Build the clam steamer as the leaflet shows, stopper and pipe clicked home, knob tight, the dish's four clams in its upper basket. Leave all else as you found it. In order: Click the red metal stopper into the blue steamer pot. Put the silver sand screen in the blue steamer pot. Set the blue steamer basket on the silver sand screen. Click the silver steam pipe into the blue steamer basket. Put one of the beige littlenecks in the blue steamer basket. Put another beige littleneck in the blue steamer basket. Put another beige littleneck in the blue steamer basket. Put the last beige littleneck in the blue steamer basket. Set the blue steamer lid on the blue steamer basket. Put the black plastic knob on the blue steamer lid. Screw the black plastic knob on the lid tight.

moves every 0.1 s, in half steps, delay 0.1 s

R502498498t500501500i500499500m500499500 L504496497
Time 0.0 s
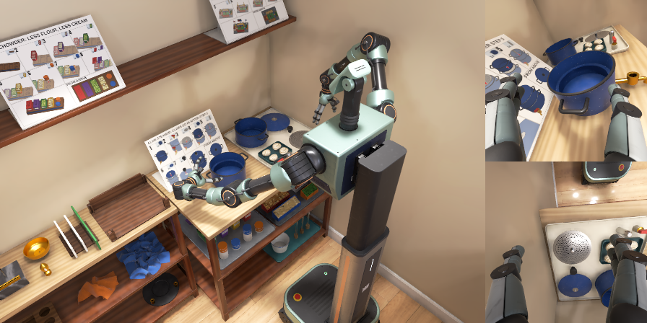C542 R592809679500600500421500438126t500425646i512574647m488574647e631693638 L436830606550525583571543445126t500575645i512426647m488426647e473788520

Rt500509500i500491500m500491500 L506502487500502500500
R502496498t500512500i500488500m500488500 L511512470498504500500
Rt500511499i500489499m500489499 L517522446494508501500
Rt500508499i500490499m500490499 L525530424492514499500
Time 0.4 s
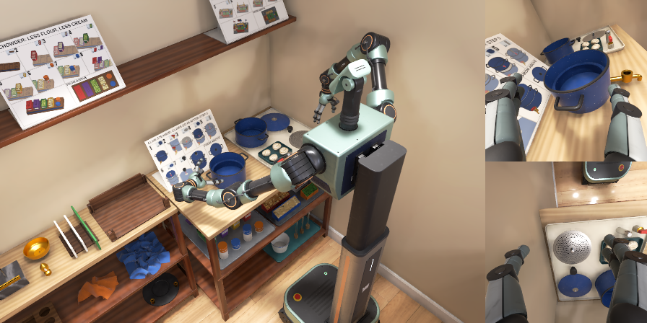C542 R592808679500600500421500438111t500435646i512563647m488563647e631692638 L438832602551526582570542443126t500575645i512426647m488426647e474789519

Rt500506500i500489500m500489500 L532534411492516499500
Rt500506500i500488500m500488500 L536534408490518500500
Rt500506500i500488500m500488500 L539532405489520498500
Rt500507500i500488500m500488500 L539528403489520498500
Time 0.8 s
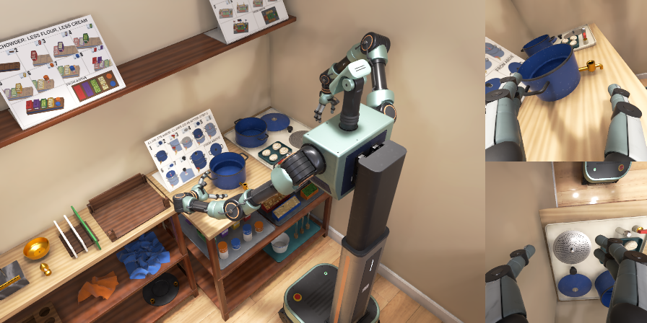C542 R592808679500600500421500438089t500444646i512550647m488550647e631692638 L444839583561532573563538432126t500575645i512426647m488426647e476794508

Rt500508500i500488500m500488500 L541524405489520498500
Rt500509500i500488500m500488500 L542520407487522498500
Rt500509500i500489500m500489500 L538514420489518498500
Rt500509500i500495500m500495500 L529508438491514498500
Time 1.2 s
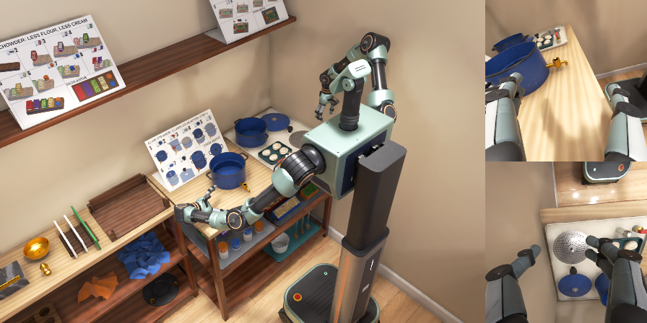C542 R592808679500600500421500438065t500453646i512536647m488536647e631692638 L452845564571536561552531421126t500575645i512426647m488426647e478797495

Rt500509500i500496500m500496500 L520504464495510497500
Rt500511500 L508500486
R502498500t500504499i500495499m500495499
Rt500514497i500487497m500487497
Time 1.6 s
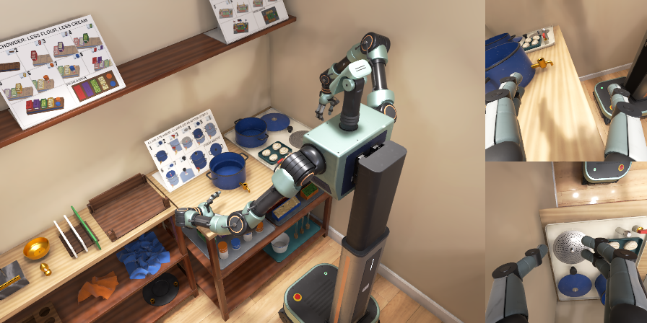C542 R592808679500600500421500438049t500465646i512531647m488531647e630692638 L455846557574537556549528417126t500575645i512426647m488426647e479798491

Rt500503500i500498500m500498500
Rt500513498i500493499m500493499
Rt500497501i500506501m500506501 L504496497
R505496495i500506501m500506501 L503496495
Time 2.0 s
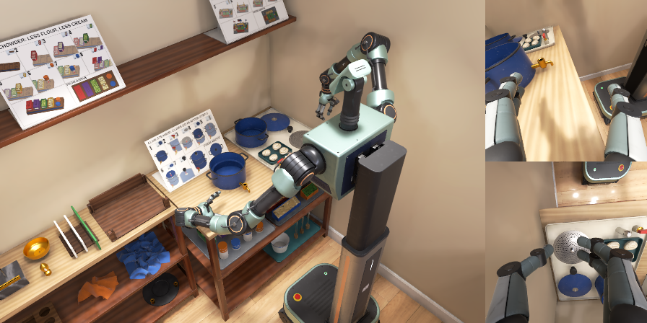C542 R592808679500600500421500438032t500475644i512524645m488524645e631692638 L455846557575537556548528417126t500575645i512426647m488426647e479798491

L503496495
hold
hold
L502498500
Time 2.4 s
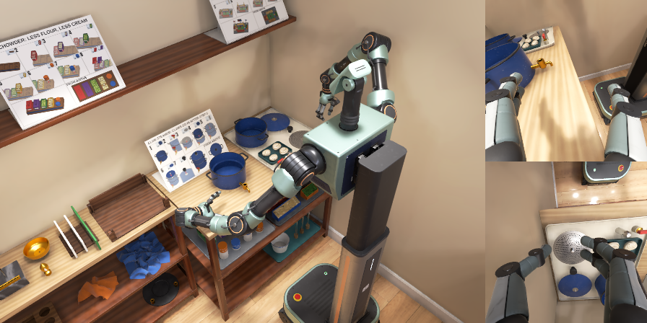C542 R593808678500600500421500438044t500469645i512530646m488530646e631692638 L455845557574537556548528417126t500575645i512426647m488426647e479798490

hold
R502490498e496494501 L502490500e499492504
R502478498e496480501 L502478500e498478502
R502462498e496466501 L502462498e500464502
R504450497e498456498 L504450497e500458498
R504446497e500454498 L504446497e499456496
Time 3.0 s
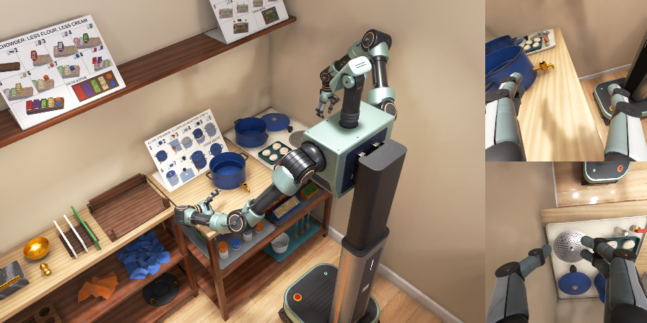C542 R593804678500600500421500438044t500469645i512530646m488530646e631688638 L455841557574537556548528417126t500575645i512426647m488426647e479794490

R504450497e498456498 L502448498e500456498
R502456498e496458501 L502454498e498458502
R502460500e494462501 L502460500e499460506
R502458500e494460501 L502460500e499460506
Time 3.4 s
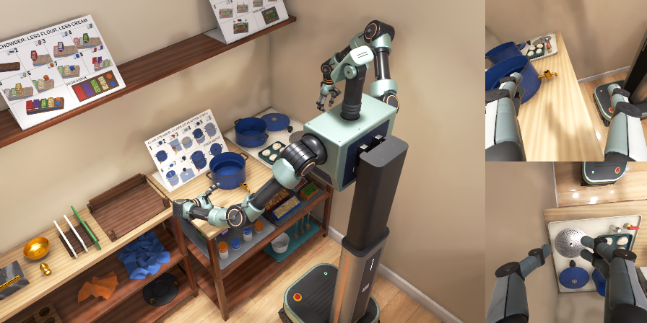C542 R593793678500600500421500438044t500469645i512530646m488530646e632678637 L455831557574537556548528417126t500575645i512426647m488426647e479785489

R502458500e496460501 L502458500e499458504
R504460497e496462501 L502458498e499460504
R504462497e494464503 L502462498e499460506
R502472498e489466506 L502472498e498460513
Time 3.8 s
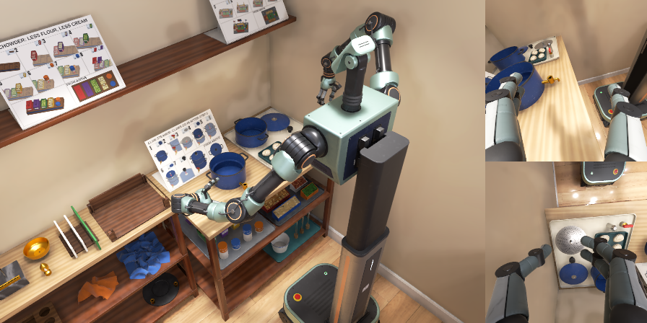C542 R593785678500600500421500438044t500469645i512530646m488530646e632670637 L455822557574537556548528417126t500575645i512426647m488426647e479776489

R502488498 L504486499e500476512
hold
R502498500
hold
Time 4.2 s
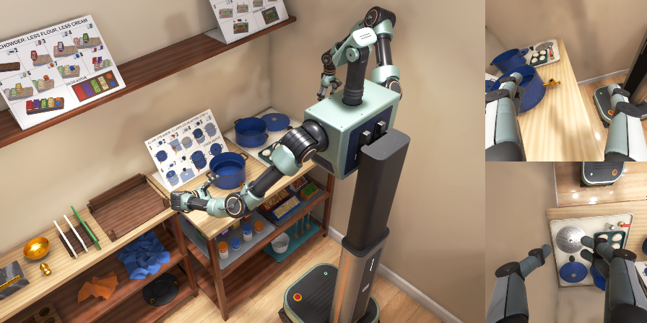C542 R593782678500600500421500438044t500469645i512530646m488530646e631666638 L456819557575537556548528417126t500575645i512426647m488426647e479771490

hold
B500500501
B498501508
B494502520
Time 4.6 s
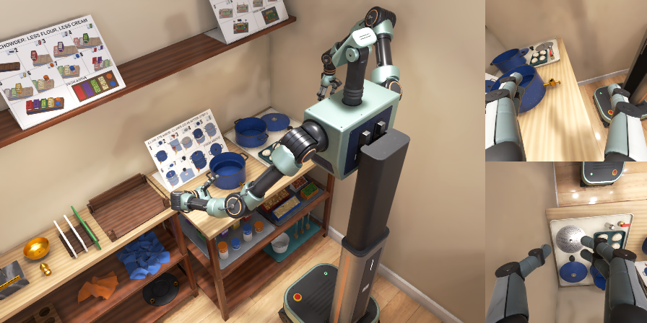C542 R592781678500600500422500438044t500469645i512530646m488530646e631666638 L455819556574537556549528417126t500575645i512426647m488426647e480771489

B490503534
B487504546
B485506556
L501498494 B482506566
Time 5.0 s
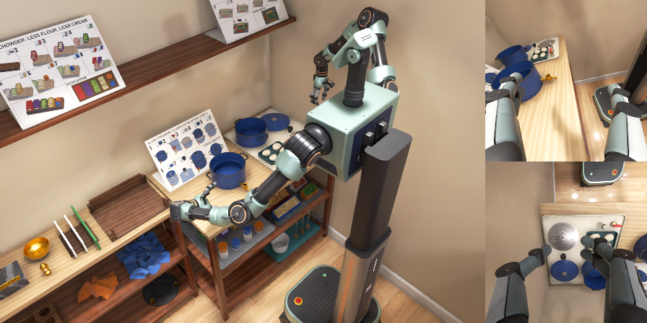C542 R580782675500600500427500431044t500469645i512530646m488530646e623666638 L454819542569537562555528421126t500575645i512426647m488426647e484771477

B480506573
B478507577
B478507577
B479507576
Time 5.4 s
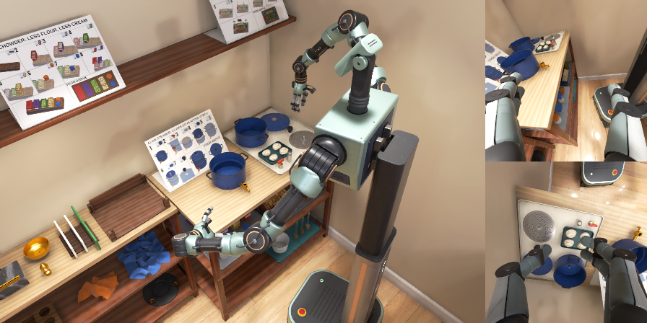C542 R548781659500600500445500416044t500469645i512530646m488530646e595666632 L457819500553537576572528437126t500575645i512426647m488426647e504771440

B480506573
B481506568
B484505557
B488504547
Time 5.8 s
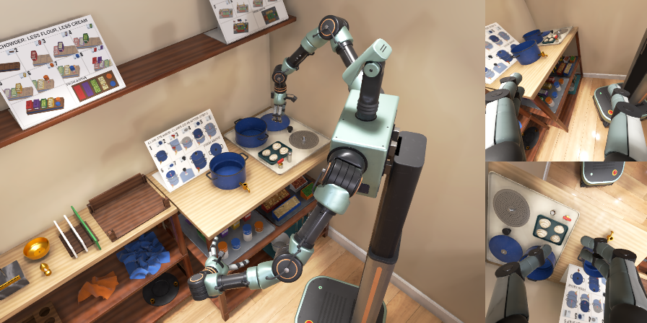C542 R526781641500600500462500408044t500469645i512530646m488530646e580666625 L466819468538537585583528451126t500575645i512426647m488426647e520771422

B491503536
B494502523
hold
hold
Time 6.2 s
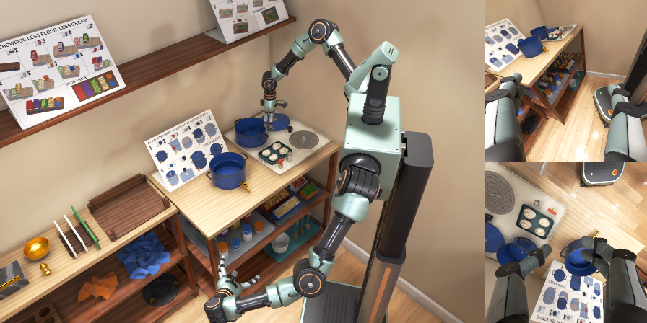C542 R515781629500600500472500404044t500469645i512530646m488530646e569666619 L475819450528537589588528461126t500575645i512426647m488426647e533771410

hold
hold
hold
hold
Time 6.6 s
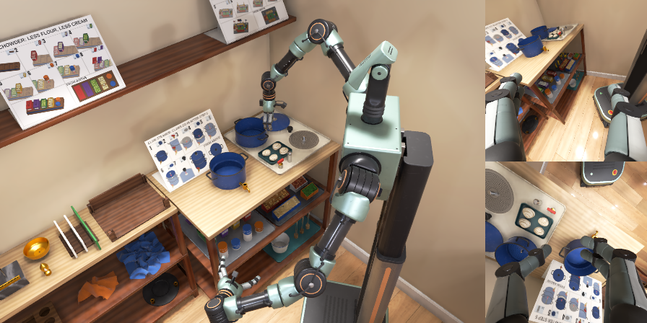C542 R515782630500600500472500404044t500469645i512530646m488530646e570666619 L474819451528537589588528461126t500575645i512426647m488426647e533771411

hold
hold
R502500498496502503500
R501502494492506503500
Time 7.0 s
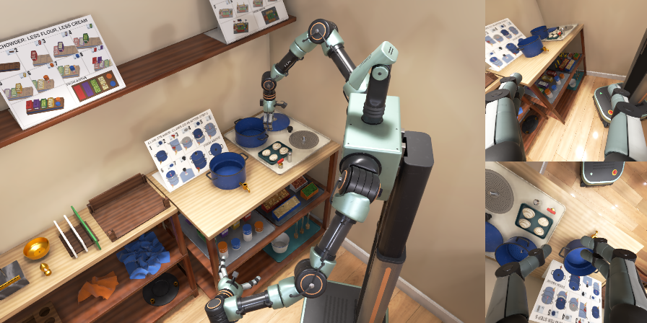C542 R515781629500600500472500404044t500469645i512530646m488530646e570666619 L474819451528537589588528461126t500575645i512426647m488426647e533771410

R502502489489508506500
R504502487485510507500
R503500483481514510500
R498500480480516512500
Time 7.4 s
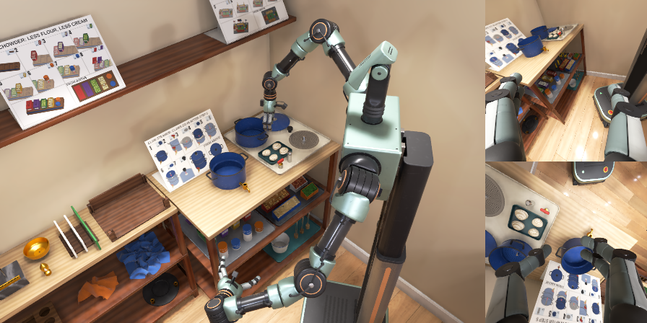C542 R514782627495599491466490407044t500469645i512530646m488530646e574668623 L474819451528537589588528461126t500575645i512426647m488426647e533771411

R496500478476518513500
R494498477472522515500
R490494477471526518500
R487492476469528518500
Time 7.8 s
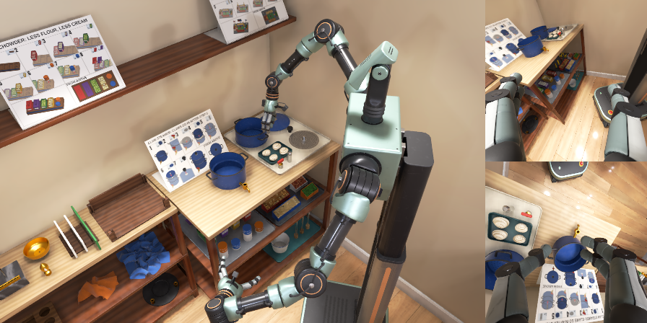C542 R513782623485596477456473414044t500469645i512530646m488530646e579671627 L474819451528537589588528461126t500575645i512426647m488426647e533771411

R486488478465530521500
R482484481463532521500
R479480486461534521500
R476476492460538524500
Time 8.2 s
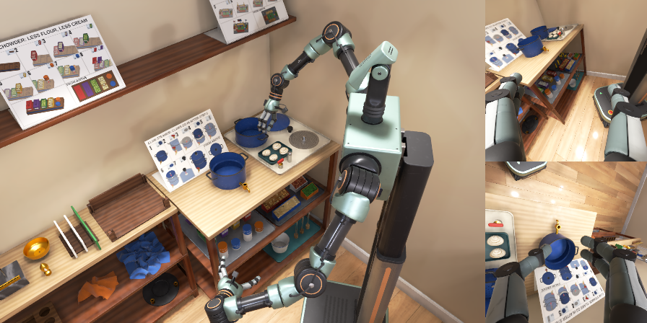C542 R508780618465585460445447435044t500469645i512530646m488530646e589677634 L474819451528537589588528461126t500575645i512426647m488426647e533771411

R477474498460540524500
R478472504457542522500
R479470510455544522500
R481472518455546520500 L502498500
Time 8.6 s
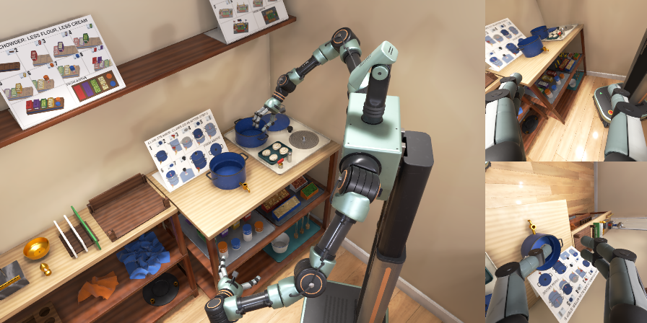C542 R502774617439563452442423471044t500469645i512530646m488530646e600688639 L474819451528537589588528461126t500575645i512426647m488426647e533771411

R484476525455546519500
R489480528452548517500
R494486532450548515500
R498492533447546512500e556588496
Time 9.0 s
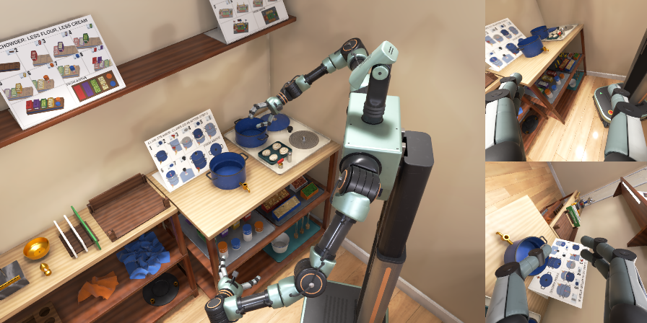C542 R497769623414535462454414524044t500469645i512530646m488530646e616708642 L474819451528537589588528461126t500575645i512426647m488426647e532771411

R502500534447544510500e547584489
R506508531447544508500
R507518529450542503500
R505526526459536497500
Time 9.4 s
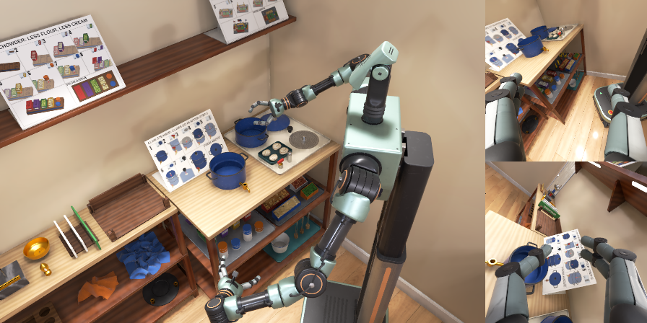C542 R496769630404519479471427562044t500469645i512530646m488530646e623721640 L474819451528537589588528461126t500575645i512426647m488426647e533772411

R497534519472528491500
R490538510481524487500
R487540498485518483500
R490548490488512478500
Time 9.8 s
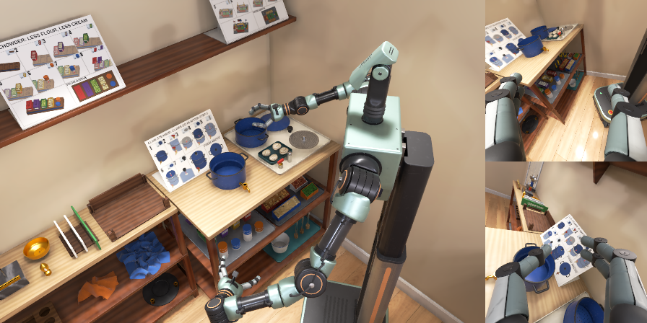C542 R495776635402521496485445582044t500469645i512530646m488530646e628741633 L474819451528537589588528461126t500575645i512426647m488426647e533772411

R499566496495508470500
R517586513505504462500
R533600526512502455500
R547602532516500452500
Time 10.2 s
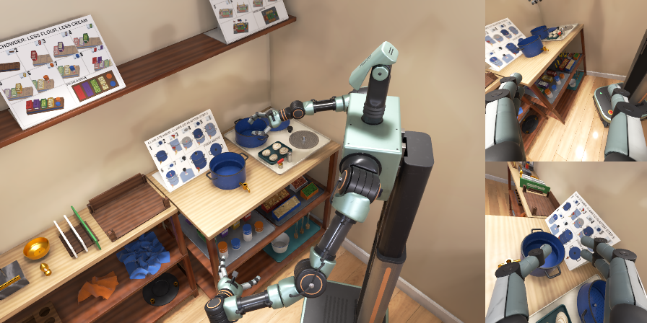C542 R495791635409541501480452585044t500469645i512530646m488530646e627755626 L474819451528537589588528461126t500575645i512426647m488426647e533772411

R552596529514498455500
R555586522510496457500
R558580518508496458500
R557570512507494460500
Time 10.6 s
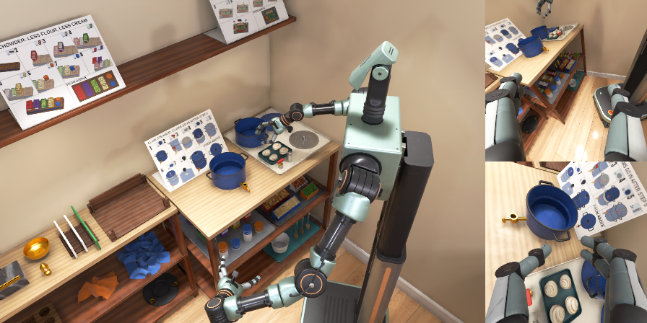C542 R505812641426568505463454580044t500469645i512530646m488530646e625759623 L474819451528537589588528461126t500575645i512426647m488426647e533772411

R556564508505494462500
R554554504502494465500
R551546503500494469500
R547538502499494474500
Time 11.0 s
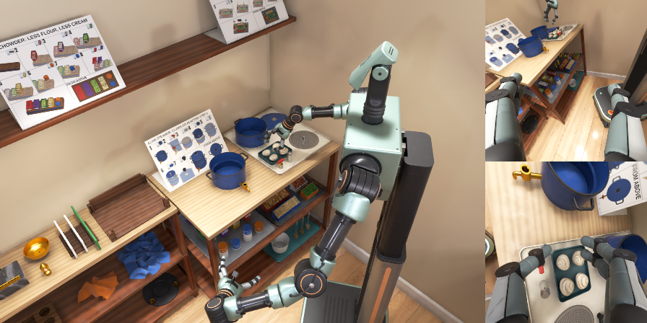C542 R517827643447585504448464577044t500469645i512530646m488530646e624763621 L474819451528537589588528461126t500575645i512426647m488426647e533772411

R542532498500494476500
R536526497500494480500
R530518497499496484500
R526514497497498486500
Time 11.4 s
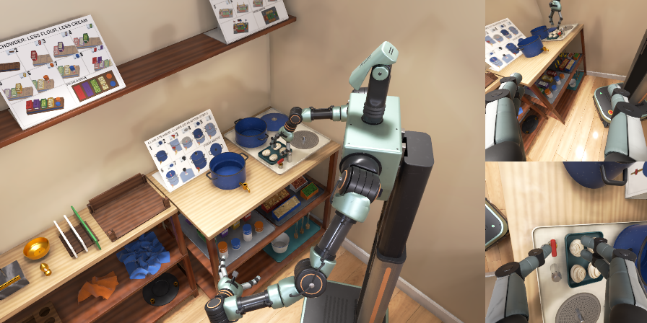C542 R526835643463593502439474574044t500469645i512530646m488530646e623765619 L474819451528537589588528461126t500575645i512426647m488426647e533772411

R518510499498498490500
R510506498
hold
R504498499
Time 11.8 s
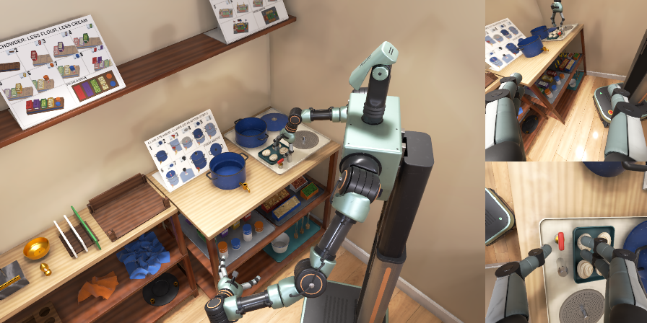C542 R530837642469595500436479574044t500469645i512530646m488530646e622766619 L474819451528537589588528461126t500575645i512426647m488426647e533772411

hold
hold
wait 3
R500498500
hold
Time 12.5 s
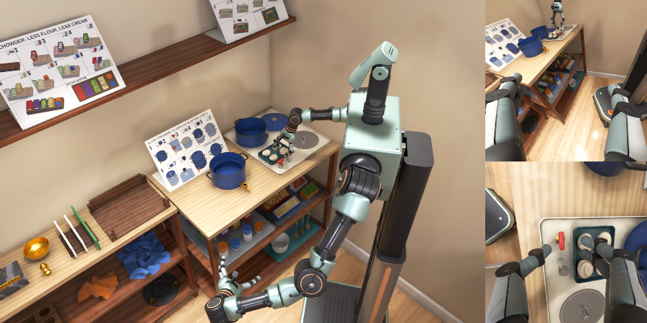C542 R530837642469595500436479574044t500469645i512530646m488530646e623766619 L474819451528537589588528461126t500575645i512426647m488426647e533772411

hold
R502502500
R500506498500498498500
R502518498
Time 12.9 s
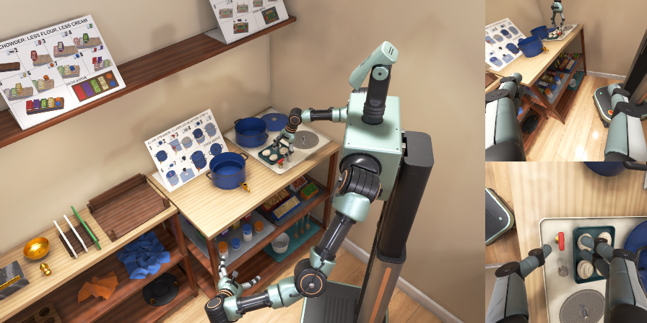C542 R530838642470595500436479574044t500469645i512530646m488530646e622766618 L474819451528537589588528461126t500575645i512426647m488426647e533772411

R502528500
R504522499
R502508500
R502500500
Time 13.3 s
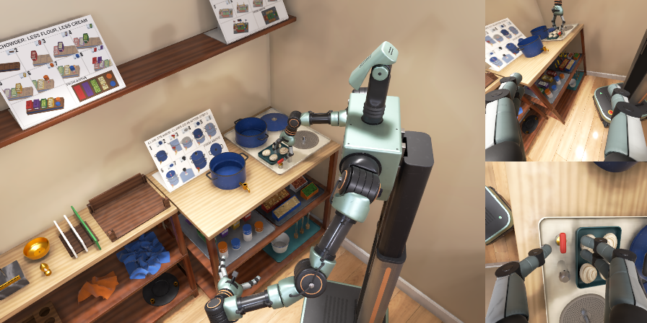C542 R530843642470595500435480573044t500469645i512530646m488530646e620769616 L474819451528537589588528461126t500575645i512426647m488426647e533772411

hold
hold
R502512500502502500500t500504500i500495500m500495500
R502526498502504502500
R500536498500504502500t500504500i500495500m500495500
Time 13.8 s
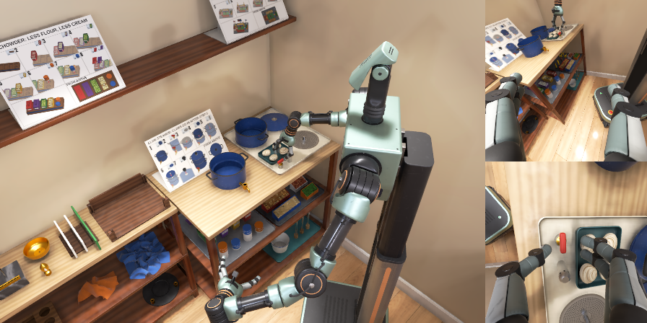C542 R530844642470596501435480574043t500469645i512529646m488529646e620770615 L474819451528537589588528461126t500575645i512426647m488426647e533772411

R500540500t500504500i500495500m500495500
R500536500t500504500i500495500m500495500
R504526499t500504500i500495500m500495500
R504512499t500504500i500495500m500495500
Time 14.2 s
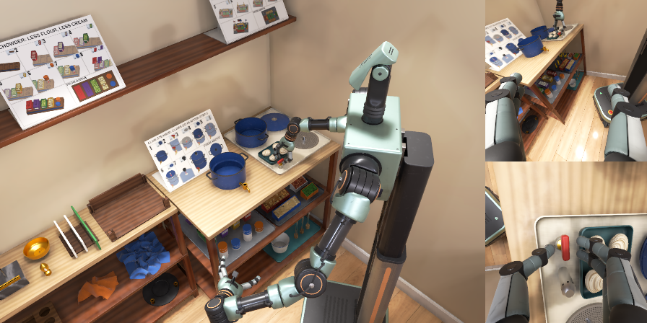C542 R529852642470595501437479575029t500476645i512522646m488522646e617775610 L474819451528537589588528461126t500575645i512426647m488426647e533772411

R502504500t500504500i500495500m500495500
Rt500504500i500495500m500495500
Rt500504500i500495500m500495500
Rt500504500i500495500m500495500
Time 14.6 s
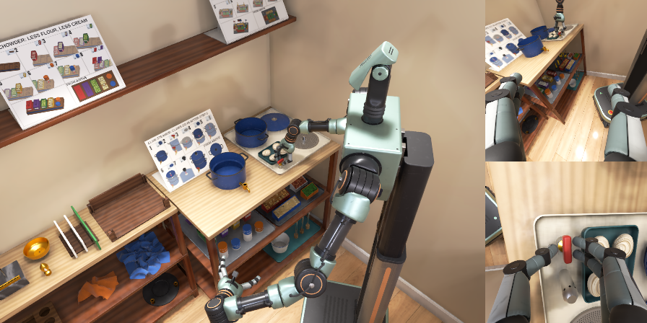C542 R530854642470595501437479575020t500480645i512517646m488517646e617775610 L474819451528537589588528461126t500575645i512426647m488426647e533772411

Rt500504500i500495500m500495500
Rt500504500i500495500m500495500
R502496500t500504501i500495500m500495500
Rt500500501i500499500m500499500
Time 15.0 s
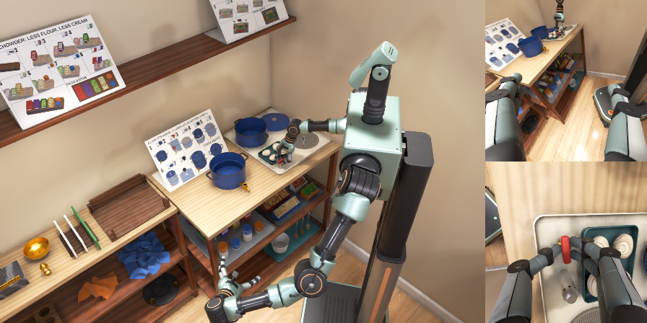C542 R530854642470595501437479575010t500484645i512512647m488511647e617775610 L474819451528537589588528461126t500575645i512426647m488426647e533772411

Rt500511495i500491496m500491496
Rt500524487i500482491m500482491
Rt500531480i500476486m500476486
Rt500529482i500476487m500476487
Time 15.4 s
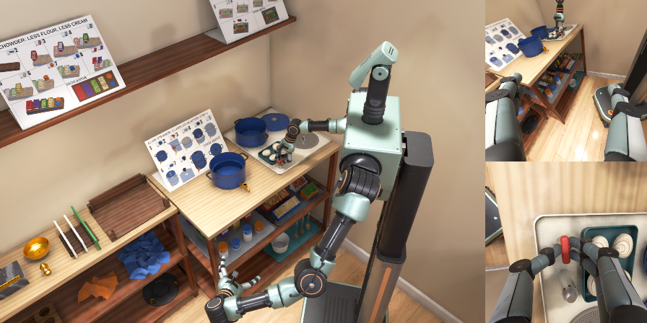C542 R530854642470595501437479575006t500487645i512510646m488510646e617775610 L474819451528537589588528461126t500575645i512426647m488426647e533772411

R502496500t500529482i500475487m500475487
R502480500
R502462498
R499456496
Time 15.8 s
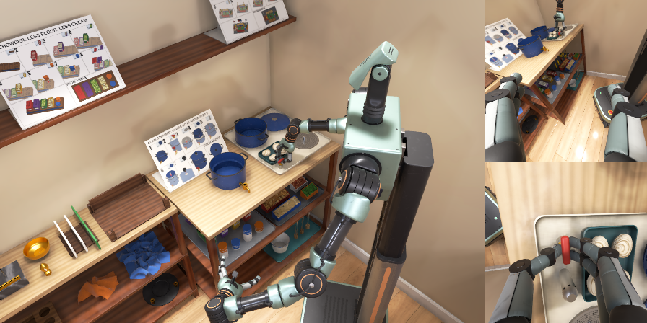C542 R530851642470595501437479575005t500487644i512510646m488510646e618773612 L474819451528537589588528461126t500575645i512426647m488426647e533772411

R495460493
R476466478
R454472462
R437474445
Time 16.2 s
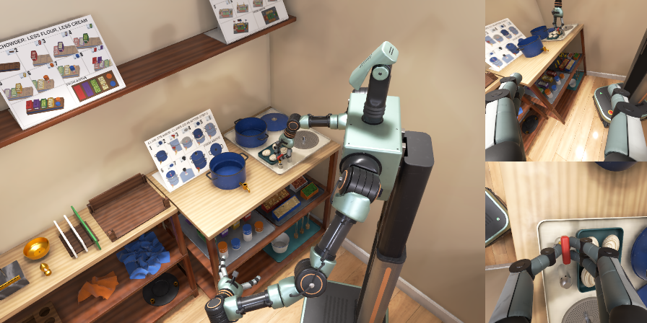C542 R527844640470595501437479575005t500487644i512510646m488510646e618772613 L475819451528537589588528461126t500575645i512426647m488426647e533772411

R425472435
R422472431
R423474433
R423474433
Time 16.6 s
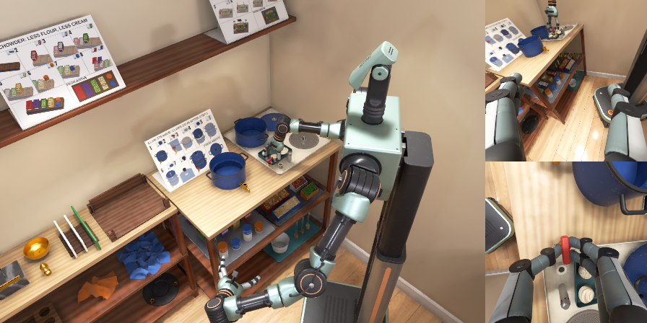C542 R510838626470595501437479575005t500487644i512510646m488510646e602783600 L474819451528537589588528461126t500575645i512426647m488426647e533772411

R420476431
R423478433
R425480436
R440484448
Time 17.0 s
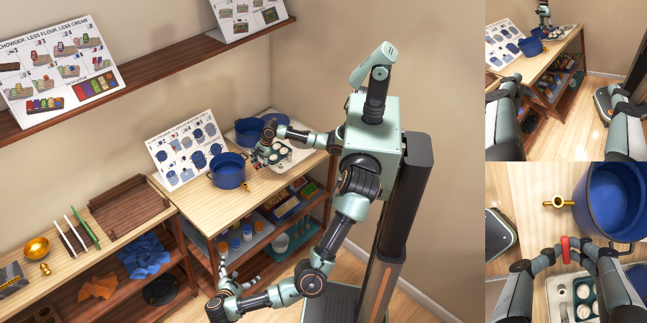C542 R495834614470595501437479575005t500487644i512510646m488510646e588786589 L474819451528537589588528461126t500575645i512426647m488426647e533772411

R454490460
R476508478
R493522493
R504520501
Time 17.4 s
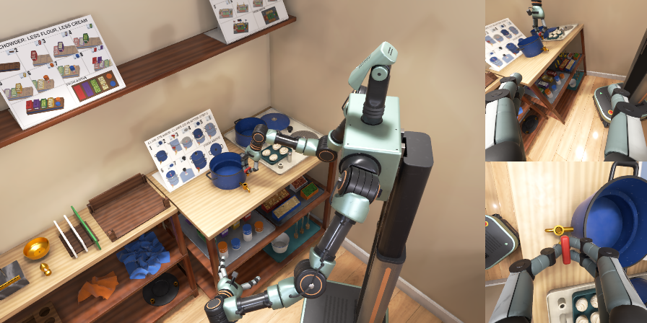C542 R484833605470595501437479575005t500487644i512510646m488510646e578785581 L474819451528537589588528461126t500575645i512426647m488426647e533772410

R504508501
hold
hold
hold
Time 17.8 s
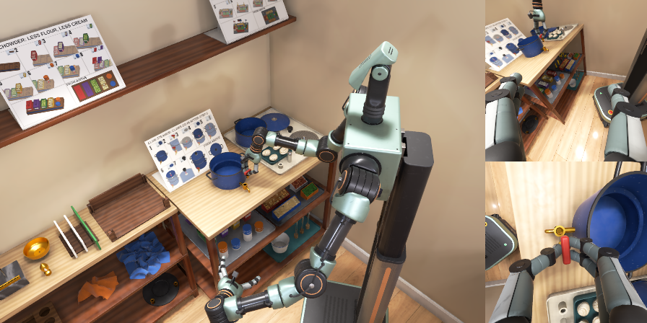C542 R484836605470595501437479575005t500487644i512510646m488510646e578786580 L474819451528537589588528461126t500575645i512426647m488426647e533772410

R502500500
R500504498498502500500
R497506496498502498500
R495506497498502498500
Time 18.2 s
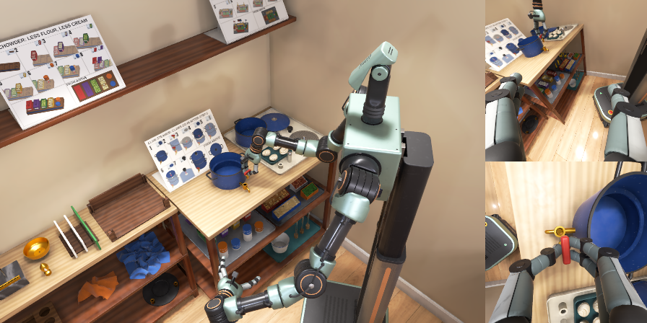C542 R484837605470595501437480575005t500487644i512510646m488510646e577785580 L474819451528537589588528461126t500575645i512426647m488426647e533772410

R493504497498500498500
R495506495496500499500
R495506495
R497506496498502498500
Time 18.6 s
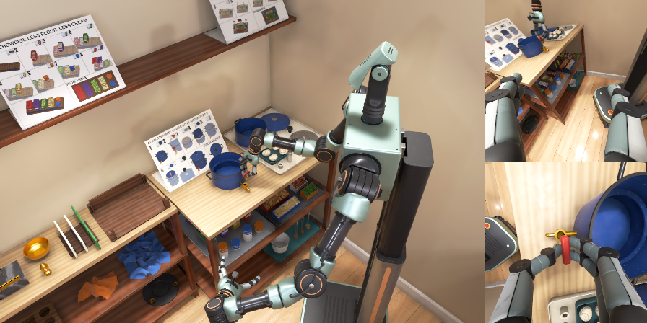C542 R482838604471596499437482576005t500487644i512510646m488510646e575785580 L474819451528537589588528461126t500575645i512426647m488426647e533772410

R498506498
R498506498498502498500
R497508496
R495508497498500500500
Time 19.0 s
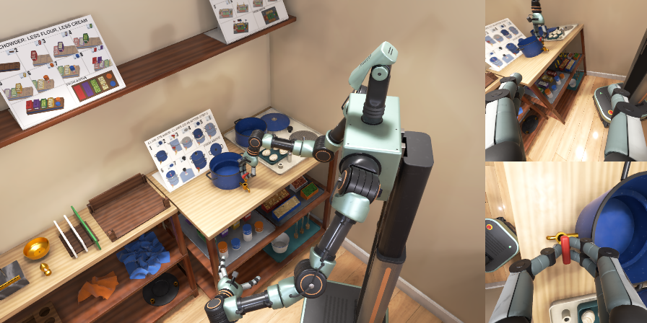C542 R481840603472596498438484577005t500487644i512510646m488510646e573784579 L474819451528537589588528461126t500575645i512426647m488426647e533772410

R497508496498500500500
R497506496498502498500
R497506496498502498500
R500508498
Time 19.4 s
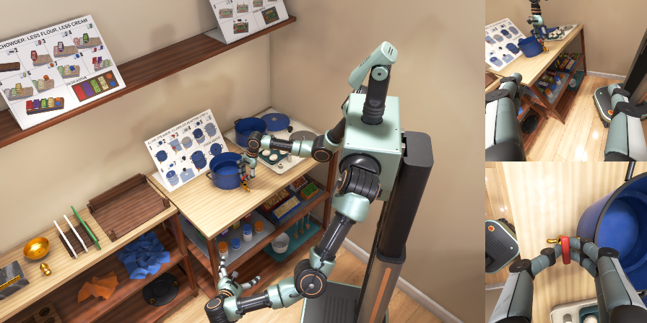C542 R480842602473596497439486578005t500487644i512510646m488510646e571783579 L474819451528537589588528461126t500575645i512426647m488426647e533772410

R502510500
R502510502
R502510502500500502500
R502510502505500505500
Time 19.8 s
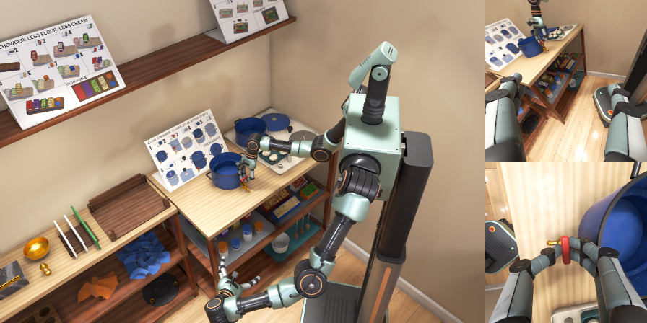C542 R480845602473596496439486578005t500487644i512510646m488510646e571783579 L474819451528537589588528461126t500575645i512426647m488426647e533772410

R506510499510500508500
R504508499512500510500
R504506499510500508500
R502502502505500505500
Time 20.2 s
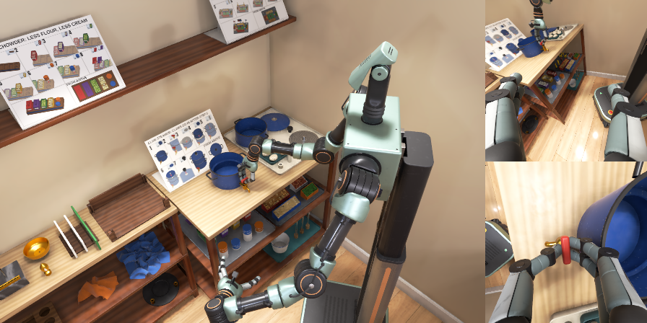C542 R480847602469595501439479577005t500487644i512510646m488510646e574785577 L474819451528537589588528461126t500575645i512426647m488426647e533772410

hold
hold
R500502502
R500504502
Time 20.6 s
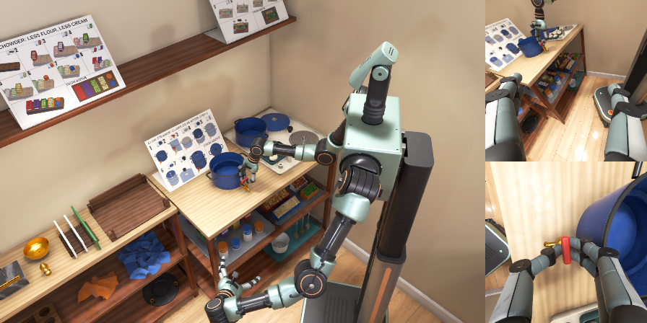C542 R480847602467594503440476576005t500487644i512510646m488510646e575785576 L474819451528537589588528461126t500575645i512426647m488426647e533772411

R500508502
R502510502
R502510502
R502512502
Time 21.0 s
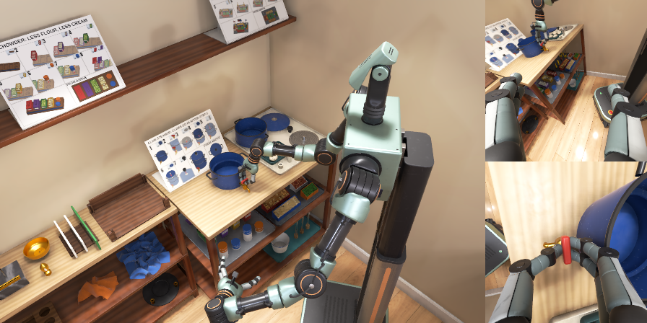C542 R480849602467594504440476576005t500488644i512510646m488510646e575785576 L474819451528537589588528461126t500575645i512426647m488426647e533772411

R502516502
R502520502t500527484i500474486
R502524502
R502526502
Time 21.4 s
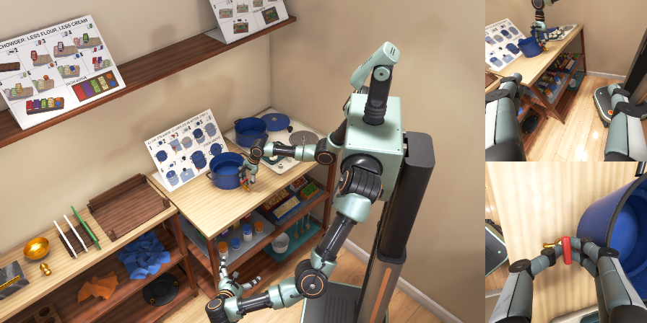C542 R480849602466594504440475576005t500488643i512510646m488510646e574785576 L475819450528537589588528461126t500575645i512426647m488426647e532771411

R502530502
R503534504
R503536504
R499502504500500498500
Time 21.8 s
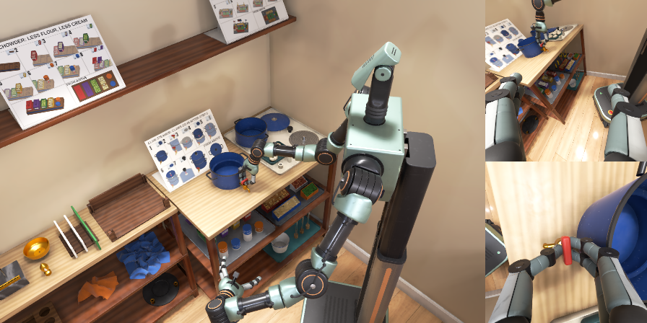C542 R480850601465594504440475576005t500488643i512510646m488510646e574785576 L475819450528537589588528461126t500575645i512426647m488426647e532771411

hold
hold
hold
hold
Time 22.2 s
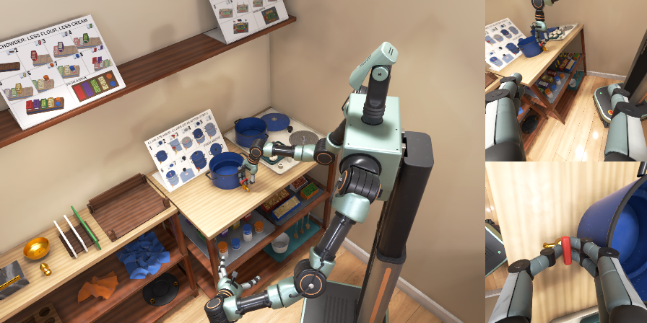C542 R479849602466594504440476576005t500488643i512510646m488510646e574785576 L474819451528537589588528461126t500575645i512426647m488426647e532772411

hold
R508502501
R508498501
hold
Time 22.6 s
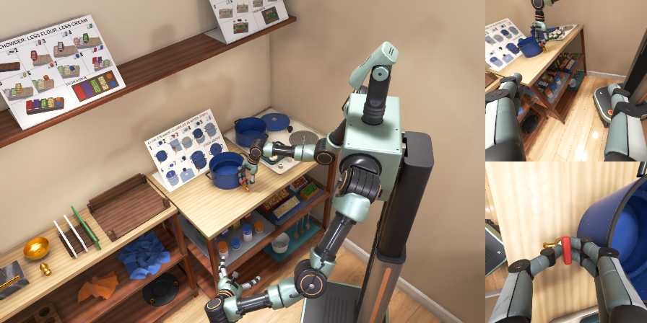C542 R479849602466594504440475576005t500488643i512510646m488510646e574785576 L474819451528537589588528461126t500575645i512426647m488426647e533772411

R506496499
hold
hold
hold
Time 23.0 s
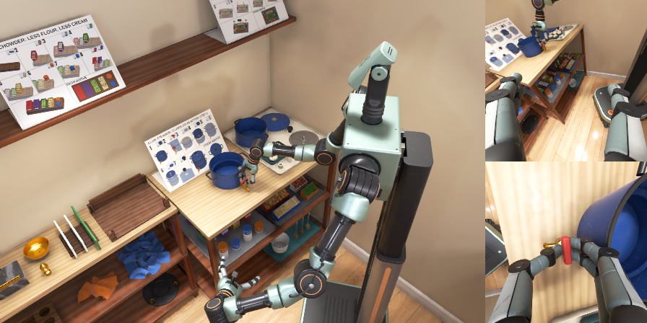C542 R479849602467594504440476576005t500488643i512510646m488510647e575785576 L474819451528537589588528461126t500575645i512426647m488426647e533772410

Rt500522489i500480490m500480490
Rt500508497i500493497m500493497
Rt500499500i500501500m500501500
R502498500t500498500i500502500m500502500
Rt500498500i500502500m500502500
hold
R502496500
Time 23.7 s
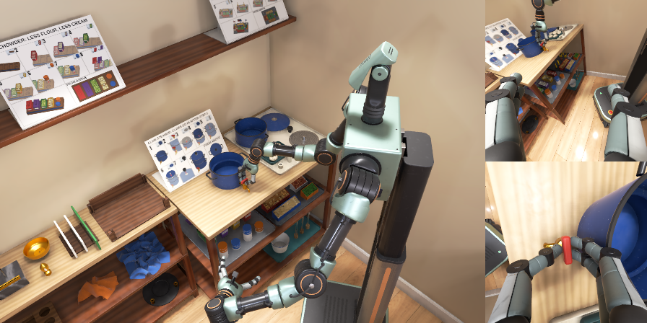C542 R480849602466594504440476576012t500485643i512514647m488513647e575785576 L474819451528537589588528461126t500575645i512426647m488426647e533772410

R506480497
R509464494
R511452492t500501499
R511452492t500503499i500499499m500498499
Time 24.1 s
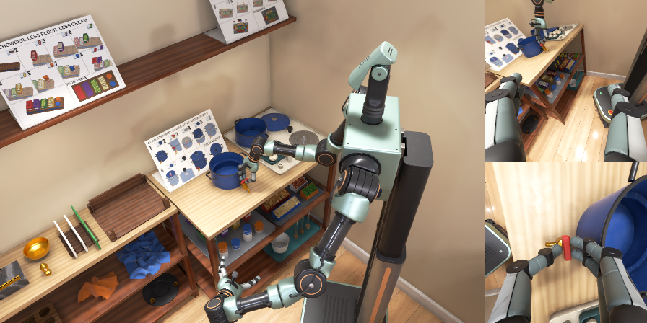C542 R480843601466594504440476576012t500485643i512514647m488515647e577786575 L474819451528537589588528461126t500575645i512426647m488426647e533772410

R509468494t500501500i500502499m500502499
R504488499t500498502i500503500
Rt500496502m500503500
Rt500497502
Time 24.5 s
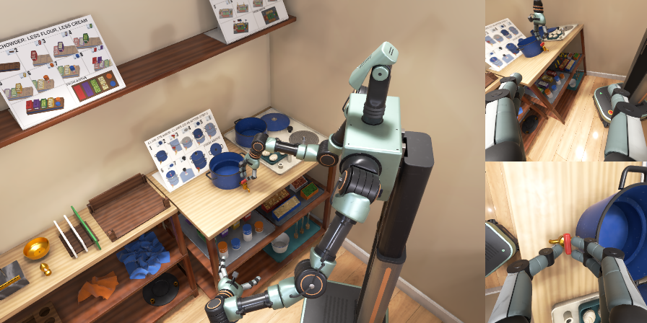C542 R481839600466594504440476576014t500485644i512516646m488516646e577787575 L474819450528537589588528461126t500575645i512426647m488426647e533772410

R502498502t500498501
hold
R511496504500504500500t500491500i500509500m500509500
R524492510498510500500t500486500i500513500m500513500
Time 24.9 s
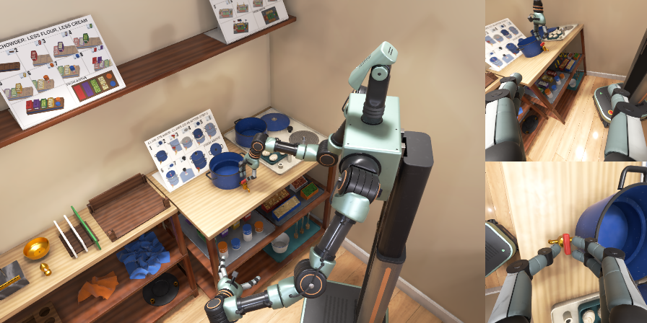C542 R481839600466594504440476576017t500482645i512517647m488517647e577786575 L474819451528537589588528461126t500575645i512426647m488426647e533772410

R542488521498520502500
R559486532497528505500m500507500
R564486541497534505500
R565488545497538505500
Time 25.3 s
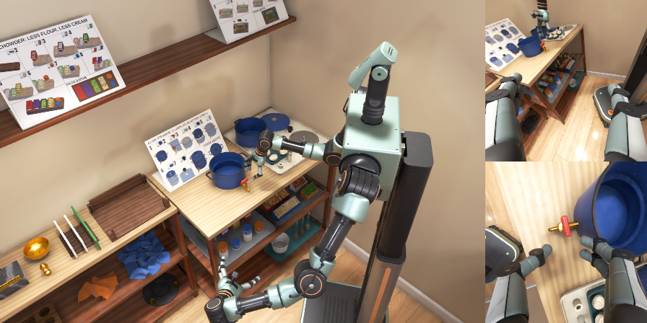C542 R492836606465593509457476587043t500469645i512529647m488529647e589789578 L474819451528537589588528461126t500575645i512426647m488426647e533772410

R562492548497538505500
R560496548497538505500
R558496552497540505500
R555498553497538505500
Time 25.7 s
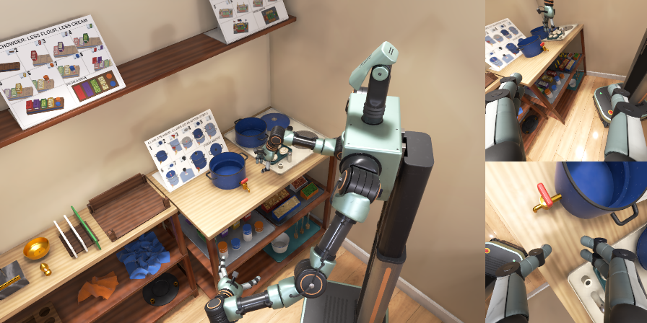C542 R505835616466592517484477596044t500469645i512530647m488530647e602788586 L474819451528537589588528461126t500575645i512426647m488426647e533772411

R553498553497538505500
R553500553497538505500
R553500557497540507500
R549502556497540507500
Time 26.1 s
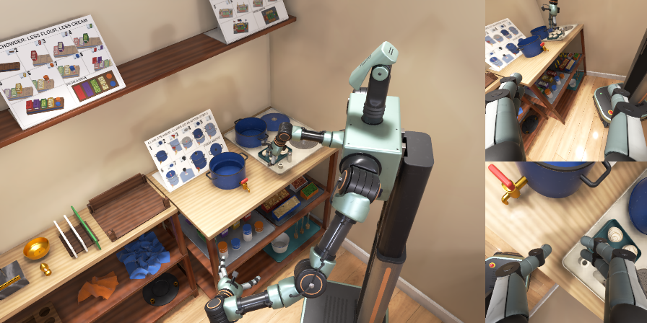C542 R514835626468592523508479597044t500469645i512530647m488530647e609785594 L474819451528537589588528461126t500575645i512426647m488426647e533772411

R547504558497538505500
R547504558497538505500
R547504558497538505500
R547504558497540505500
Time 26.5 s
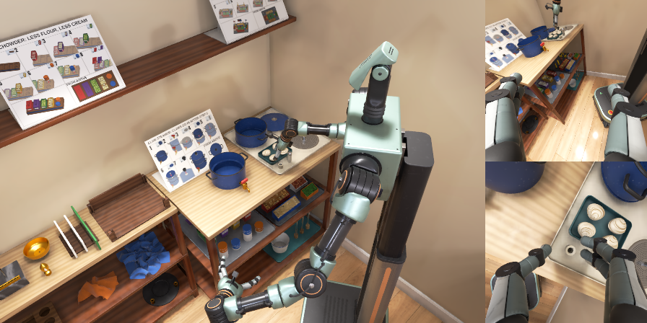C542 R524836639471591529537482591044t500469645i512530647m488530647e618779603 L474819451528537589588528461126t500575645i512426647m488426647e533772411

R546506561499540504500
R546506563497540505500
R546506563497538505500
R546506563497538507500
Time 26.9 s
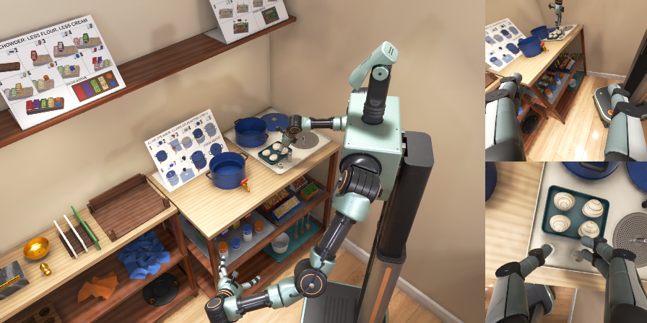C542 R535838653479591535564486575044t500469645i512530647m488530647e624771613 L474819451528537589588528461126t500575645i512426647m488426647e532772411

R546506563499538506500
R546506563497540505500
R546506563497540505500
R544506563497538505500
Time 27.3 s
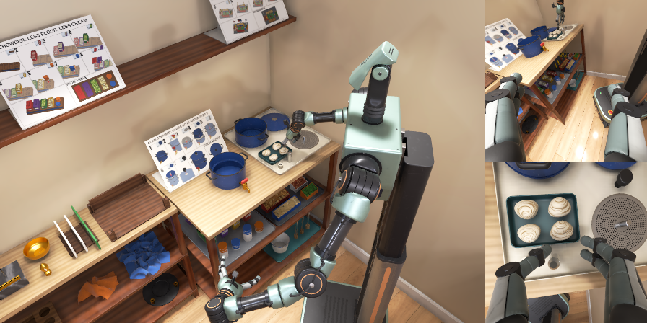C542 R543840665485591538582490557044t500469645i512530647m488530647e625766618 L474819451528537589588528461126t500575645i512426647m488426647e532772411

R546508565497538505500
R545506567499538504500
R547506569499540504500
R549506566497538505500
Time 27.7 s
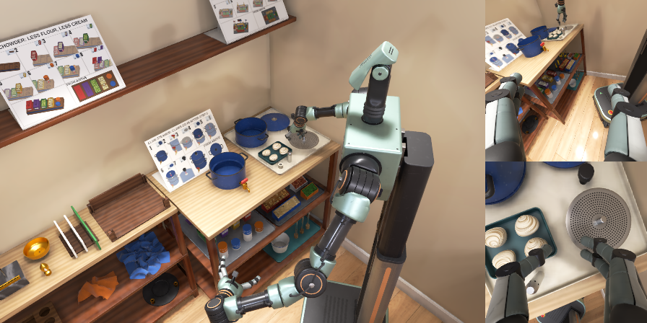C542 R554842681493592539596494529044t500469645i512530647m488530647e624760623 L474819451528537589588528461126t500575645i512426647m488426647e532772411

R551506568497538507500
R552506570497538507500
R548508562499536504500
R540506550498528502500
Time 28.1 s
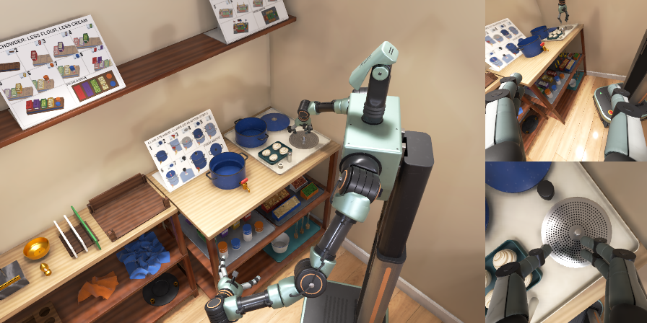C542 R564843693499592538600499505044t500469645i512530647m488530647e622759625 L474819451528537589588528461126t500575645i512426647m488426647e532772411

R530512533498520502500
R515522516
R504524501502502500500
R502512498
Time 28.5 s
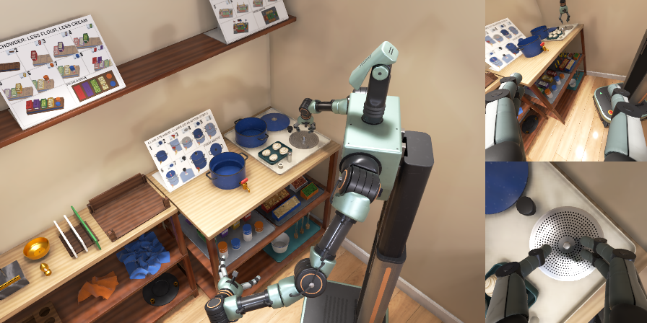C542 R568847699502593537600500493044t500469645i512530647m488530647e617760625 L474819451528537589588528461126t500575645i512426647m488426647e533772411

hold
R502498500
hold
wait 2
R500520500t500504500i500495500m500495500
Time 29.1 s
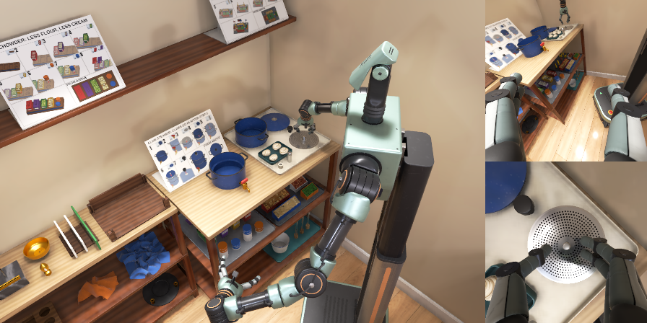C542 R569848699503593538600500493044t500469645i512530647m488530647e616762624 L474819451528537589588528461126t500575645i512426647m488426647e533772411

R498540500
R498550498t500504500i500495500m500495500
R498542498t500504500i500495500m500495500
R502526498t500504500i500495500m500495500
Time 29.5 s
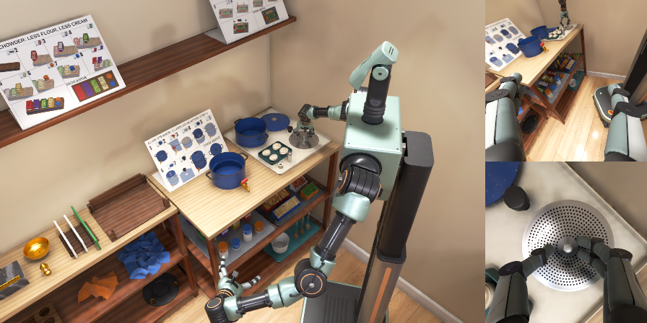C542 R568858700503593537600500493033t500474645i512524647m488524647e608766621 L474819451528537589588528461126t500575645i512426647m488426647e533772411

Rt500504500i500495500m500495500
R504498499500500502500t500504500i500495500m500495500
Rt500504500i500495500m500495500
Rt500504500i500495500m500495500
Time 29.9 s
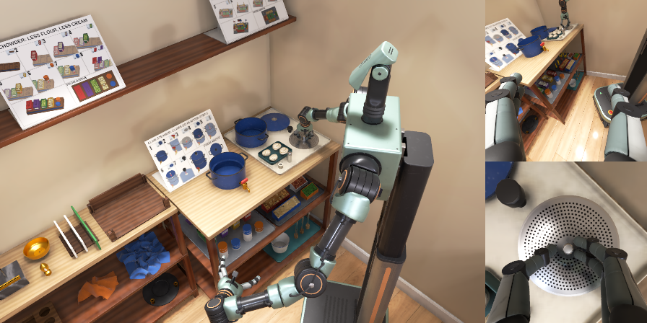C542 R568859700502593537600500493024t500478645i512519647m488519647e607767621 L474819451528537589588528461126t500575645i512426647m488426647e533772411

Rt500504500i500495500m500495500
Rt500504500i500495500m500495500
Rt500504500i500495500m500495500
Rt500504500i500495500m500499500
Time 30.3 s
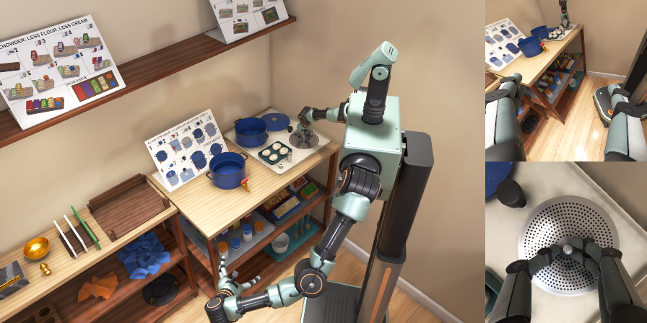C542 R568859700502593537600500493013t500483645i512513647m488514647e607767621 L474819451528537589588528461126t500575645i512426647m488426647e533772411

Rt500504501i500495500
Rt500502501i500499500
Rt500502499i500497499m500496499
Rt500505497i500495497m500494498
Rt500507496i500493497m500493498
Rt500508497m500494498
R502492498
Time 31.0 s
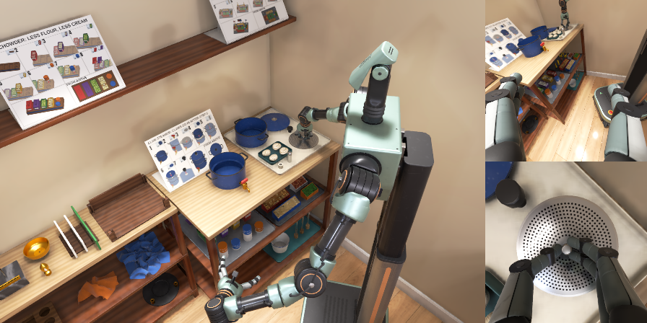C542 R568859700502593537600500493007t500486645i512509646m488511646e607767621 L474819451528537589588528461126t500575645i512426647m488426647e533772411

R502478498
R500462498
R495456493500498500500
R486458480500494500500
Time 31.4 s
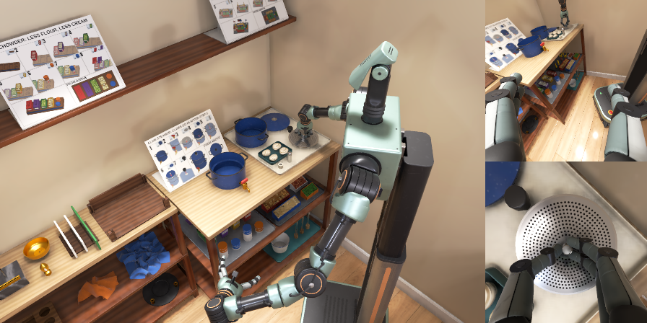C542 R567854699502593537600500493006t500487645i512509646m488511646e611765622 L474819451528537589588528461126t500575645i512426647m488426647e533772411

R468458461500486498500t500508497i500493498m500493498
R453454444498478498500t500509496i500492497m500492497
R441452434498470498500t500510496
R436452428498468498500m500492497
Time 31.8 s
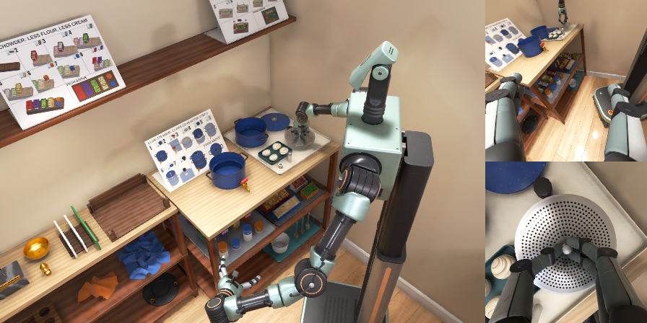C542 R558845689498593537600499509006t500487645i512509647m488511647e619762623 L474819451528537589588528461126t500575645i512426647m488426647e533772411

R431454425498466498500
R431458425496466499500
R429462424496464499500
R427462424496462499500
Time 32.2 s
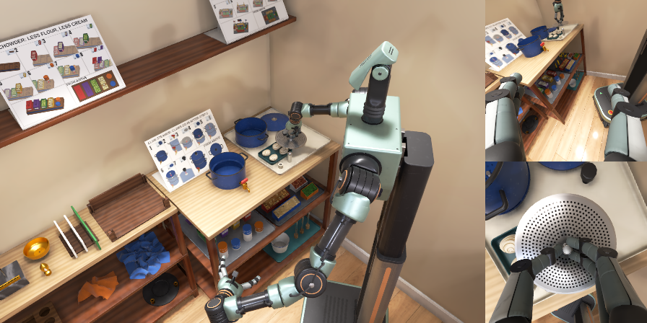C542 R545837675491594534595498530006t500487645i512509647m488510647e620762623 L474819451528537589588528461126t500575645i512426647m488426647e532772411

R427466424498462498500
R427470424498464500500
R427474422498464500500
R427476424498466498500
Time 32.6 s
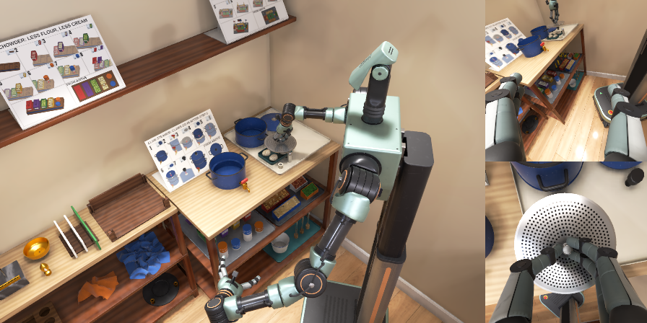C542 R528831659483594529584498555005t500487645i512509647m488510647e615768618 L474819451528537589588528461126t500575645i512426647m488426647e533772411

R429478426498468498500
R432482429496470499500
R447486445498476498500
R462490460498482500500
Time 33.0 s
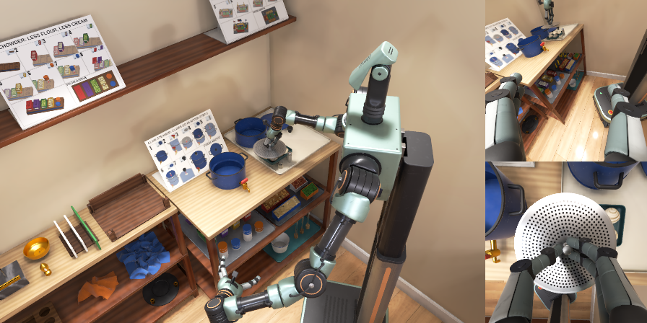C542 R513827644478595522569499572005t500487645i512509647m488510646e603777609 L474819451528537589588528461126t500575645i512426647m488426647e533772411

R484494479
R497496492
hold
hold
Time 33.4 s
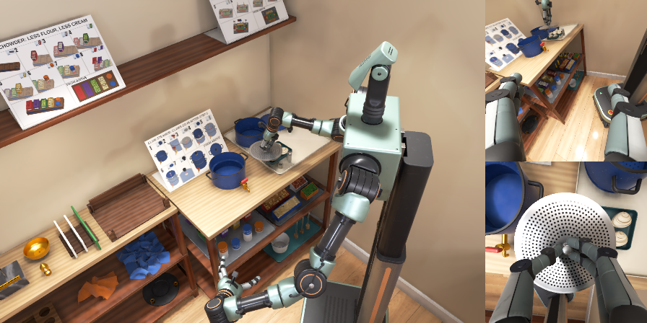C542 R509826641477595521565499576005t500487645i512509647m488510646e599779605 L474819451528537589588528461126t500575645i512426647m488426647e533772410

R502498500
hold
B502497500
B508487501
B517473503
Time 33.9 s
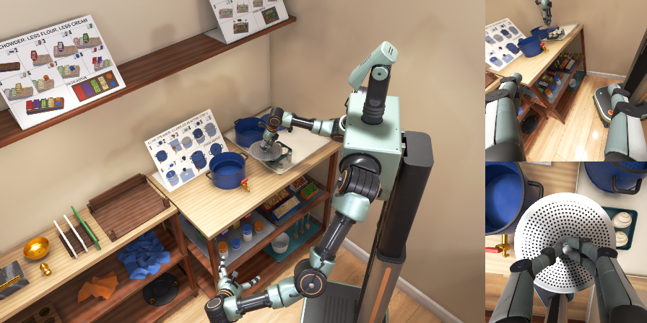C542 R509826641477595521565499576005t500487645i512509647m488510646e598779606 L474819451528537589588528461126t500575645i512426647m488426647e532772411

B524461504
B528455504
B529454504
B526458504
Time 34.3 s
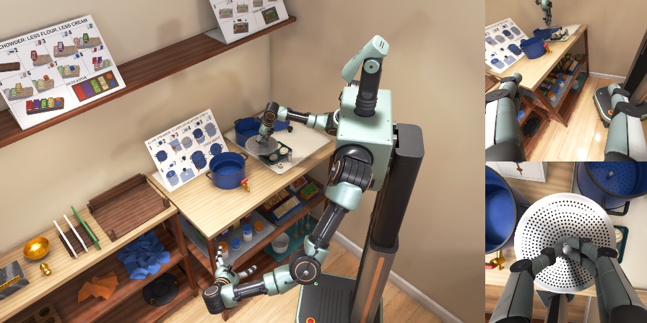C542 R502827659477595520564499577005t500487645i512509647m488510646e590779627 L469819469527537589588528462126t500575645i512426647m488426647e527772432

B519470503
R507488484502500500500 B510484502
hold
hold
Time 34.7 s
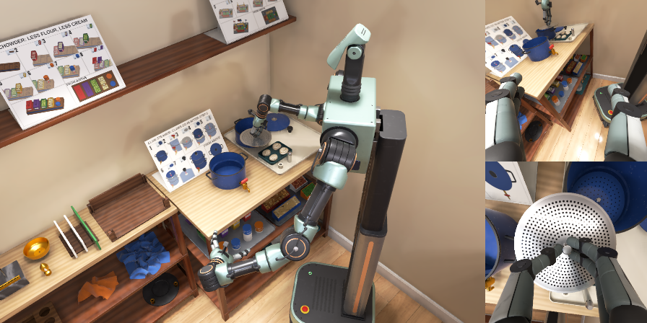C542 R497827672477595520563499577005t500487645i512509647m488510646e587779637 L466819482526537589588527462126t500575645i512426647m488426647e525771441

R505494493
hold
R498504511500500500500
hold
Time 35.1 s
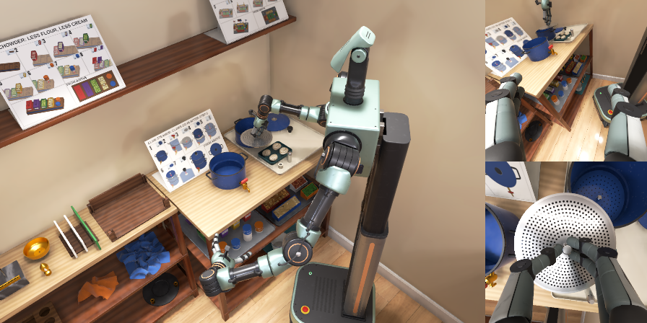C542 R498826669477595521564498577005t500487645i512509647m488510646e587779636 L467819478526537589588528463126t500575645i512426647m488426647e525772440

hold
hold
hold
hold
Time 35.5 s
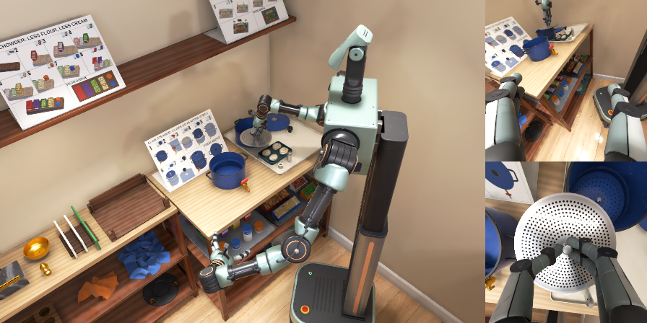C542 R497827670477595521564498577005t500487645i512509647m488510646e587779636 L466819480526537589588528462126t500575645i512426647m488426647e525772441

R487496486500494500500
R470496469500488500500
R452492448498482498500
R440490430498476498500
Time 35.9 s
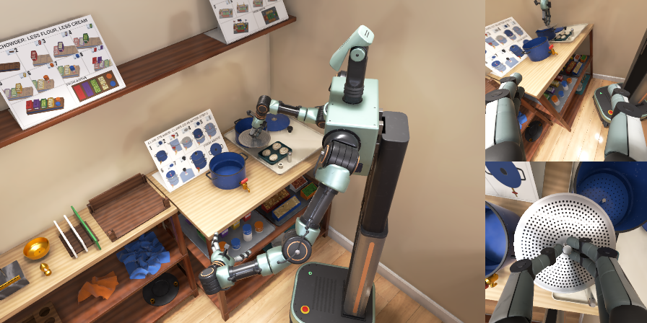C542 R494826667476595520560498580005t500487645i512509647m488510646e584781634 L466819480526537589588528463126t500575645i512426647m488426647e525772441

R430488417498472500500
R427492414500472500500
R428494418500476498500
R428494418498476498500
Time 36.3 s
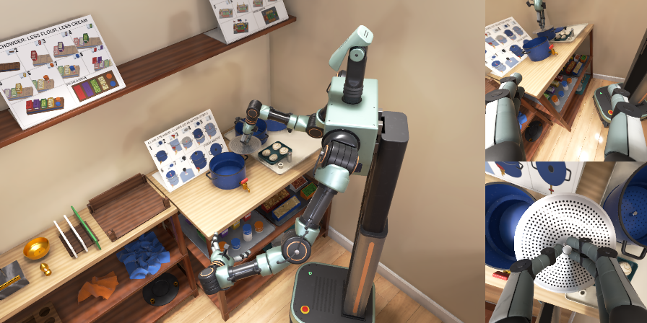C542 R480825651474596514544499590005t500487645i512509647m488510646e570784621 L466819480526537589588528463126t500575645i512426647m488426647e525772441

R428496416498478500500
R434498419498480500500
R447498433500484500500
R458500449500488500500
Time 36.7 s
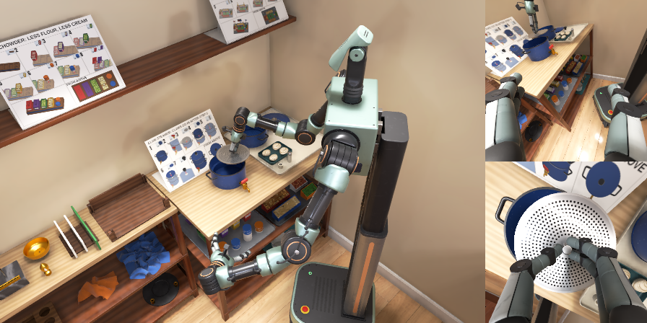C542 R464825634473596508529500596005t500487645i512509647m488510646e556781608 L466819480526537589588528462126t500575645i512426647m488426647e525772441

R478514471
R494524491
R504520501
R504506501
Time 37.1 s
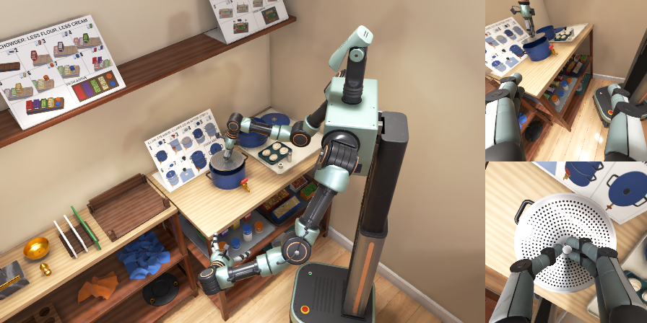C542 R458828626473596507524499597005t500487645i512509647m488510646e551779603 L466819479526537589588528463126t500575645i512426647m488426647e525772440

hold
hold
hold
R501506504504500501500
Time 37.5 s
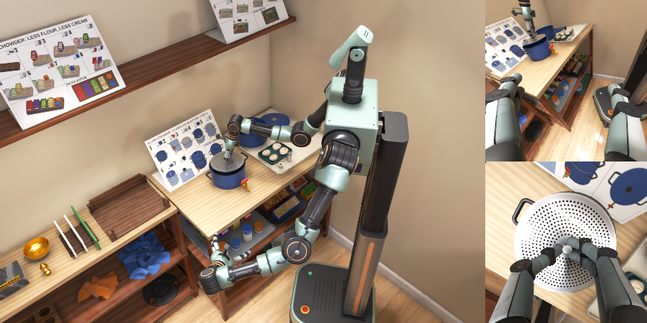C542 R458829627473596507524500597005t500487645i512509647m488510646e551779603 L466819480526537589588528463126t500575645i512426647m488426647e525772441

R499514508508500501500
R501522508508500501500
R501524504
R502530502
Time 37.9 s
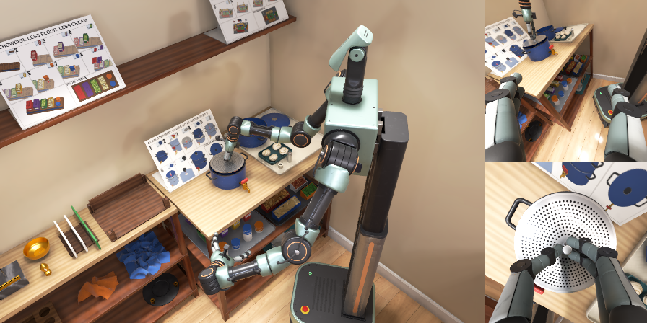C542 R457832628473596511524495597005t500487645i512509647m488510646e551779602 L466819480526537589588528463126t500575645i512426647m488426647e525772441

R504532501
R504536501
R504538501
R502534502
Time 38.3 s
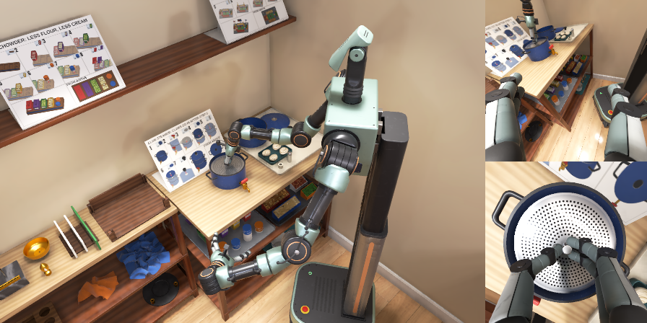C542 R457840628473596512524495597005t500487645i512509647m488510646e551779602 L466819480526537589588528463126t500575645i512426647m488426647e525772441

R502528502
R502516502
R502504502
hold
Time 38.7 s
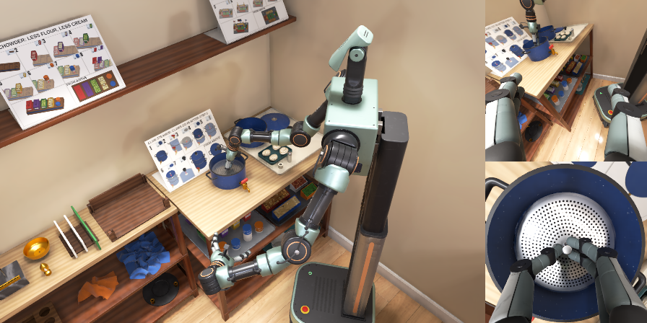C542 R457846628473596512524495597005t500487645i512509647m488510646e550779602 L466819480526537589588528463126t500575645i512426647m488426647e525772441

hold
hold
hold
R504498501
R505498503
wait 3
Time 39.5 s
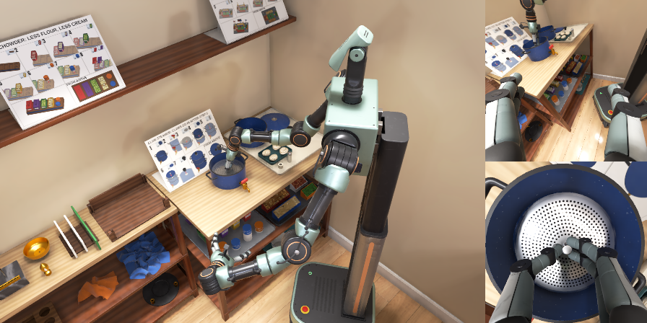C542 R458846628473595512524495597007t500486645i512509647m488511647e550779602 L466819480526537589588528463126t500575645i512426647m488426647e525772441

Rt500505498i500496499m500496499
Rt500501500i500499500m500500501
Rt500498500i500502500m500502500
R502500502t500497500i500503500m500503500
Rt500496499i500504499m500504499
Rt500492500i500511500m500509500
Rt500485500i500518500m500516500
Rt500484500i500519500m500518500
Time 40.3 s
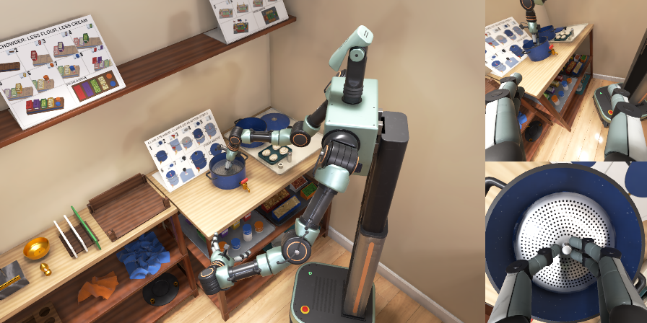C542 R457846628473596512524495597016t500481645i512514646m488515647e550779603 L466819480526537589588528463126t500575645i512426647m488426647e525772441

Rt500489500
hold
hold
hold
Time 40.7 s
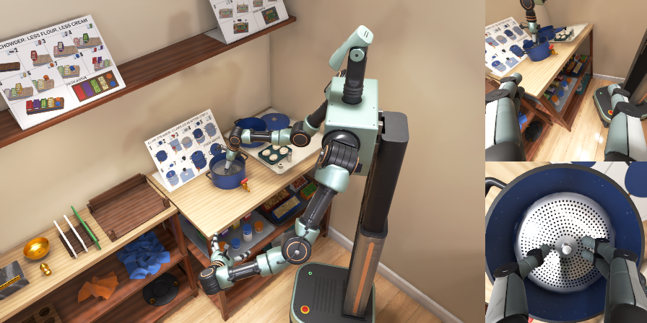C542 R457846628473595512524495597049t500466645i512532647m488532647e550779603 L466819480526537589588528463126t500575645i512426647m488426647e525772441

R502488500
R502468500
R502450500
R504442501
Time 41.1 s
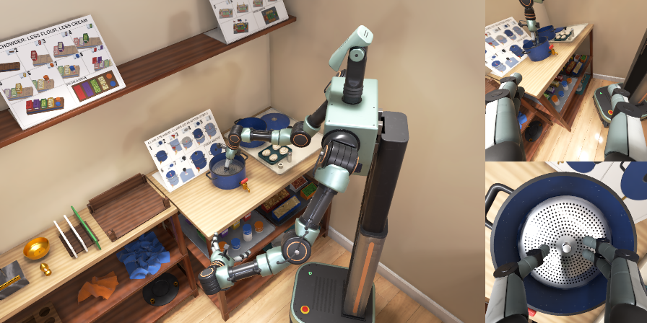C542 R457841628473595512524495597050t500466645i512533647m488533647e551779602 L466819480526537589588528463126t500575645i512426647m488426647e525772441

R508446509
R514460520502500498500
R524474542504500497500
R537480566505498495500
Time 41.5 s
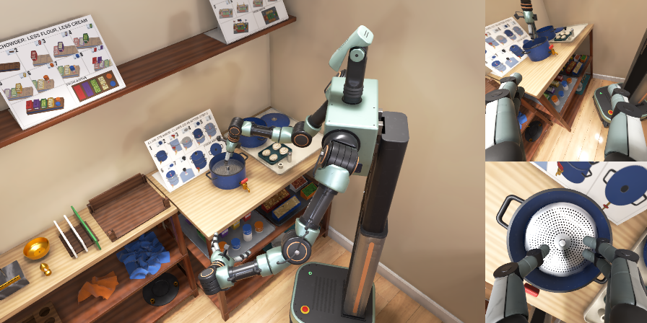C542 R459833630473596513524494597050t500466645i512533647m488533647e552780603 L466819479526537589588528463126t500575645i512426647m488426647e525772441

R546482585509498492500
R552484594512498488500
R552488594517496483500
R552492594522496478500
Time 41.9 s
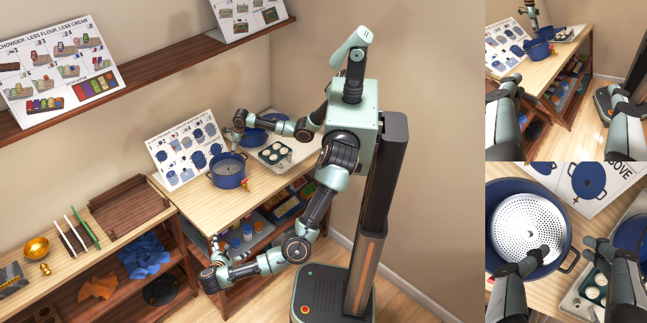C542 R470829651481596521521483596050t500466645i512533646m488533647e557780614 L466819480526537589588528463126t500575645i512426647m488426647e525772441

R552494594524496477500
R550496595524496477500
R550498595524496477500
R550498593521496480500
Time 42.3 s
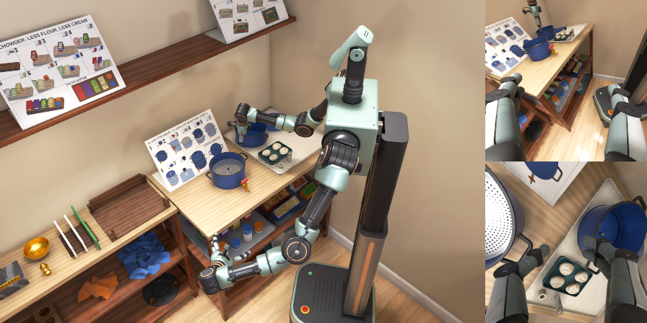C542 R479829668495594535515466593050t500466645i512533646m488533647e558779620 L466819480526537589589528463126t500575645i512426647m488426647e525772441

R546500583517496485500
R539500568512498490500
R526508542507498493500
R513520518
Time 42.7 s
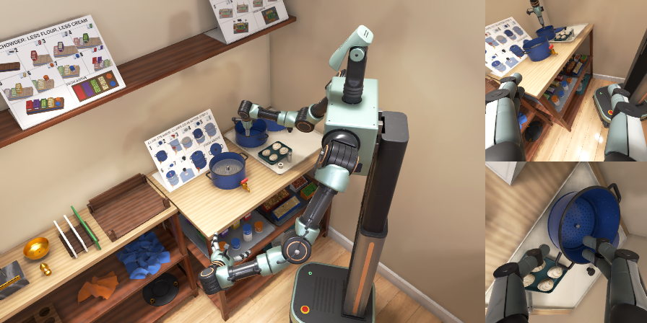C542 R489830685504589545508455589050t500466645i512533646m488533647e560776628 L466819480526537589588528462126t500575645i512426647m488426647e525772441

R505522503502500500500
R502514500
hold
hold
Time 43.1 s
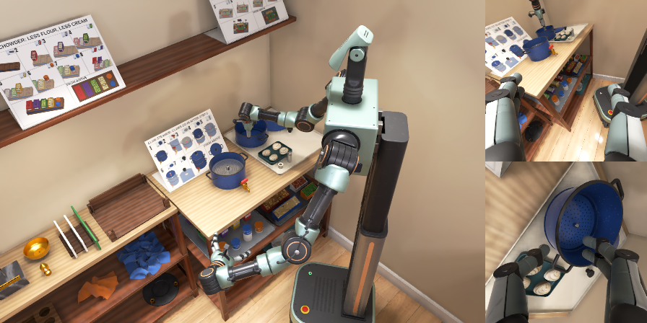C542 R489833686504589546508454589050t500466645i512533646m488533647e560776627 L466819480526537589588528463126t500575645i512426647m488426647e525772441

hold
R502518498t500505500i500495500m500495500
R502540498500498500500
R500556498500496500500t500505500i500495500m500495500
R500562498t500505500i500495500m500495500
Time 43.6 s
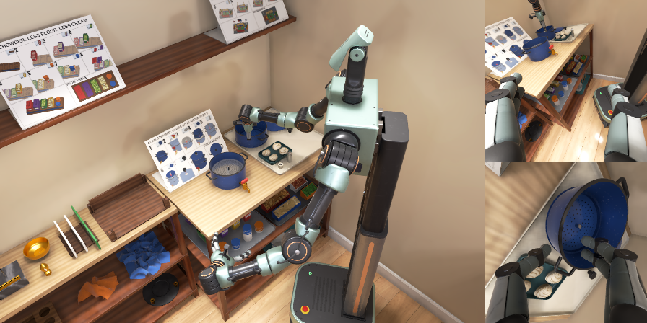C542 R489839686504589546507454589042t500470645i512529647m488529647e558776626 L466819480526537589588528463126t500575645i512426647m488426647e525772441

R502560498498498502500t500505500i500495500m500495500
R502556500t500505500i500495500m500495500
R504548499t500505500i500495500m500495500
R502538500t500505500i500495500m500495500
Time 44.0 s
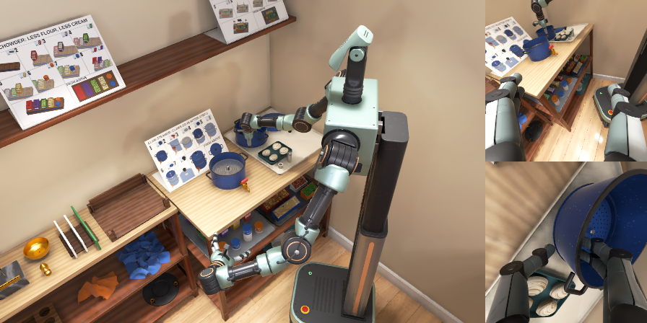C542 R488850685503589545506455589032t500475645i512525647m488525647e555775625 L466819480526537589588528463126t500575645i512426647m488426647e525772441

R502520500t500504500i500495500m500495500
R502506500t500504500i500495500m500495500
Rt500504500i500495500m500495500
Rt500504500i500495500m500495500
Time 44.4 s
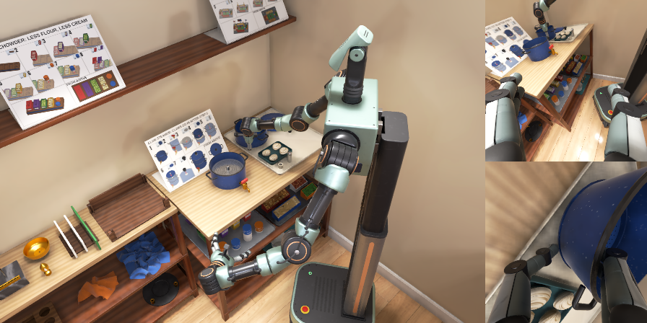C542 R488856685503589545506455589020t500481645i512518647m488518647e553773625 L466819480526537589588528463126t500575645i512426647m488426647e525772441

Rt500504500i500495500m500495500
Rt500504500i500495500m500495500
Rt500504500i500495500m500495500
Rt500504500i500495500m500495500
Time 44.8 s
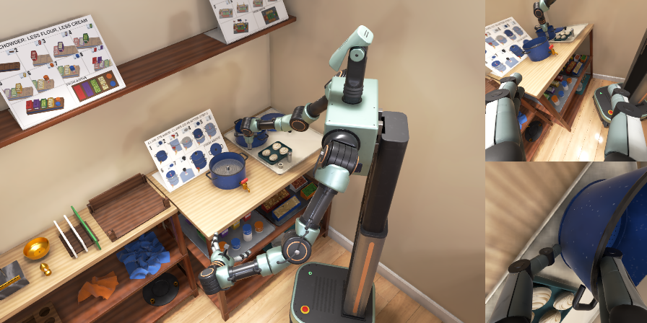C542 R488856685503589545506455589011t500485645i512513647m488513647e553773625 L466819480526537589588528462126t500575645i512426647m488426647e525772441

Rt500504500i500495500m500495500
Rt500504500i500500499m500495500
Rt500504501i500501500m500500499
Rt500505498i500494498m500495498
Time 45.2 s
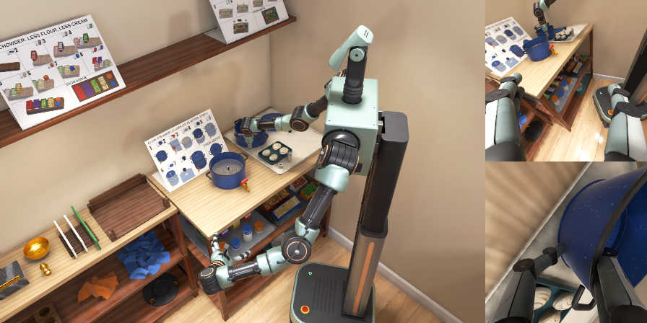C542 R488856686503589545506455589002t500490646i512510647m488509647e553773625 L466819480526537589588528462126t500575645i512426647m488426647e525772441

Rt500517491i500484494m500485493
Rt500526482i500476488m500476487
Rt500528480i500475486m500474485
R502492498502500500500t500528481i500475486
R502476498
R502456498m500475486
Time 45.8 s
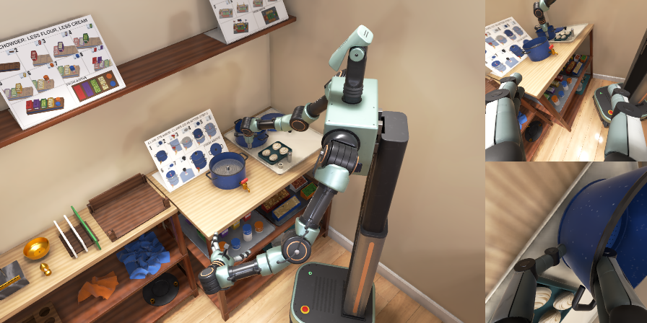C542 R488855685503590544506456589000t500493644i512507646m488507646e553774625 L466819480526537589588528462126t500575645i512426647m488426647e525772441

R506448497502496500500
R510446490504492499500
R514446477504482501500
R518446466504472501500
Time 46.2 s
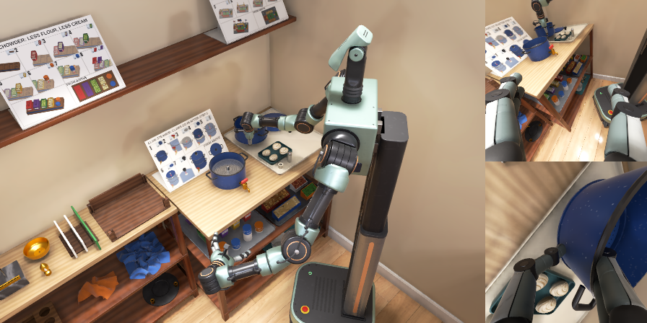C542 R489846684501590544502456590000t500493644i512507646m488506646e559777625 L466819480526537589588528462126t500575645i512426647m488426647e525772440

R521450458504466499500
R520448454504462499500
R518452452504460501500
R518454452504460501500
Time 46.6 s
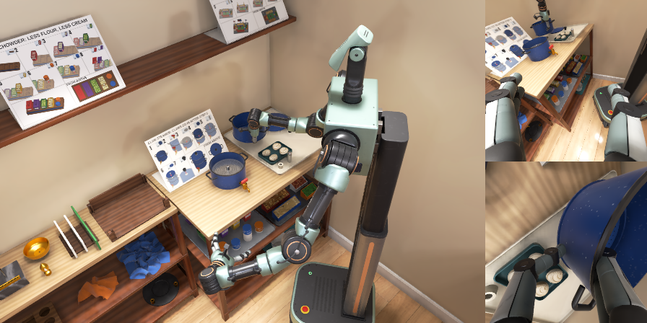C542 R493835673488590542476456587000t500493644i512507646m488506646e576784623 L466819480526537589588528462126t500575645i512426647m488426647e525772441

R514456455504462501500
R512458453502460502500
R510462453502462502500
R507464452502460502500
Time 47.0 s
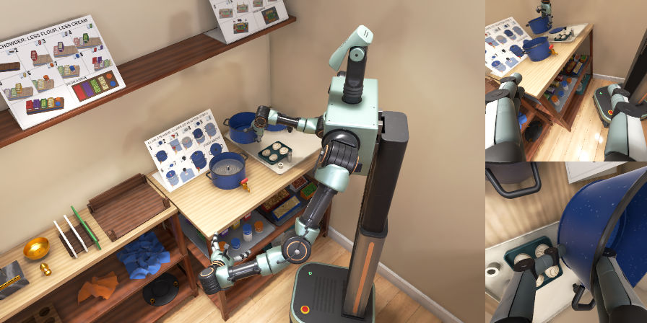C542 R495829665478590538455456578000t500492644i512507646m488506646e584786622 L466819480526537589588528462126t500575645i512426647m488426647e525772441

R505464452505460503500
R503468451505460503500
R499472451502462502500
R497474450502462502500
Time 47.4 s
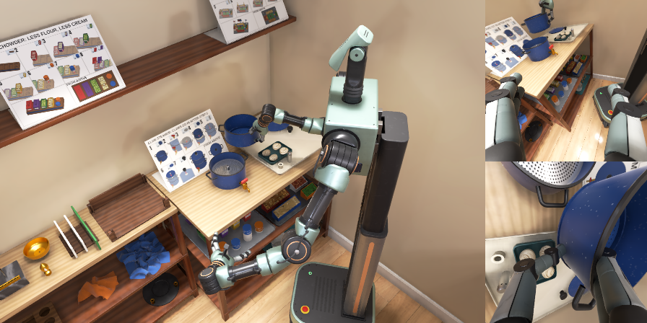C542 R495823654468590531435455562000t500492644i512507646m488506646e590787621 L466819480526537589588528462126t500575645i512426647m488426647e525772441

R493476448503462504500
R490478445501460504500
R484482444501460504500
R480488445503462504500
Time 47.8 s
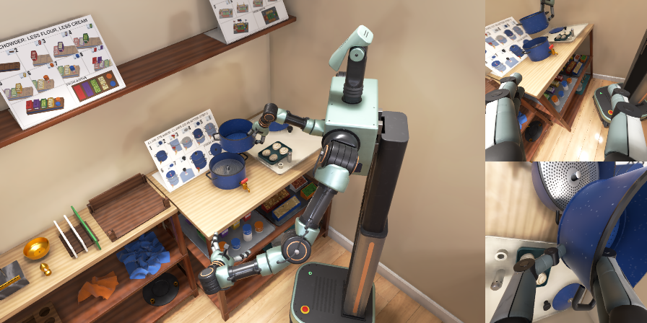C542 R493819643461590520420456541000t500492644i512506646m488506646e591788618 L466819480526537589588528462126t500575645i512426647m488426647e525772441

R471492440503462504500
R466498439501462504500
R466506445501466506500
R467510455501474506500
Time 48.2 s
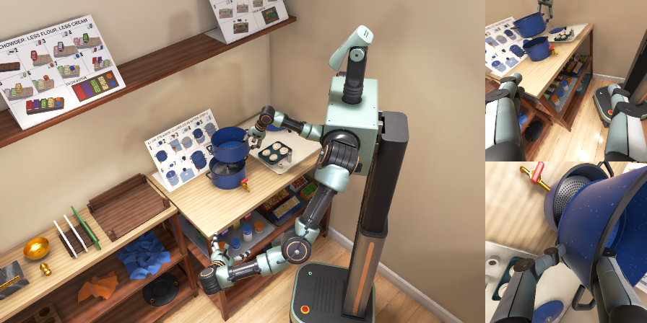C542 R486819631457590509412456517000t500492644i512507646m488506646e586790610 L466819480526537589588528462126t500575645i512426647m488426647e525772441

R479512473501484504500
R494514489
R502514498
R504512499
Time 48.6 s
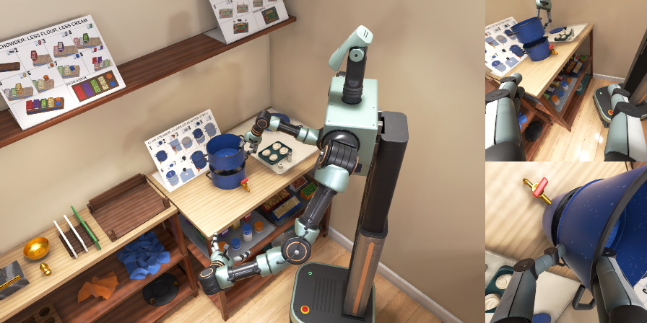C542 R481824626456590505411456508000t500492644i512507646m488506646e582791604 L466819480526537589589528463126t500575645i512426647m488426647e525772441

R504506501
R504500501499500506500
hold
hold
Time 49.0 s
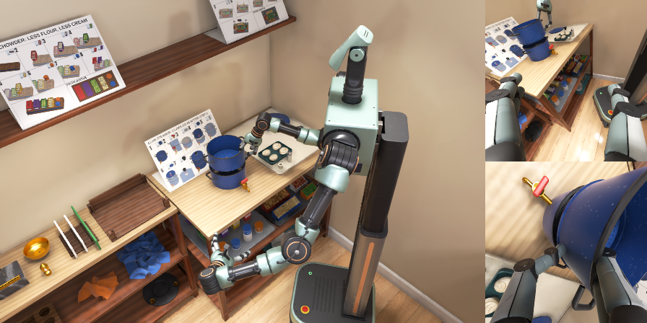C542 R481825626455589504411455509000t500492644i512507646m488506646e583791604 L466819480526537589589528463126t500575645i512426647m488426647e525772441

hold
hold
hold
R502500500
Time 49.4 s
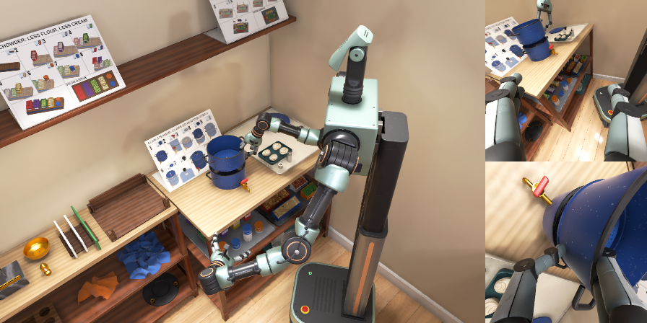C542 R481825626455589504411455509000t500492644i512506646m488506646e583791604 L466819480526537589588528463126t500575645i512426647m488426647e525772441

R502504500501500506500
R504506499
R504506499
R504506499
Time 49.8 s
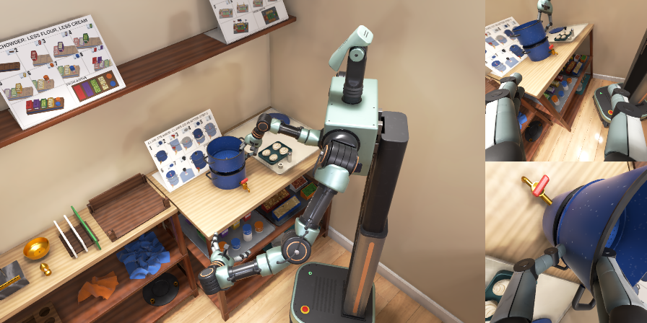C542 R481827626454589504412454509000t500492644i512506646m488506646e584791604 L466819480526537589588528463126t500575645i512426647m488426647e525772441

R502506502
R502506502501500506500
R502506502
R504506499
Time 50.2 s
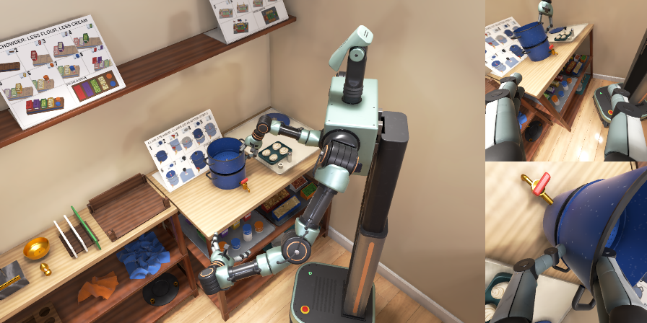C542 R481830626454589505412454509000t500492644i512507646m488506646e584791604 L466819480526537589588528462126t500575645i512426647m488426647e525772441

R504506499
R504506499t500527482i500475485
R504506499
R502506500
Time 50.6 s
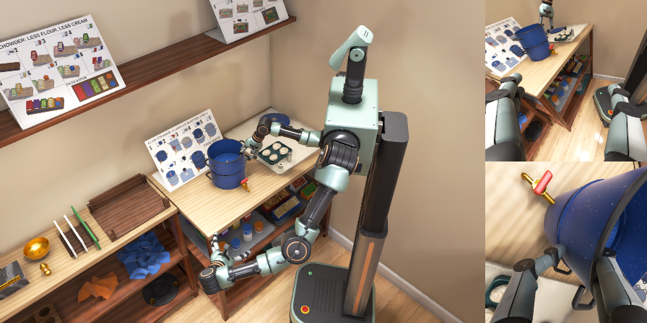C542 R481832626454589505412454509000t500492644i512506646m488506646e585791603 L466819480526537589588528463126t500575645i512426647m488426647e525772441

R502506502
R504502501
R504500501
hold
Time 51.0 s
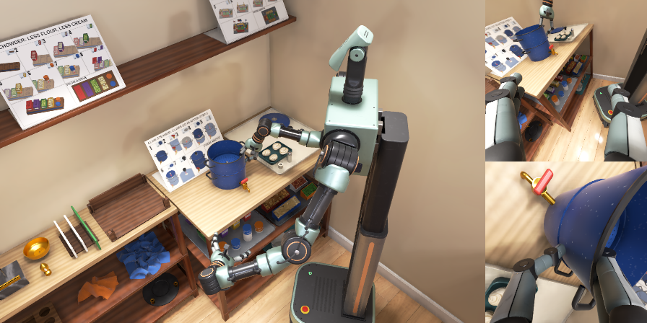C542 R481833626453588505412453508000t500492644i512506646m488506646e585791603 L466819480526537589588528463126t500575645i512426647m488426647e525772441

hold
R502496502
hold
hold
hold
R504494501
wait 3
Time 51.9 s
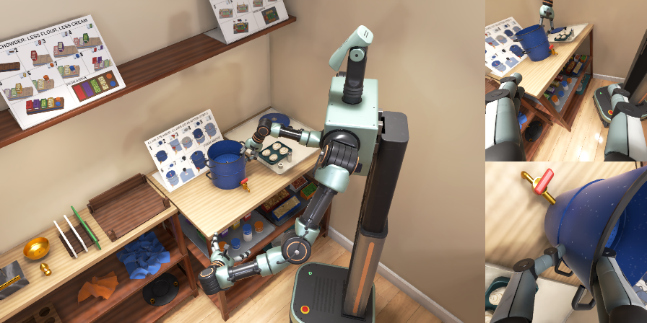C542 R481833626454589505412454509000t500492644i512506646m488506646e585791603 L466819480526537589588528463126t500575645i512426647m488426647e525772441

R502498500500500500500t500525485i500477487m500478488
Rt500512494i500489495m500490495
Rt500499500i500501500m500501500
Rt500498500i500502500m500502500
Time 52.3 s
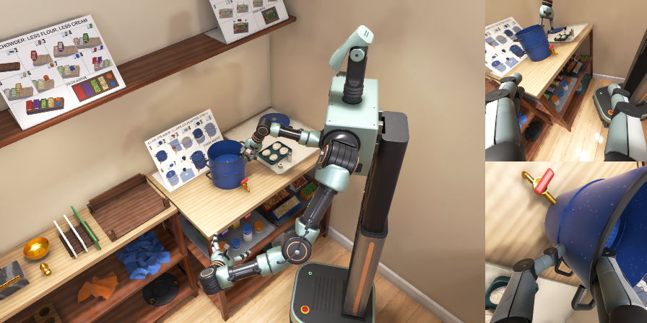C542 R481833626455589504411454509000t500491644i512507646m488506646e584791603 L466819480526537589588528463126t500575645i512426647m488426647e525772441

Rt500498500i500503500m500503500
Rt500497500i500503500m500503500
Rt500490500i500510500m500511500
Rt500478500i500518500m500519500
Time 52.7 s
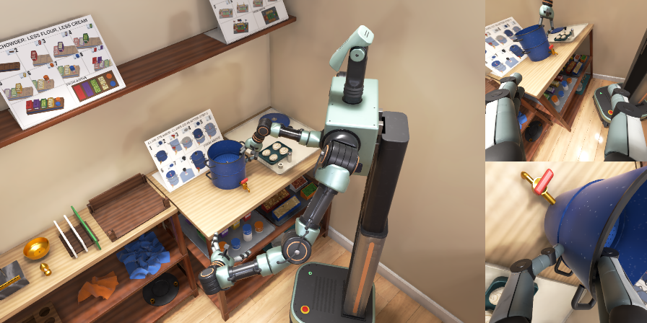C542 R481833626454589505412454509006t500487644i512510646m488510646e585791603 L466819480526537589588528463126t500575645i512426647m488426647e525772441

Rt500478501i500522500m500522500
Rt500486501
hold
hold
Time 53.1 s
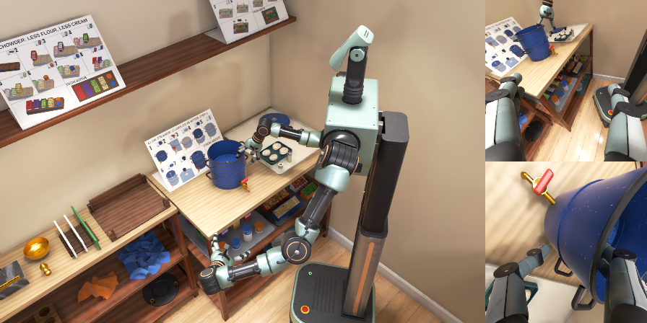C542 R481833626454589505412454509049t500466645i512532646m488532647e585791603 L466819480526537589588528463126t500575645i512426647m488426647e525772441

hold
R502486502
R502468502
R502446502
R502428500
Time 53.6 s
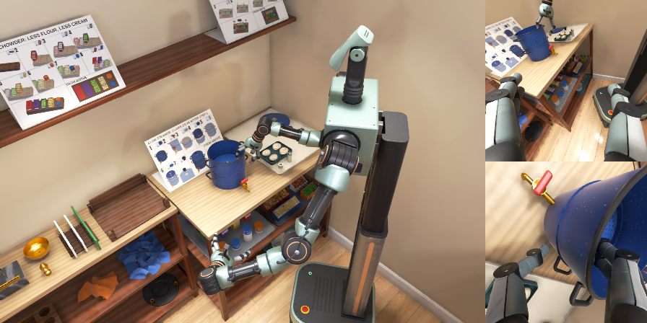C542 R481831626454589505412454509051t500465645i512534646m488534647e584791604 L466819480526537589588528463126t500575645i512426647m488426647e525772441

R504434501500502500500
R509454504500504500500
R520472511496512501500
R535482516494522503500
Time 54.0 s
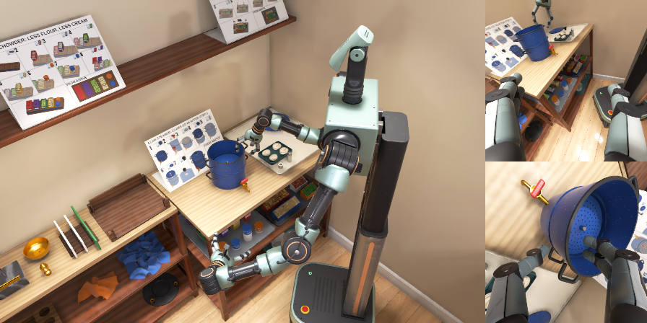C542 R482818626454589505412454510051t500465645i512534646m488534647e583790605 L466819480526537589588528463126t500575645i512426647m488426647e525772441

R546492520492528503500
R548494520491532504500
R546496520489536504500
R544498518491538504500
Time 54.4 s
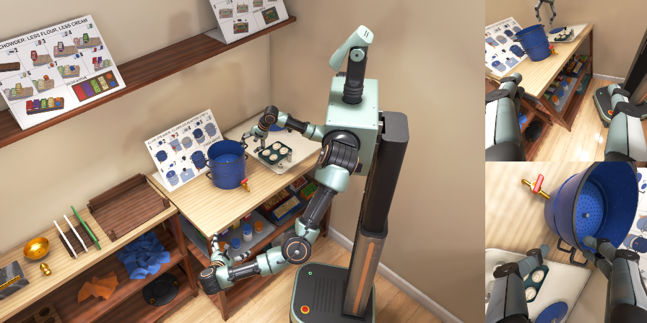C542 R490816629453588509417453529051t500465645i512534646m488534647e591790609 L466819480526537589588528463126t500575645i512426647m488426647e525772441

R542500517491538504500
R537500515491536504500
R535502516491536506500
R533502516489538506500
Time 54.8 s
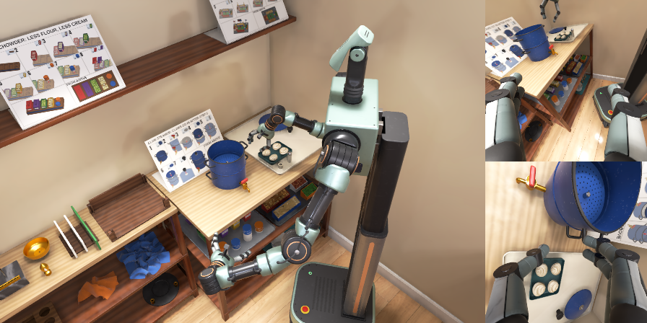C542 R498816633454587516429453553051t500465645i512534646m488534647e600789613 L466819480526537589588528463126t500575645i512426647m488426647e525772441

R533502514489536504500
R533502512491536504500
R531504513491538504500
R529506513491536504500
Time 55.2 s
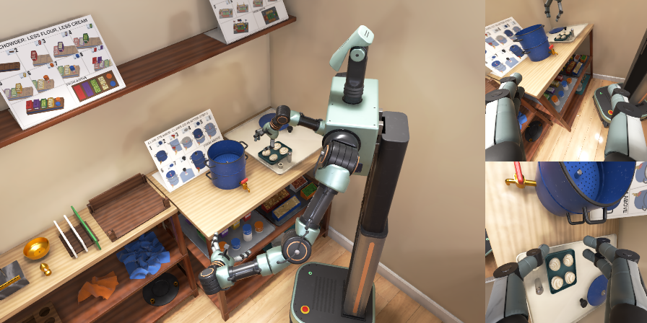C542 R505817636456587522451456575051t500465645i512534646m488534647e608788615 L466819480526537589588528462126t500575645i512426647m488426647e525772441

R527506513491536504500
R527506511491536504500
R527506511491538504500
R527506511489538504500
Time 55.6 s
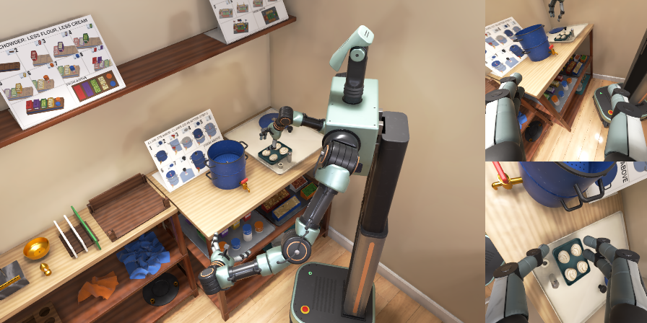C542 R510818638460588527471460587051t500465645i512534646m488534647e610787616 L466819480526537589588528463126t500575645i512426647m488426647e525772441

R527508511491536504500
R527508511491536506500
R524508510491536506500
R527508511489538504500
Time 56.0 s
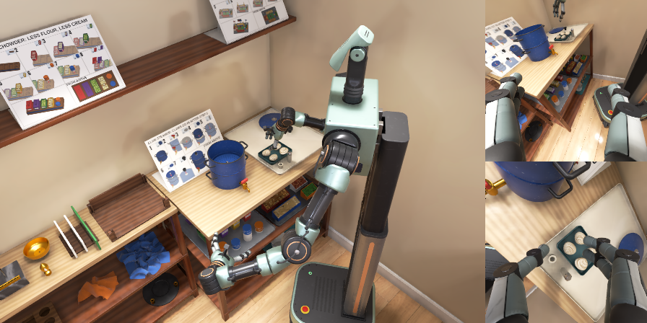C542 R516820641465588531501467595051t500465645i512534646m488534647e614786617 L466819480526537589588528463126t500575645i512426647m488426647e525772441

R525510512491536504500
R525510512491536504500
R524512510491536504500
R527512511489538504500
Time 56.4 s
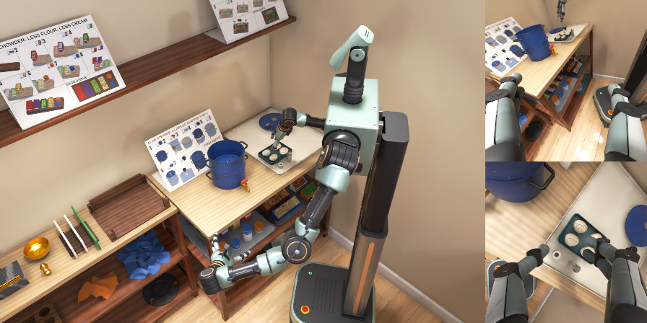C542 R520822643470590533524474594051t500465645i512534646m488534647e616785619 L466819480526537589588528463126t500575645i512426647m488426647e525772441

R528512511489538504500
R527512511491536504500
R527514513491536504500
R529514513491536504500
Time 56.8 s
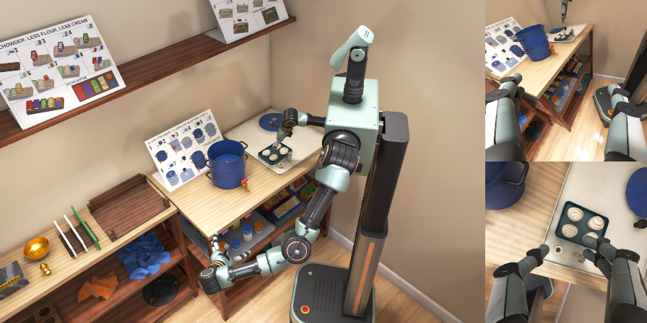C542 R526825645476591533549482585051t500465645i512534646m488534647e618783622 L466819480526537589588528463126t500575645i512426647m488426647e525772441

R529514513491536504500
R531516513491538506500
R531516515489538506500
R533518514489536504500
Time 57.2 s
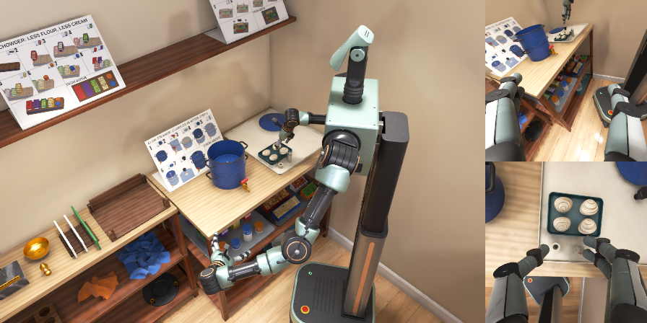C542 R531828648482593532570489570051t500465645i512534646m488534647e621779627 L466819480526537589588528463126t500575645i512426647m488426647e525772441

R535518516491536504500
R537520515491536504500
R533520514491532504500
R531518515492528503500
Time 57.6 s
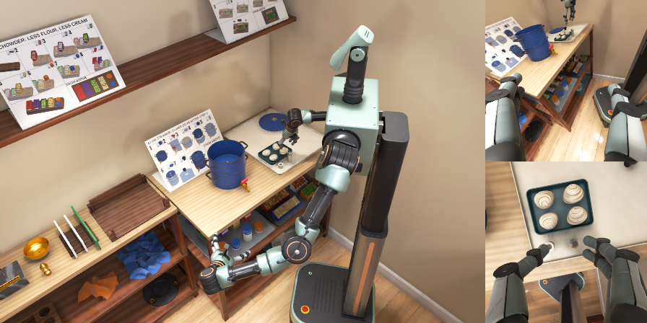C542 R538833651487595530587496550051t500465645i512534646m488534647e626773634 L466819480526537589588528463126t500575645i512426647m488426647e525772441

R522522508494518503500
R511528504
R504524499
hold
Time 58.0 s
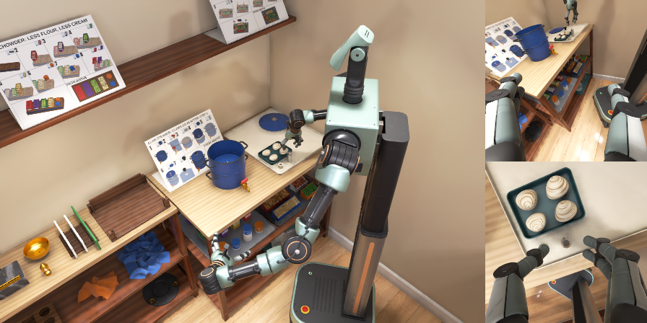C542 R543838653489596527593500537051t500465645i512534646m488534647e628770637 L466819480526537589588528463126t500575645i512426647m488426647e525772441

R502502500
hold
hold
hold
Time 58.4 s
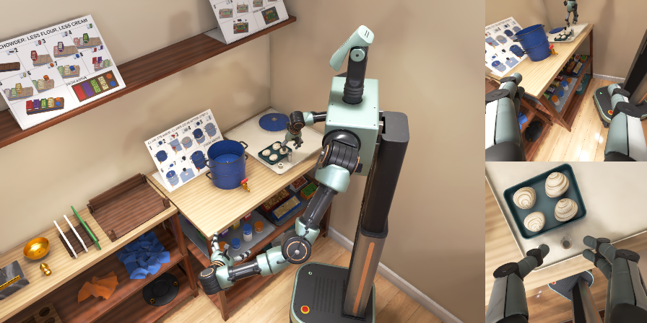C542 R543840653489596527593500537051t500465645i512534646m488534647e628772635 L466819480526537589588528463126t500575645i512426647m488426647e525772441

R500514500t500505500i500495500m500495500
R496530503
R496540501t500505500m500495500
R498544500t500505500i500495500m500495500
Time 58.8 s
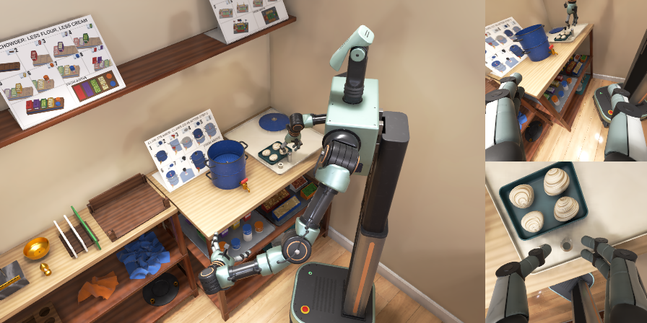C542 R542845653489596527593500537043t500470646i512530646m488529647e626775631 L466819480526537589588528463126t500575645i512426647m488426647e525772441

R502542500t500505500i500495500m500495500
R502532502t500505500i500495500m500495500
R502516500t500505500i500495500m500495500
Rt500505500i500495500m500495500
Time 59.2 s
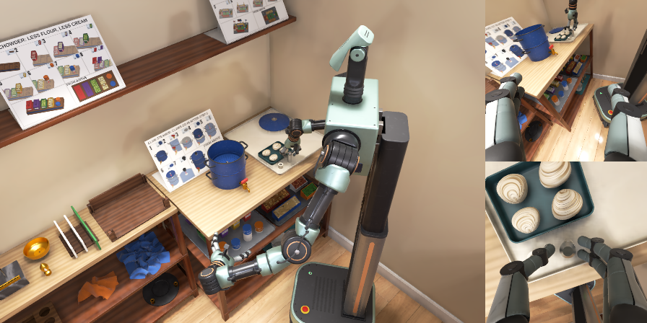C542 R542852653490596527593500537033t500475646i512525646m488524647e625778626 L466819480526537589588528463126t500575645i512426647m488426647e525772441

Rt500505500i500495500m500495500
Rt500505500i500495500m500495500
Rt500505500i500495500m500495500
Rt500505500i500495500m500495500
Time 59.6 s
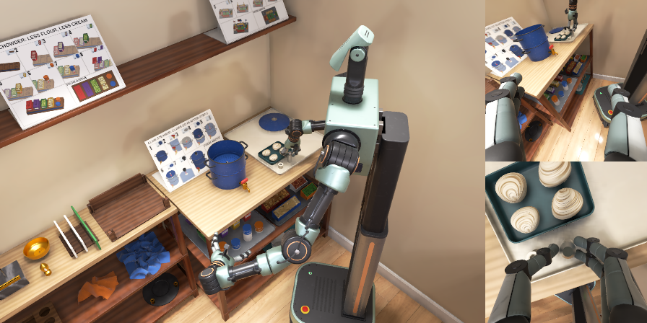C542 R542852653489596527593500537021t500481646i512519646m488519647e625778626 L466819480526537589588528463126t500575645i512426647m488426647e525772441

Rt500503500i500495500m500498500
Rt500506498i500496499m500495499
Rt500518491i500487494m500486494
Rt500528484i500479490m500478490
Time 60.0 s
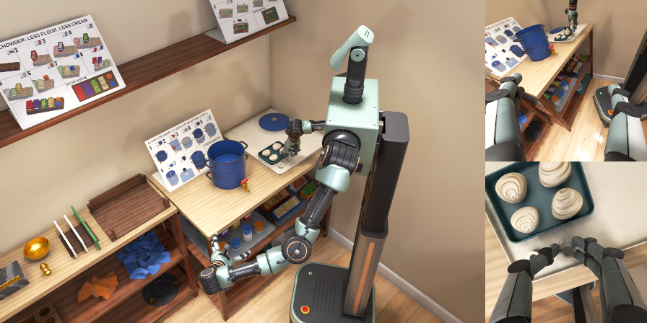C542 R542852653489596527593500537016t500483646i512517647m488516647e625778626 L466819480526537589588528463126t500575645i512426647m488426647e525772441

Rt500522489i500483492m500483492
R502496502i500482493m500483493
R502478500
R502460500
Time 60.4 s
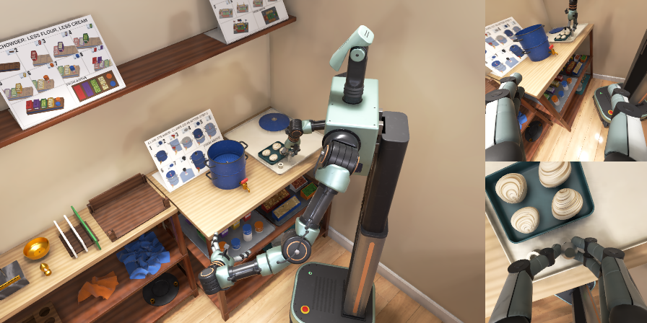C542 R542852653489596527593500537012t500486644i512516646m488515646e625778626 L466819480526537589588528463126t500575645i512426647m488426647e525772441

R496452499500498500500
R485448497500494500500
R462434495500490498500
R442422494497484496500
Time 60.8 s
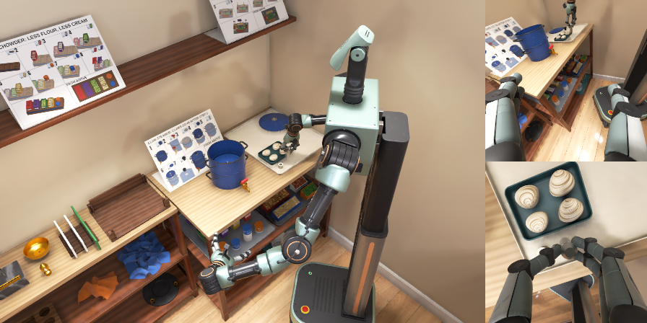C542 R538839652489596527591499541012t500486644i512516646m488515646e624775632 L466819480526537589588528463126t500575645i512426647m488426647e525772441

R426418497497480496500
R418420499497478496500
R414426498497476496500
R412432498497474496500
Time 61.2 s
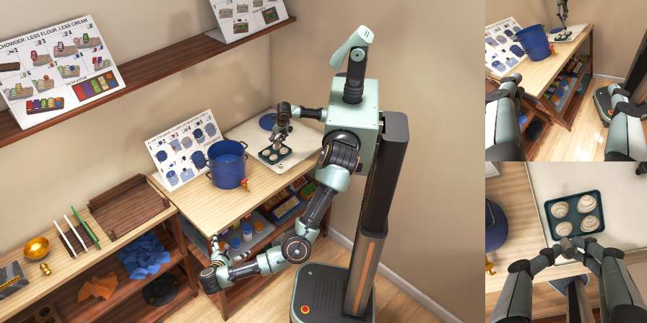C542 R523824652487596523585498553012t500486644i512516646m488515646e612779634 L466819480526537589588528463126t500575645i512426647m488426647e525772441

R406438499497474496500
R400442498497472496500
R397446495497470496500
R399452492497470496500
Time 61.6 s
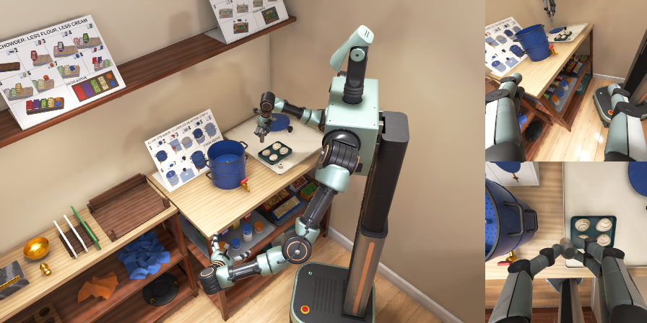C542 R502812652486597518572497569012t500486644i512516646m488515646e587783630 L466819480526537589588528463126t500575645i512426647m488426647e525772441

R398458486495470497500t500519491i500481492
R394462479495466497500
R398468466497464496500t500522489i500479490m500480491
R404470453497464496500t500525487i500476489m500478490
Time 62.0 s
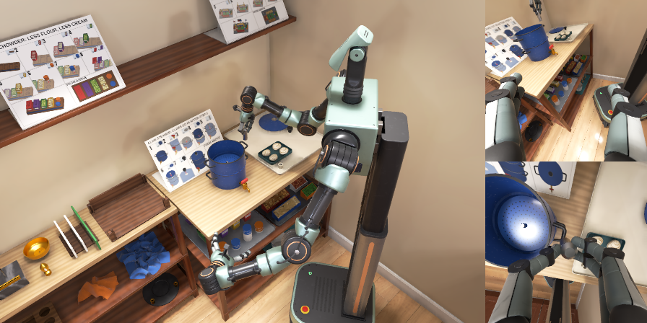C542 R480804648486598511554498584012t500486644i512516646m488515646e562779623 L466819480526537589588528463126t500575645i512426647m488426647e525772441

R421476433497464496500t500528484i500474487m500475488
R438480418496466499500
R463486421496474499500t500526487i500476489m500477490
R484492434498482498500t500520491i500481492m500482493
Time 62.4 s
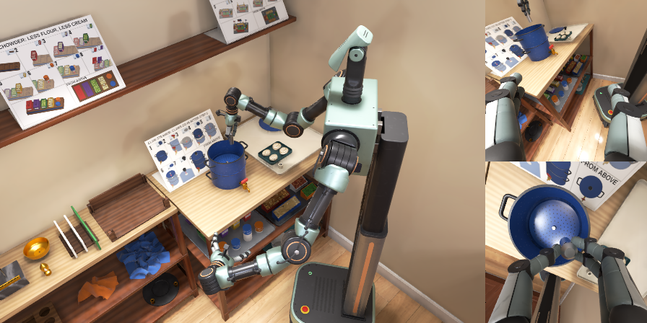C542 R463799633486599505531499595012t500486644i512515646m488515646e544772612 L466819480526537589589528463126t500575645i512426647m488426647e525772441

R499510464500490500500t500519492i500482492m500483493
R504522487
R504520501t500520491
R502508502
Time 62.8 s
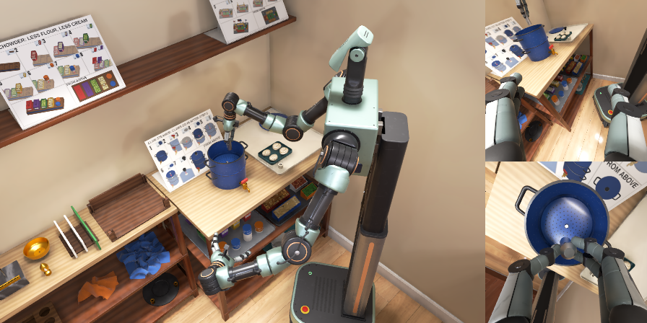C542 R462802626487599504525499597012t500485645i512515646m488515646e542772606 L466819479526537589588528463126t500575645i512426647m488426647e525772440

hold
hold
hold
R504498501
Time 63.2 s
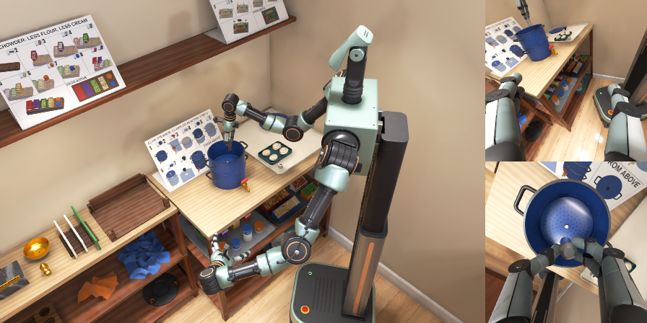C542 R462803626487599504525499597012t500486645i512515646m488515646e542773605 L466819480526537589588528463126t500575645i512426647m488426647e525772441

hold
hold
R505498503
hold
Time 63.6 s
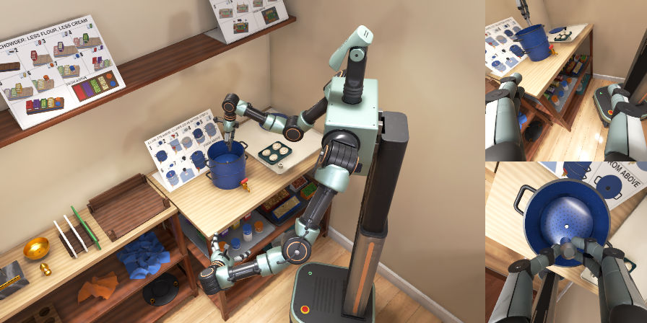C542 R462803627487599504525499597012t500486645i512515646m488515646e543773605 L466819480526537589588528463126t500575645i512426647m488426647e525772441

hold
hold
R498510502502500502500
R494526503505500503500
R488544502509500504500
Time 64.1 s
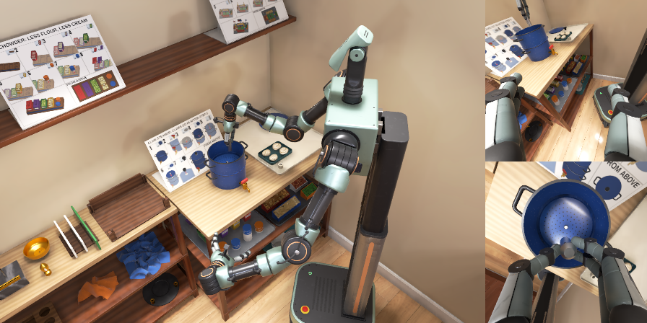C542 R462804627486599505525498597012t500486645i512515646m488515646e543773605 L466819480526537589588528463126t500575645i512426647m488426647e525772441

R484556503511500504500
R484564503511500506500t500521489i500480491m500481491
R489562504509500506500t500524488i500478490m500479490
R494550503t500527485i500476488m500477488
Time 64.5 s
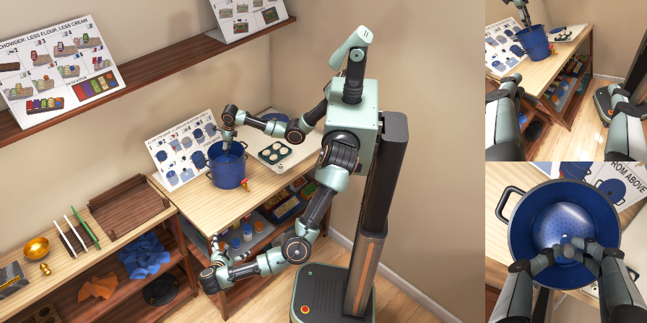C542 R458817628483598512525492596012t500486644i512515646m488515646e544774602 L466819480526537589588528463126t500575645i512426647m488426647e525772441

R500534502t500528484i500475487m500476488
R502518502t500526486i500477489m500478489
R504506501t500520490i500481491m500482492
Rt500519491i500482492m500483492
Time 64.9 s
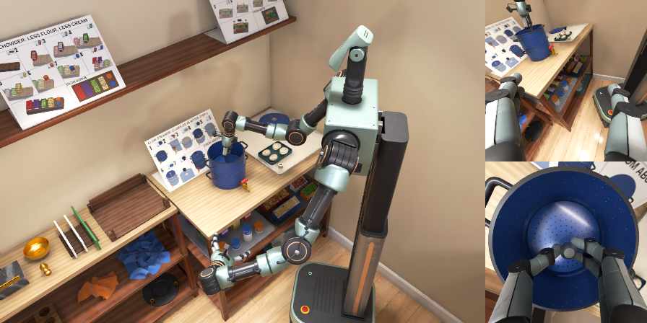C542 R457823628482597514525491596012t500486644i512515646m488514646e545775601 L466819480526537589588528463126t500575645i512426647m488426647e525772441

hold
hold
hold
R502496502
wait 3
R502500502
R502504502
R502508502
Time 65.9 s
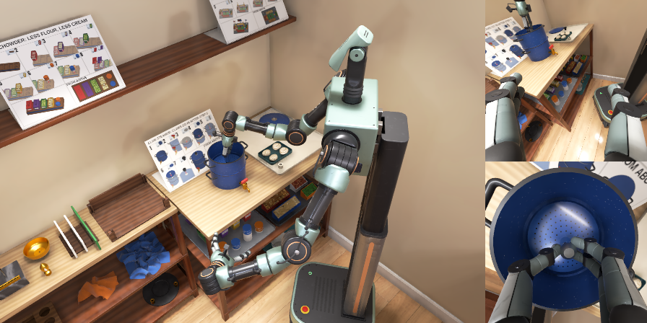C542 R457823628482597514525491596012t500485644i512515646m488514646e545775601 L466819480526537589588528463126t500575645i512426647m488426647e525772441

R502510502
R504512501502500500500
R504510501
R502510500
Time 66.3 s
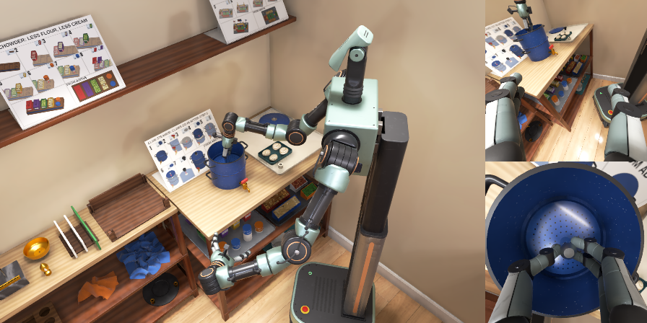C542 R457826628482597514525491596012t500486644i512515646m488514646e545775601 L466819480526537589588528463126t500575645i512426647m488426647e525772441

R502510502
hold
hold
hold
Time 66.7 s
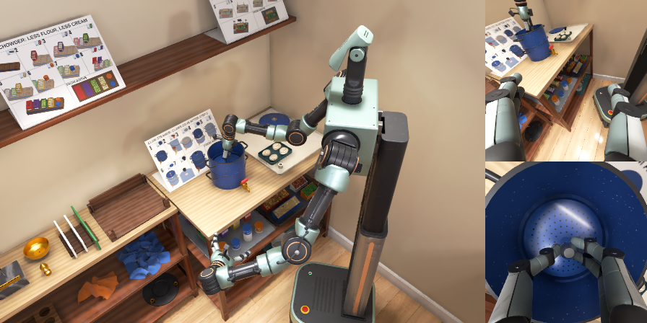C542 R457828628482597514525490596012t500485644i512515646m488514646e545776601 L466819480526537589588528463126t500575645i512426647m488426647e525772441

R504500501
R502504502
R502508502
R502508502
R502508502
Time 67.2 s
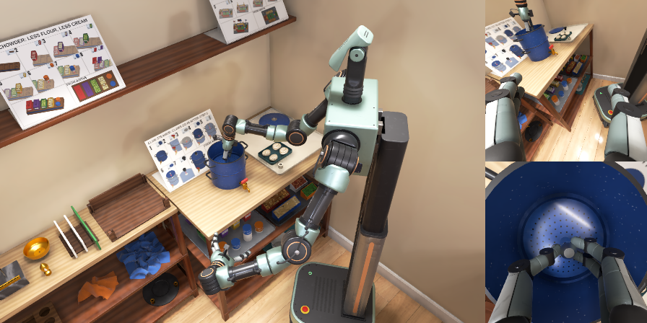C542 R457829628482597514525490596012t500485644i512515646m488514646e545776601 L466819480526537589588528463126t500575645i512426647m488426647e525772441

R504512501t500522489i500479490m500481491
R504516501t500525487i500477489m500478490
R504520501t500528485i500475488m500476489
R505524503
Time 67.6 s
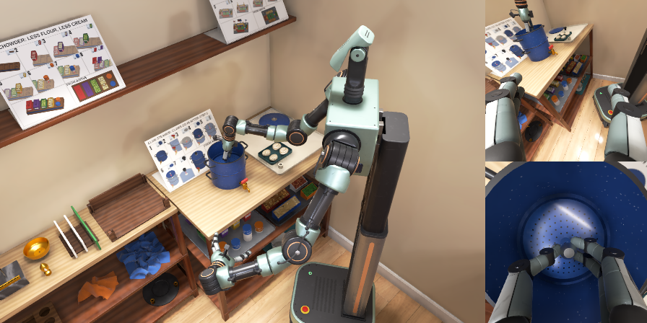C542 R457829628481597515525490596012t500486644i512515645m488514646e545775601 L466819479526537589588528463126t500575645i512426647m488426647e525772441

R505526503m500476488
R505528503t500529483i500477489m500477489
hold
hold
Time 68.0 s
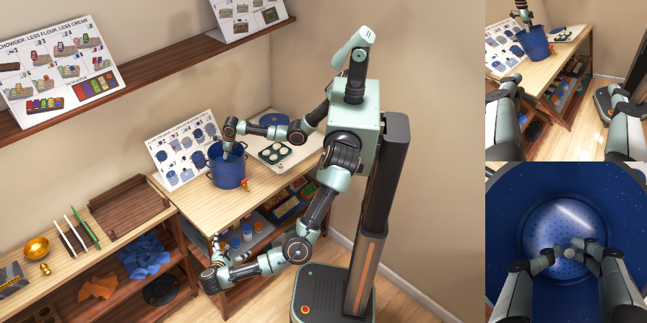C542 R457830627481597515525490596011t500487643i512515646m488515645e545775601 L467819479526537589588528463126t500575645i512426647m488426647e525772441

hold
R505514505
R505504505
R503498506
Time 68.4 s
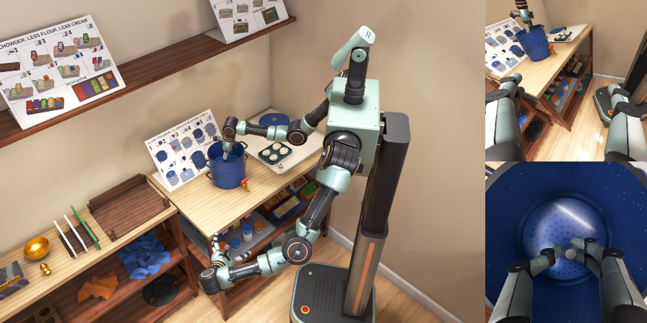C542 R457830627482597515525490596011t500488643i512515646m488516645e545775601 L466819479526537589588528463126t500575645i512426647m488426647e525772441

R503496506
R505496503
hold
R505496503
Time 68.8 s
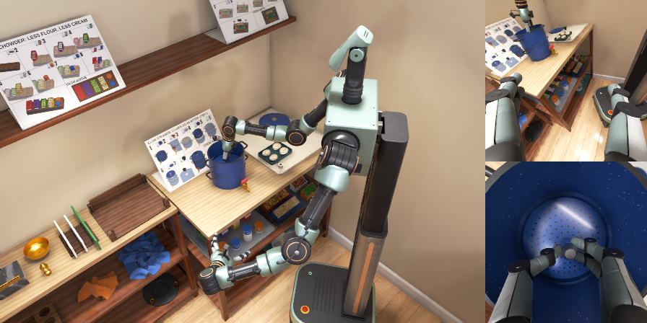C542 R457830627482597514525490596011t500487643i512515646m488516645e545776601 L466819480526537589589528463126t500575645i512426647m488426647e525772441

hold
Rt500521489i500482492m500481493
Rt500508497i500494498m500493498
Rt500499500i500501500m500501500
Rt500498500i500502500m500502500
Rt500498500i500503500m500503500
Rt500497500i500504500m500504500
Rt500486501i500513500m500513501
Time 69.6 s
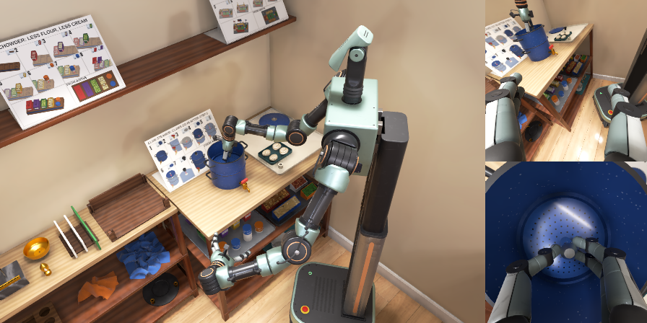C542 R457829628482597514525490596018t500483644i512519647m488518646e546776601 L466819480526537589588528463126t500575645i512426647m488426647e525772441

Rt500476501i500518500m500518501
Rt500481501
Rt500491500
hold
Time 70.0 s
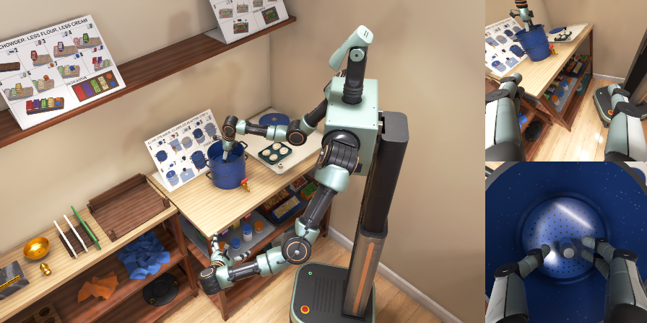C542 R457830628482597515525490596053t500464645i512534647m488534647e546776601 L466819480526537589588528462126t500575645i512426647m488426647e525772441

hold
R502494502
R502478502
R502458502
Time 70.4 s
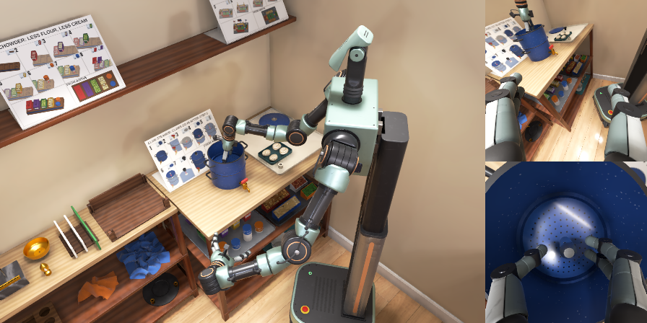C542 R457829628482597514525490596057t500462645i512537647m488537647e546776601 L466819480526537589588528463126t500575645i512426647m488426647e525772441

R504444501
R509442502500498500500
R523452514500490500500
R542464527500480498500
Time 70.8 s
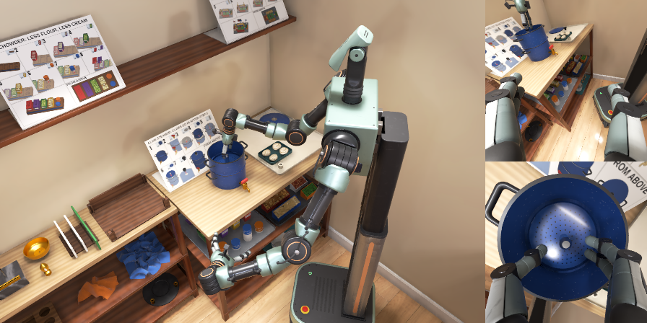C542 R459817629481597514522490597057t500462645i512537647m488537647e546776602 L466819479526537589588528463126t500575645i512426647m488426647e525772441

R560474538501470496500
R571476544501464494500
R573480545501462494500
R573486545501462494500
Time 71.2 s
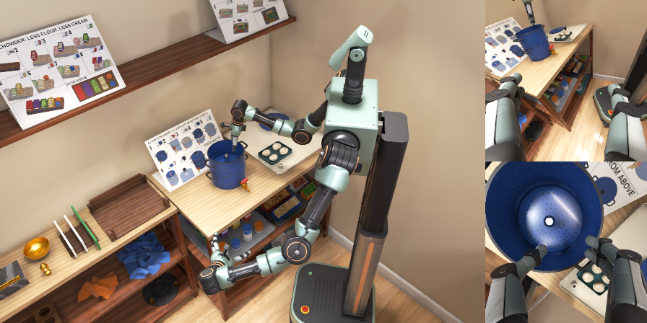C542 R471812636482598511501489599057t500462645i512537647m488537647e553780608 L466819480526537589588528463126t500575645i512426647m488426647e525772441

R571492544503462493500
R569494542503460493500
R566498541501460494500
R566502541501460492500
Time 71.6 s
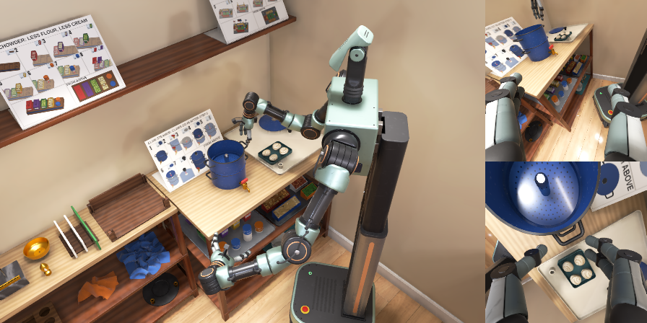C542 R487811645483598507469488594057t500462645i512537647m488537647e569782623 L466819480526537589588528463126t500575645i512426647m488426647e525772441

R566506539501462494500
R566510539501462494500
R564514537501462494500
R564516537501460494500
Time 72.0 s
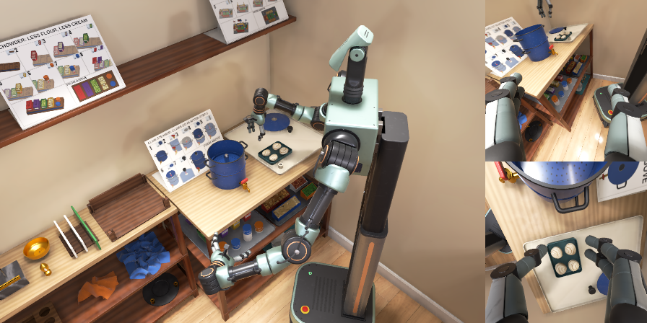C542 R499813652486599504446489584057t500462645i512537647m488537647e579780633 L466819480526537589588528463126t500575645i512426647m488426647e525772441

R561518535501462494500
R561522535501460494500
R561526535501460494500
R561530535501462496500
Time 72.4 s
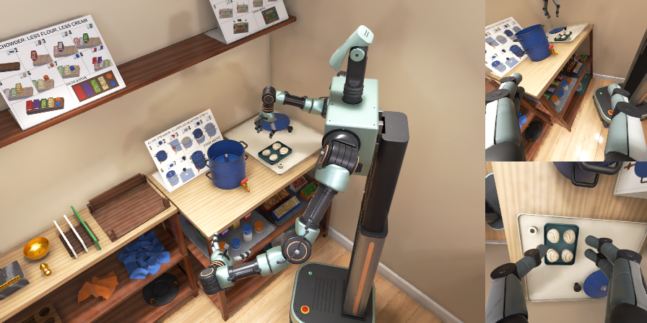C542 R511817659490599502424491564057t500462645i512537647m488537647e593775644 L466819480526537589588528462126t500575645i512426647m488426647e525772441

R557532534501462496500
R552532531501464496500
R543526525501470496500
R532520519501480496500
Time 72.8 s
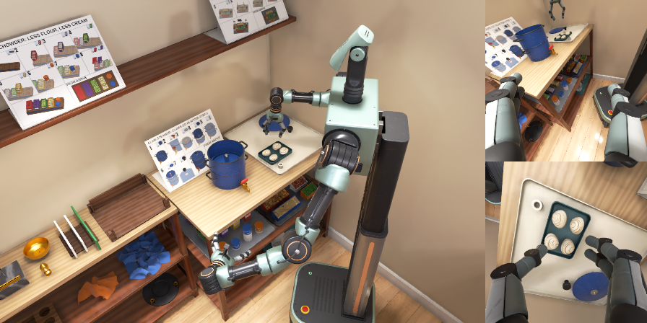C542 R523824666493600500409494542057t500462645i512537647m488537647e604767651 L466819480526537589588528462126t500575645i512426647m488426647e525772441

R518510509502490498500
hold
hold
hold
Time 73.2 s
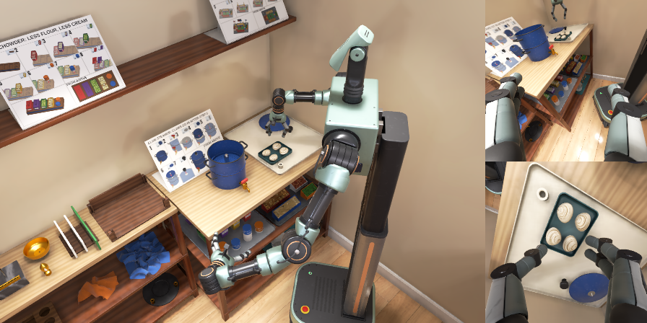C542 R526827668494600501407495535057t500462645i512537647m488537647e607765653 L466819480526537589588528463126t500575645i512426647m488426647e525772441

hold
hold
hold
R502498498
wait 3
R502504500 L502502500
R502516500e498522498 L502516500e498518502
R502532500e498536500 L502530500e498534500
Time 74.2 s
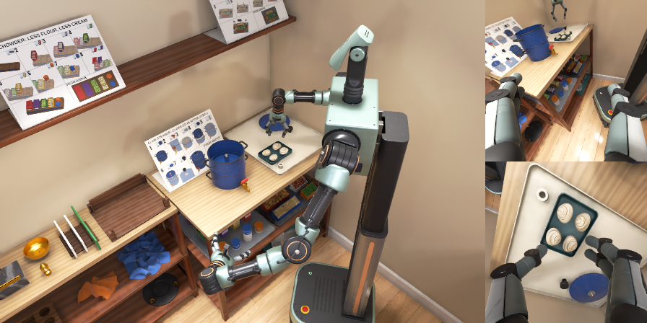C542 R526827668494600501407495535057t500462645i512537647m488537647e607765652 L466819480526537589588528463126t500575645i512426647m488426647e525772441

R502538500e498544500 L502538500e500544500
R502532500e498536500 L502532500e500536500
R502520498e498524500 L502520500e498524500
hold
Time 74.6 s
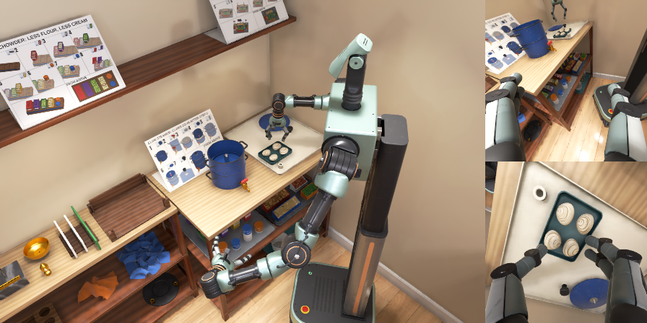C542 R526834668495600501407495536057t500462645i512537647m488537647e607772652 L466827480526537589588528462126t500575645i512426647m488426647e525779441

hold
hold
hold
R502500502
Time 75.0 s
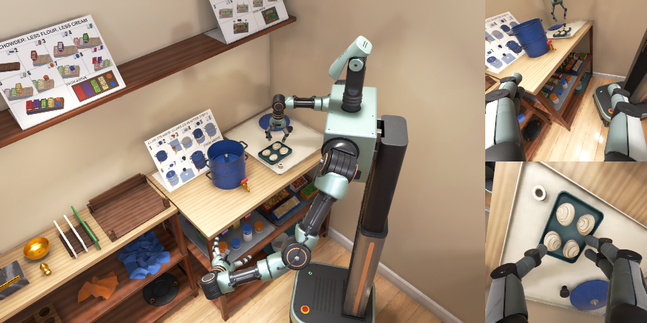C542 R526835668494600501407495535057t500462645i512537647m488537647e607773652 L466827480526537589588528462126t500575645i512426647m488426647e525780441

R509504504500494500500
R518512509500488498500
R529522515501482496500
R534530520501478496500
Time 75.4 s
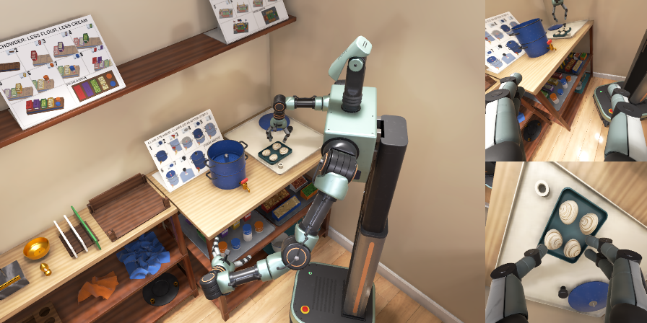C542 R529838669496600500404496528057t500462645i512537647m488537647e609772653 L466827480526537589588528462126t500575645i512426647m488426647e525780441

R530532519502480498500
R523528512500486498500
R513528506500492498500
R504526501
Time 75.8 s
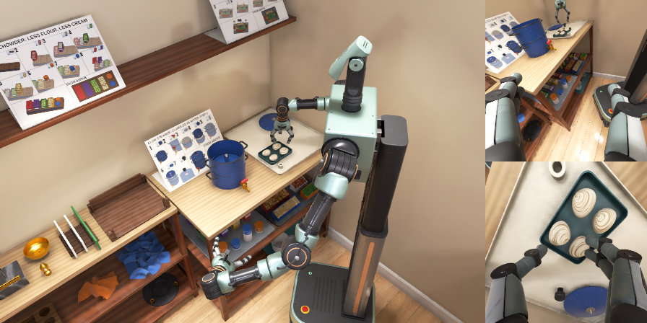C542 R533845672498600500402498517057t500462645i512537647m488537647e611773652 L466827480526537589588528462126t500575645i512426647m488426647e525780441

R500518500
hold
hold
R504498499
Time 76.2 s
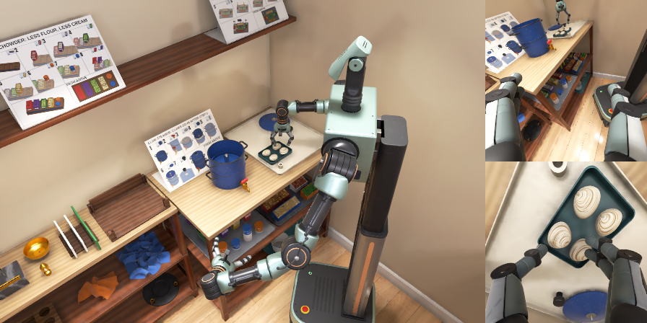C542 R533847672498600500402498517057t500462645i512537647m488537647e610775651 L466827480526537589588528463126t500575645i512426647m488426647e525780441

hold
hold
R502518498
R502538498
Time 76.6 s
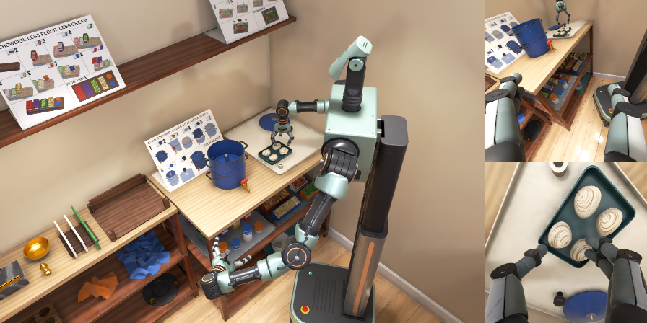C542 R533847672498600500402498517057t500462645i512537647m488537647e610775651 L466827480526537589588528462126t500575645i512426647m488426647e525780441

R504546497
R502538500502498502500
R498526500
R492514501500500500500
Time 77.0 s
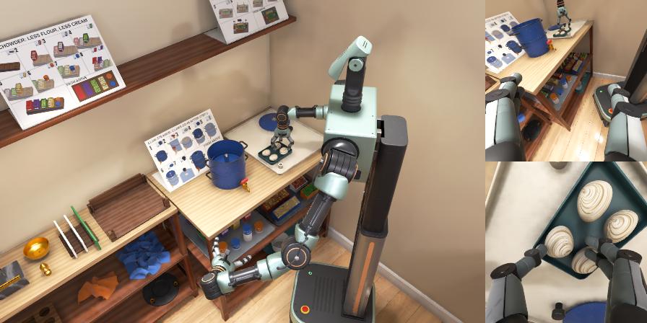C542 R533856672498600501401498517057t500462645i512537647m488537647e608780646 L466827480526537589588528463126t500575645i512426647m488426647e525780441

R490504502
R492502499
R496500501
hold
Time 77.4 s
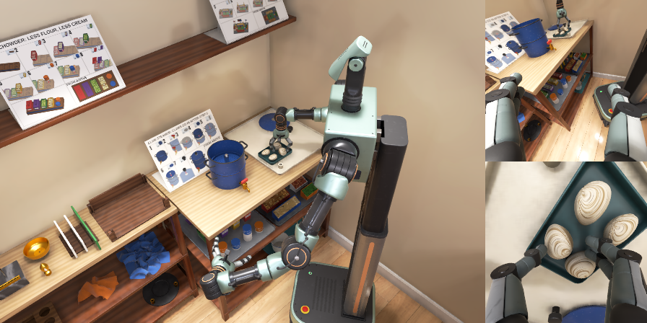C542 R531858673498600500401498517058t500462645i512537647m488537647e605782644 L466827480526537589588528462126t500575645i512426647m488426647e525780441

R508502499
R512506498
R510508498
R506510499
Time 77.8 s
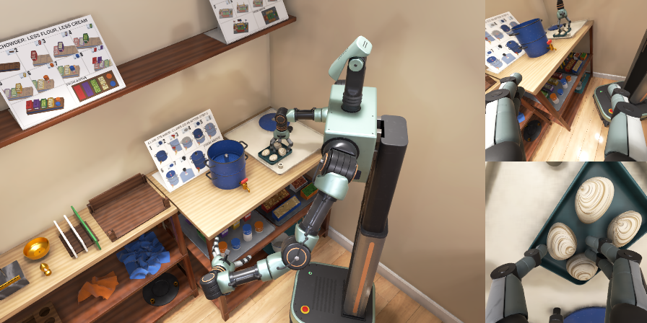C542 R532859672498600500401498517058t500462645i512537647m488537647e606782644 L466827480526537589588528462126t500575645i512426647m488426647e525780441

R504510499
R502506500
hold
hold
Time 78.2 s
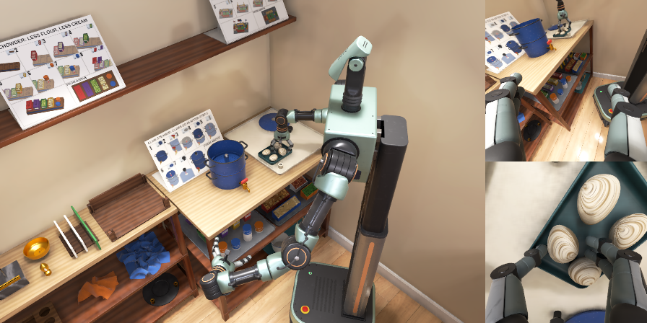C542 R533861672498600500401498517058t500462645i512537647m488537647e606783643 L466827480526537589588528462126t500575645i512426647m488426647e525780441

R502500500
Rt500500501
Rt500501501i500498500m500498500
Rt500510500i500490500m500490500
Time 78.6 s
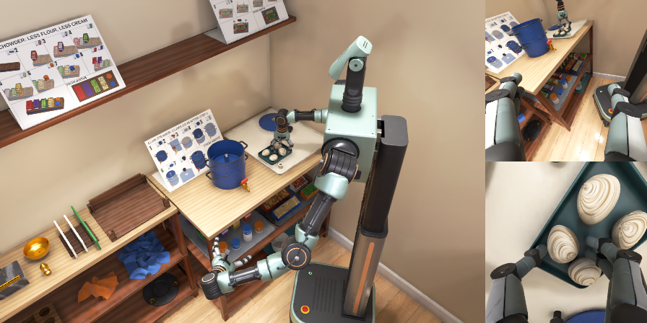C542 R533861672498600500401498517058t500462645i512537647m488537647e606783643 L466827480526537589588528463126t500575645i512426647m488426647e525780441

Rt500512500i500488500m500488500
Rt500512500i500488500m500488500
Rt500512500i500488500m500488500
Rt500502499i500499499m500500499
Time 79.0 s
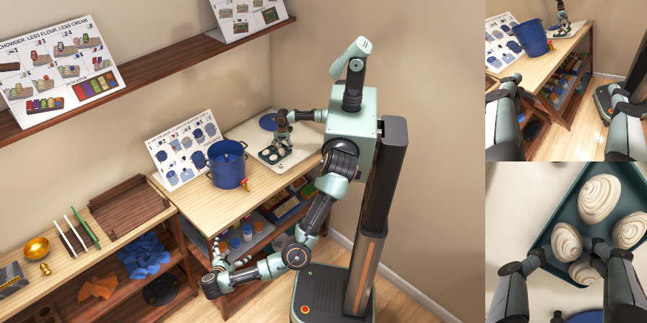C542 R533861672498600500401498517036t500472646i512526647m488525647e605783643 L466827480526537589588528463126t500575645i512426647m488426647e525780441

Rm500502499
Rt500506498i500495498m500498499
Ri500494500
Rt500506500
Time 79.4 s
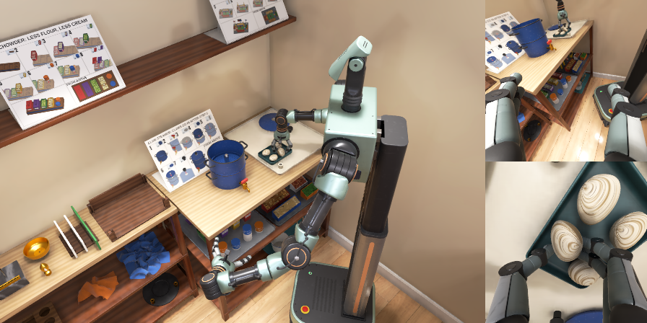C542 R533861672498600500401498517032t500475645i512524646m488522646e605783643 L466827480526537589588528463126t500575645i512426647m488426647e525780441

hold
hold
Rt500502500m500499500
Ri500498499
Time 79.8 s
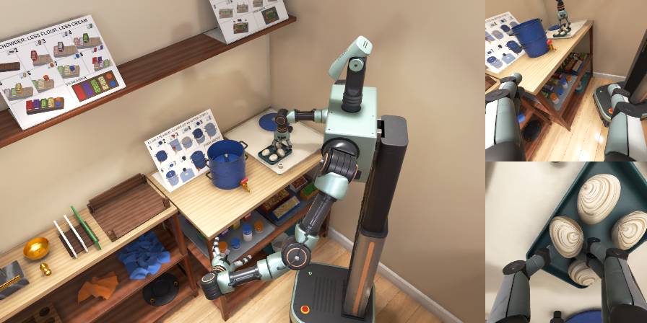C542 R533861672498600500401498517024t500479645i512520647m488520646e605783643 L466827480526537589588528463126t500575645i512426647m488426647e525780441

Rm500498500
hold
Ri500498500
Rt500502500
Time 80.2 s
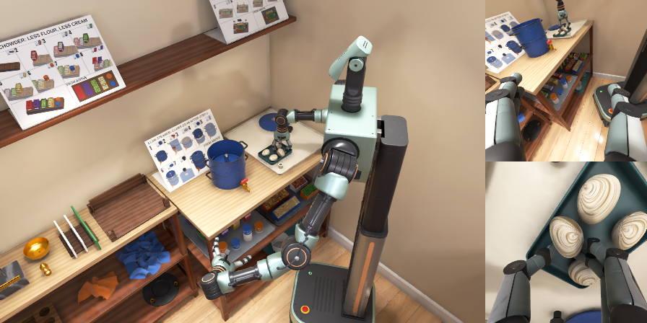C542 R533861672498600500401498517022t500480645i512520646m488518646e605783643 L466827480526537589588528463126t500575645i512426647m488426647e525780441

hold
hold
Ri500497499m500499500
hold
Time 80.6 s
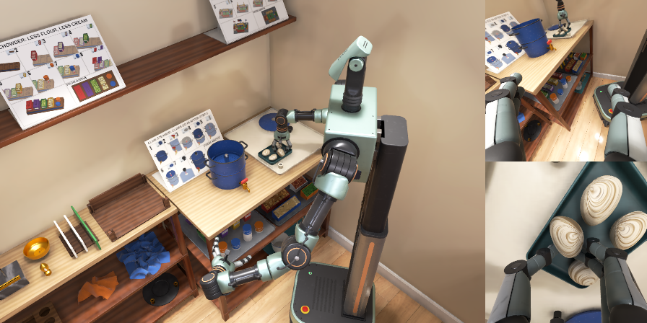C542 R533861672498600500401498517021t500481645i512519646m488517646e606783643 L466827480526537589588528463126t500575645i512426647m488426647e525780441

hold
R502486500t500502500
R502468500
R502454500
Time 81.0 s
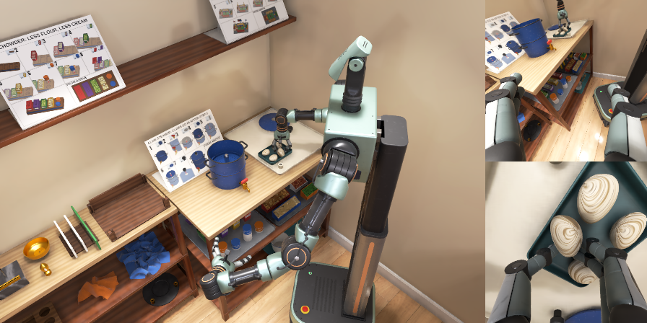C542 R533859672498600500401498517019t500481645i512518646m488517646e606782643 L466827480526537589588528463126t500575645i512426647m488426647e525780441

R502448498i500498500m500499500 L504498499
R490448492500504502500
R475448484499510504500t500501499m500499500
R457444477499516506500t500499501i500501501m500502501
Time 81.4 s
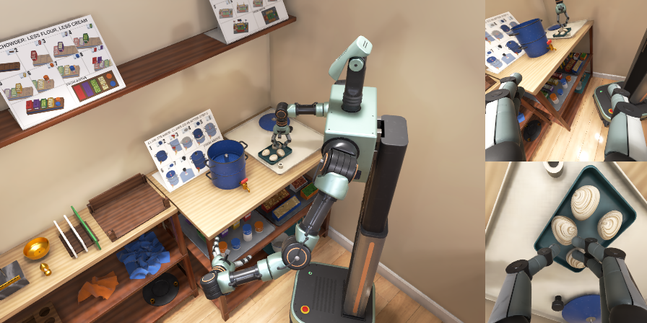C542 R531849671497600501402497519016t500482645i512516646m488516646e609778648 L466827480526537589588528462126t500575645i512426647m488426647e525780441

R448440473499520506500t500501500i500501500m500501500
R464460482t500502500i500499500m500499500
R489486494500504502500
Rt500500501m500499501
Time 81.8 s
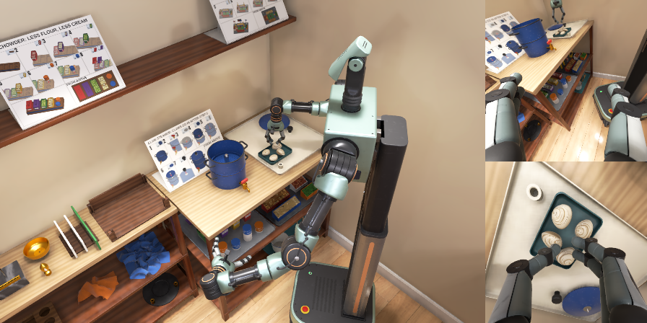C542 R522839667494600501404494529015t500484645i512516646m488516646e604778648 L466828480526537589589528463126t500575645i512426647m488426647e525780441

Rt500501500m500500501
Rt500499501
R502498500i500500501
hold
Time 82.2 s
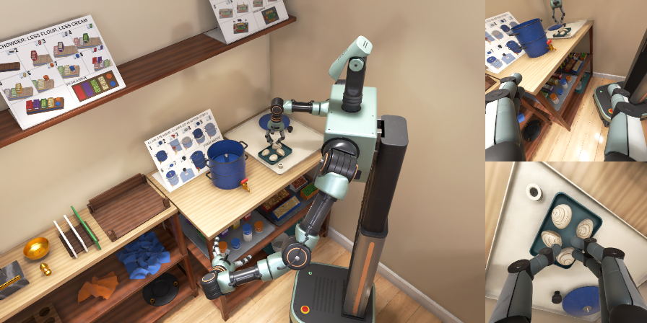C542 R523839667493600501404493529015t500484646i512515646m488516647e604778648 L466827480526537589588528462126t500575645i512426647m488426647e525780441

R500494498
R502488500
R504486499
R504490499
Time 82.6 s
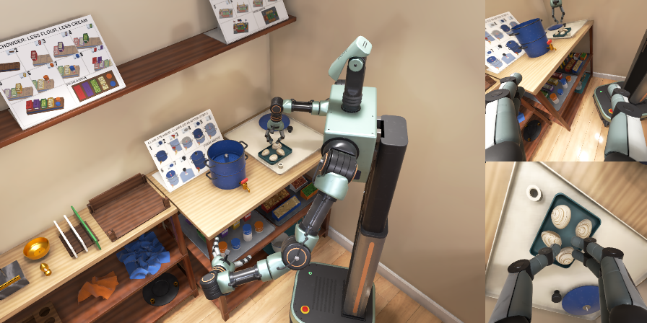C542 R522838667493600501404493529016t500483646i512516647m488516647e604778649 L466827480526537589588528463126t500575645i512426647m488426647e525780441

hold
hold
hold
R495486495500502500500
R486474490500506502500
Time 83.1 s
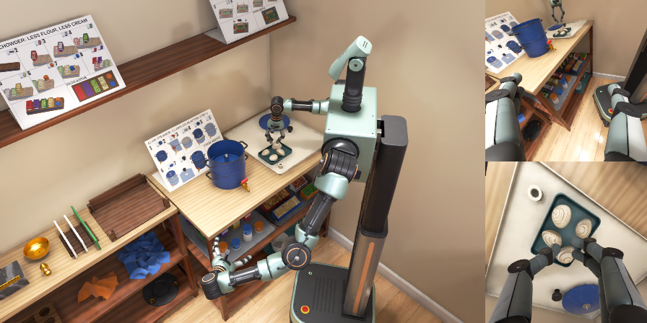C542 R522837667493600501404493529016t500483646i512516647m488516647e604777649 L466827480526537589588528462126t500575645i512426647m488426647e525780441

R468460480499512504500
R449452469499518506500
R430444464499526508500
R422440465500530510500
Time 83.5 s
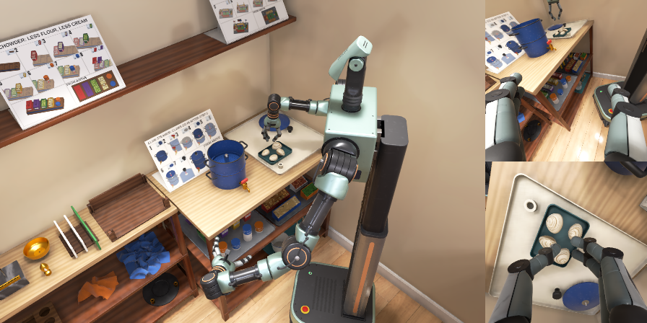C542 R516830663491600501407491536016t500483646i512516647m488516647e599780648 L466827480526537589588528462126t500575645i512426647m488426647e525780441

R421440468498532511500
R419442468498532513500
R418448464500528510500
R417452458500526510500
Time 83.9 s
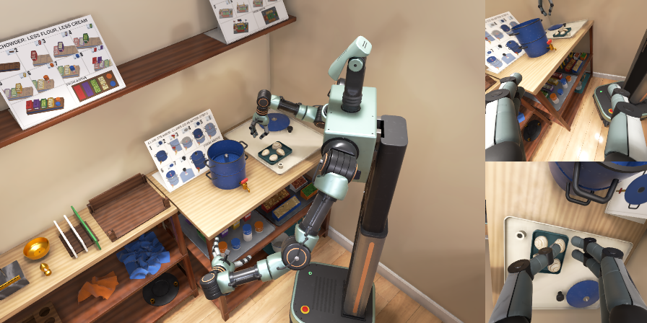C542 R498818657483599503419485557016t500483646i512516647m488516647e582785640 L466827480526537589588528462126t500575645i512426647m488426647e525780441

R417458448499522508500
R418462442499518506500
R425468436501514504500
R431474435501510504500
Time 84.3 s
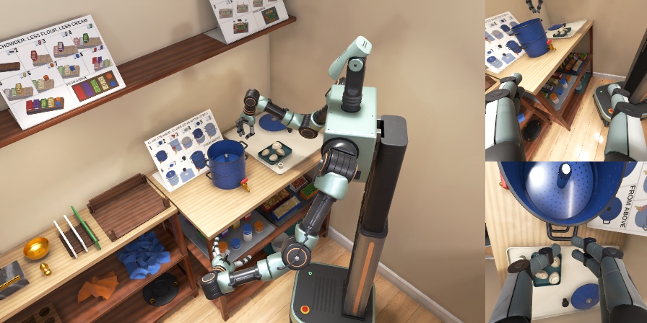C542 R480809647479598506430481569016t500483646i512516647m488516647e562787626 L466827480526537589588528463126t500575645i512426647m488426647e525780440

R445484443501506504500
R459492457501504504500
R482510477
R497522492
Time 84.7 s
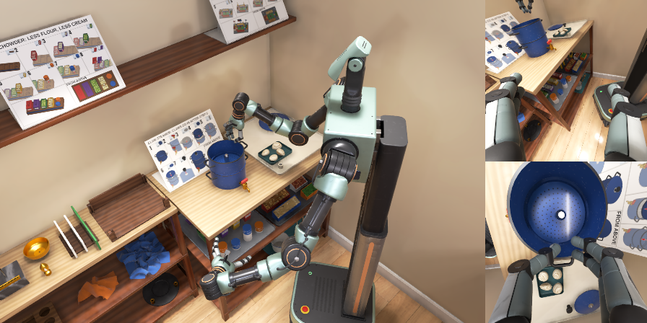C542 R467806635477597507435479573016t500483646i512516647m488516647e550785612 L466828480526537589589528463126t500575645i512426647m488426647e525780440

R502522502
hold
hold
hold
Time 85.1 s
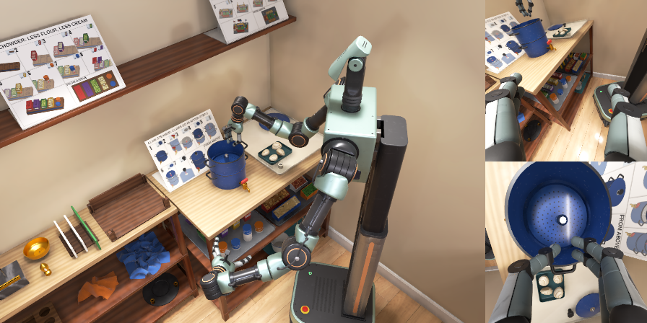C542 R466809634477597507435479573016t500483646i512516647m488516647e550786610 L466827480526537589588528463126t500575645i512426647m488426647e525780440

R519498515500498498500t500497500i500504500m500503500
R538498530500492498500t500488500i500512500m500512500
R562502548499484496500t500482500i500518500m500518500
R580510560501478494500
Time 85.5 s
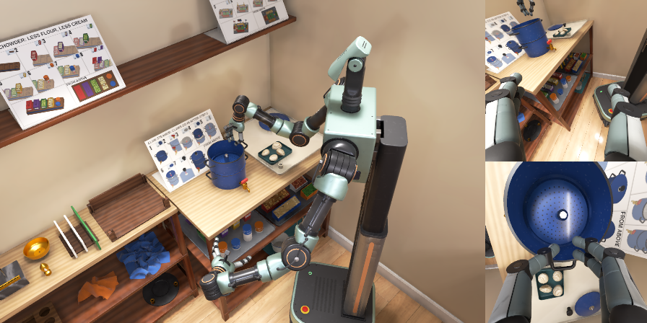C542 R469809636477597507433479571023t500479646i512520647m488520647e552787614 L466828479526537589589528463126t500575645i512426647m488426647e525780440

R589518563501474492500
R594528560500470490500
R593538552500468490500
R592546546500466490500
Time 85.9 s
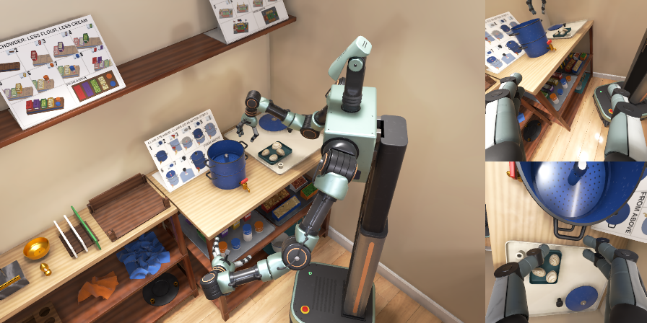C542 R490814650483598503418484555052t500465646i512534647m488534647e574788633 L466827480526537589588528462126t500575645i512426647m488426647e525780440

R593554542500466490500
R593558540502466489500
R591562540502466489500
R586560539500468490500
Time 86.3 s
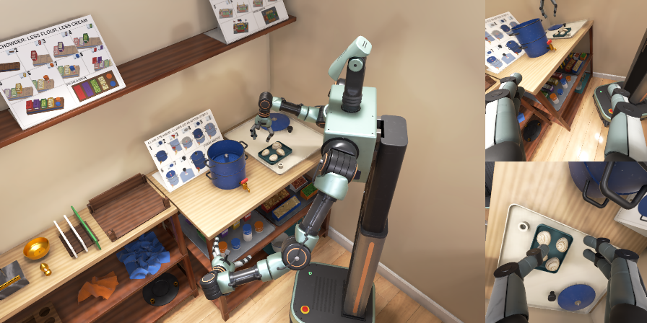C542 R509826658490599501406490533052t500465646i512534647m488534647e594783644 L466827480526537589588528462126t500575645i512426647m488426647e525780441

R585560539501470492500
R582558538501474492500
R571550534501478494500
R552538527501486496500
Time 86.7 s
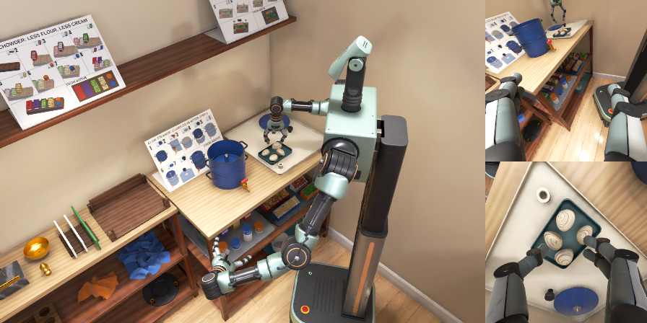C542 R525838666496600500401496514053t500465646i512534647m488534647e605777649 L466827480526537589588528462126t500575645i512426647m488426647e525780441

R532536517500492498500
R511532506
R504520499
R502506498
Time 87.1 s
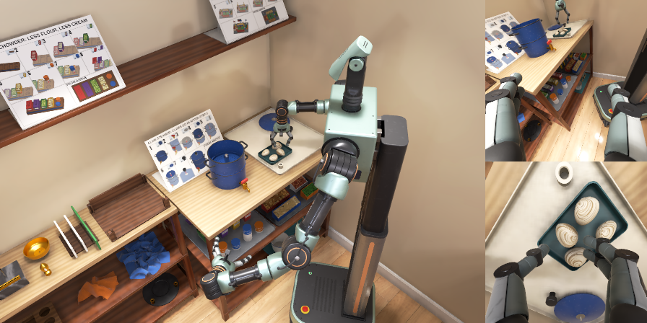C542 R532846669497600499400497507053t500465646i512534647m488534647e610776650 L466827480526537589588528462126t500575645i512426647m488426647e525780441

hold
hold
hold
R498516500502498500500t500499500i500501500m500501500
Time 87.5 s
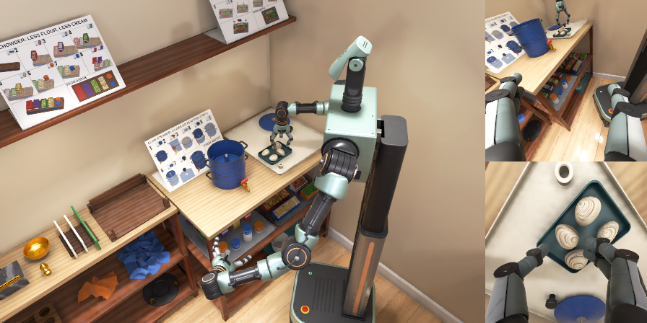C542 R532847669497600499400497507053t500465646i512534647m488534647e610776649 L466827480526537589588528462126t500575645i512426647m488426647e525780441

R496536499
R496548499
R498546500
R502540500502500500500
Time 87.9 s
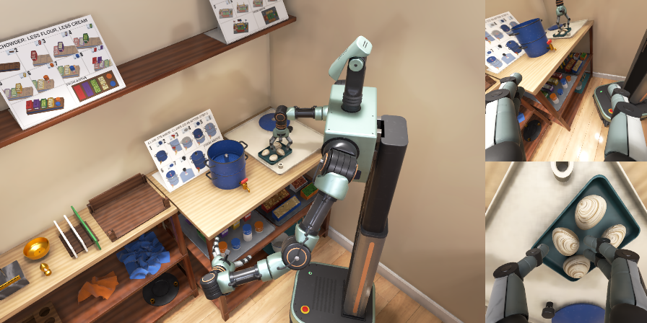C542 R531856669498600500400498506054t500464646i512535647m488535647e606782644 L466827480526537589588528463126t500575645i512426647m488426647e525780441

R502532500
R502518500
R502508500
hold
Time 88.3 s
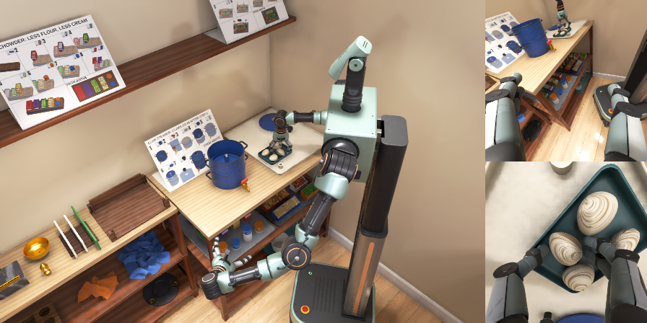C542 R531861669498600501400498506054t500464646i512535647m488535647e605784641 L466827480526537589588528463126t500575645i512426647m488426647e525780441

hold
hold
R504500499t500509500i500491500m500491500
R504498499t500512500i500488500m500488500
Rt500513500i500487500m500488500
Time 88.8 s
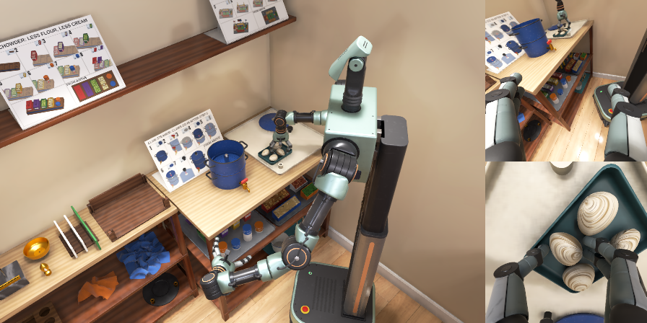C542 R531860669498600501400498506047t500467646i512531647m488531647e605784641 L466827480526537589588528462126t500575645i512426647m488426647e525780441

R502498500t500504499i500498499m500499499
Rt500502499i500499499m500500499
hold
Rt500504499i500495499m500496500
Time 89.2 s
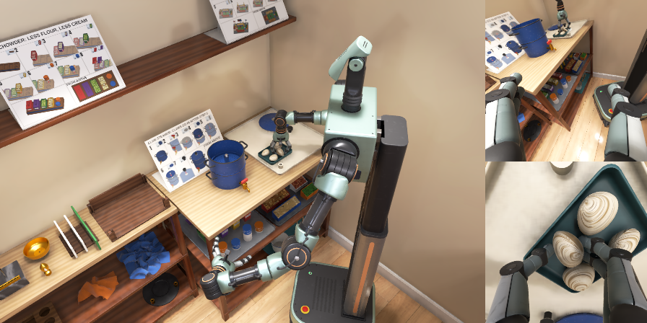C542 R531860669498600501400498506035t500474646i512525647m488526646e605784641 L466827480526537589588528463126t500575645i512426647m488426647e525780441

hold
R502494500
R502478500
R502462500
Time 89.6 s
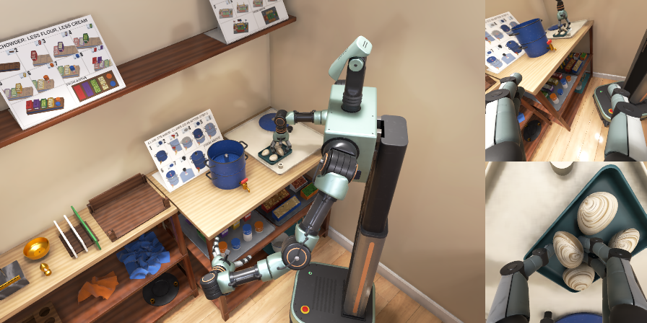C542 R531859669498600501400498506031t500475645i512524646m488522646e606783642 L466827480526537589588528462126t500575645i512426647m488426647e525780441

R502450500
R497448496
R486446490500496502500
R470444481501492504500
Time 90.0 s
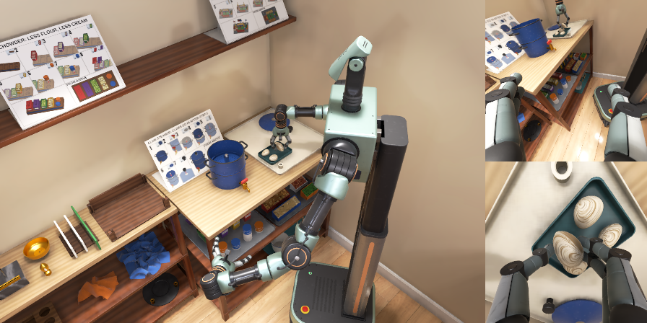C542 R530850669498600501400498506031t500475645i512524646m488522646e607780646 L466827480526537589588528462126t500575645i512426647m488426647e525780441

R451436476501488506500
R436426475503486508500
R427422479504484509500
R421424482504484509500
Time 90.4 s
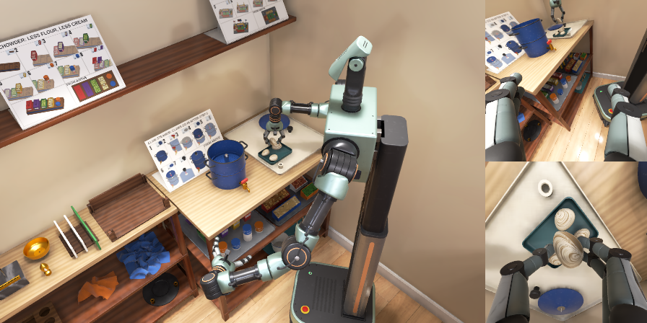C542 R519836664493600503400493497031t500475645i512524646m488522646e602780647 L466827480526537589588528462126t500575645i512426647m488426647e525780441

R420428484504484509500
R417432483504482509500
R417436479504482509500
R414440473504484509500
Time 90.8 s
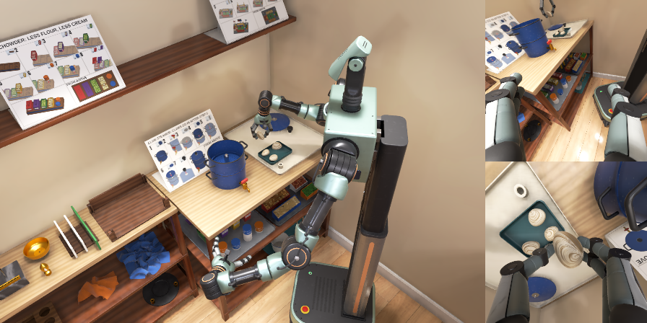C542 R499820661485599504403486483031t500475645i512524646m488522646e582784641 L466827480526537589588528462126t500575645i512426647m488426647e525780441

R415446461503486508500
R418452450503488508500
R423460437503490506500
R429466426503490506500
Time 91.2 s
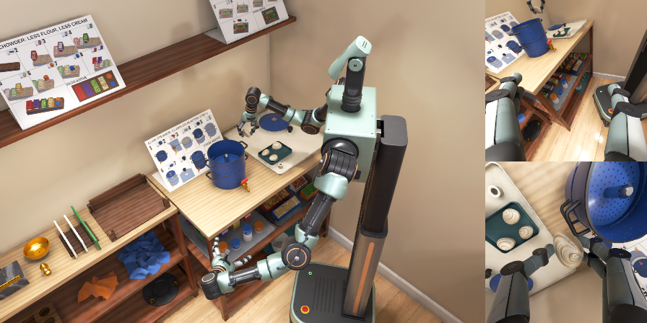C542 R483811653480598504405482474031t500475645i512524646m488522646e568785633 L466827480526537589588528463126t500575645i512426647m488426647e525780441

R437474414503492506500
R445478409
R454484405501496504500
R461488410
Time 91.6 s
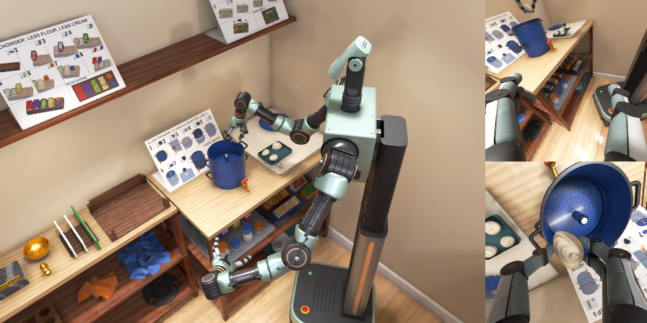C542 R469806635477597505407480470031t500475645i512524646m488522646e552786616 L466827480526537589588528463126t500575645i512426647m488426647e525780440

R472494424500496502500
R481500440
R492514469
R500524490
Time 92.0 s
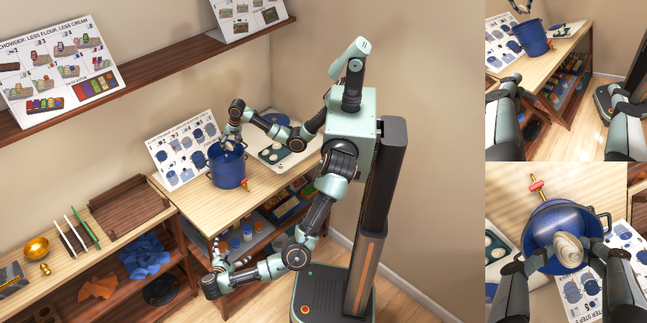C542 R463805619476597505408479467031t500475645i512524646m488522646e546785600 L466828479526537589588528463126t500575645i512426647m488426647e525780440

R504520501
R505508503
hold
hold
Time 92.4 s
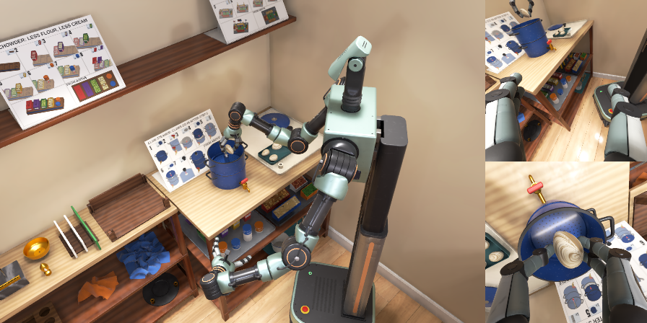C542 R463809619476597504408479467031t500475645i512524646m488522646e547786598 L466827480526537589588528463126t500575645i512426647m488426647e525780440

hold
R502498502
hold
R503498506
hold
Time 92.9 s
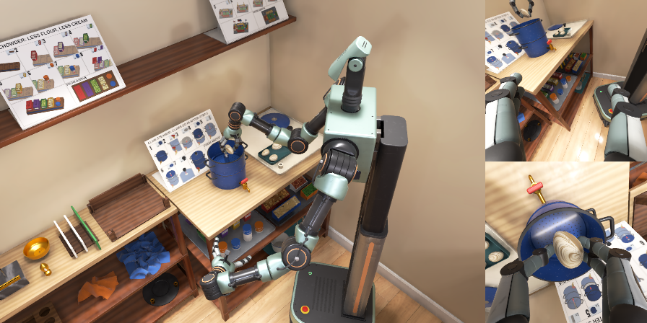C542 R463809619476597504408479467031t500475645i512524646m488522646e547786598 L466828480526537589588528463126t500575645i512426647m488426647e525780440

hold
hold
R502512502
R503530504500500498500
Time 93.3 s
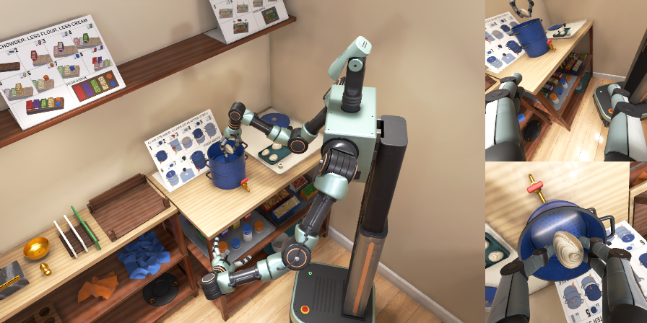C542 R463809619476597504408479467031t500475645i512524646m488522646e547786599 L466828480526537589588528463126t500575645i512426647m488426647e525780440

R503546504498500490500
R503554504497500482500
R501560504494500477500
R501558504493500475500
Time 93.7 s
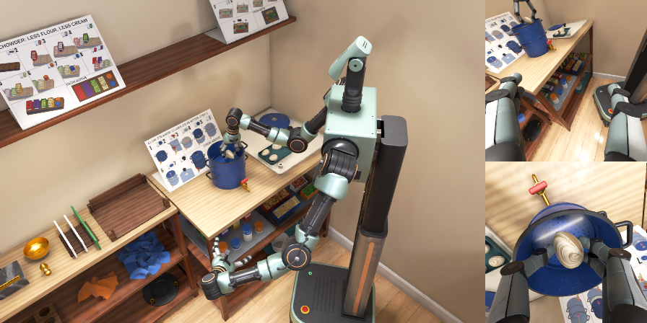C542 R463820620485599503406487468031t500475645i512524646m488522646e547785600 L466827480526537589588528463126t500575645i512426647m488426647e525780440

R500548502496500480500
R502540502498500488500
R504538499
R504536501
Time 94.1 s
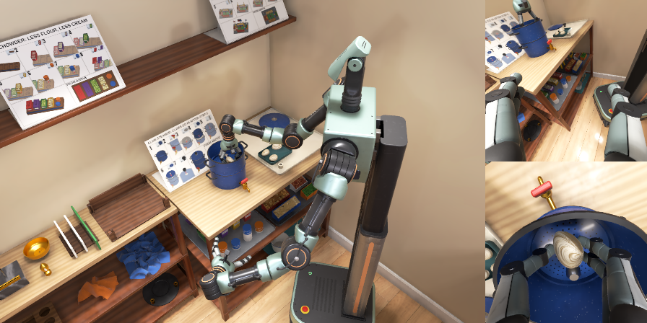C542 R463831620498600500405498468031t500475645i512524646m488522646e542781602 L466828480526537589588528463126t500575645i512426647m488426647e526780440

R504534501
R502530502500500500500
R502518502
hold
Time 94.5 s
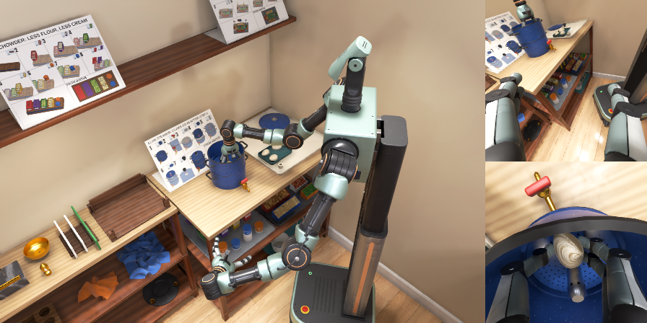C542 R463838620498600500405498468031t500475645i512524646m488522646e542781602 L466827480526537589588528463126t500575645i512426647m488426647e526780440

hold
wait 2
Ri500498500
Rt500501500i500499500
Rt500499500i500501500m500501500
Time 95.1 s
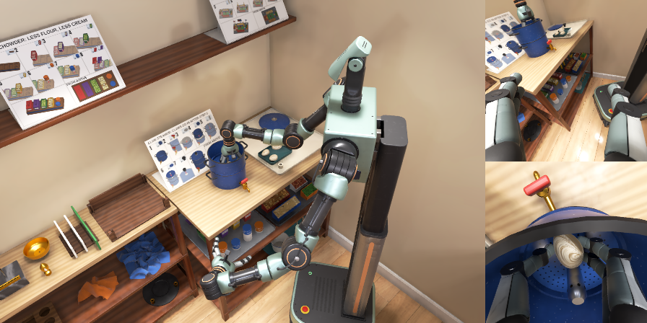C542 R463838620498600500405498468031t500475645i512524647m488522646e542781602 L466828480526537589588528463126t500575645i512426647m488426647e525780440

Rt500498500i500502500m500503500
Rt500496500i500504500m500504500
Rt500495500i500505500m500505500
Rt500490500i500510500m500512500
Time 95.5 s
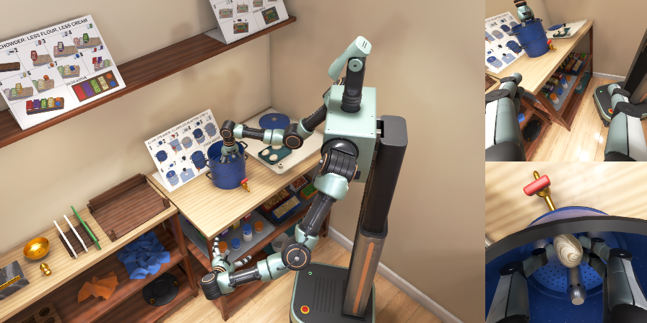C542 R463838620498600500405498468036t500473645i512526647m488525646e542781602 L466828480526537589588528463126t500575645i512426647m488426647e525780440

Rt500491500i500509500
Rt500494500
hold
hold
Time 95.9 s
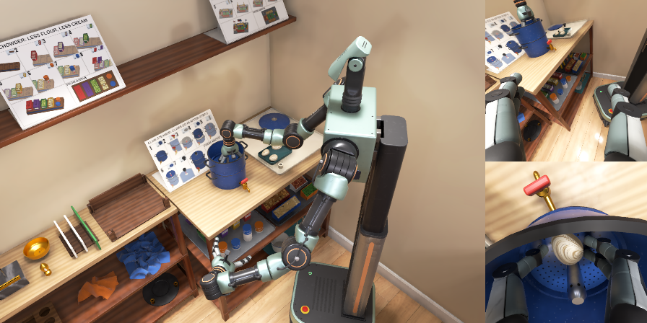C542 R463838620498600500405498468055t500463645i512535647m488535646e542781602 L466828480526537589588528463126t500575645i512426647m488426647e525780440

hold
R502494500
R502478502
R502456502
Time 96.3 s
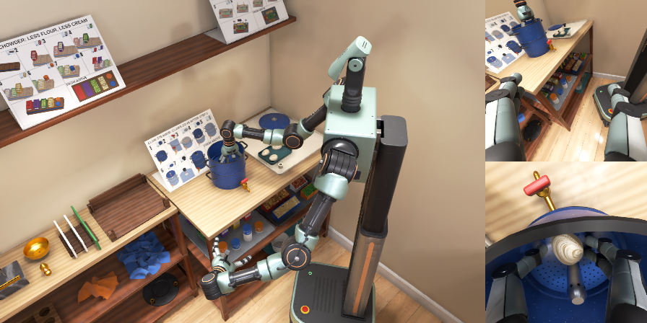C542 R463837620498600500405498468056t500463645i512536647m488536646e542781602 L466828480526537589588528463126t500575645i512426647m488426647e525780440

R502434502
R504418501
R502414502
R502424502
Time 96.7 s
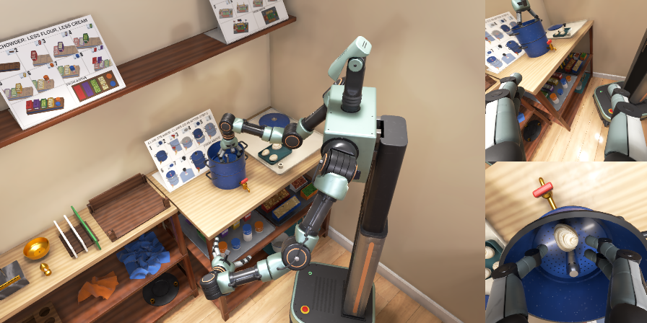C542 R463823620498600500405498468057t500463645i512536647m488536646e540780602 L466828480526537589588528463126t500575645i512426647m488426647e525780440

R494444509500498500500
R486464523500494500500
R477474551500486498500
R476476578498476498500
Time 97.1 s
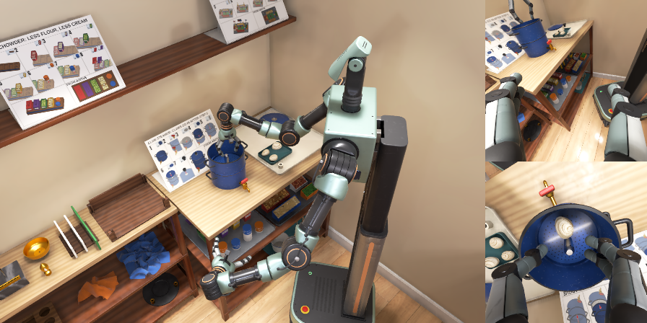C542 R461813622498600500406498466057t500463645i512536647m488536646e537777604 L466828479526537589588528463126t500575645i512426647m488426647e525780440

R492480601498468500500
R516488607500466502500
R540494607500464502500
R557502597500462502500
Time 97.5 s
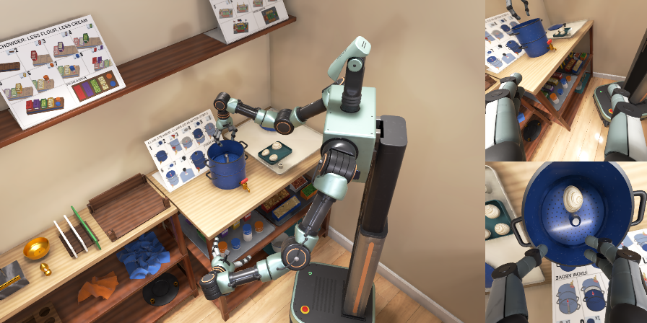C542 R460809644498600499417498444057t500463645i512536647m488536646e536769621 L466828480526537589589528463126t500575645i512426647m488426647e526780440

R571510587500462500500
R577516577500464500500
R582522572500466500500
R590530567500464500500
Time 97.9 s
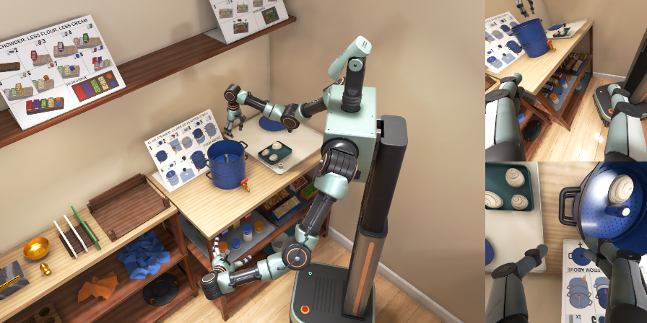C542 R472811659498600498432498426057t500463645i512536647m488536646e545773630 L466827480526537589588528463126t500575645i512426647m488426647e526780440

R592534556500466500500
R595538550500466500500
R597542543500466500500
R594546536500468500500
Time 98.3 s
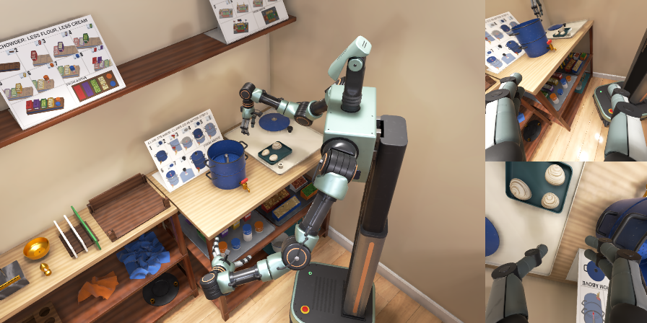C542 R491819672499600498454498411057t500463645i512536647m488536646e564778641 L466827480526537589588528462126t500575645i512426647m488426647e525780440

R595552529500468500500
R594556525500470500500
R593560517498470500500
R587562510498472500500
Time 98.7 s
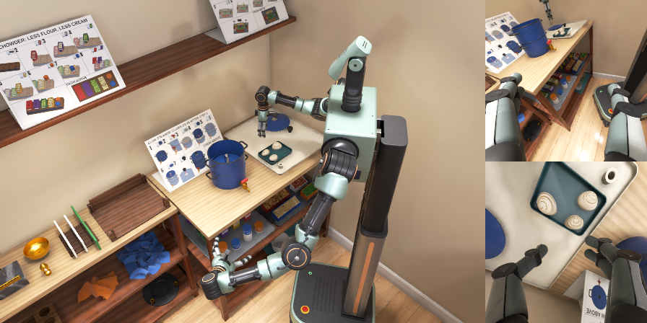C542 R511830678499600498475498403057t500463645i512536647m488536646e585778649 L466827480526537589588528462126t500575645i512426647m488426647e525780440

R572556505500478500500
R555548500500484500500
R530540497
R512536498
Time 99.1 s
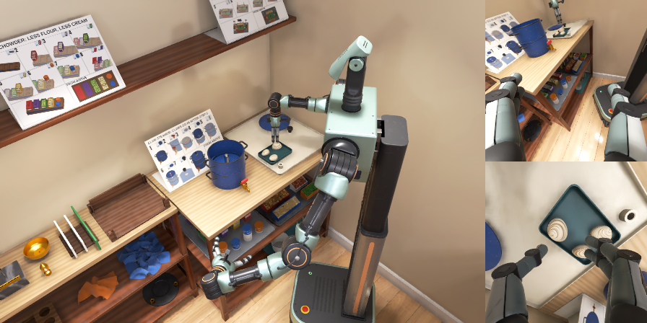C542 R526842680499600497492497400057t500463645i512536647m488536646e600776652 L466827480526537589588528462126t500575645i512426647m488426647e525780441

R502522500
hold
hold
hold
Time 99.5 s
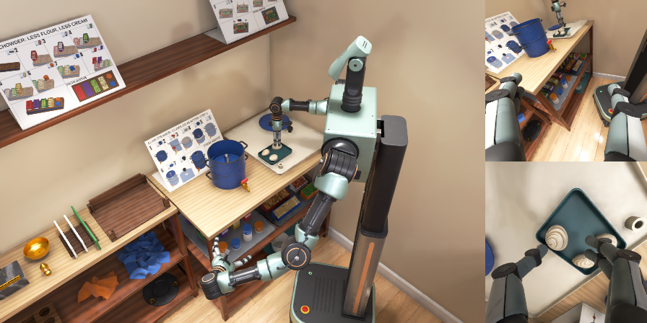C542 R527847680500600497493497400057t500463645i512536647m488536646e600778650 L466827480526537589588528462126t500575645i512426647m488426647e525780441

hold
hold
R502498498500498500500
hold
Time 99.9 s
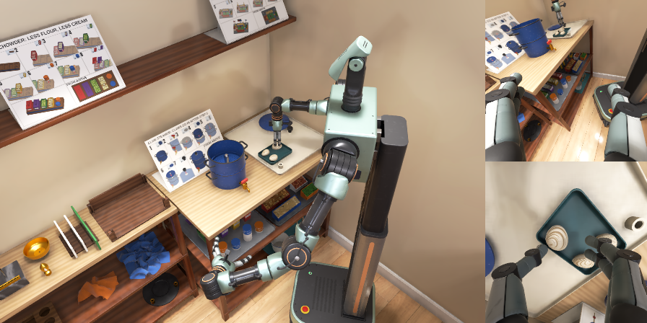C542 R527847679500600497493497400057t500463645i512536647m488536646e600778650 L466827480526537589588528462126t500575645i512426647m488426647e525780441

R501498496
R502498498
hold
hold
R499510504
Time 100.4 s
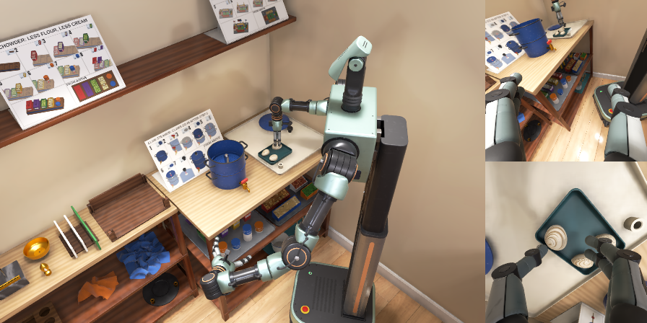C542 R527847679500600497494497400057t500463645i512536647m488536646e600778650 L466827480526537589588528462126t500575645i512426647m488426647e525780441

R494522509502502500500t500507499i500495499m500495500
R496530509t500502500i500497500m500498500
R499534504t500509499i500493499m500493499
R500532500t500499500i500500501m500500501
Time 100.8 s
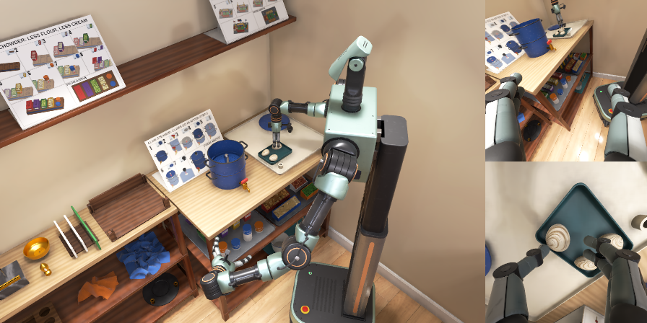C542 R526851681500600498493498400050t500466645i512534646m488534646e597780648 L466827480526537589588528462126t500575645i512426647m488426647e525780441

R502524498i500501500m500501500
R503518495
R502510491m500501500
R502504489
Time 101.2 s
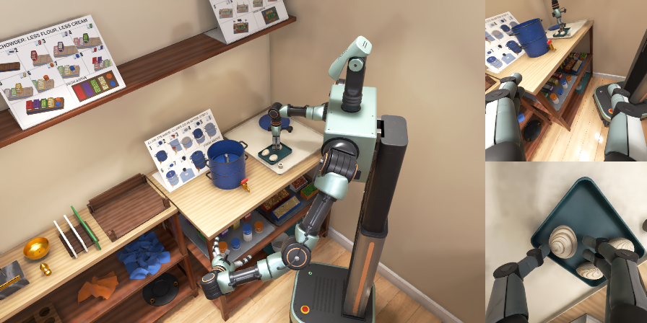C542 R526857680500600498493498400051t500466645i512533646m488534646e595782645 L466827480526537589588528462126t500575645i512426647m488426647e525780441

R502500487
R501500492
R502500498
R501502504
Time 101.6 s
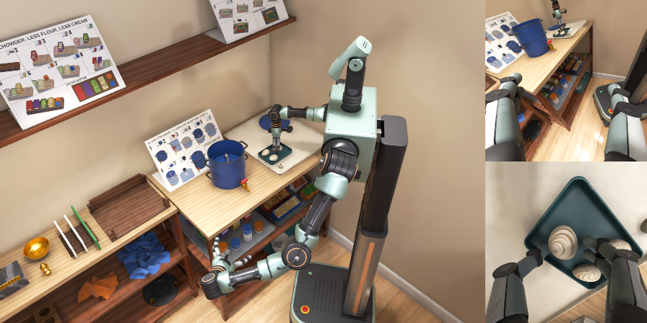C542 R526858679500600498493498400051t500465645i512534646m488534647e596783644 L466827480526537589588528462126t500575645i512426647m488426647e525780441

R501504508
R503508508
R503510506
R502508502
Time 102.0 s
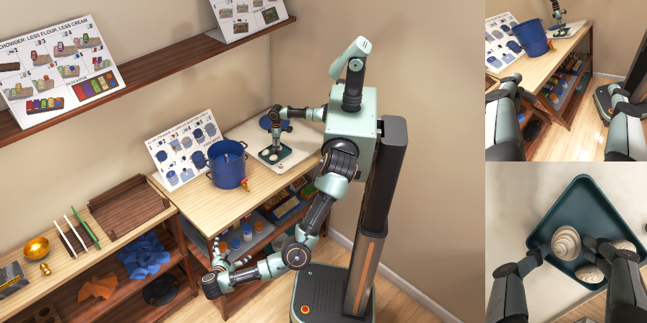C542 R526859680500600498493498400051t500465645i512534646m488534647e595783644 L466827480526537589588528463126t500575645i512426647m488426647e525780441

R502506500
hold
hold
Rt500504500i500496500m500496500
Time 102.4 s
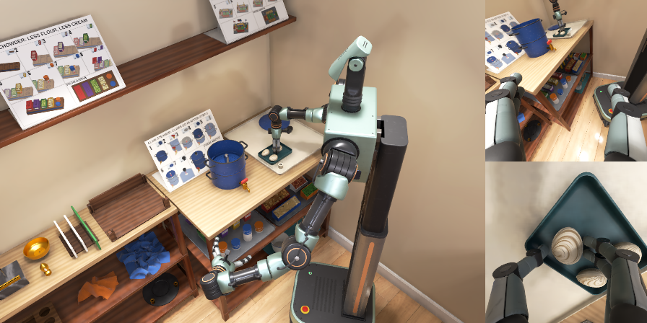C542 R526861680500600498493498400051t500465645i512534646m488534647e594783644 L466827480526537589588528462126t500575645i512426647m488426647e525780441

Rt500511500i500488500m500488500
Rt500511500m500488500
R502500500t500511500i500488500m500488500
Rt500499500i500501500m500501500
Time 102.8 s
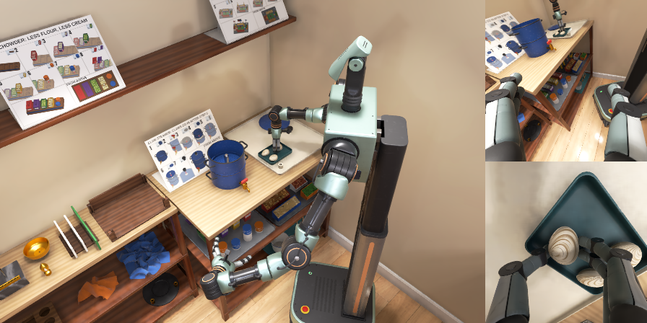C542 R526861680500600498493498400033t500474645i512524647m488523647e594783644 L466827480526537589588528462126t500575645i512426647m488426647e525780441

Rt500499499i500501499
Rt500503499i500498499m500499499
Rt500505499i500495499m500495499
Rt500505500
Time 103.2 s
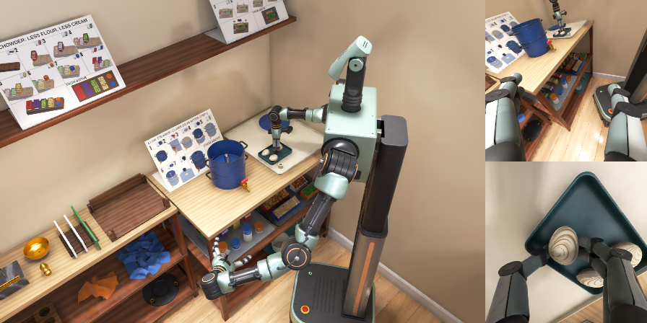C542 R526861680500600498493498400033t500474645i512524646m488524647e594783644 L466827480526537589588528463126t500575645i512426647m488426647e525780441

hold
hold
R502480498
R502458498t500502500i500498500
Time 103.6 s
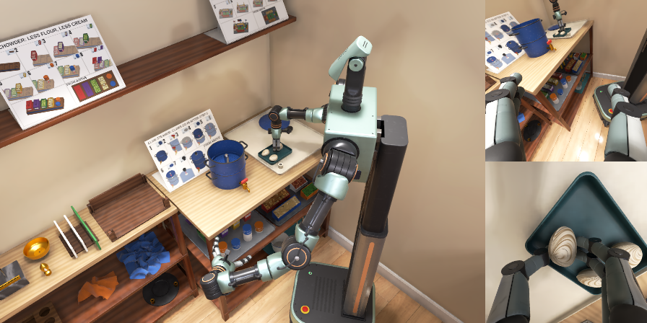C542 R526861680500600498493498400027t500477645i512522646m488520646e594783644 L466827480526537589588528463126t500575645i512426647m488426647e525780441

R500446500i500497500m500499500
R498446498t500502500
R480446489498508500500m500498500
R460442481498514502500t500502500
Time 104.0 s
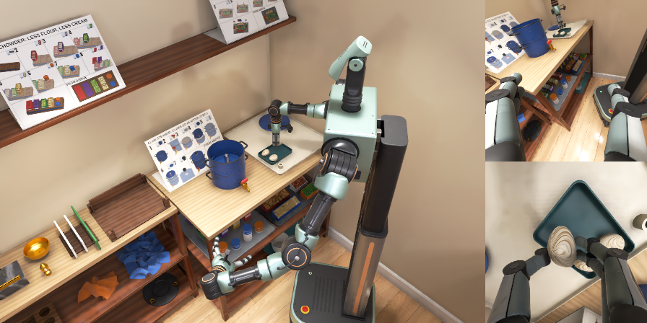C542 R525850680500600498492498400024t500479645i512520646m488520646e597780647 L466827480526537589588528462126t500575645i512426647m488426647e525780441

R440434472498522502500t500502500i500498500m500498500
R429426470501528504500
R423422469501530504500t500502500i500497500m500498500
R454452480498520502500t500501500i500499500m500499500
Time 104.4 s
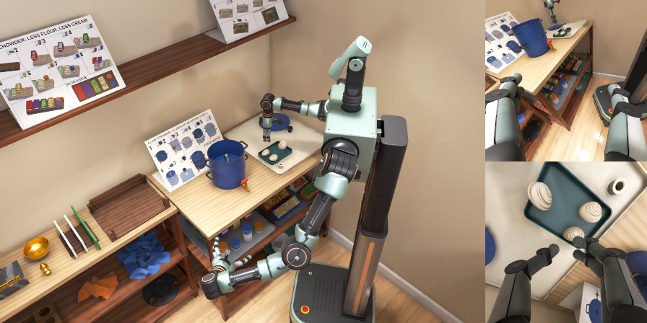C542 R512836674497600498475498403020t500481645i512518646m488518646e589781647 L466827480526537589588528462126t500575645i512426647m488426647e525780441

R484480493t500500501m500500501
Rt500501500i500499500m500499500
Rt500500501i500500501m500500501
Rt500502500i500499500m500498500
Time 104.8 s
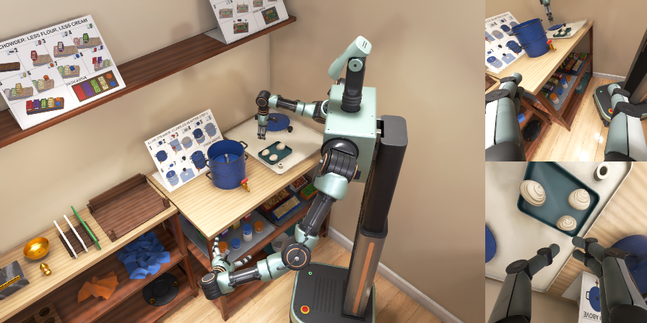C542 R508832673496600498469497405018t500482645i512517646m488517647e584781646 L466827480526537589588528462126t500575645i512426647m488426647e525780440

Rt500501500m500499500
Rt500501500
R502492498i500499500
R502486500
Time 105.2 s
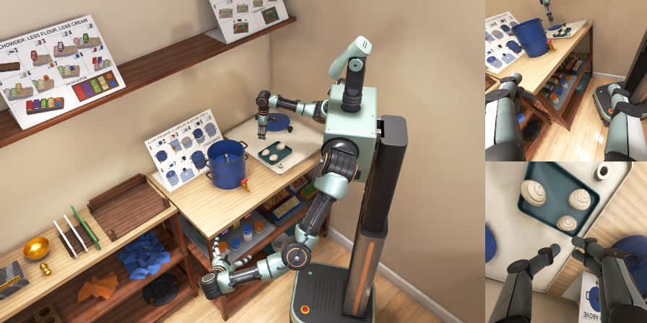C542 R508832673496600497469496405016t500483646i512516646m488516647e584781646 L466827480526537589588528462126t500575645i512426647m488426647e525780441

R504486501
hold
R502496500
hold
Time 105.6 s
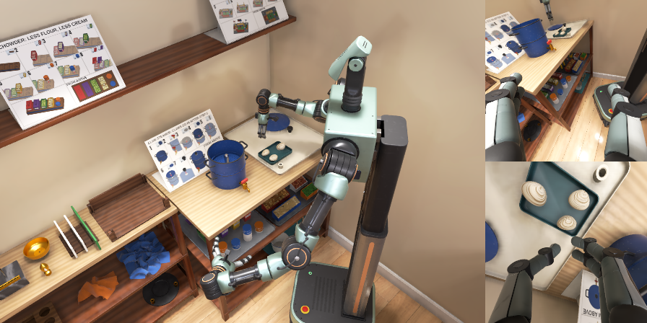C542 R508830673496600497469496405016t500483646i512516647m488516647e584780646 L466827480526537589588528462126t500575645i512426647m488426647e525780441

hold
hold
R497488496500502500500
R486476492500504500500
R464466482500508502500
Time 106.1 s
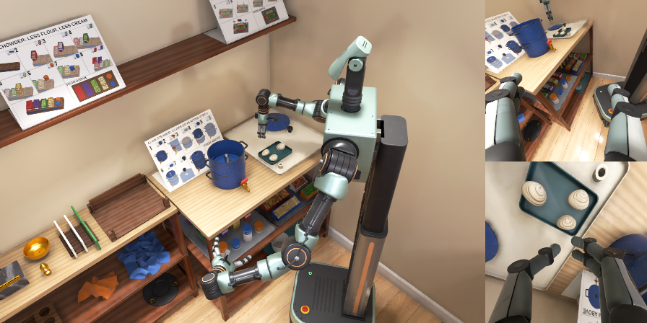C542 R507829673496600497469496405016t500483646i512516647m488516647e583780646 L466827480526537589588528463126t500575645i512426647m488426647e525780441

R442460474500514502500
R427454469500522502500
R419450466500526502500
R416450463499528504500
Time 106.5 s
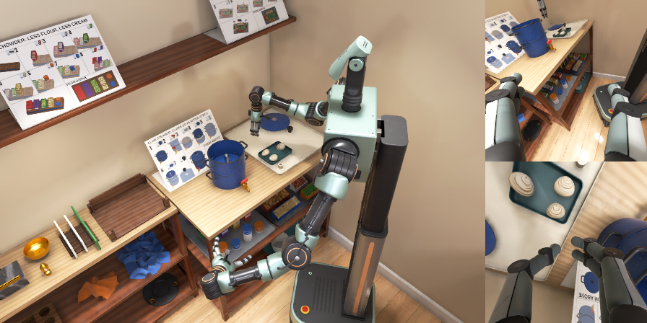C542 R494820667495600498457496410016t500483646i512516647m488516647e567780640 L466827480526537589588528462126t500575645i512426647m488426647e525780441

R419454460499530504500
R422458453501530504500
R421460447501528504500
R422468439501524504500
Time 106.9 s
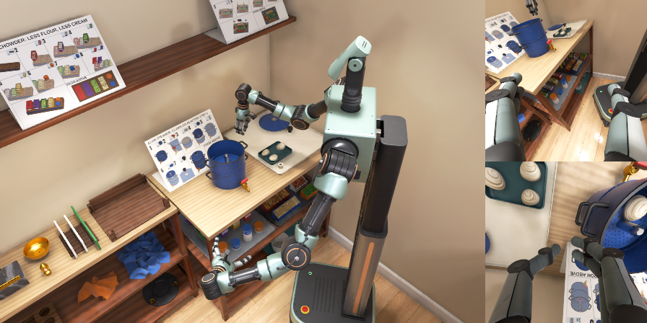C542 R476811659492600499439494421016t500483646i512516647m488516647e549777631 L466827480526537589588528462126t500575645i512426647m488426647e525780440

R423474435500520502500
R427480434500516502500
R431484435500514502500
R448492449500510502500
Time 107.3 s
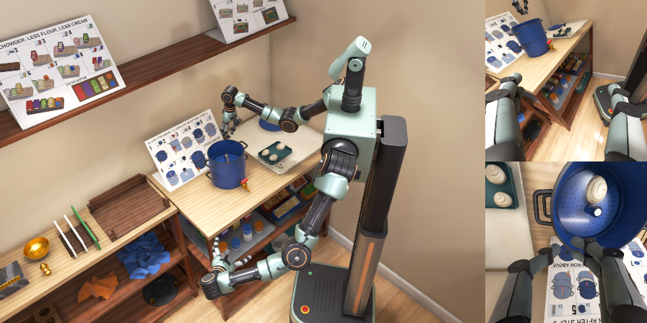C542 R461806647491600500430494429016t500483646i512516647m488516647e538772622 L466828480526537589588528463126t500575645i512426647m488426647e525780440

R462498460500506502500
R484512481
R497522494
R502520502
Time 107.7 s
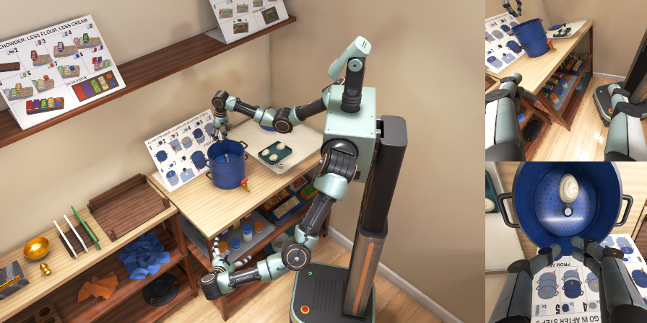C542 R452807638490600501426494433016t500483646i512516647m488516647e532767615 L466828480526537589588528463126t500575645i512426647m488426647e526780440

hold
R502500502
hold
hold
hold
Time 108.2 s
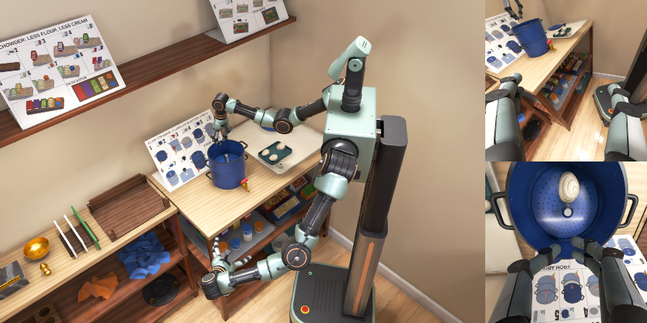C542 R452810638490600501426493433016t500483646i512516647m488516647e532768615 L466828480526537589588528463126t500575645i512426647m488426647e526780440

R504498501
R507498503t500496500i500504500m500504500
R515496516500494500500t500488500i500513500m500512500
R528492531500488500500t500480500i500520500m500520500
R550494552500480500500i500517500
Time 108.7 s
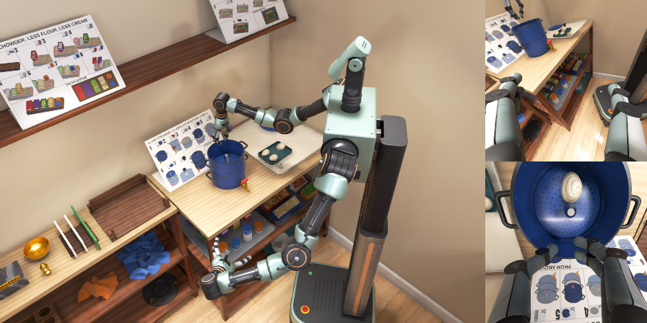C542 R454809641490600501429494430037t500472646i512526647m488526647e534769617 L466828480526537589588528463126t500575645i512426647m488426647e526780440

R569500565500472498500
R582508570502466498500
R585514566502464498500
R590520561499464496500
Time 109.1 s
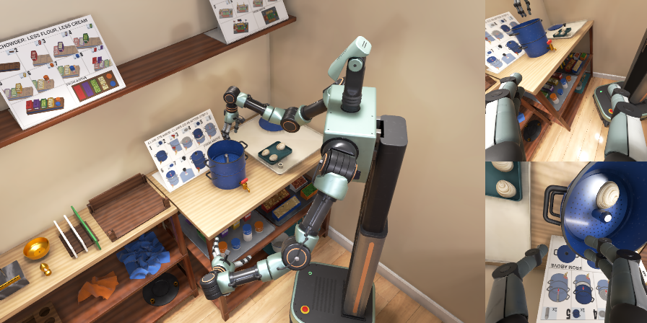C542 R470810655491600500447495415057t500463646i512536647m488536647e546776628 L466827480526537589588528463126t500575645i512426647m488426647e526780440

R592526556499462496500
R593532552501462496500
R592536548502462498500
R593538544500462498500
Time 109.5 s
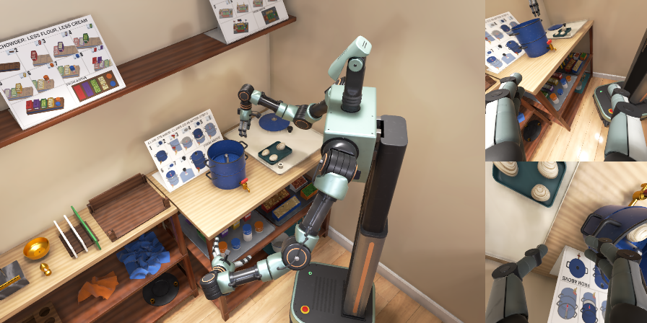C542 R486816664494600498469496405057t500462646i512536647m488537647e559779636 L466827480526537589588528463126t500575645i512426647m488426647e525780440

R595542541500462498500
R590544536502464498500
R590548534501464496500
R592552534501464496500
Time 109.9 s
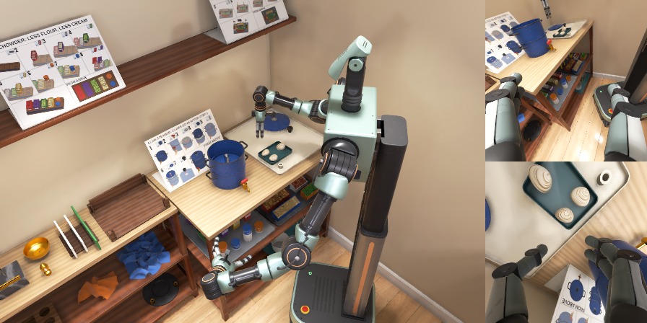C542 R508827673497600497499497400057t500462646i512536647m488537647e584779648 L466827480526537589588528462126t500575645i512426647m488426647e525780441

R591552532500464498500
R589552530500464498500
R587552529502464498500
R569546524502472498500
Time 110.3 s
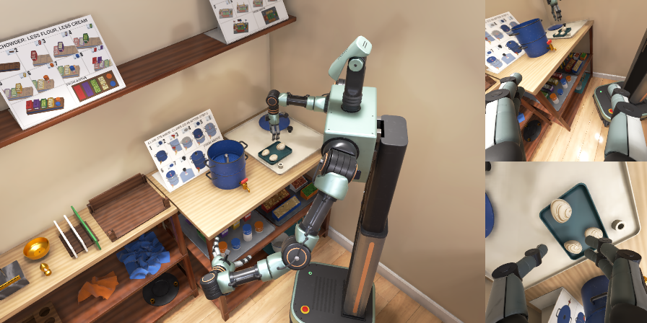C542 R524837679499600497522497402057t500462646i512536647m488537647e598775652 L466827480526537589588528462126t500575645i512426647m488426647e525780441

R552538517500480498500
R528534509500488500500
R511532502
R502520498
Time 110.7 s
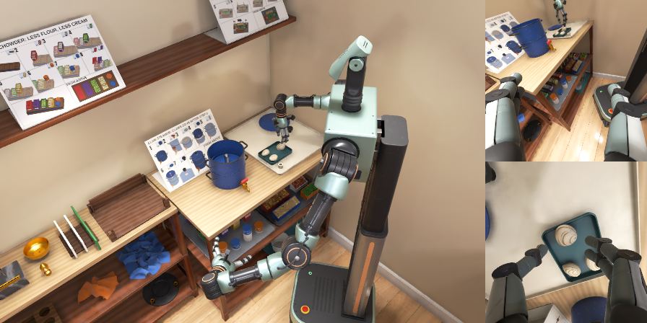C542 R533845682500600497535498406057t500462646i512536647m488537647e606772654 L466827480526537589588528462126t500575645i512426647m488426647e525780441

R502506500
hold
hold
hold
R500504498500494500500t500501500i500499500m500499500
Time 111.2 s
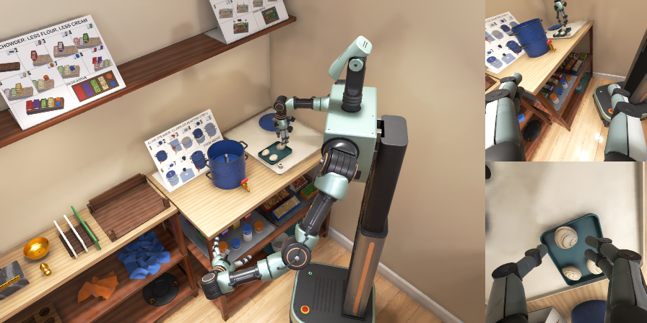C542 R533847682500600498535498406057t500462646i512536647m488537647e605774653 L466827480526537589588528462126t500575645i512426647m488426647e525780441

R500510498500486498500t500505499i500496499m500496499
R501518496500478498500t500501500i500499500m500499500
R501526496502474500500i500499500m500499500
R501536496502478500500t500499500
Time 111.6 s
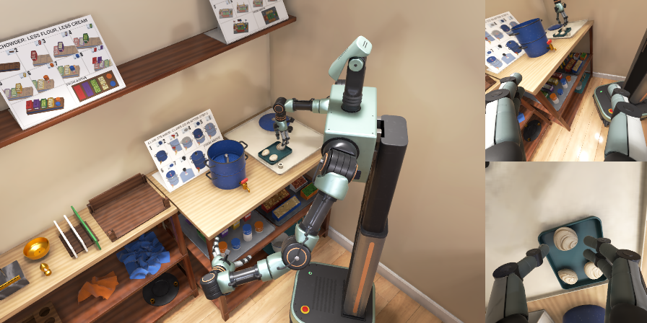C542 R533850682501600497545497411053t500465645i512535646m488535646e604776651 L466827480526537589588528462126t500575645i512426647m488426647e525780441

R502542498500486500500
R502540498500494500500
R502534500
R502518500
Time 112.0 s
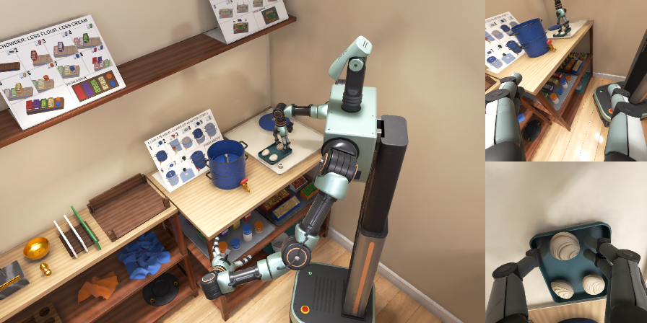C542 R533859681502600498553497415053t500464645i512535646m488535646e601780647 L466827480526537589588528462126t500575645i512426647m488426647e525780441

R502506500
hold
hold
hold
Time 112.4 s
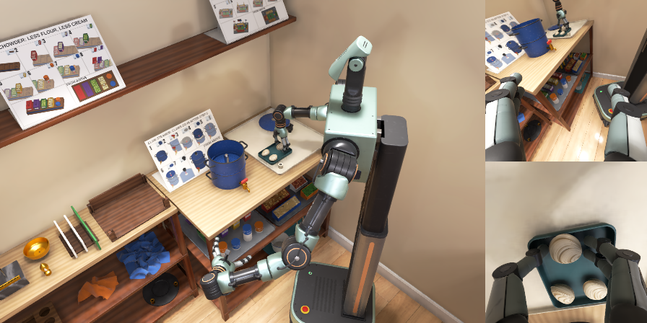C542 R533861681502600498553498415053t500464645i512535646m488535646e600781646 L466827480526537589588528463126t500575645i512426647m488426647e525780441

hold
hold
hold
hold
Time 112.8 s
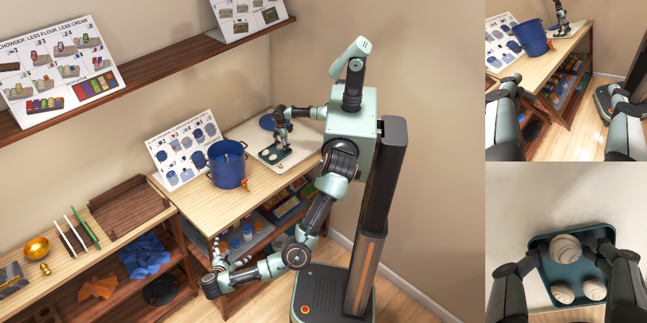C542 R533861681502600498553498415053t500464645i512535646m488535646e600781646 L466827480526537589588528463126t500575645i512426647m488426647e525780441

Rt500501500i500499500m500499500
Rt500510500i500490500m500490500
Rt500512500i500488500m500488500
Rt500512500i500488500m500488500
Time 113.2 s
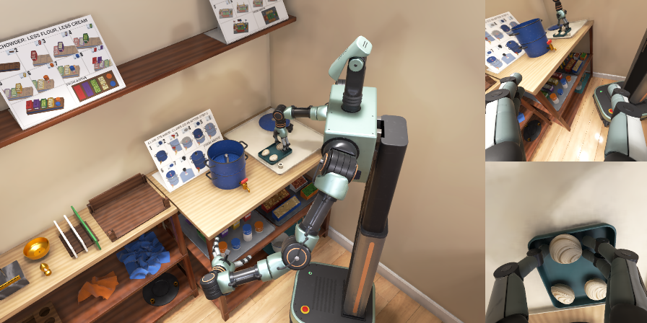C542 R533861681502600498553498415044t500469645i512530646m488530647e600781646 L466827480526537589588528463126t500575645i512426647m488426647e525780441

Rt500502500i500501500m500499500
Rt500502499i500501500m500499499
hold
Rt500505499i500496499m500495499
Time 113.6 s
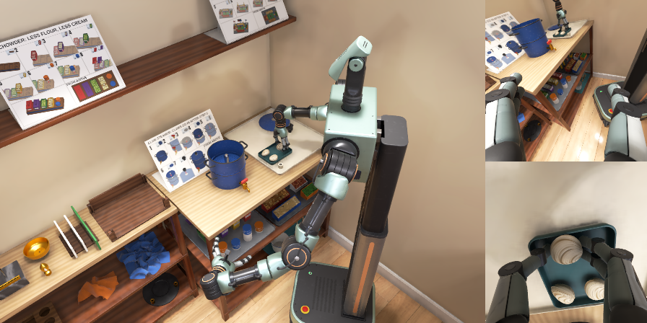C542 R533861681502600498553498415039t500471646i512527647m488528647e600781646 L466827480526537589588528462126t500575645i512426647m488426647e525780441

hold
hold
hold
Ri500499500
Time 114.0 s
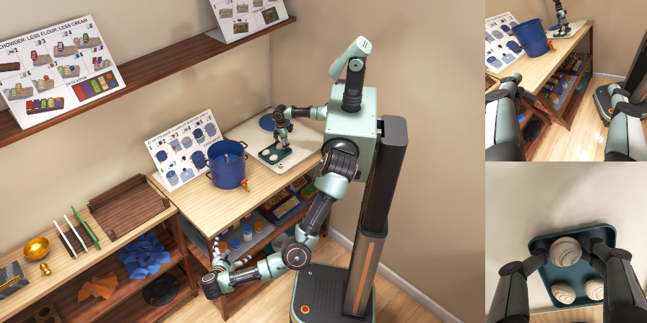C542 R533861681502600498553498415034t500473645i512524646m488526647e600781646 L466827480526537589588528462126t500575645i512426647m488426647e525780441

hold
hold
hold
hold
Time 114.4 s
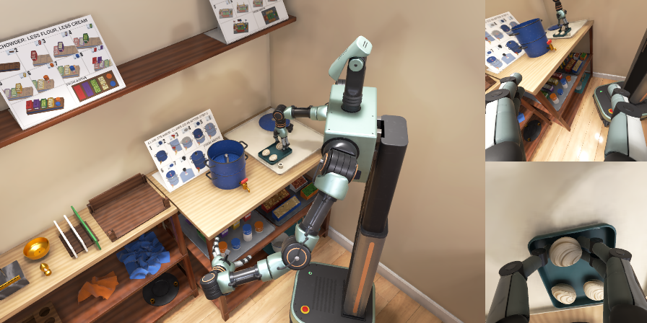C542 R533861681502600498553498415034t500473645i512524646m488526647e600781646 L466827480526537589588528462126t500575645i512426647m488426647e525780441

hold
hold
hold
hold
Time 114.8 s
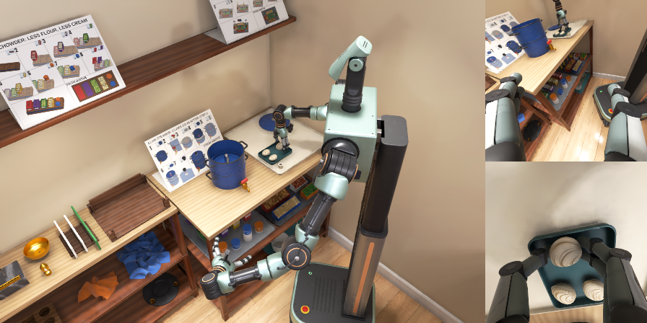C542 R533861681502600498553498415034t500473645i512524646m488526647e600781646 L466827480526537589588528462126t500575645i512426647m488426647e525780441

hold
hold
hold
hold
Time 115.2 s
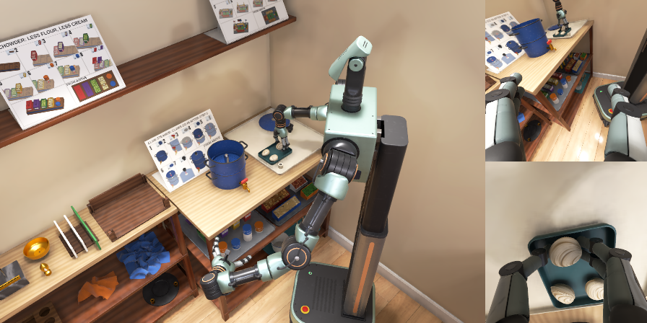C542 R533861681502600498553498415034t500473645i512524646m488526647e600781646 L466827480526537589588528462126t500575645i512426647m488426647e525780441

R502480500
R502462500
R500448500
R497446496
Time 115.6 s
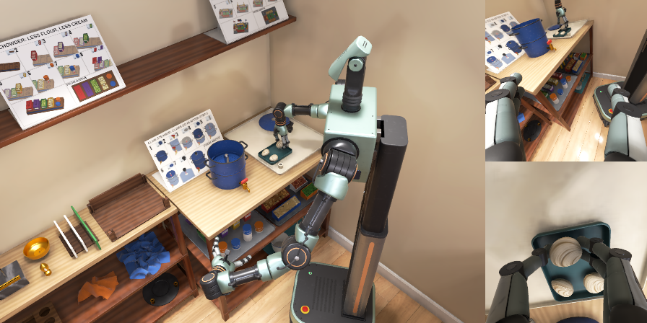C542 R533856681502600498553498415034t500474645i512524646m488526647e601780647 L466827480526537589588528462126t500575645i512426647m488426647e525780441

R482448493498508500500
R464450490498520502500
R445444486498528502500
R431438480498534502500
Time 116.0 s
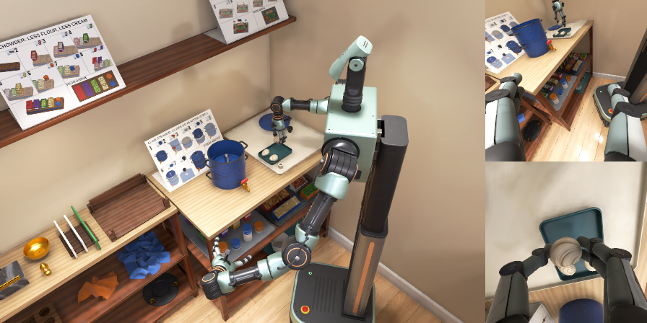C542 R527845680500600498545498411034t500474645i512524646m488526647e601777651 L466827480526537589588528462126t500575645i512426647m488426647e525780441

R427438477500536502500
R424438473500538502500
R426440473498538502500
R428444473498538502500
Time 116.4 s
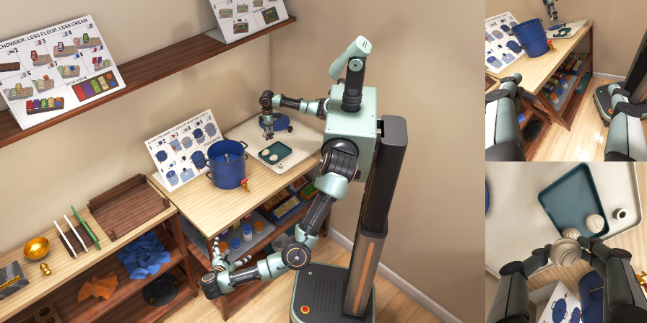C542 R511832675498600497520498402034t500474645i512524646m488526647e588779648 L466827480526537589588528462126t500575645i512426647m488426647e525780441

R426446471498538502500
R427450469498536502500
R426452465498536502500
R426452463501538504500
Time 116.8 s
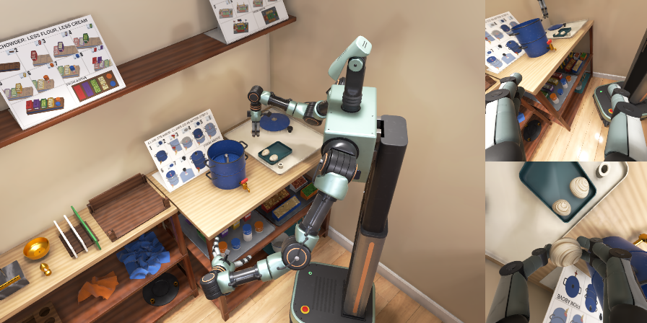C542 R493821668496600496489496401034t500474645i512524646m488526647e568780641 L466827480526537589588528462126t500575645i512426647m488426647e525780440

R425454459501538504500
R429458458498536502500
R426460453498538502500
R428464450500538502500
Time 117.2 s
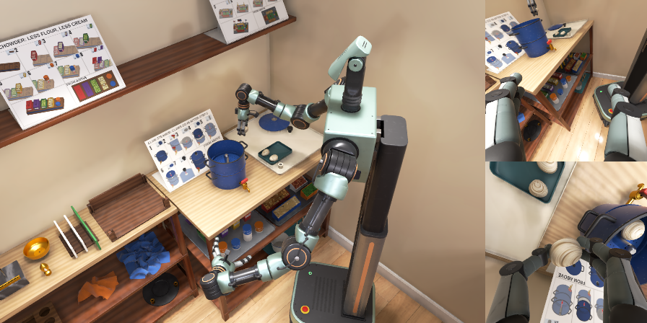C542 R479813661493600497466495406034t500474645i512524646m488526647e556778635 L466827480526537589588528463126t500575645i512426647m488426647e525780440

R427468446500538502500
R428470442499538504500
R432476437499536504500
R433482435499534504500
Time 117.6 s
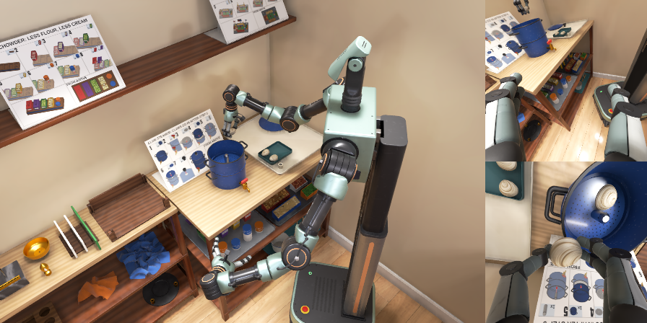C542 R463807649491600499441494420034t500474645i512524646m488526647e542773625 L466828480526537589588528462126t500575645i512426647m488426647e525780440

R449492442500528502500
R463500454500522502500
R481514475
R497524494
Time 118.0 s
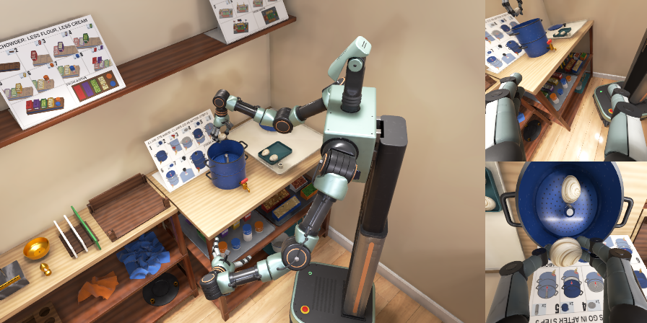C542 R452806638490600501427493432033t500474645i512524646m488526647e532768615 L466828479526537589588528463126t500575645i512426647m488426647e526780440

R504520501498500500500
R504508501
hold
hold
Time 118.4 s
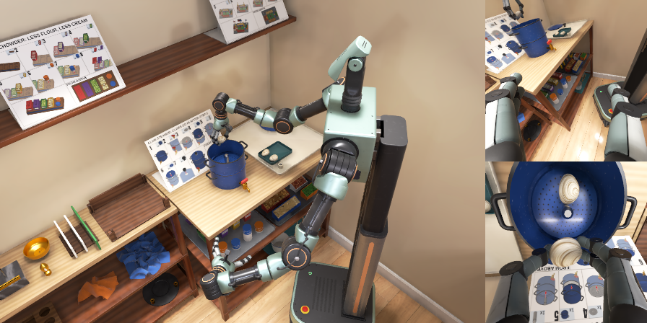C542 R452809638490600500427493432033t500474645i512524646m488526647e533768615 L466827480526537589588528462126t500575645i512426647m488426647e526780440

hold
R502514500
R502534502500502502500
R502558502
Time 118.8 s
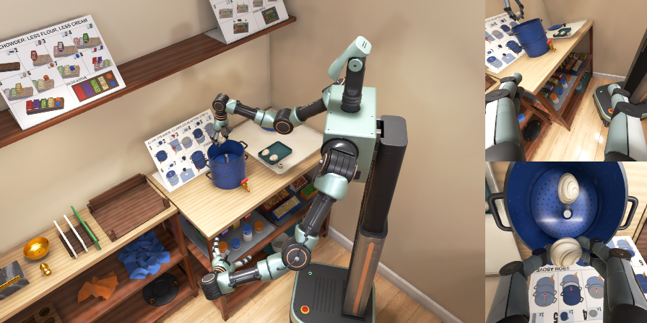C542 R452813638490599500427493433033t500474645i512524646m488526647e533769615 L466828480526537589588528463126t500575645i512426647m488426647e526780440

R502572502
R504574499
R502562502
R502548502
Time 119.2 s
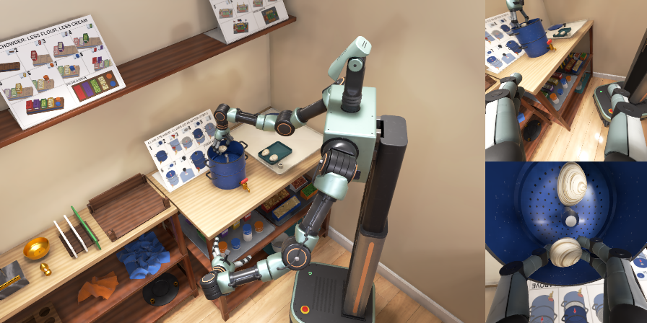C542 R452826638490599500426493433033t500474645i512524646m488526647e534771614 L466828480526537589588528463126t500575645i512426647m488426647e526780440

R504544501
R504538499
R504532499
R502518502
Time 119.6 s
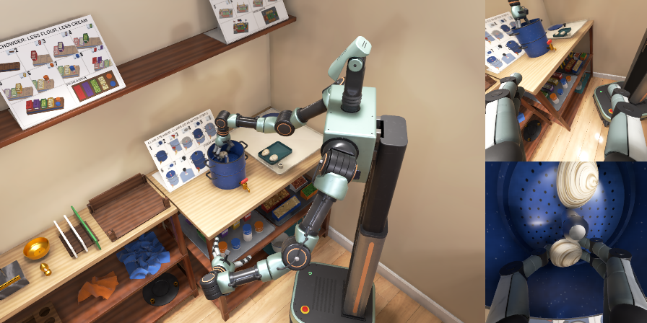C542 R452837638490599500426493433033t500474645i512524646m488526647e534770614 L466827480526537589588528463126t500575645i512426647m488426647e526780440

R502504502
hold
hold
hold
hold
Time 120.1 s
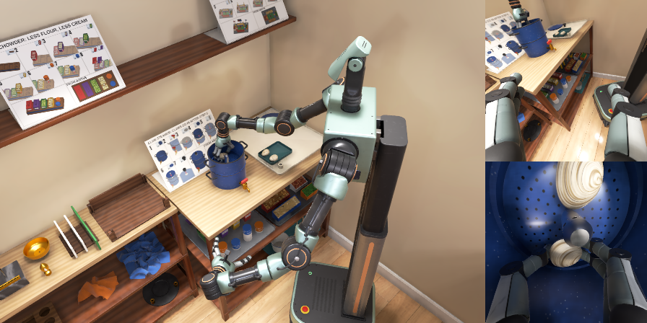C542 R452838638489599501426492433033t500474645i512524646m488526647e534770614 L466828480526537589588528463126t500575645i512426647m488426647e526780440

R506498501
hold
hold
R502496502
hold
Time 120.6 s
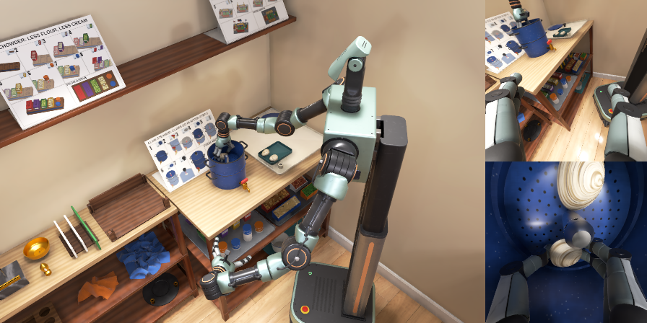C542 R452838638489599500426492433033t500474645i512524646m488526647e534770614 L466827480526537589588528463126t500575645i512426647m488426647e526780440

Rt500501500i500499500
Rm500499500
Rt500499500i500501500m500501500
Rt500498500i500503500m500502500
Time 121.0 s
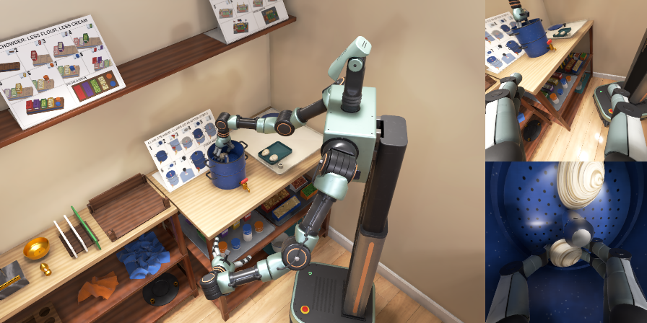C542 R452838638489599500426492433034t500474645i512523646m488526647e534770614 L466828480526537589588528463126t500575645i512426647m488426647e526780440

Rt500496500i500504500m500504500
Rt500496500i500505500m500505500
Rt500491500i500511500m500509500
Rt500492500
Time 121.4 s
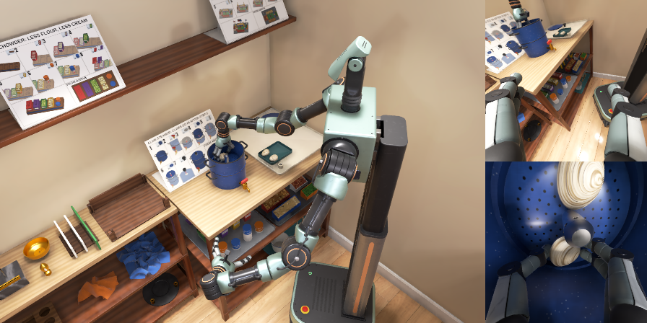C542 R452837638489599501426492433041t500470645i512527646m488530647e534770614 L466827480526537589588528463126t500575645i512426647m488426647e526780440

hold
hold
hold
hold
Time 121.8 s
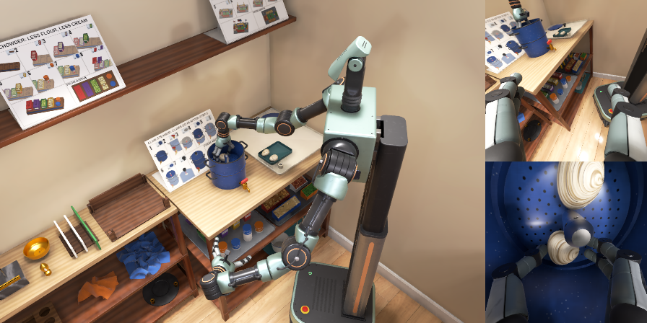C542 R452837638489599501426492433057t500462645i512536646m488537647e534770614 L466828480526537589588528463126t500575645i512426647m488426647e526780440

R504494501
R504478501
R504456501
R504434499
R504418499
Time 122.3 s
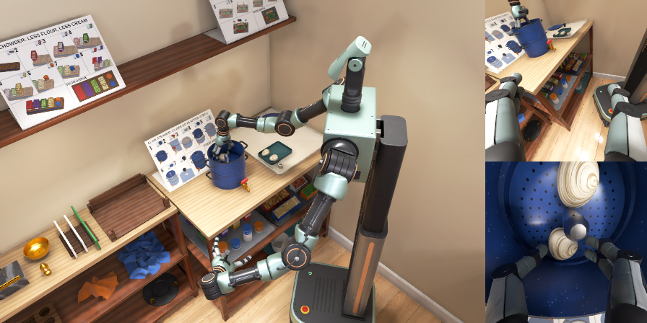C542 R452831638489599501426492433057t500462645i512536646m488537647e535771614 L466828480526537589588528463126t500575645i512426647m488426647e526780440

R504416499
R505424503
R508444511
R516464521
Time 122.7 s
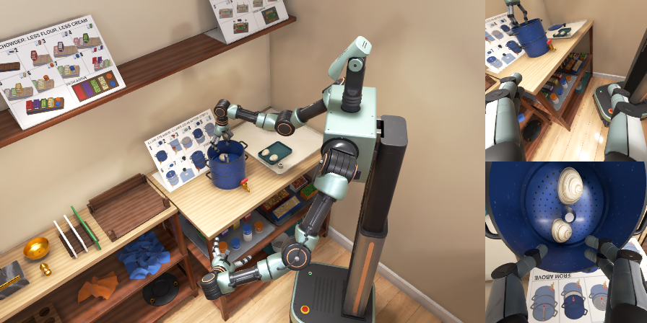C542 R452815638489599501426492433057t500462645i512537646m488537647e534770615 L466828480526537589588528463126t500575645i512426647m488426647e525780440

R537476544500500498500
R558482562
R574486572500502498500
R587492574500502498500
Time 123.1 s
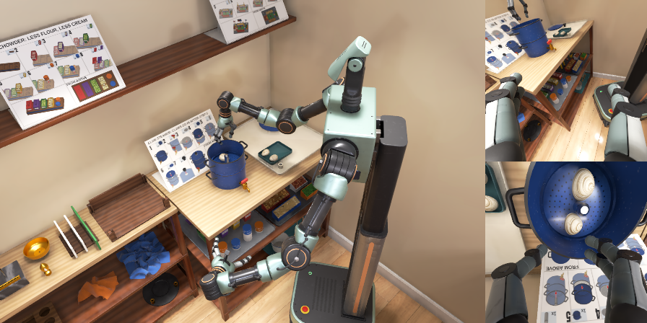C542 R459811646490599501426493433057t500462645i512537646m488537647e538772620 L466828480526537589589528463126t500575645i512426647m488426647e525780440

R593504564499502496500
R597514553499502496500
R601524540499502496500
R603534528497502496500
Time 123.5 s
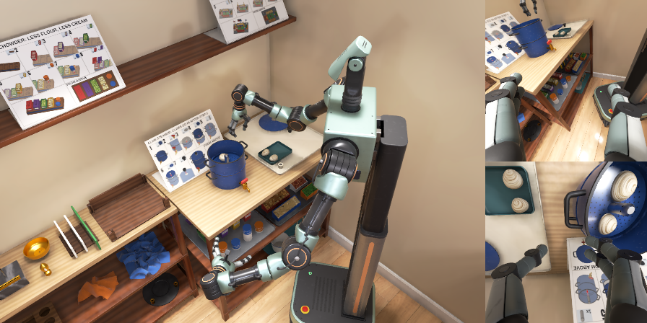C542 R480812660492600501425494434057t500462645i512537646m488537647e559780635 L466827480526537589588528463126t500575645i512426647m488426647e525780440

R600544514497504496500
R599552506499504496500
R595560497499504494500
R592564491
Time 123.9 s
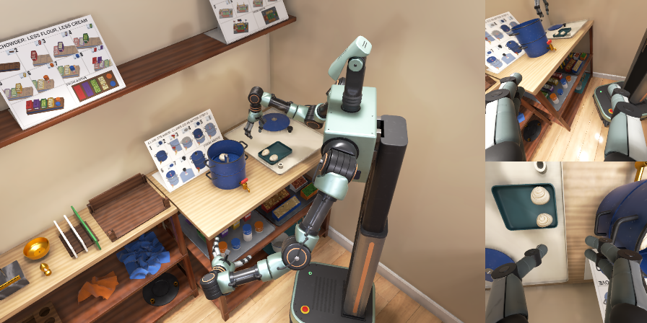C542 R498821663494600500424496436057t500462645i512537646m488537647e576783641 L466827480526537589588528462126t500575645i512426647m488426647e525780440

R585568488497502496500
R579568489497504496500
R566562492499504496500
R550552495
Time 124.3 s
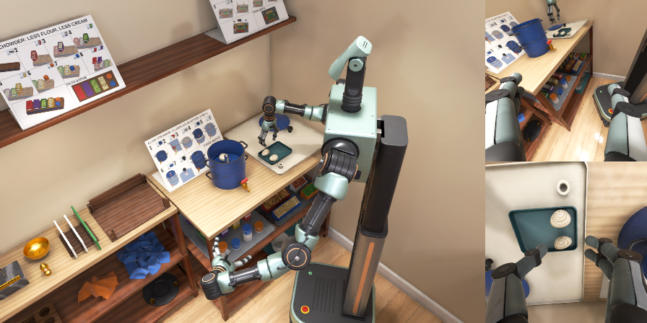C542 R518837660497600499422497438057t500462645i512537646m488537647e599784643 L466827480526537589588528462126t500575645i512426647m488426647e525780441

R528542497
R512536498
R502522498
hold
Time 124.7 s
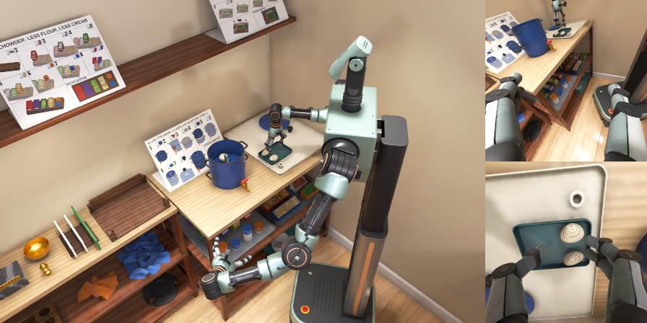C542 R523846660498600499421498438057t500462645i512537646m488537647e601785641 L466827480526537589588528462126t500575645i512426647m488426647e525780441

R502500502500500500500
hold
hold
hold
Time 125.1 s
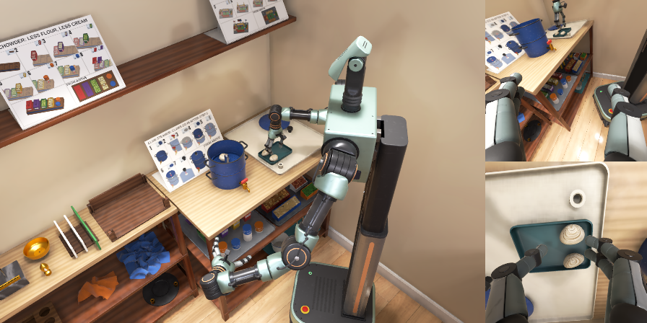C542 R523846660498600499421498438057t500462645i512537646m488537647e601785641 L466827480526537589588528462126t500575645i512426647m488426647e525780441

hold
hold
R500498498
hold
hold
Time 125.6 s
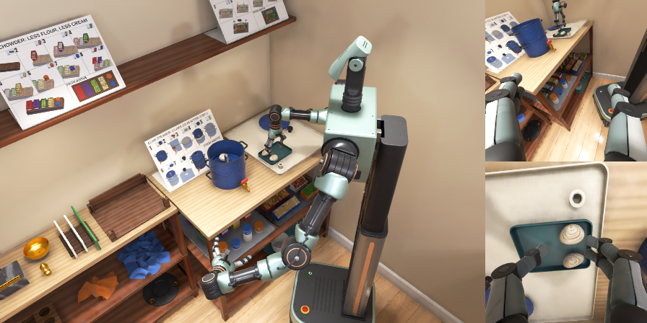C542 R523846660498600499421498438057t500462645i512537646m488537647e601785641 L466827480526537589588528463126t500575645i512426647m488426647e525780441

hold
R499514494
R498528490
R498536490498500500500
R499536496
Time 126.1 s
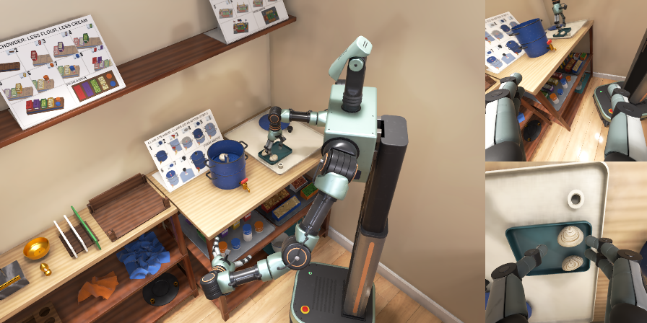C542 R522849659498600499421498438057t500462645i512537646m488537647e600787638 L466827480526537589588528462126t500575645i512426647m488426647e525780441

R502536498500500500500
R504530499
R507516503
R509506506
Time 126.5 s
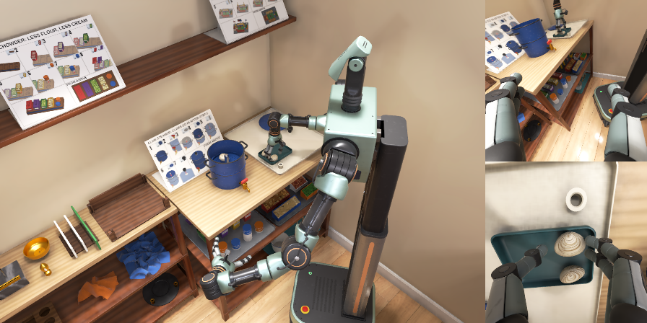C542 R522857658499600498421498438057t500462645i512537646m488537647e598789635 L466827480526537589588528463126t500575645i512426647m488426647e525780441

R512502508
R511500506
R507500505
R502500502
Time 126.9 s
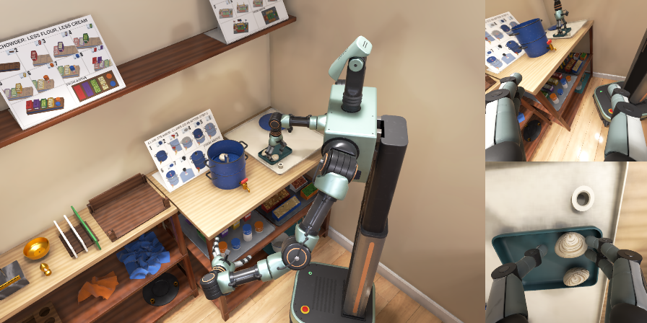C542 R524858660499600498421498438057t500462645i512537646m488537647e600789636 L466827480526537589588528462126t500575645i512426647m488426647e525780441

R497502496
R495504493
R495508495
R497510496
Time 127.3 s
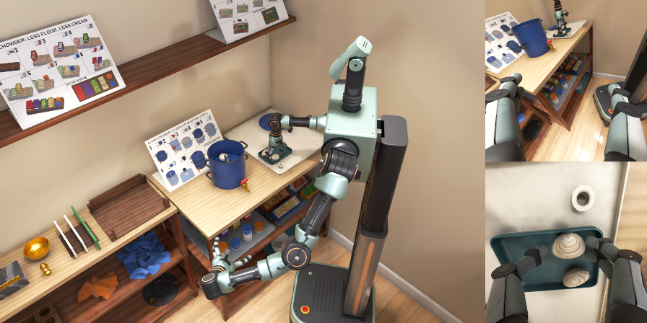C542 R523859659499600498421498438057t500462645i512537646m488537647e599789635 L466827480526537589588528463126t500575645i512426647m488426647e525780441

R500510498
R502506500
hold
hold
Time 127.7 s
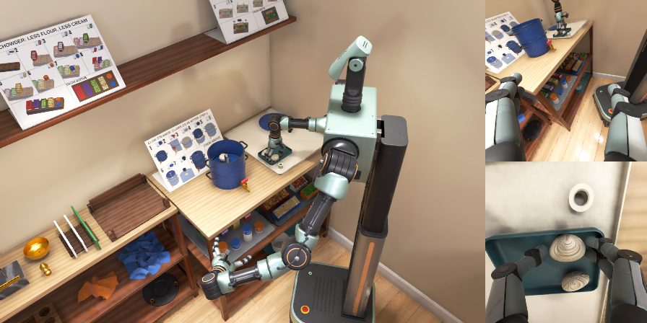C542 R523861659498600498421498438057t500462645i512537646m488537647e598790634 L466827480526537589588528462126t500575645i512426647m488426647e525780441

hold
R502500500i500500501
hold
Rt500506500i500494500m500494500
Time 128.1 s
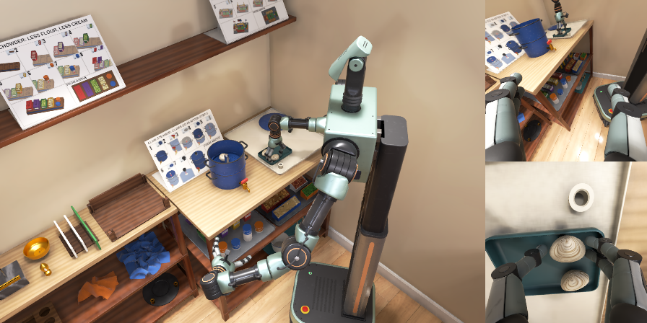C542 R523861659499600499421498438057t500462645i512536647m488537647e598790634 L466827480526537589588528463126t500575645i512426647m488426647e525780441

Rt500512500i500488500m500488500
R502498500t500512500i500488500m500488500
Ri500488500m500487500
Rt500501499i500499499m500500499
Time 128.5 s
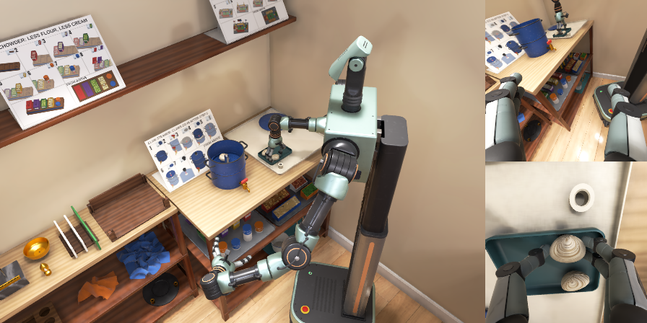C542 R523861659499600499421498438041t500470646i512528647m488528647e598790634 L466827480526537589588528463126t500575645i512426647m488426647e525780441

Rm500503499
Rt500505499i500497499m500498499
hold
hold
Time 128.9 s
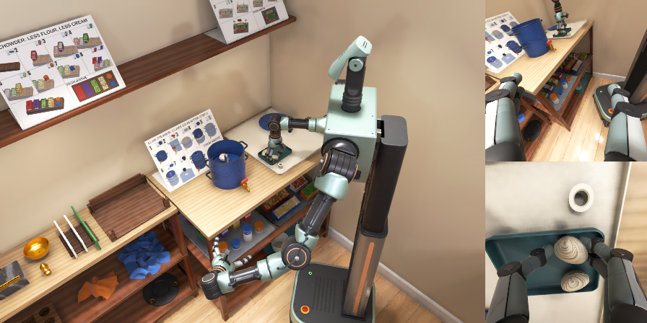C542 R523861659499600499421498438033t500474645i512524646m488525646e598790634 L466827480526537589588528463126t500575645i512426647m488426647e525780441

hold
hold
hold
R502478500m500499500
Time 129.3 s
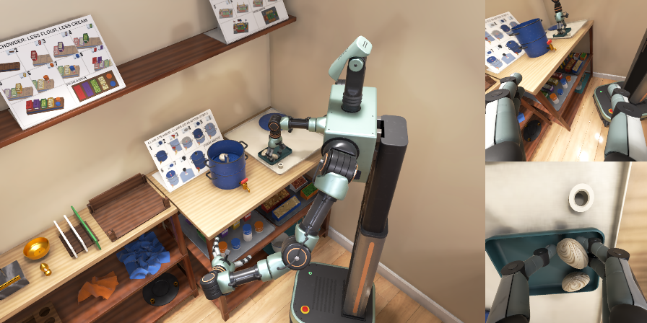C542 R523861659499600499421498438027t500477645i512521646m488522646e598790634 L466827480526537589588528463126t500575645i512426647m488426647e525780441

R502458500
R502450502
R500450502500502500500t500501500i500499500m500499500
R485448509498510500500t500501500m500499500
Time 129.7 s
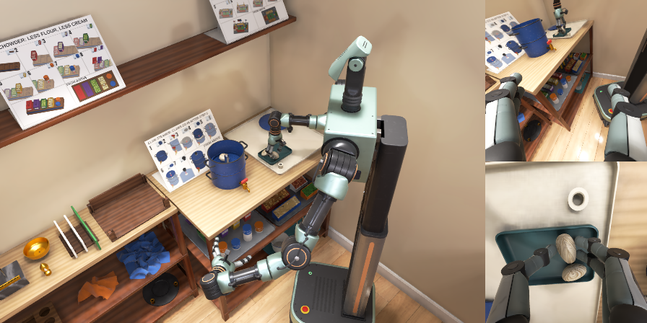C542 R523853659498600499421498438026t500478645i512521646m488521646e600787638 L466827480526537589588528462126t500575645i512426647m488426647e525780441

R470442516498520502500t500501500i500499500m500499500
R466452516498522502500t500503501i500496501m500497501
R481474508m500497501
Rt500503501m500496501
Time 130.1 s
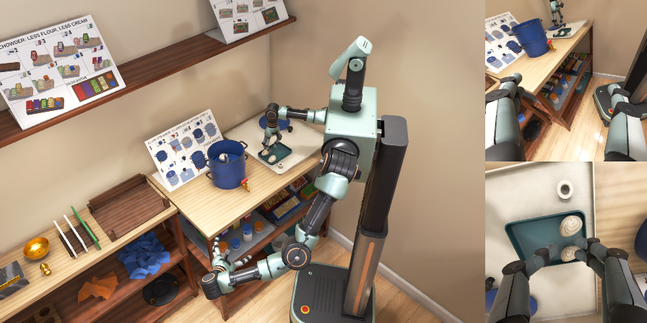C542 R517843662497600498414496448022t500480645i512518647m488519646e595785641 L466827480526537589588528463126t500575645i512426647m488426647e525780441

R504498499t500501500i500498500m500499500
Rt500504499i500497499m500497499
R502498500t500501500i500499500m500498500
Rt500503499i500497499m500497499
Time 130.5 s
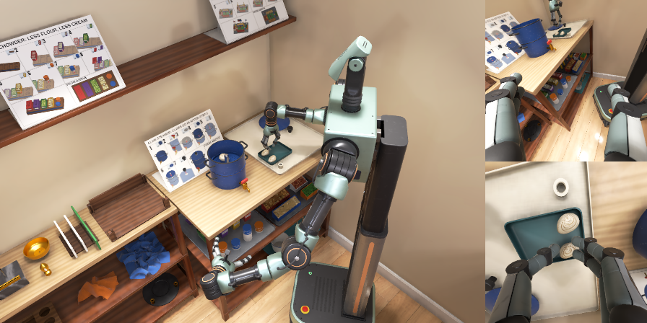C542 R517842662497600498414496449017t500482645i512516647m488517647e595785641 L466827480526537589588528463126t500575645i512426647m488426647e525780441

R500494500t500500501i500501500m500499500
R502486500i500501500
R502486500m500501500
R504492499
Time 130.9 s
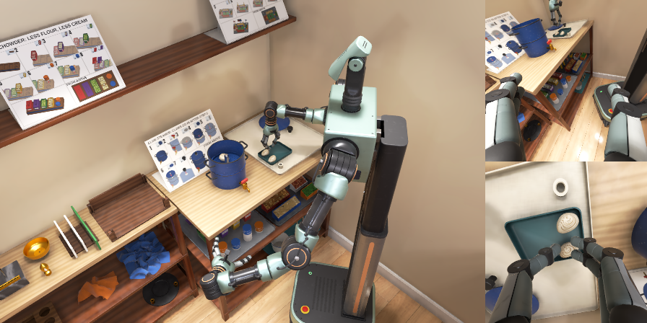C542 R517841662497600498414496449015t500483646i512515646m488515646e595785642 L466827480526537589588528462126t500575645i512426647m488426647e525780441

hold
hold
R494486503500504500500
R487472505498508500500
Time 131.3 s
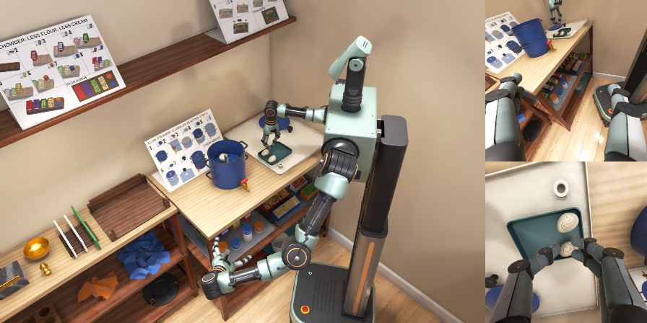C542 R517840662497600498414496449015t500483646i512516646m488516646e596785642 L466827480526537589588528462126t500575645i512426647m488426647e525780441

R469458508498518502500
R455452510498528502500
R445450508499534504500
R442448503499536504500
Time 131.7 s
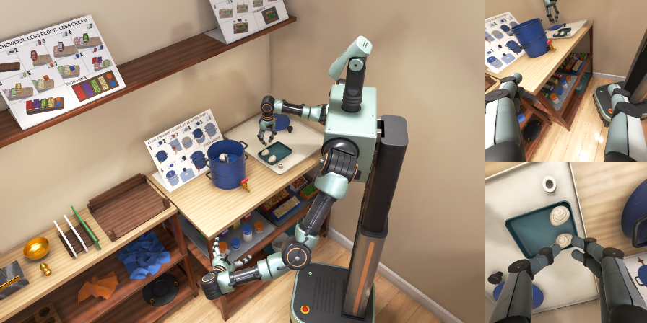C542 R511833663496600498409495459015t500483646i512516646m488516646e589784643 L466827480526537589588528463126t500575645i512426647m488426647e525780441

R441450499498536502500
R444454494496536503500
R445456490497538505500
R446460485499536504500
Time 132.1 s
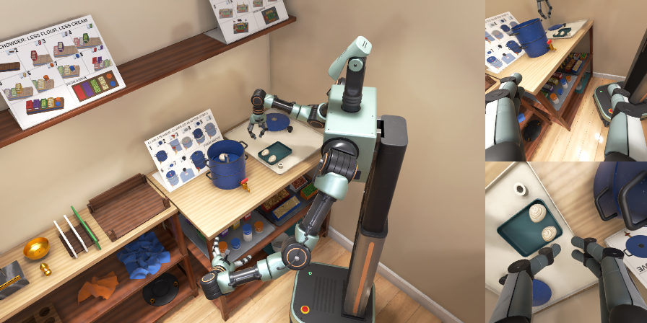C542 R498823663493600497401492485015t500483646i512516646m488516646e576783641 L466827480526537589588528462126t500575645i512426647m488426647e525780441

R445462480499536504500
R447464477499536504500
R446466473499538504500
R446466469497538505500
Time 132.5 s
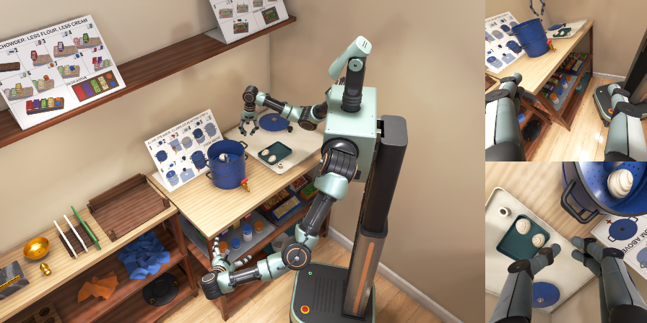C542 R484814659489599499402489516015t500483646i512516646m488516646e561781635 L466827480526537589588528463126t500575645i512426647m488426647e525780440

R447470465497536505500
R448472463499536504500
R449474456499538504500
R449476453497538505500
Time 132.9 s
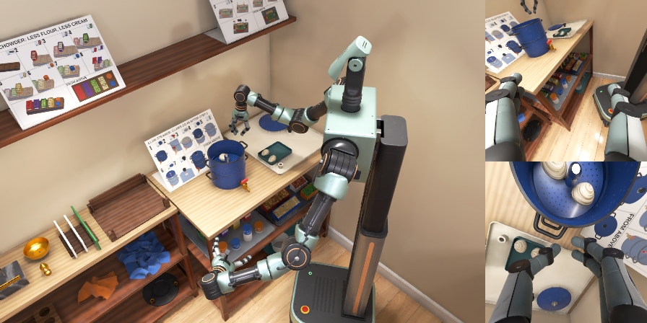C542 R472808652486599500410487542015t500483646i512516646m488516646e550779627 L466827480526537589588528462126t500575645i512426647m488426647e525780440

R448480449496536503500
R449484446498536502500
R446486441499538504500
R448490438499536504500
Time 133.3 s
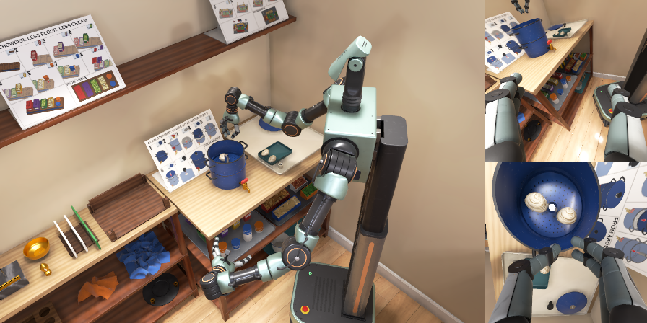C542 R462805642485599502423487562015t500483646i512516646m488516646e542776619 L466827480526537589588528463126t500575645i512426647m488426647e525780440

R449494434499536504500
R453500431497534505500
R460506438497530505500
R471510454499522504500
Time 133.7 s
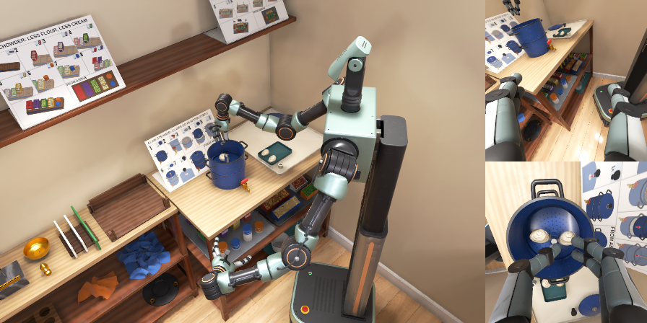C542 R449804627483598505444486582015t500483646i512516646m488516646e533772605 L466828480526537589588528463126t500575645i512426647m488426647e526780440

R485520474500512502500
R497526492
R502520502
R505508503
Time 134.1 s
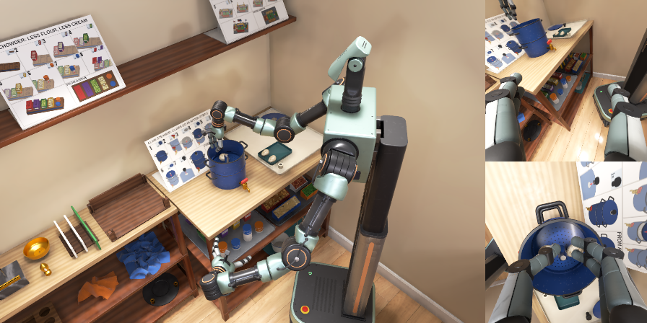C542 R446808622483598507451486586015t500483646i512516646m488516646e532771602 L466828479526537589588528463126t500575645i512426647m488426647e526780440

hold
hold
hold
hold
hold
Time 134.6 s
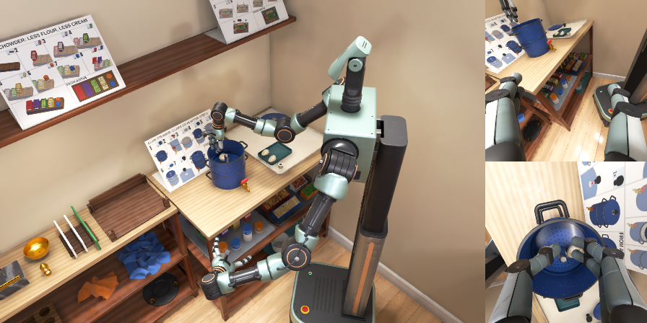C542 R446809622482598506451486586015t500483646i512516646m488516646e532772602 L466828480526537589588528463126t500575645i512426647m488426647e526780440

R505498503
hold
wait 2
R511494518498508500500t500492499i500508500m500508500
R523492534498516500500t500484499i500517500m500517500
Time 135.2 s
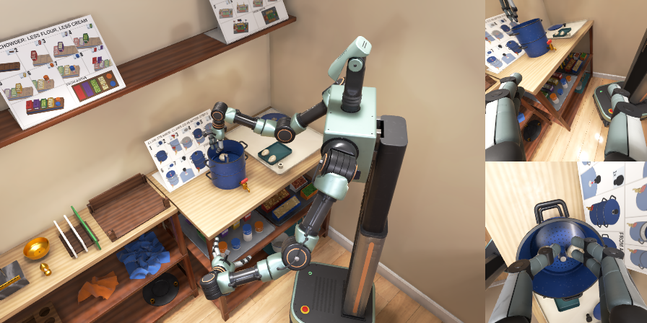C542 R446809622482598506451486586015t500483646i512516646m488516646e532772602 L466828480526537589588528463126t500575645i512426647m488426647e526780440

R534490555498524498500t500484499i500516500m500516500
R545488565498532498500t500489500i500511500m500511500
R547490569496536499500
R549494568496538499500
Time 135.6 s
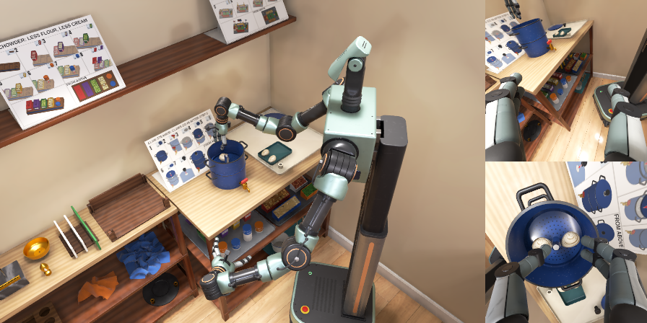C542 R454807634484598508469487594049t500466645i512532647m488532646e537775611 L466828480526537589588528463126t500575645i512426647m488426647e526780440

R548496564496538499500
R547502558495538497500
R549504554495540497500
R548506552496540499500
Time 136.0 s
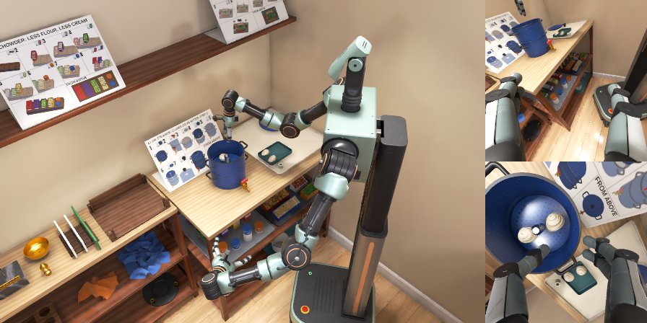C542 R463807647488599508497491600051t500465645i512533647m488533646e543777620 L466827480526537589588528463126t500575645i512426647m488426647e525780440

R548508548498538498500
R547512546498538498500
R546516542496538499500
R548518542495540497500
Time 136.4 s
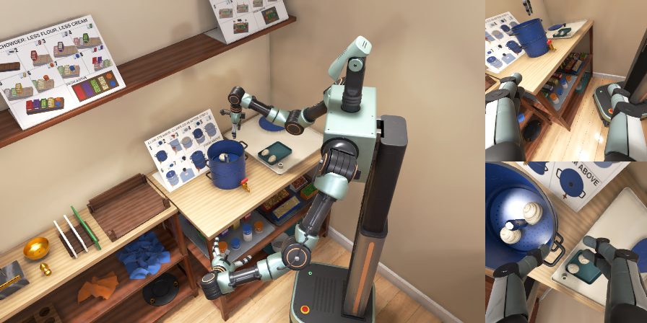C542 R472809656491599509521493598051t500465645i512533647m488533646e548778626 L466827480526537589588528463126t500575645i512426647m488426647e525780440

R548520538495538497500
R549524534496538499500
R548526530496538499500
R550528527496540499500
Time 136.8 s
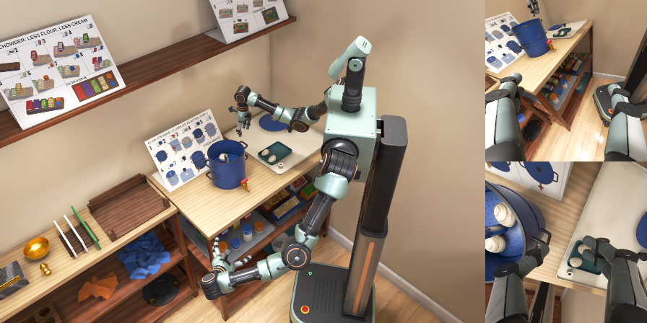C542 R481814663495600508547496588051t500465645i512533647m488533646e556780633 L466827480526537589588528463126t500575645i512426647m488426647e525780440

R549530525496538499500
R549534524496538499500
R550538519496538499500
R552542515496540499500
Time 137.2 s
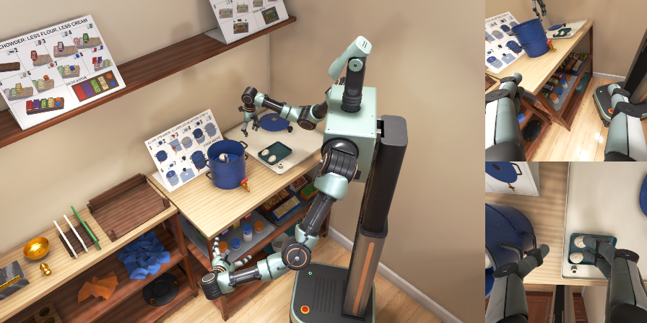C542 R492821669498600506570498571051t500465645i512533647m488533646e565781638 L466827480526537589588528463126t500575645i512426647m488426647e525780440

R553546511495540497500
R552548509498538498500
R552552507498538498500
R551554503496536499500
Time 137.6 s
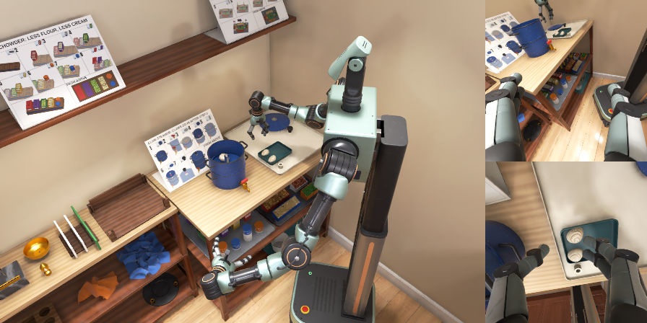C542 R502831671500600503588498548051t500465645i512533647m488533646e576783641 L466827480526537589588528462126t500575645i512426647m488426647e525780440

R544550498496532499500
R538546495498526498500
R522540496
R510536498500504500500
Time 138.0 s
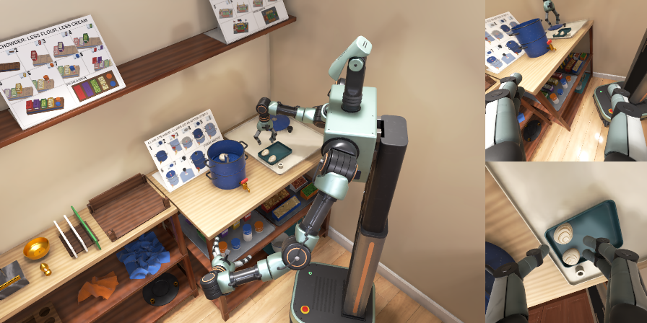C542 R511842671502600501596498526051t500465645i512533647m488533646e584785641 L466827480526537589588528462126t500575645i512426647m488426647e525780441

R502522500
hold
R502500500
hold
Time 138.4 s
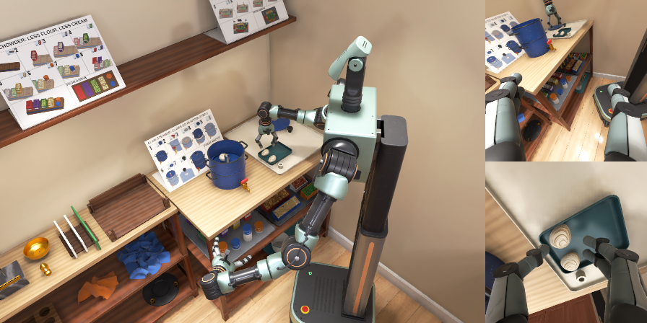C542 R512847671502600501597498525051t500465645i512533647m488533646e585786640 L466827480526537589588528462126t500575645i512426647m488426647e525780441

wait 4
R502498498
hold
hold
hold
R500504500500506500500i500501500m500501500
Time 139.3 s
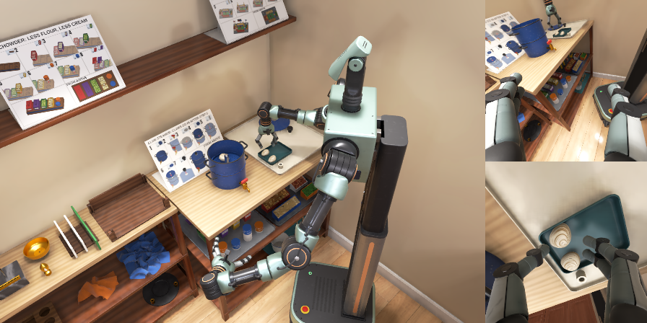C542 R512847671502600501597498525051t500465645i512533647m488533646e585786639 L466827480526537589588528463126t500575645i512426647m488426647e525780441

R498514498500512500500
R497526496500516500500
R499534496500514500500
R499536496500508500500
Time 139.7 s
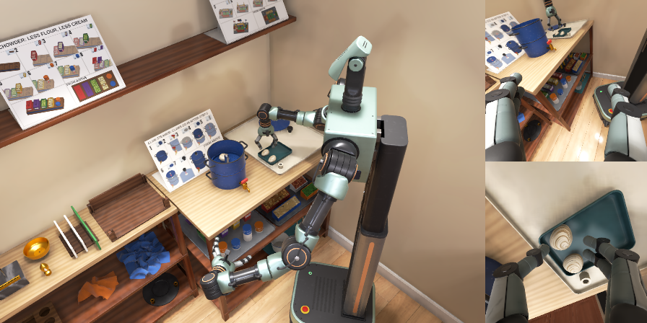C542 R512850670502600500598498518051t500465645i512534647m488534646e583786638 L466827480526537589588528463126t500575645i512426647m488426647e525780441

R502530500
R506520501
R512510500
R514504501
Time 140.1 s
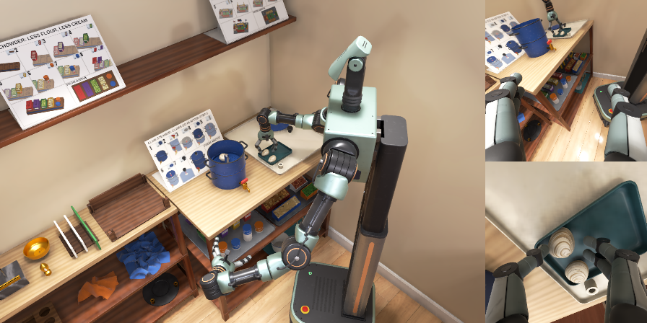C542 R512857670503600500599497514052t500465645i512534647m488534646e582788636 L466827480526537589588528463126t500575645i512426647m488426647e525780441

R513500502
hold
R502500500
R498504498
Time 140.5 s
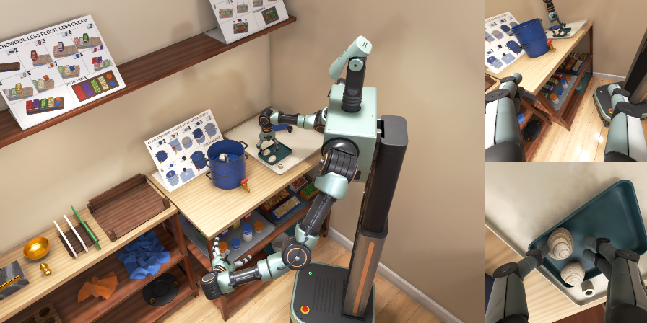C542 R514858670502600500599498514052t500465645i512534647m488534646e583788636 L466827480526537589588528462126t500575645i512426647m488426647e525780441

R494506499
R496508499
R498508498
R500508500
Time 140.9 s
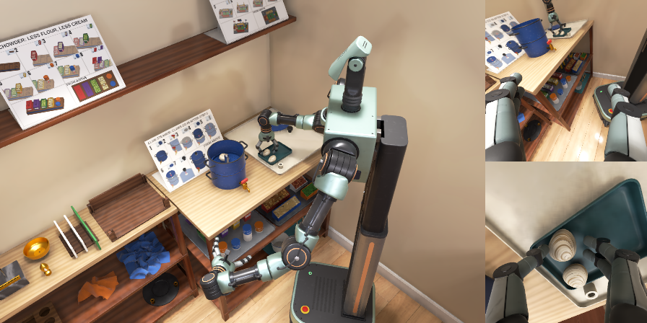C542 R512859670503600500599497514052t500465645i512534647m488534646e582788635 L466827480526537589588528463126t500575645i512426647m488426647e525780441

R500506500
hold
R502500500
hold
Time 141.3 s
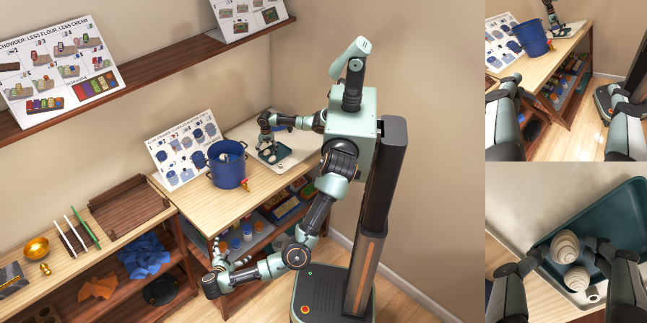C542 R512861670502600500599498514052t500465645i512534647m488534646e581788635 L466827480526537589588528462126t500575645i512426647m488426647e525780441

hold
hold
hold
Rt500504500i500496500m500496500
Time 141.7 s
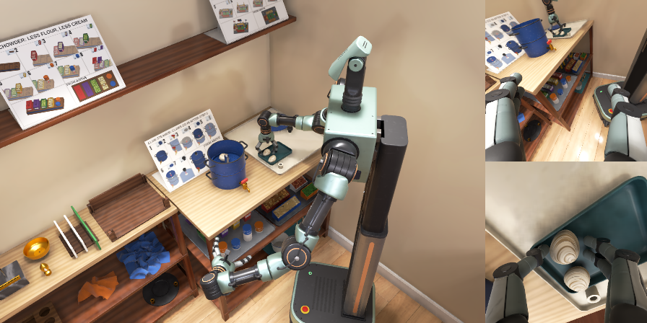C542 R512861670502600500599498514052t500465645i512534647m488534646e581788635 L466827480526537589588528463126t500575645i512426647m488426647e525780441

Rt500512500i500488500m500488500
Rt500512500i500488500
Rt500512500i500488500m500488500
Rt500500499i500500499m500501500
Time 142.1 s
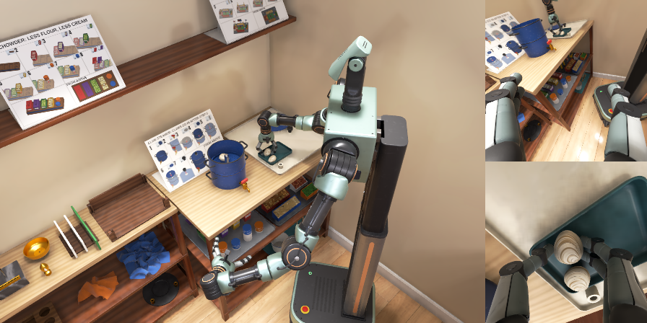C542 R512860670502600500599498514032t500474646i512524647m488523647e581788635 L466827480526537589588528463126t500575645i512426647m488426647e525780441

Rt500500499i500501499
hold
Rt500506499i500495499m500496499
hold
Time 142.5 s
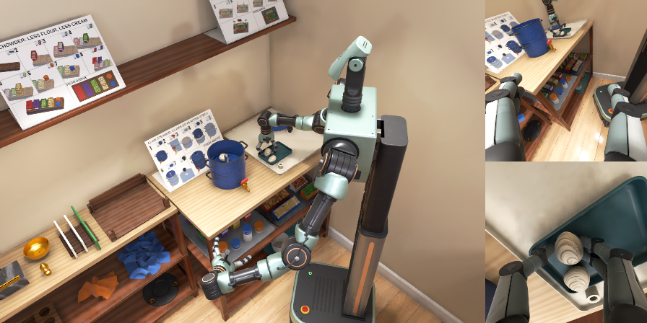C542 R512861670502600500599498514035t500474645i512526646m488526646e581788635 L466827480526537589588528463126t500575645i512426647m488426647e525780441

hold
Rm500497500
R502496500
R502480500
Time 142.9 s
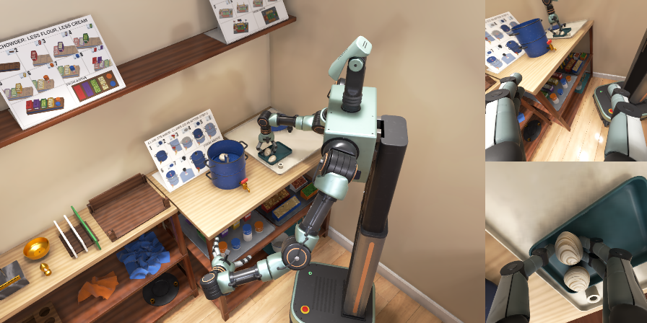C542 R512860670502600500599498514032t500475645i512524646m488524647e581788635 L466827480526537589588528463126t500575645i512426647m488426647e525780441

R502460500
R502450502
R498446500
R488446502500490500500
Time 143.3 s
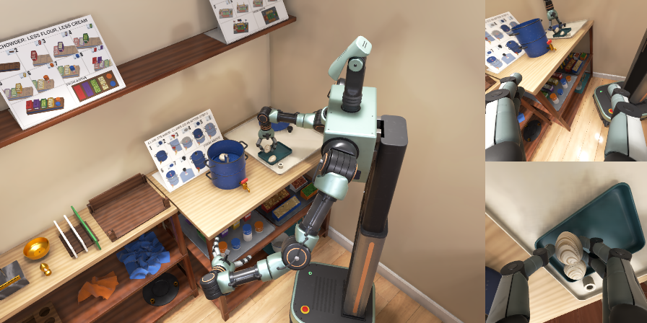C542 R512853670502600500599498514031t500475645i512524646m488524647e583787637 L466827480526537589588528462126t500575645i512426647m488426647e525780441

R475446507502480502500
R465442507502472502500
R458436506502466502500
R458438502504464501500
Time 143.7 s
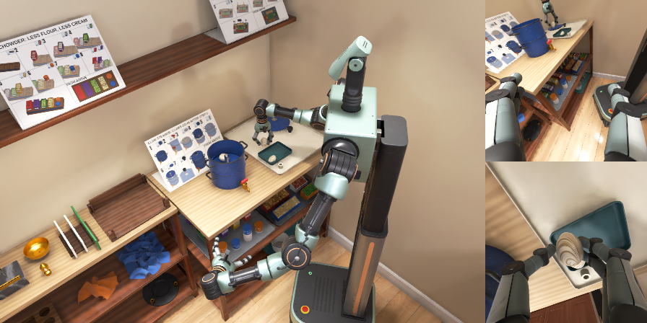C542 R505839672501600502594498533027t500478645i512522646m488522646e578785639 L466827480526537589588528462126t500575645i512426647m488426647e525780441

R457442500504462501500m500498499
R459446497504462501500t500501501i500499501m500497500
R469460496502470502500t500503501i500497501m500496500
R485478497502484500500i500497501
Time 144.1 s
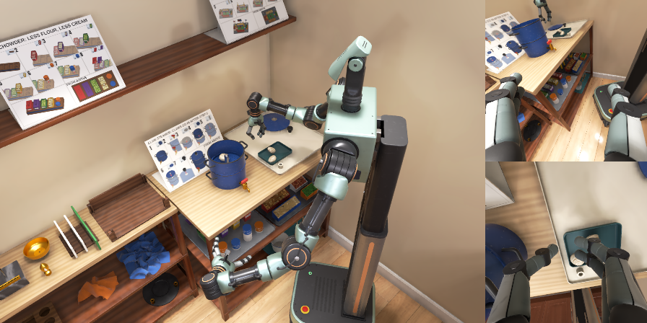C542 R497829671499600505584498554024t500480645i512520646m488520646e571783639 L466827480526537589588528463126t500575645i512426647m488426647e525780441

Rt500503500i500495500m500496500
R502500500500500500500t500503499i500498499m500498500
Rt500501500i500499500m500500501
R502498500t500501500i500499500m500499500
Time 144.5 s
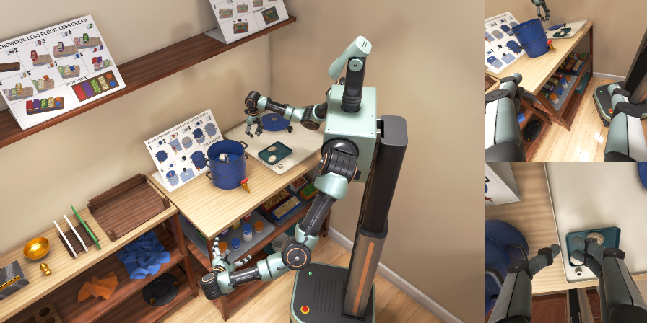C542 R495828671500600505582497557016t500483645i512516646m488516646e569782638 L466827480526537589588528463126t500575645i512426647m488426647e525780440

R502498500t500502500i500498500
Rt500501500i500499500
Rt500499500
hold
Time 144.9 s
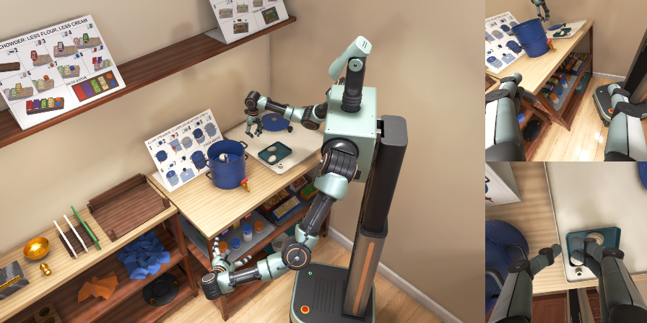C542 R495828671500600505582497557014t500484645i512515646m488516646e569782638 L466827480526537589588528463126t500575645i512426647m488426647e525780440

R502492500
R502486500
R502486500
hold
hold
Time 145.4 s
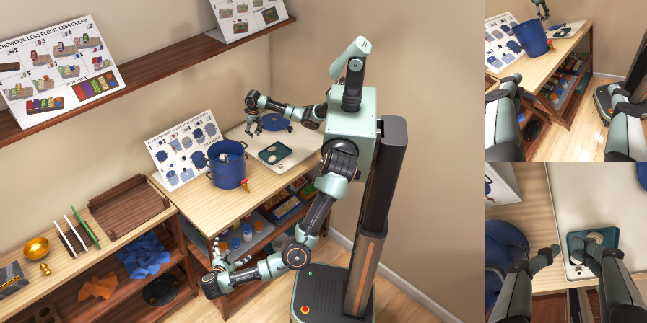C542 R495826671499600505582497557016t500483645i512515646m488516646e569782639 L466827480526537589588528462126t500575645i512426647m488426647e525780440

hold
R498486498500496500500
R489474494500490500500
R473464487502482502500
R460464481502474502500
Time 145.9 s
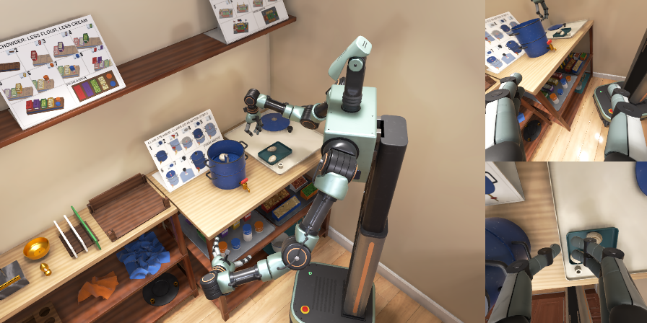C542 R494824671499600505580497560016t500483645i512515646m488516646e567782639 L466827480526537589588528462126t500575645i512426647m488426647e525780440

R453462474504466501500
R454464472504462501500
R458466469504462501500
R462470470504462501500
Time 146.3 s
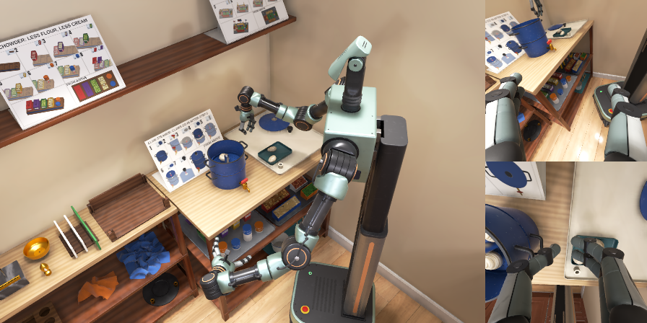C542 R483816665497600508562496579016t500483645i512515646m488516646e556780633 L466828480526537589588528463126t500575645i512426647m488426647e525780440

R462472468504462501500
R464474468502462502500
R463476466502462502500
R465478464504462501500
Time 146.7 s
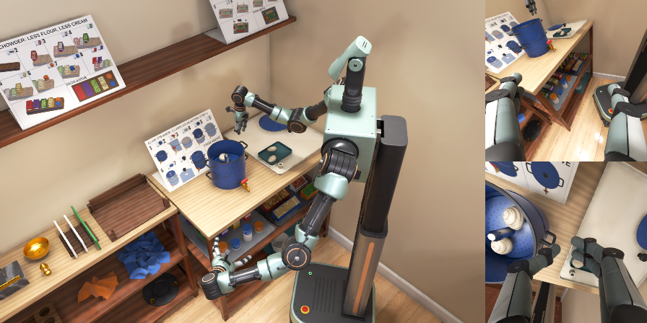C542 R475810659493599509537494593016t500483645i512515646m488516646e549778627 L466827480526537589588528463126t500575645i512426647m488426647e525780440

R466482461505462503500
R466482459503462504500
R468484457502462502500
R467486455504462501500
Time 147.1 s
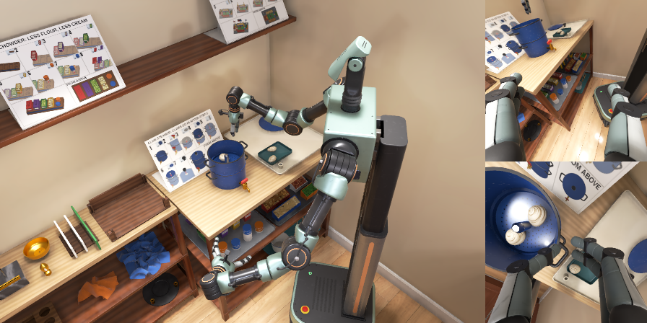C542 R468807651490599509514492599016t500483645i512515646m488516646e545777623 L466828480526537589588528463126t500575645i512426647m488426647e525780440

R465488452504462501500
R464490448504462501500
R461492444503462504500
R463494444503462504500
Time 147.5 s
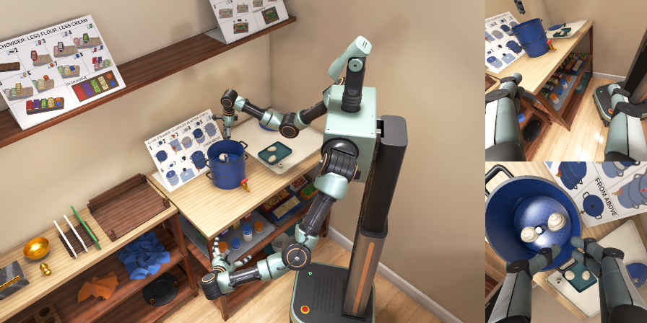C542 R458805640486599509483489598016t500483645i512515646m488516646e538775613 L466828480526537589588528463126t500575645i512426647m488426647e525780440

R462498440502462502500
R460500438504464501500
R465504443502470502500
R473508454502478502500
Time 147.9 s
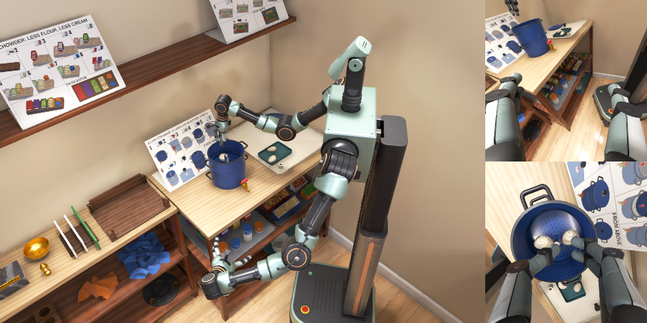C542 R450805627483598507458486590016t500483645i512515646m488516646e533772605 L466827480526537589588528463126t500575645i512426647m488426647e526780440

R485516474500488502500
R497526492
R502520502
R505508503500500500500
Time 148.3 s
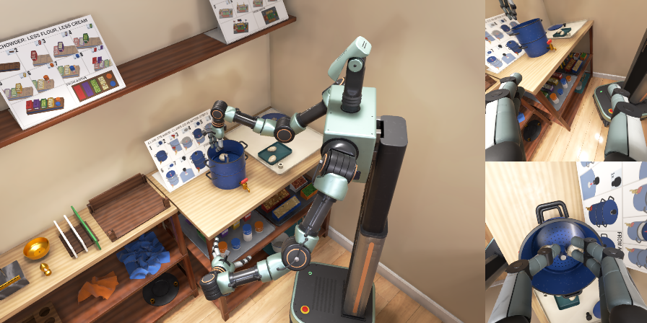C542 R446809622482598506451486586016t500483645i512515646m488516646e532772602 L466828480526537589588528463126t500575645i512426647m488426647e526780440

hold
hold
hold
R515496516500492500500t500491500i500510500m500509500
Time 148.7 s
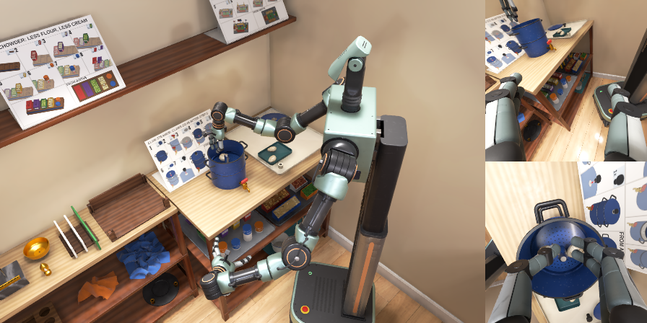C542 R446810622483598506451486586016t500483645i512515646m488516646e532772602 L466828480526537589588528463126t500575645i512426647m488426647e526780440

R527494534500484500500t500483500i500518500m500518500
R540492552502476500500t500483500i500518500m500518500
R550492562502468498500
R554496563504464497500i500505500m500505500
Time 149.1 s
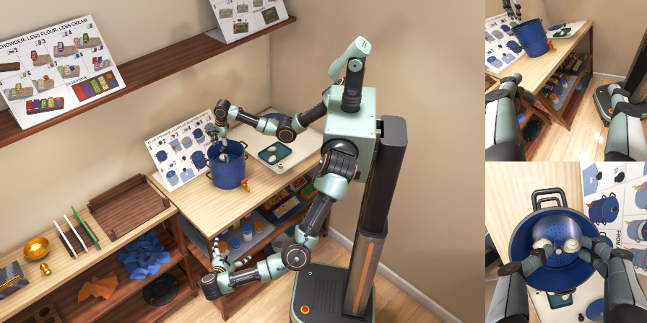C542 R452809630482598505440485578048t500467645i512532647m488532646e537776609 L466828480526537589588528463126t500575645i512426647m488426647e526780440

R554498561504462497500
R553500553502462498500
R552502551501462496500
R551506547503462495500
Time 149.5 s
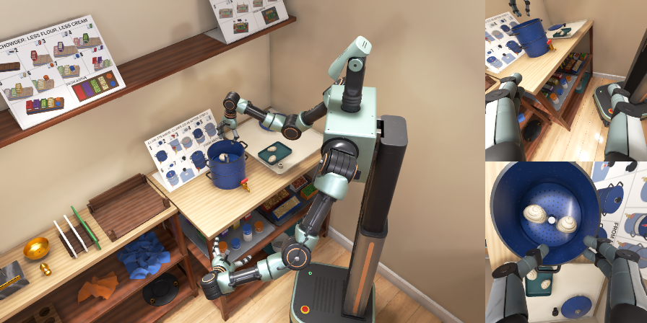C542 R462808640483598502422485561053t500464645i512534646m488534646e543779617 L466827480526537589588528463126t500575645i512426647m488426647e525780440

R549508546504462497500
R551512544502462498500
R548510540502462498500
R547512536504462497500
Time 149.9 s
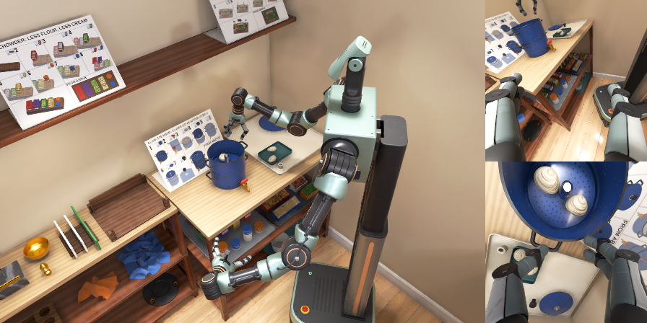C542 R472810650485599500408486537053t500464645i512534647m488534646e552781626 L466827480526537589588528463126t500575645i512426647m488426647e525780440

R547514534504460497500
R547516532502462498500
R544518530502462498500
R546520530504462497500
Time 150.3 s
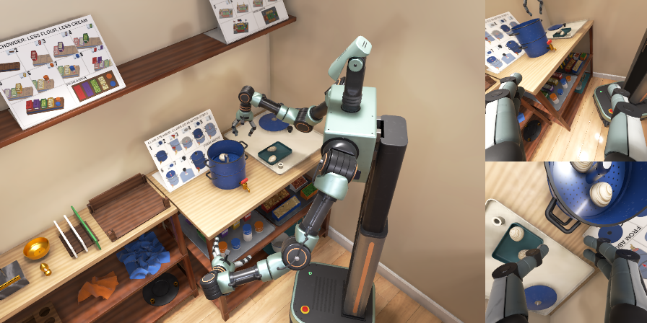C542 R481814657487599498401487509053t500464645i512534647m488534646e561782634 L466827480526537589588528463126t500575645i512426647m488426647e525780440

R546520528504462497500
R546522528504462497500
R544524527502462498500
R545526524502462498500
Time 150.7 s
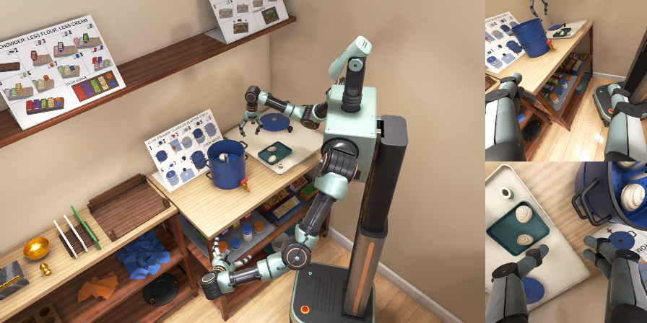C542 R492819664490599497403489478053t500464645i512534647m488534646e572782641 L466827480526537589588528463126t500575645i512426647m488426647e525780440

R545528524504462497500
R545528522504462497500
R544528520504462497500
R544530520504462497500
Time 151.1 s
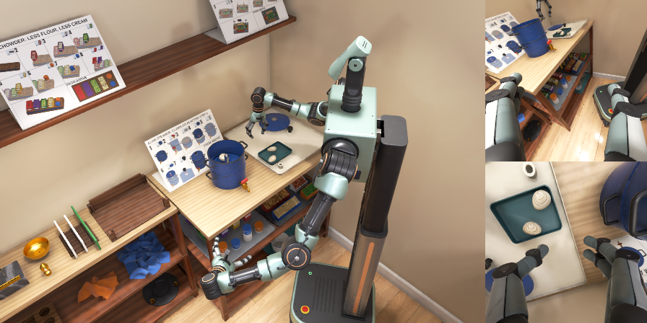C542 R501825668493600496413492451053t500464645i512534647m488534646e580781645 L466827480526537589588528462126t500575645i512426647m488426647e525780441

R544534520502462498500
R547536522502462498500
R547538522504462497500
R546538520504462497500
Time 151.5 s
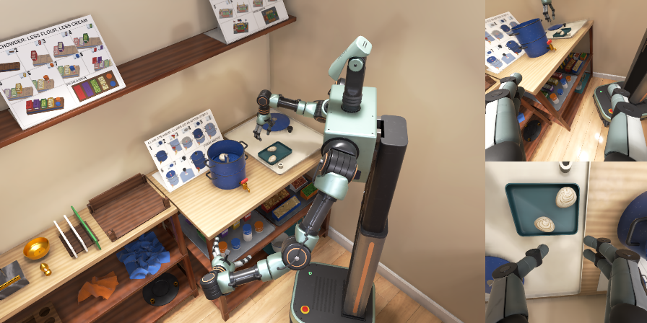C542 R509832672495600496428494431053t500464645i512534647m488534646e586780647 L466827480526537589588528462126t500575645i512426647m488426647e525780441

R544540520504464497500
R540536517502468498500
R531532513502476500500
R520532509502486500500
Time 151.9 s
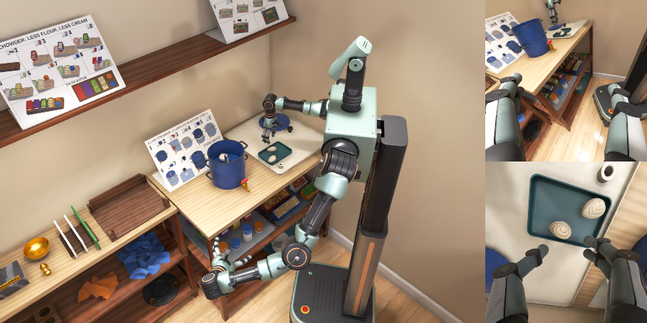C542 R519841677498600497450497413053t500464645i512534647m488534646e594779648 L466827480526537589588528462126t500575645i512426647m488426647e525780441

R509532502
R502522500
hold
hold
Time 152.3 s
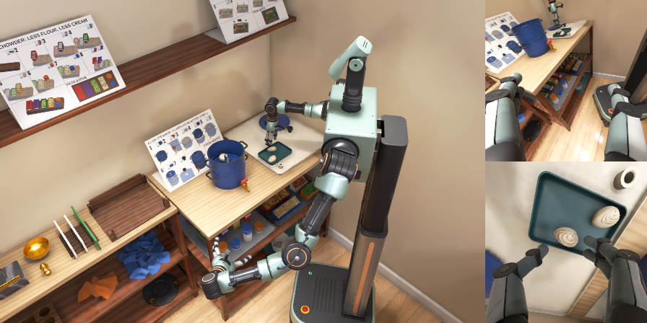C542 R520847678499600498454498411053t500464645i512534647m488534646e594781647 L466827480526537589588528462126t500575645i512426647m488426647e525780441

hold
hold
R502518498t500499500i500501500m500501500
R500536498
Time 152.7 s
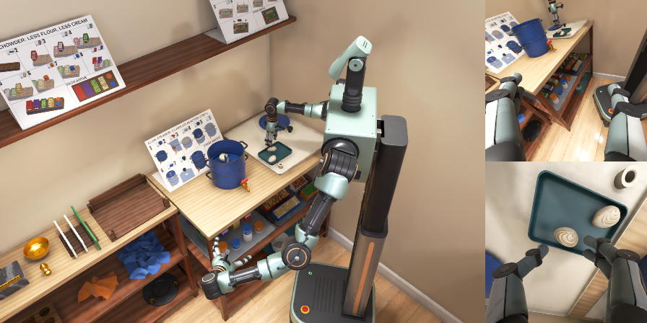C542 R520847678499600498453498412053t500464645i512534647m488534646e594781647 L466827480526537589588528462126t500575645i512426647m488426647e525780441

R500546498
R500546498i500501500
R502542498
R502532500
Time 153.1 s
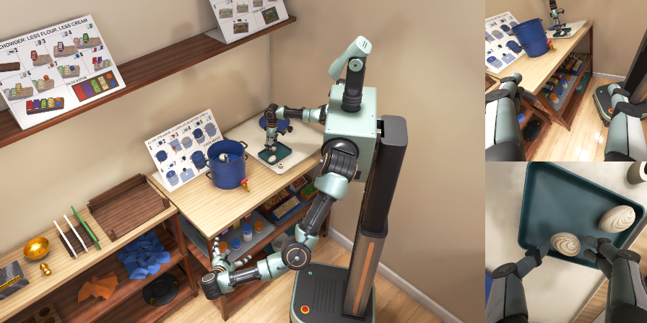C542 R520858677499600498453497412055t500463645i512535646m488535646e590784642 L466827480526537589588528463126t500575645i512426647m488426647e525780441

R502518502
R502506500
hold
hold
Rt500508500i500492500m500492500
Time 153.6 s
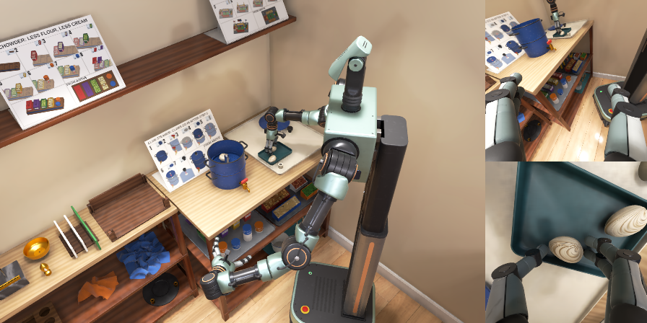C542 R520861677499600498453498412055t500463645i512535646m488535646e589785641 L466827480526537589588528462126t500575645i512426647m488426647e525780441

Rt500512500i500488500m500488500
Rt500512500i500488500m500488500
Rt500512500i500488500m500489500
Rt500502500i500499500m500499500
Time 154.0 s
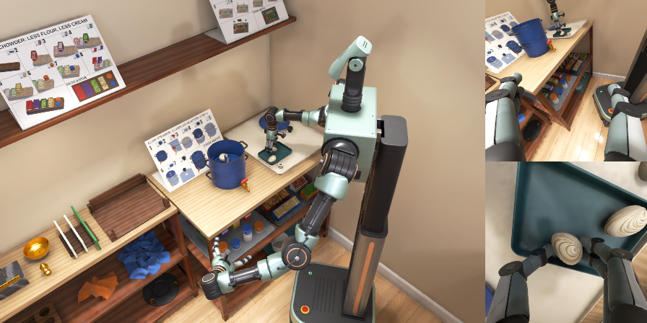C542 R520861677499600498453498412033t500474645i512525647m488524647e589785641 L466827480526537589588528462126t500575645i512426647m488426647e525780441

Rt500500499i500500499
Rt500504499i500496499m500497499
hold
hold
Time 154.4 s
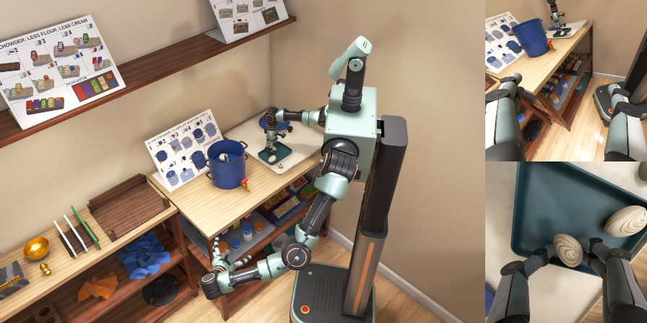C542 R520861677499600498453498412027t500477645i512521646m488521646e589785641 L466827480526537589588528463126t500575645i512426647m488426647e525780441

hold
hold
R502480500t500503500
R502458500
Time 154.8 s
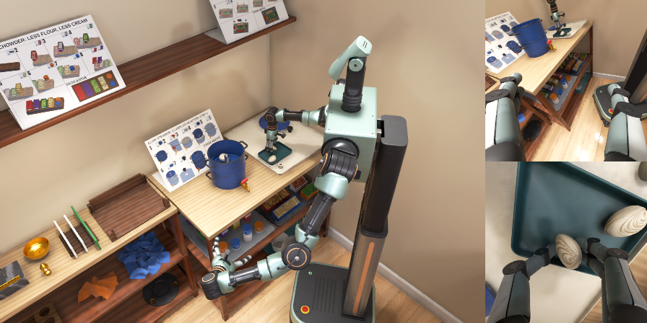C542 R520860677499600498453498412025t500478645i512520646m488520646e589785641 L466827480526537589588528462126t500575645i512426647m488426647e525780441

R500446500t500503499m500498500
R498446498500504500500i500498500m500497500
R485444495498512500500
R470442489498522502500
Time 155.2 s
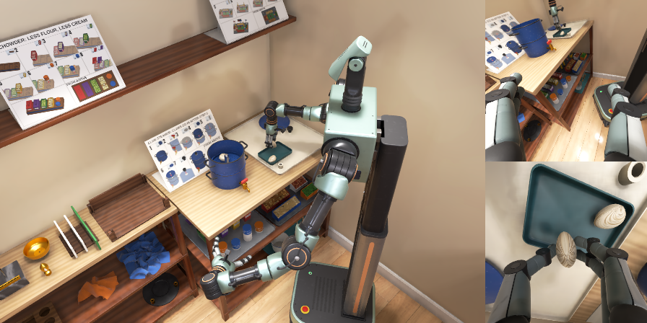C542 R519848677499600498450497413022t500480645i512520646m488519646e592782645 L466827480526537589588528462126t500575645i512426647m488426647e525780441

R457438486496530503500t500502500
R452438482496536503500
R450438481496540503500
R453442478496540503500t500503499i500497499
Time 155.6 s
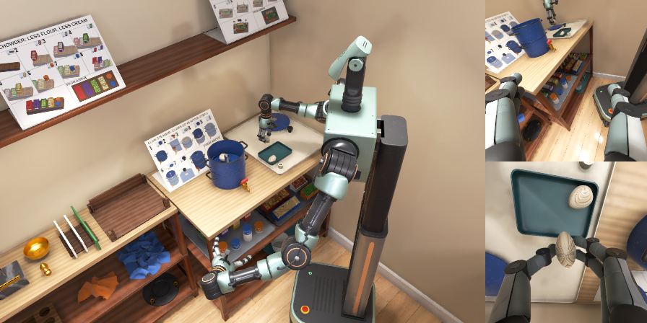C542 R508836674496600497430495428022t500480645i512519647m488519646e585781645 L466827480526537589588528462126t500575645i512426647m488426647e525780441

R453442476497540505500
R457448475496538503500
R457452475498538502500
R455456474498538502500
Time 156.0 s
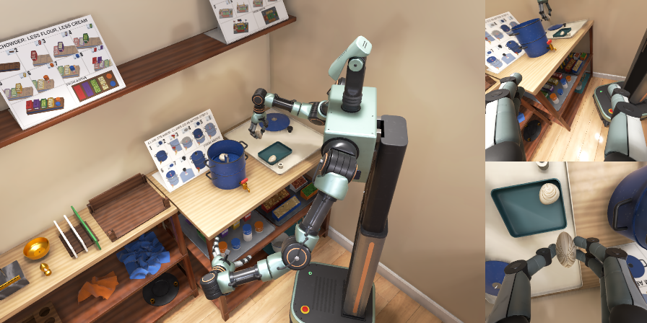C542 R499826669493600496415492449021t500480645i512519646m488519646e578781644 L466827480526537589588528463126t500575645i512426647m488426647e525780441

R454458472497538505500
R454460470497538505500
R458462469496538503500
R457464467496540503500
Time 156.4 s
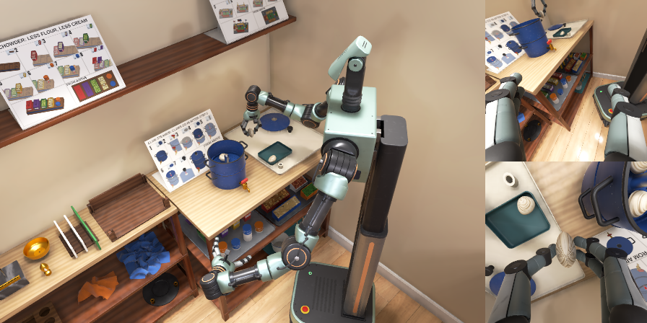C542 R488817663489599497403489478021t500480645i512519646m488519646e566781639 L466827480526537589588528462126t500575645i512426647m488426647e525780440

R457466465497540505500
R457470463499538504500
R454472462498538502500
R454474460496538503500
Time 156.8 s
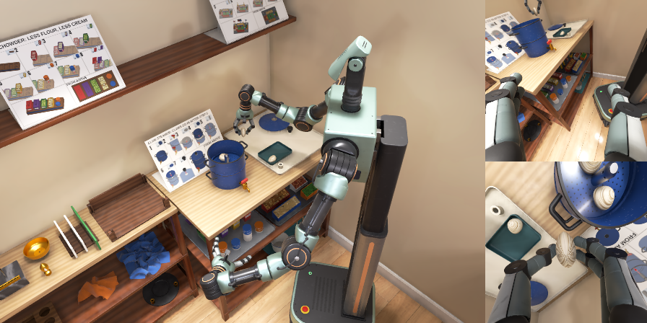C542 R479811656486599499401487503021t500480645i512519646m488519646e559781634 L466827480526537589588528463126t500575645i512426647m488426647e525780440

R453476456497540505500
R454480451497540505500
R454482449498538502500
R451482446498540502500
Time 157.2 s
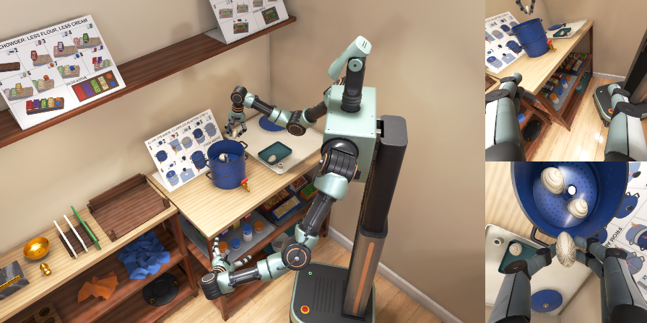C542 R469807647484599500406485532021t500480645i512519646m488519646e550780625 L466827480526537589588528462126t500575645i512426647m488426647e525780440

R449486444497538505500
R448490440497538505500
R448494436499538504500
R447496434499538504500
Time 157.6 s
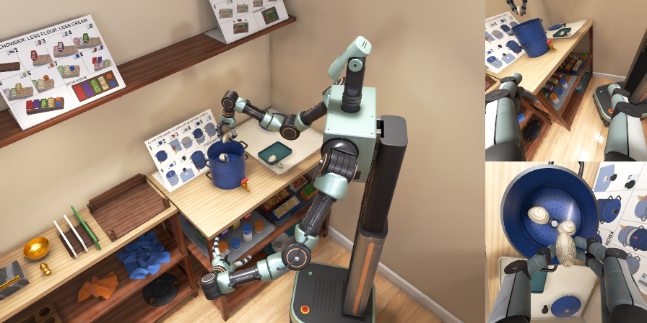C542 R457805635483598503419484557021t500480645i512519646m488519646e540777614 L466828480526537589588528463126t500575645i512426647m488426647e525780440

R452502438499532504500
R465508452498524502500
R481518473
R494524491498504502500
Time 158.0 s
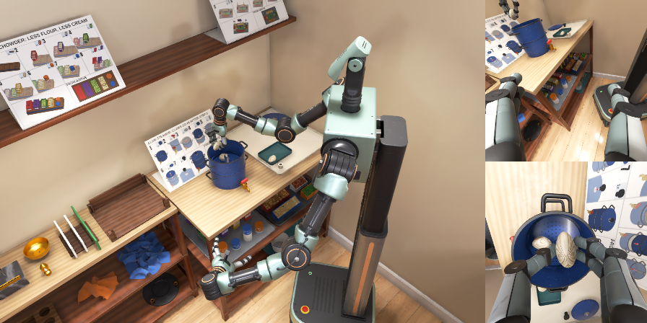C542 R447806623482598506433483573021t500480645i512519646m488519646e533772604 L466828479526537589588528463126t500575645i512426647m488426647e526780440

R504518501
R505508503t500502500m500497499
hold
R502498502500500500500
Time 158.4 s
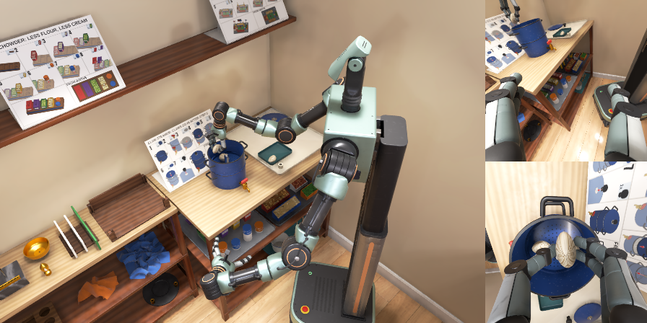C542 R447810623481598506434483573021t500480645i512519646m488518646e533773602 L466827480526537589588528463126t500575645i512426647m488426647e526780440

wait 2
R504498501
hold
R504508501
R504522501
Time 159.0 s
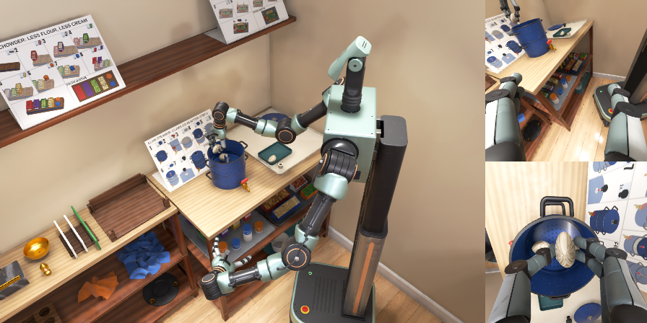C542 R447810623481598506434483573021t500480646i512519646m488518646e533773603 L466827480526537589588528463126t500575645i512426647m488426647e526780440

R504544501
R504564501
R504570501
R504564501
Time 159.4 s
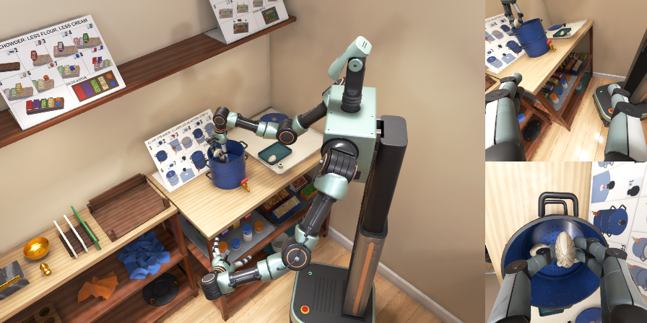C542 R447818622481598506434483573021t500480646i512519646m488518646e535775602 L466828480526537589588528463126t500575645i512426647m488426647e526780440

R502550502
R504544501
R504540501
R502536502
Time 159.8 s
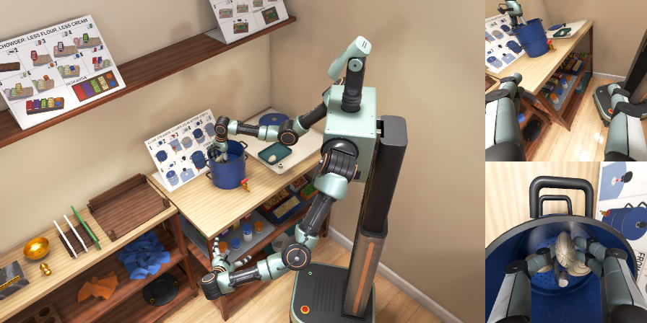C542 R447832622482598506434483573021t500480646i512519646m488518646e536776602 L466828480526537589588528463126t500575645i512426647m488426647e526780440

R502526502
hold
hold
R504498501
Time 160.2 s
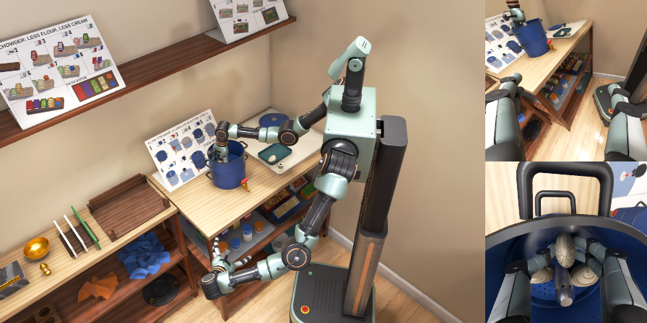C542 R447836623481598506434483573021t500480646i512518646m488518646e536776603 L466828480526537589588528463126t500575645i512426647m488426647e526780440

hold
hold
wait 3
R504498501t500502500i500499500m500499500
Rt500499500i500499500m500499500
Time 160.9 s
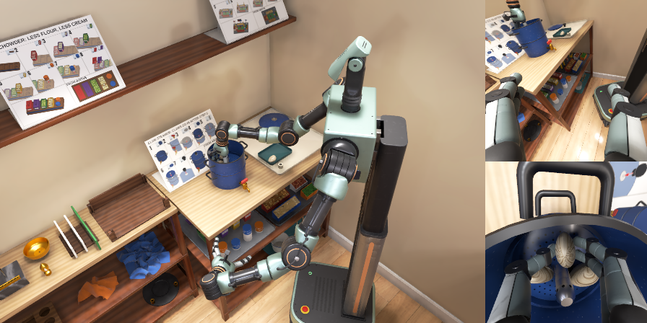C542 R447836623481598506434483573021t500480646i512518646m488518646e537776603 L466828480526537589588528463126t500575645i512426647m488426647e525780440

Rt500498500i500502500m500502500
Rt500497500i500503500m500503500
Rt500496500i500505500m500505500
Rt500492500i500508500m500508500
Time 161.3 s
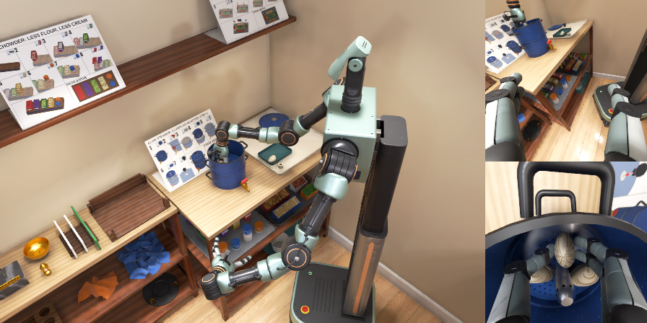C542 R447836623481598506434483573026t500477646i512520646m488520646e537776603 L466828480526537589588528463126t500575645i512426647m488426647e525780440

Rt500486499i500515500m500515500
Ri500512500
Ri500508500
hold
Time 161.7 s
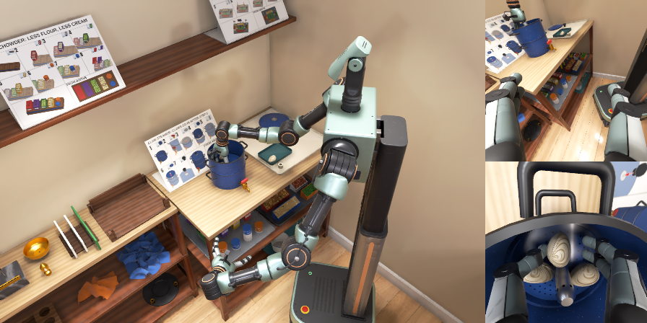C542 R447836623481598506434483573052t500464645i512534646m488533646e537776603 L466828480526537589588528463126t500575645i512426647m488426647e525780440

hold
hold
hold
hold
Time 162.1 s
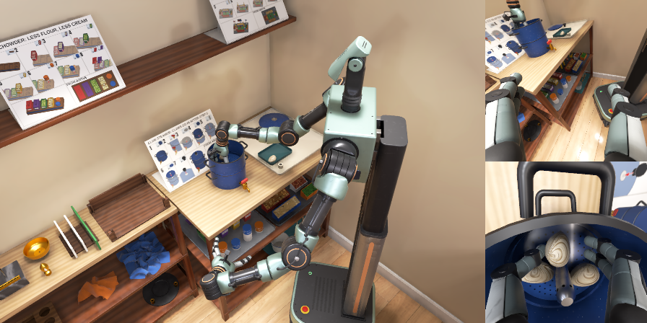C542 R447836623481598506434483573056t500463645i512535646m488535646e537776603 L466828480526537589588528463126t500575645i512426647m488426647e525780440

R502486502
R502468502
R502442502
R504422501
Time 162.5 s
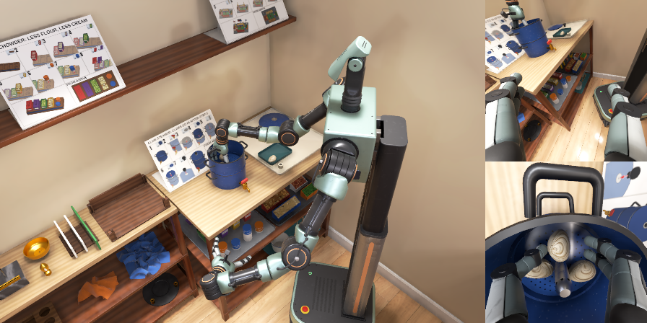C542 R447832623481598506434483573056t500463645i512535646m488535646e537776603 L466828480526537589588528463126t500575645i512426647m488426647e525780440

R502414502
R502418502
R507434507500498498500
R515456514500494498500
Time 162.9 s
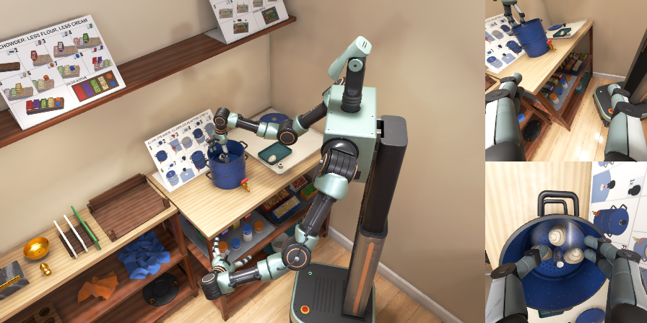C542 R447816623481598506434483573056t500463645i512535646m488535646e535775602 L466828480526537589588528463126t500575645i512426647m488426647e525780440

R527472527502484498500
R540480539502474500500
R549482548502466500500
R552486551502462500500
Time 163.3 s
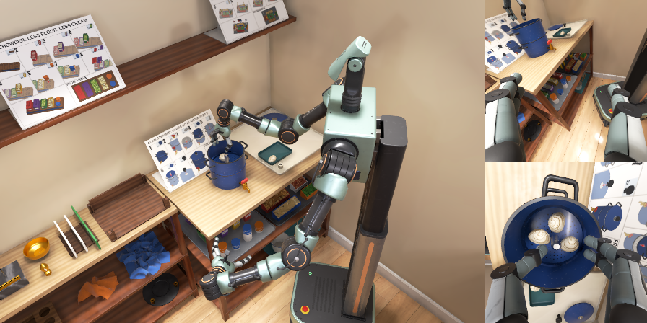C542 R453810629481598505425482563056t500463645i512535646m488535646e537776606 L466828480526537589588528463126t500575645i512426647m488426647e525780440

R552490549502460500500
R546492542504462499500
R544494541504462497500
R541496537502462498500
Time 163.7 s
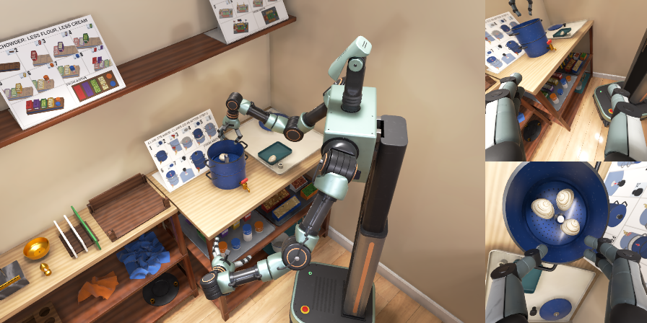C542 R463808638480598502410481539056t500463645i512535646m488535646e545780615 L466827480526537589588528463126t500575645i512426647m488426647e525780440

R541498535502462500500
R540500531504462499500
R538502530504460499500
R536502528502460500500
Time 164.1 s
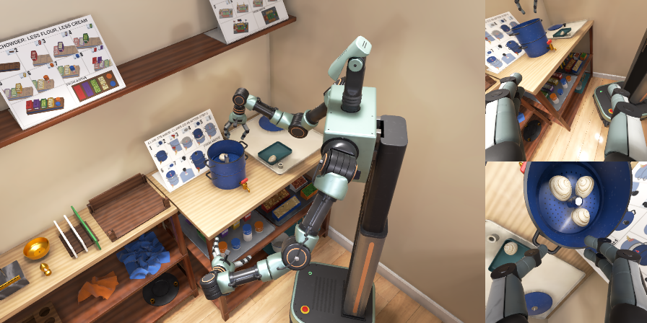C542 R471808645481598499402482512056t500463645i512535646m488535646e552782624 L466827480526537589588528463126t500575645i512426647m488426647e525780440

R535504526502462498500
R535506524504462497500
R535506522504462499500
R535506522502460500500
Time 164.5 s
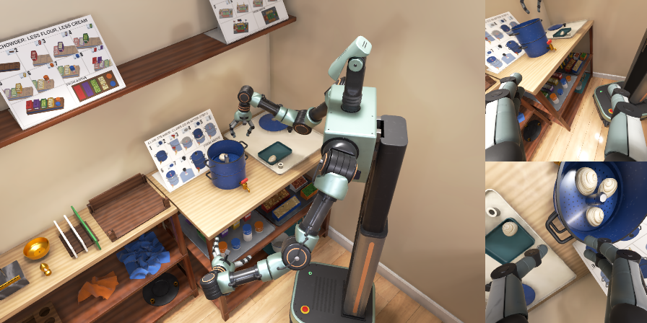C542 R478809650483599496403483483056t500463645i512535646m488535646e558782630 L466827480526537589588528462126t500575645i512426647m488426647e525780440

R532508519502462500500
R532510519504462499500
R532510517504460499500
R529510515502460500500
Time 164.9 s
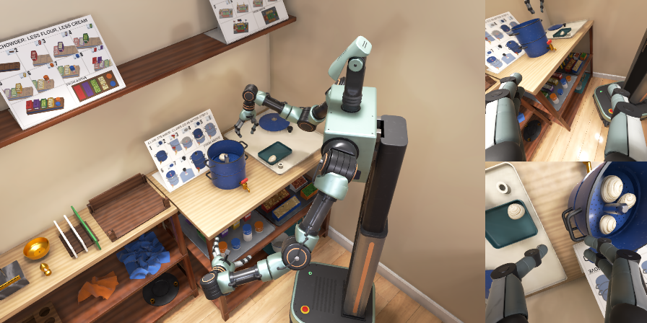C542 R485812654485599494412484456056t500463645i512535646m488535646e564782635 L466827480526537589588528462126t500575645i512426647m488426647e525780440

R529510513502462500500
R529514513504462499500
R528514511504462499500
R528514509504462499500
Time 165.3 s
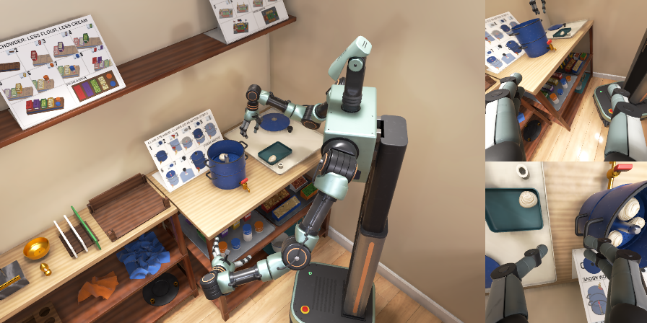C542 R491815657488599492430486430056t500463645i512535646m488535646e570782639 L466827480526537589588528463126t500575645i512426647m488426647e525780440

R528514509504462499500
R528514507502460500500
R528516507502462500500
R525516505504462499500
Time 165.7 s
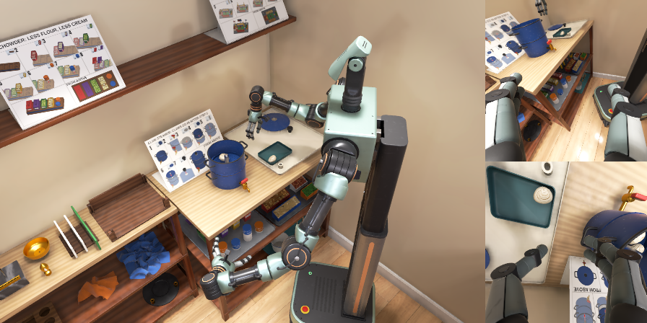C542 R497818658491599491453488413056t500463645i512535646m488535646e575782642 L466827480526537589588528462126t500575645i512426647m488426647e525780441

R525518505504462499500
R525518504504460499500
R527520503504460499500
R525518502504462499500
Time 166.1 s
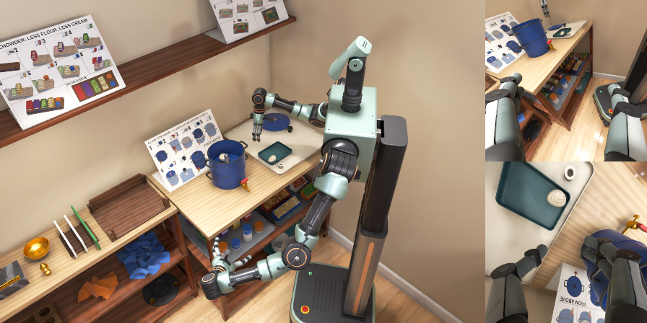C542 R502822659494599492480491403056t500463645i512535646m488535646e579783642 L466827480526537589588528462126t500575645i512426647m488426647e525780441

R527520501502462500500
R526522499502462500500
R526522499504462499500
R524522498504462499500
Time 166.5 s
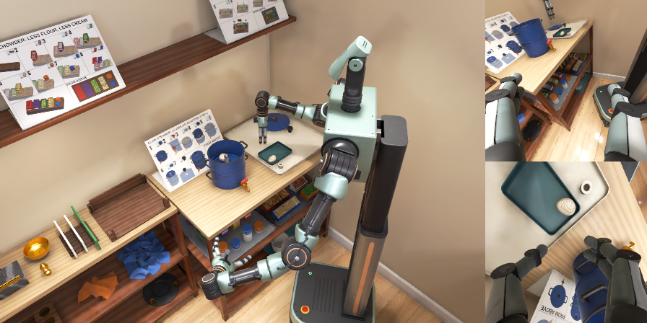C542 R506827659497600492504492400056t500463645i512535646m488535646e583783642 L466827480526537589588528462126t500575645i512426647m488426647e525780441

R524524498504462499500
R524526496504460499500
R525526493504460499500
R525526493502460500500
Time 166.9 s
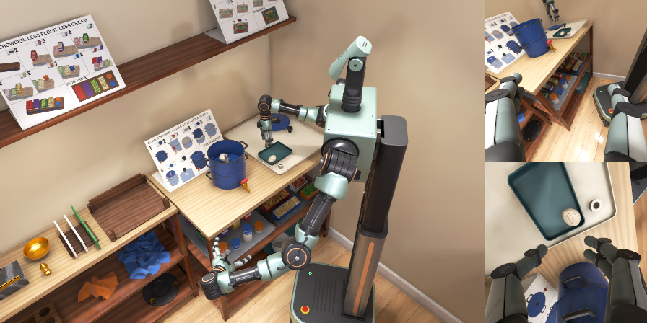C542 R511832659499600495532495405056t500463645i512535646m488535646e587785641 L466827480526537589588528462126t500575645i512426647m488426647e525780441

R525528493502462500500
R525530493504464499500
R525530491504466499500
R519528492502470500500
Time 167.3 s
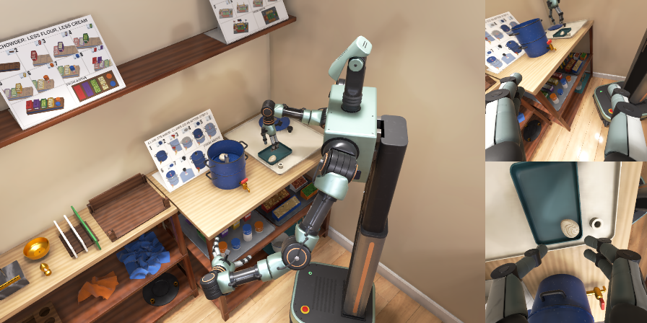C542 R516839657501600497557497418056t500463645i512535646m488535646e591787639 L466827480526537589588528462126t500575645i512426647m488426647e525780441

R513528494502480500500
R509532494502490500500
R504528497
R502514500
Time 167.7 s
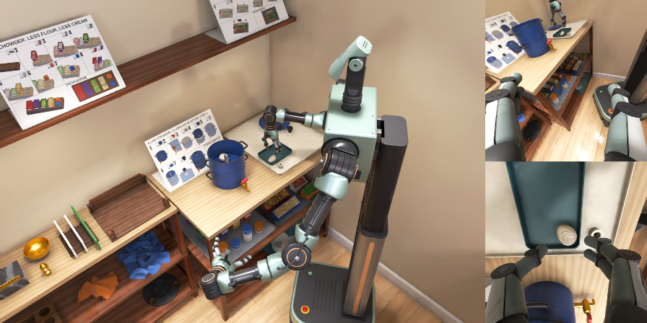C542 R518845656502600498567497426056t500463645i512535646m488535646e594789636 L466827480526537589588528463126t500575645i512426647m488426647e525780441

hold
R502498502
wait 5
R502498498
hold
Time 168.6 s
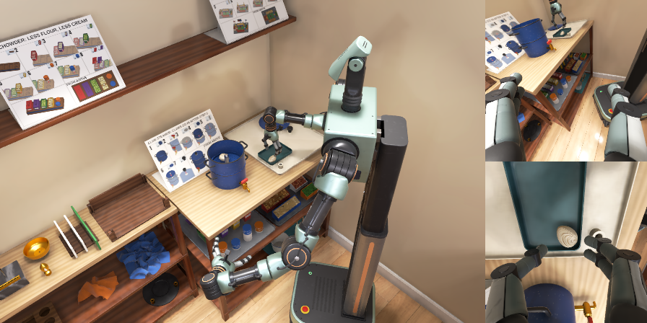C542 R518846656502600498567498426056t500463645i512535646m488535646e594789635 L466827480526537589588528462126t500575645i512426647m488426647e525780441

hold
hold
R500514500
R500530500
R500538500
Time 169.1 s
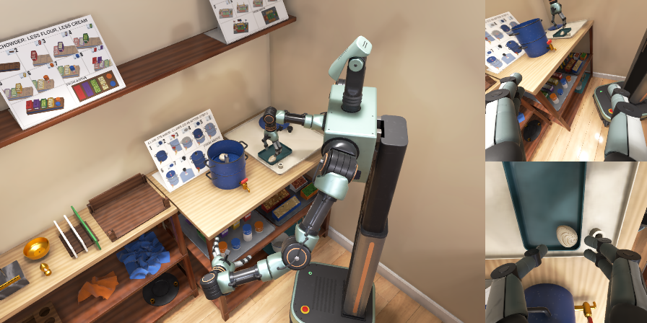C542 R518847656502600498567498426056t500463645i512535646m488535646e593789635 L466827480526537589588528463126t500575645i512426647m488426647e525780441

R496538503
R493526505
R492512512
R492508514
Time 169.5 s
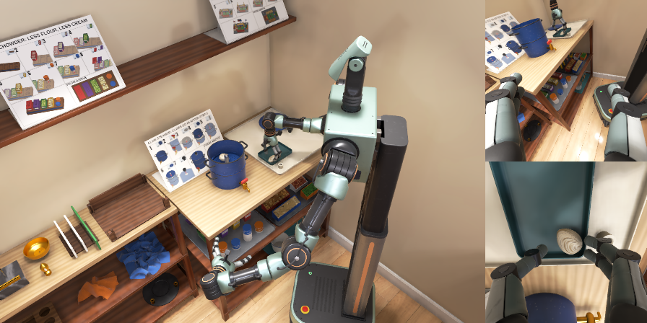C542 R517855657502600498567497426056t500463645i512535646m488535646e591791632 L466827480526537589588528463126t500575645i512426647m488426647e525780441

R494510511
R496512509
R498514509
R496514511
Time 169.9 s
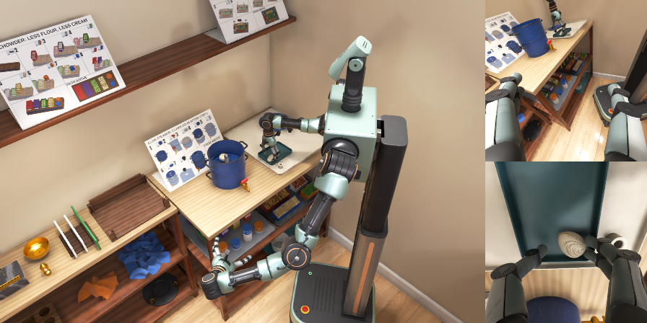C542 R515858659502600498567497426056t500463645i512535646m488536646e588791632 L466827480526537589588528463126t500575645i512426647m488426647e525780441

R496512511
R496508513
R497504515
R498500511
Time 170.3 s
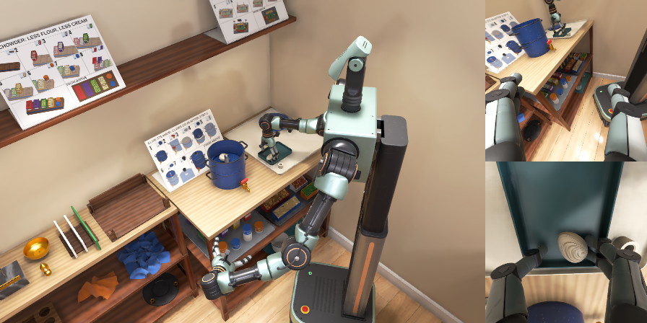C542 R514860661502600498567497426056t500463645i512535646m488536646e586791632 L466827480526537589588528463126t500575645i512426647m488426647e525780441

hold
R502498502
hold
hold
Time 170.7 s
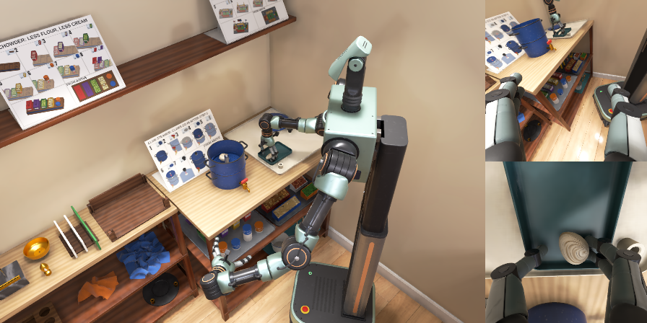C542 R513861663502600498567498426056t500463645i512535646m488536646e585790632 L466827480526537589588528463126t500575645i512426647m488426647e525780441

hold
hold
R504498497t500508500i500492500m500492500
R505498495t500512500i500488500m500488500
R505500495t500511500i500488500m500488500
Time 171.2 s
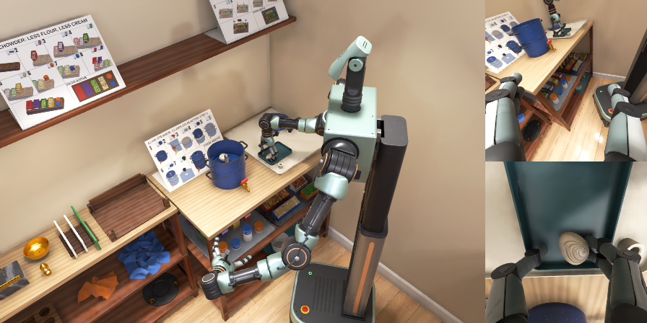C542 R513861663502600498567498426053t500464645i512534646m488534646e585790632 L466827480526537589588528463126t500575645i512426647m488426647e525780441

R506500497498498500500t500511500i500488500m500488500
R506500497t500502500i500498500m500499500
R507500495500500500500t500501500m500501500
Rt500504499i500497499m500498499
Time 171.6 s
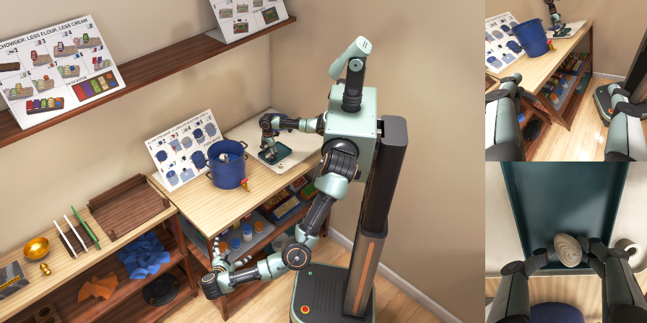C542 R514861662502600498568497426029t500476645i512522647m488522646e586790632 L466827480526537589588528463126t500575645i512426647m488426647e525780441

hold
hold
hold
Rm500499500
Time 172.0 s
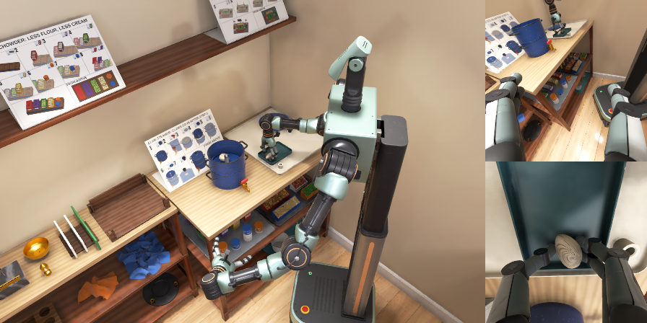C542 R514861661502600498567498426026t500478645i512520646m488521646e586791632 L466827480526537589588528463126t500575645i512426647m488426647e525780441

hold
R502496500
R502478500
R502458502m500498500
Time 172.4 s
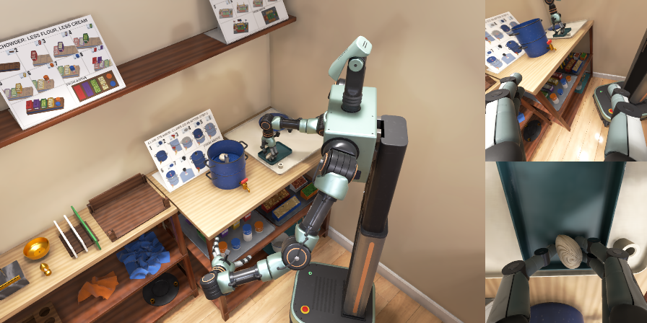C542 R514860661502600498567497426025t500478645i512520646m488521646e587790633 L466827480526537589588528463126t500575645i512426647m488426647e525780441

R500444500
R497434496500500502500
R484424493501502506500
R470414489501502508500
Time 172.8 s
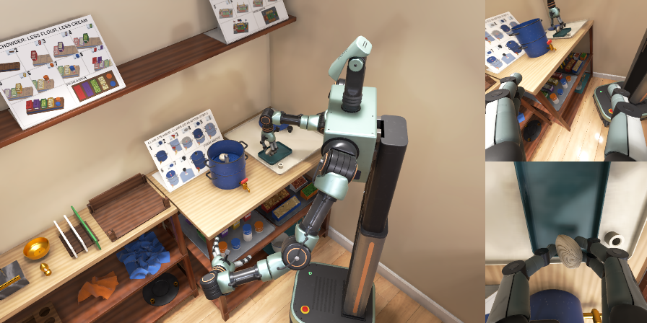C542 R514850661501600498567498426025t500478645i512520646m488520646e588789635 L466827480526537589588528462126t500575645i512426647m488426647e525780441

R454404492502504512500
R444404494501504514500
R435406498503504514500
R429414499503504514500
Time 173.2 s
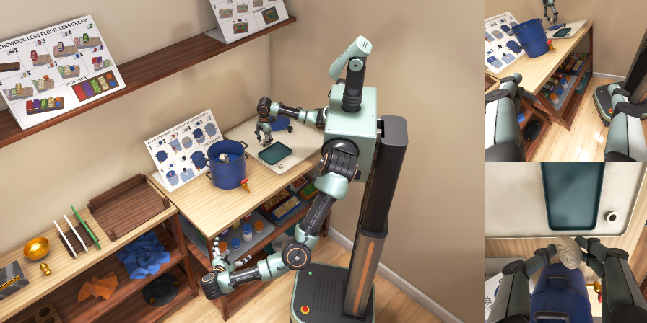C542 R503829660492600500565506424025t500478645i512520646m488520646e581786639 L466827480526537589588528462126t500575645i512426647m488426647e525780441

R421422490503504514500
R417432479502504512500
R415442459502502510500
R416452442501502508500
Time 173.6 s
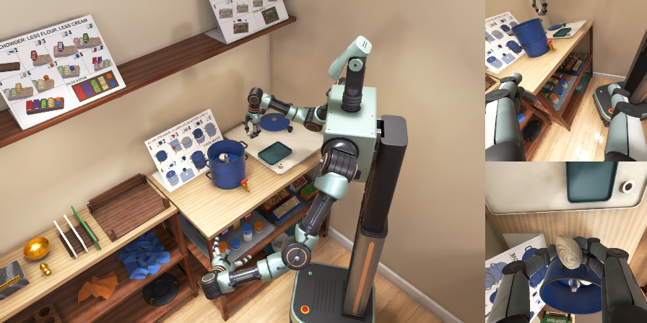C542 R485813657483598502562513423025t500478645i512520646m488520646e565784633 L466827480526537589588528462126t500575645i512426647m488426647e525780441

R423462425
R434470419
R449478424500500502500
R467490441
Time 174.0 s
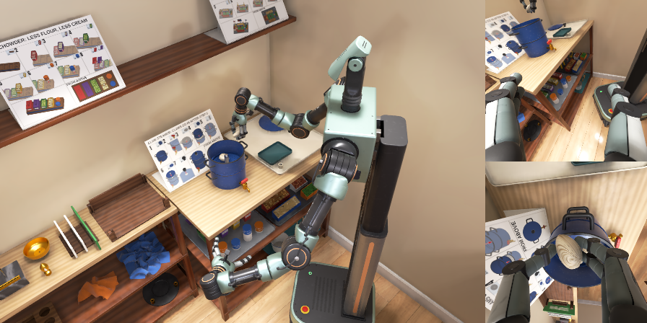C542 R469806642481598503561514422025t500478645i512520646m488520646e549783618 L466828480526537589588528463126t500575645i512426647m488426647e525780440

R484510466500500502500
R496522489
R504520499
hold
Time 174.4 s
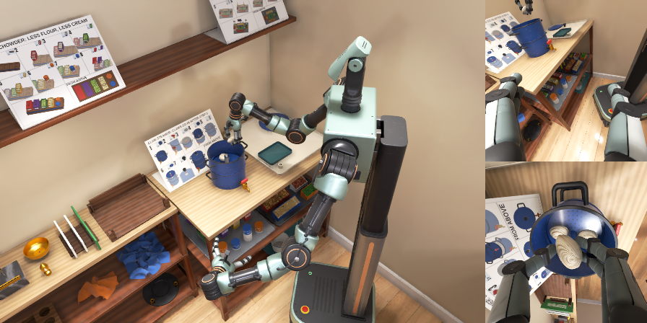C542 R466809635480598503561515422025t500478645i512520646m488520646e548783614 L466828480526537589588528463126t500575645i512426647m488426647e525780440

hold
hold
R507514503
R509530506502500500500
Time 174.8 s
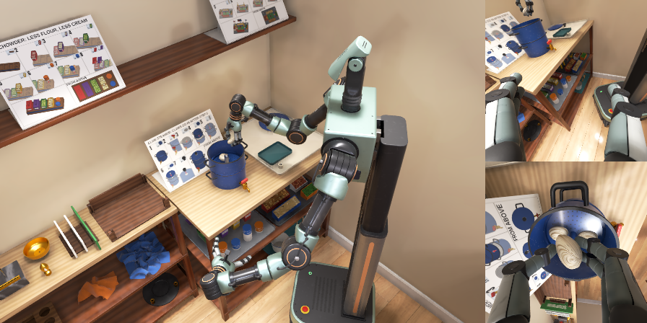C542 R466809635480598503561515422025t500478645i512520646m488520646e549784614 L466828480526537589588528463126t500575645i512426647m488426647e525780440

R510544508499500492500
R507554507497500482500
R503560504496500476500
R498558500494500477500m500498499
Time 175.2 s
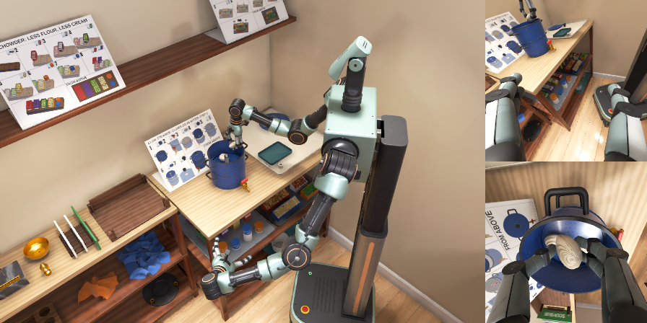C542 R467818636486599502562511422025t500478645i512520646m488520646e548784614 L466827480526537589588528463126t500575645i512426647m488426647e525780440

R498550500494500481500
R502542502497500486500
R504538501i500499500m500499500
R504536501
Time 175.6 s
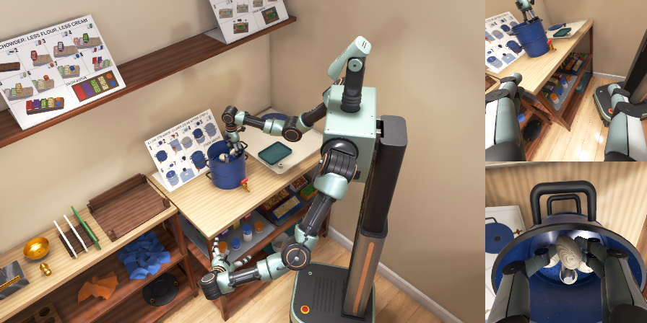C542 R467830636501600499563499422024t500478645i512520646m488520646e543779614 L466828480526537589589528463126t500575645i512426647m488426647e525780440

R504534501
R502530502
R502518502i500499500
hold
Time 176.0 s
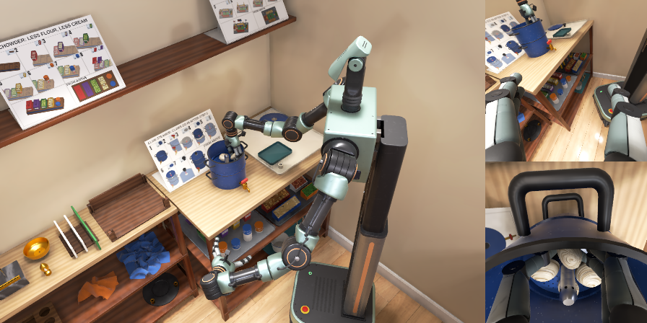C542 R467838637501600499563498422024t500478645i512520646m488520646e543779613 L466827480526537589588528463126t500575645i512426647m488426647e525780440

hold
hold
hold
Rm500498499
hold
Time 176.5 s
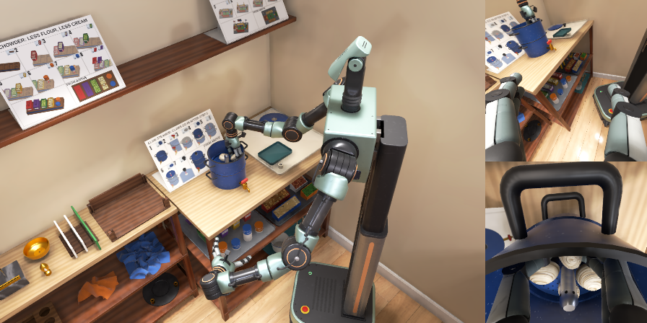C542 R467838637501600499563499422024t500478645i512519646m488520646e543779613 L466827480526537589588528463126t500575645i512426647m488426647e525780440

hold
Rt500501500m500499500
R500496500t500501500m500501500
R500496498t500498500i500502500m500502500
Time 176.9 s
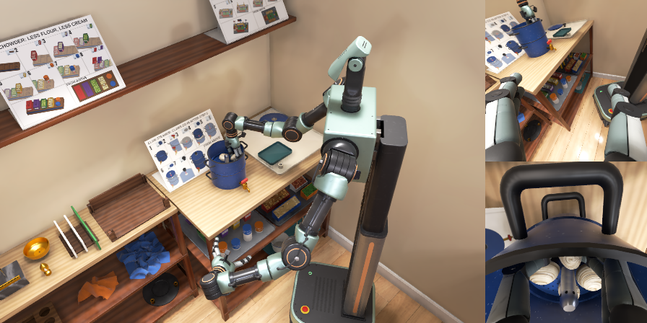C542 R467838637501600499563499422024t500478645i512519646m488520646e543779613 L466828480526537589588528463126t500575645i512426647m488426647e525780440

R499498496t500497500i500503500m500503500
R499498496t500495500i500505500m500504500
R497494496t500491500i500510500m500509500
R500478498t500486500i500516500m500515500
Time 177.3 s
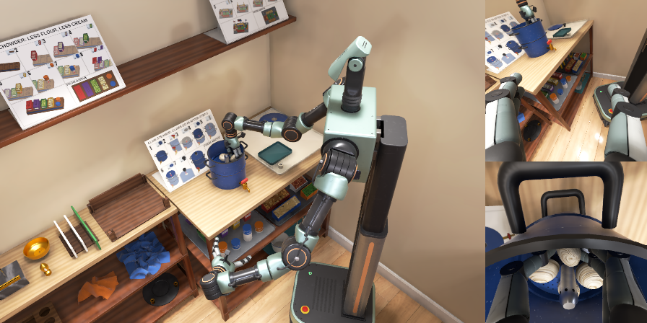C542 R466838636501600499563499422032t500474645i512523646m488523646e542779613 L466827480526537589588528463126t500575645i512426647m488426647e525780440

R502460500
R504438501
R504424501m500504500
R502418502m500502501
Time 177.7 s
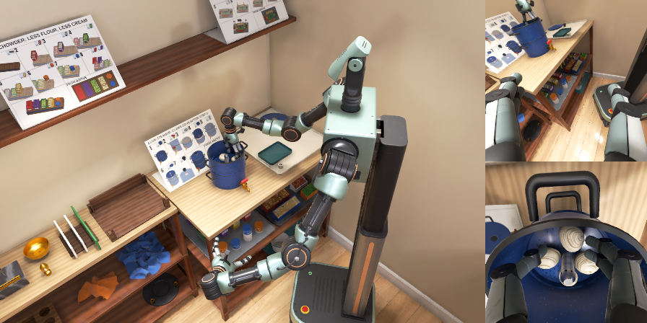C542 R466826636501600499563499422058t500462645i512537646m488537646e541778613 L466827480526537589588528463126t500575645i512426647m488426647e525780440

R502420502
R502430502
R502448502
R502468502
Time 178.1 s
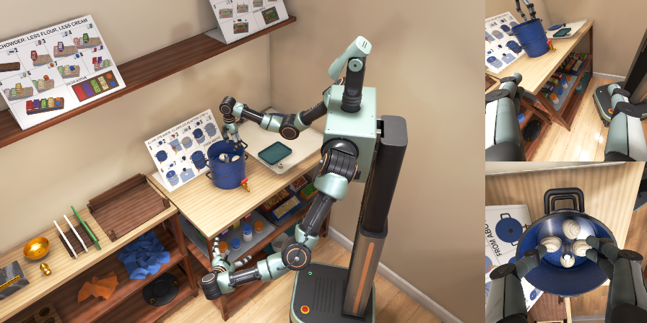C542 R466813636501600499563499422060t500461645i512538646m488538647e540776614 L466828480526537589588528463126t500575645i512426647m488426647e525780440

hold
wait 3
Rt500499501
Rt500494502i500506502m500505501
Rt500484504i500517503m500517503
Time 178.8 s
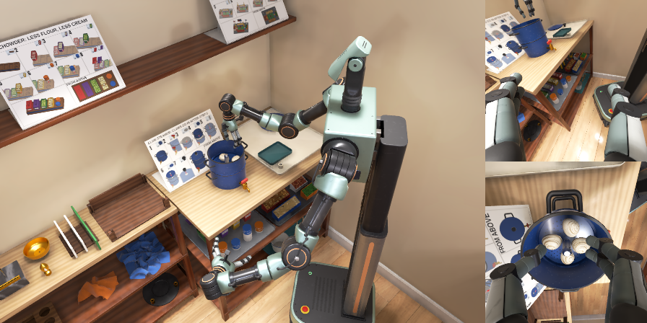C542 R466811636501600499563499422061t500460645i512538646m488538647e539775615 L466827480526537589588528463126t500575645i512426647m488426647e525780440

Rt500474502i500524502m500528501
Rt500471498i500529498m500528498
Rt500480497i500521497m500520497
Rt500488497m500510498
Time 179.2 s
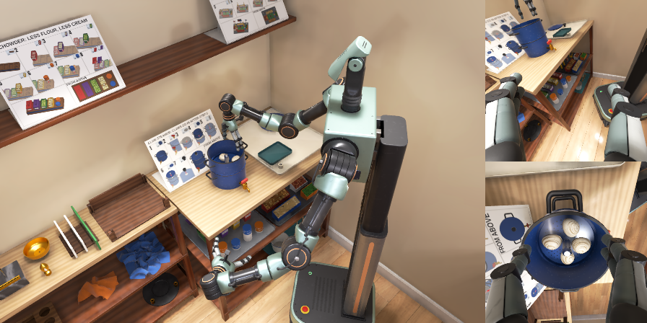C542 R466811636501600499563499422124t500429647i512570648m488570647e539775615 L466828480526537589588528463126t500575645i512426647m488426647e525780440

hold
Rt500499500
R503498504500502500500t500505500i500496500m500496500
R502498520500506500500t500513500i500488500m500488500
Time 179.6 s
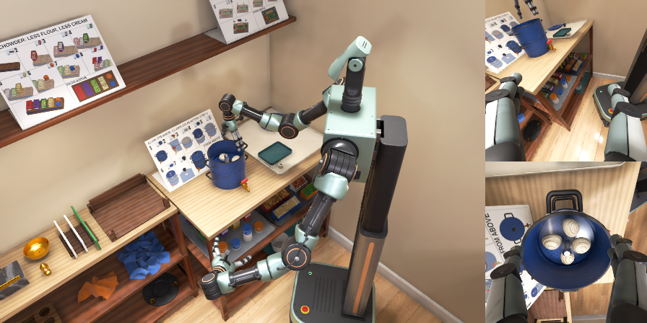C542 R466811636501600499563499422126t500424646i512574647m488574647e539775615 L466828480526537589588528463126t500575645i512426647m488426647e525780440

R502498542500512500500i500488500m500489500
R509500570500522500500t500510499i500489499m500489499
R519502590500528500500t500507500i500489500m500489500
R533506600500532500500t500506500i500488500m500489500
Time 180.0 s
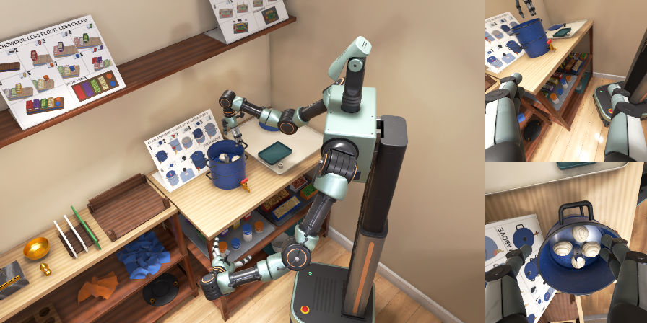C542 R466811646501600499553498415103t500439645i512559647m488559647e539773620 L466828480526537589588528463126t500575645i512426647m488426647e525780440

R545508602500536500500t500505500i500488500m500488500
R554510596500536502500t500506500i500488497m500489498
R562512592500536502500t500508499i500488491m500489493
R567514589500536500500t500509500i500487485m500487487
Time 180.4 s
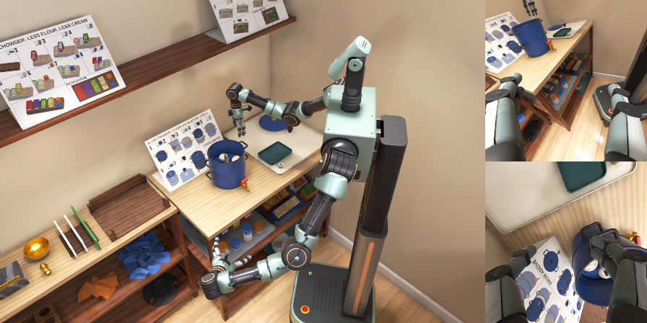C542 R476813667501600499530498405081t500446646i512543645m488545646e545771633 L466827480526537589588528463126t500575645i512426647m488426647e526780440

R572514584500536500500t500509498i500489487m500488486
R578516581502536500500t500509495i500489493m500489491
R579516577502536500500t500509491i500489498m500490496
R580516573500534500500t500511487i500488499m500490499
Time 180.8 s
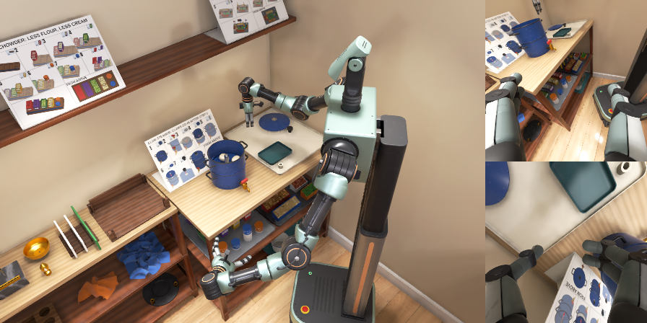C542 R491817685501600499504499400054t500458642i512528631m488529631e557771644 L466827480526537589588528463126t500575645i512426647m488426647e525780440

R584516572500534500500t500511489i500494499m500489499
R586516570500534500500t500509494i500495500m500495500
R585516566500532500500t500507498i500497500m500495500
R587518565502532500500t500506499i500497500
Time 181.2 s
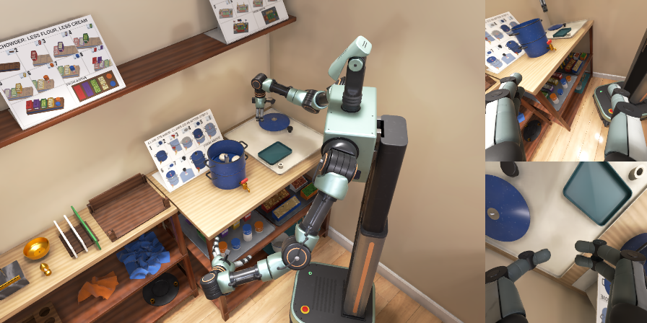C542 R508821700500600499479499402031t500471630i512519631m488519631e572769654 L466827480526537589588528462126t500575645i512426647m488426647e525780440

R587518563502532500500t500505500m500498500
R587518563500534500500t500507500
R587518565500534500500t500506500
R585518566502532500500t500501500
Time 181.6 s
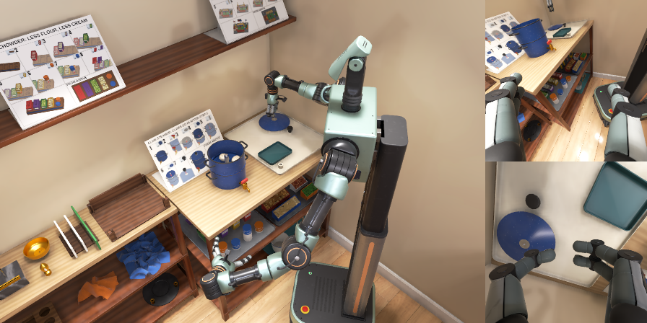C542 R526825713500600499456499410022t500478630i512517630m488517631e585764660 L466827480526537589588528462126t500575645i512426647m488426647e525780441

R578518561502530500500t500502498i500497499m500497499
R559516546500526500500t500502500i500500501m500499500
R540512531500518500500t500504499i500498499m500498499
R521506516t500501500i500501500m500501500
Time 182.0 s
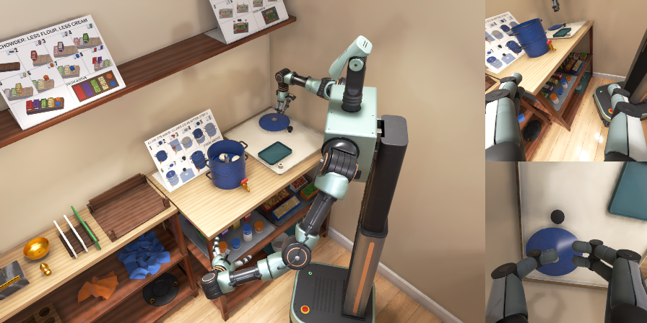C542 R542829725500600499437499422017t500482629i512516631m488516630e590759664 L466827480526537589588528462126t500575645i512426647m488426647e525780441

R509500504502502500500i500501500
Rt500500501
hold
hold
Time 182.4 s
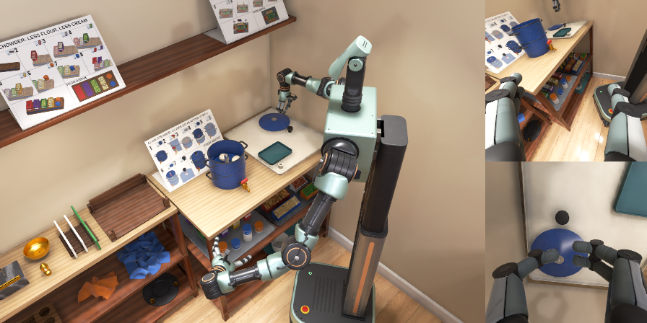C542 R542830726501600500437500423017t500482630i512517630m488516630e590759664 L466827480526537589588528462126t500575645i512426647m488426647e525780441

hold
hold
R499498496
hold
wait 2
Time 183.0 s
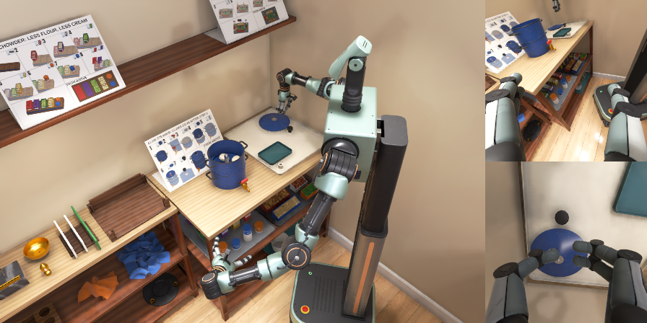C542 R542830726501600500437500423017t500482630i512517630m488516630e590759664 L466827480526537589588528462126t500575645i512426647m488426647e525780441

B500496502
B501484508
B502467517
B504455523
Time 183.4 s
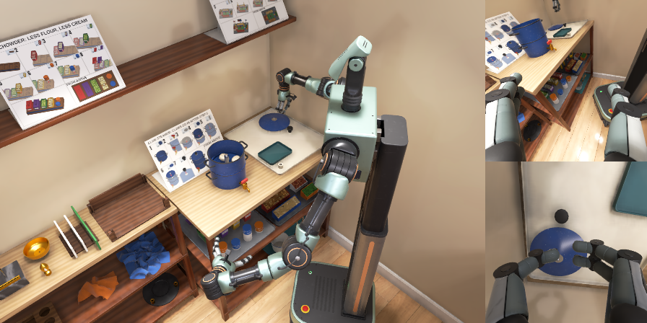C542 R541829727501600500437500422017t500482630i512517630m488516630e590759666 L467828480526536590589528463126t500575645i512426647m488426647e527780442

B504452524
B504456521
B502468516
B501486508
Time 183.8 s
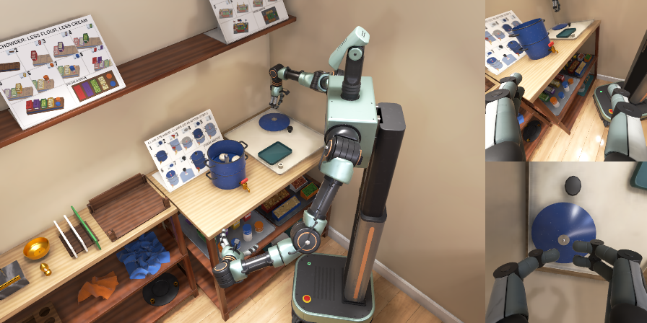C542 R531831746501600499443499418017t500482630i512517630m488516630e583759687 L475827495519537591591528470126t500575645i512426647m488426647e537780459

hold
hold
hold
hold
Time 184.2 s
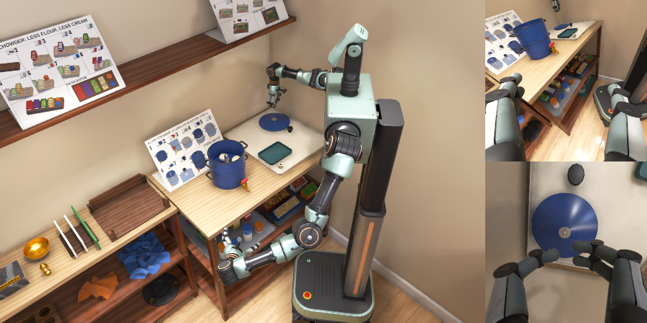C542 R529829744501600500444500417017t500482630i512517630m488516630e583759688 L475828492518537591592528471126t500575645i512426647m488426647e537780459

hold
hold
hold
hold
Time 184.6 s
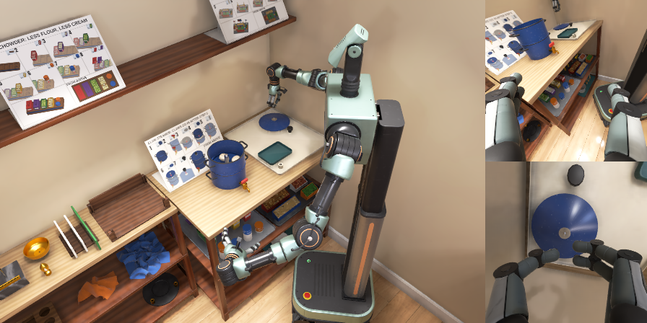C542 R529830746501600499444500417017t500482630i512517630m488516630e583759687 L475827494518537591591528470126t500575645i512426647m488426647e537780459

hold
R501500496 L501504496
R502516500e496518499 L502514502e496516503
R502534500e498534498 L503530504e498534502
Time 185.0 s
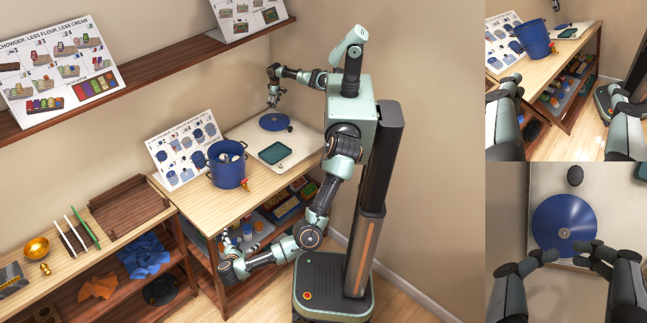C542 R529830745501600500444500417017t500482630i512517630m488516630e582760687 L475828493518537591591528471126t500575645i512426647m488426647e537781460

R502546500e496546499 L502546502e496544503
R502546500e493546497 L502548498e493542505
R502544498e495544497 L502546498e494542503
R502540498e498542498 L502540498e496542503
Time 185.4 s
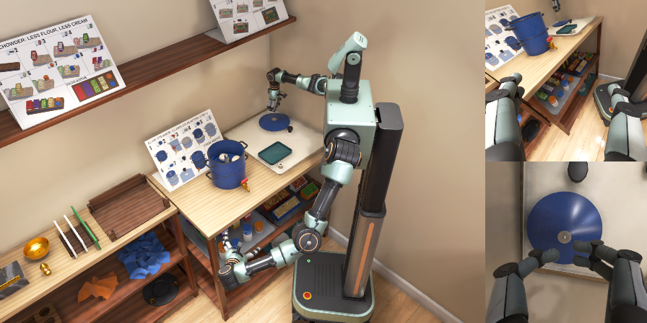C542 R529839745501600500444500417017t500482630i512517630m488516630e582768687 L475837494518537591591528470126t500575645i512426647m488426647e537788460

R504538497e498542500 L502538498e498540500
R504532497e500540502 L502532500e502542498
R502516500e503528504 L502516500e503530495
hold
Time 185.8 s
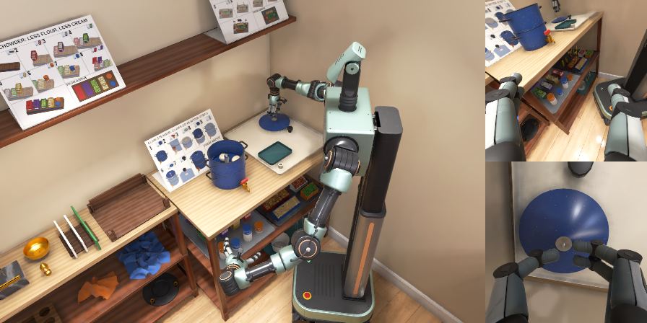C542 R529848745501600500444500417017t500482630i512517630m488516630e582776687 L475845493518537591591528471126t500575645i512426647m488426647e537797460

hold
hold
hold
R504504501 L502500500
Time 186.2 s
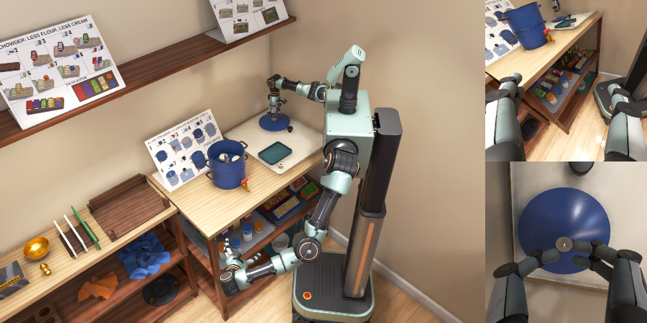C542 R529848745501600500444500417017t500482630i512517630m488516630e582778688 L475846493518537591591528470126t500575645i512426647m488426647e538799459

R505510503
R504516501500500502500
R502518500
R504512497
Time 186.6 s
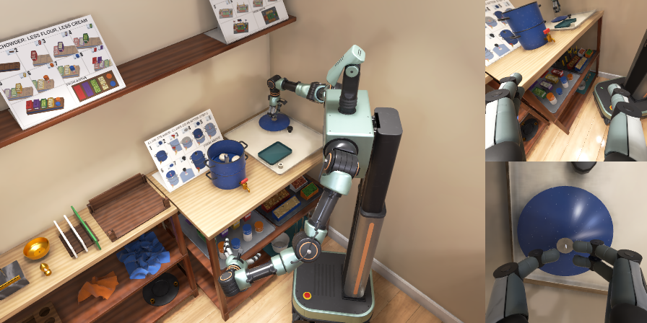C542 R530851746500600500444500417017t500482630i512517630m488516630e581779687 L475846493518537591591528470126t500575645i512426647m488426647e538799459

R502504500
hold
hold
hold
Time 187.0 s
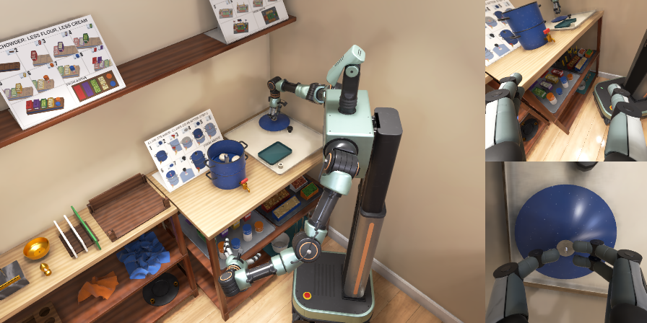C542 R530852746500600500444500417017t500482630i512517630m488516630e581779687 L475846493518537591591528470126t500575645i512426647m488426647e538799459

R500510500
R498524502
R498528500
R500522498502502500500
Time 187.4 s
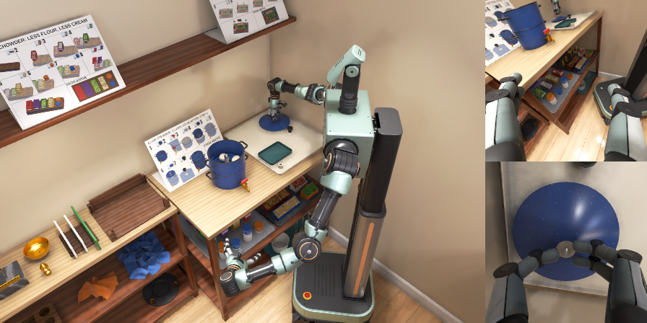C542 R529856747500600500444500417017t500482630i512517630m488516630e577780685 L475846493518537591591528470126t500575645i512426647m488426647e538799459

hold
R504502497
hold
hold
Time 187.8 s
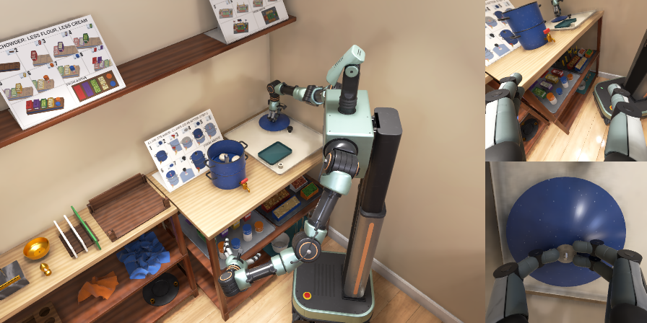C542 R529858747500600500443500418017t500482630i512517630m488516630e576780685 L475846493518537591591528470126t500575645i512426647m488426647e538799459

hold
hold
R502498500
hold
hold
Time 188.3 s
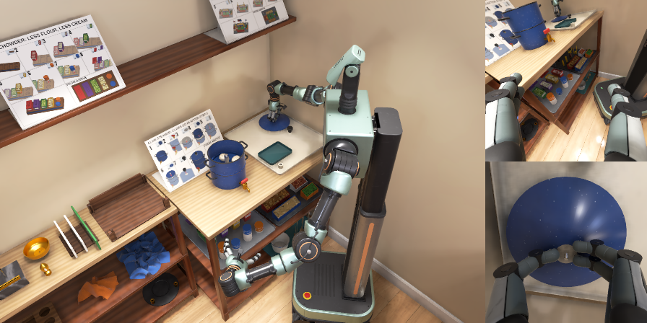C542 R529858747500600500443500418017t500482630i512517630m488516630e576780685 L475846493518537591591528470126t500575645i512426647m488426647e538799459

hold
hold
hold
R502498498
hold
hold
hold
hold
hold
hold
R502496498
hold
hold
R502498498
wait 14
R504496497
hold
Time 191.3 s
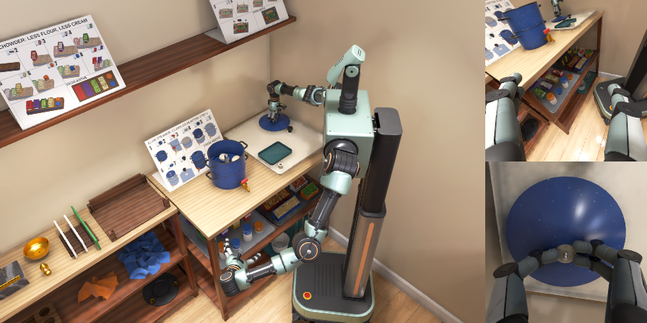C542 R529858746500600500443500418017t500482630i512517630m488516630e576780685 L475846493518537591591528470126t500575645i512426647m488426647e538799459

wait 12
R502498498
hold
hold
R502498500
hold
hold
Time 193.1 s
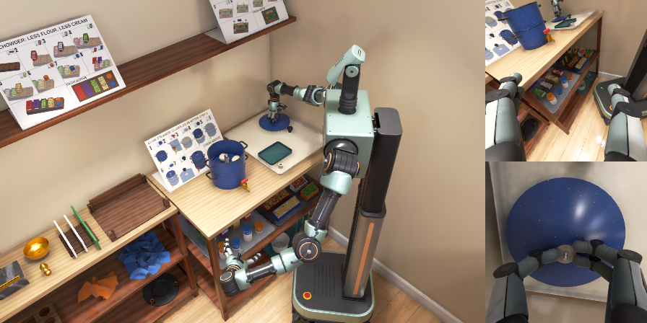C542 R529858746500600500443500418017t500482630i512517630m488516630e576780685 L475846493518537591591528470126t500575645i512426647m488426647e538799459

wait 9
Rt500505500i500495500m500495500
hold
Rt500505500i500495500
Rt500504500i500495500m500495500
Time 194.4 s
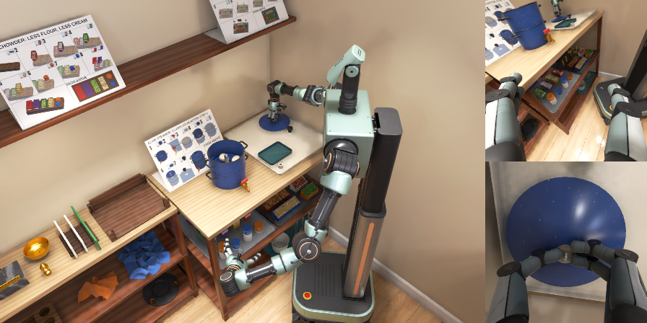C542 R529858746500600500443500418009t500486630i512513630m488513630e576780685 L475846493518537591591528470126t500575645i512426647m488426647e538799459

Rt500503500i500495500m500495500
Rt500503500i500495500m500495500
Rt500504500i500495500m500495500
Rt500504499i500496500m500496500
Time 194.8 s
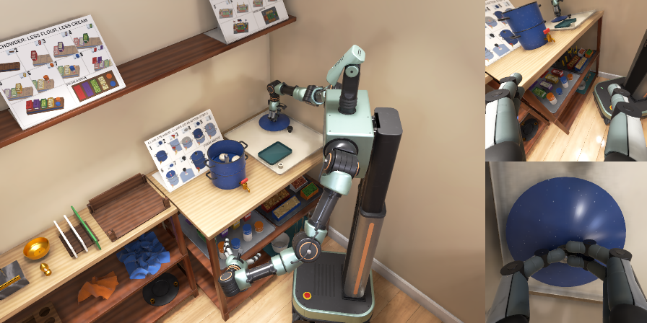C542 R529858746500600500443500418000t500490630i512507631m488508630e576780685 L475846493518537591591528470126t500575645i512426647m488426647e538799459

Rt500500498i500500499m500499499
Rt500501498i500500499m500498498
hold
Rt500503499i500499500m500497499
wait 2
Rt500506496i500496498m500494496
Rt500511493i500493496m500490494
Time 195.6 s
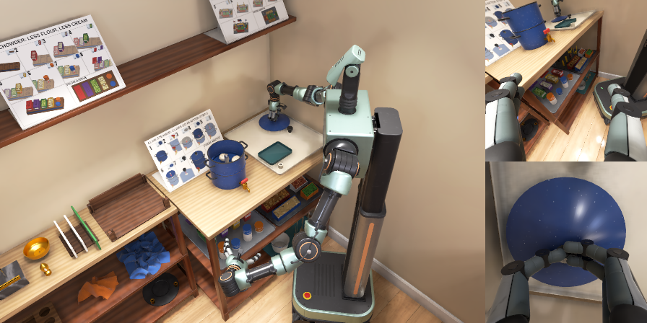C542 R529858746500600500443500418000t500491630i512505630m488507631e576780685 L475846493518537591591528470126t500575645i512426647m488426647e538799459

Rt500515489i500490493m500486491
Ri500492495
R500498498m500485491
Ri500493496
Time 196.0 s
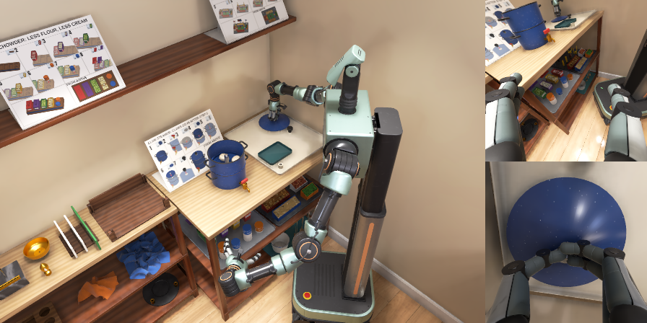C542 R529858746500600500443500418000t500492630i512500628m488508631e576780685 L475846493518537591591528470126t500575645i512426647m488426647e538799459

Rt500515489m500484490
hold
R502496498
R502494498
R504492499
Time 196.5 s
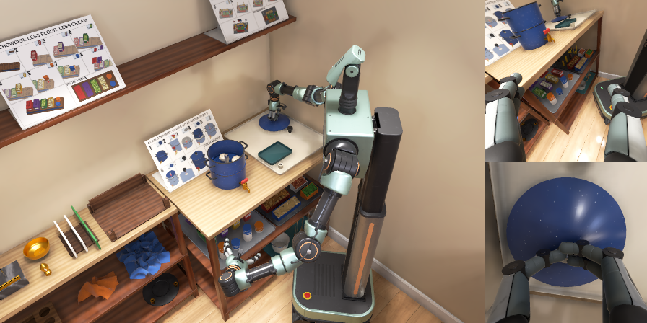C542 R529858746500600500443500418000t500492630i512499628m488508631e576780685 L475846493518537591591528470126t500575645i512426647m488426647e538799459

R504488499
R502484498
R502482498
R504484499t500515489i500493495m500483489
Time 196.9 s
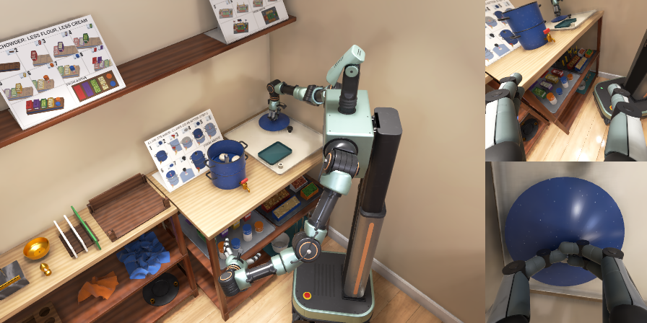C542 R529857746500600500443500418000t500492630i512499628m488508632e577780685 L475846494518537591591528470126t500575645i512426647m488426647e538799459

R504488499
hold
R502494498
R502494498
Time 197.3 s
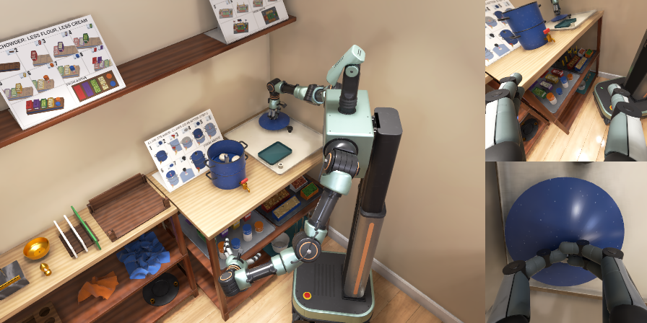C542 R529855746500600500443500418000t500492630i512499628m488508632e578780686 L475846493518537591591528470126t500575645i512426647m488426647e538799459

hold
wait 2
R502482498t500515489m500482488
R499468496500498500500
R488456492500496500500
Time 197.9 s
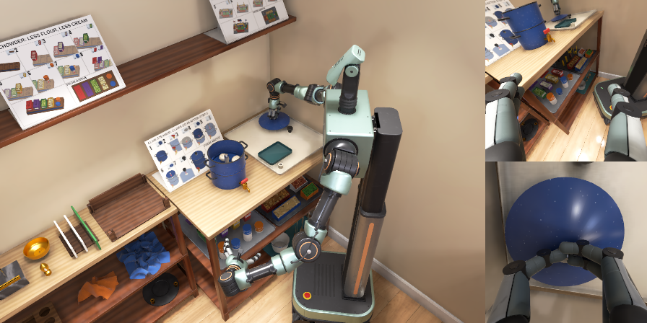C542 R529854746500600500443500418000t500492630i512499628m488508632e579780686 L475846493518537591591528470126t500575645i512426647m488426647e538799459

R473452485500494500500
R457442475500490500500
R441432468500486500500
R436432463500486500500
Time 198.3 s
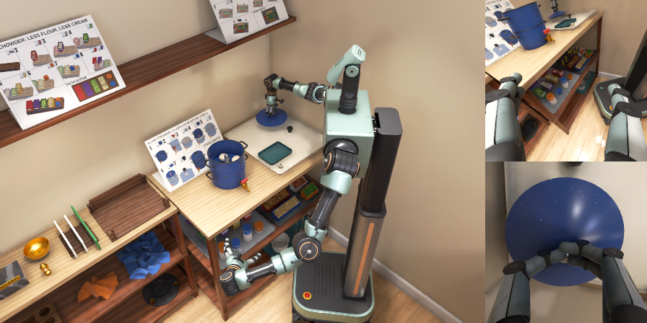C542 R523845744500600500447500415000t500492630i512499629m488508632e578778687 L475846494518537591591528470126t500575645i512426647m488426647e538799459

R432434460500484500500
R433438455500484500500
R430438454500482502500
R434446453500482500500
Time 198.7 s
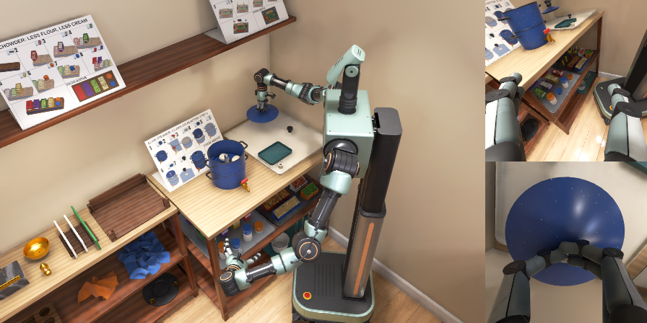C542 R507830735500600501458501409000t500492630i512499629m488508632e567777684 L475846494518537591591528470126t500575645i512426647m488426647e538799459

R437454455500484500500
R450464462500488500500
R466474472500492502500t500515490i500492494m500481487
R485486484498496500500
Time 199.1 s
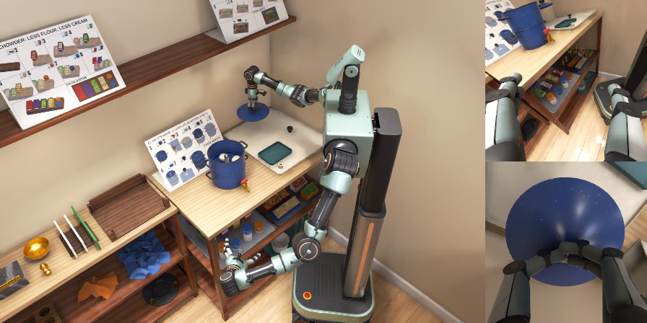C542 R495823728500600501468501405000t500492630i512499629m488508632e559777680 L475846493518537591591528470126t500575645i512426647m488426647e538799459

R499492494
hold
hold
hold
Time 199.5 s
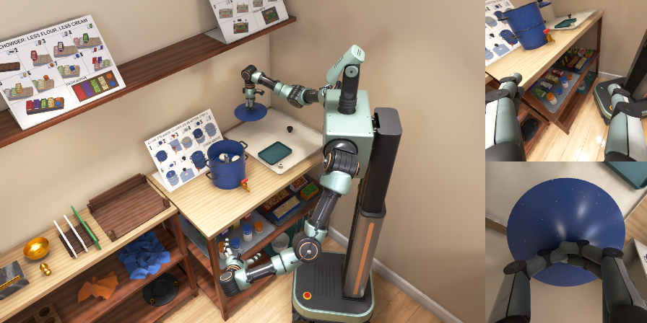C542 R493821726500600500469500405000t500493631i512500629m488508632e556776679 L475846493518537591591528470126t500575645i512426647m488426647e538799459

R502496498
B498503495
B492512481
B486523463
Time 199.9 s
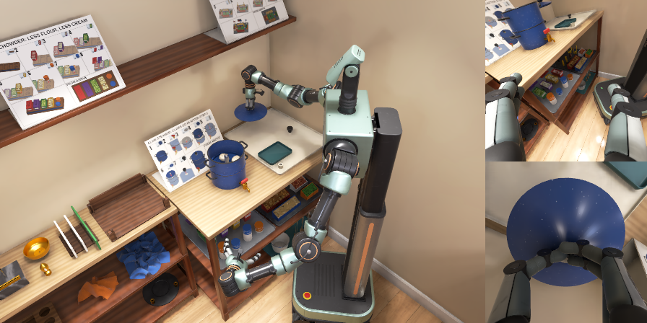C542 R494822726500600500469500405000t500493631i512500629m488508632e557776679 L475846494519537591591528470126t500575645i512426647m488426647e537799459

R509490492502500502500 B481530451
Rm500480486 B480532448
B484526458
B491515476
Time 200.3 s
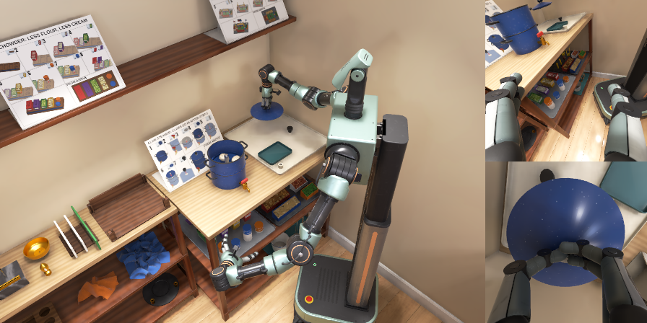C542 R522821726500600500457500410000t500493631i512500629m488508632e579777671 L473846497530537588587528459126t500575645i512426647m488426647e531799455

hold
hold
hold
hold
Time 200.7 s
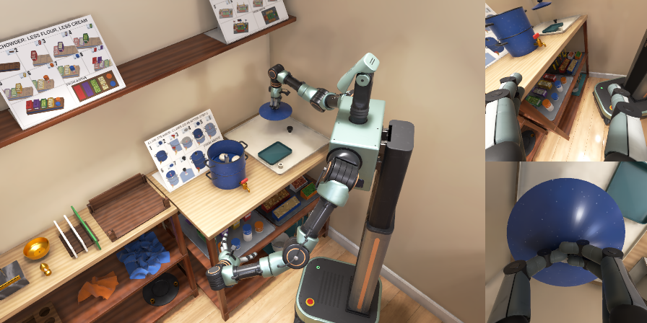C542 R529821724500600500453500412000t500493631i512500629m488508632e584776668 L472846499534537587585527455126t500575645i512426647m488426647e527799455

hold
hold
hold
hold
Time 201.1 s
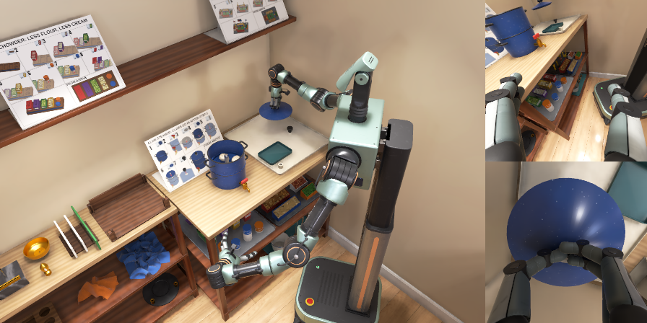C542 R530821725500600500453500412000t500493631i512500629m488508632e585777668 L472846498534537587585528455126t500575645i512426647m488426647e528799454

hold
hold
R488486488500496500500
R469476477500492500500
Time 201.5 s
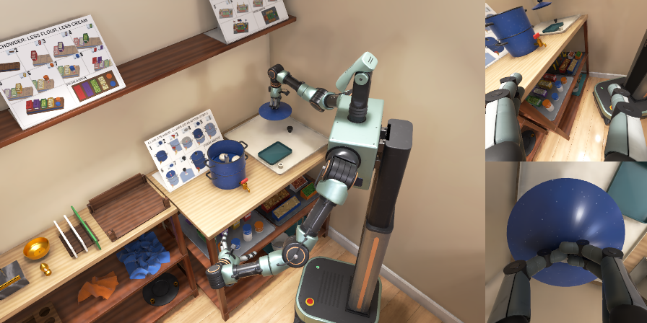C542 R530822725500600500453500411000t500493631i512500629m488508632e584776668 L472846499534537587585528455126t500575645i512426647m488426647e528799454

R444468463500488500500m500480485
R429466454500484500500
R417464446500480500500
R415466438500480500500
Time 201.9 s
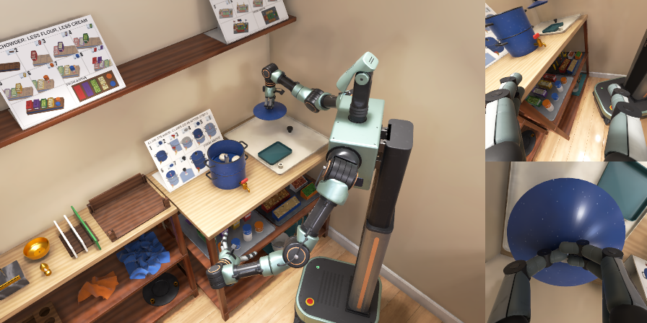C542 R519817719500600500461500408000t500493631i512500629m488508632e575775665 L472846499534537587585528455126t500575645i512426647m488426647e528799454

R417468434500480502500
R420472431500480502500
R421476427500480500500
R425480424500482500500
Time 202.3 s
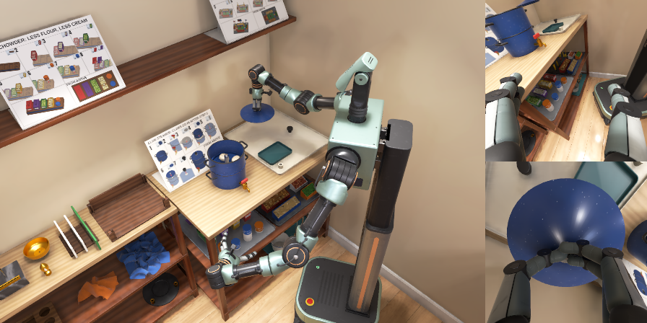C542 R501811706500600500475500403000t500493631i512500629m488508632e561772657 L472846499534537587585528455126t500575645i512426647m488426647e528799454

R426482420500482502500
R432486419500484502500
R437488414500484500500t500514491m500479484
R441488409500484500500
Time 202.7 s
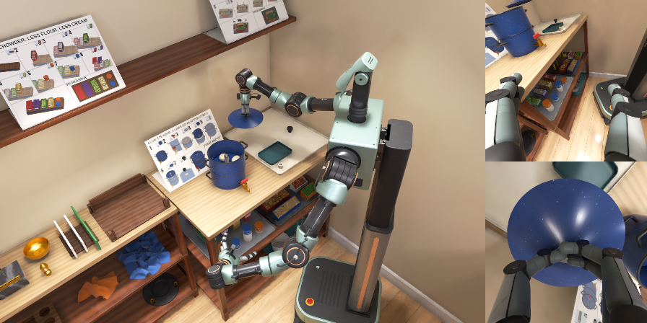C542 R484808690500600500488500401000t500493631i512499629m488508632e550768647 L472846499534537587585528455126t500575645i512426647m488426647e528799454

R442488405500484502500
R448490404500486502500
R453490401500486500500
R459490398500486500500
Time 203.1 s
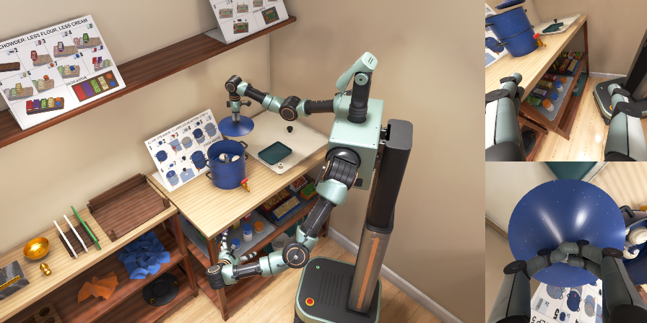C542 R470806668500600500500500400000t500493631i512499629m488508632e540766633 L472846499534537587585528455126t500575645i512426647m488426647e528799454

R465490399500488500500
R471490396498490500500
R477486396498490500500
R482486400500490502500
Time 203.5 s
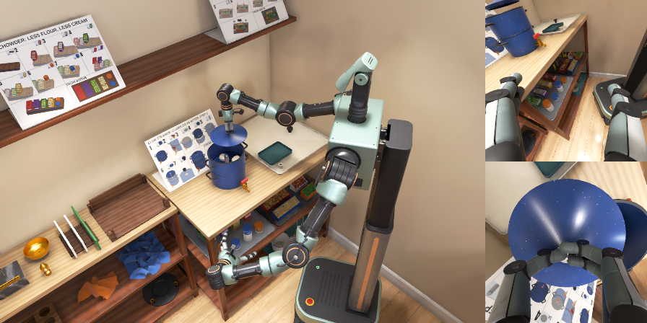C542 R462805646500600500509500400000t500493631i512499629m488508632e535765621 L472846499534537587585528455126t500575645i512426647m488426647e528799454

R488488413
R496490434498496500500
R501498461
R503508485
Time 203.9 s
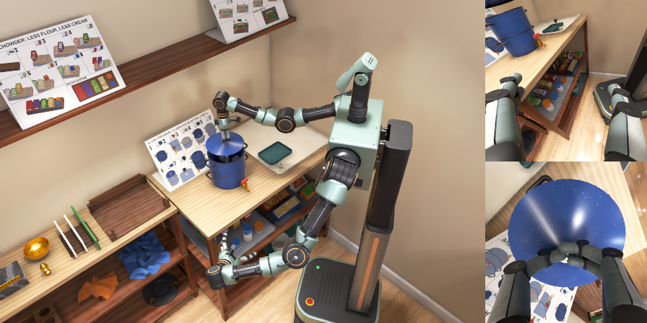C542 R458803629500600500514500401000t500493631i512499629m488508632e534766613 L472846498534537587585528455126t500575645i512426647m488426647e528799454

R506516499
R504514501
R504508501
hold
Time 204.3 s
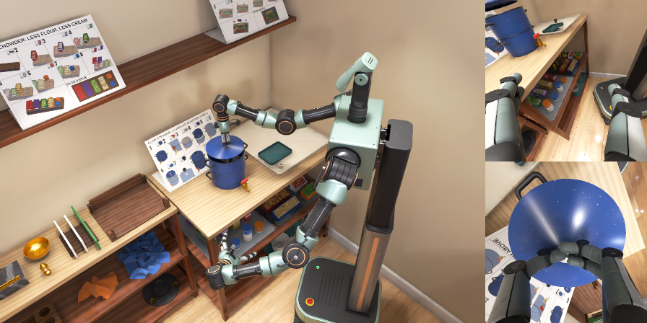C542 R458807628500600499514499401000t500493631i512499629m488508632e534768613 L472846499534537587585528455126t500575645i512426647m488426647e528799454

hold
hold
hold
hold
R507496505
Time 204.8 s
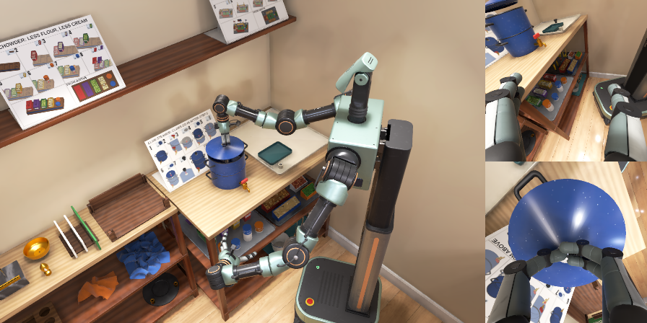C542 R458807628500600499514499401000t500493631i512499629m488508632e535768613 L472846499534537587585528455126t500575645i512426647m488426647e528799454

hold
hold
hold
R504498501
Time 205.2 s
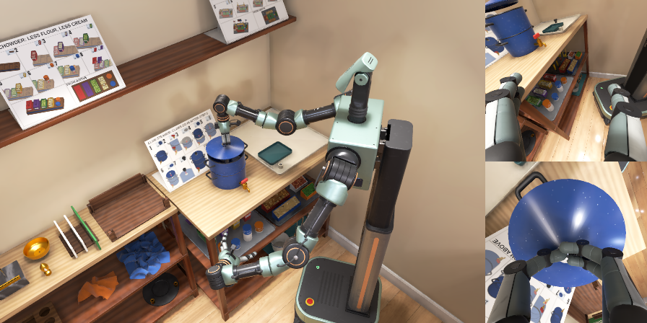C542 R459807629500600499514499401000t500493631i512499629m488508632e535769613 L472846499534537587585528455126t500575645i512426647m488426647e528799454

R505502503
R507506503
R507508505
R505508505
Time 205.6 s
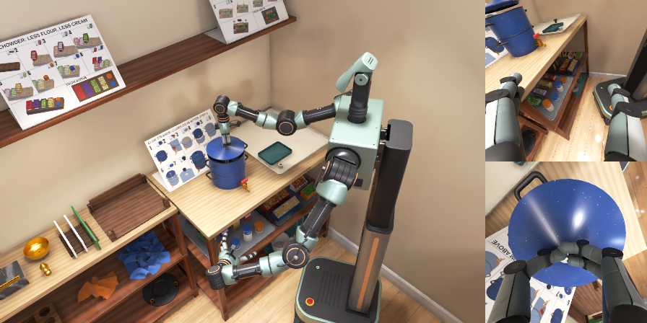C542 R459809629500600499514499401000t500493631i512499629m488508632e535769613 L472846498534537587585528455126t500575645i512426647m488426647e528799454

R505508505
R507508503
R506508501
R504508501
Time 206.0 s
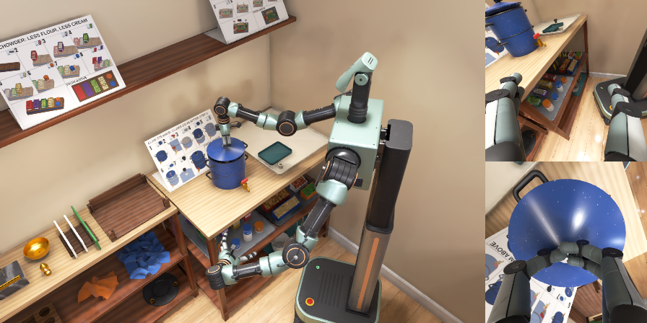C542 R459812630500600499514499401000t500493631i512499629m488508632e536771613 L472846498534537587585528455126t500575645i512426647m488426647e528799454

R504506501m500479483
R504508501
R505508503
R505496503
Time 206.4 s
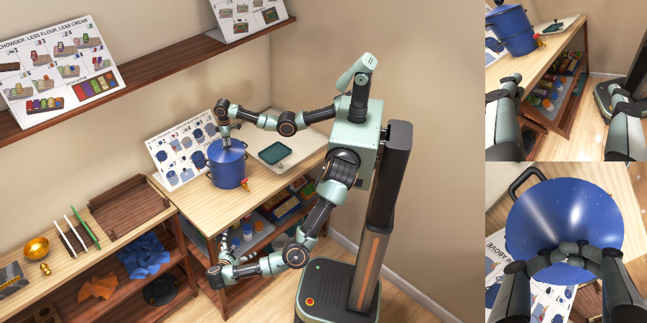C542 R459813629500600500514500401000t500493631i512499629m488508632e536771613 L472846498534537587585528455126t500575645i512426647m488426647e528799454

hold
hold
hold
hold
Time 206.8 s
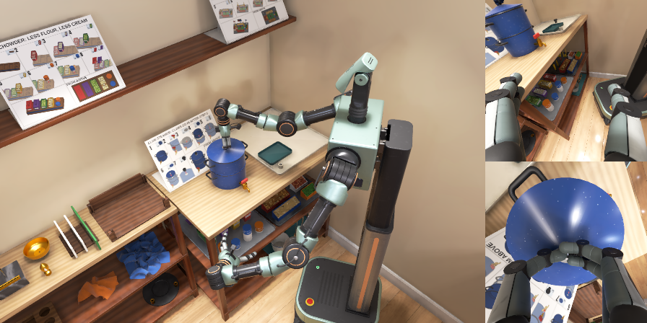C542 R459813629500600499514499401000t500493631i512499629m488508632e536771613 L472846498534537587585528455126t500575645i512426647m488426647e528799454

hold
hold
R506500501
R506502501
R504502501
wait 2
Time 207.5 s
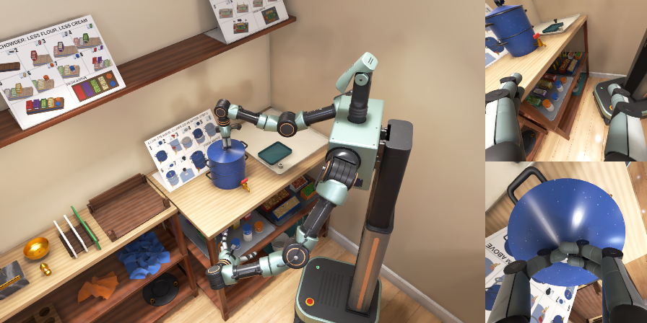C542 R459814629500600499514500401000t500493631i512499629m488508632e536771613 L472846499534537587585528455126t500575645i512426647m488426647e528799454

R504498501
hold
Rt500510494i500494495m500483488
Rt500504498i500498498m500494496
Rt500499500i500501500m500501500
Rt500498500i500502500m500502500
Rt500496500i500503500m500504500
Rt500495500i500504500m500505500
Rt500489500i500514500m500511499
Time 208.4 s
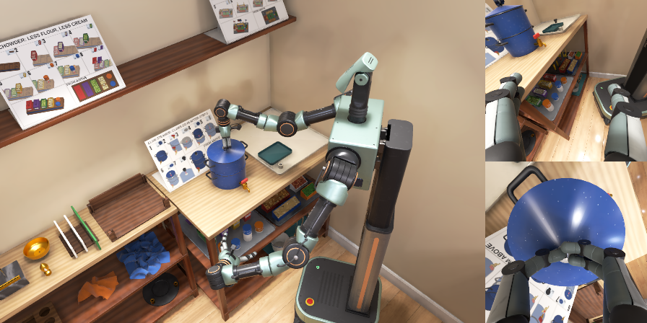C542 R459814629500600499514499401000t500490631i512502629m488511632e536771613 L472846498534537587585528455126t500575645i512426647m488426647e528799454

Rt500491499i500516501m500508499
hold
hold
hold
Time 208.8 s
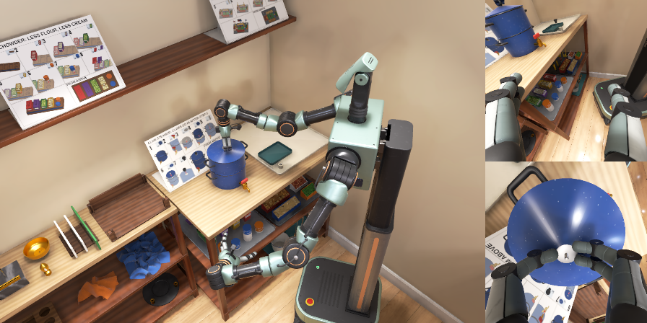C542 R459814629500600499514499401021t500480630i512517630m488519631e536771613 L472846498534537587585528455126t500575645i512426647m488426647e528799454

hold
R504496501
R504478501
R504460501
R504466501
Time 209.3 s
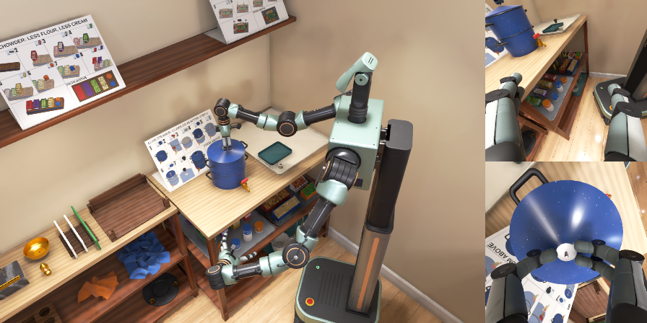C542 R459811629500600499514499401022t500480630i512518630m488519631e536771613 L472846499534537587585528455126t500575645i512426647m488426647e528799454

hold
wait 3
Ri500501501
Rt500494506i500507507m500506506
Rt500478515i500523516m500523515
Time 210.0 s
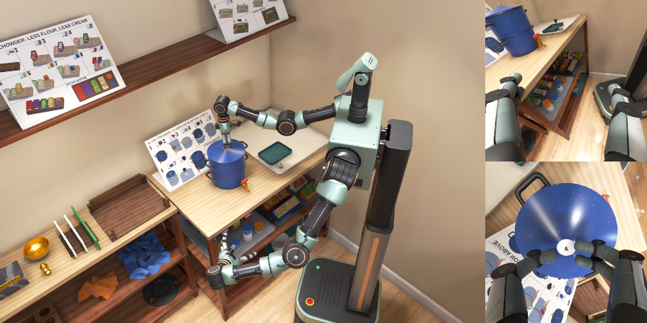C542 R459808629500600499514499401023t500479630i512519631m488519631e535769613 L472846498534537587585528455126t500575645i512426647m488426647e528799454

Rt500458516i500542516m500542516
Rt500455509i500546508m500546508
hold
Rt500484498i500516498m500515498
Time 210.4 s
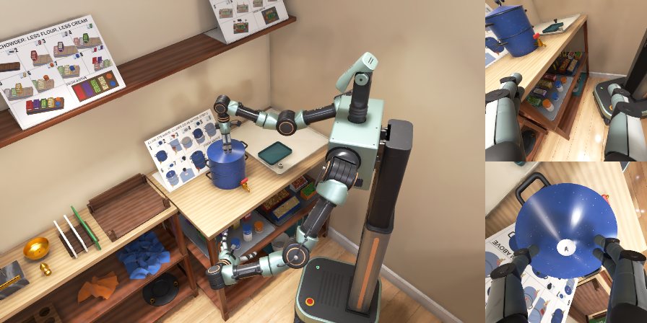C542 R459808629500600499514499401100t500441648i512558649m488559649e535769613 L472846498534537587585528455126t500575645i512426647m488426647e528799454

Rt500494498m500505499
hold
R503496504t500503500i500496500m500496500
R503490518t500512500i500488500m500488500
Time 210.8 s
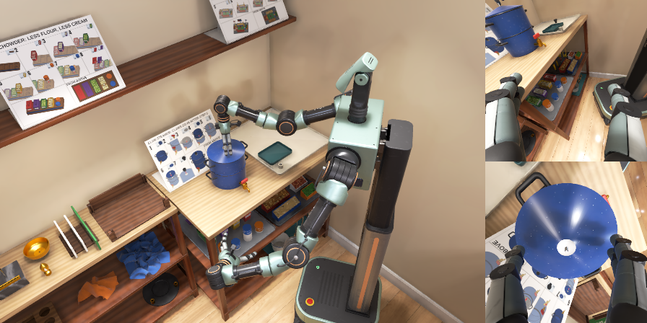C542 R459808629500600499514499401126t500426646i512574647m488574647e535769613 L472846498534537587585528455126t500575645i512426647m488426647e528799454

R505482538t500512500m500489500
R510478565t500510499i500490499m500490499
R516478587500500500500t500506499i500490499m500490499
R526486599t500505500i500489500m500489500
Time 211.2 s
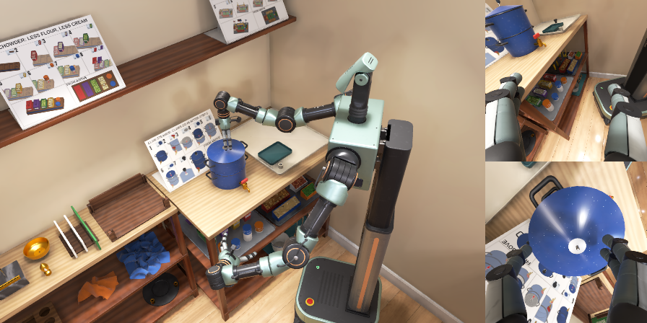C542 R460805639500600500514500401103t500439646i512560647m488559647e535765621 L472846498534537587585528455126t500575645i512426647m488426647e528799454

R533496602t500505500i500488500m500488500
R541506602t500506500i500488500m500487500
R547514601t500508500i500488500m500488500
R554522594502502500500t500508500i500488500m500488500
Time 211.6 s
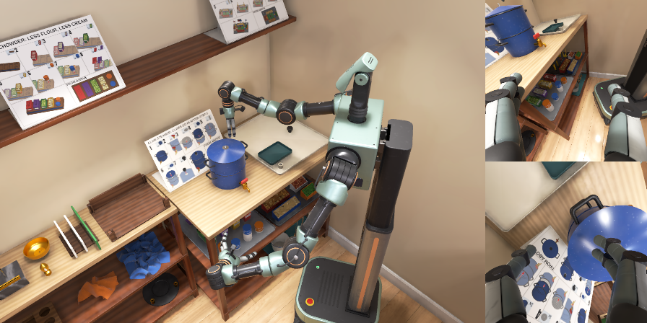C542 R466805658500600499514499401085t500445646i512547647m488547647e538765630 L472846499534537587585528455126t500575645i512426647m488426647e528799454

R557528591t500509500i500489500m500495500
R563532588t500509500i500495500m500495500
R564536584t500509500i500496500m500496500
R567538579t500510500m500496500
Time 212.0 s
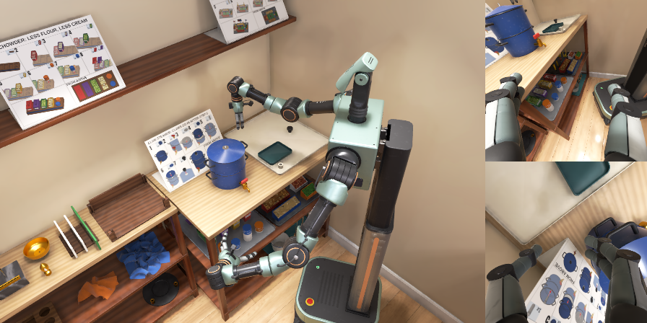C542 R477811677500600500513500401064t500455646i512535647m488537647e546770640 L472846499534537587585528455126t500575645i512426647m488426647e528799454

R571538576500502502500t500503500i500495500m500496500
R572540570t500514498i500488498m500487498
R573542568t500504499i500497499m500497499
R577542563t500501500i500503500m500503500
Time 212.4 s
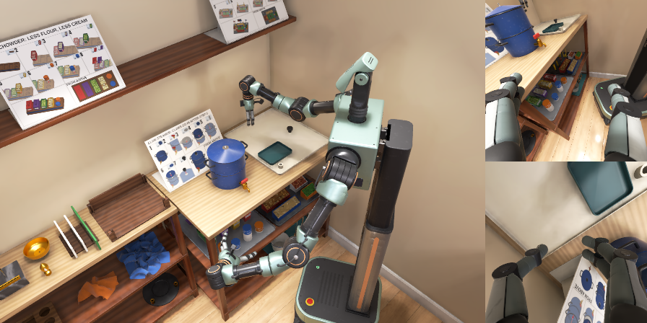C542 R491819693500600500512500401048t500465645i512530646m488530646e557777650 L472846499534537587585528455126t500575645i512426647m488426647e528799454

R581542562
R584542558m500504501
R585542555
R589540551500502500500
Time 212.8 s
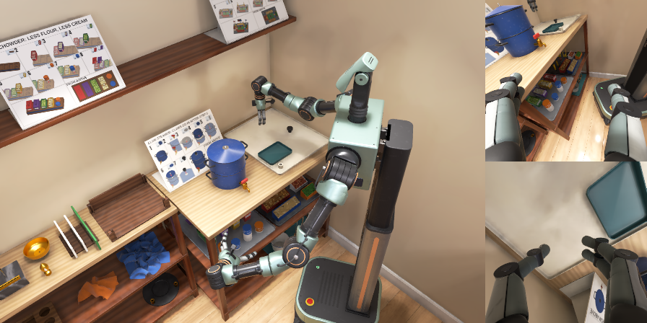C542 R508829707500600500512500401049t500466645i512532646m488533646e570782657 L472846499534537587585528455126t500575645i512426647m488426647e528799454

R592538548
R593536544
R597534539
R600528534
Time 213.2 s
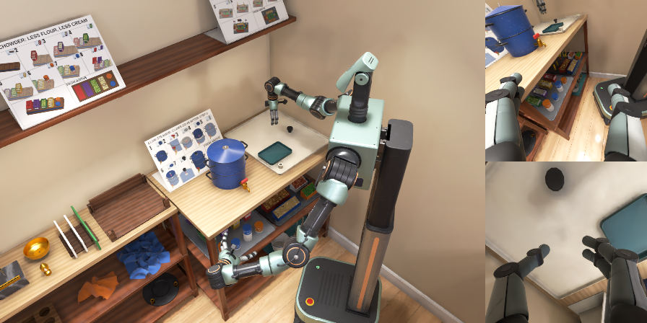C542 R529838718500600500511500401050t500466645i512532646m488533647e590785664 L472846499534537587585528455126t500575645i512426647m488426647e528799454

R595522529
R583516519
R563512511
R535516504
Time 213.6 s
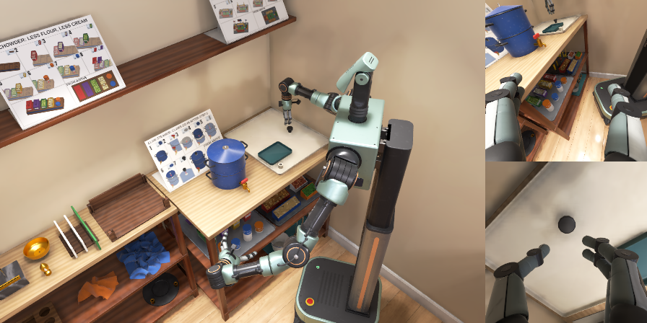C542 R546843723500600500511500401050t500466645i512532646m488533647e604784667 L472846499534537587585528455126t500575645i512426647m488426647e528799454

R514524499
R502520498
hold
hold
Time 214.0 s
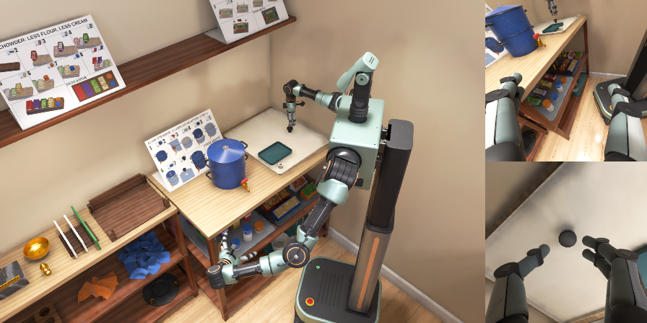C542 R550847724500600500511500401050t500466645i512532646m488533647e607784667 L472846499534537587585528455126t500575645i512426647m488426647e528799454

R504498497
hold
hold
hold
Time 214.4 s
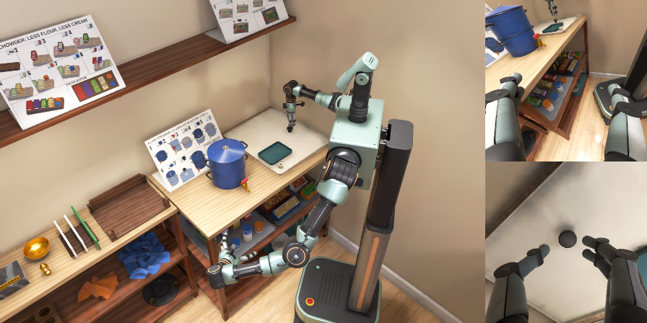C542 R550847724500600500511500401050t500466645i512532646m488533647e607784667 L472846499534537587585528455126t500575645i512426647m488426647e528799454

hold
R500498498
R499498496
R499498496
hold
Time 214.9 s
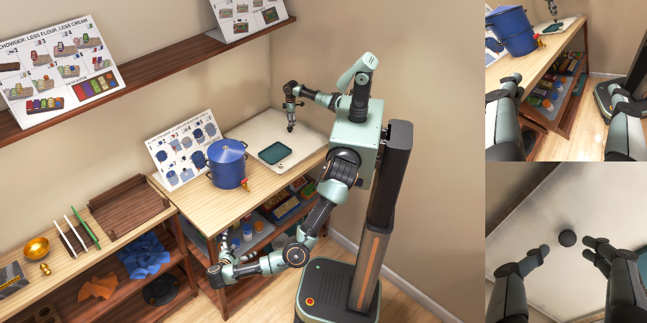C542 R550847723500600500511500401050t500466645i512532646m488533647e607784667 L472846499534537587585528455126t500575645i512426647m488426647e528799454

hold
R502512498500502500500
R501526496
R501534496
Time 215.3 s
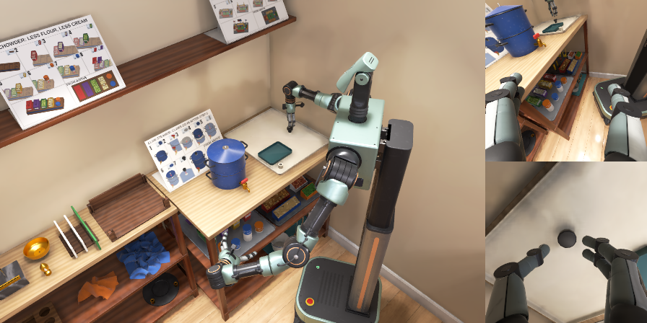C542 R550850723500600500510500401050t500466645i512532646m488533647e606786666 L472846499534537587585528455126t500575645i512426647m488426647e528799454

R502536498
R500534498
R502526500502500498500
R502512500
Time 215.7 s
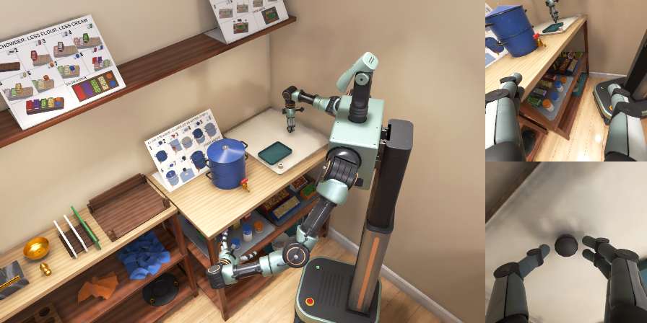C542 R550857723500600500510500401050t500466645i512532646m488533647e604787665 L472846499534537587585528455126t500575645i512426647m488426647e528799454

hold
hold
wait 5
Rt500508500i500492500m500492500
Rt500512500i500488500m500488500
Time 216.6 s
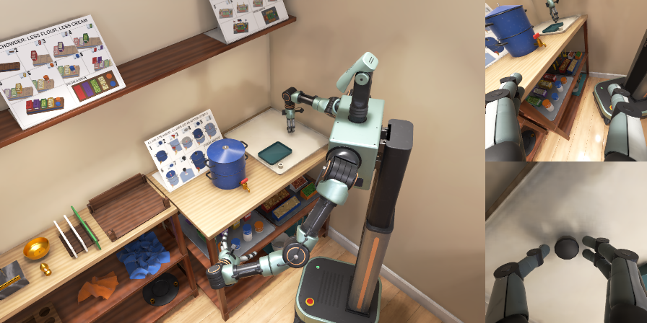C542 R550858723501600501510500401049t500466645i512532646m488533647e603788664 L472846499534537587585528455126t500575645i512426647m488426647e528799454

Rt500512500i500488500m500488500
Rt500503500i500498500m500498500
Rt500508497i500494498m500495498
Rt500516494i500488496m500489496
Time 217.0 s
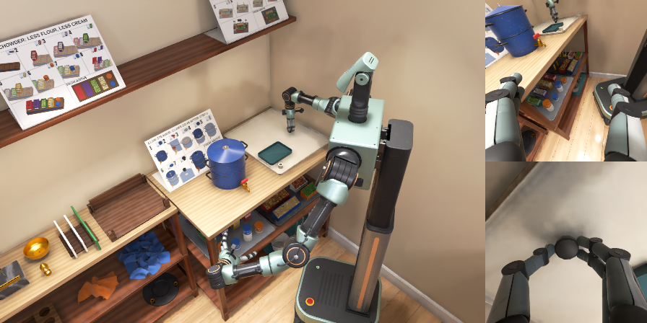C542 R550858723501600501510500401032t500475646i512524647m488524647e603788664 L472846499534537587585528455126t500575645i512426647m488426647e528799454

Rt500515494
Rt500514495i500487496m500489497
R502498500498500502500
hold
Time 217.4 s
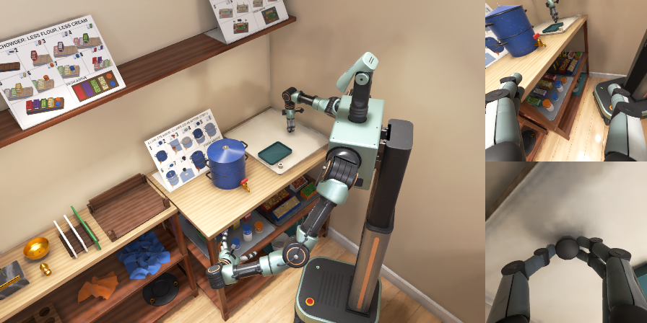C542 R550858723501600500510500401028t500477645i512523646m488522646e603788664 L472846499534537587585528455126t500575645i512426647m488426647e528799454

R504486499
R502468498
R501456496
R498458488500498502500
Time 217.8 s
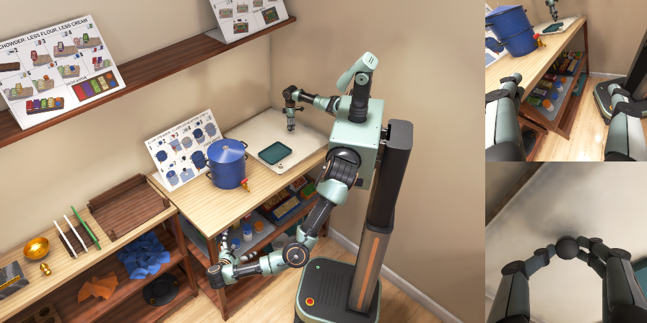C542 R550854723500600500510500401028t500477645i512523646m488522646e604787665 L472846499534537587585528455126t500575645i512426647m488426647e528799454

R485462476500494500500
R465464456500488500500
R441462444500482500500
R422462441498478500500
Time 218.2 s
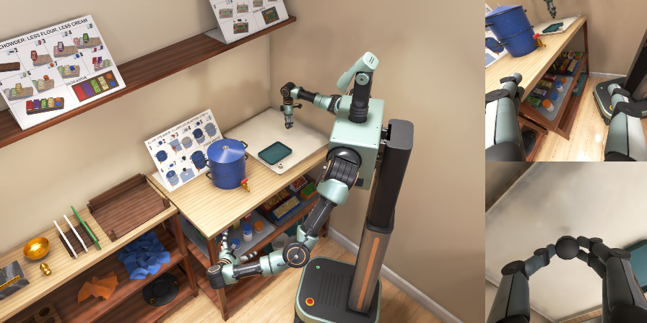C542 R544846717500600500516501401028t500477645i512523646m488522646e606787666 L472846499534537587585528455126t500575645i512426647m488426647e528799454

R411458447500476500500
R408458452500476500500
R406460454500476500500
R404458455500474500500
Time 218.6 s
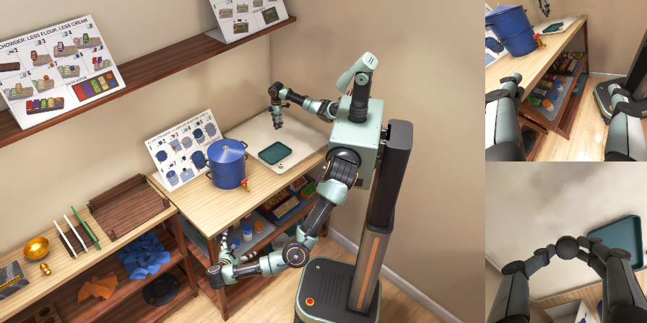C542 R523837705500600500535500406028t500477645i512523646m488522646e587790659 L472846499534537587585528455126t500575645i512426647m488426647e528799454

R407458456500474500500
R408456454500476500500
R411456449500476500500
R413456445500476502500
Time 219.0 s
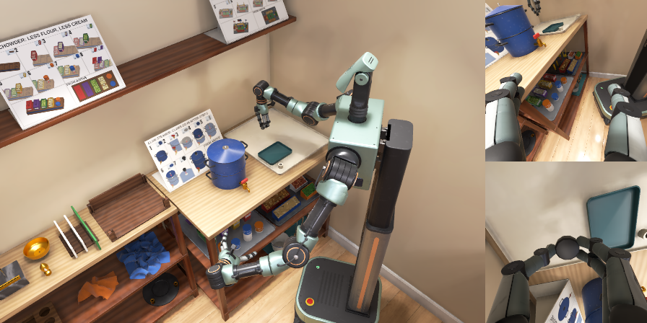C542 R505830697500600499550500413028t500477645i512523646m488522646e572787654 L472846499534537587585528455126t500575645i512426647m488426647e528799454

R414454441502476502500
R419454438502478500500
R424454431500478500500
R430454428500478500500
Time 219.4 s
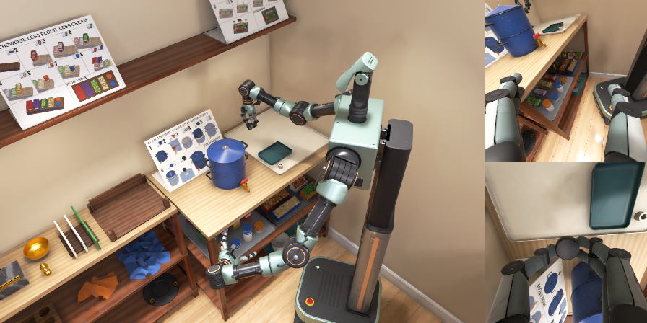C542 R485820683500600500565500424028t500477645i512523646m488522646e553778644 L472846499534537587585528455126t500575645i512426647m488426647e528799454

R433454423500478502500
R440454419500480502500
R446456414500480500500
R449454410500482500500
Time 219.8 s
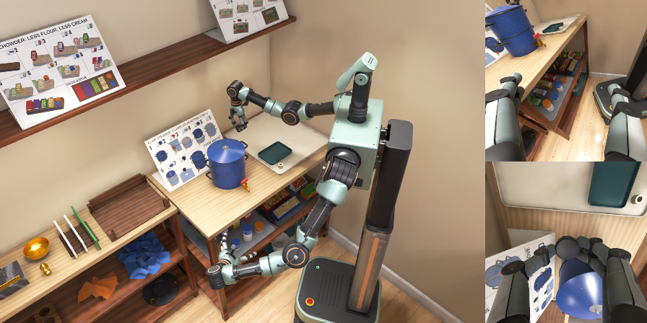C542 R472812668499600500575500434028t500477645i512523646m488522646e545772637 L472846499534537587585528455126t500575645i512426647m488426647e528799454

R457458408500484500500
R460456404500484502500
R468460402500484500500
R474462403498486500500
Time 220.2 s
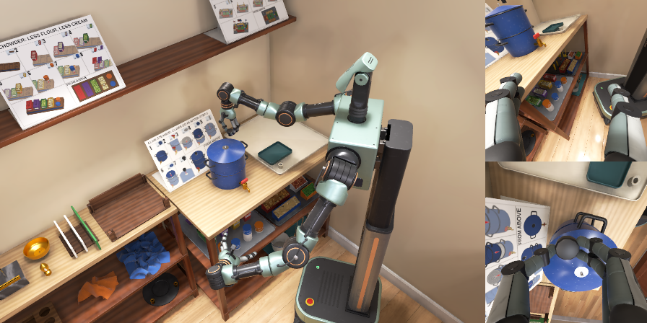C542 R462803649499600500583501444028t500477645i512523646m488522646e537765626 L472846498534537587585528455126t500575645i512426647m488426647e528799454

R479466408498488500500
R487476427500490500500
R493490452
R500508478
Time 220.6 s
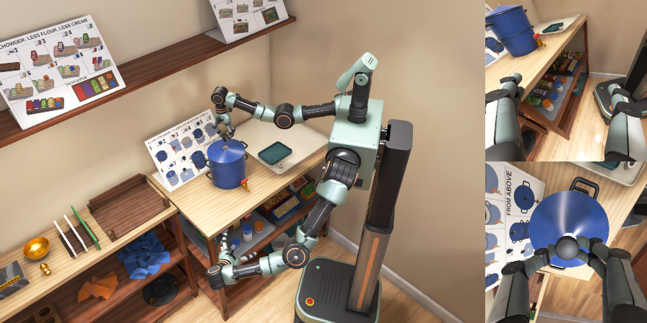C542 R457797631500600500587500451028t500477645i512523646m488522646e533761616 L472846498534537587585528455126t500575645i512426647m488426647e528799454

R504518497498500500500
R505512503
hold
hold
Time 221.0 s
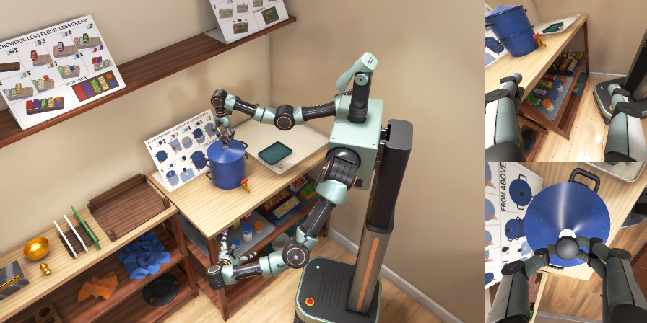C542 R457800630500600500587500451028t500477645i512523646m488522646e533762614 L472846499534537587585528455126t500575645i512426647m488426647e528799454

hold
hold
hold
R507498503
hold
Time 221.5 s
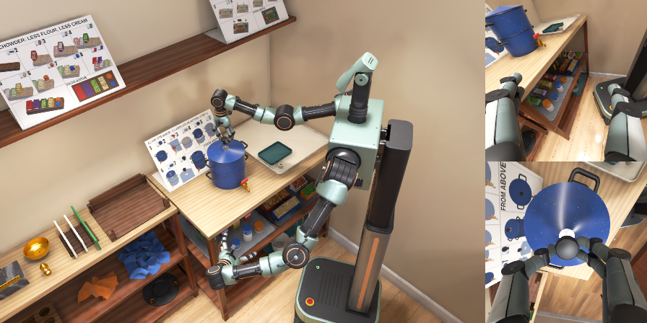C542 R457800629500600500587500451028t500477645i512523646m488522646e533762614 L472846498534537587585528455126t500575645i512426647m488426647e528799454

hold
R504500501
hold
hold
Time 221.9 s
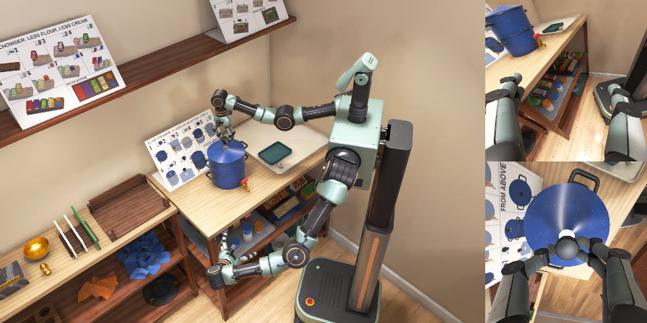C542 R457800630500600500587500451028t500477645i512523646m488522646e533763614 L472846498534537587585528455126t500575645i512426647m488426647e528799454

R504502501
R504506501
R504510499t500513496i500486495
R502510500
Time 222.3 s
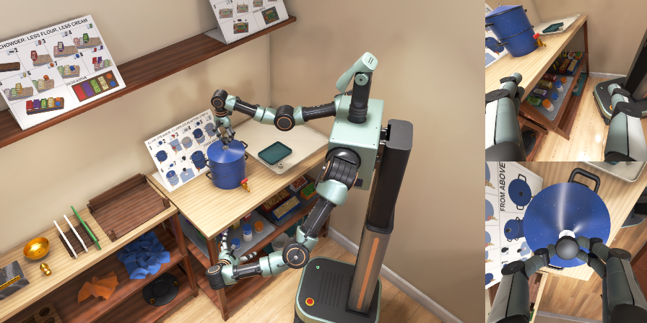C542 R457801630500600500587500451028t500477645i512523646m488522646e533763614 L472846498534537587585528455126t500575645i512426647m488426647e528799454

R502510500
R502508502
R504510501
R504510501
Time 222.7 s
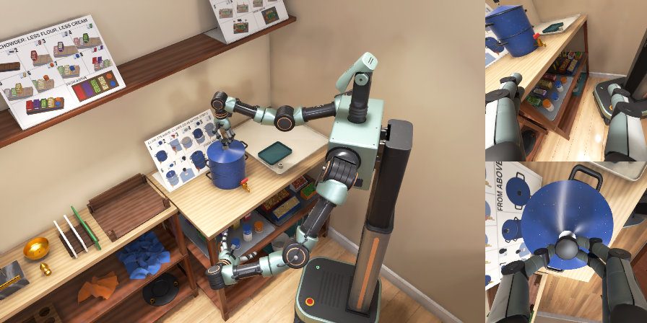C542 R457803629500600500587500451028t500477645i512523646m488522646e533764614 L472846498534537587585528455126t500575645i512426647m488426647e528799454

R504510501
R504510501
R504508501
R505504503t500515495i500487496
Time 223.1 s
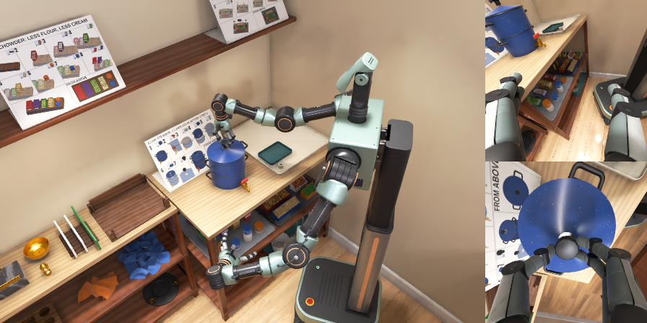C542 R457806629500600500587500451028t500477645i512523646m488522646e534765614 L472846498534537587585528455126t500575645i512426647m488426647e528799454

Rt500517494i500485495m500489497
Rt500519493i500483495m500487496
Rt500520492i500482494m500486495
R505504503500504500500
R505504503500518500500
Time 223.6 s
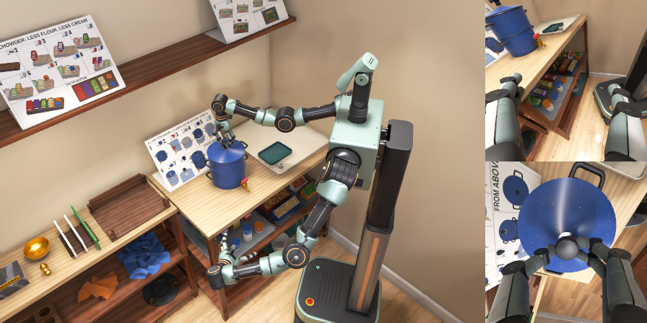C542 R457806629499600500587500450028t500477645i512523646m488522646e534765614 L472846498534537587585528455126t500575645i512426647m488426647e528799454

R505502503500540500500m500486496
R505502503500572500500
R505502503500598500500
R507502503500610500500
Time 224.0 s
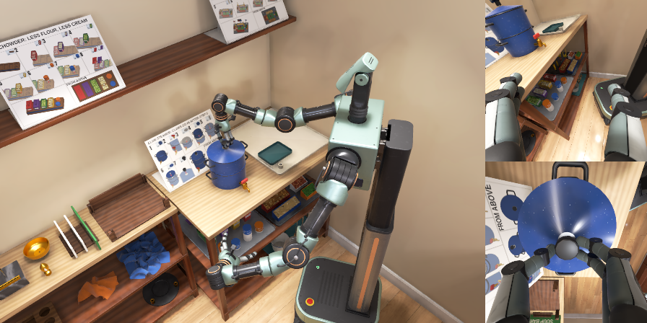C542 R457806629499600500554500416028t500477645i512523646m488522646e534765614 L472846498534537587585528455126t500575645i512426647m488426647e528799454

R507502503498612500500
R507502503498612500500
R507502503500614500500
R506502501500614498500
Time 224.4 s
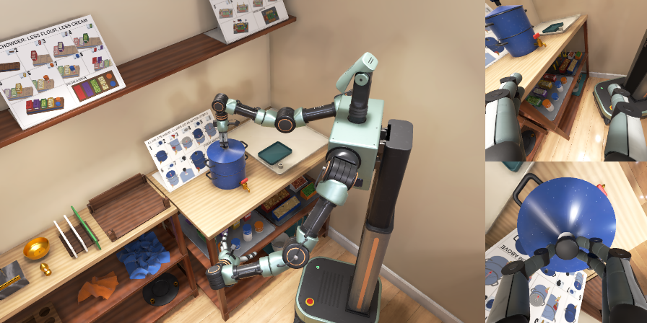C542 R457806630499600500478500402028t500477645i512523646m488522646e534766614 L472846498534537587585528455126t500575645i512426647m488426647e528799454

R506502501498612500500
R506502501498612500500
R506502499500612500500
R506502499500612498500
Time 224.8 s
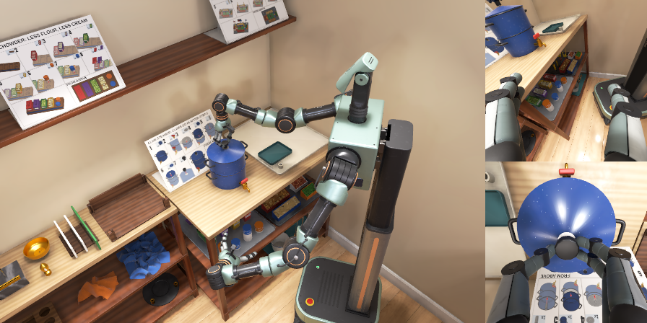C542 R457806630499600500420499440028t500477645i512523646m488522646e534766614 L472846498534537587585528455126t500575645i512426647m488426647e528799454

R506502499498614500500
R506502499498614500500
R504502497498612500500
R504502497500610500500
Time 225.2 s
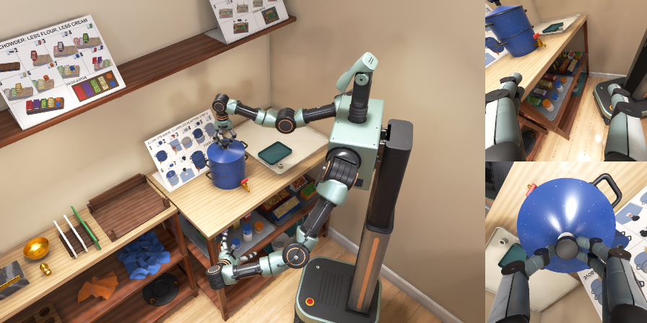C542 R458806629499600500403499526028t500477645i512523646m488522646e534766613 L472846498534537587585528455126t500575645i512426647m488426647e528799454

R504502497500612500500
R502502498498614500500
R502502500498614500500
R502502500498612500500
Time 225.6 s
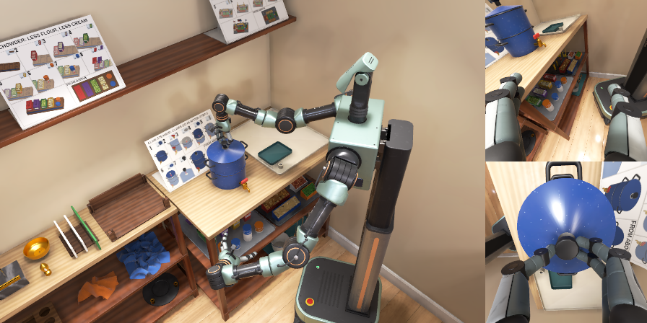C542 R457806629499600500444500583028t500477645i512523646m488522646e534766613 L472846498534537587585528455126t500575645i512426647m488426647e528799454

R502502500500610500500
R502502502500610500500
R502502502498612500500
R500502502498614500500
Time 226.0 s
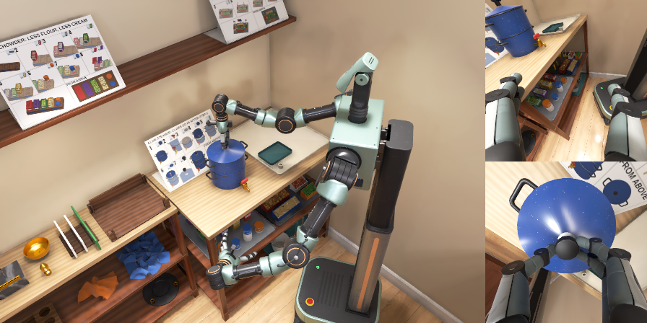C542 R457806629499600500520500598028t500477645i512523646m488522646e534766613 L472846498534537587585528455126t500575645i512426647m488426647e528799454

R500502502498612500500
R503502504500610500500
R503502504500612500500
R503502504498614500500
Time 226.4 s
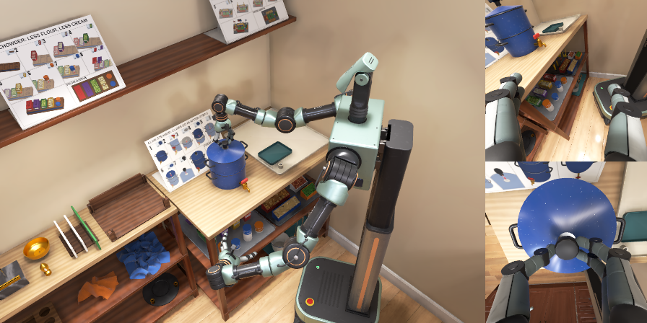C542 R457806629499600500585500553028t500477645i512523646m488522646e534765613 L472846498534537587585528455126t500575645i512426647m488426647e528799454

R505502503498598500500
R505502503500558500500
R505502503500522500500
hold
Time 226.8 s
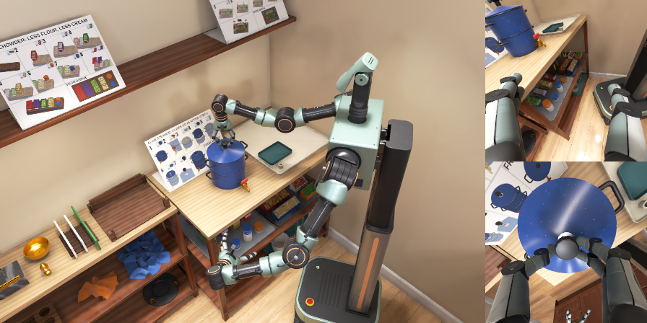C542 R457806629499600500600501500028t500477645i512523646m488522646e534765613 L472846498534537587585528455126t500575645i512426647m488426647e528799454

hold
R505498505t500513496i500488497m500491498
R505496505500494500500t500503499i500497499m500498499
R505496505500458500500t500499500i500501500m500501500
R505496505500418500500t500498500i500502500m500502500
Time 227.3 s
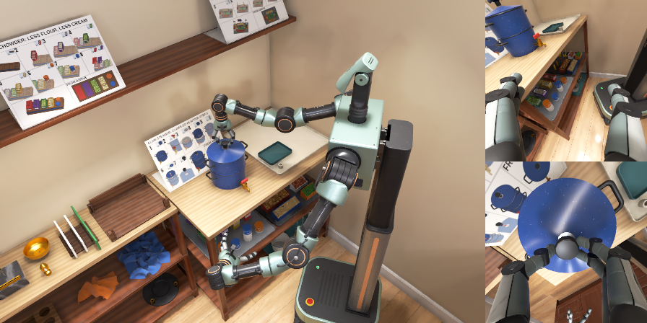C542 R457806629500600500600500502029t500476645i512523646m488522646e534765613 L472846498534537587585528455126t500575645i512426647m488426647e528799454

R505496503500396500500t500497500i500503500m500503500
R504498501500392502500m500503500
R506498499500394502500t500498500
R506498499500394500500
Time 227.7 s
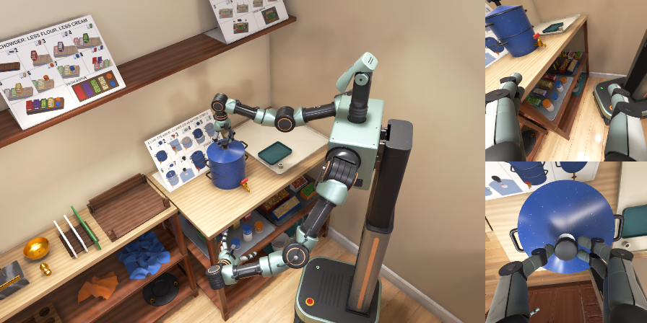C542 R457806630499600500570501571036t500473645i512526646m488526646e534765614 L472846499534537587585528455126t500575645i512426647m488426647e528799454

R506498499500392500500
R506498501500390500500i500501500m500502500
R506498501500394502500t500499500
R506498501500392502500i500501500
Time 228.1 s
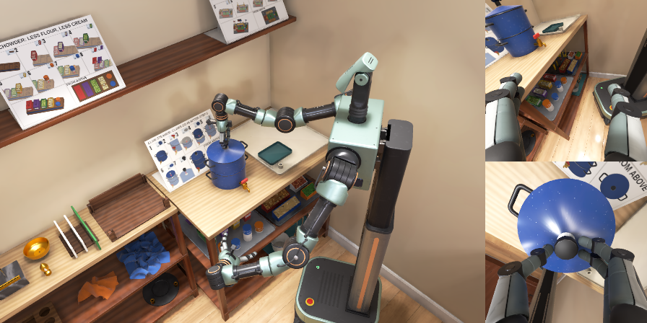C542 R457806629500600500510500600038t500472645i512527646m488527646e534765614 L472846498534537587585528455126t500575645i512426647m488426647e528799454

R506498501500392500500i500501500
R505496503502394500500
R505498503500394500500
R504500501500392500500
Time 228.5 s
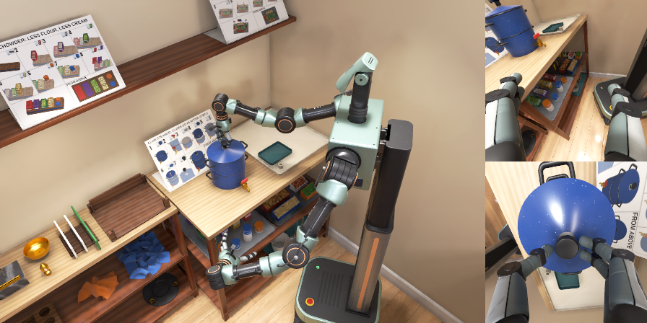C542 R457805629500600500437500578040t500471645i512528646m488528646e534766613 L472846498534537587585528455126t500575645i512426647m488426647e528799454

R505498503500390502500
R505498503500394502500
R505498503500394500500
R504498501500392500500
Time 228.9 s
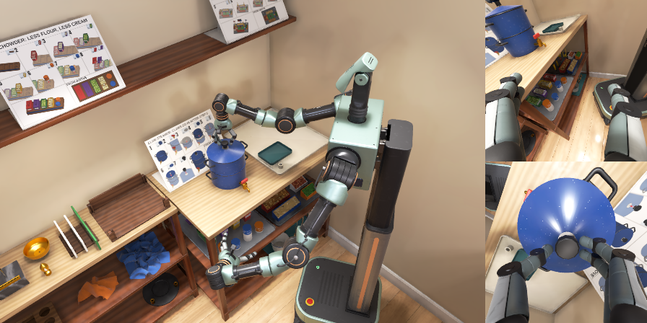C542 R458806630499600500401499511040t500471645i512528646m488528646e534766614 L472846498534537587585528455126t500575645i512426647m488426647e528799454

R504496501500390500500
R505498503502394500500
R503498504502394502500
R502500502500392500500
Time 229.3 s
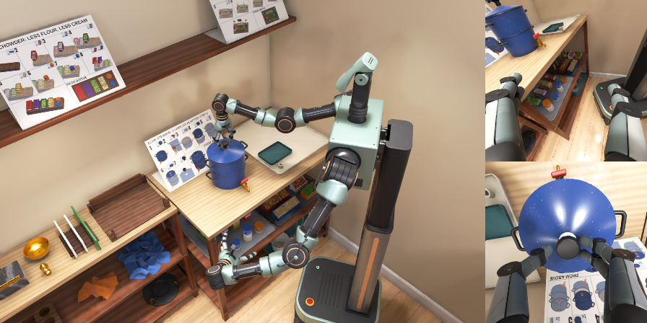C542 R458805630500600500428500430040t500471645i512528646m488528646e534766614 L472846498534537587585528455126t500575645i512426647m488426647e528799454

R502498502500394500500
R502496502500392500500
R504498501500392500500
R504498501500392500500
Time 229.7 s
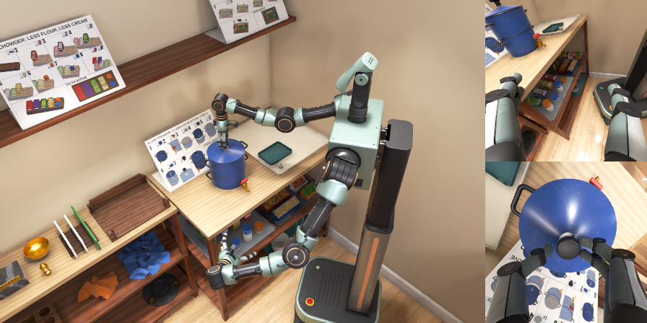C542 R457806630500600500488500401040t500471645i512528646m488528646e534765614 L472846498534537587585528455126t500575645i512426647m488426647e528799454

R502498500500394502500
R502498500500392502500
R504498499500392500500
R504498499500400500500
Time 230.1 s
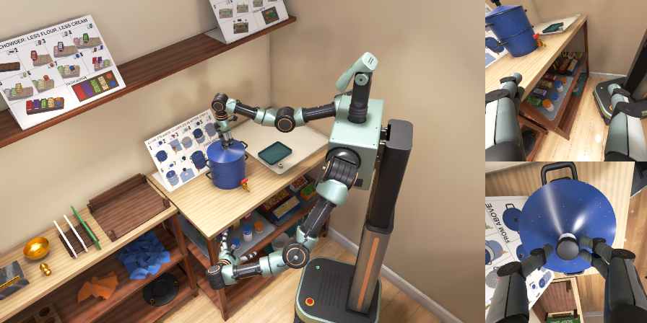C542 R457806630499600500562500422040t500471645i512528646m488528646e534765614 L472846498534537587585528455126t500575645i512426647m488426647e528799454

R502498500500438502500
R504498501500476502500
hold
R504498501
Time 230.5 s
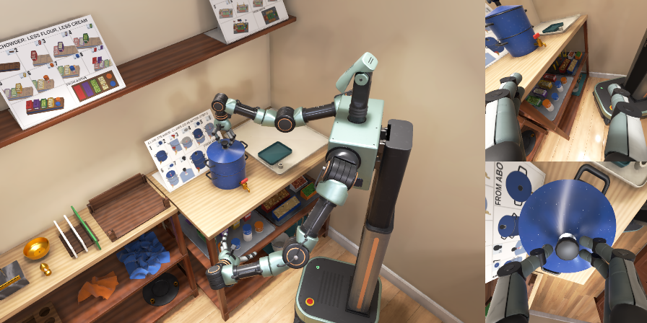C542 R457805630499600500591501459040t500471645i512528646m488528646e534765614 L472846498534537587585528455126t500575645i512426647m488426647e528799454

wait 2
R504498501t500504500i500497500m500496500
Rt500507500i500493500m500493500
Rt500506498i500496499m500495499
Rt500502500i500498500m500500501
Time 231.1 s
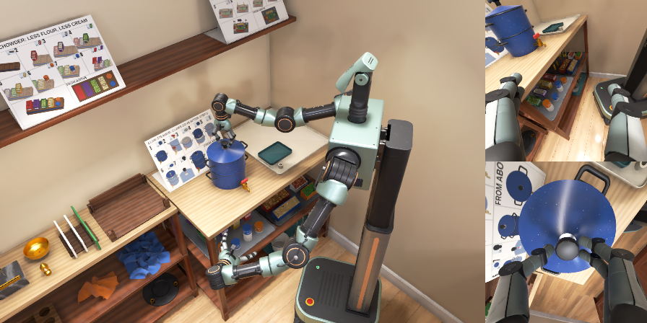C542 R457806630499600500591501459032t500475645i512524646m488525647e534765614 L472846498534537587585528455126t500575645i512426647m488426647e528799454

Rt500499500i500496500m500501500
Ri500497501
Rt500502500i500499500m500497499
Rt500510497i500494498m500491498
R504500501500502500500t500512496i500493497m500490497
R504502501500516500500t500513496i500491497m500489497
R504504501500534500500t500515495i500489497m500487496
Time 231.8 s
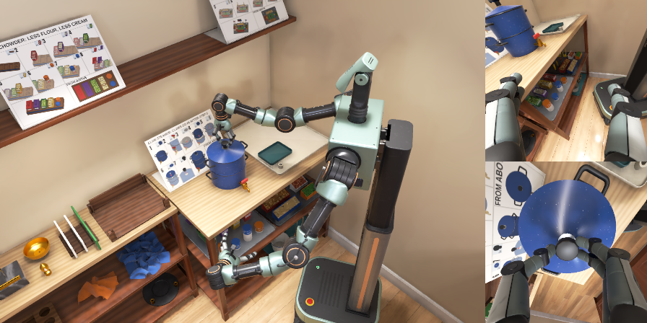C542 R457806630499600500590501457029t500477645i512522646m488523646e534765614 L472846498534537587585528455126t500575645i512426647m488426647e528799454

R504504501500566500500t500516494i500488496m500486496
R505504503500596500500t500518493i500486496m500484495
R505504503498610500500t500521492i500485495m500483495
R505502503498616500500t500523490i500483494m500481493
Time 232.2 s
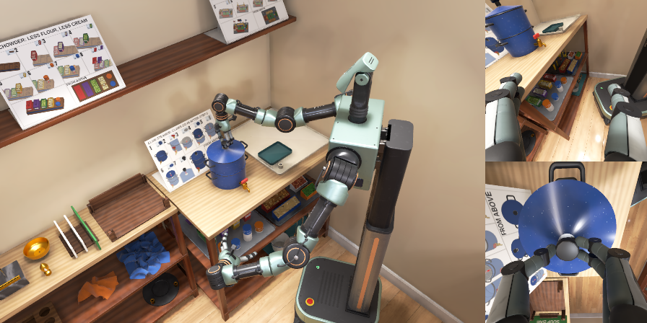C542 R457806630499600500547500412027t500478644i512521646m488523646e534765614 L472846498534537587585528455126t500575645i512426647m488426647e528799454

R505502503500614498500
R505502503500612498500t500522491m500480493
R505502503500614500500
R505502503500614500500
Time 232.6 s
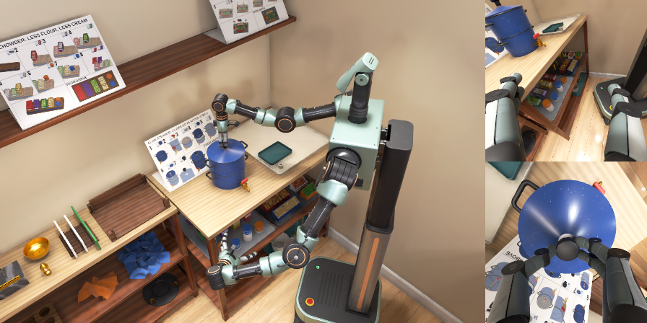C542 R457806630500600500478500402027t500478644i512522646m488523646e534765614 L472846498534537587585528455126t500575645i512426647m488426647e528799454

R505502503500614500500
R505502503500614500500
R505502503500616500500
R505502503500614500500
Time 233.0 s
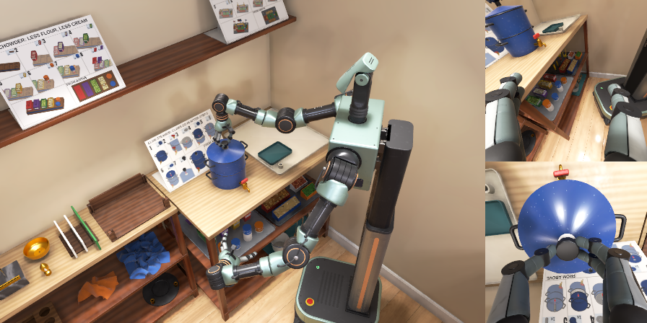C542 R458806629499600500414500449027t500478644i512521646m488523646e534766614 L472846498534537587585528455126t500575645i512426647m488426647e528799454

R505502505500616500500
R505502505498616500500
R505502505498614500500
R505502505500612500500
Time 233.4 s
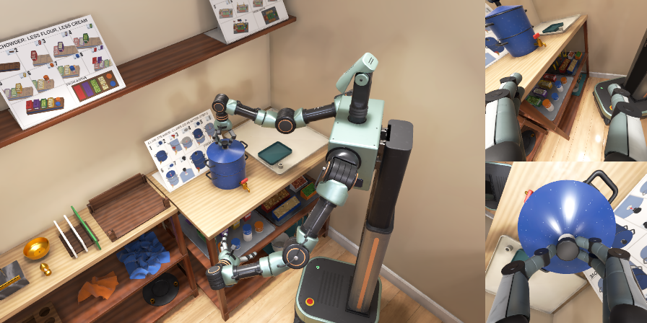C542 R457806629499600499407499537027t500478644i512521646m488523646e534766613 L472846498534537587585528455126t500575645i512426647m488426647e528799454

R505502505500616498500
R505502505500614498500
R505502505500614500500
R505502505500616500500
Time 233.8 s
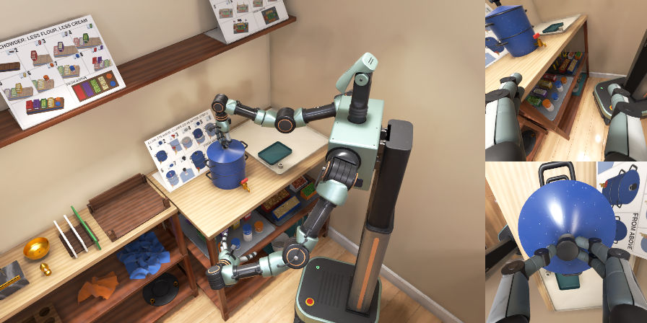C542 R457806629500600500454500589027t500478644i512521646m488523646e534766613 L472846498534537587585528455126t500575645i512426647m488426647e528799454

R505502505498616500500
R505502505498616500500
R507502505500616500500
R507502505500616498500
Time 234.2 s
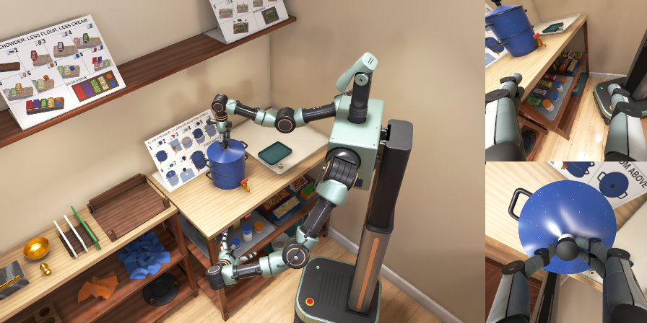C542 R457806629499600500534501594027t500478644i512521646m488523646e534766613 L472846498534537587585528455126t500575645i512426647m488426647e528799454

R505502503500616498500
R505502503498614500500
R505502503500612500500
R505502503500608500500
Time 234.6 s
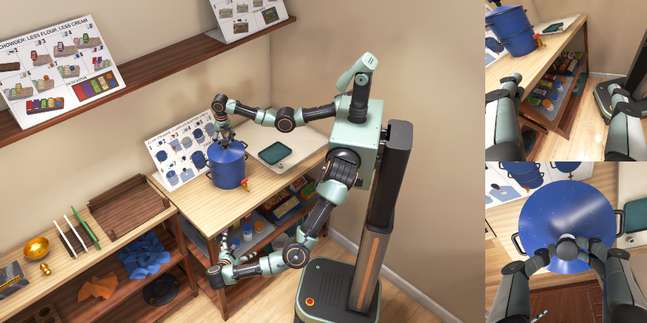C542 R457806629499600500596501529027t500478644i512521646m488523646e534765614 L472846499534537587585528455126t500575645i512426647m488426647e528799454

R505502503500568500500
R504502501498526500500
hold
R504502501500500500500
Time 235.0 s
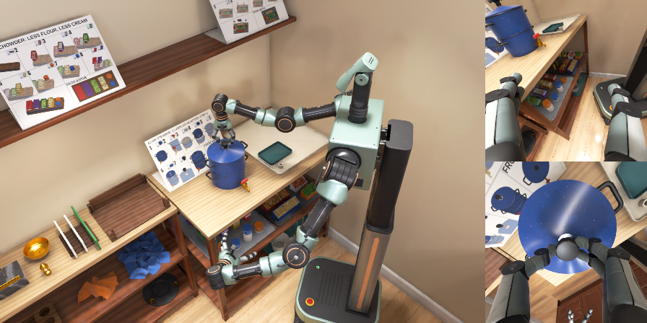C542 R457806630499600500600501499027t500478644i512521646m488523646e534765614 L472846498534537587585528455126t500575645i512426647m488426647e528799454

hold
Rt500517493i500488496m500485495
R504498499t500506498i500496499m500495499
R502498500500492500500t500499500i500501500m500501500
R502498498500456500500t500498500i500502500m500502500
R504498497500418500500t500497500i500503500m500503500
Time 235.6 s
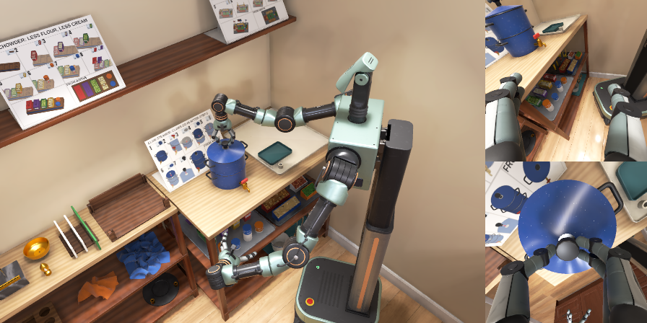C542 R457806629500600500599500512031t500476645i512524646m488525646e533764614 L472846499534537587585528455126t500575645i512426647m488426647e528799454

R504498499500398500500t500497500
R504498501500392502500i500501500m500502500
R506496501500392502500m500501500
R506498501500394500500i500501500
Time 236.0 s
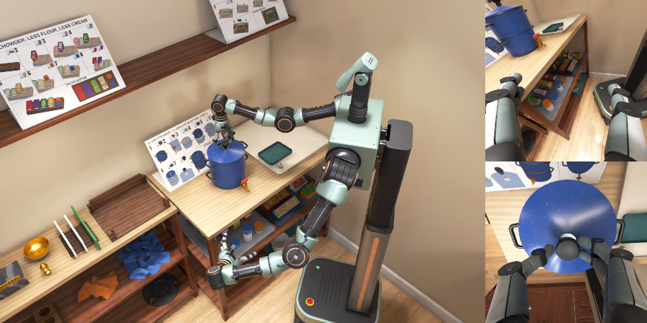C542 R457806629499600500571500570036t500473645i512526646m488527646e533765613 L472846498534537587585528455126t500575645i512426647m488426647e528799454

R506498499500392500500t500498500i500502500
R506498501500394500500m500501500
R506498501500394500500t500498501i500502501
R506498501500392500500
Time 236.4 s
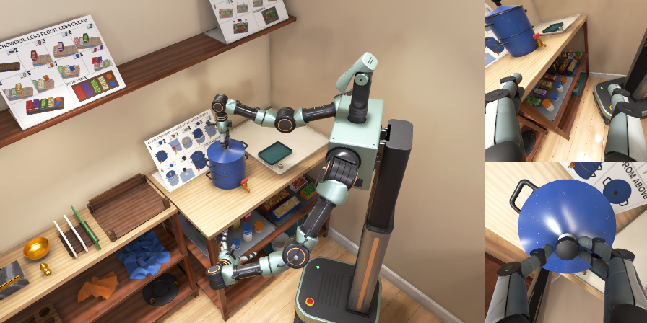C542 R457806629500600500501500600039t500472645i512527646m488528646e534765613 L472846498534537587585528455126t500575645i512426647m488426647e528799454

R506498501500392502500
R507498503500392502500
R505498503500394500500
R505498503500390500500
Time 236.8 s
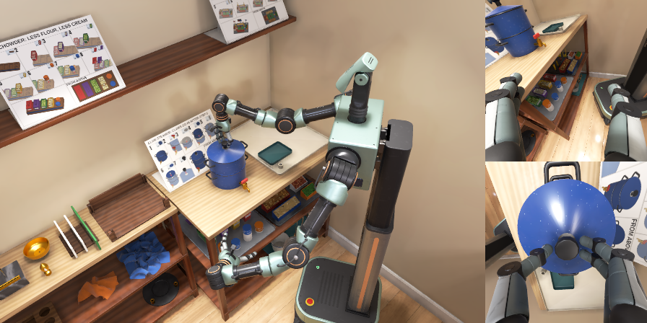C542 R457806629499600500431500572041t500471646i512528647m488528646e534767613 L472846498534537587585528455126t500575645i512426647m488426647e528799454

R505498503500390500500
R505498503500394500500
R504496501500392502500
R504498501500394502500
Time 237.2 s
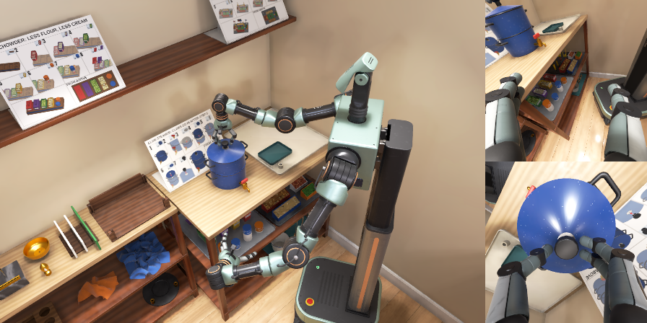C542 R457806629499600500400499492041t500471646i512528647m488528646e534766614 L472846498534537587585528455126t500575645i512426647m488426647e528799454

R504500501502392500500
R503498504502394500500
R502498502500392500500
R503498504500394500500
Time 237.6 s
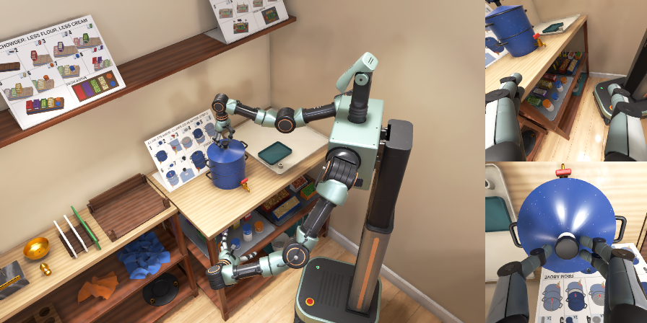C542 R457806629500600500435500424040t500471646i512528647m488528646e534766614 L472846498534537587585528455126t500575645i512426647m488426647e528799454

R502498502500392500500
R502498502500390502500
R504498501500392502500
R504498501500394500500
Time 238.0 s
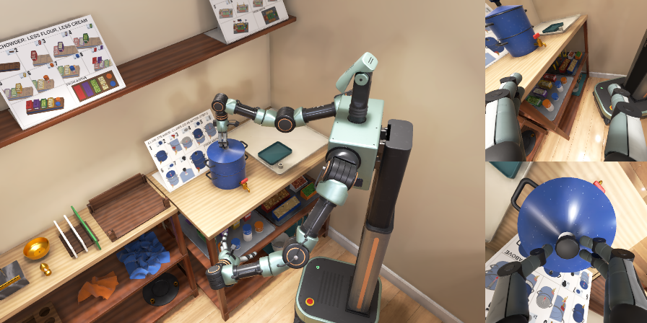C542 R457806630499600500507500400040t500471646i512528647m488528646e534766614 L472846498534537587585528455126t500575645i512426647m488426647e528799454

R502498500502392500500
R502498500500394500500
R504498499500392500500
R504498501500400502500
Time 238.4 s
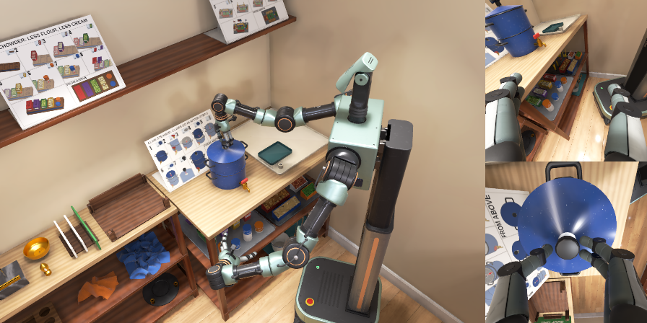C542 R457806630500600500576500435040t500471646i512528647m488528646e533764614 L472846498534537587585528455126t500575645i512426647m488426647e528799454

R504498501500438502500
R504498501500474500500
hold
hold
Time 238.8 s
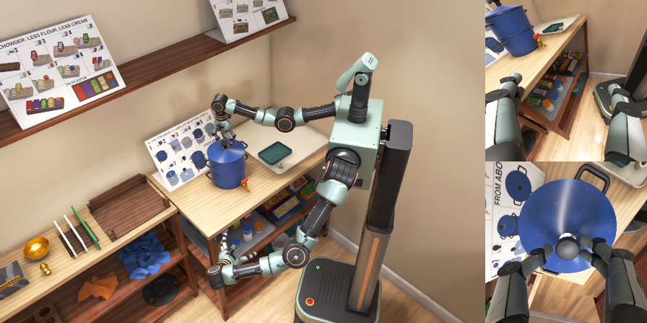C542 R457806629500600500591500459040t500471646i512528647m488528646e533765614 L472846498534537587585528455126t500575645i512426647m488426647e528799454

Rt500504500i500495500m500497501
Rt500510500i500494500m500490501
Rt500505500i500494500m500490500
Rt500505500i500494500m500499500
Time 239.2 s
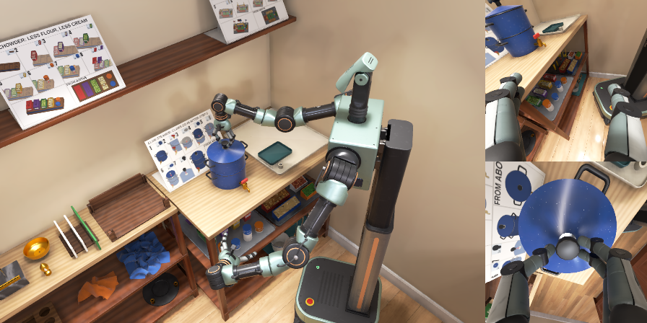C542 R457806629500600500591500459031t500476646i512524647m488524648e533765614 L472846498534537587585528455126t500575645i512426647m488426647e528799454

Rt500506498i500495498m500495498
Rt500516494i500489496m500488496
Rt500523490i500483493m500481493
Rt500518493i500486495m500485495
R504498501500502500500t500518493m500484495
R504500501500516500500m500485495
R504504501500534502500
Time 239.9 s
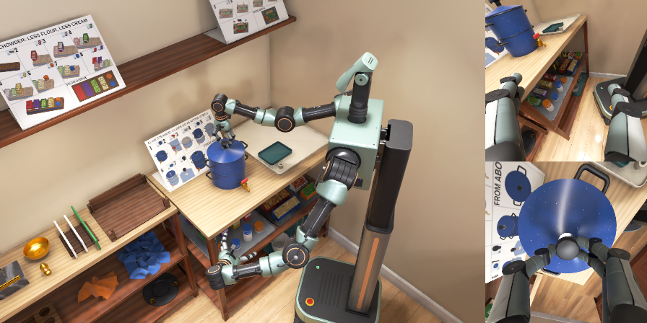C542 R457806629500600500590500457028t500478645i512523646m488523647e533764614 L472846498534537587585528455126t500575645i512426647m488426647e528799454

R504504501500568502500
R504504501500596500500t500519493i500485495m500484495
R504504501498610498500t500522491i500483494m500482494
R504502501498614500500t500524490i500481494m500480493
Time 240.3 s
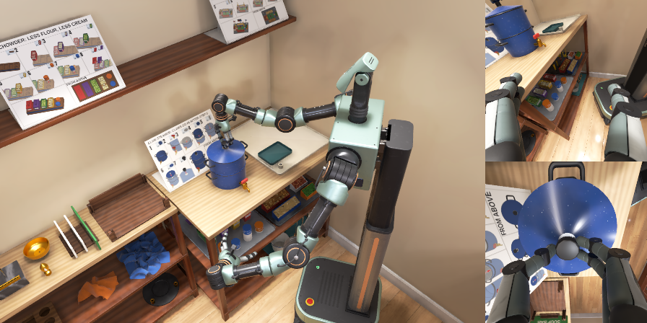C542 R457806630499600500556501417028t500478645i512523646m488523646e534765614 L472846498534537587585528455126t500575645i512426647m488426647e528799454

R506502501500614500500t500525489i500480493m500479493
R506502501500614500500
R504502501498616500500
R504502501498614500500
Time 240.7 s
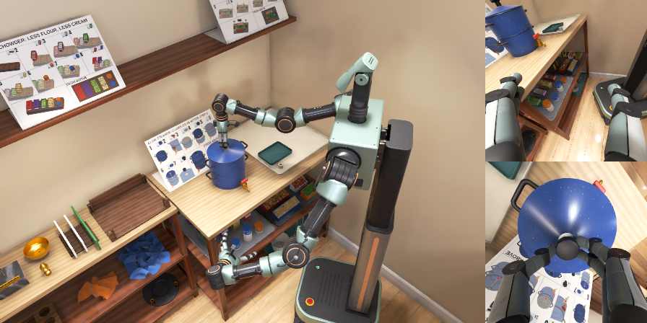C542 R457806630499600500468500405027t500478645i512522646m488523646e534766614 L472846498534537587585528455126t500575645i512426647m488426647e528799454

R504502501498614500500
R506502499500612498500
R504502499500614498500
R504502499498612500500
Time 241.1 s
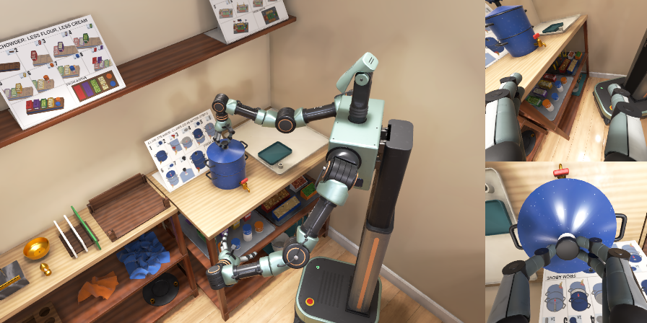C542 R457806629500600500413500450027t500478645i512522646m488523647e534766614 L472846498534537587585528455126t500575645i512426647m488426647e528799454

R504502499498612500500
R504502501500614500500
R504502501500614500500
R504502501500612500500
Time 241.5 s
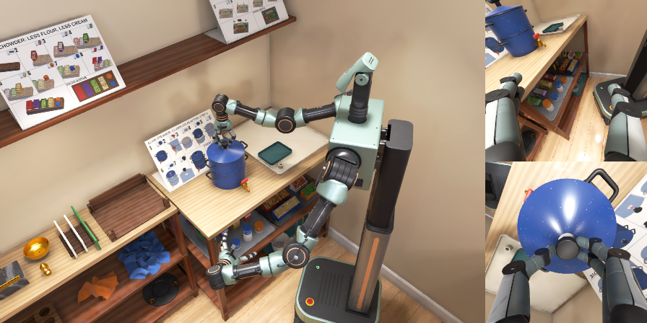C542 R457806629499600500408499538027t500478645i512523646m488523647e534766613 L472846498534537587585528455126t500575645i512426647m488426647e528799454

R504502501498614500500
R504502501498614500500
R502502502498616500500
R502502502500612498500
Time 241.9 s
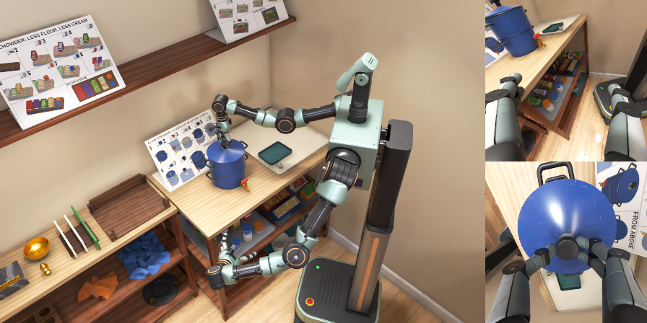C542 R457806629499600500465500594027t500478645i512522646m488523646e534766613 L472846498534537587585528455126t500575645i512426647m488426647e528799454

R504502501500612500500
R505502503500614500500
R505502503498614500500
R505502503498614500500
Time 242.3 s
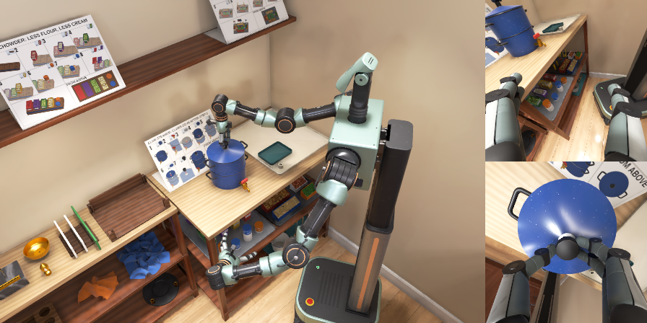C542 R457806629499600500535500594027t500478645i512522646m488522646e534766613 L472846498534537587585528455126t500575645i512426647m488426647e528799454

R505502503500612500500
R505502503500614498500
R505502503498612500500
R505502503498606500500
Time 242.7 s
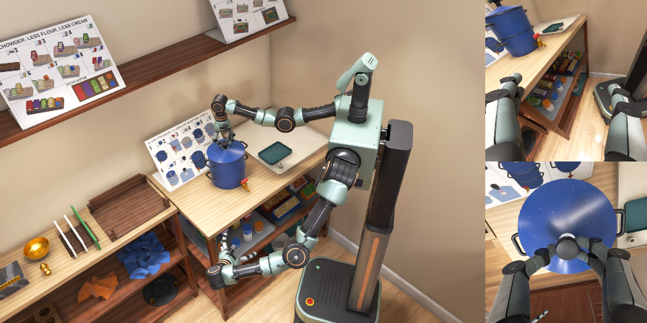C542 R456806629500600500592500538027t500478645i512522646m488522646e533765613 L472846498534537587585528455126t500575645i512426647m488426647e528799454

R505502503500566500500
R506502501500526500500
hold
hold
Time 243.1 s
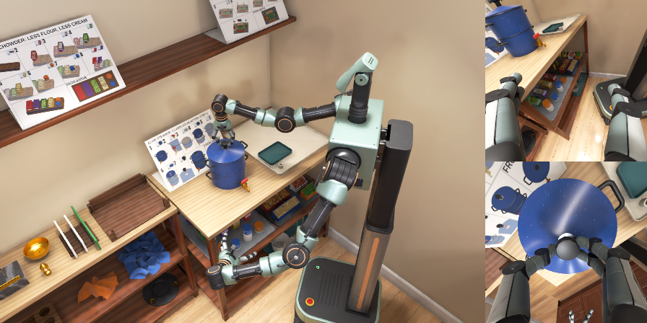C542 R457806629499600500600501499027t500478645i512522646m488522646e534765613 L472846498534537587585528455126t500575645i512426647m488426647e528799454

R507498503t500519492i500485495m500484495
R507496503500492500500t500507498i500495499m500495499
R504496501500456500500t500499500i500501500m500501500
R504496501500416500500t500498500i500502500m500502500
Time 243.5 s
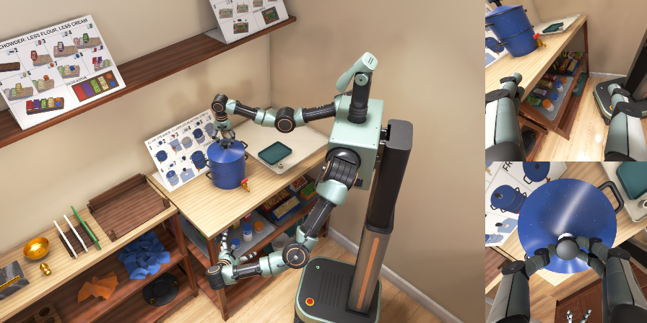C542 R457806629500600500600500505029t500477645i512523646m488523647e534765614 L472846498534537587585528455126t500575645i512426647m488426647e528799454

R504498501500398500500t500497500i500503500m500503500
R506498501500394502500t500497500i500504500m500504500
R506498499500394502500t500497500i500503500
R506498499500392500500
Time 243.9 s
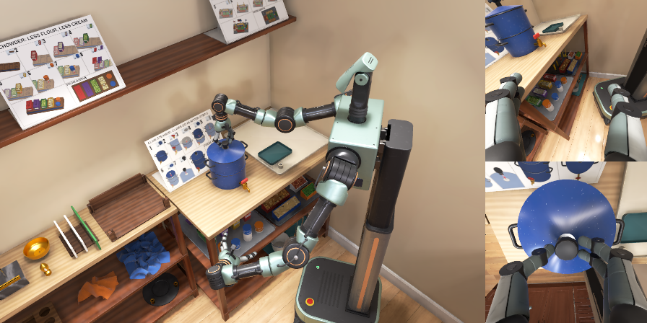C542 R457806629499600500571501571036t500473645i512527647m488527647e534765614 L472846499534537587585528455126t500575645i512426647m488426647e528799454

R506498499500392500500t500498500
R506498501500392500500i500501500
R506498501500394500500
R504498501500392500500
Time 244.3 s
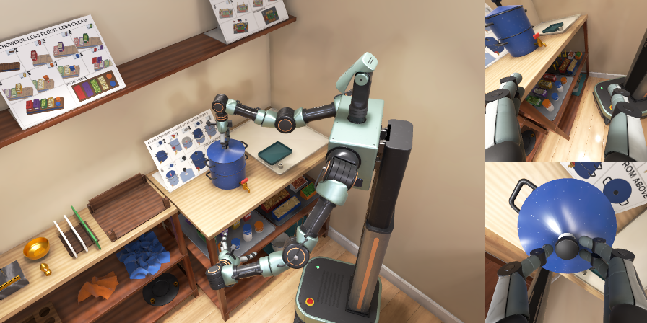C542 R457806629500600500500500600040t500471645i512528647m488528647e534766613 L472846498534537587585528455126t500575645i512426647m488426647e528799454

R504498501500394502500
R507498503500392502500
R507498503500392500500
R505498503500394500500
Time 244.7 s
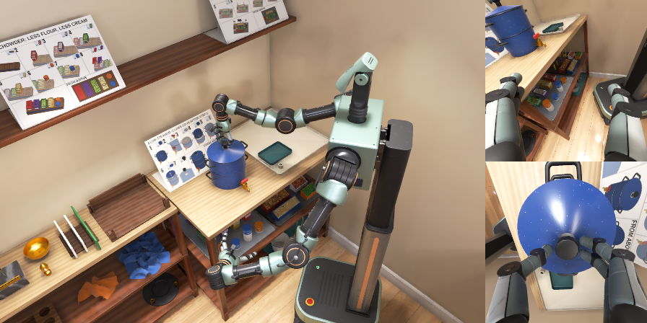C542 R458806629500600500423500564040t500471645i512528647m488528647e534766613 L472846498534537587585528455126t500575645i512426647m488426647e528799454

R505498503500392500500
R505498503500394502500
R505498503500392502500
R504498501502394500500
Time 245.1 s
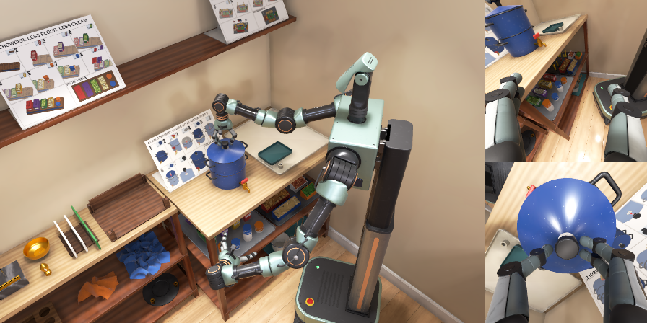C542 R458806629499600500400499502040t500471645i512528647m488528647e534766614 L472846498534537587585528455126t500575645i512426647m488426647e528799454

R504498501502392500500
R502498502500392500500
R503498504500390500500
R503498504500392500500
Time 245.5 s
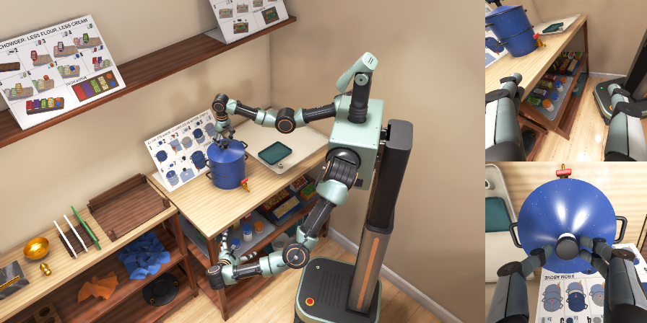C542 R458806630500600500428500430040t500471645i512528647m488528647e534766614 L472846498534537587585528455126t500575645i512426647m488426647e528799454

R502498502500392500500
R502498502500392502500
R502498500500392502500
R504498499500390500500
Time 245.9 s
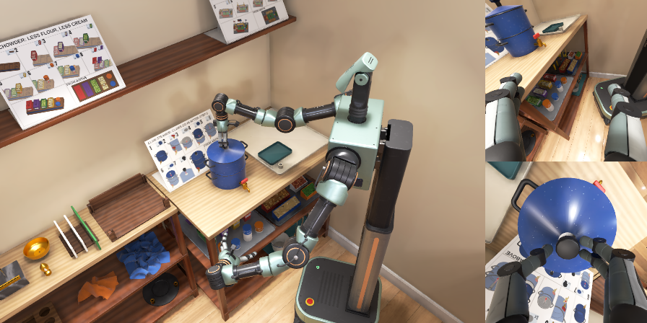C542 R457806630499600500497500400040t500471645i512528647m488528647e534765614 L472846498534537587585528455126t500575645i512426647m488426647e528799454

R504498499500390500500
R504498501500392500500
R502498502500390502500
R502498500500400502500
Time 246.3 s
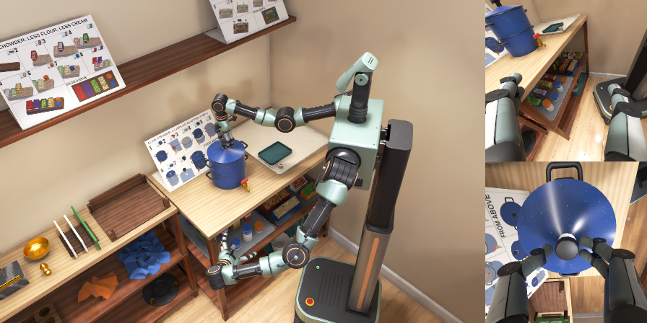C542 R457806630500600499576500435040t500471645i512528647m488528647e534765614 L472846498534537587585528455126t500575645i512426647m488426647e528799454

R504498499500436500500
hold
R504498501500496502500
hold
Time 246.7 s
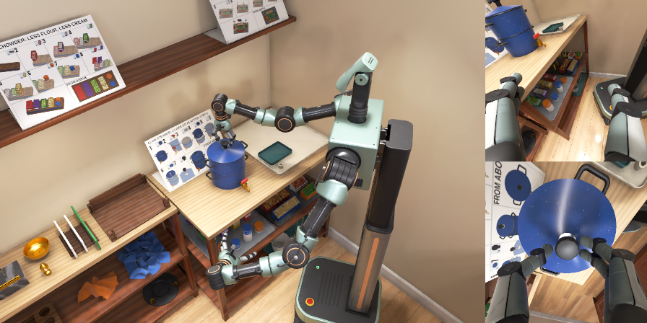C542 R457806629500600499591500459040t500471645i512528647m488528647e533765614 L472846498534537587585528455126t500575645i512426647m488426647e528799454

R504498501500500500500
hold
R504498501
Rt500504500i500496500m500495500
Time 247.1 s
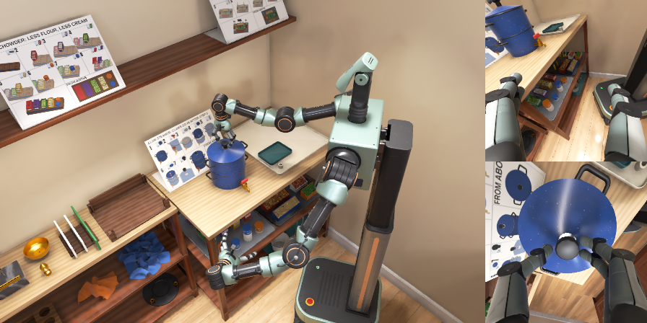C542 R457806630500600500591500460040t500471645i512528647m488528647e534765614 L472846498534537587585528455126t500575645i512426647m488426647e528799454

Rt500510500i500490500m500494500
Rt500505500i500495500
Rt500505500i500495500m500494500
Rt500509497i500493498m500492498
Rt500518493i500486495m500485495
R504500501500502500500t500526488i500480492m500480492
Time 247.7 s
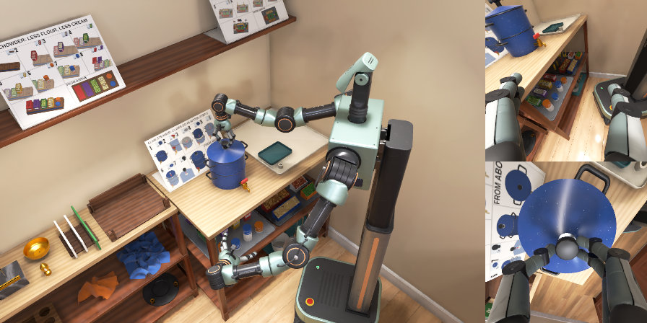C542 R457806629500600500591500460029t500477646i512523647m488523647e534765614 L472846498534537587585528455126t500575645i512426647m488426647e528799454

R504502501500516500500t500525489i500481493
R504504501500536500500t500525489i500480493m500479492
R504504501500568500500
R505504503500594500500
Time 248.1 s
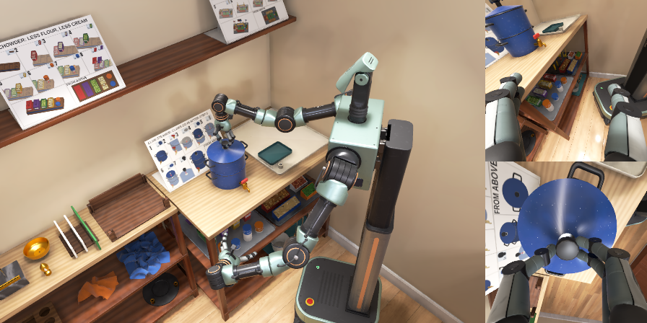C542 R457806630500600500583500444027t500478645i512522646m488522647e534765614 L472846498534537587585528455126t500575645i512426647m488426647e528799454

R505504503500612500500
R505502503500614500500
R504502501498614500500
R504502501498614500500
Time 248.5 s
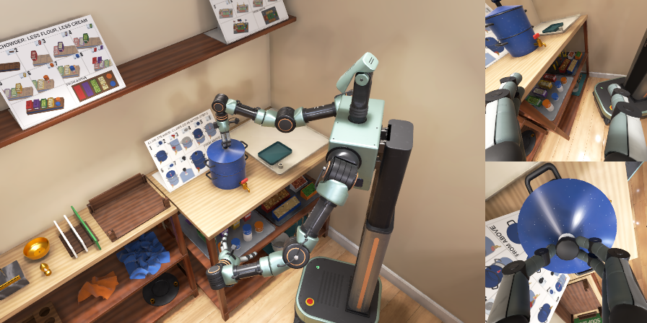C542 R457806630499600500510500401027t500478645i512522646m488522647e534765614 L472846498534537587585528455126t500575645i512426647m488426647e528799454

R506502501500616500500
R506502501500616500500
R504502501500616500500
R504502501498614500500
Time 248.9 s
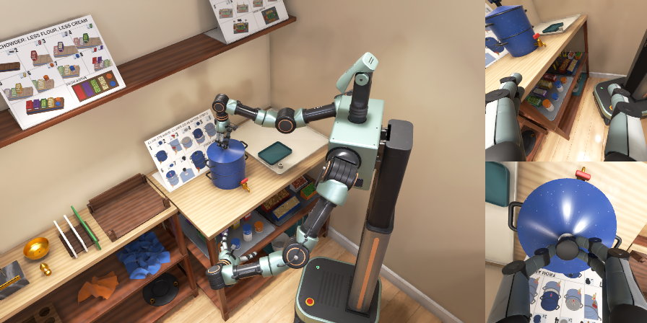C542 R458806630499600500442500419027t500478645i512522646m488522647e534766614 L472846498534537587585528455126t500575645i512426647m488426647e528799454

R504502501498614500500
R504502501498616500500
R504502501500614498500
R504502501500616498500
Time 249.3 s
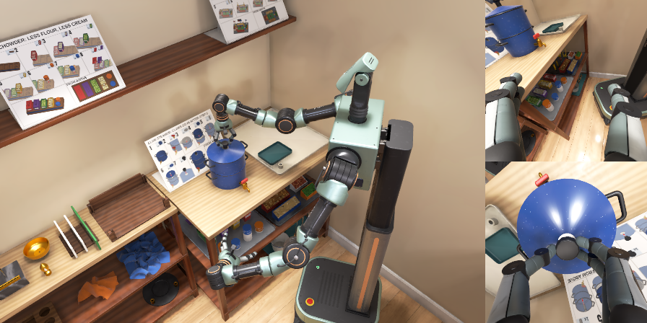C542 R458806629499600500400499498027t500478645i512522646m488522647e534766613 L472846498534537587585528455126t500575645i512426647m488426647e528799454

R504502501500612500500
R504502501500614500500
R504502501498614500500
R504502501498614500500
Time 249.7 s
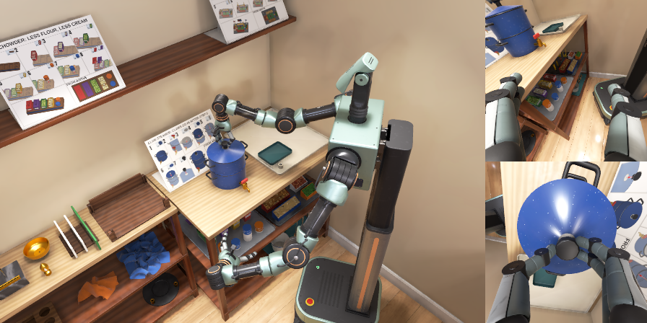C542 R457806629500600500423500564027t500478645i512522646m488522647e534766613 L472846498534537587585528455126t500575645i512426647m488426647e528799454

R504502501500614500500
R502502502500612500500
R503502504500614500500
R505502503498616500500
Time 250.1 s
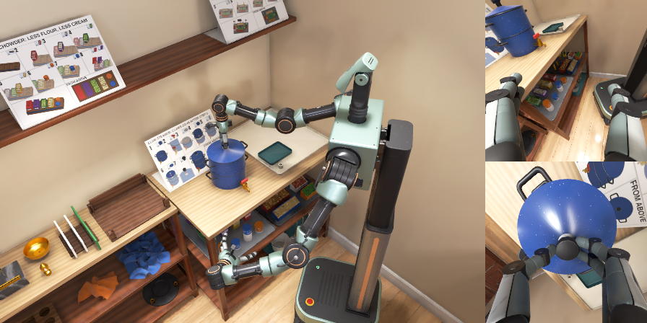C542 R457806629499600500493500600027t500478645i512522646m488522646e534766613 L472846498534537587585528455126t500575645i512426647m488426647e528799454

R505502503498616500500
R505502503498614498500
R505502503500614498500
R505502503500616500500
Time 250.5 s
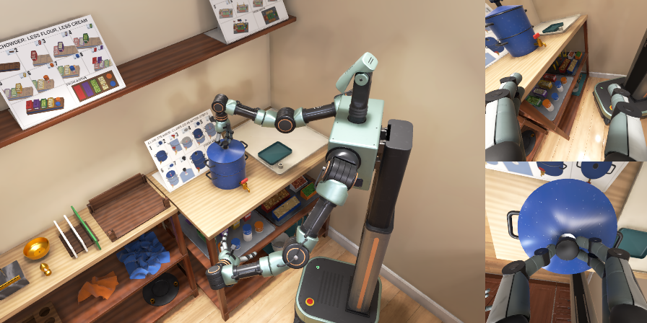C542 R457806629500600500569501573027t500478645i512522646m488522646e534766613 L472846498534537587585528455126t500575645i512426647m488426647e528799454

R505502503500614500500
R505502503498606500500
R505502503498568500500
R504502501500528500500
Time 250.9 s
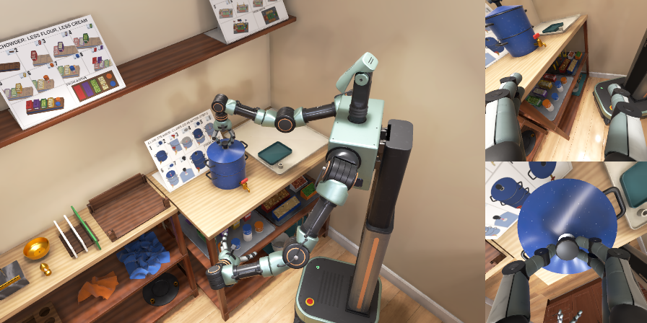C542 R457806629499600500600501505027t500478645i512522646m488522646e534765614 L472846498534537587585528455126t500575645i512426647m488426647e528799454

hold
hold
R504498501t500519493i500485495m500484495
R504496501500492500500t500507498i500495499m500495499
R504496501500458500500t500499500i500501500m500501500
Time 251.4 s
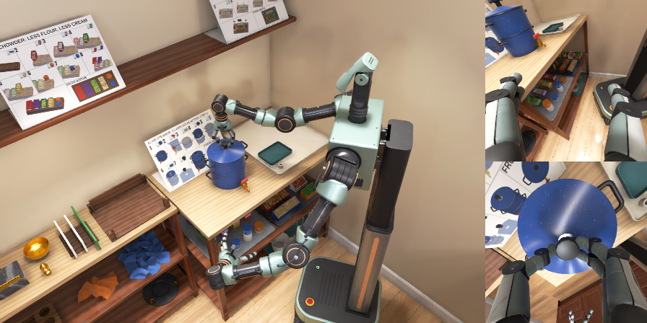C542 R457806629500600500600500499027t500478645i512522646m488522646e534765614 L472846498534537587585528455126t500575645i512426647m488426647e528799454

R506496499500422500500t500498500i500502500m500502500
R506496499500402500500t500497500i500503500m500503500
R506498499500400502500t500497500i500504500m500504500
R504498501500396502500t500497500
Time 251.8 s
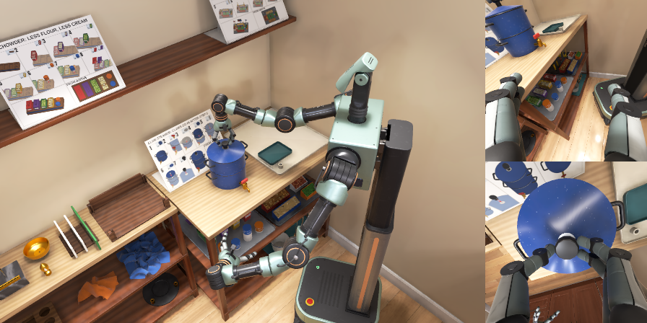C542 R457806629500600500585500552034t500474645i512525647m488525647e534765613 L472846498534537587585528455126t500575645i512426647m488426647e528799454

R504498501500398500500
R504498501500398500500t500498500
R506498501500396500500
R506498501500396500500
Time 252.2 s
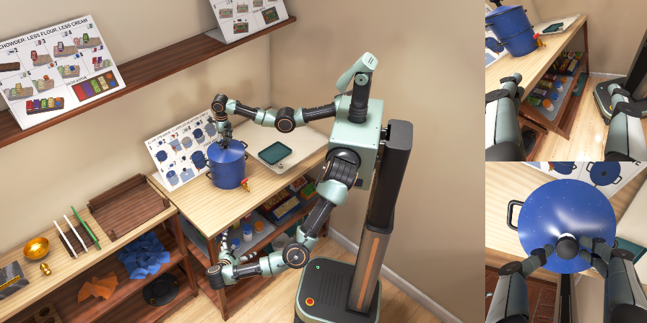C542 R457806629500600500537500593039t500471645i512528647m488528647e534765613 L472846498534537587585528455126t500575645i512426647m488426647e528799454

R506498501500400500500
R506498501500398502500
R506498501500396502500
R506498501500398500500
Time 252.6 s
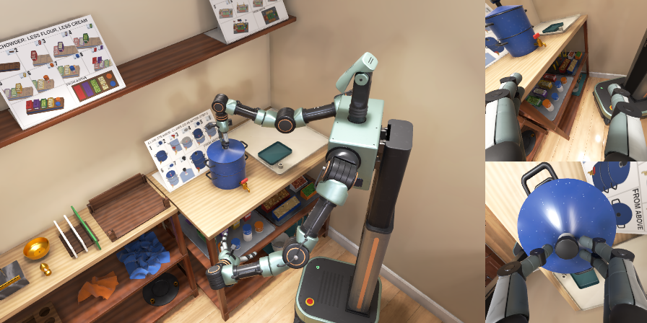C542 R457806629499600500455500589040t500471645i512528647m488528647e534767613 L472846498534537587585528455126t500575645i512426647m488426647e528799454

R505498503500398500500
R505498503500398500500
R505498503500398500500
R504498501500400500500
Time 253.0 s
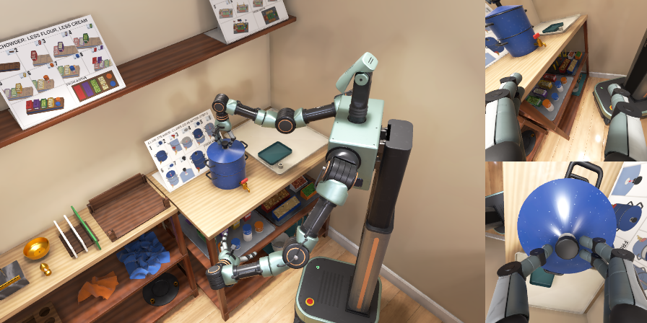C542 R458806629500600500410500543040t500471645i512528647m488528647e534766613 L472846498534537587585528455126t500575645i512426647m488426647e528799454

R505498503500404502500
R504498501500440502500
R504498501500476500500
hold
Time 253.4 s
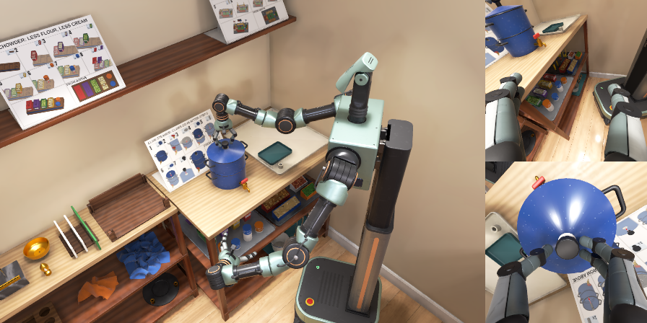C542 R458806629499600500401499483040t500471645i512528647m488528647e534767613 L472846498534537587585528455126t500575645i512426647m488426647e528799454

hold
Rt500504500i500496500m500495500
Rt500510500i500495500m500494500
Rt500505500i500495500
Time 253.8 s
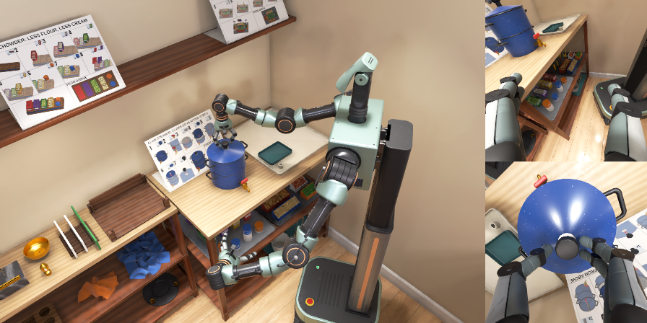C542 R458806629500600500402500481039t500471645i512527647m488527647e534766614 L472846498534537587585528455126t500575645i512426647m488426647e528799454

Rt500505500i500495500m500494500
Rt500506498i500495499m500494498
Rt500519493i500486496m500485495
Rt500530485i500477491m500476490
Rt500533483i500475490m500474489
R504498501500502500500t500533483i500474489m500474489
R504502501500514500500
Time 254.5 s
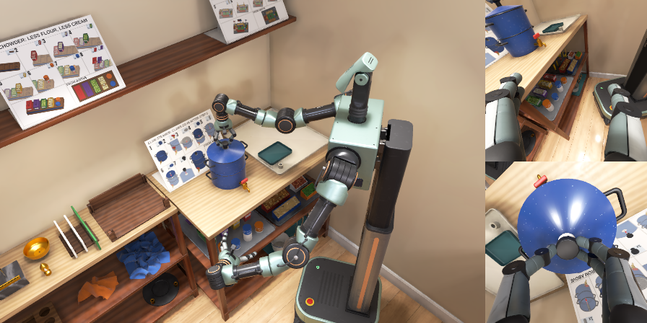C542 R458806629500600499402500482027t500478645i512522646m488522646e534766614 L472846499534537587585528455126t500575645i512426647m488426647e528799454

R504506501500534500500
R504506501500564500500i500475490
R504506499500588500500
R502506500500600500500
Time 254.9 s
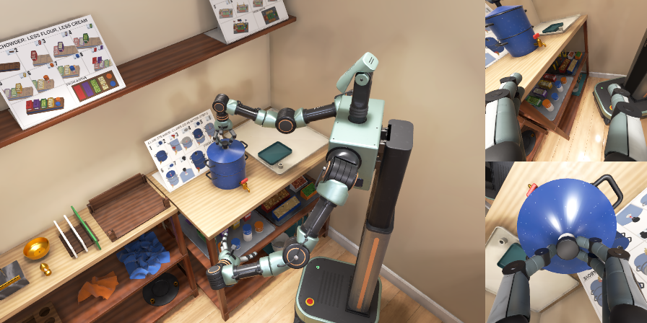C542 R458806629499600500401499515027t500478645i512522646m488522646e534767614 L472846498534537587585528455126t500575645i512426647m488426647e528799454

R502506502500602498500
R502506502498606498500
R502506502498606500500
R502506502500606500500
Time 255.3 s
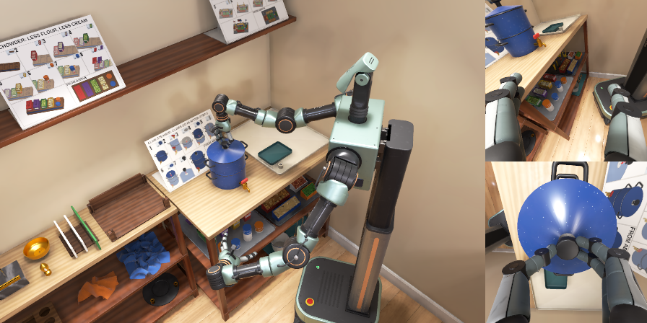C542 R457806629499600500436500577027t500478645i512522646m488522646e534766613 L472846498534537587585528455126t500575645i512426647m488426647e528799454

R502506502500604498500
R502506502498606498500
R503506504498600500500
R505510503500580500500
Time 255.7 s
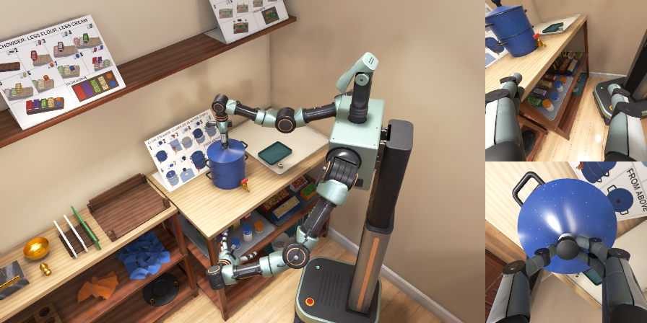C542 R457806629499600500506500600027t500478645i512522646m488522646e534766613 L472846498534537587585528455126t500575645i512426647m488426647e528799454

R505516503500554500500
R505520503500542498500
R505524503498540498500
R505526503498540498500
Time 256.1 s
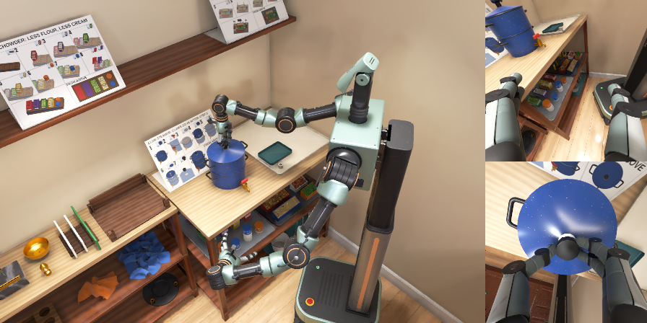C542 R457807629499600501544500590027t500478645i512522646m488522646e534766613 L472846498534537587585528455126t500575645i512426647m488426647e528799454

R505526503498540498500
R505526503498540498500
R505526503498540498500
R505526503497542496500
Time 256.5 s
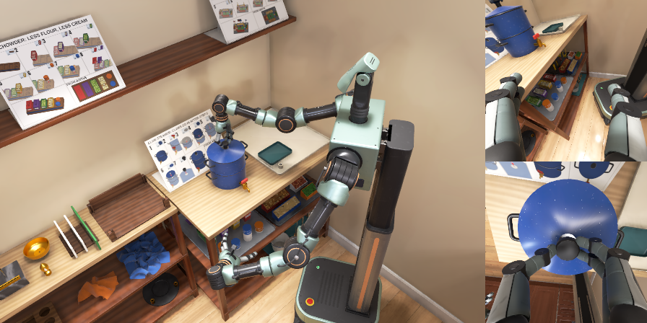C542 R457807629498600500569501572026t500479645i512522646m488523646e534765613 L472846498534537587585528455126t500575645i512426647m488426647e527799455

R505526503497542496500
R506524501498542498500
R506524501500540498500
R507524503500542498500
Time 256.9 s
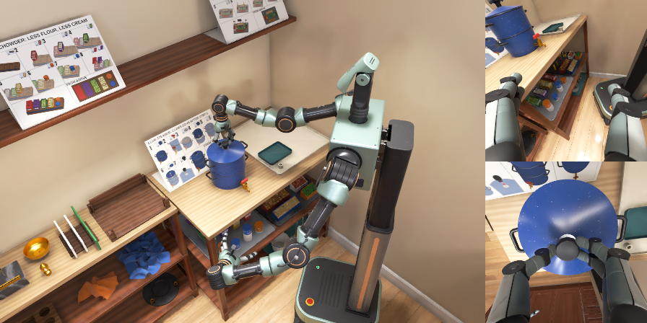C542 R457807629498600500584501554026t500479645i512521645m488523646e534765614 L472846498534537587585528455126t500575645i512426647m488426647e527799455

R507524503498540498500
R507524503498526498500
hold
hold
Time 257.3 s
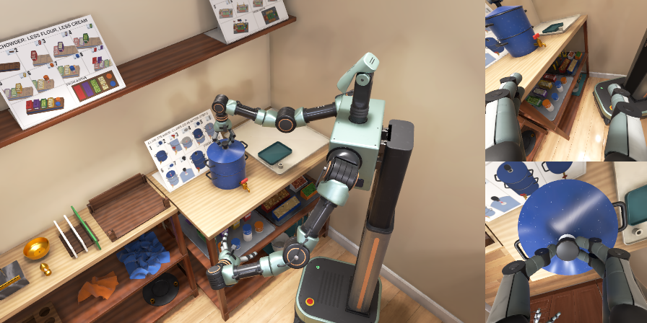C542 R457807629498600501594501535026t500479645i512521645m488523646e534765614 L472846498534537587585528455126t500575645i512426647m488426647e528799455

R506512501t500525489i500481494m500479494
R506504501t500509497i500493498m500493498
R504502501t500499500i500501500m500501500
R506498501t500498500i500502500m500502500
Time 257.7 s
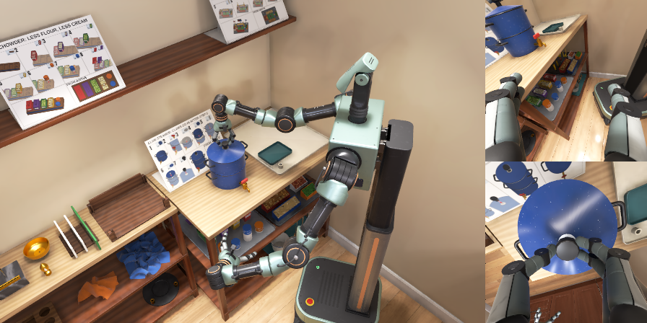C542 R457807629499600500594501535028t500478645i512522646m488524646e534765613 L472846499534537587585528455126t500575645i512426647m488426647e528799454

R506484501t500497500i500503500m500502500
R503464506t500497500i500504500m500503500
R496446523501502508500t500487500i500512500m500512500
R490442547503502516500t500482501i500517501m500517501
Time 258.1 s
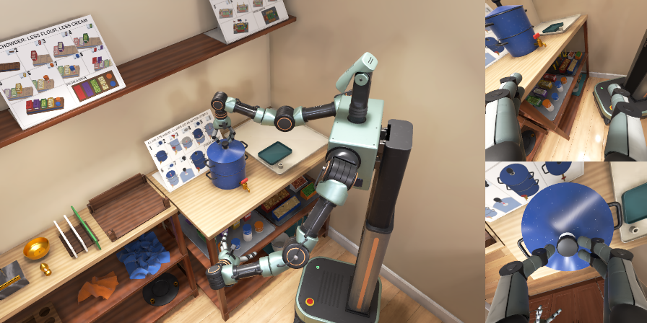C542 R456802630499600500594501534036t500474645i512526646m488527646e533764614 L472846498534537587585528455126t500575645i512426647m488426647e528799454

R482452577504500524500m500514500
R475468594505500530500i500509500m500508500
R474476600506500531500
R476478590505500530500i500502500
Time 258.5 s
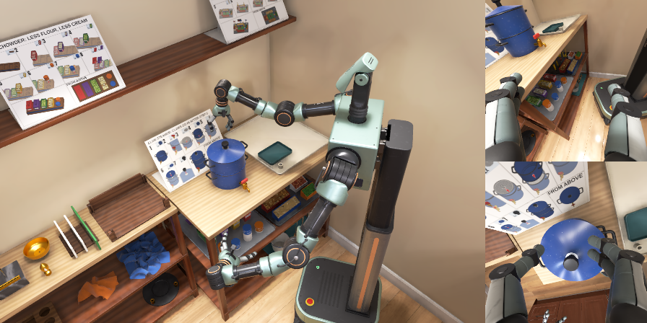C542 R450793649479598504592519534068t500457646i512542646m488542647e535762624 L472846499534537587585528455126t500575645i512426647m488426647e528799454

R480480571504500524500
R488486547503500518500
R496494525
R501498508501500504500
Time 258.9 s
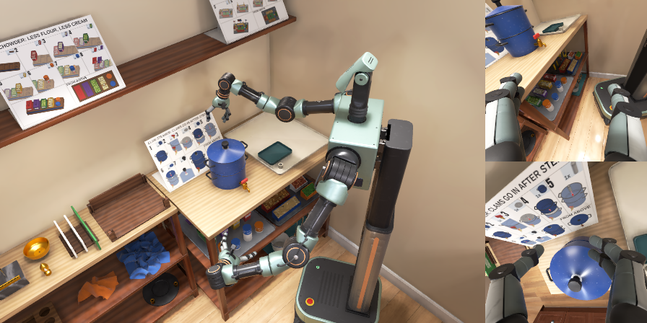C542 R447790660467594507589529535069t500457646i512543647m488543647e536761629 L472846499534537587585528455126t500575645i512426647m488426647e528799454

hold
hold
hold
hold
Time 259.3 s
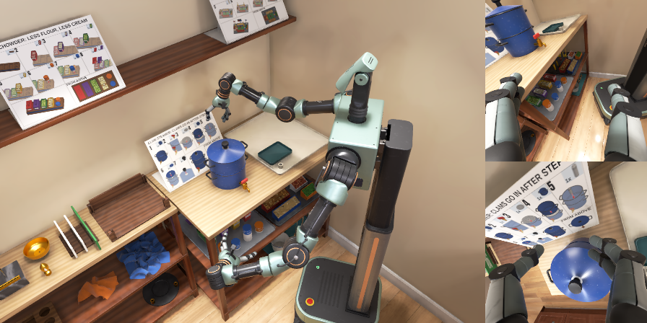C542 R446790660466594507589530535069t500457646i512543647m488543647e537762629 L472846498534537587585528455126t500575645i512426647m488426647e528799454

hold
hold
hold
hold
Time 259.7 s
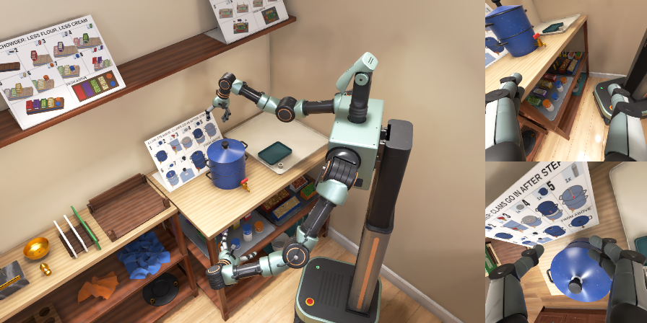C542 R446790660466594507589530535069t500457646i512543647m488543647e537762629 L472846499534537587585528455126t500575645i512426647m488426647e528799454

hold
hold
hold
hold
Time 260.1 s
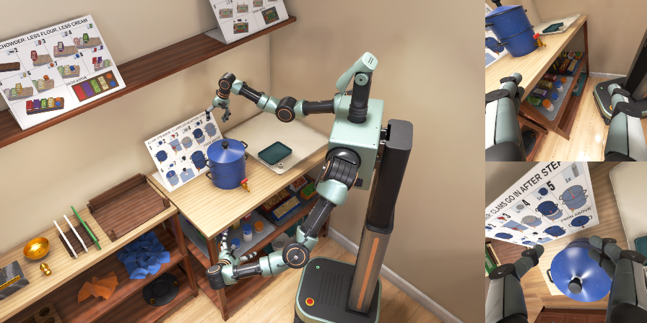C542 R446790660466594507589530535069t500457646i512543647m488543647e537762629 L472846499534537587585528455126t500575645i512426647m488426647e528799454

done
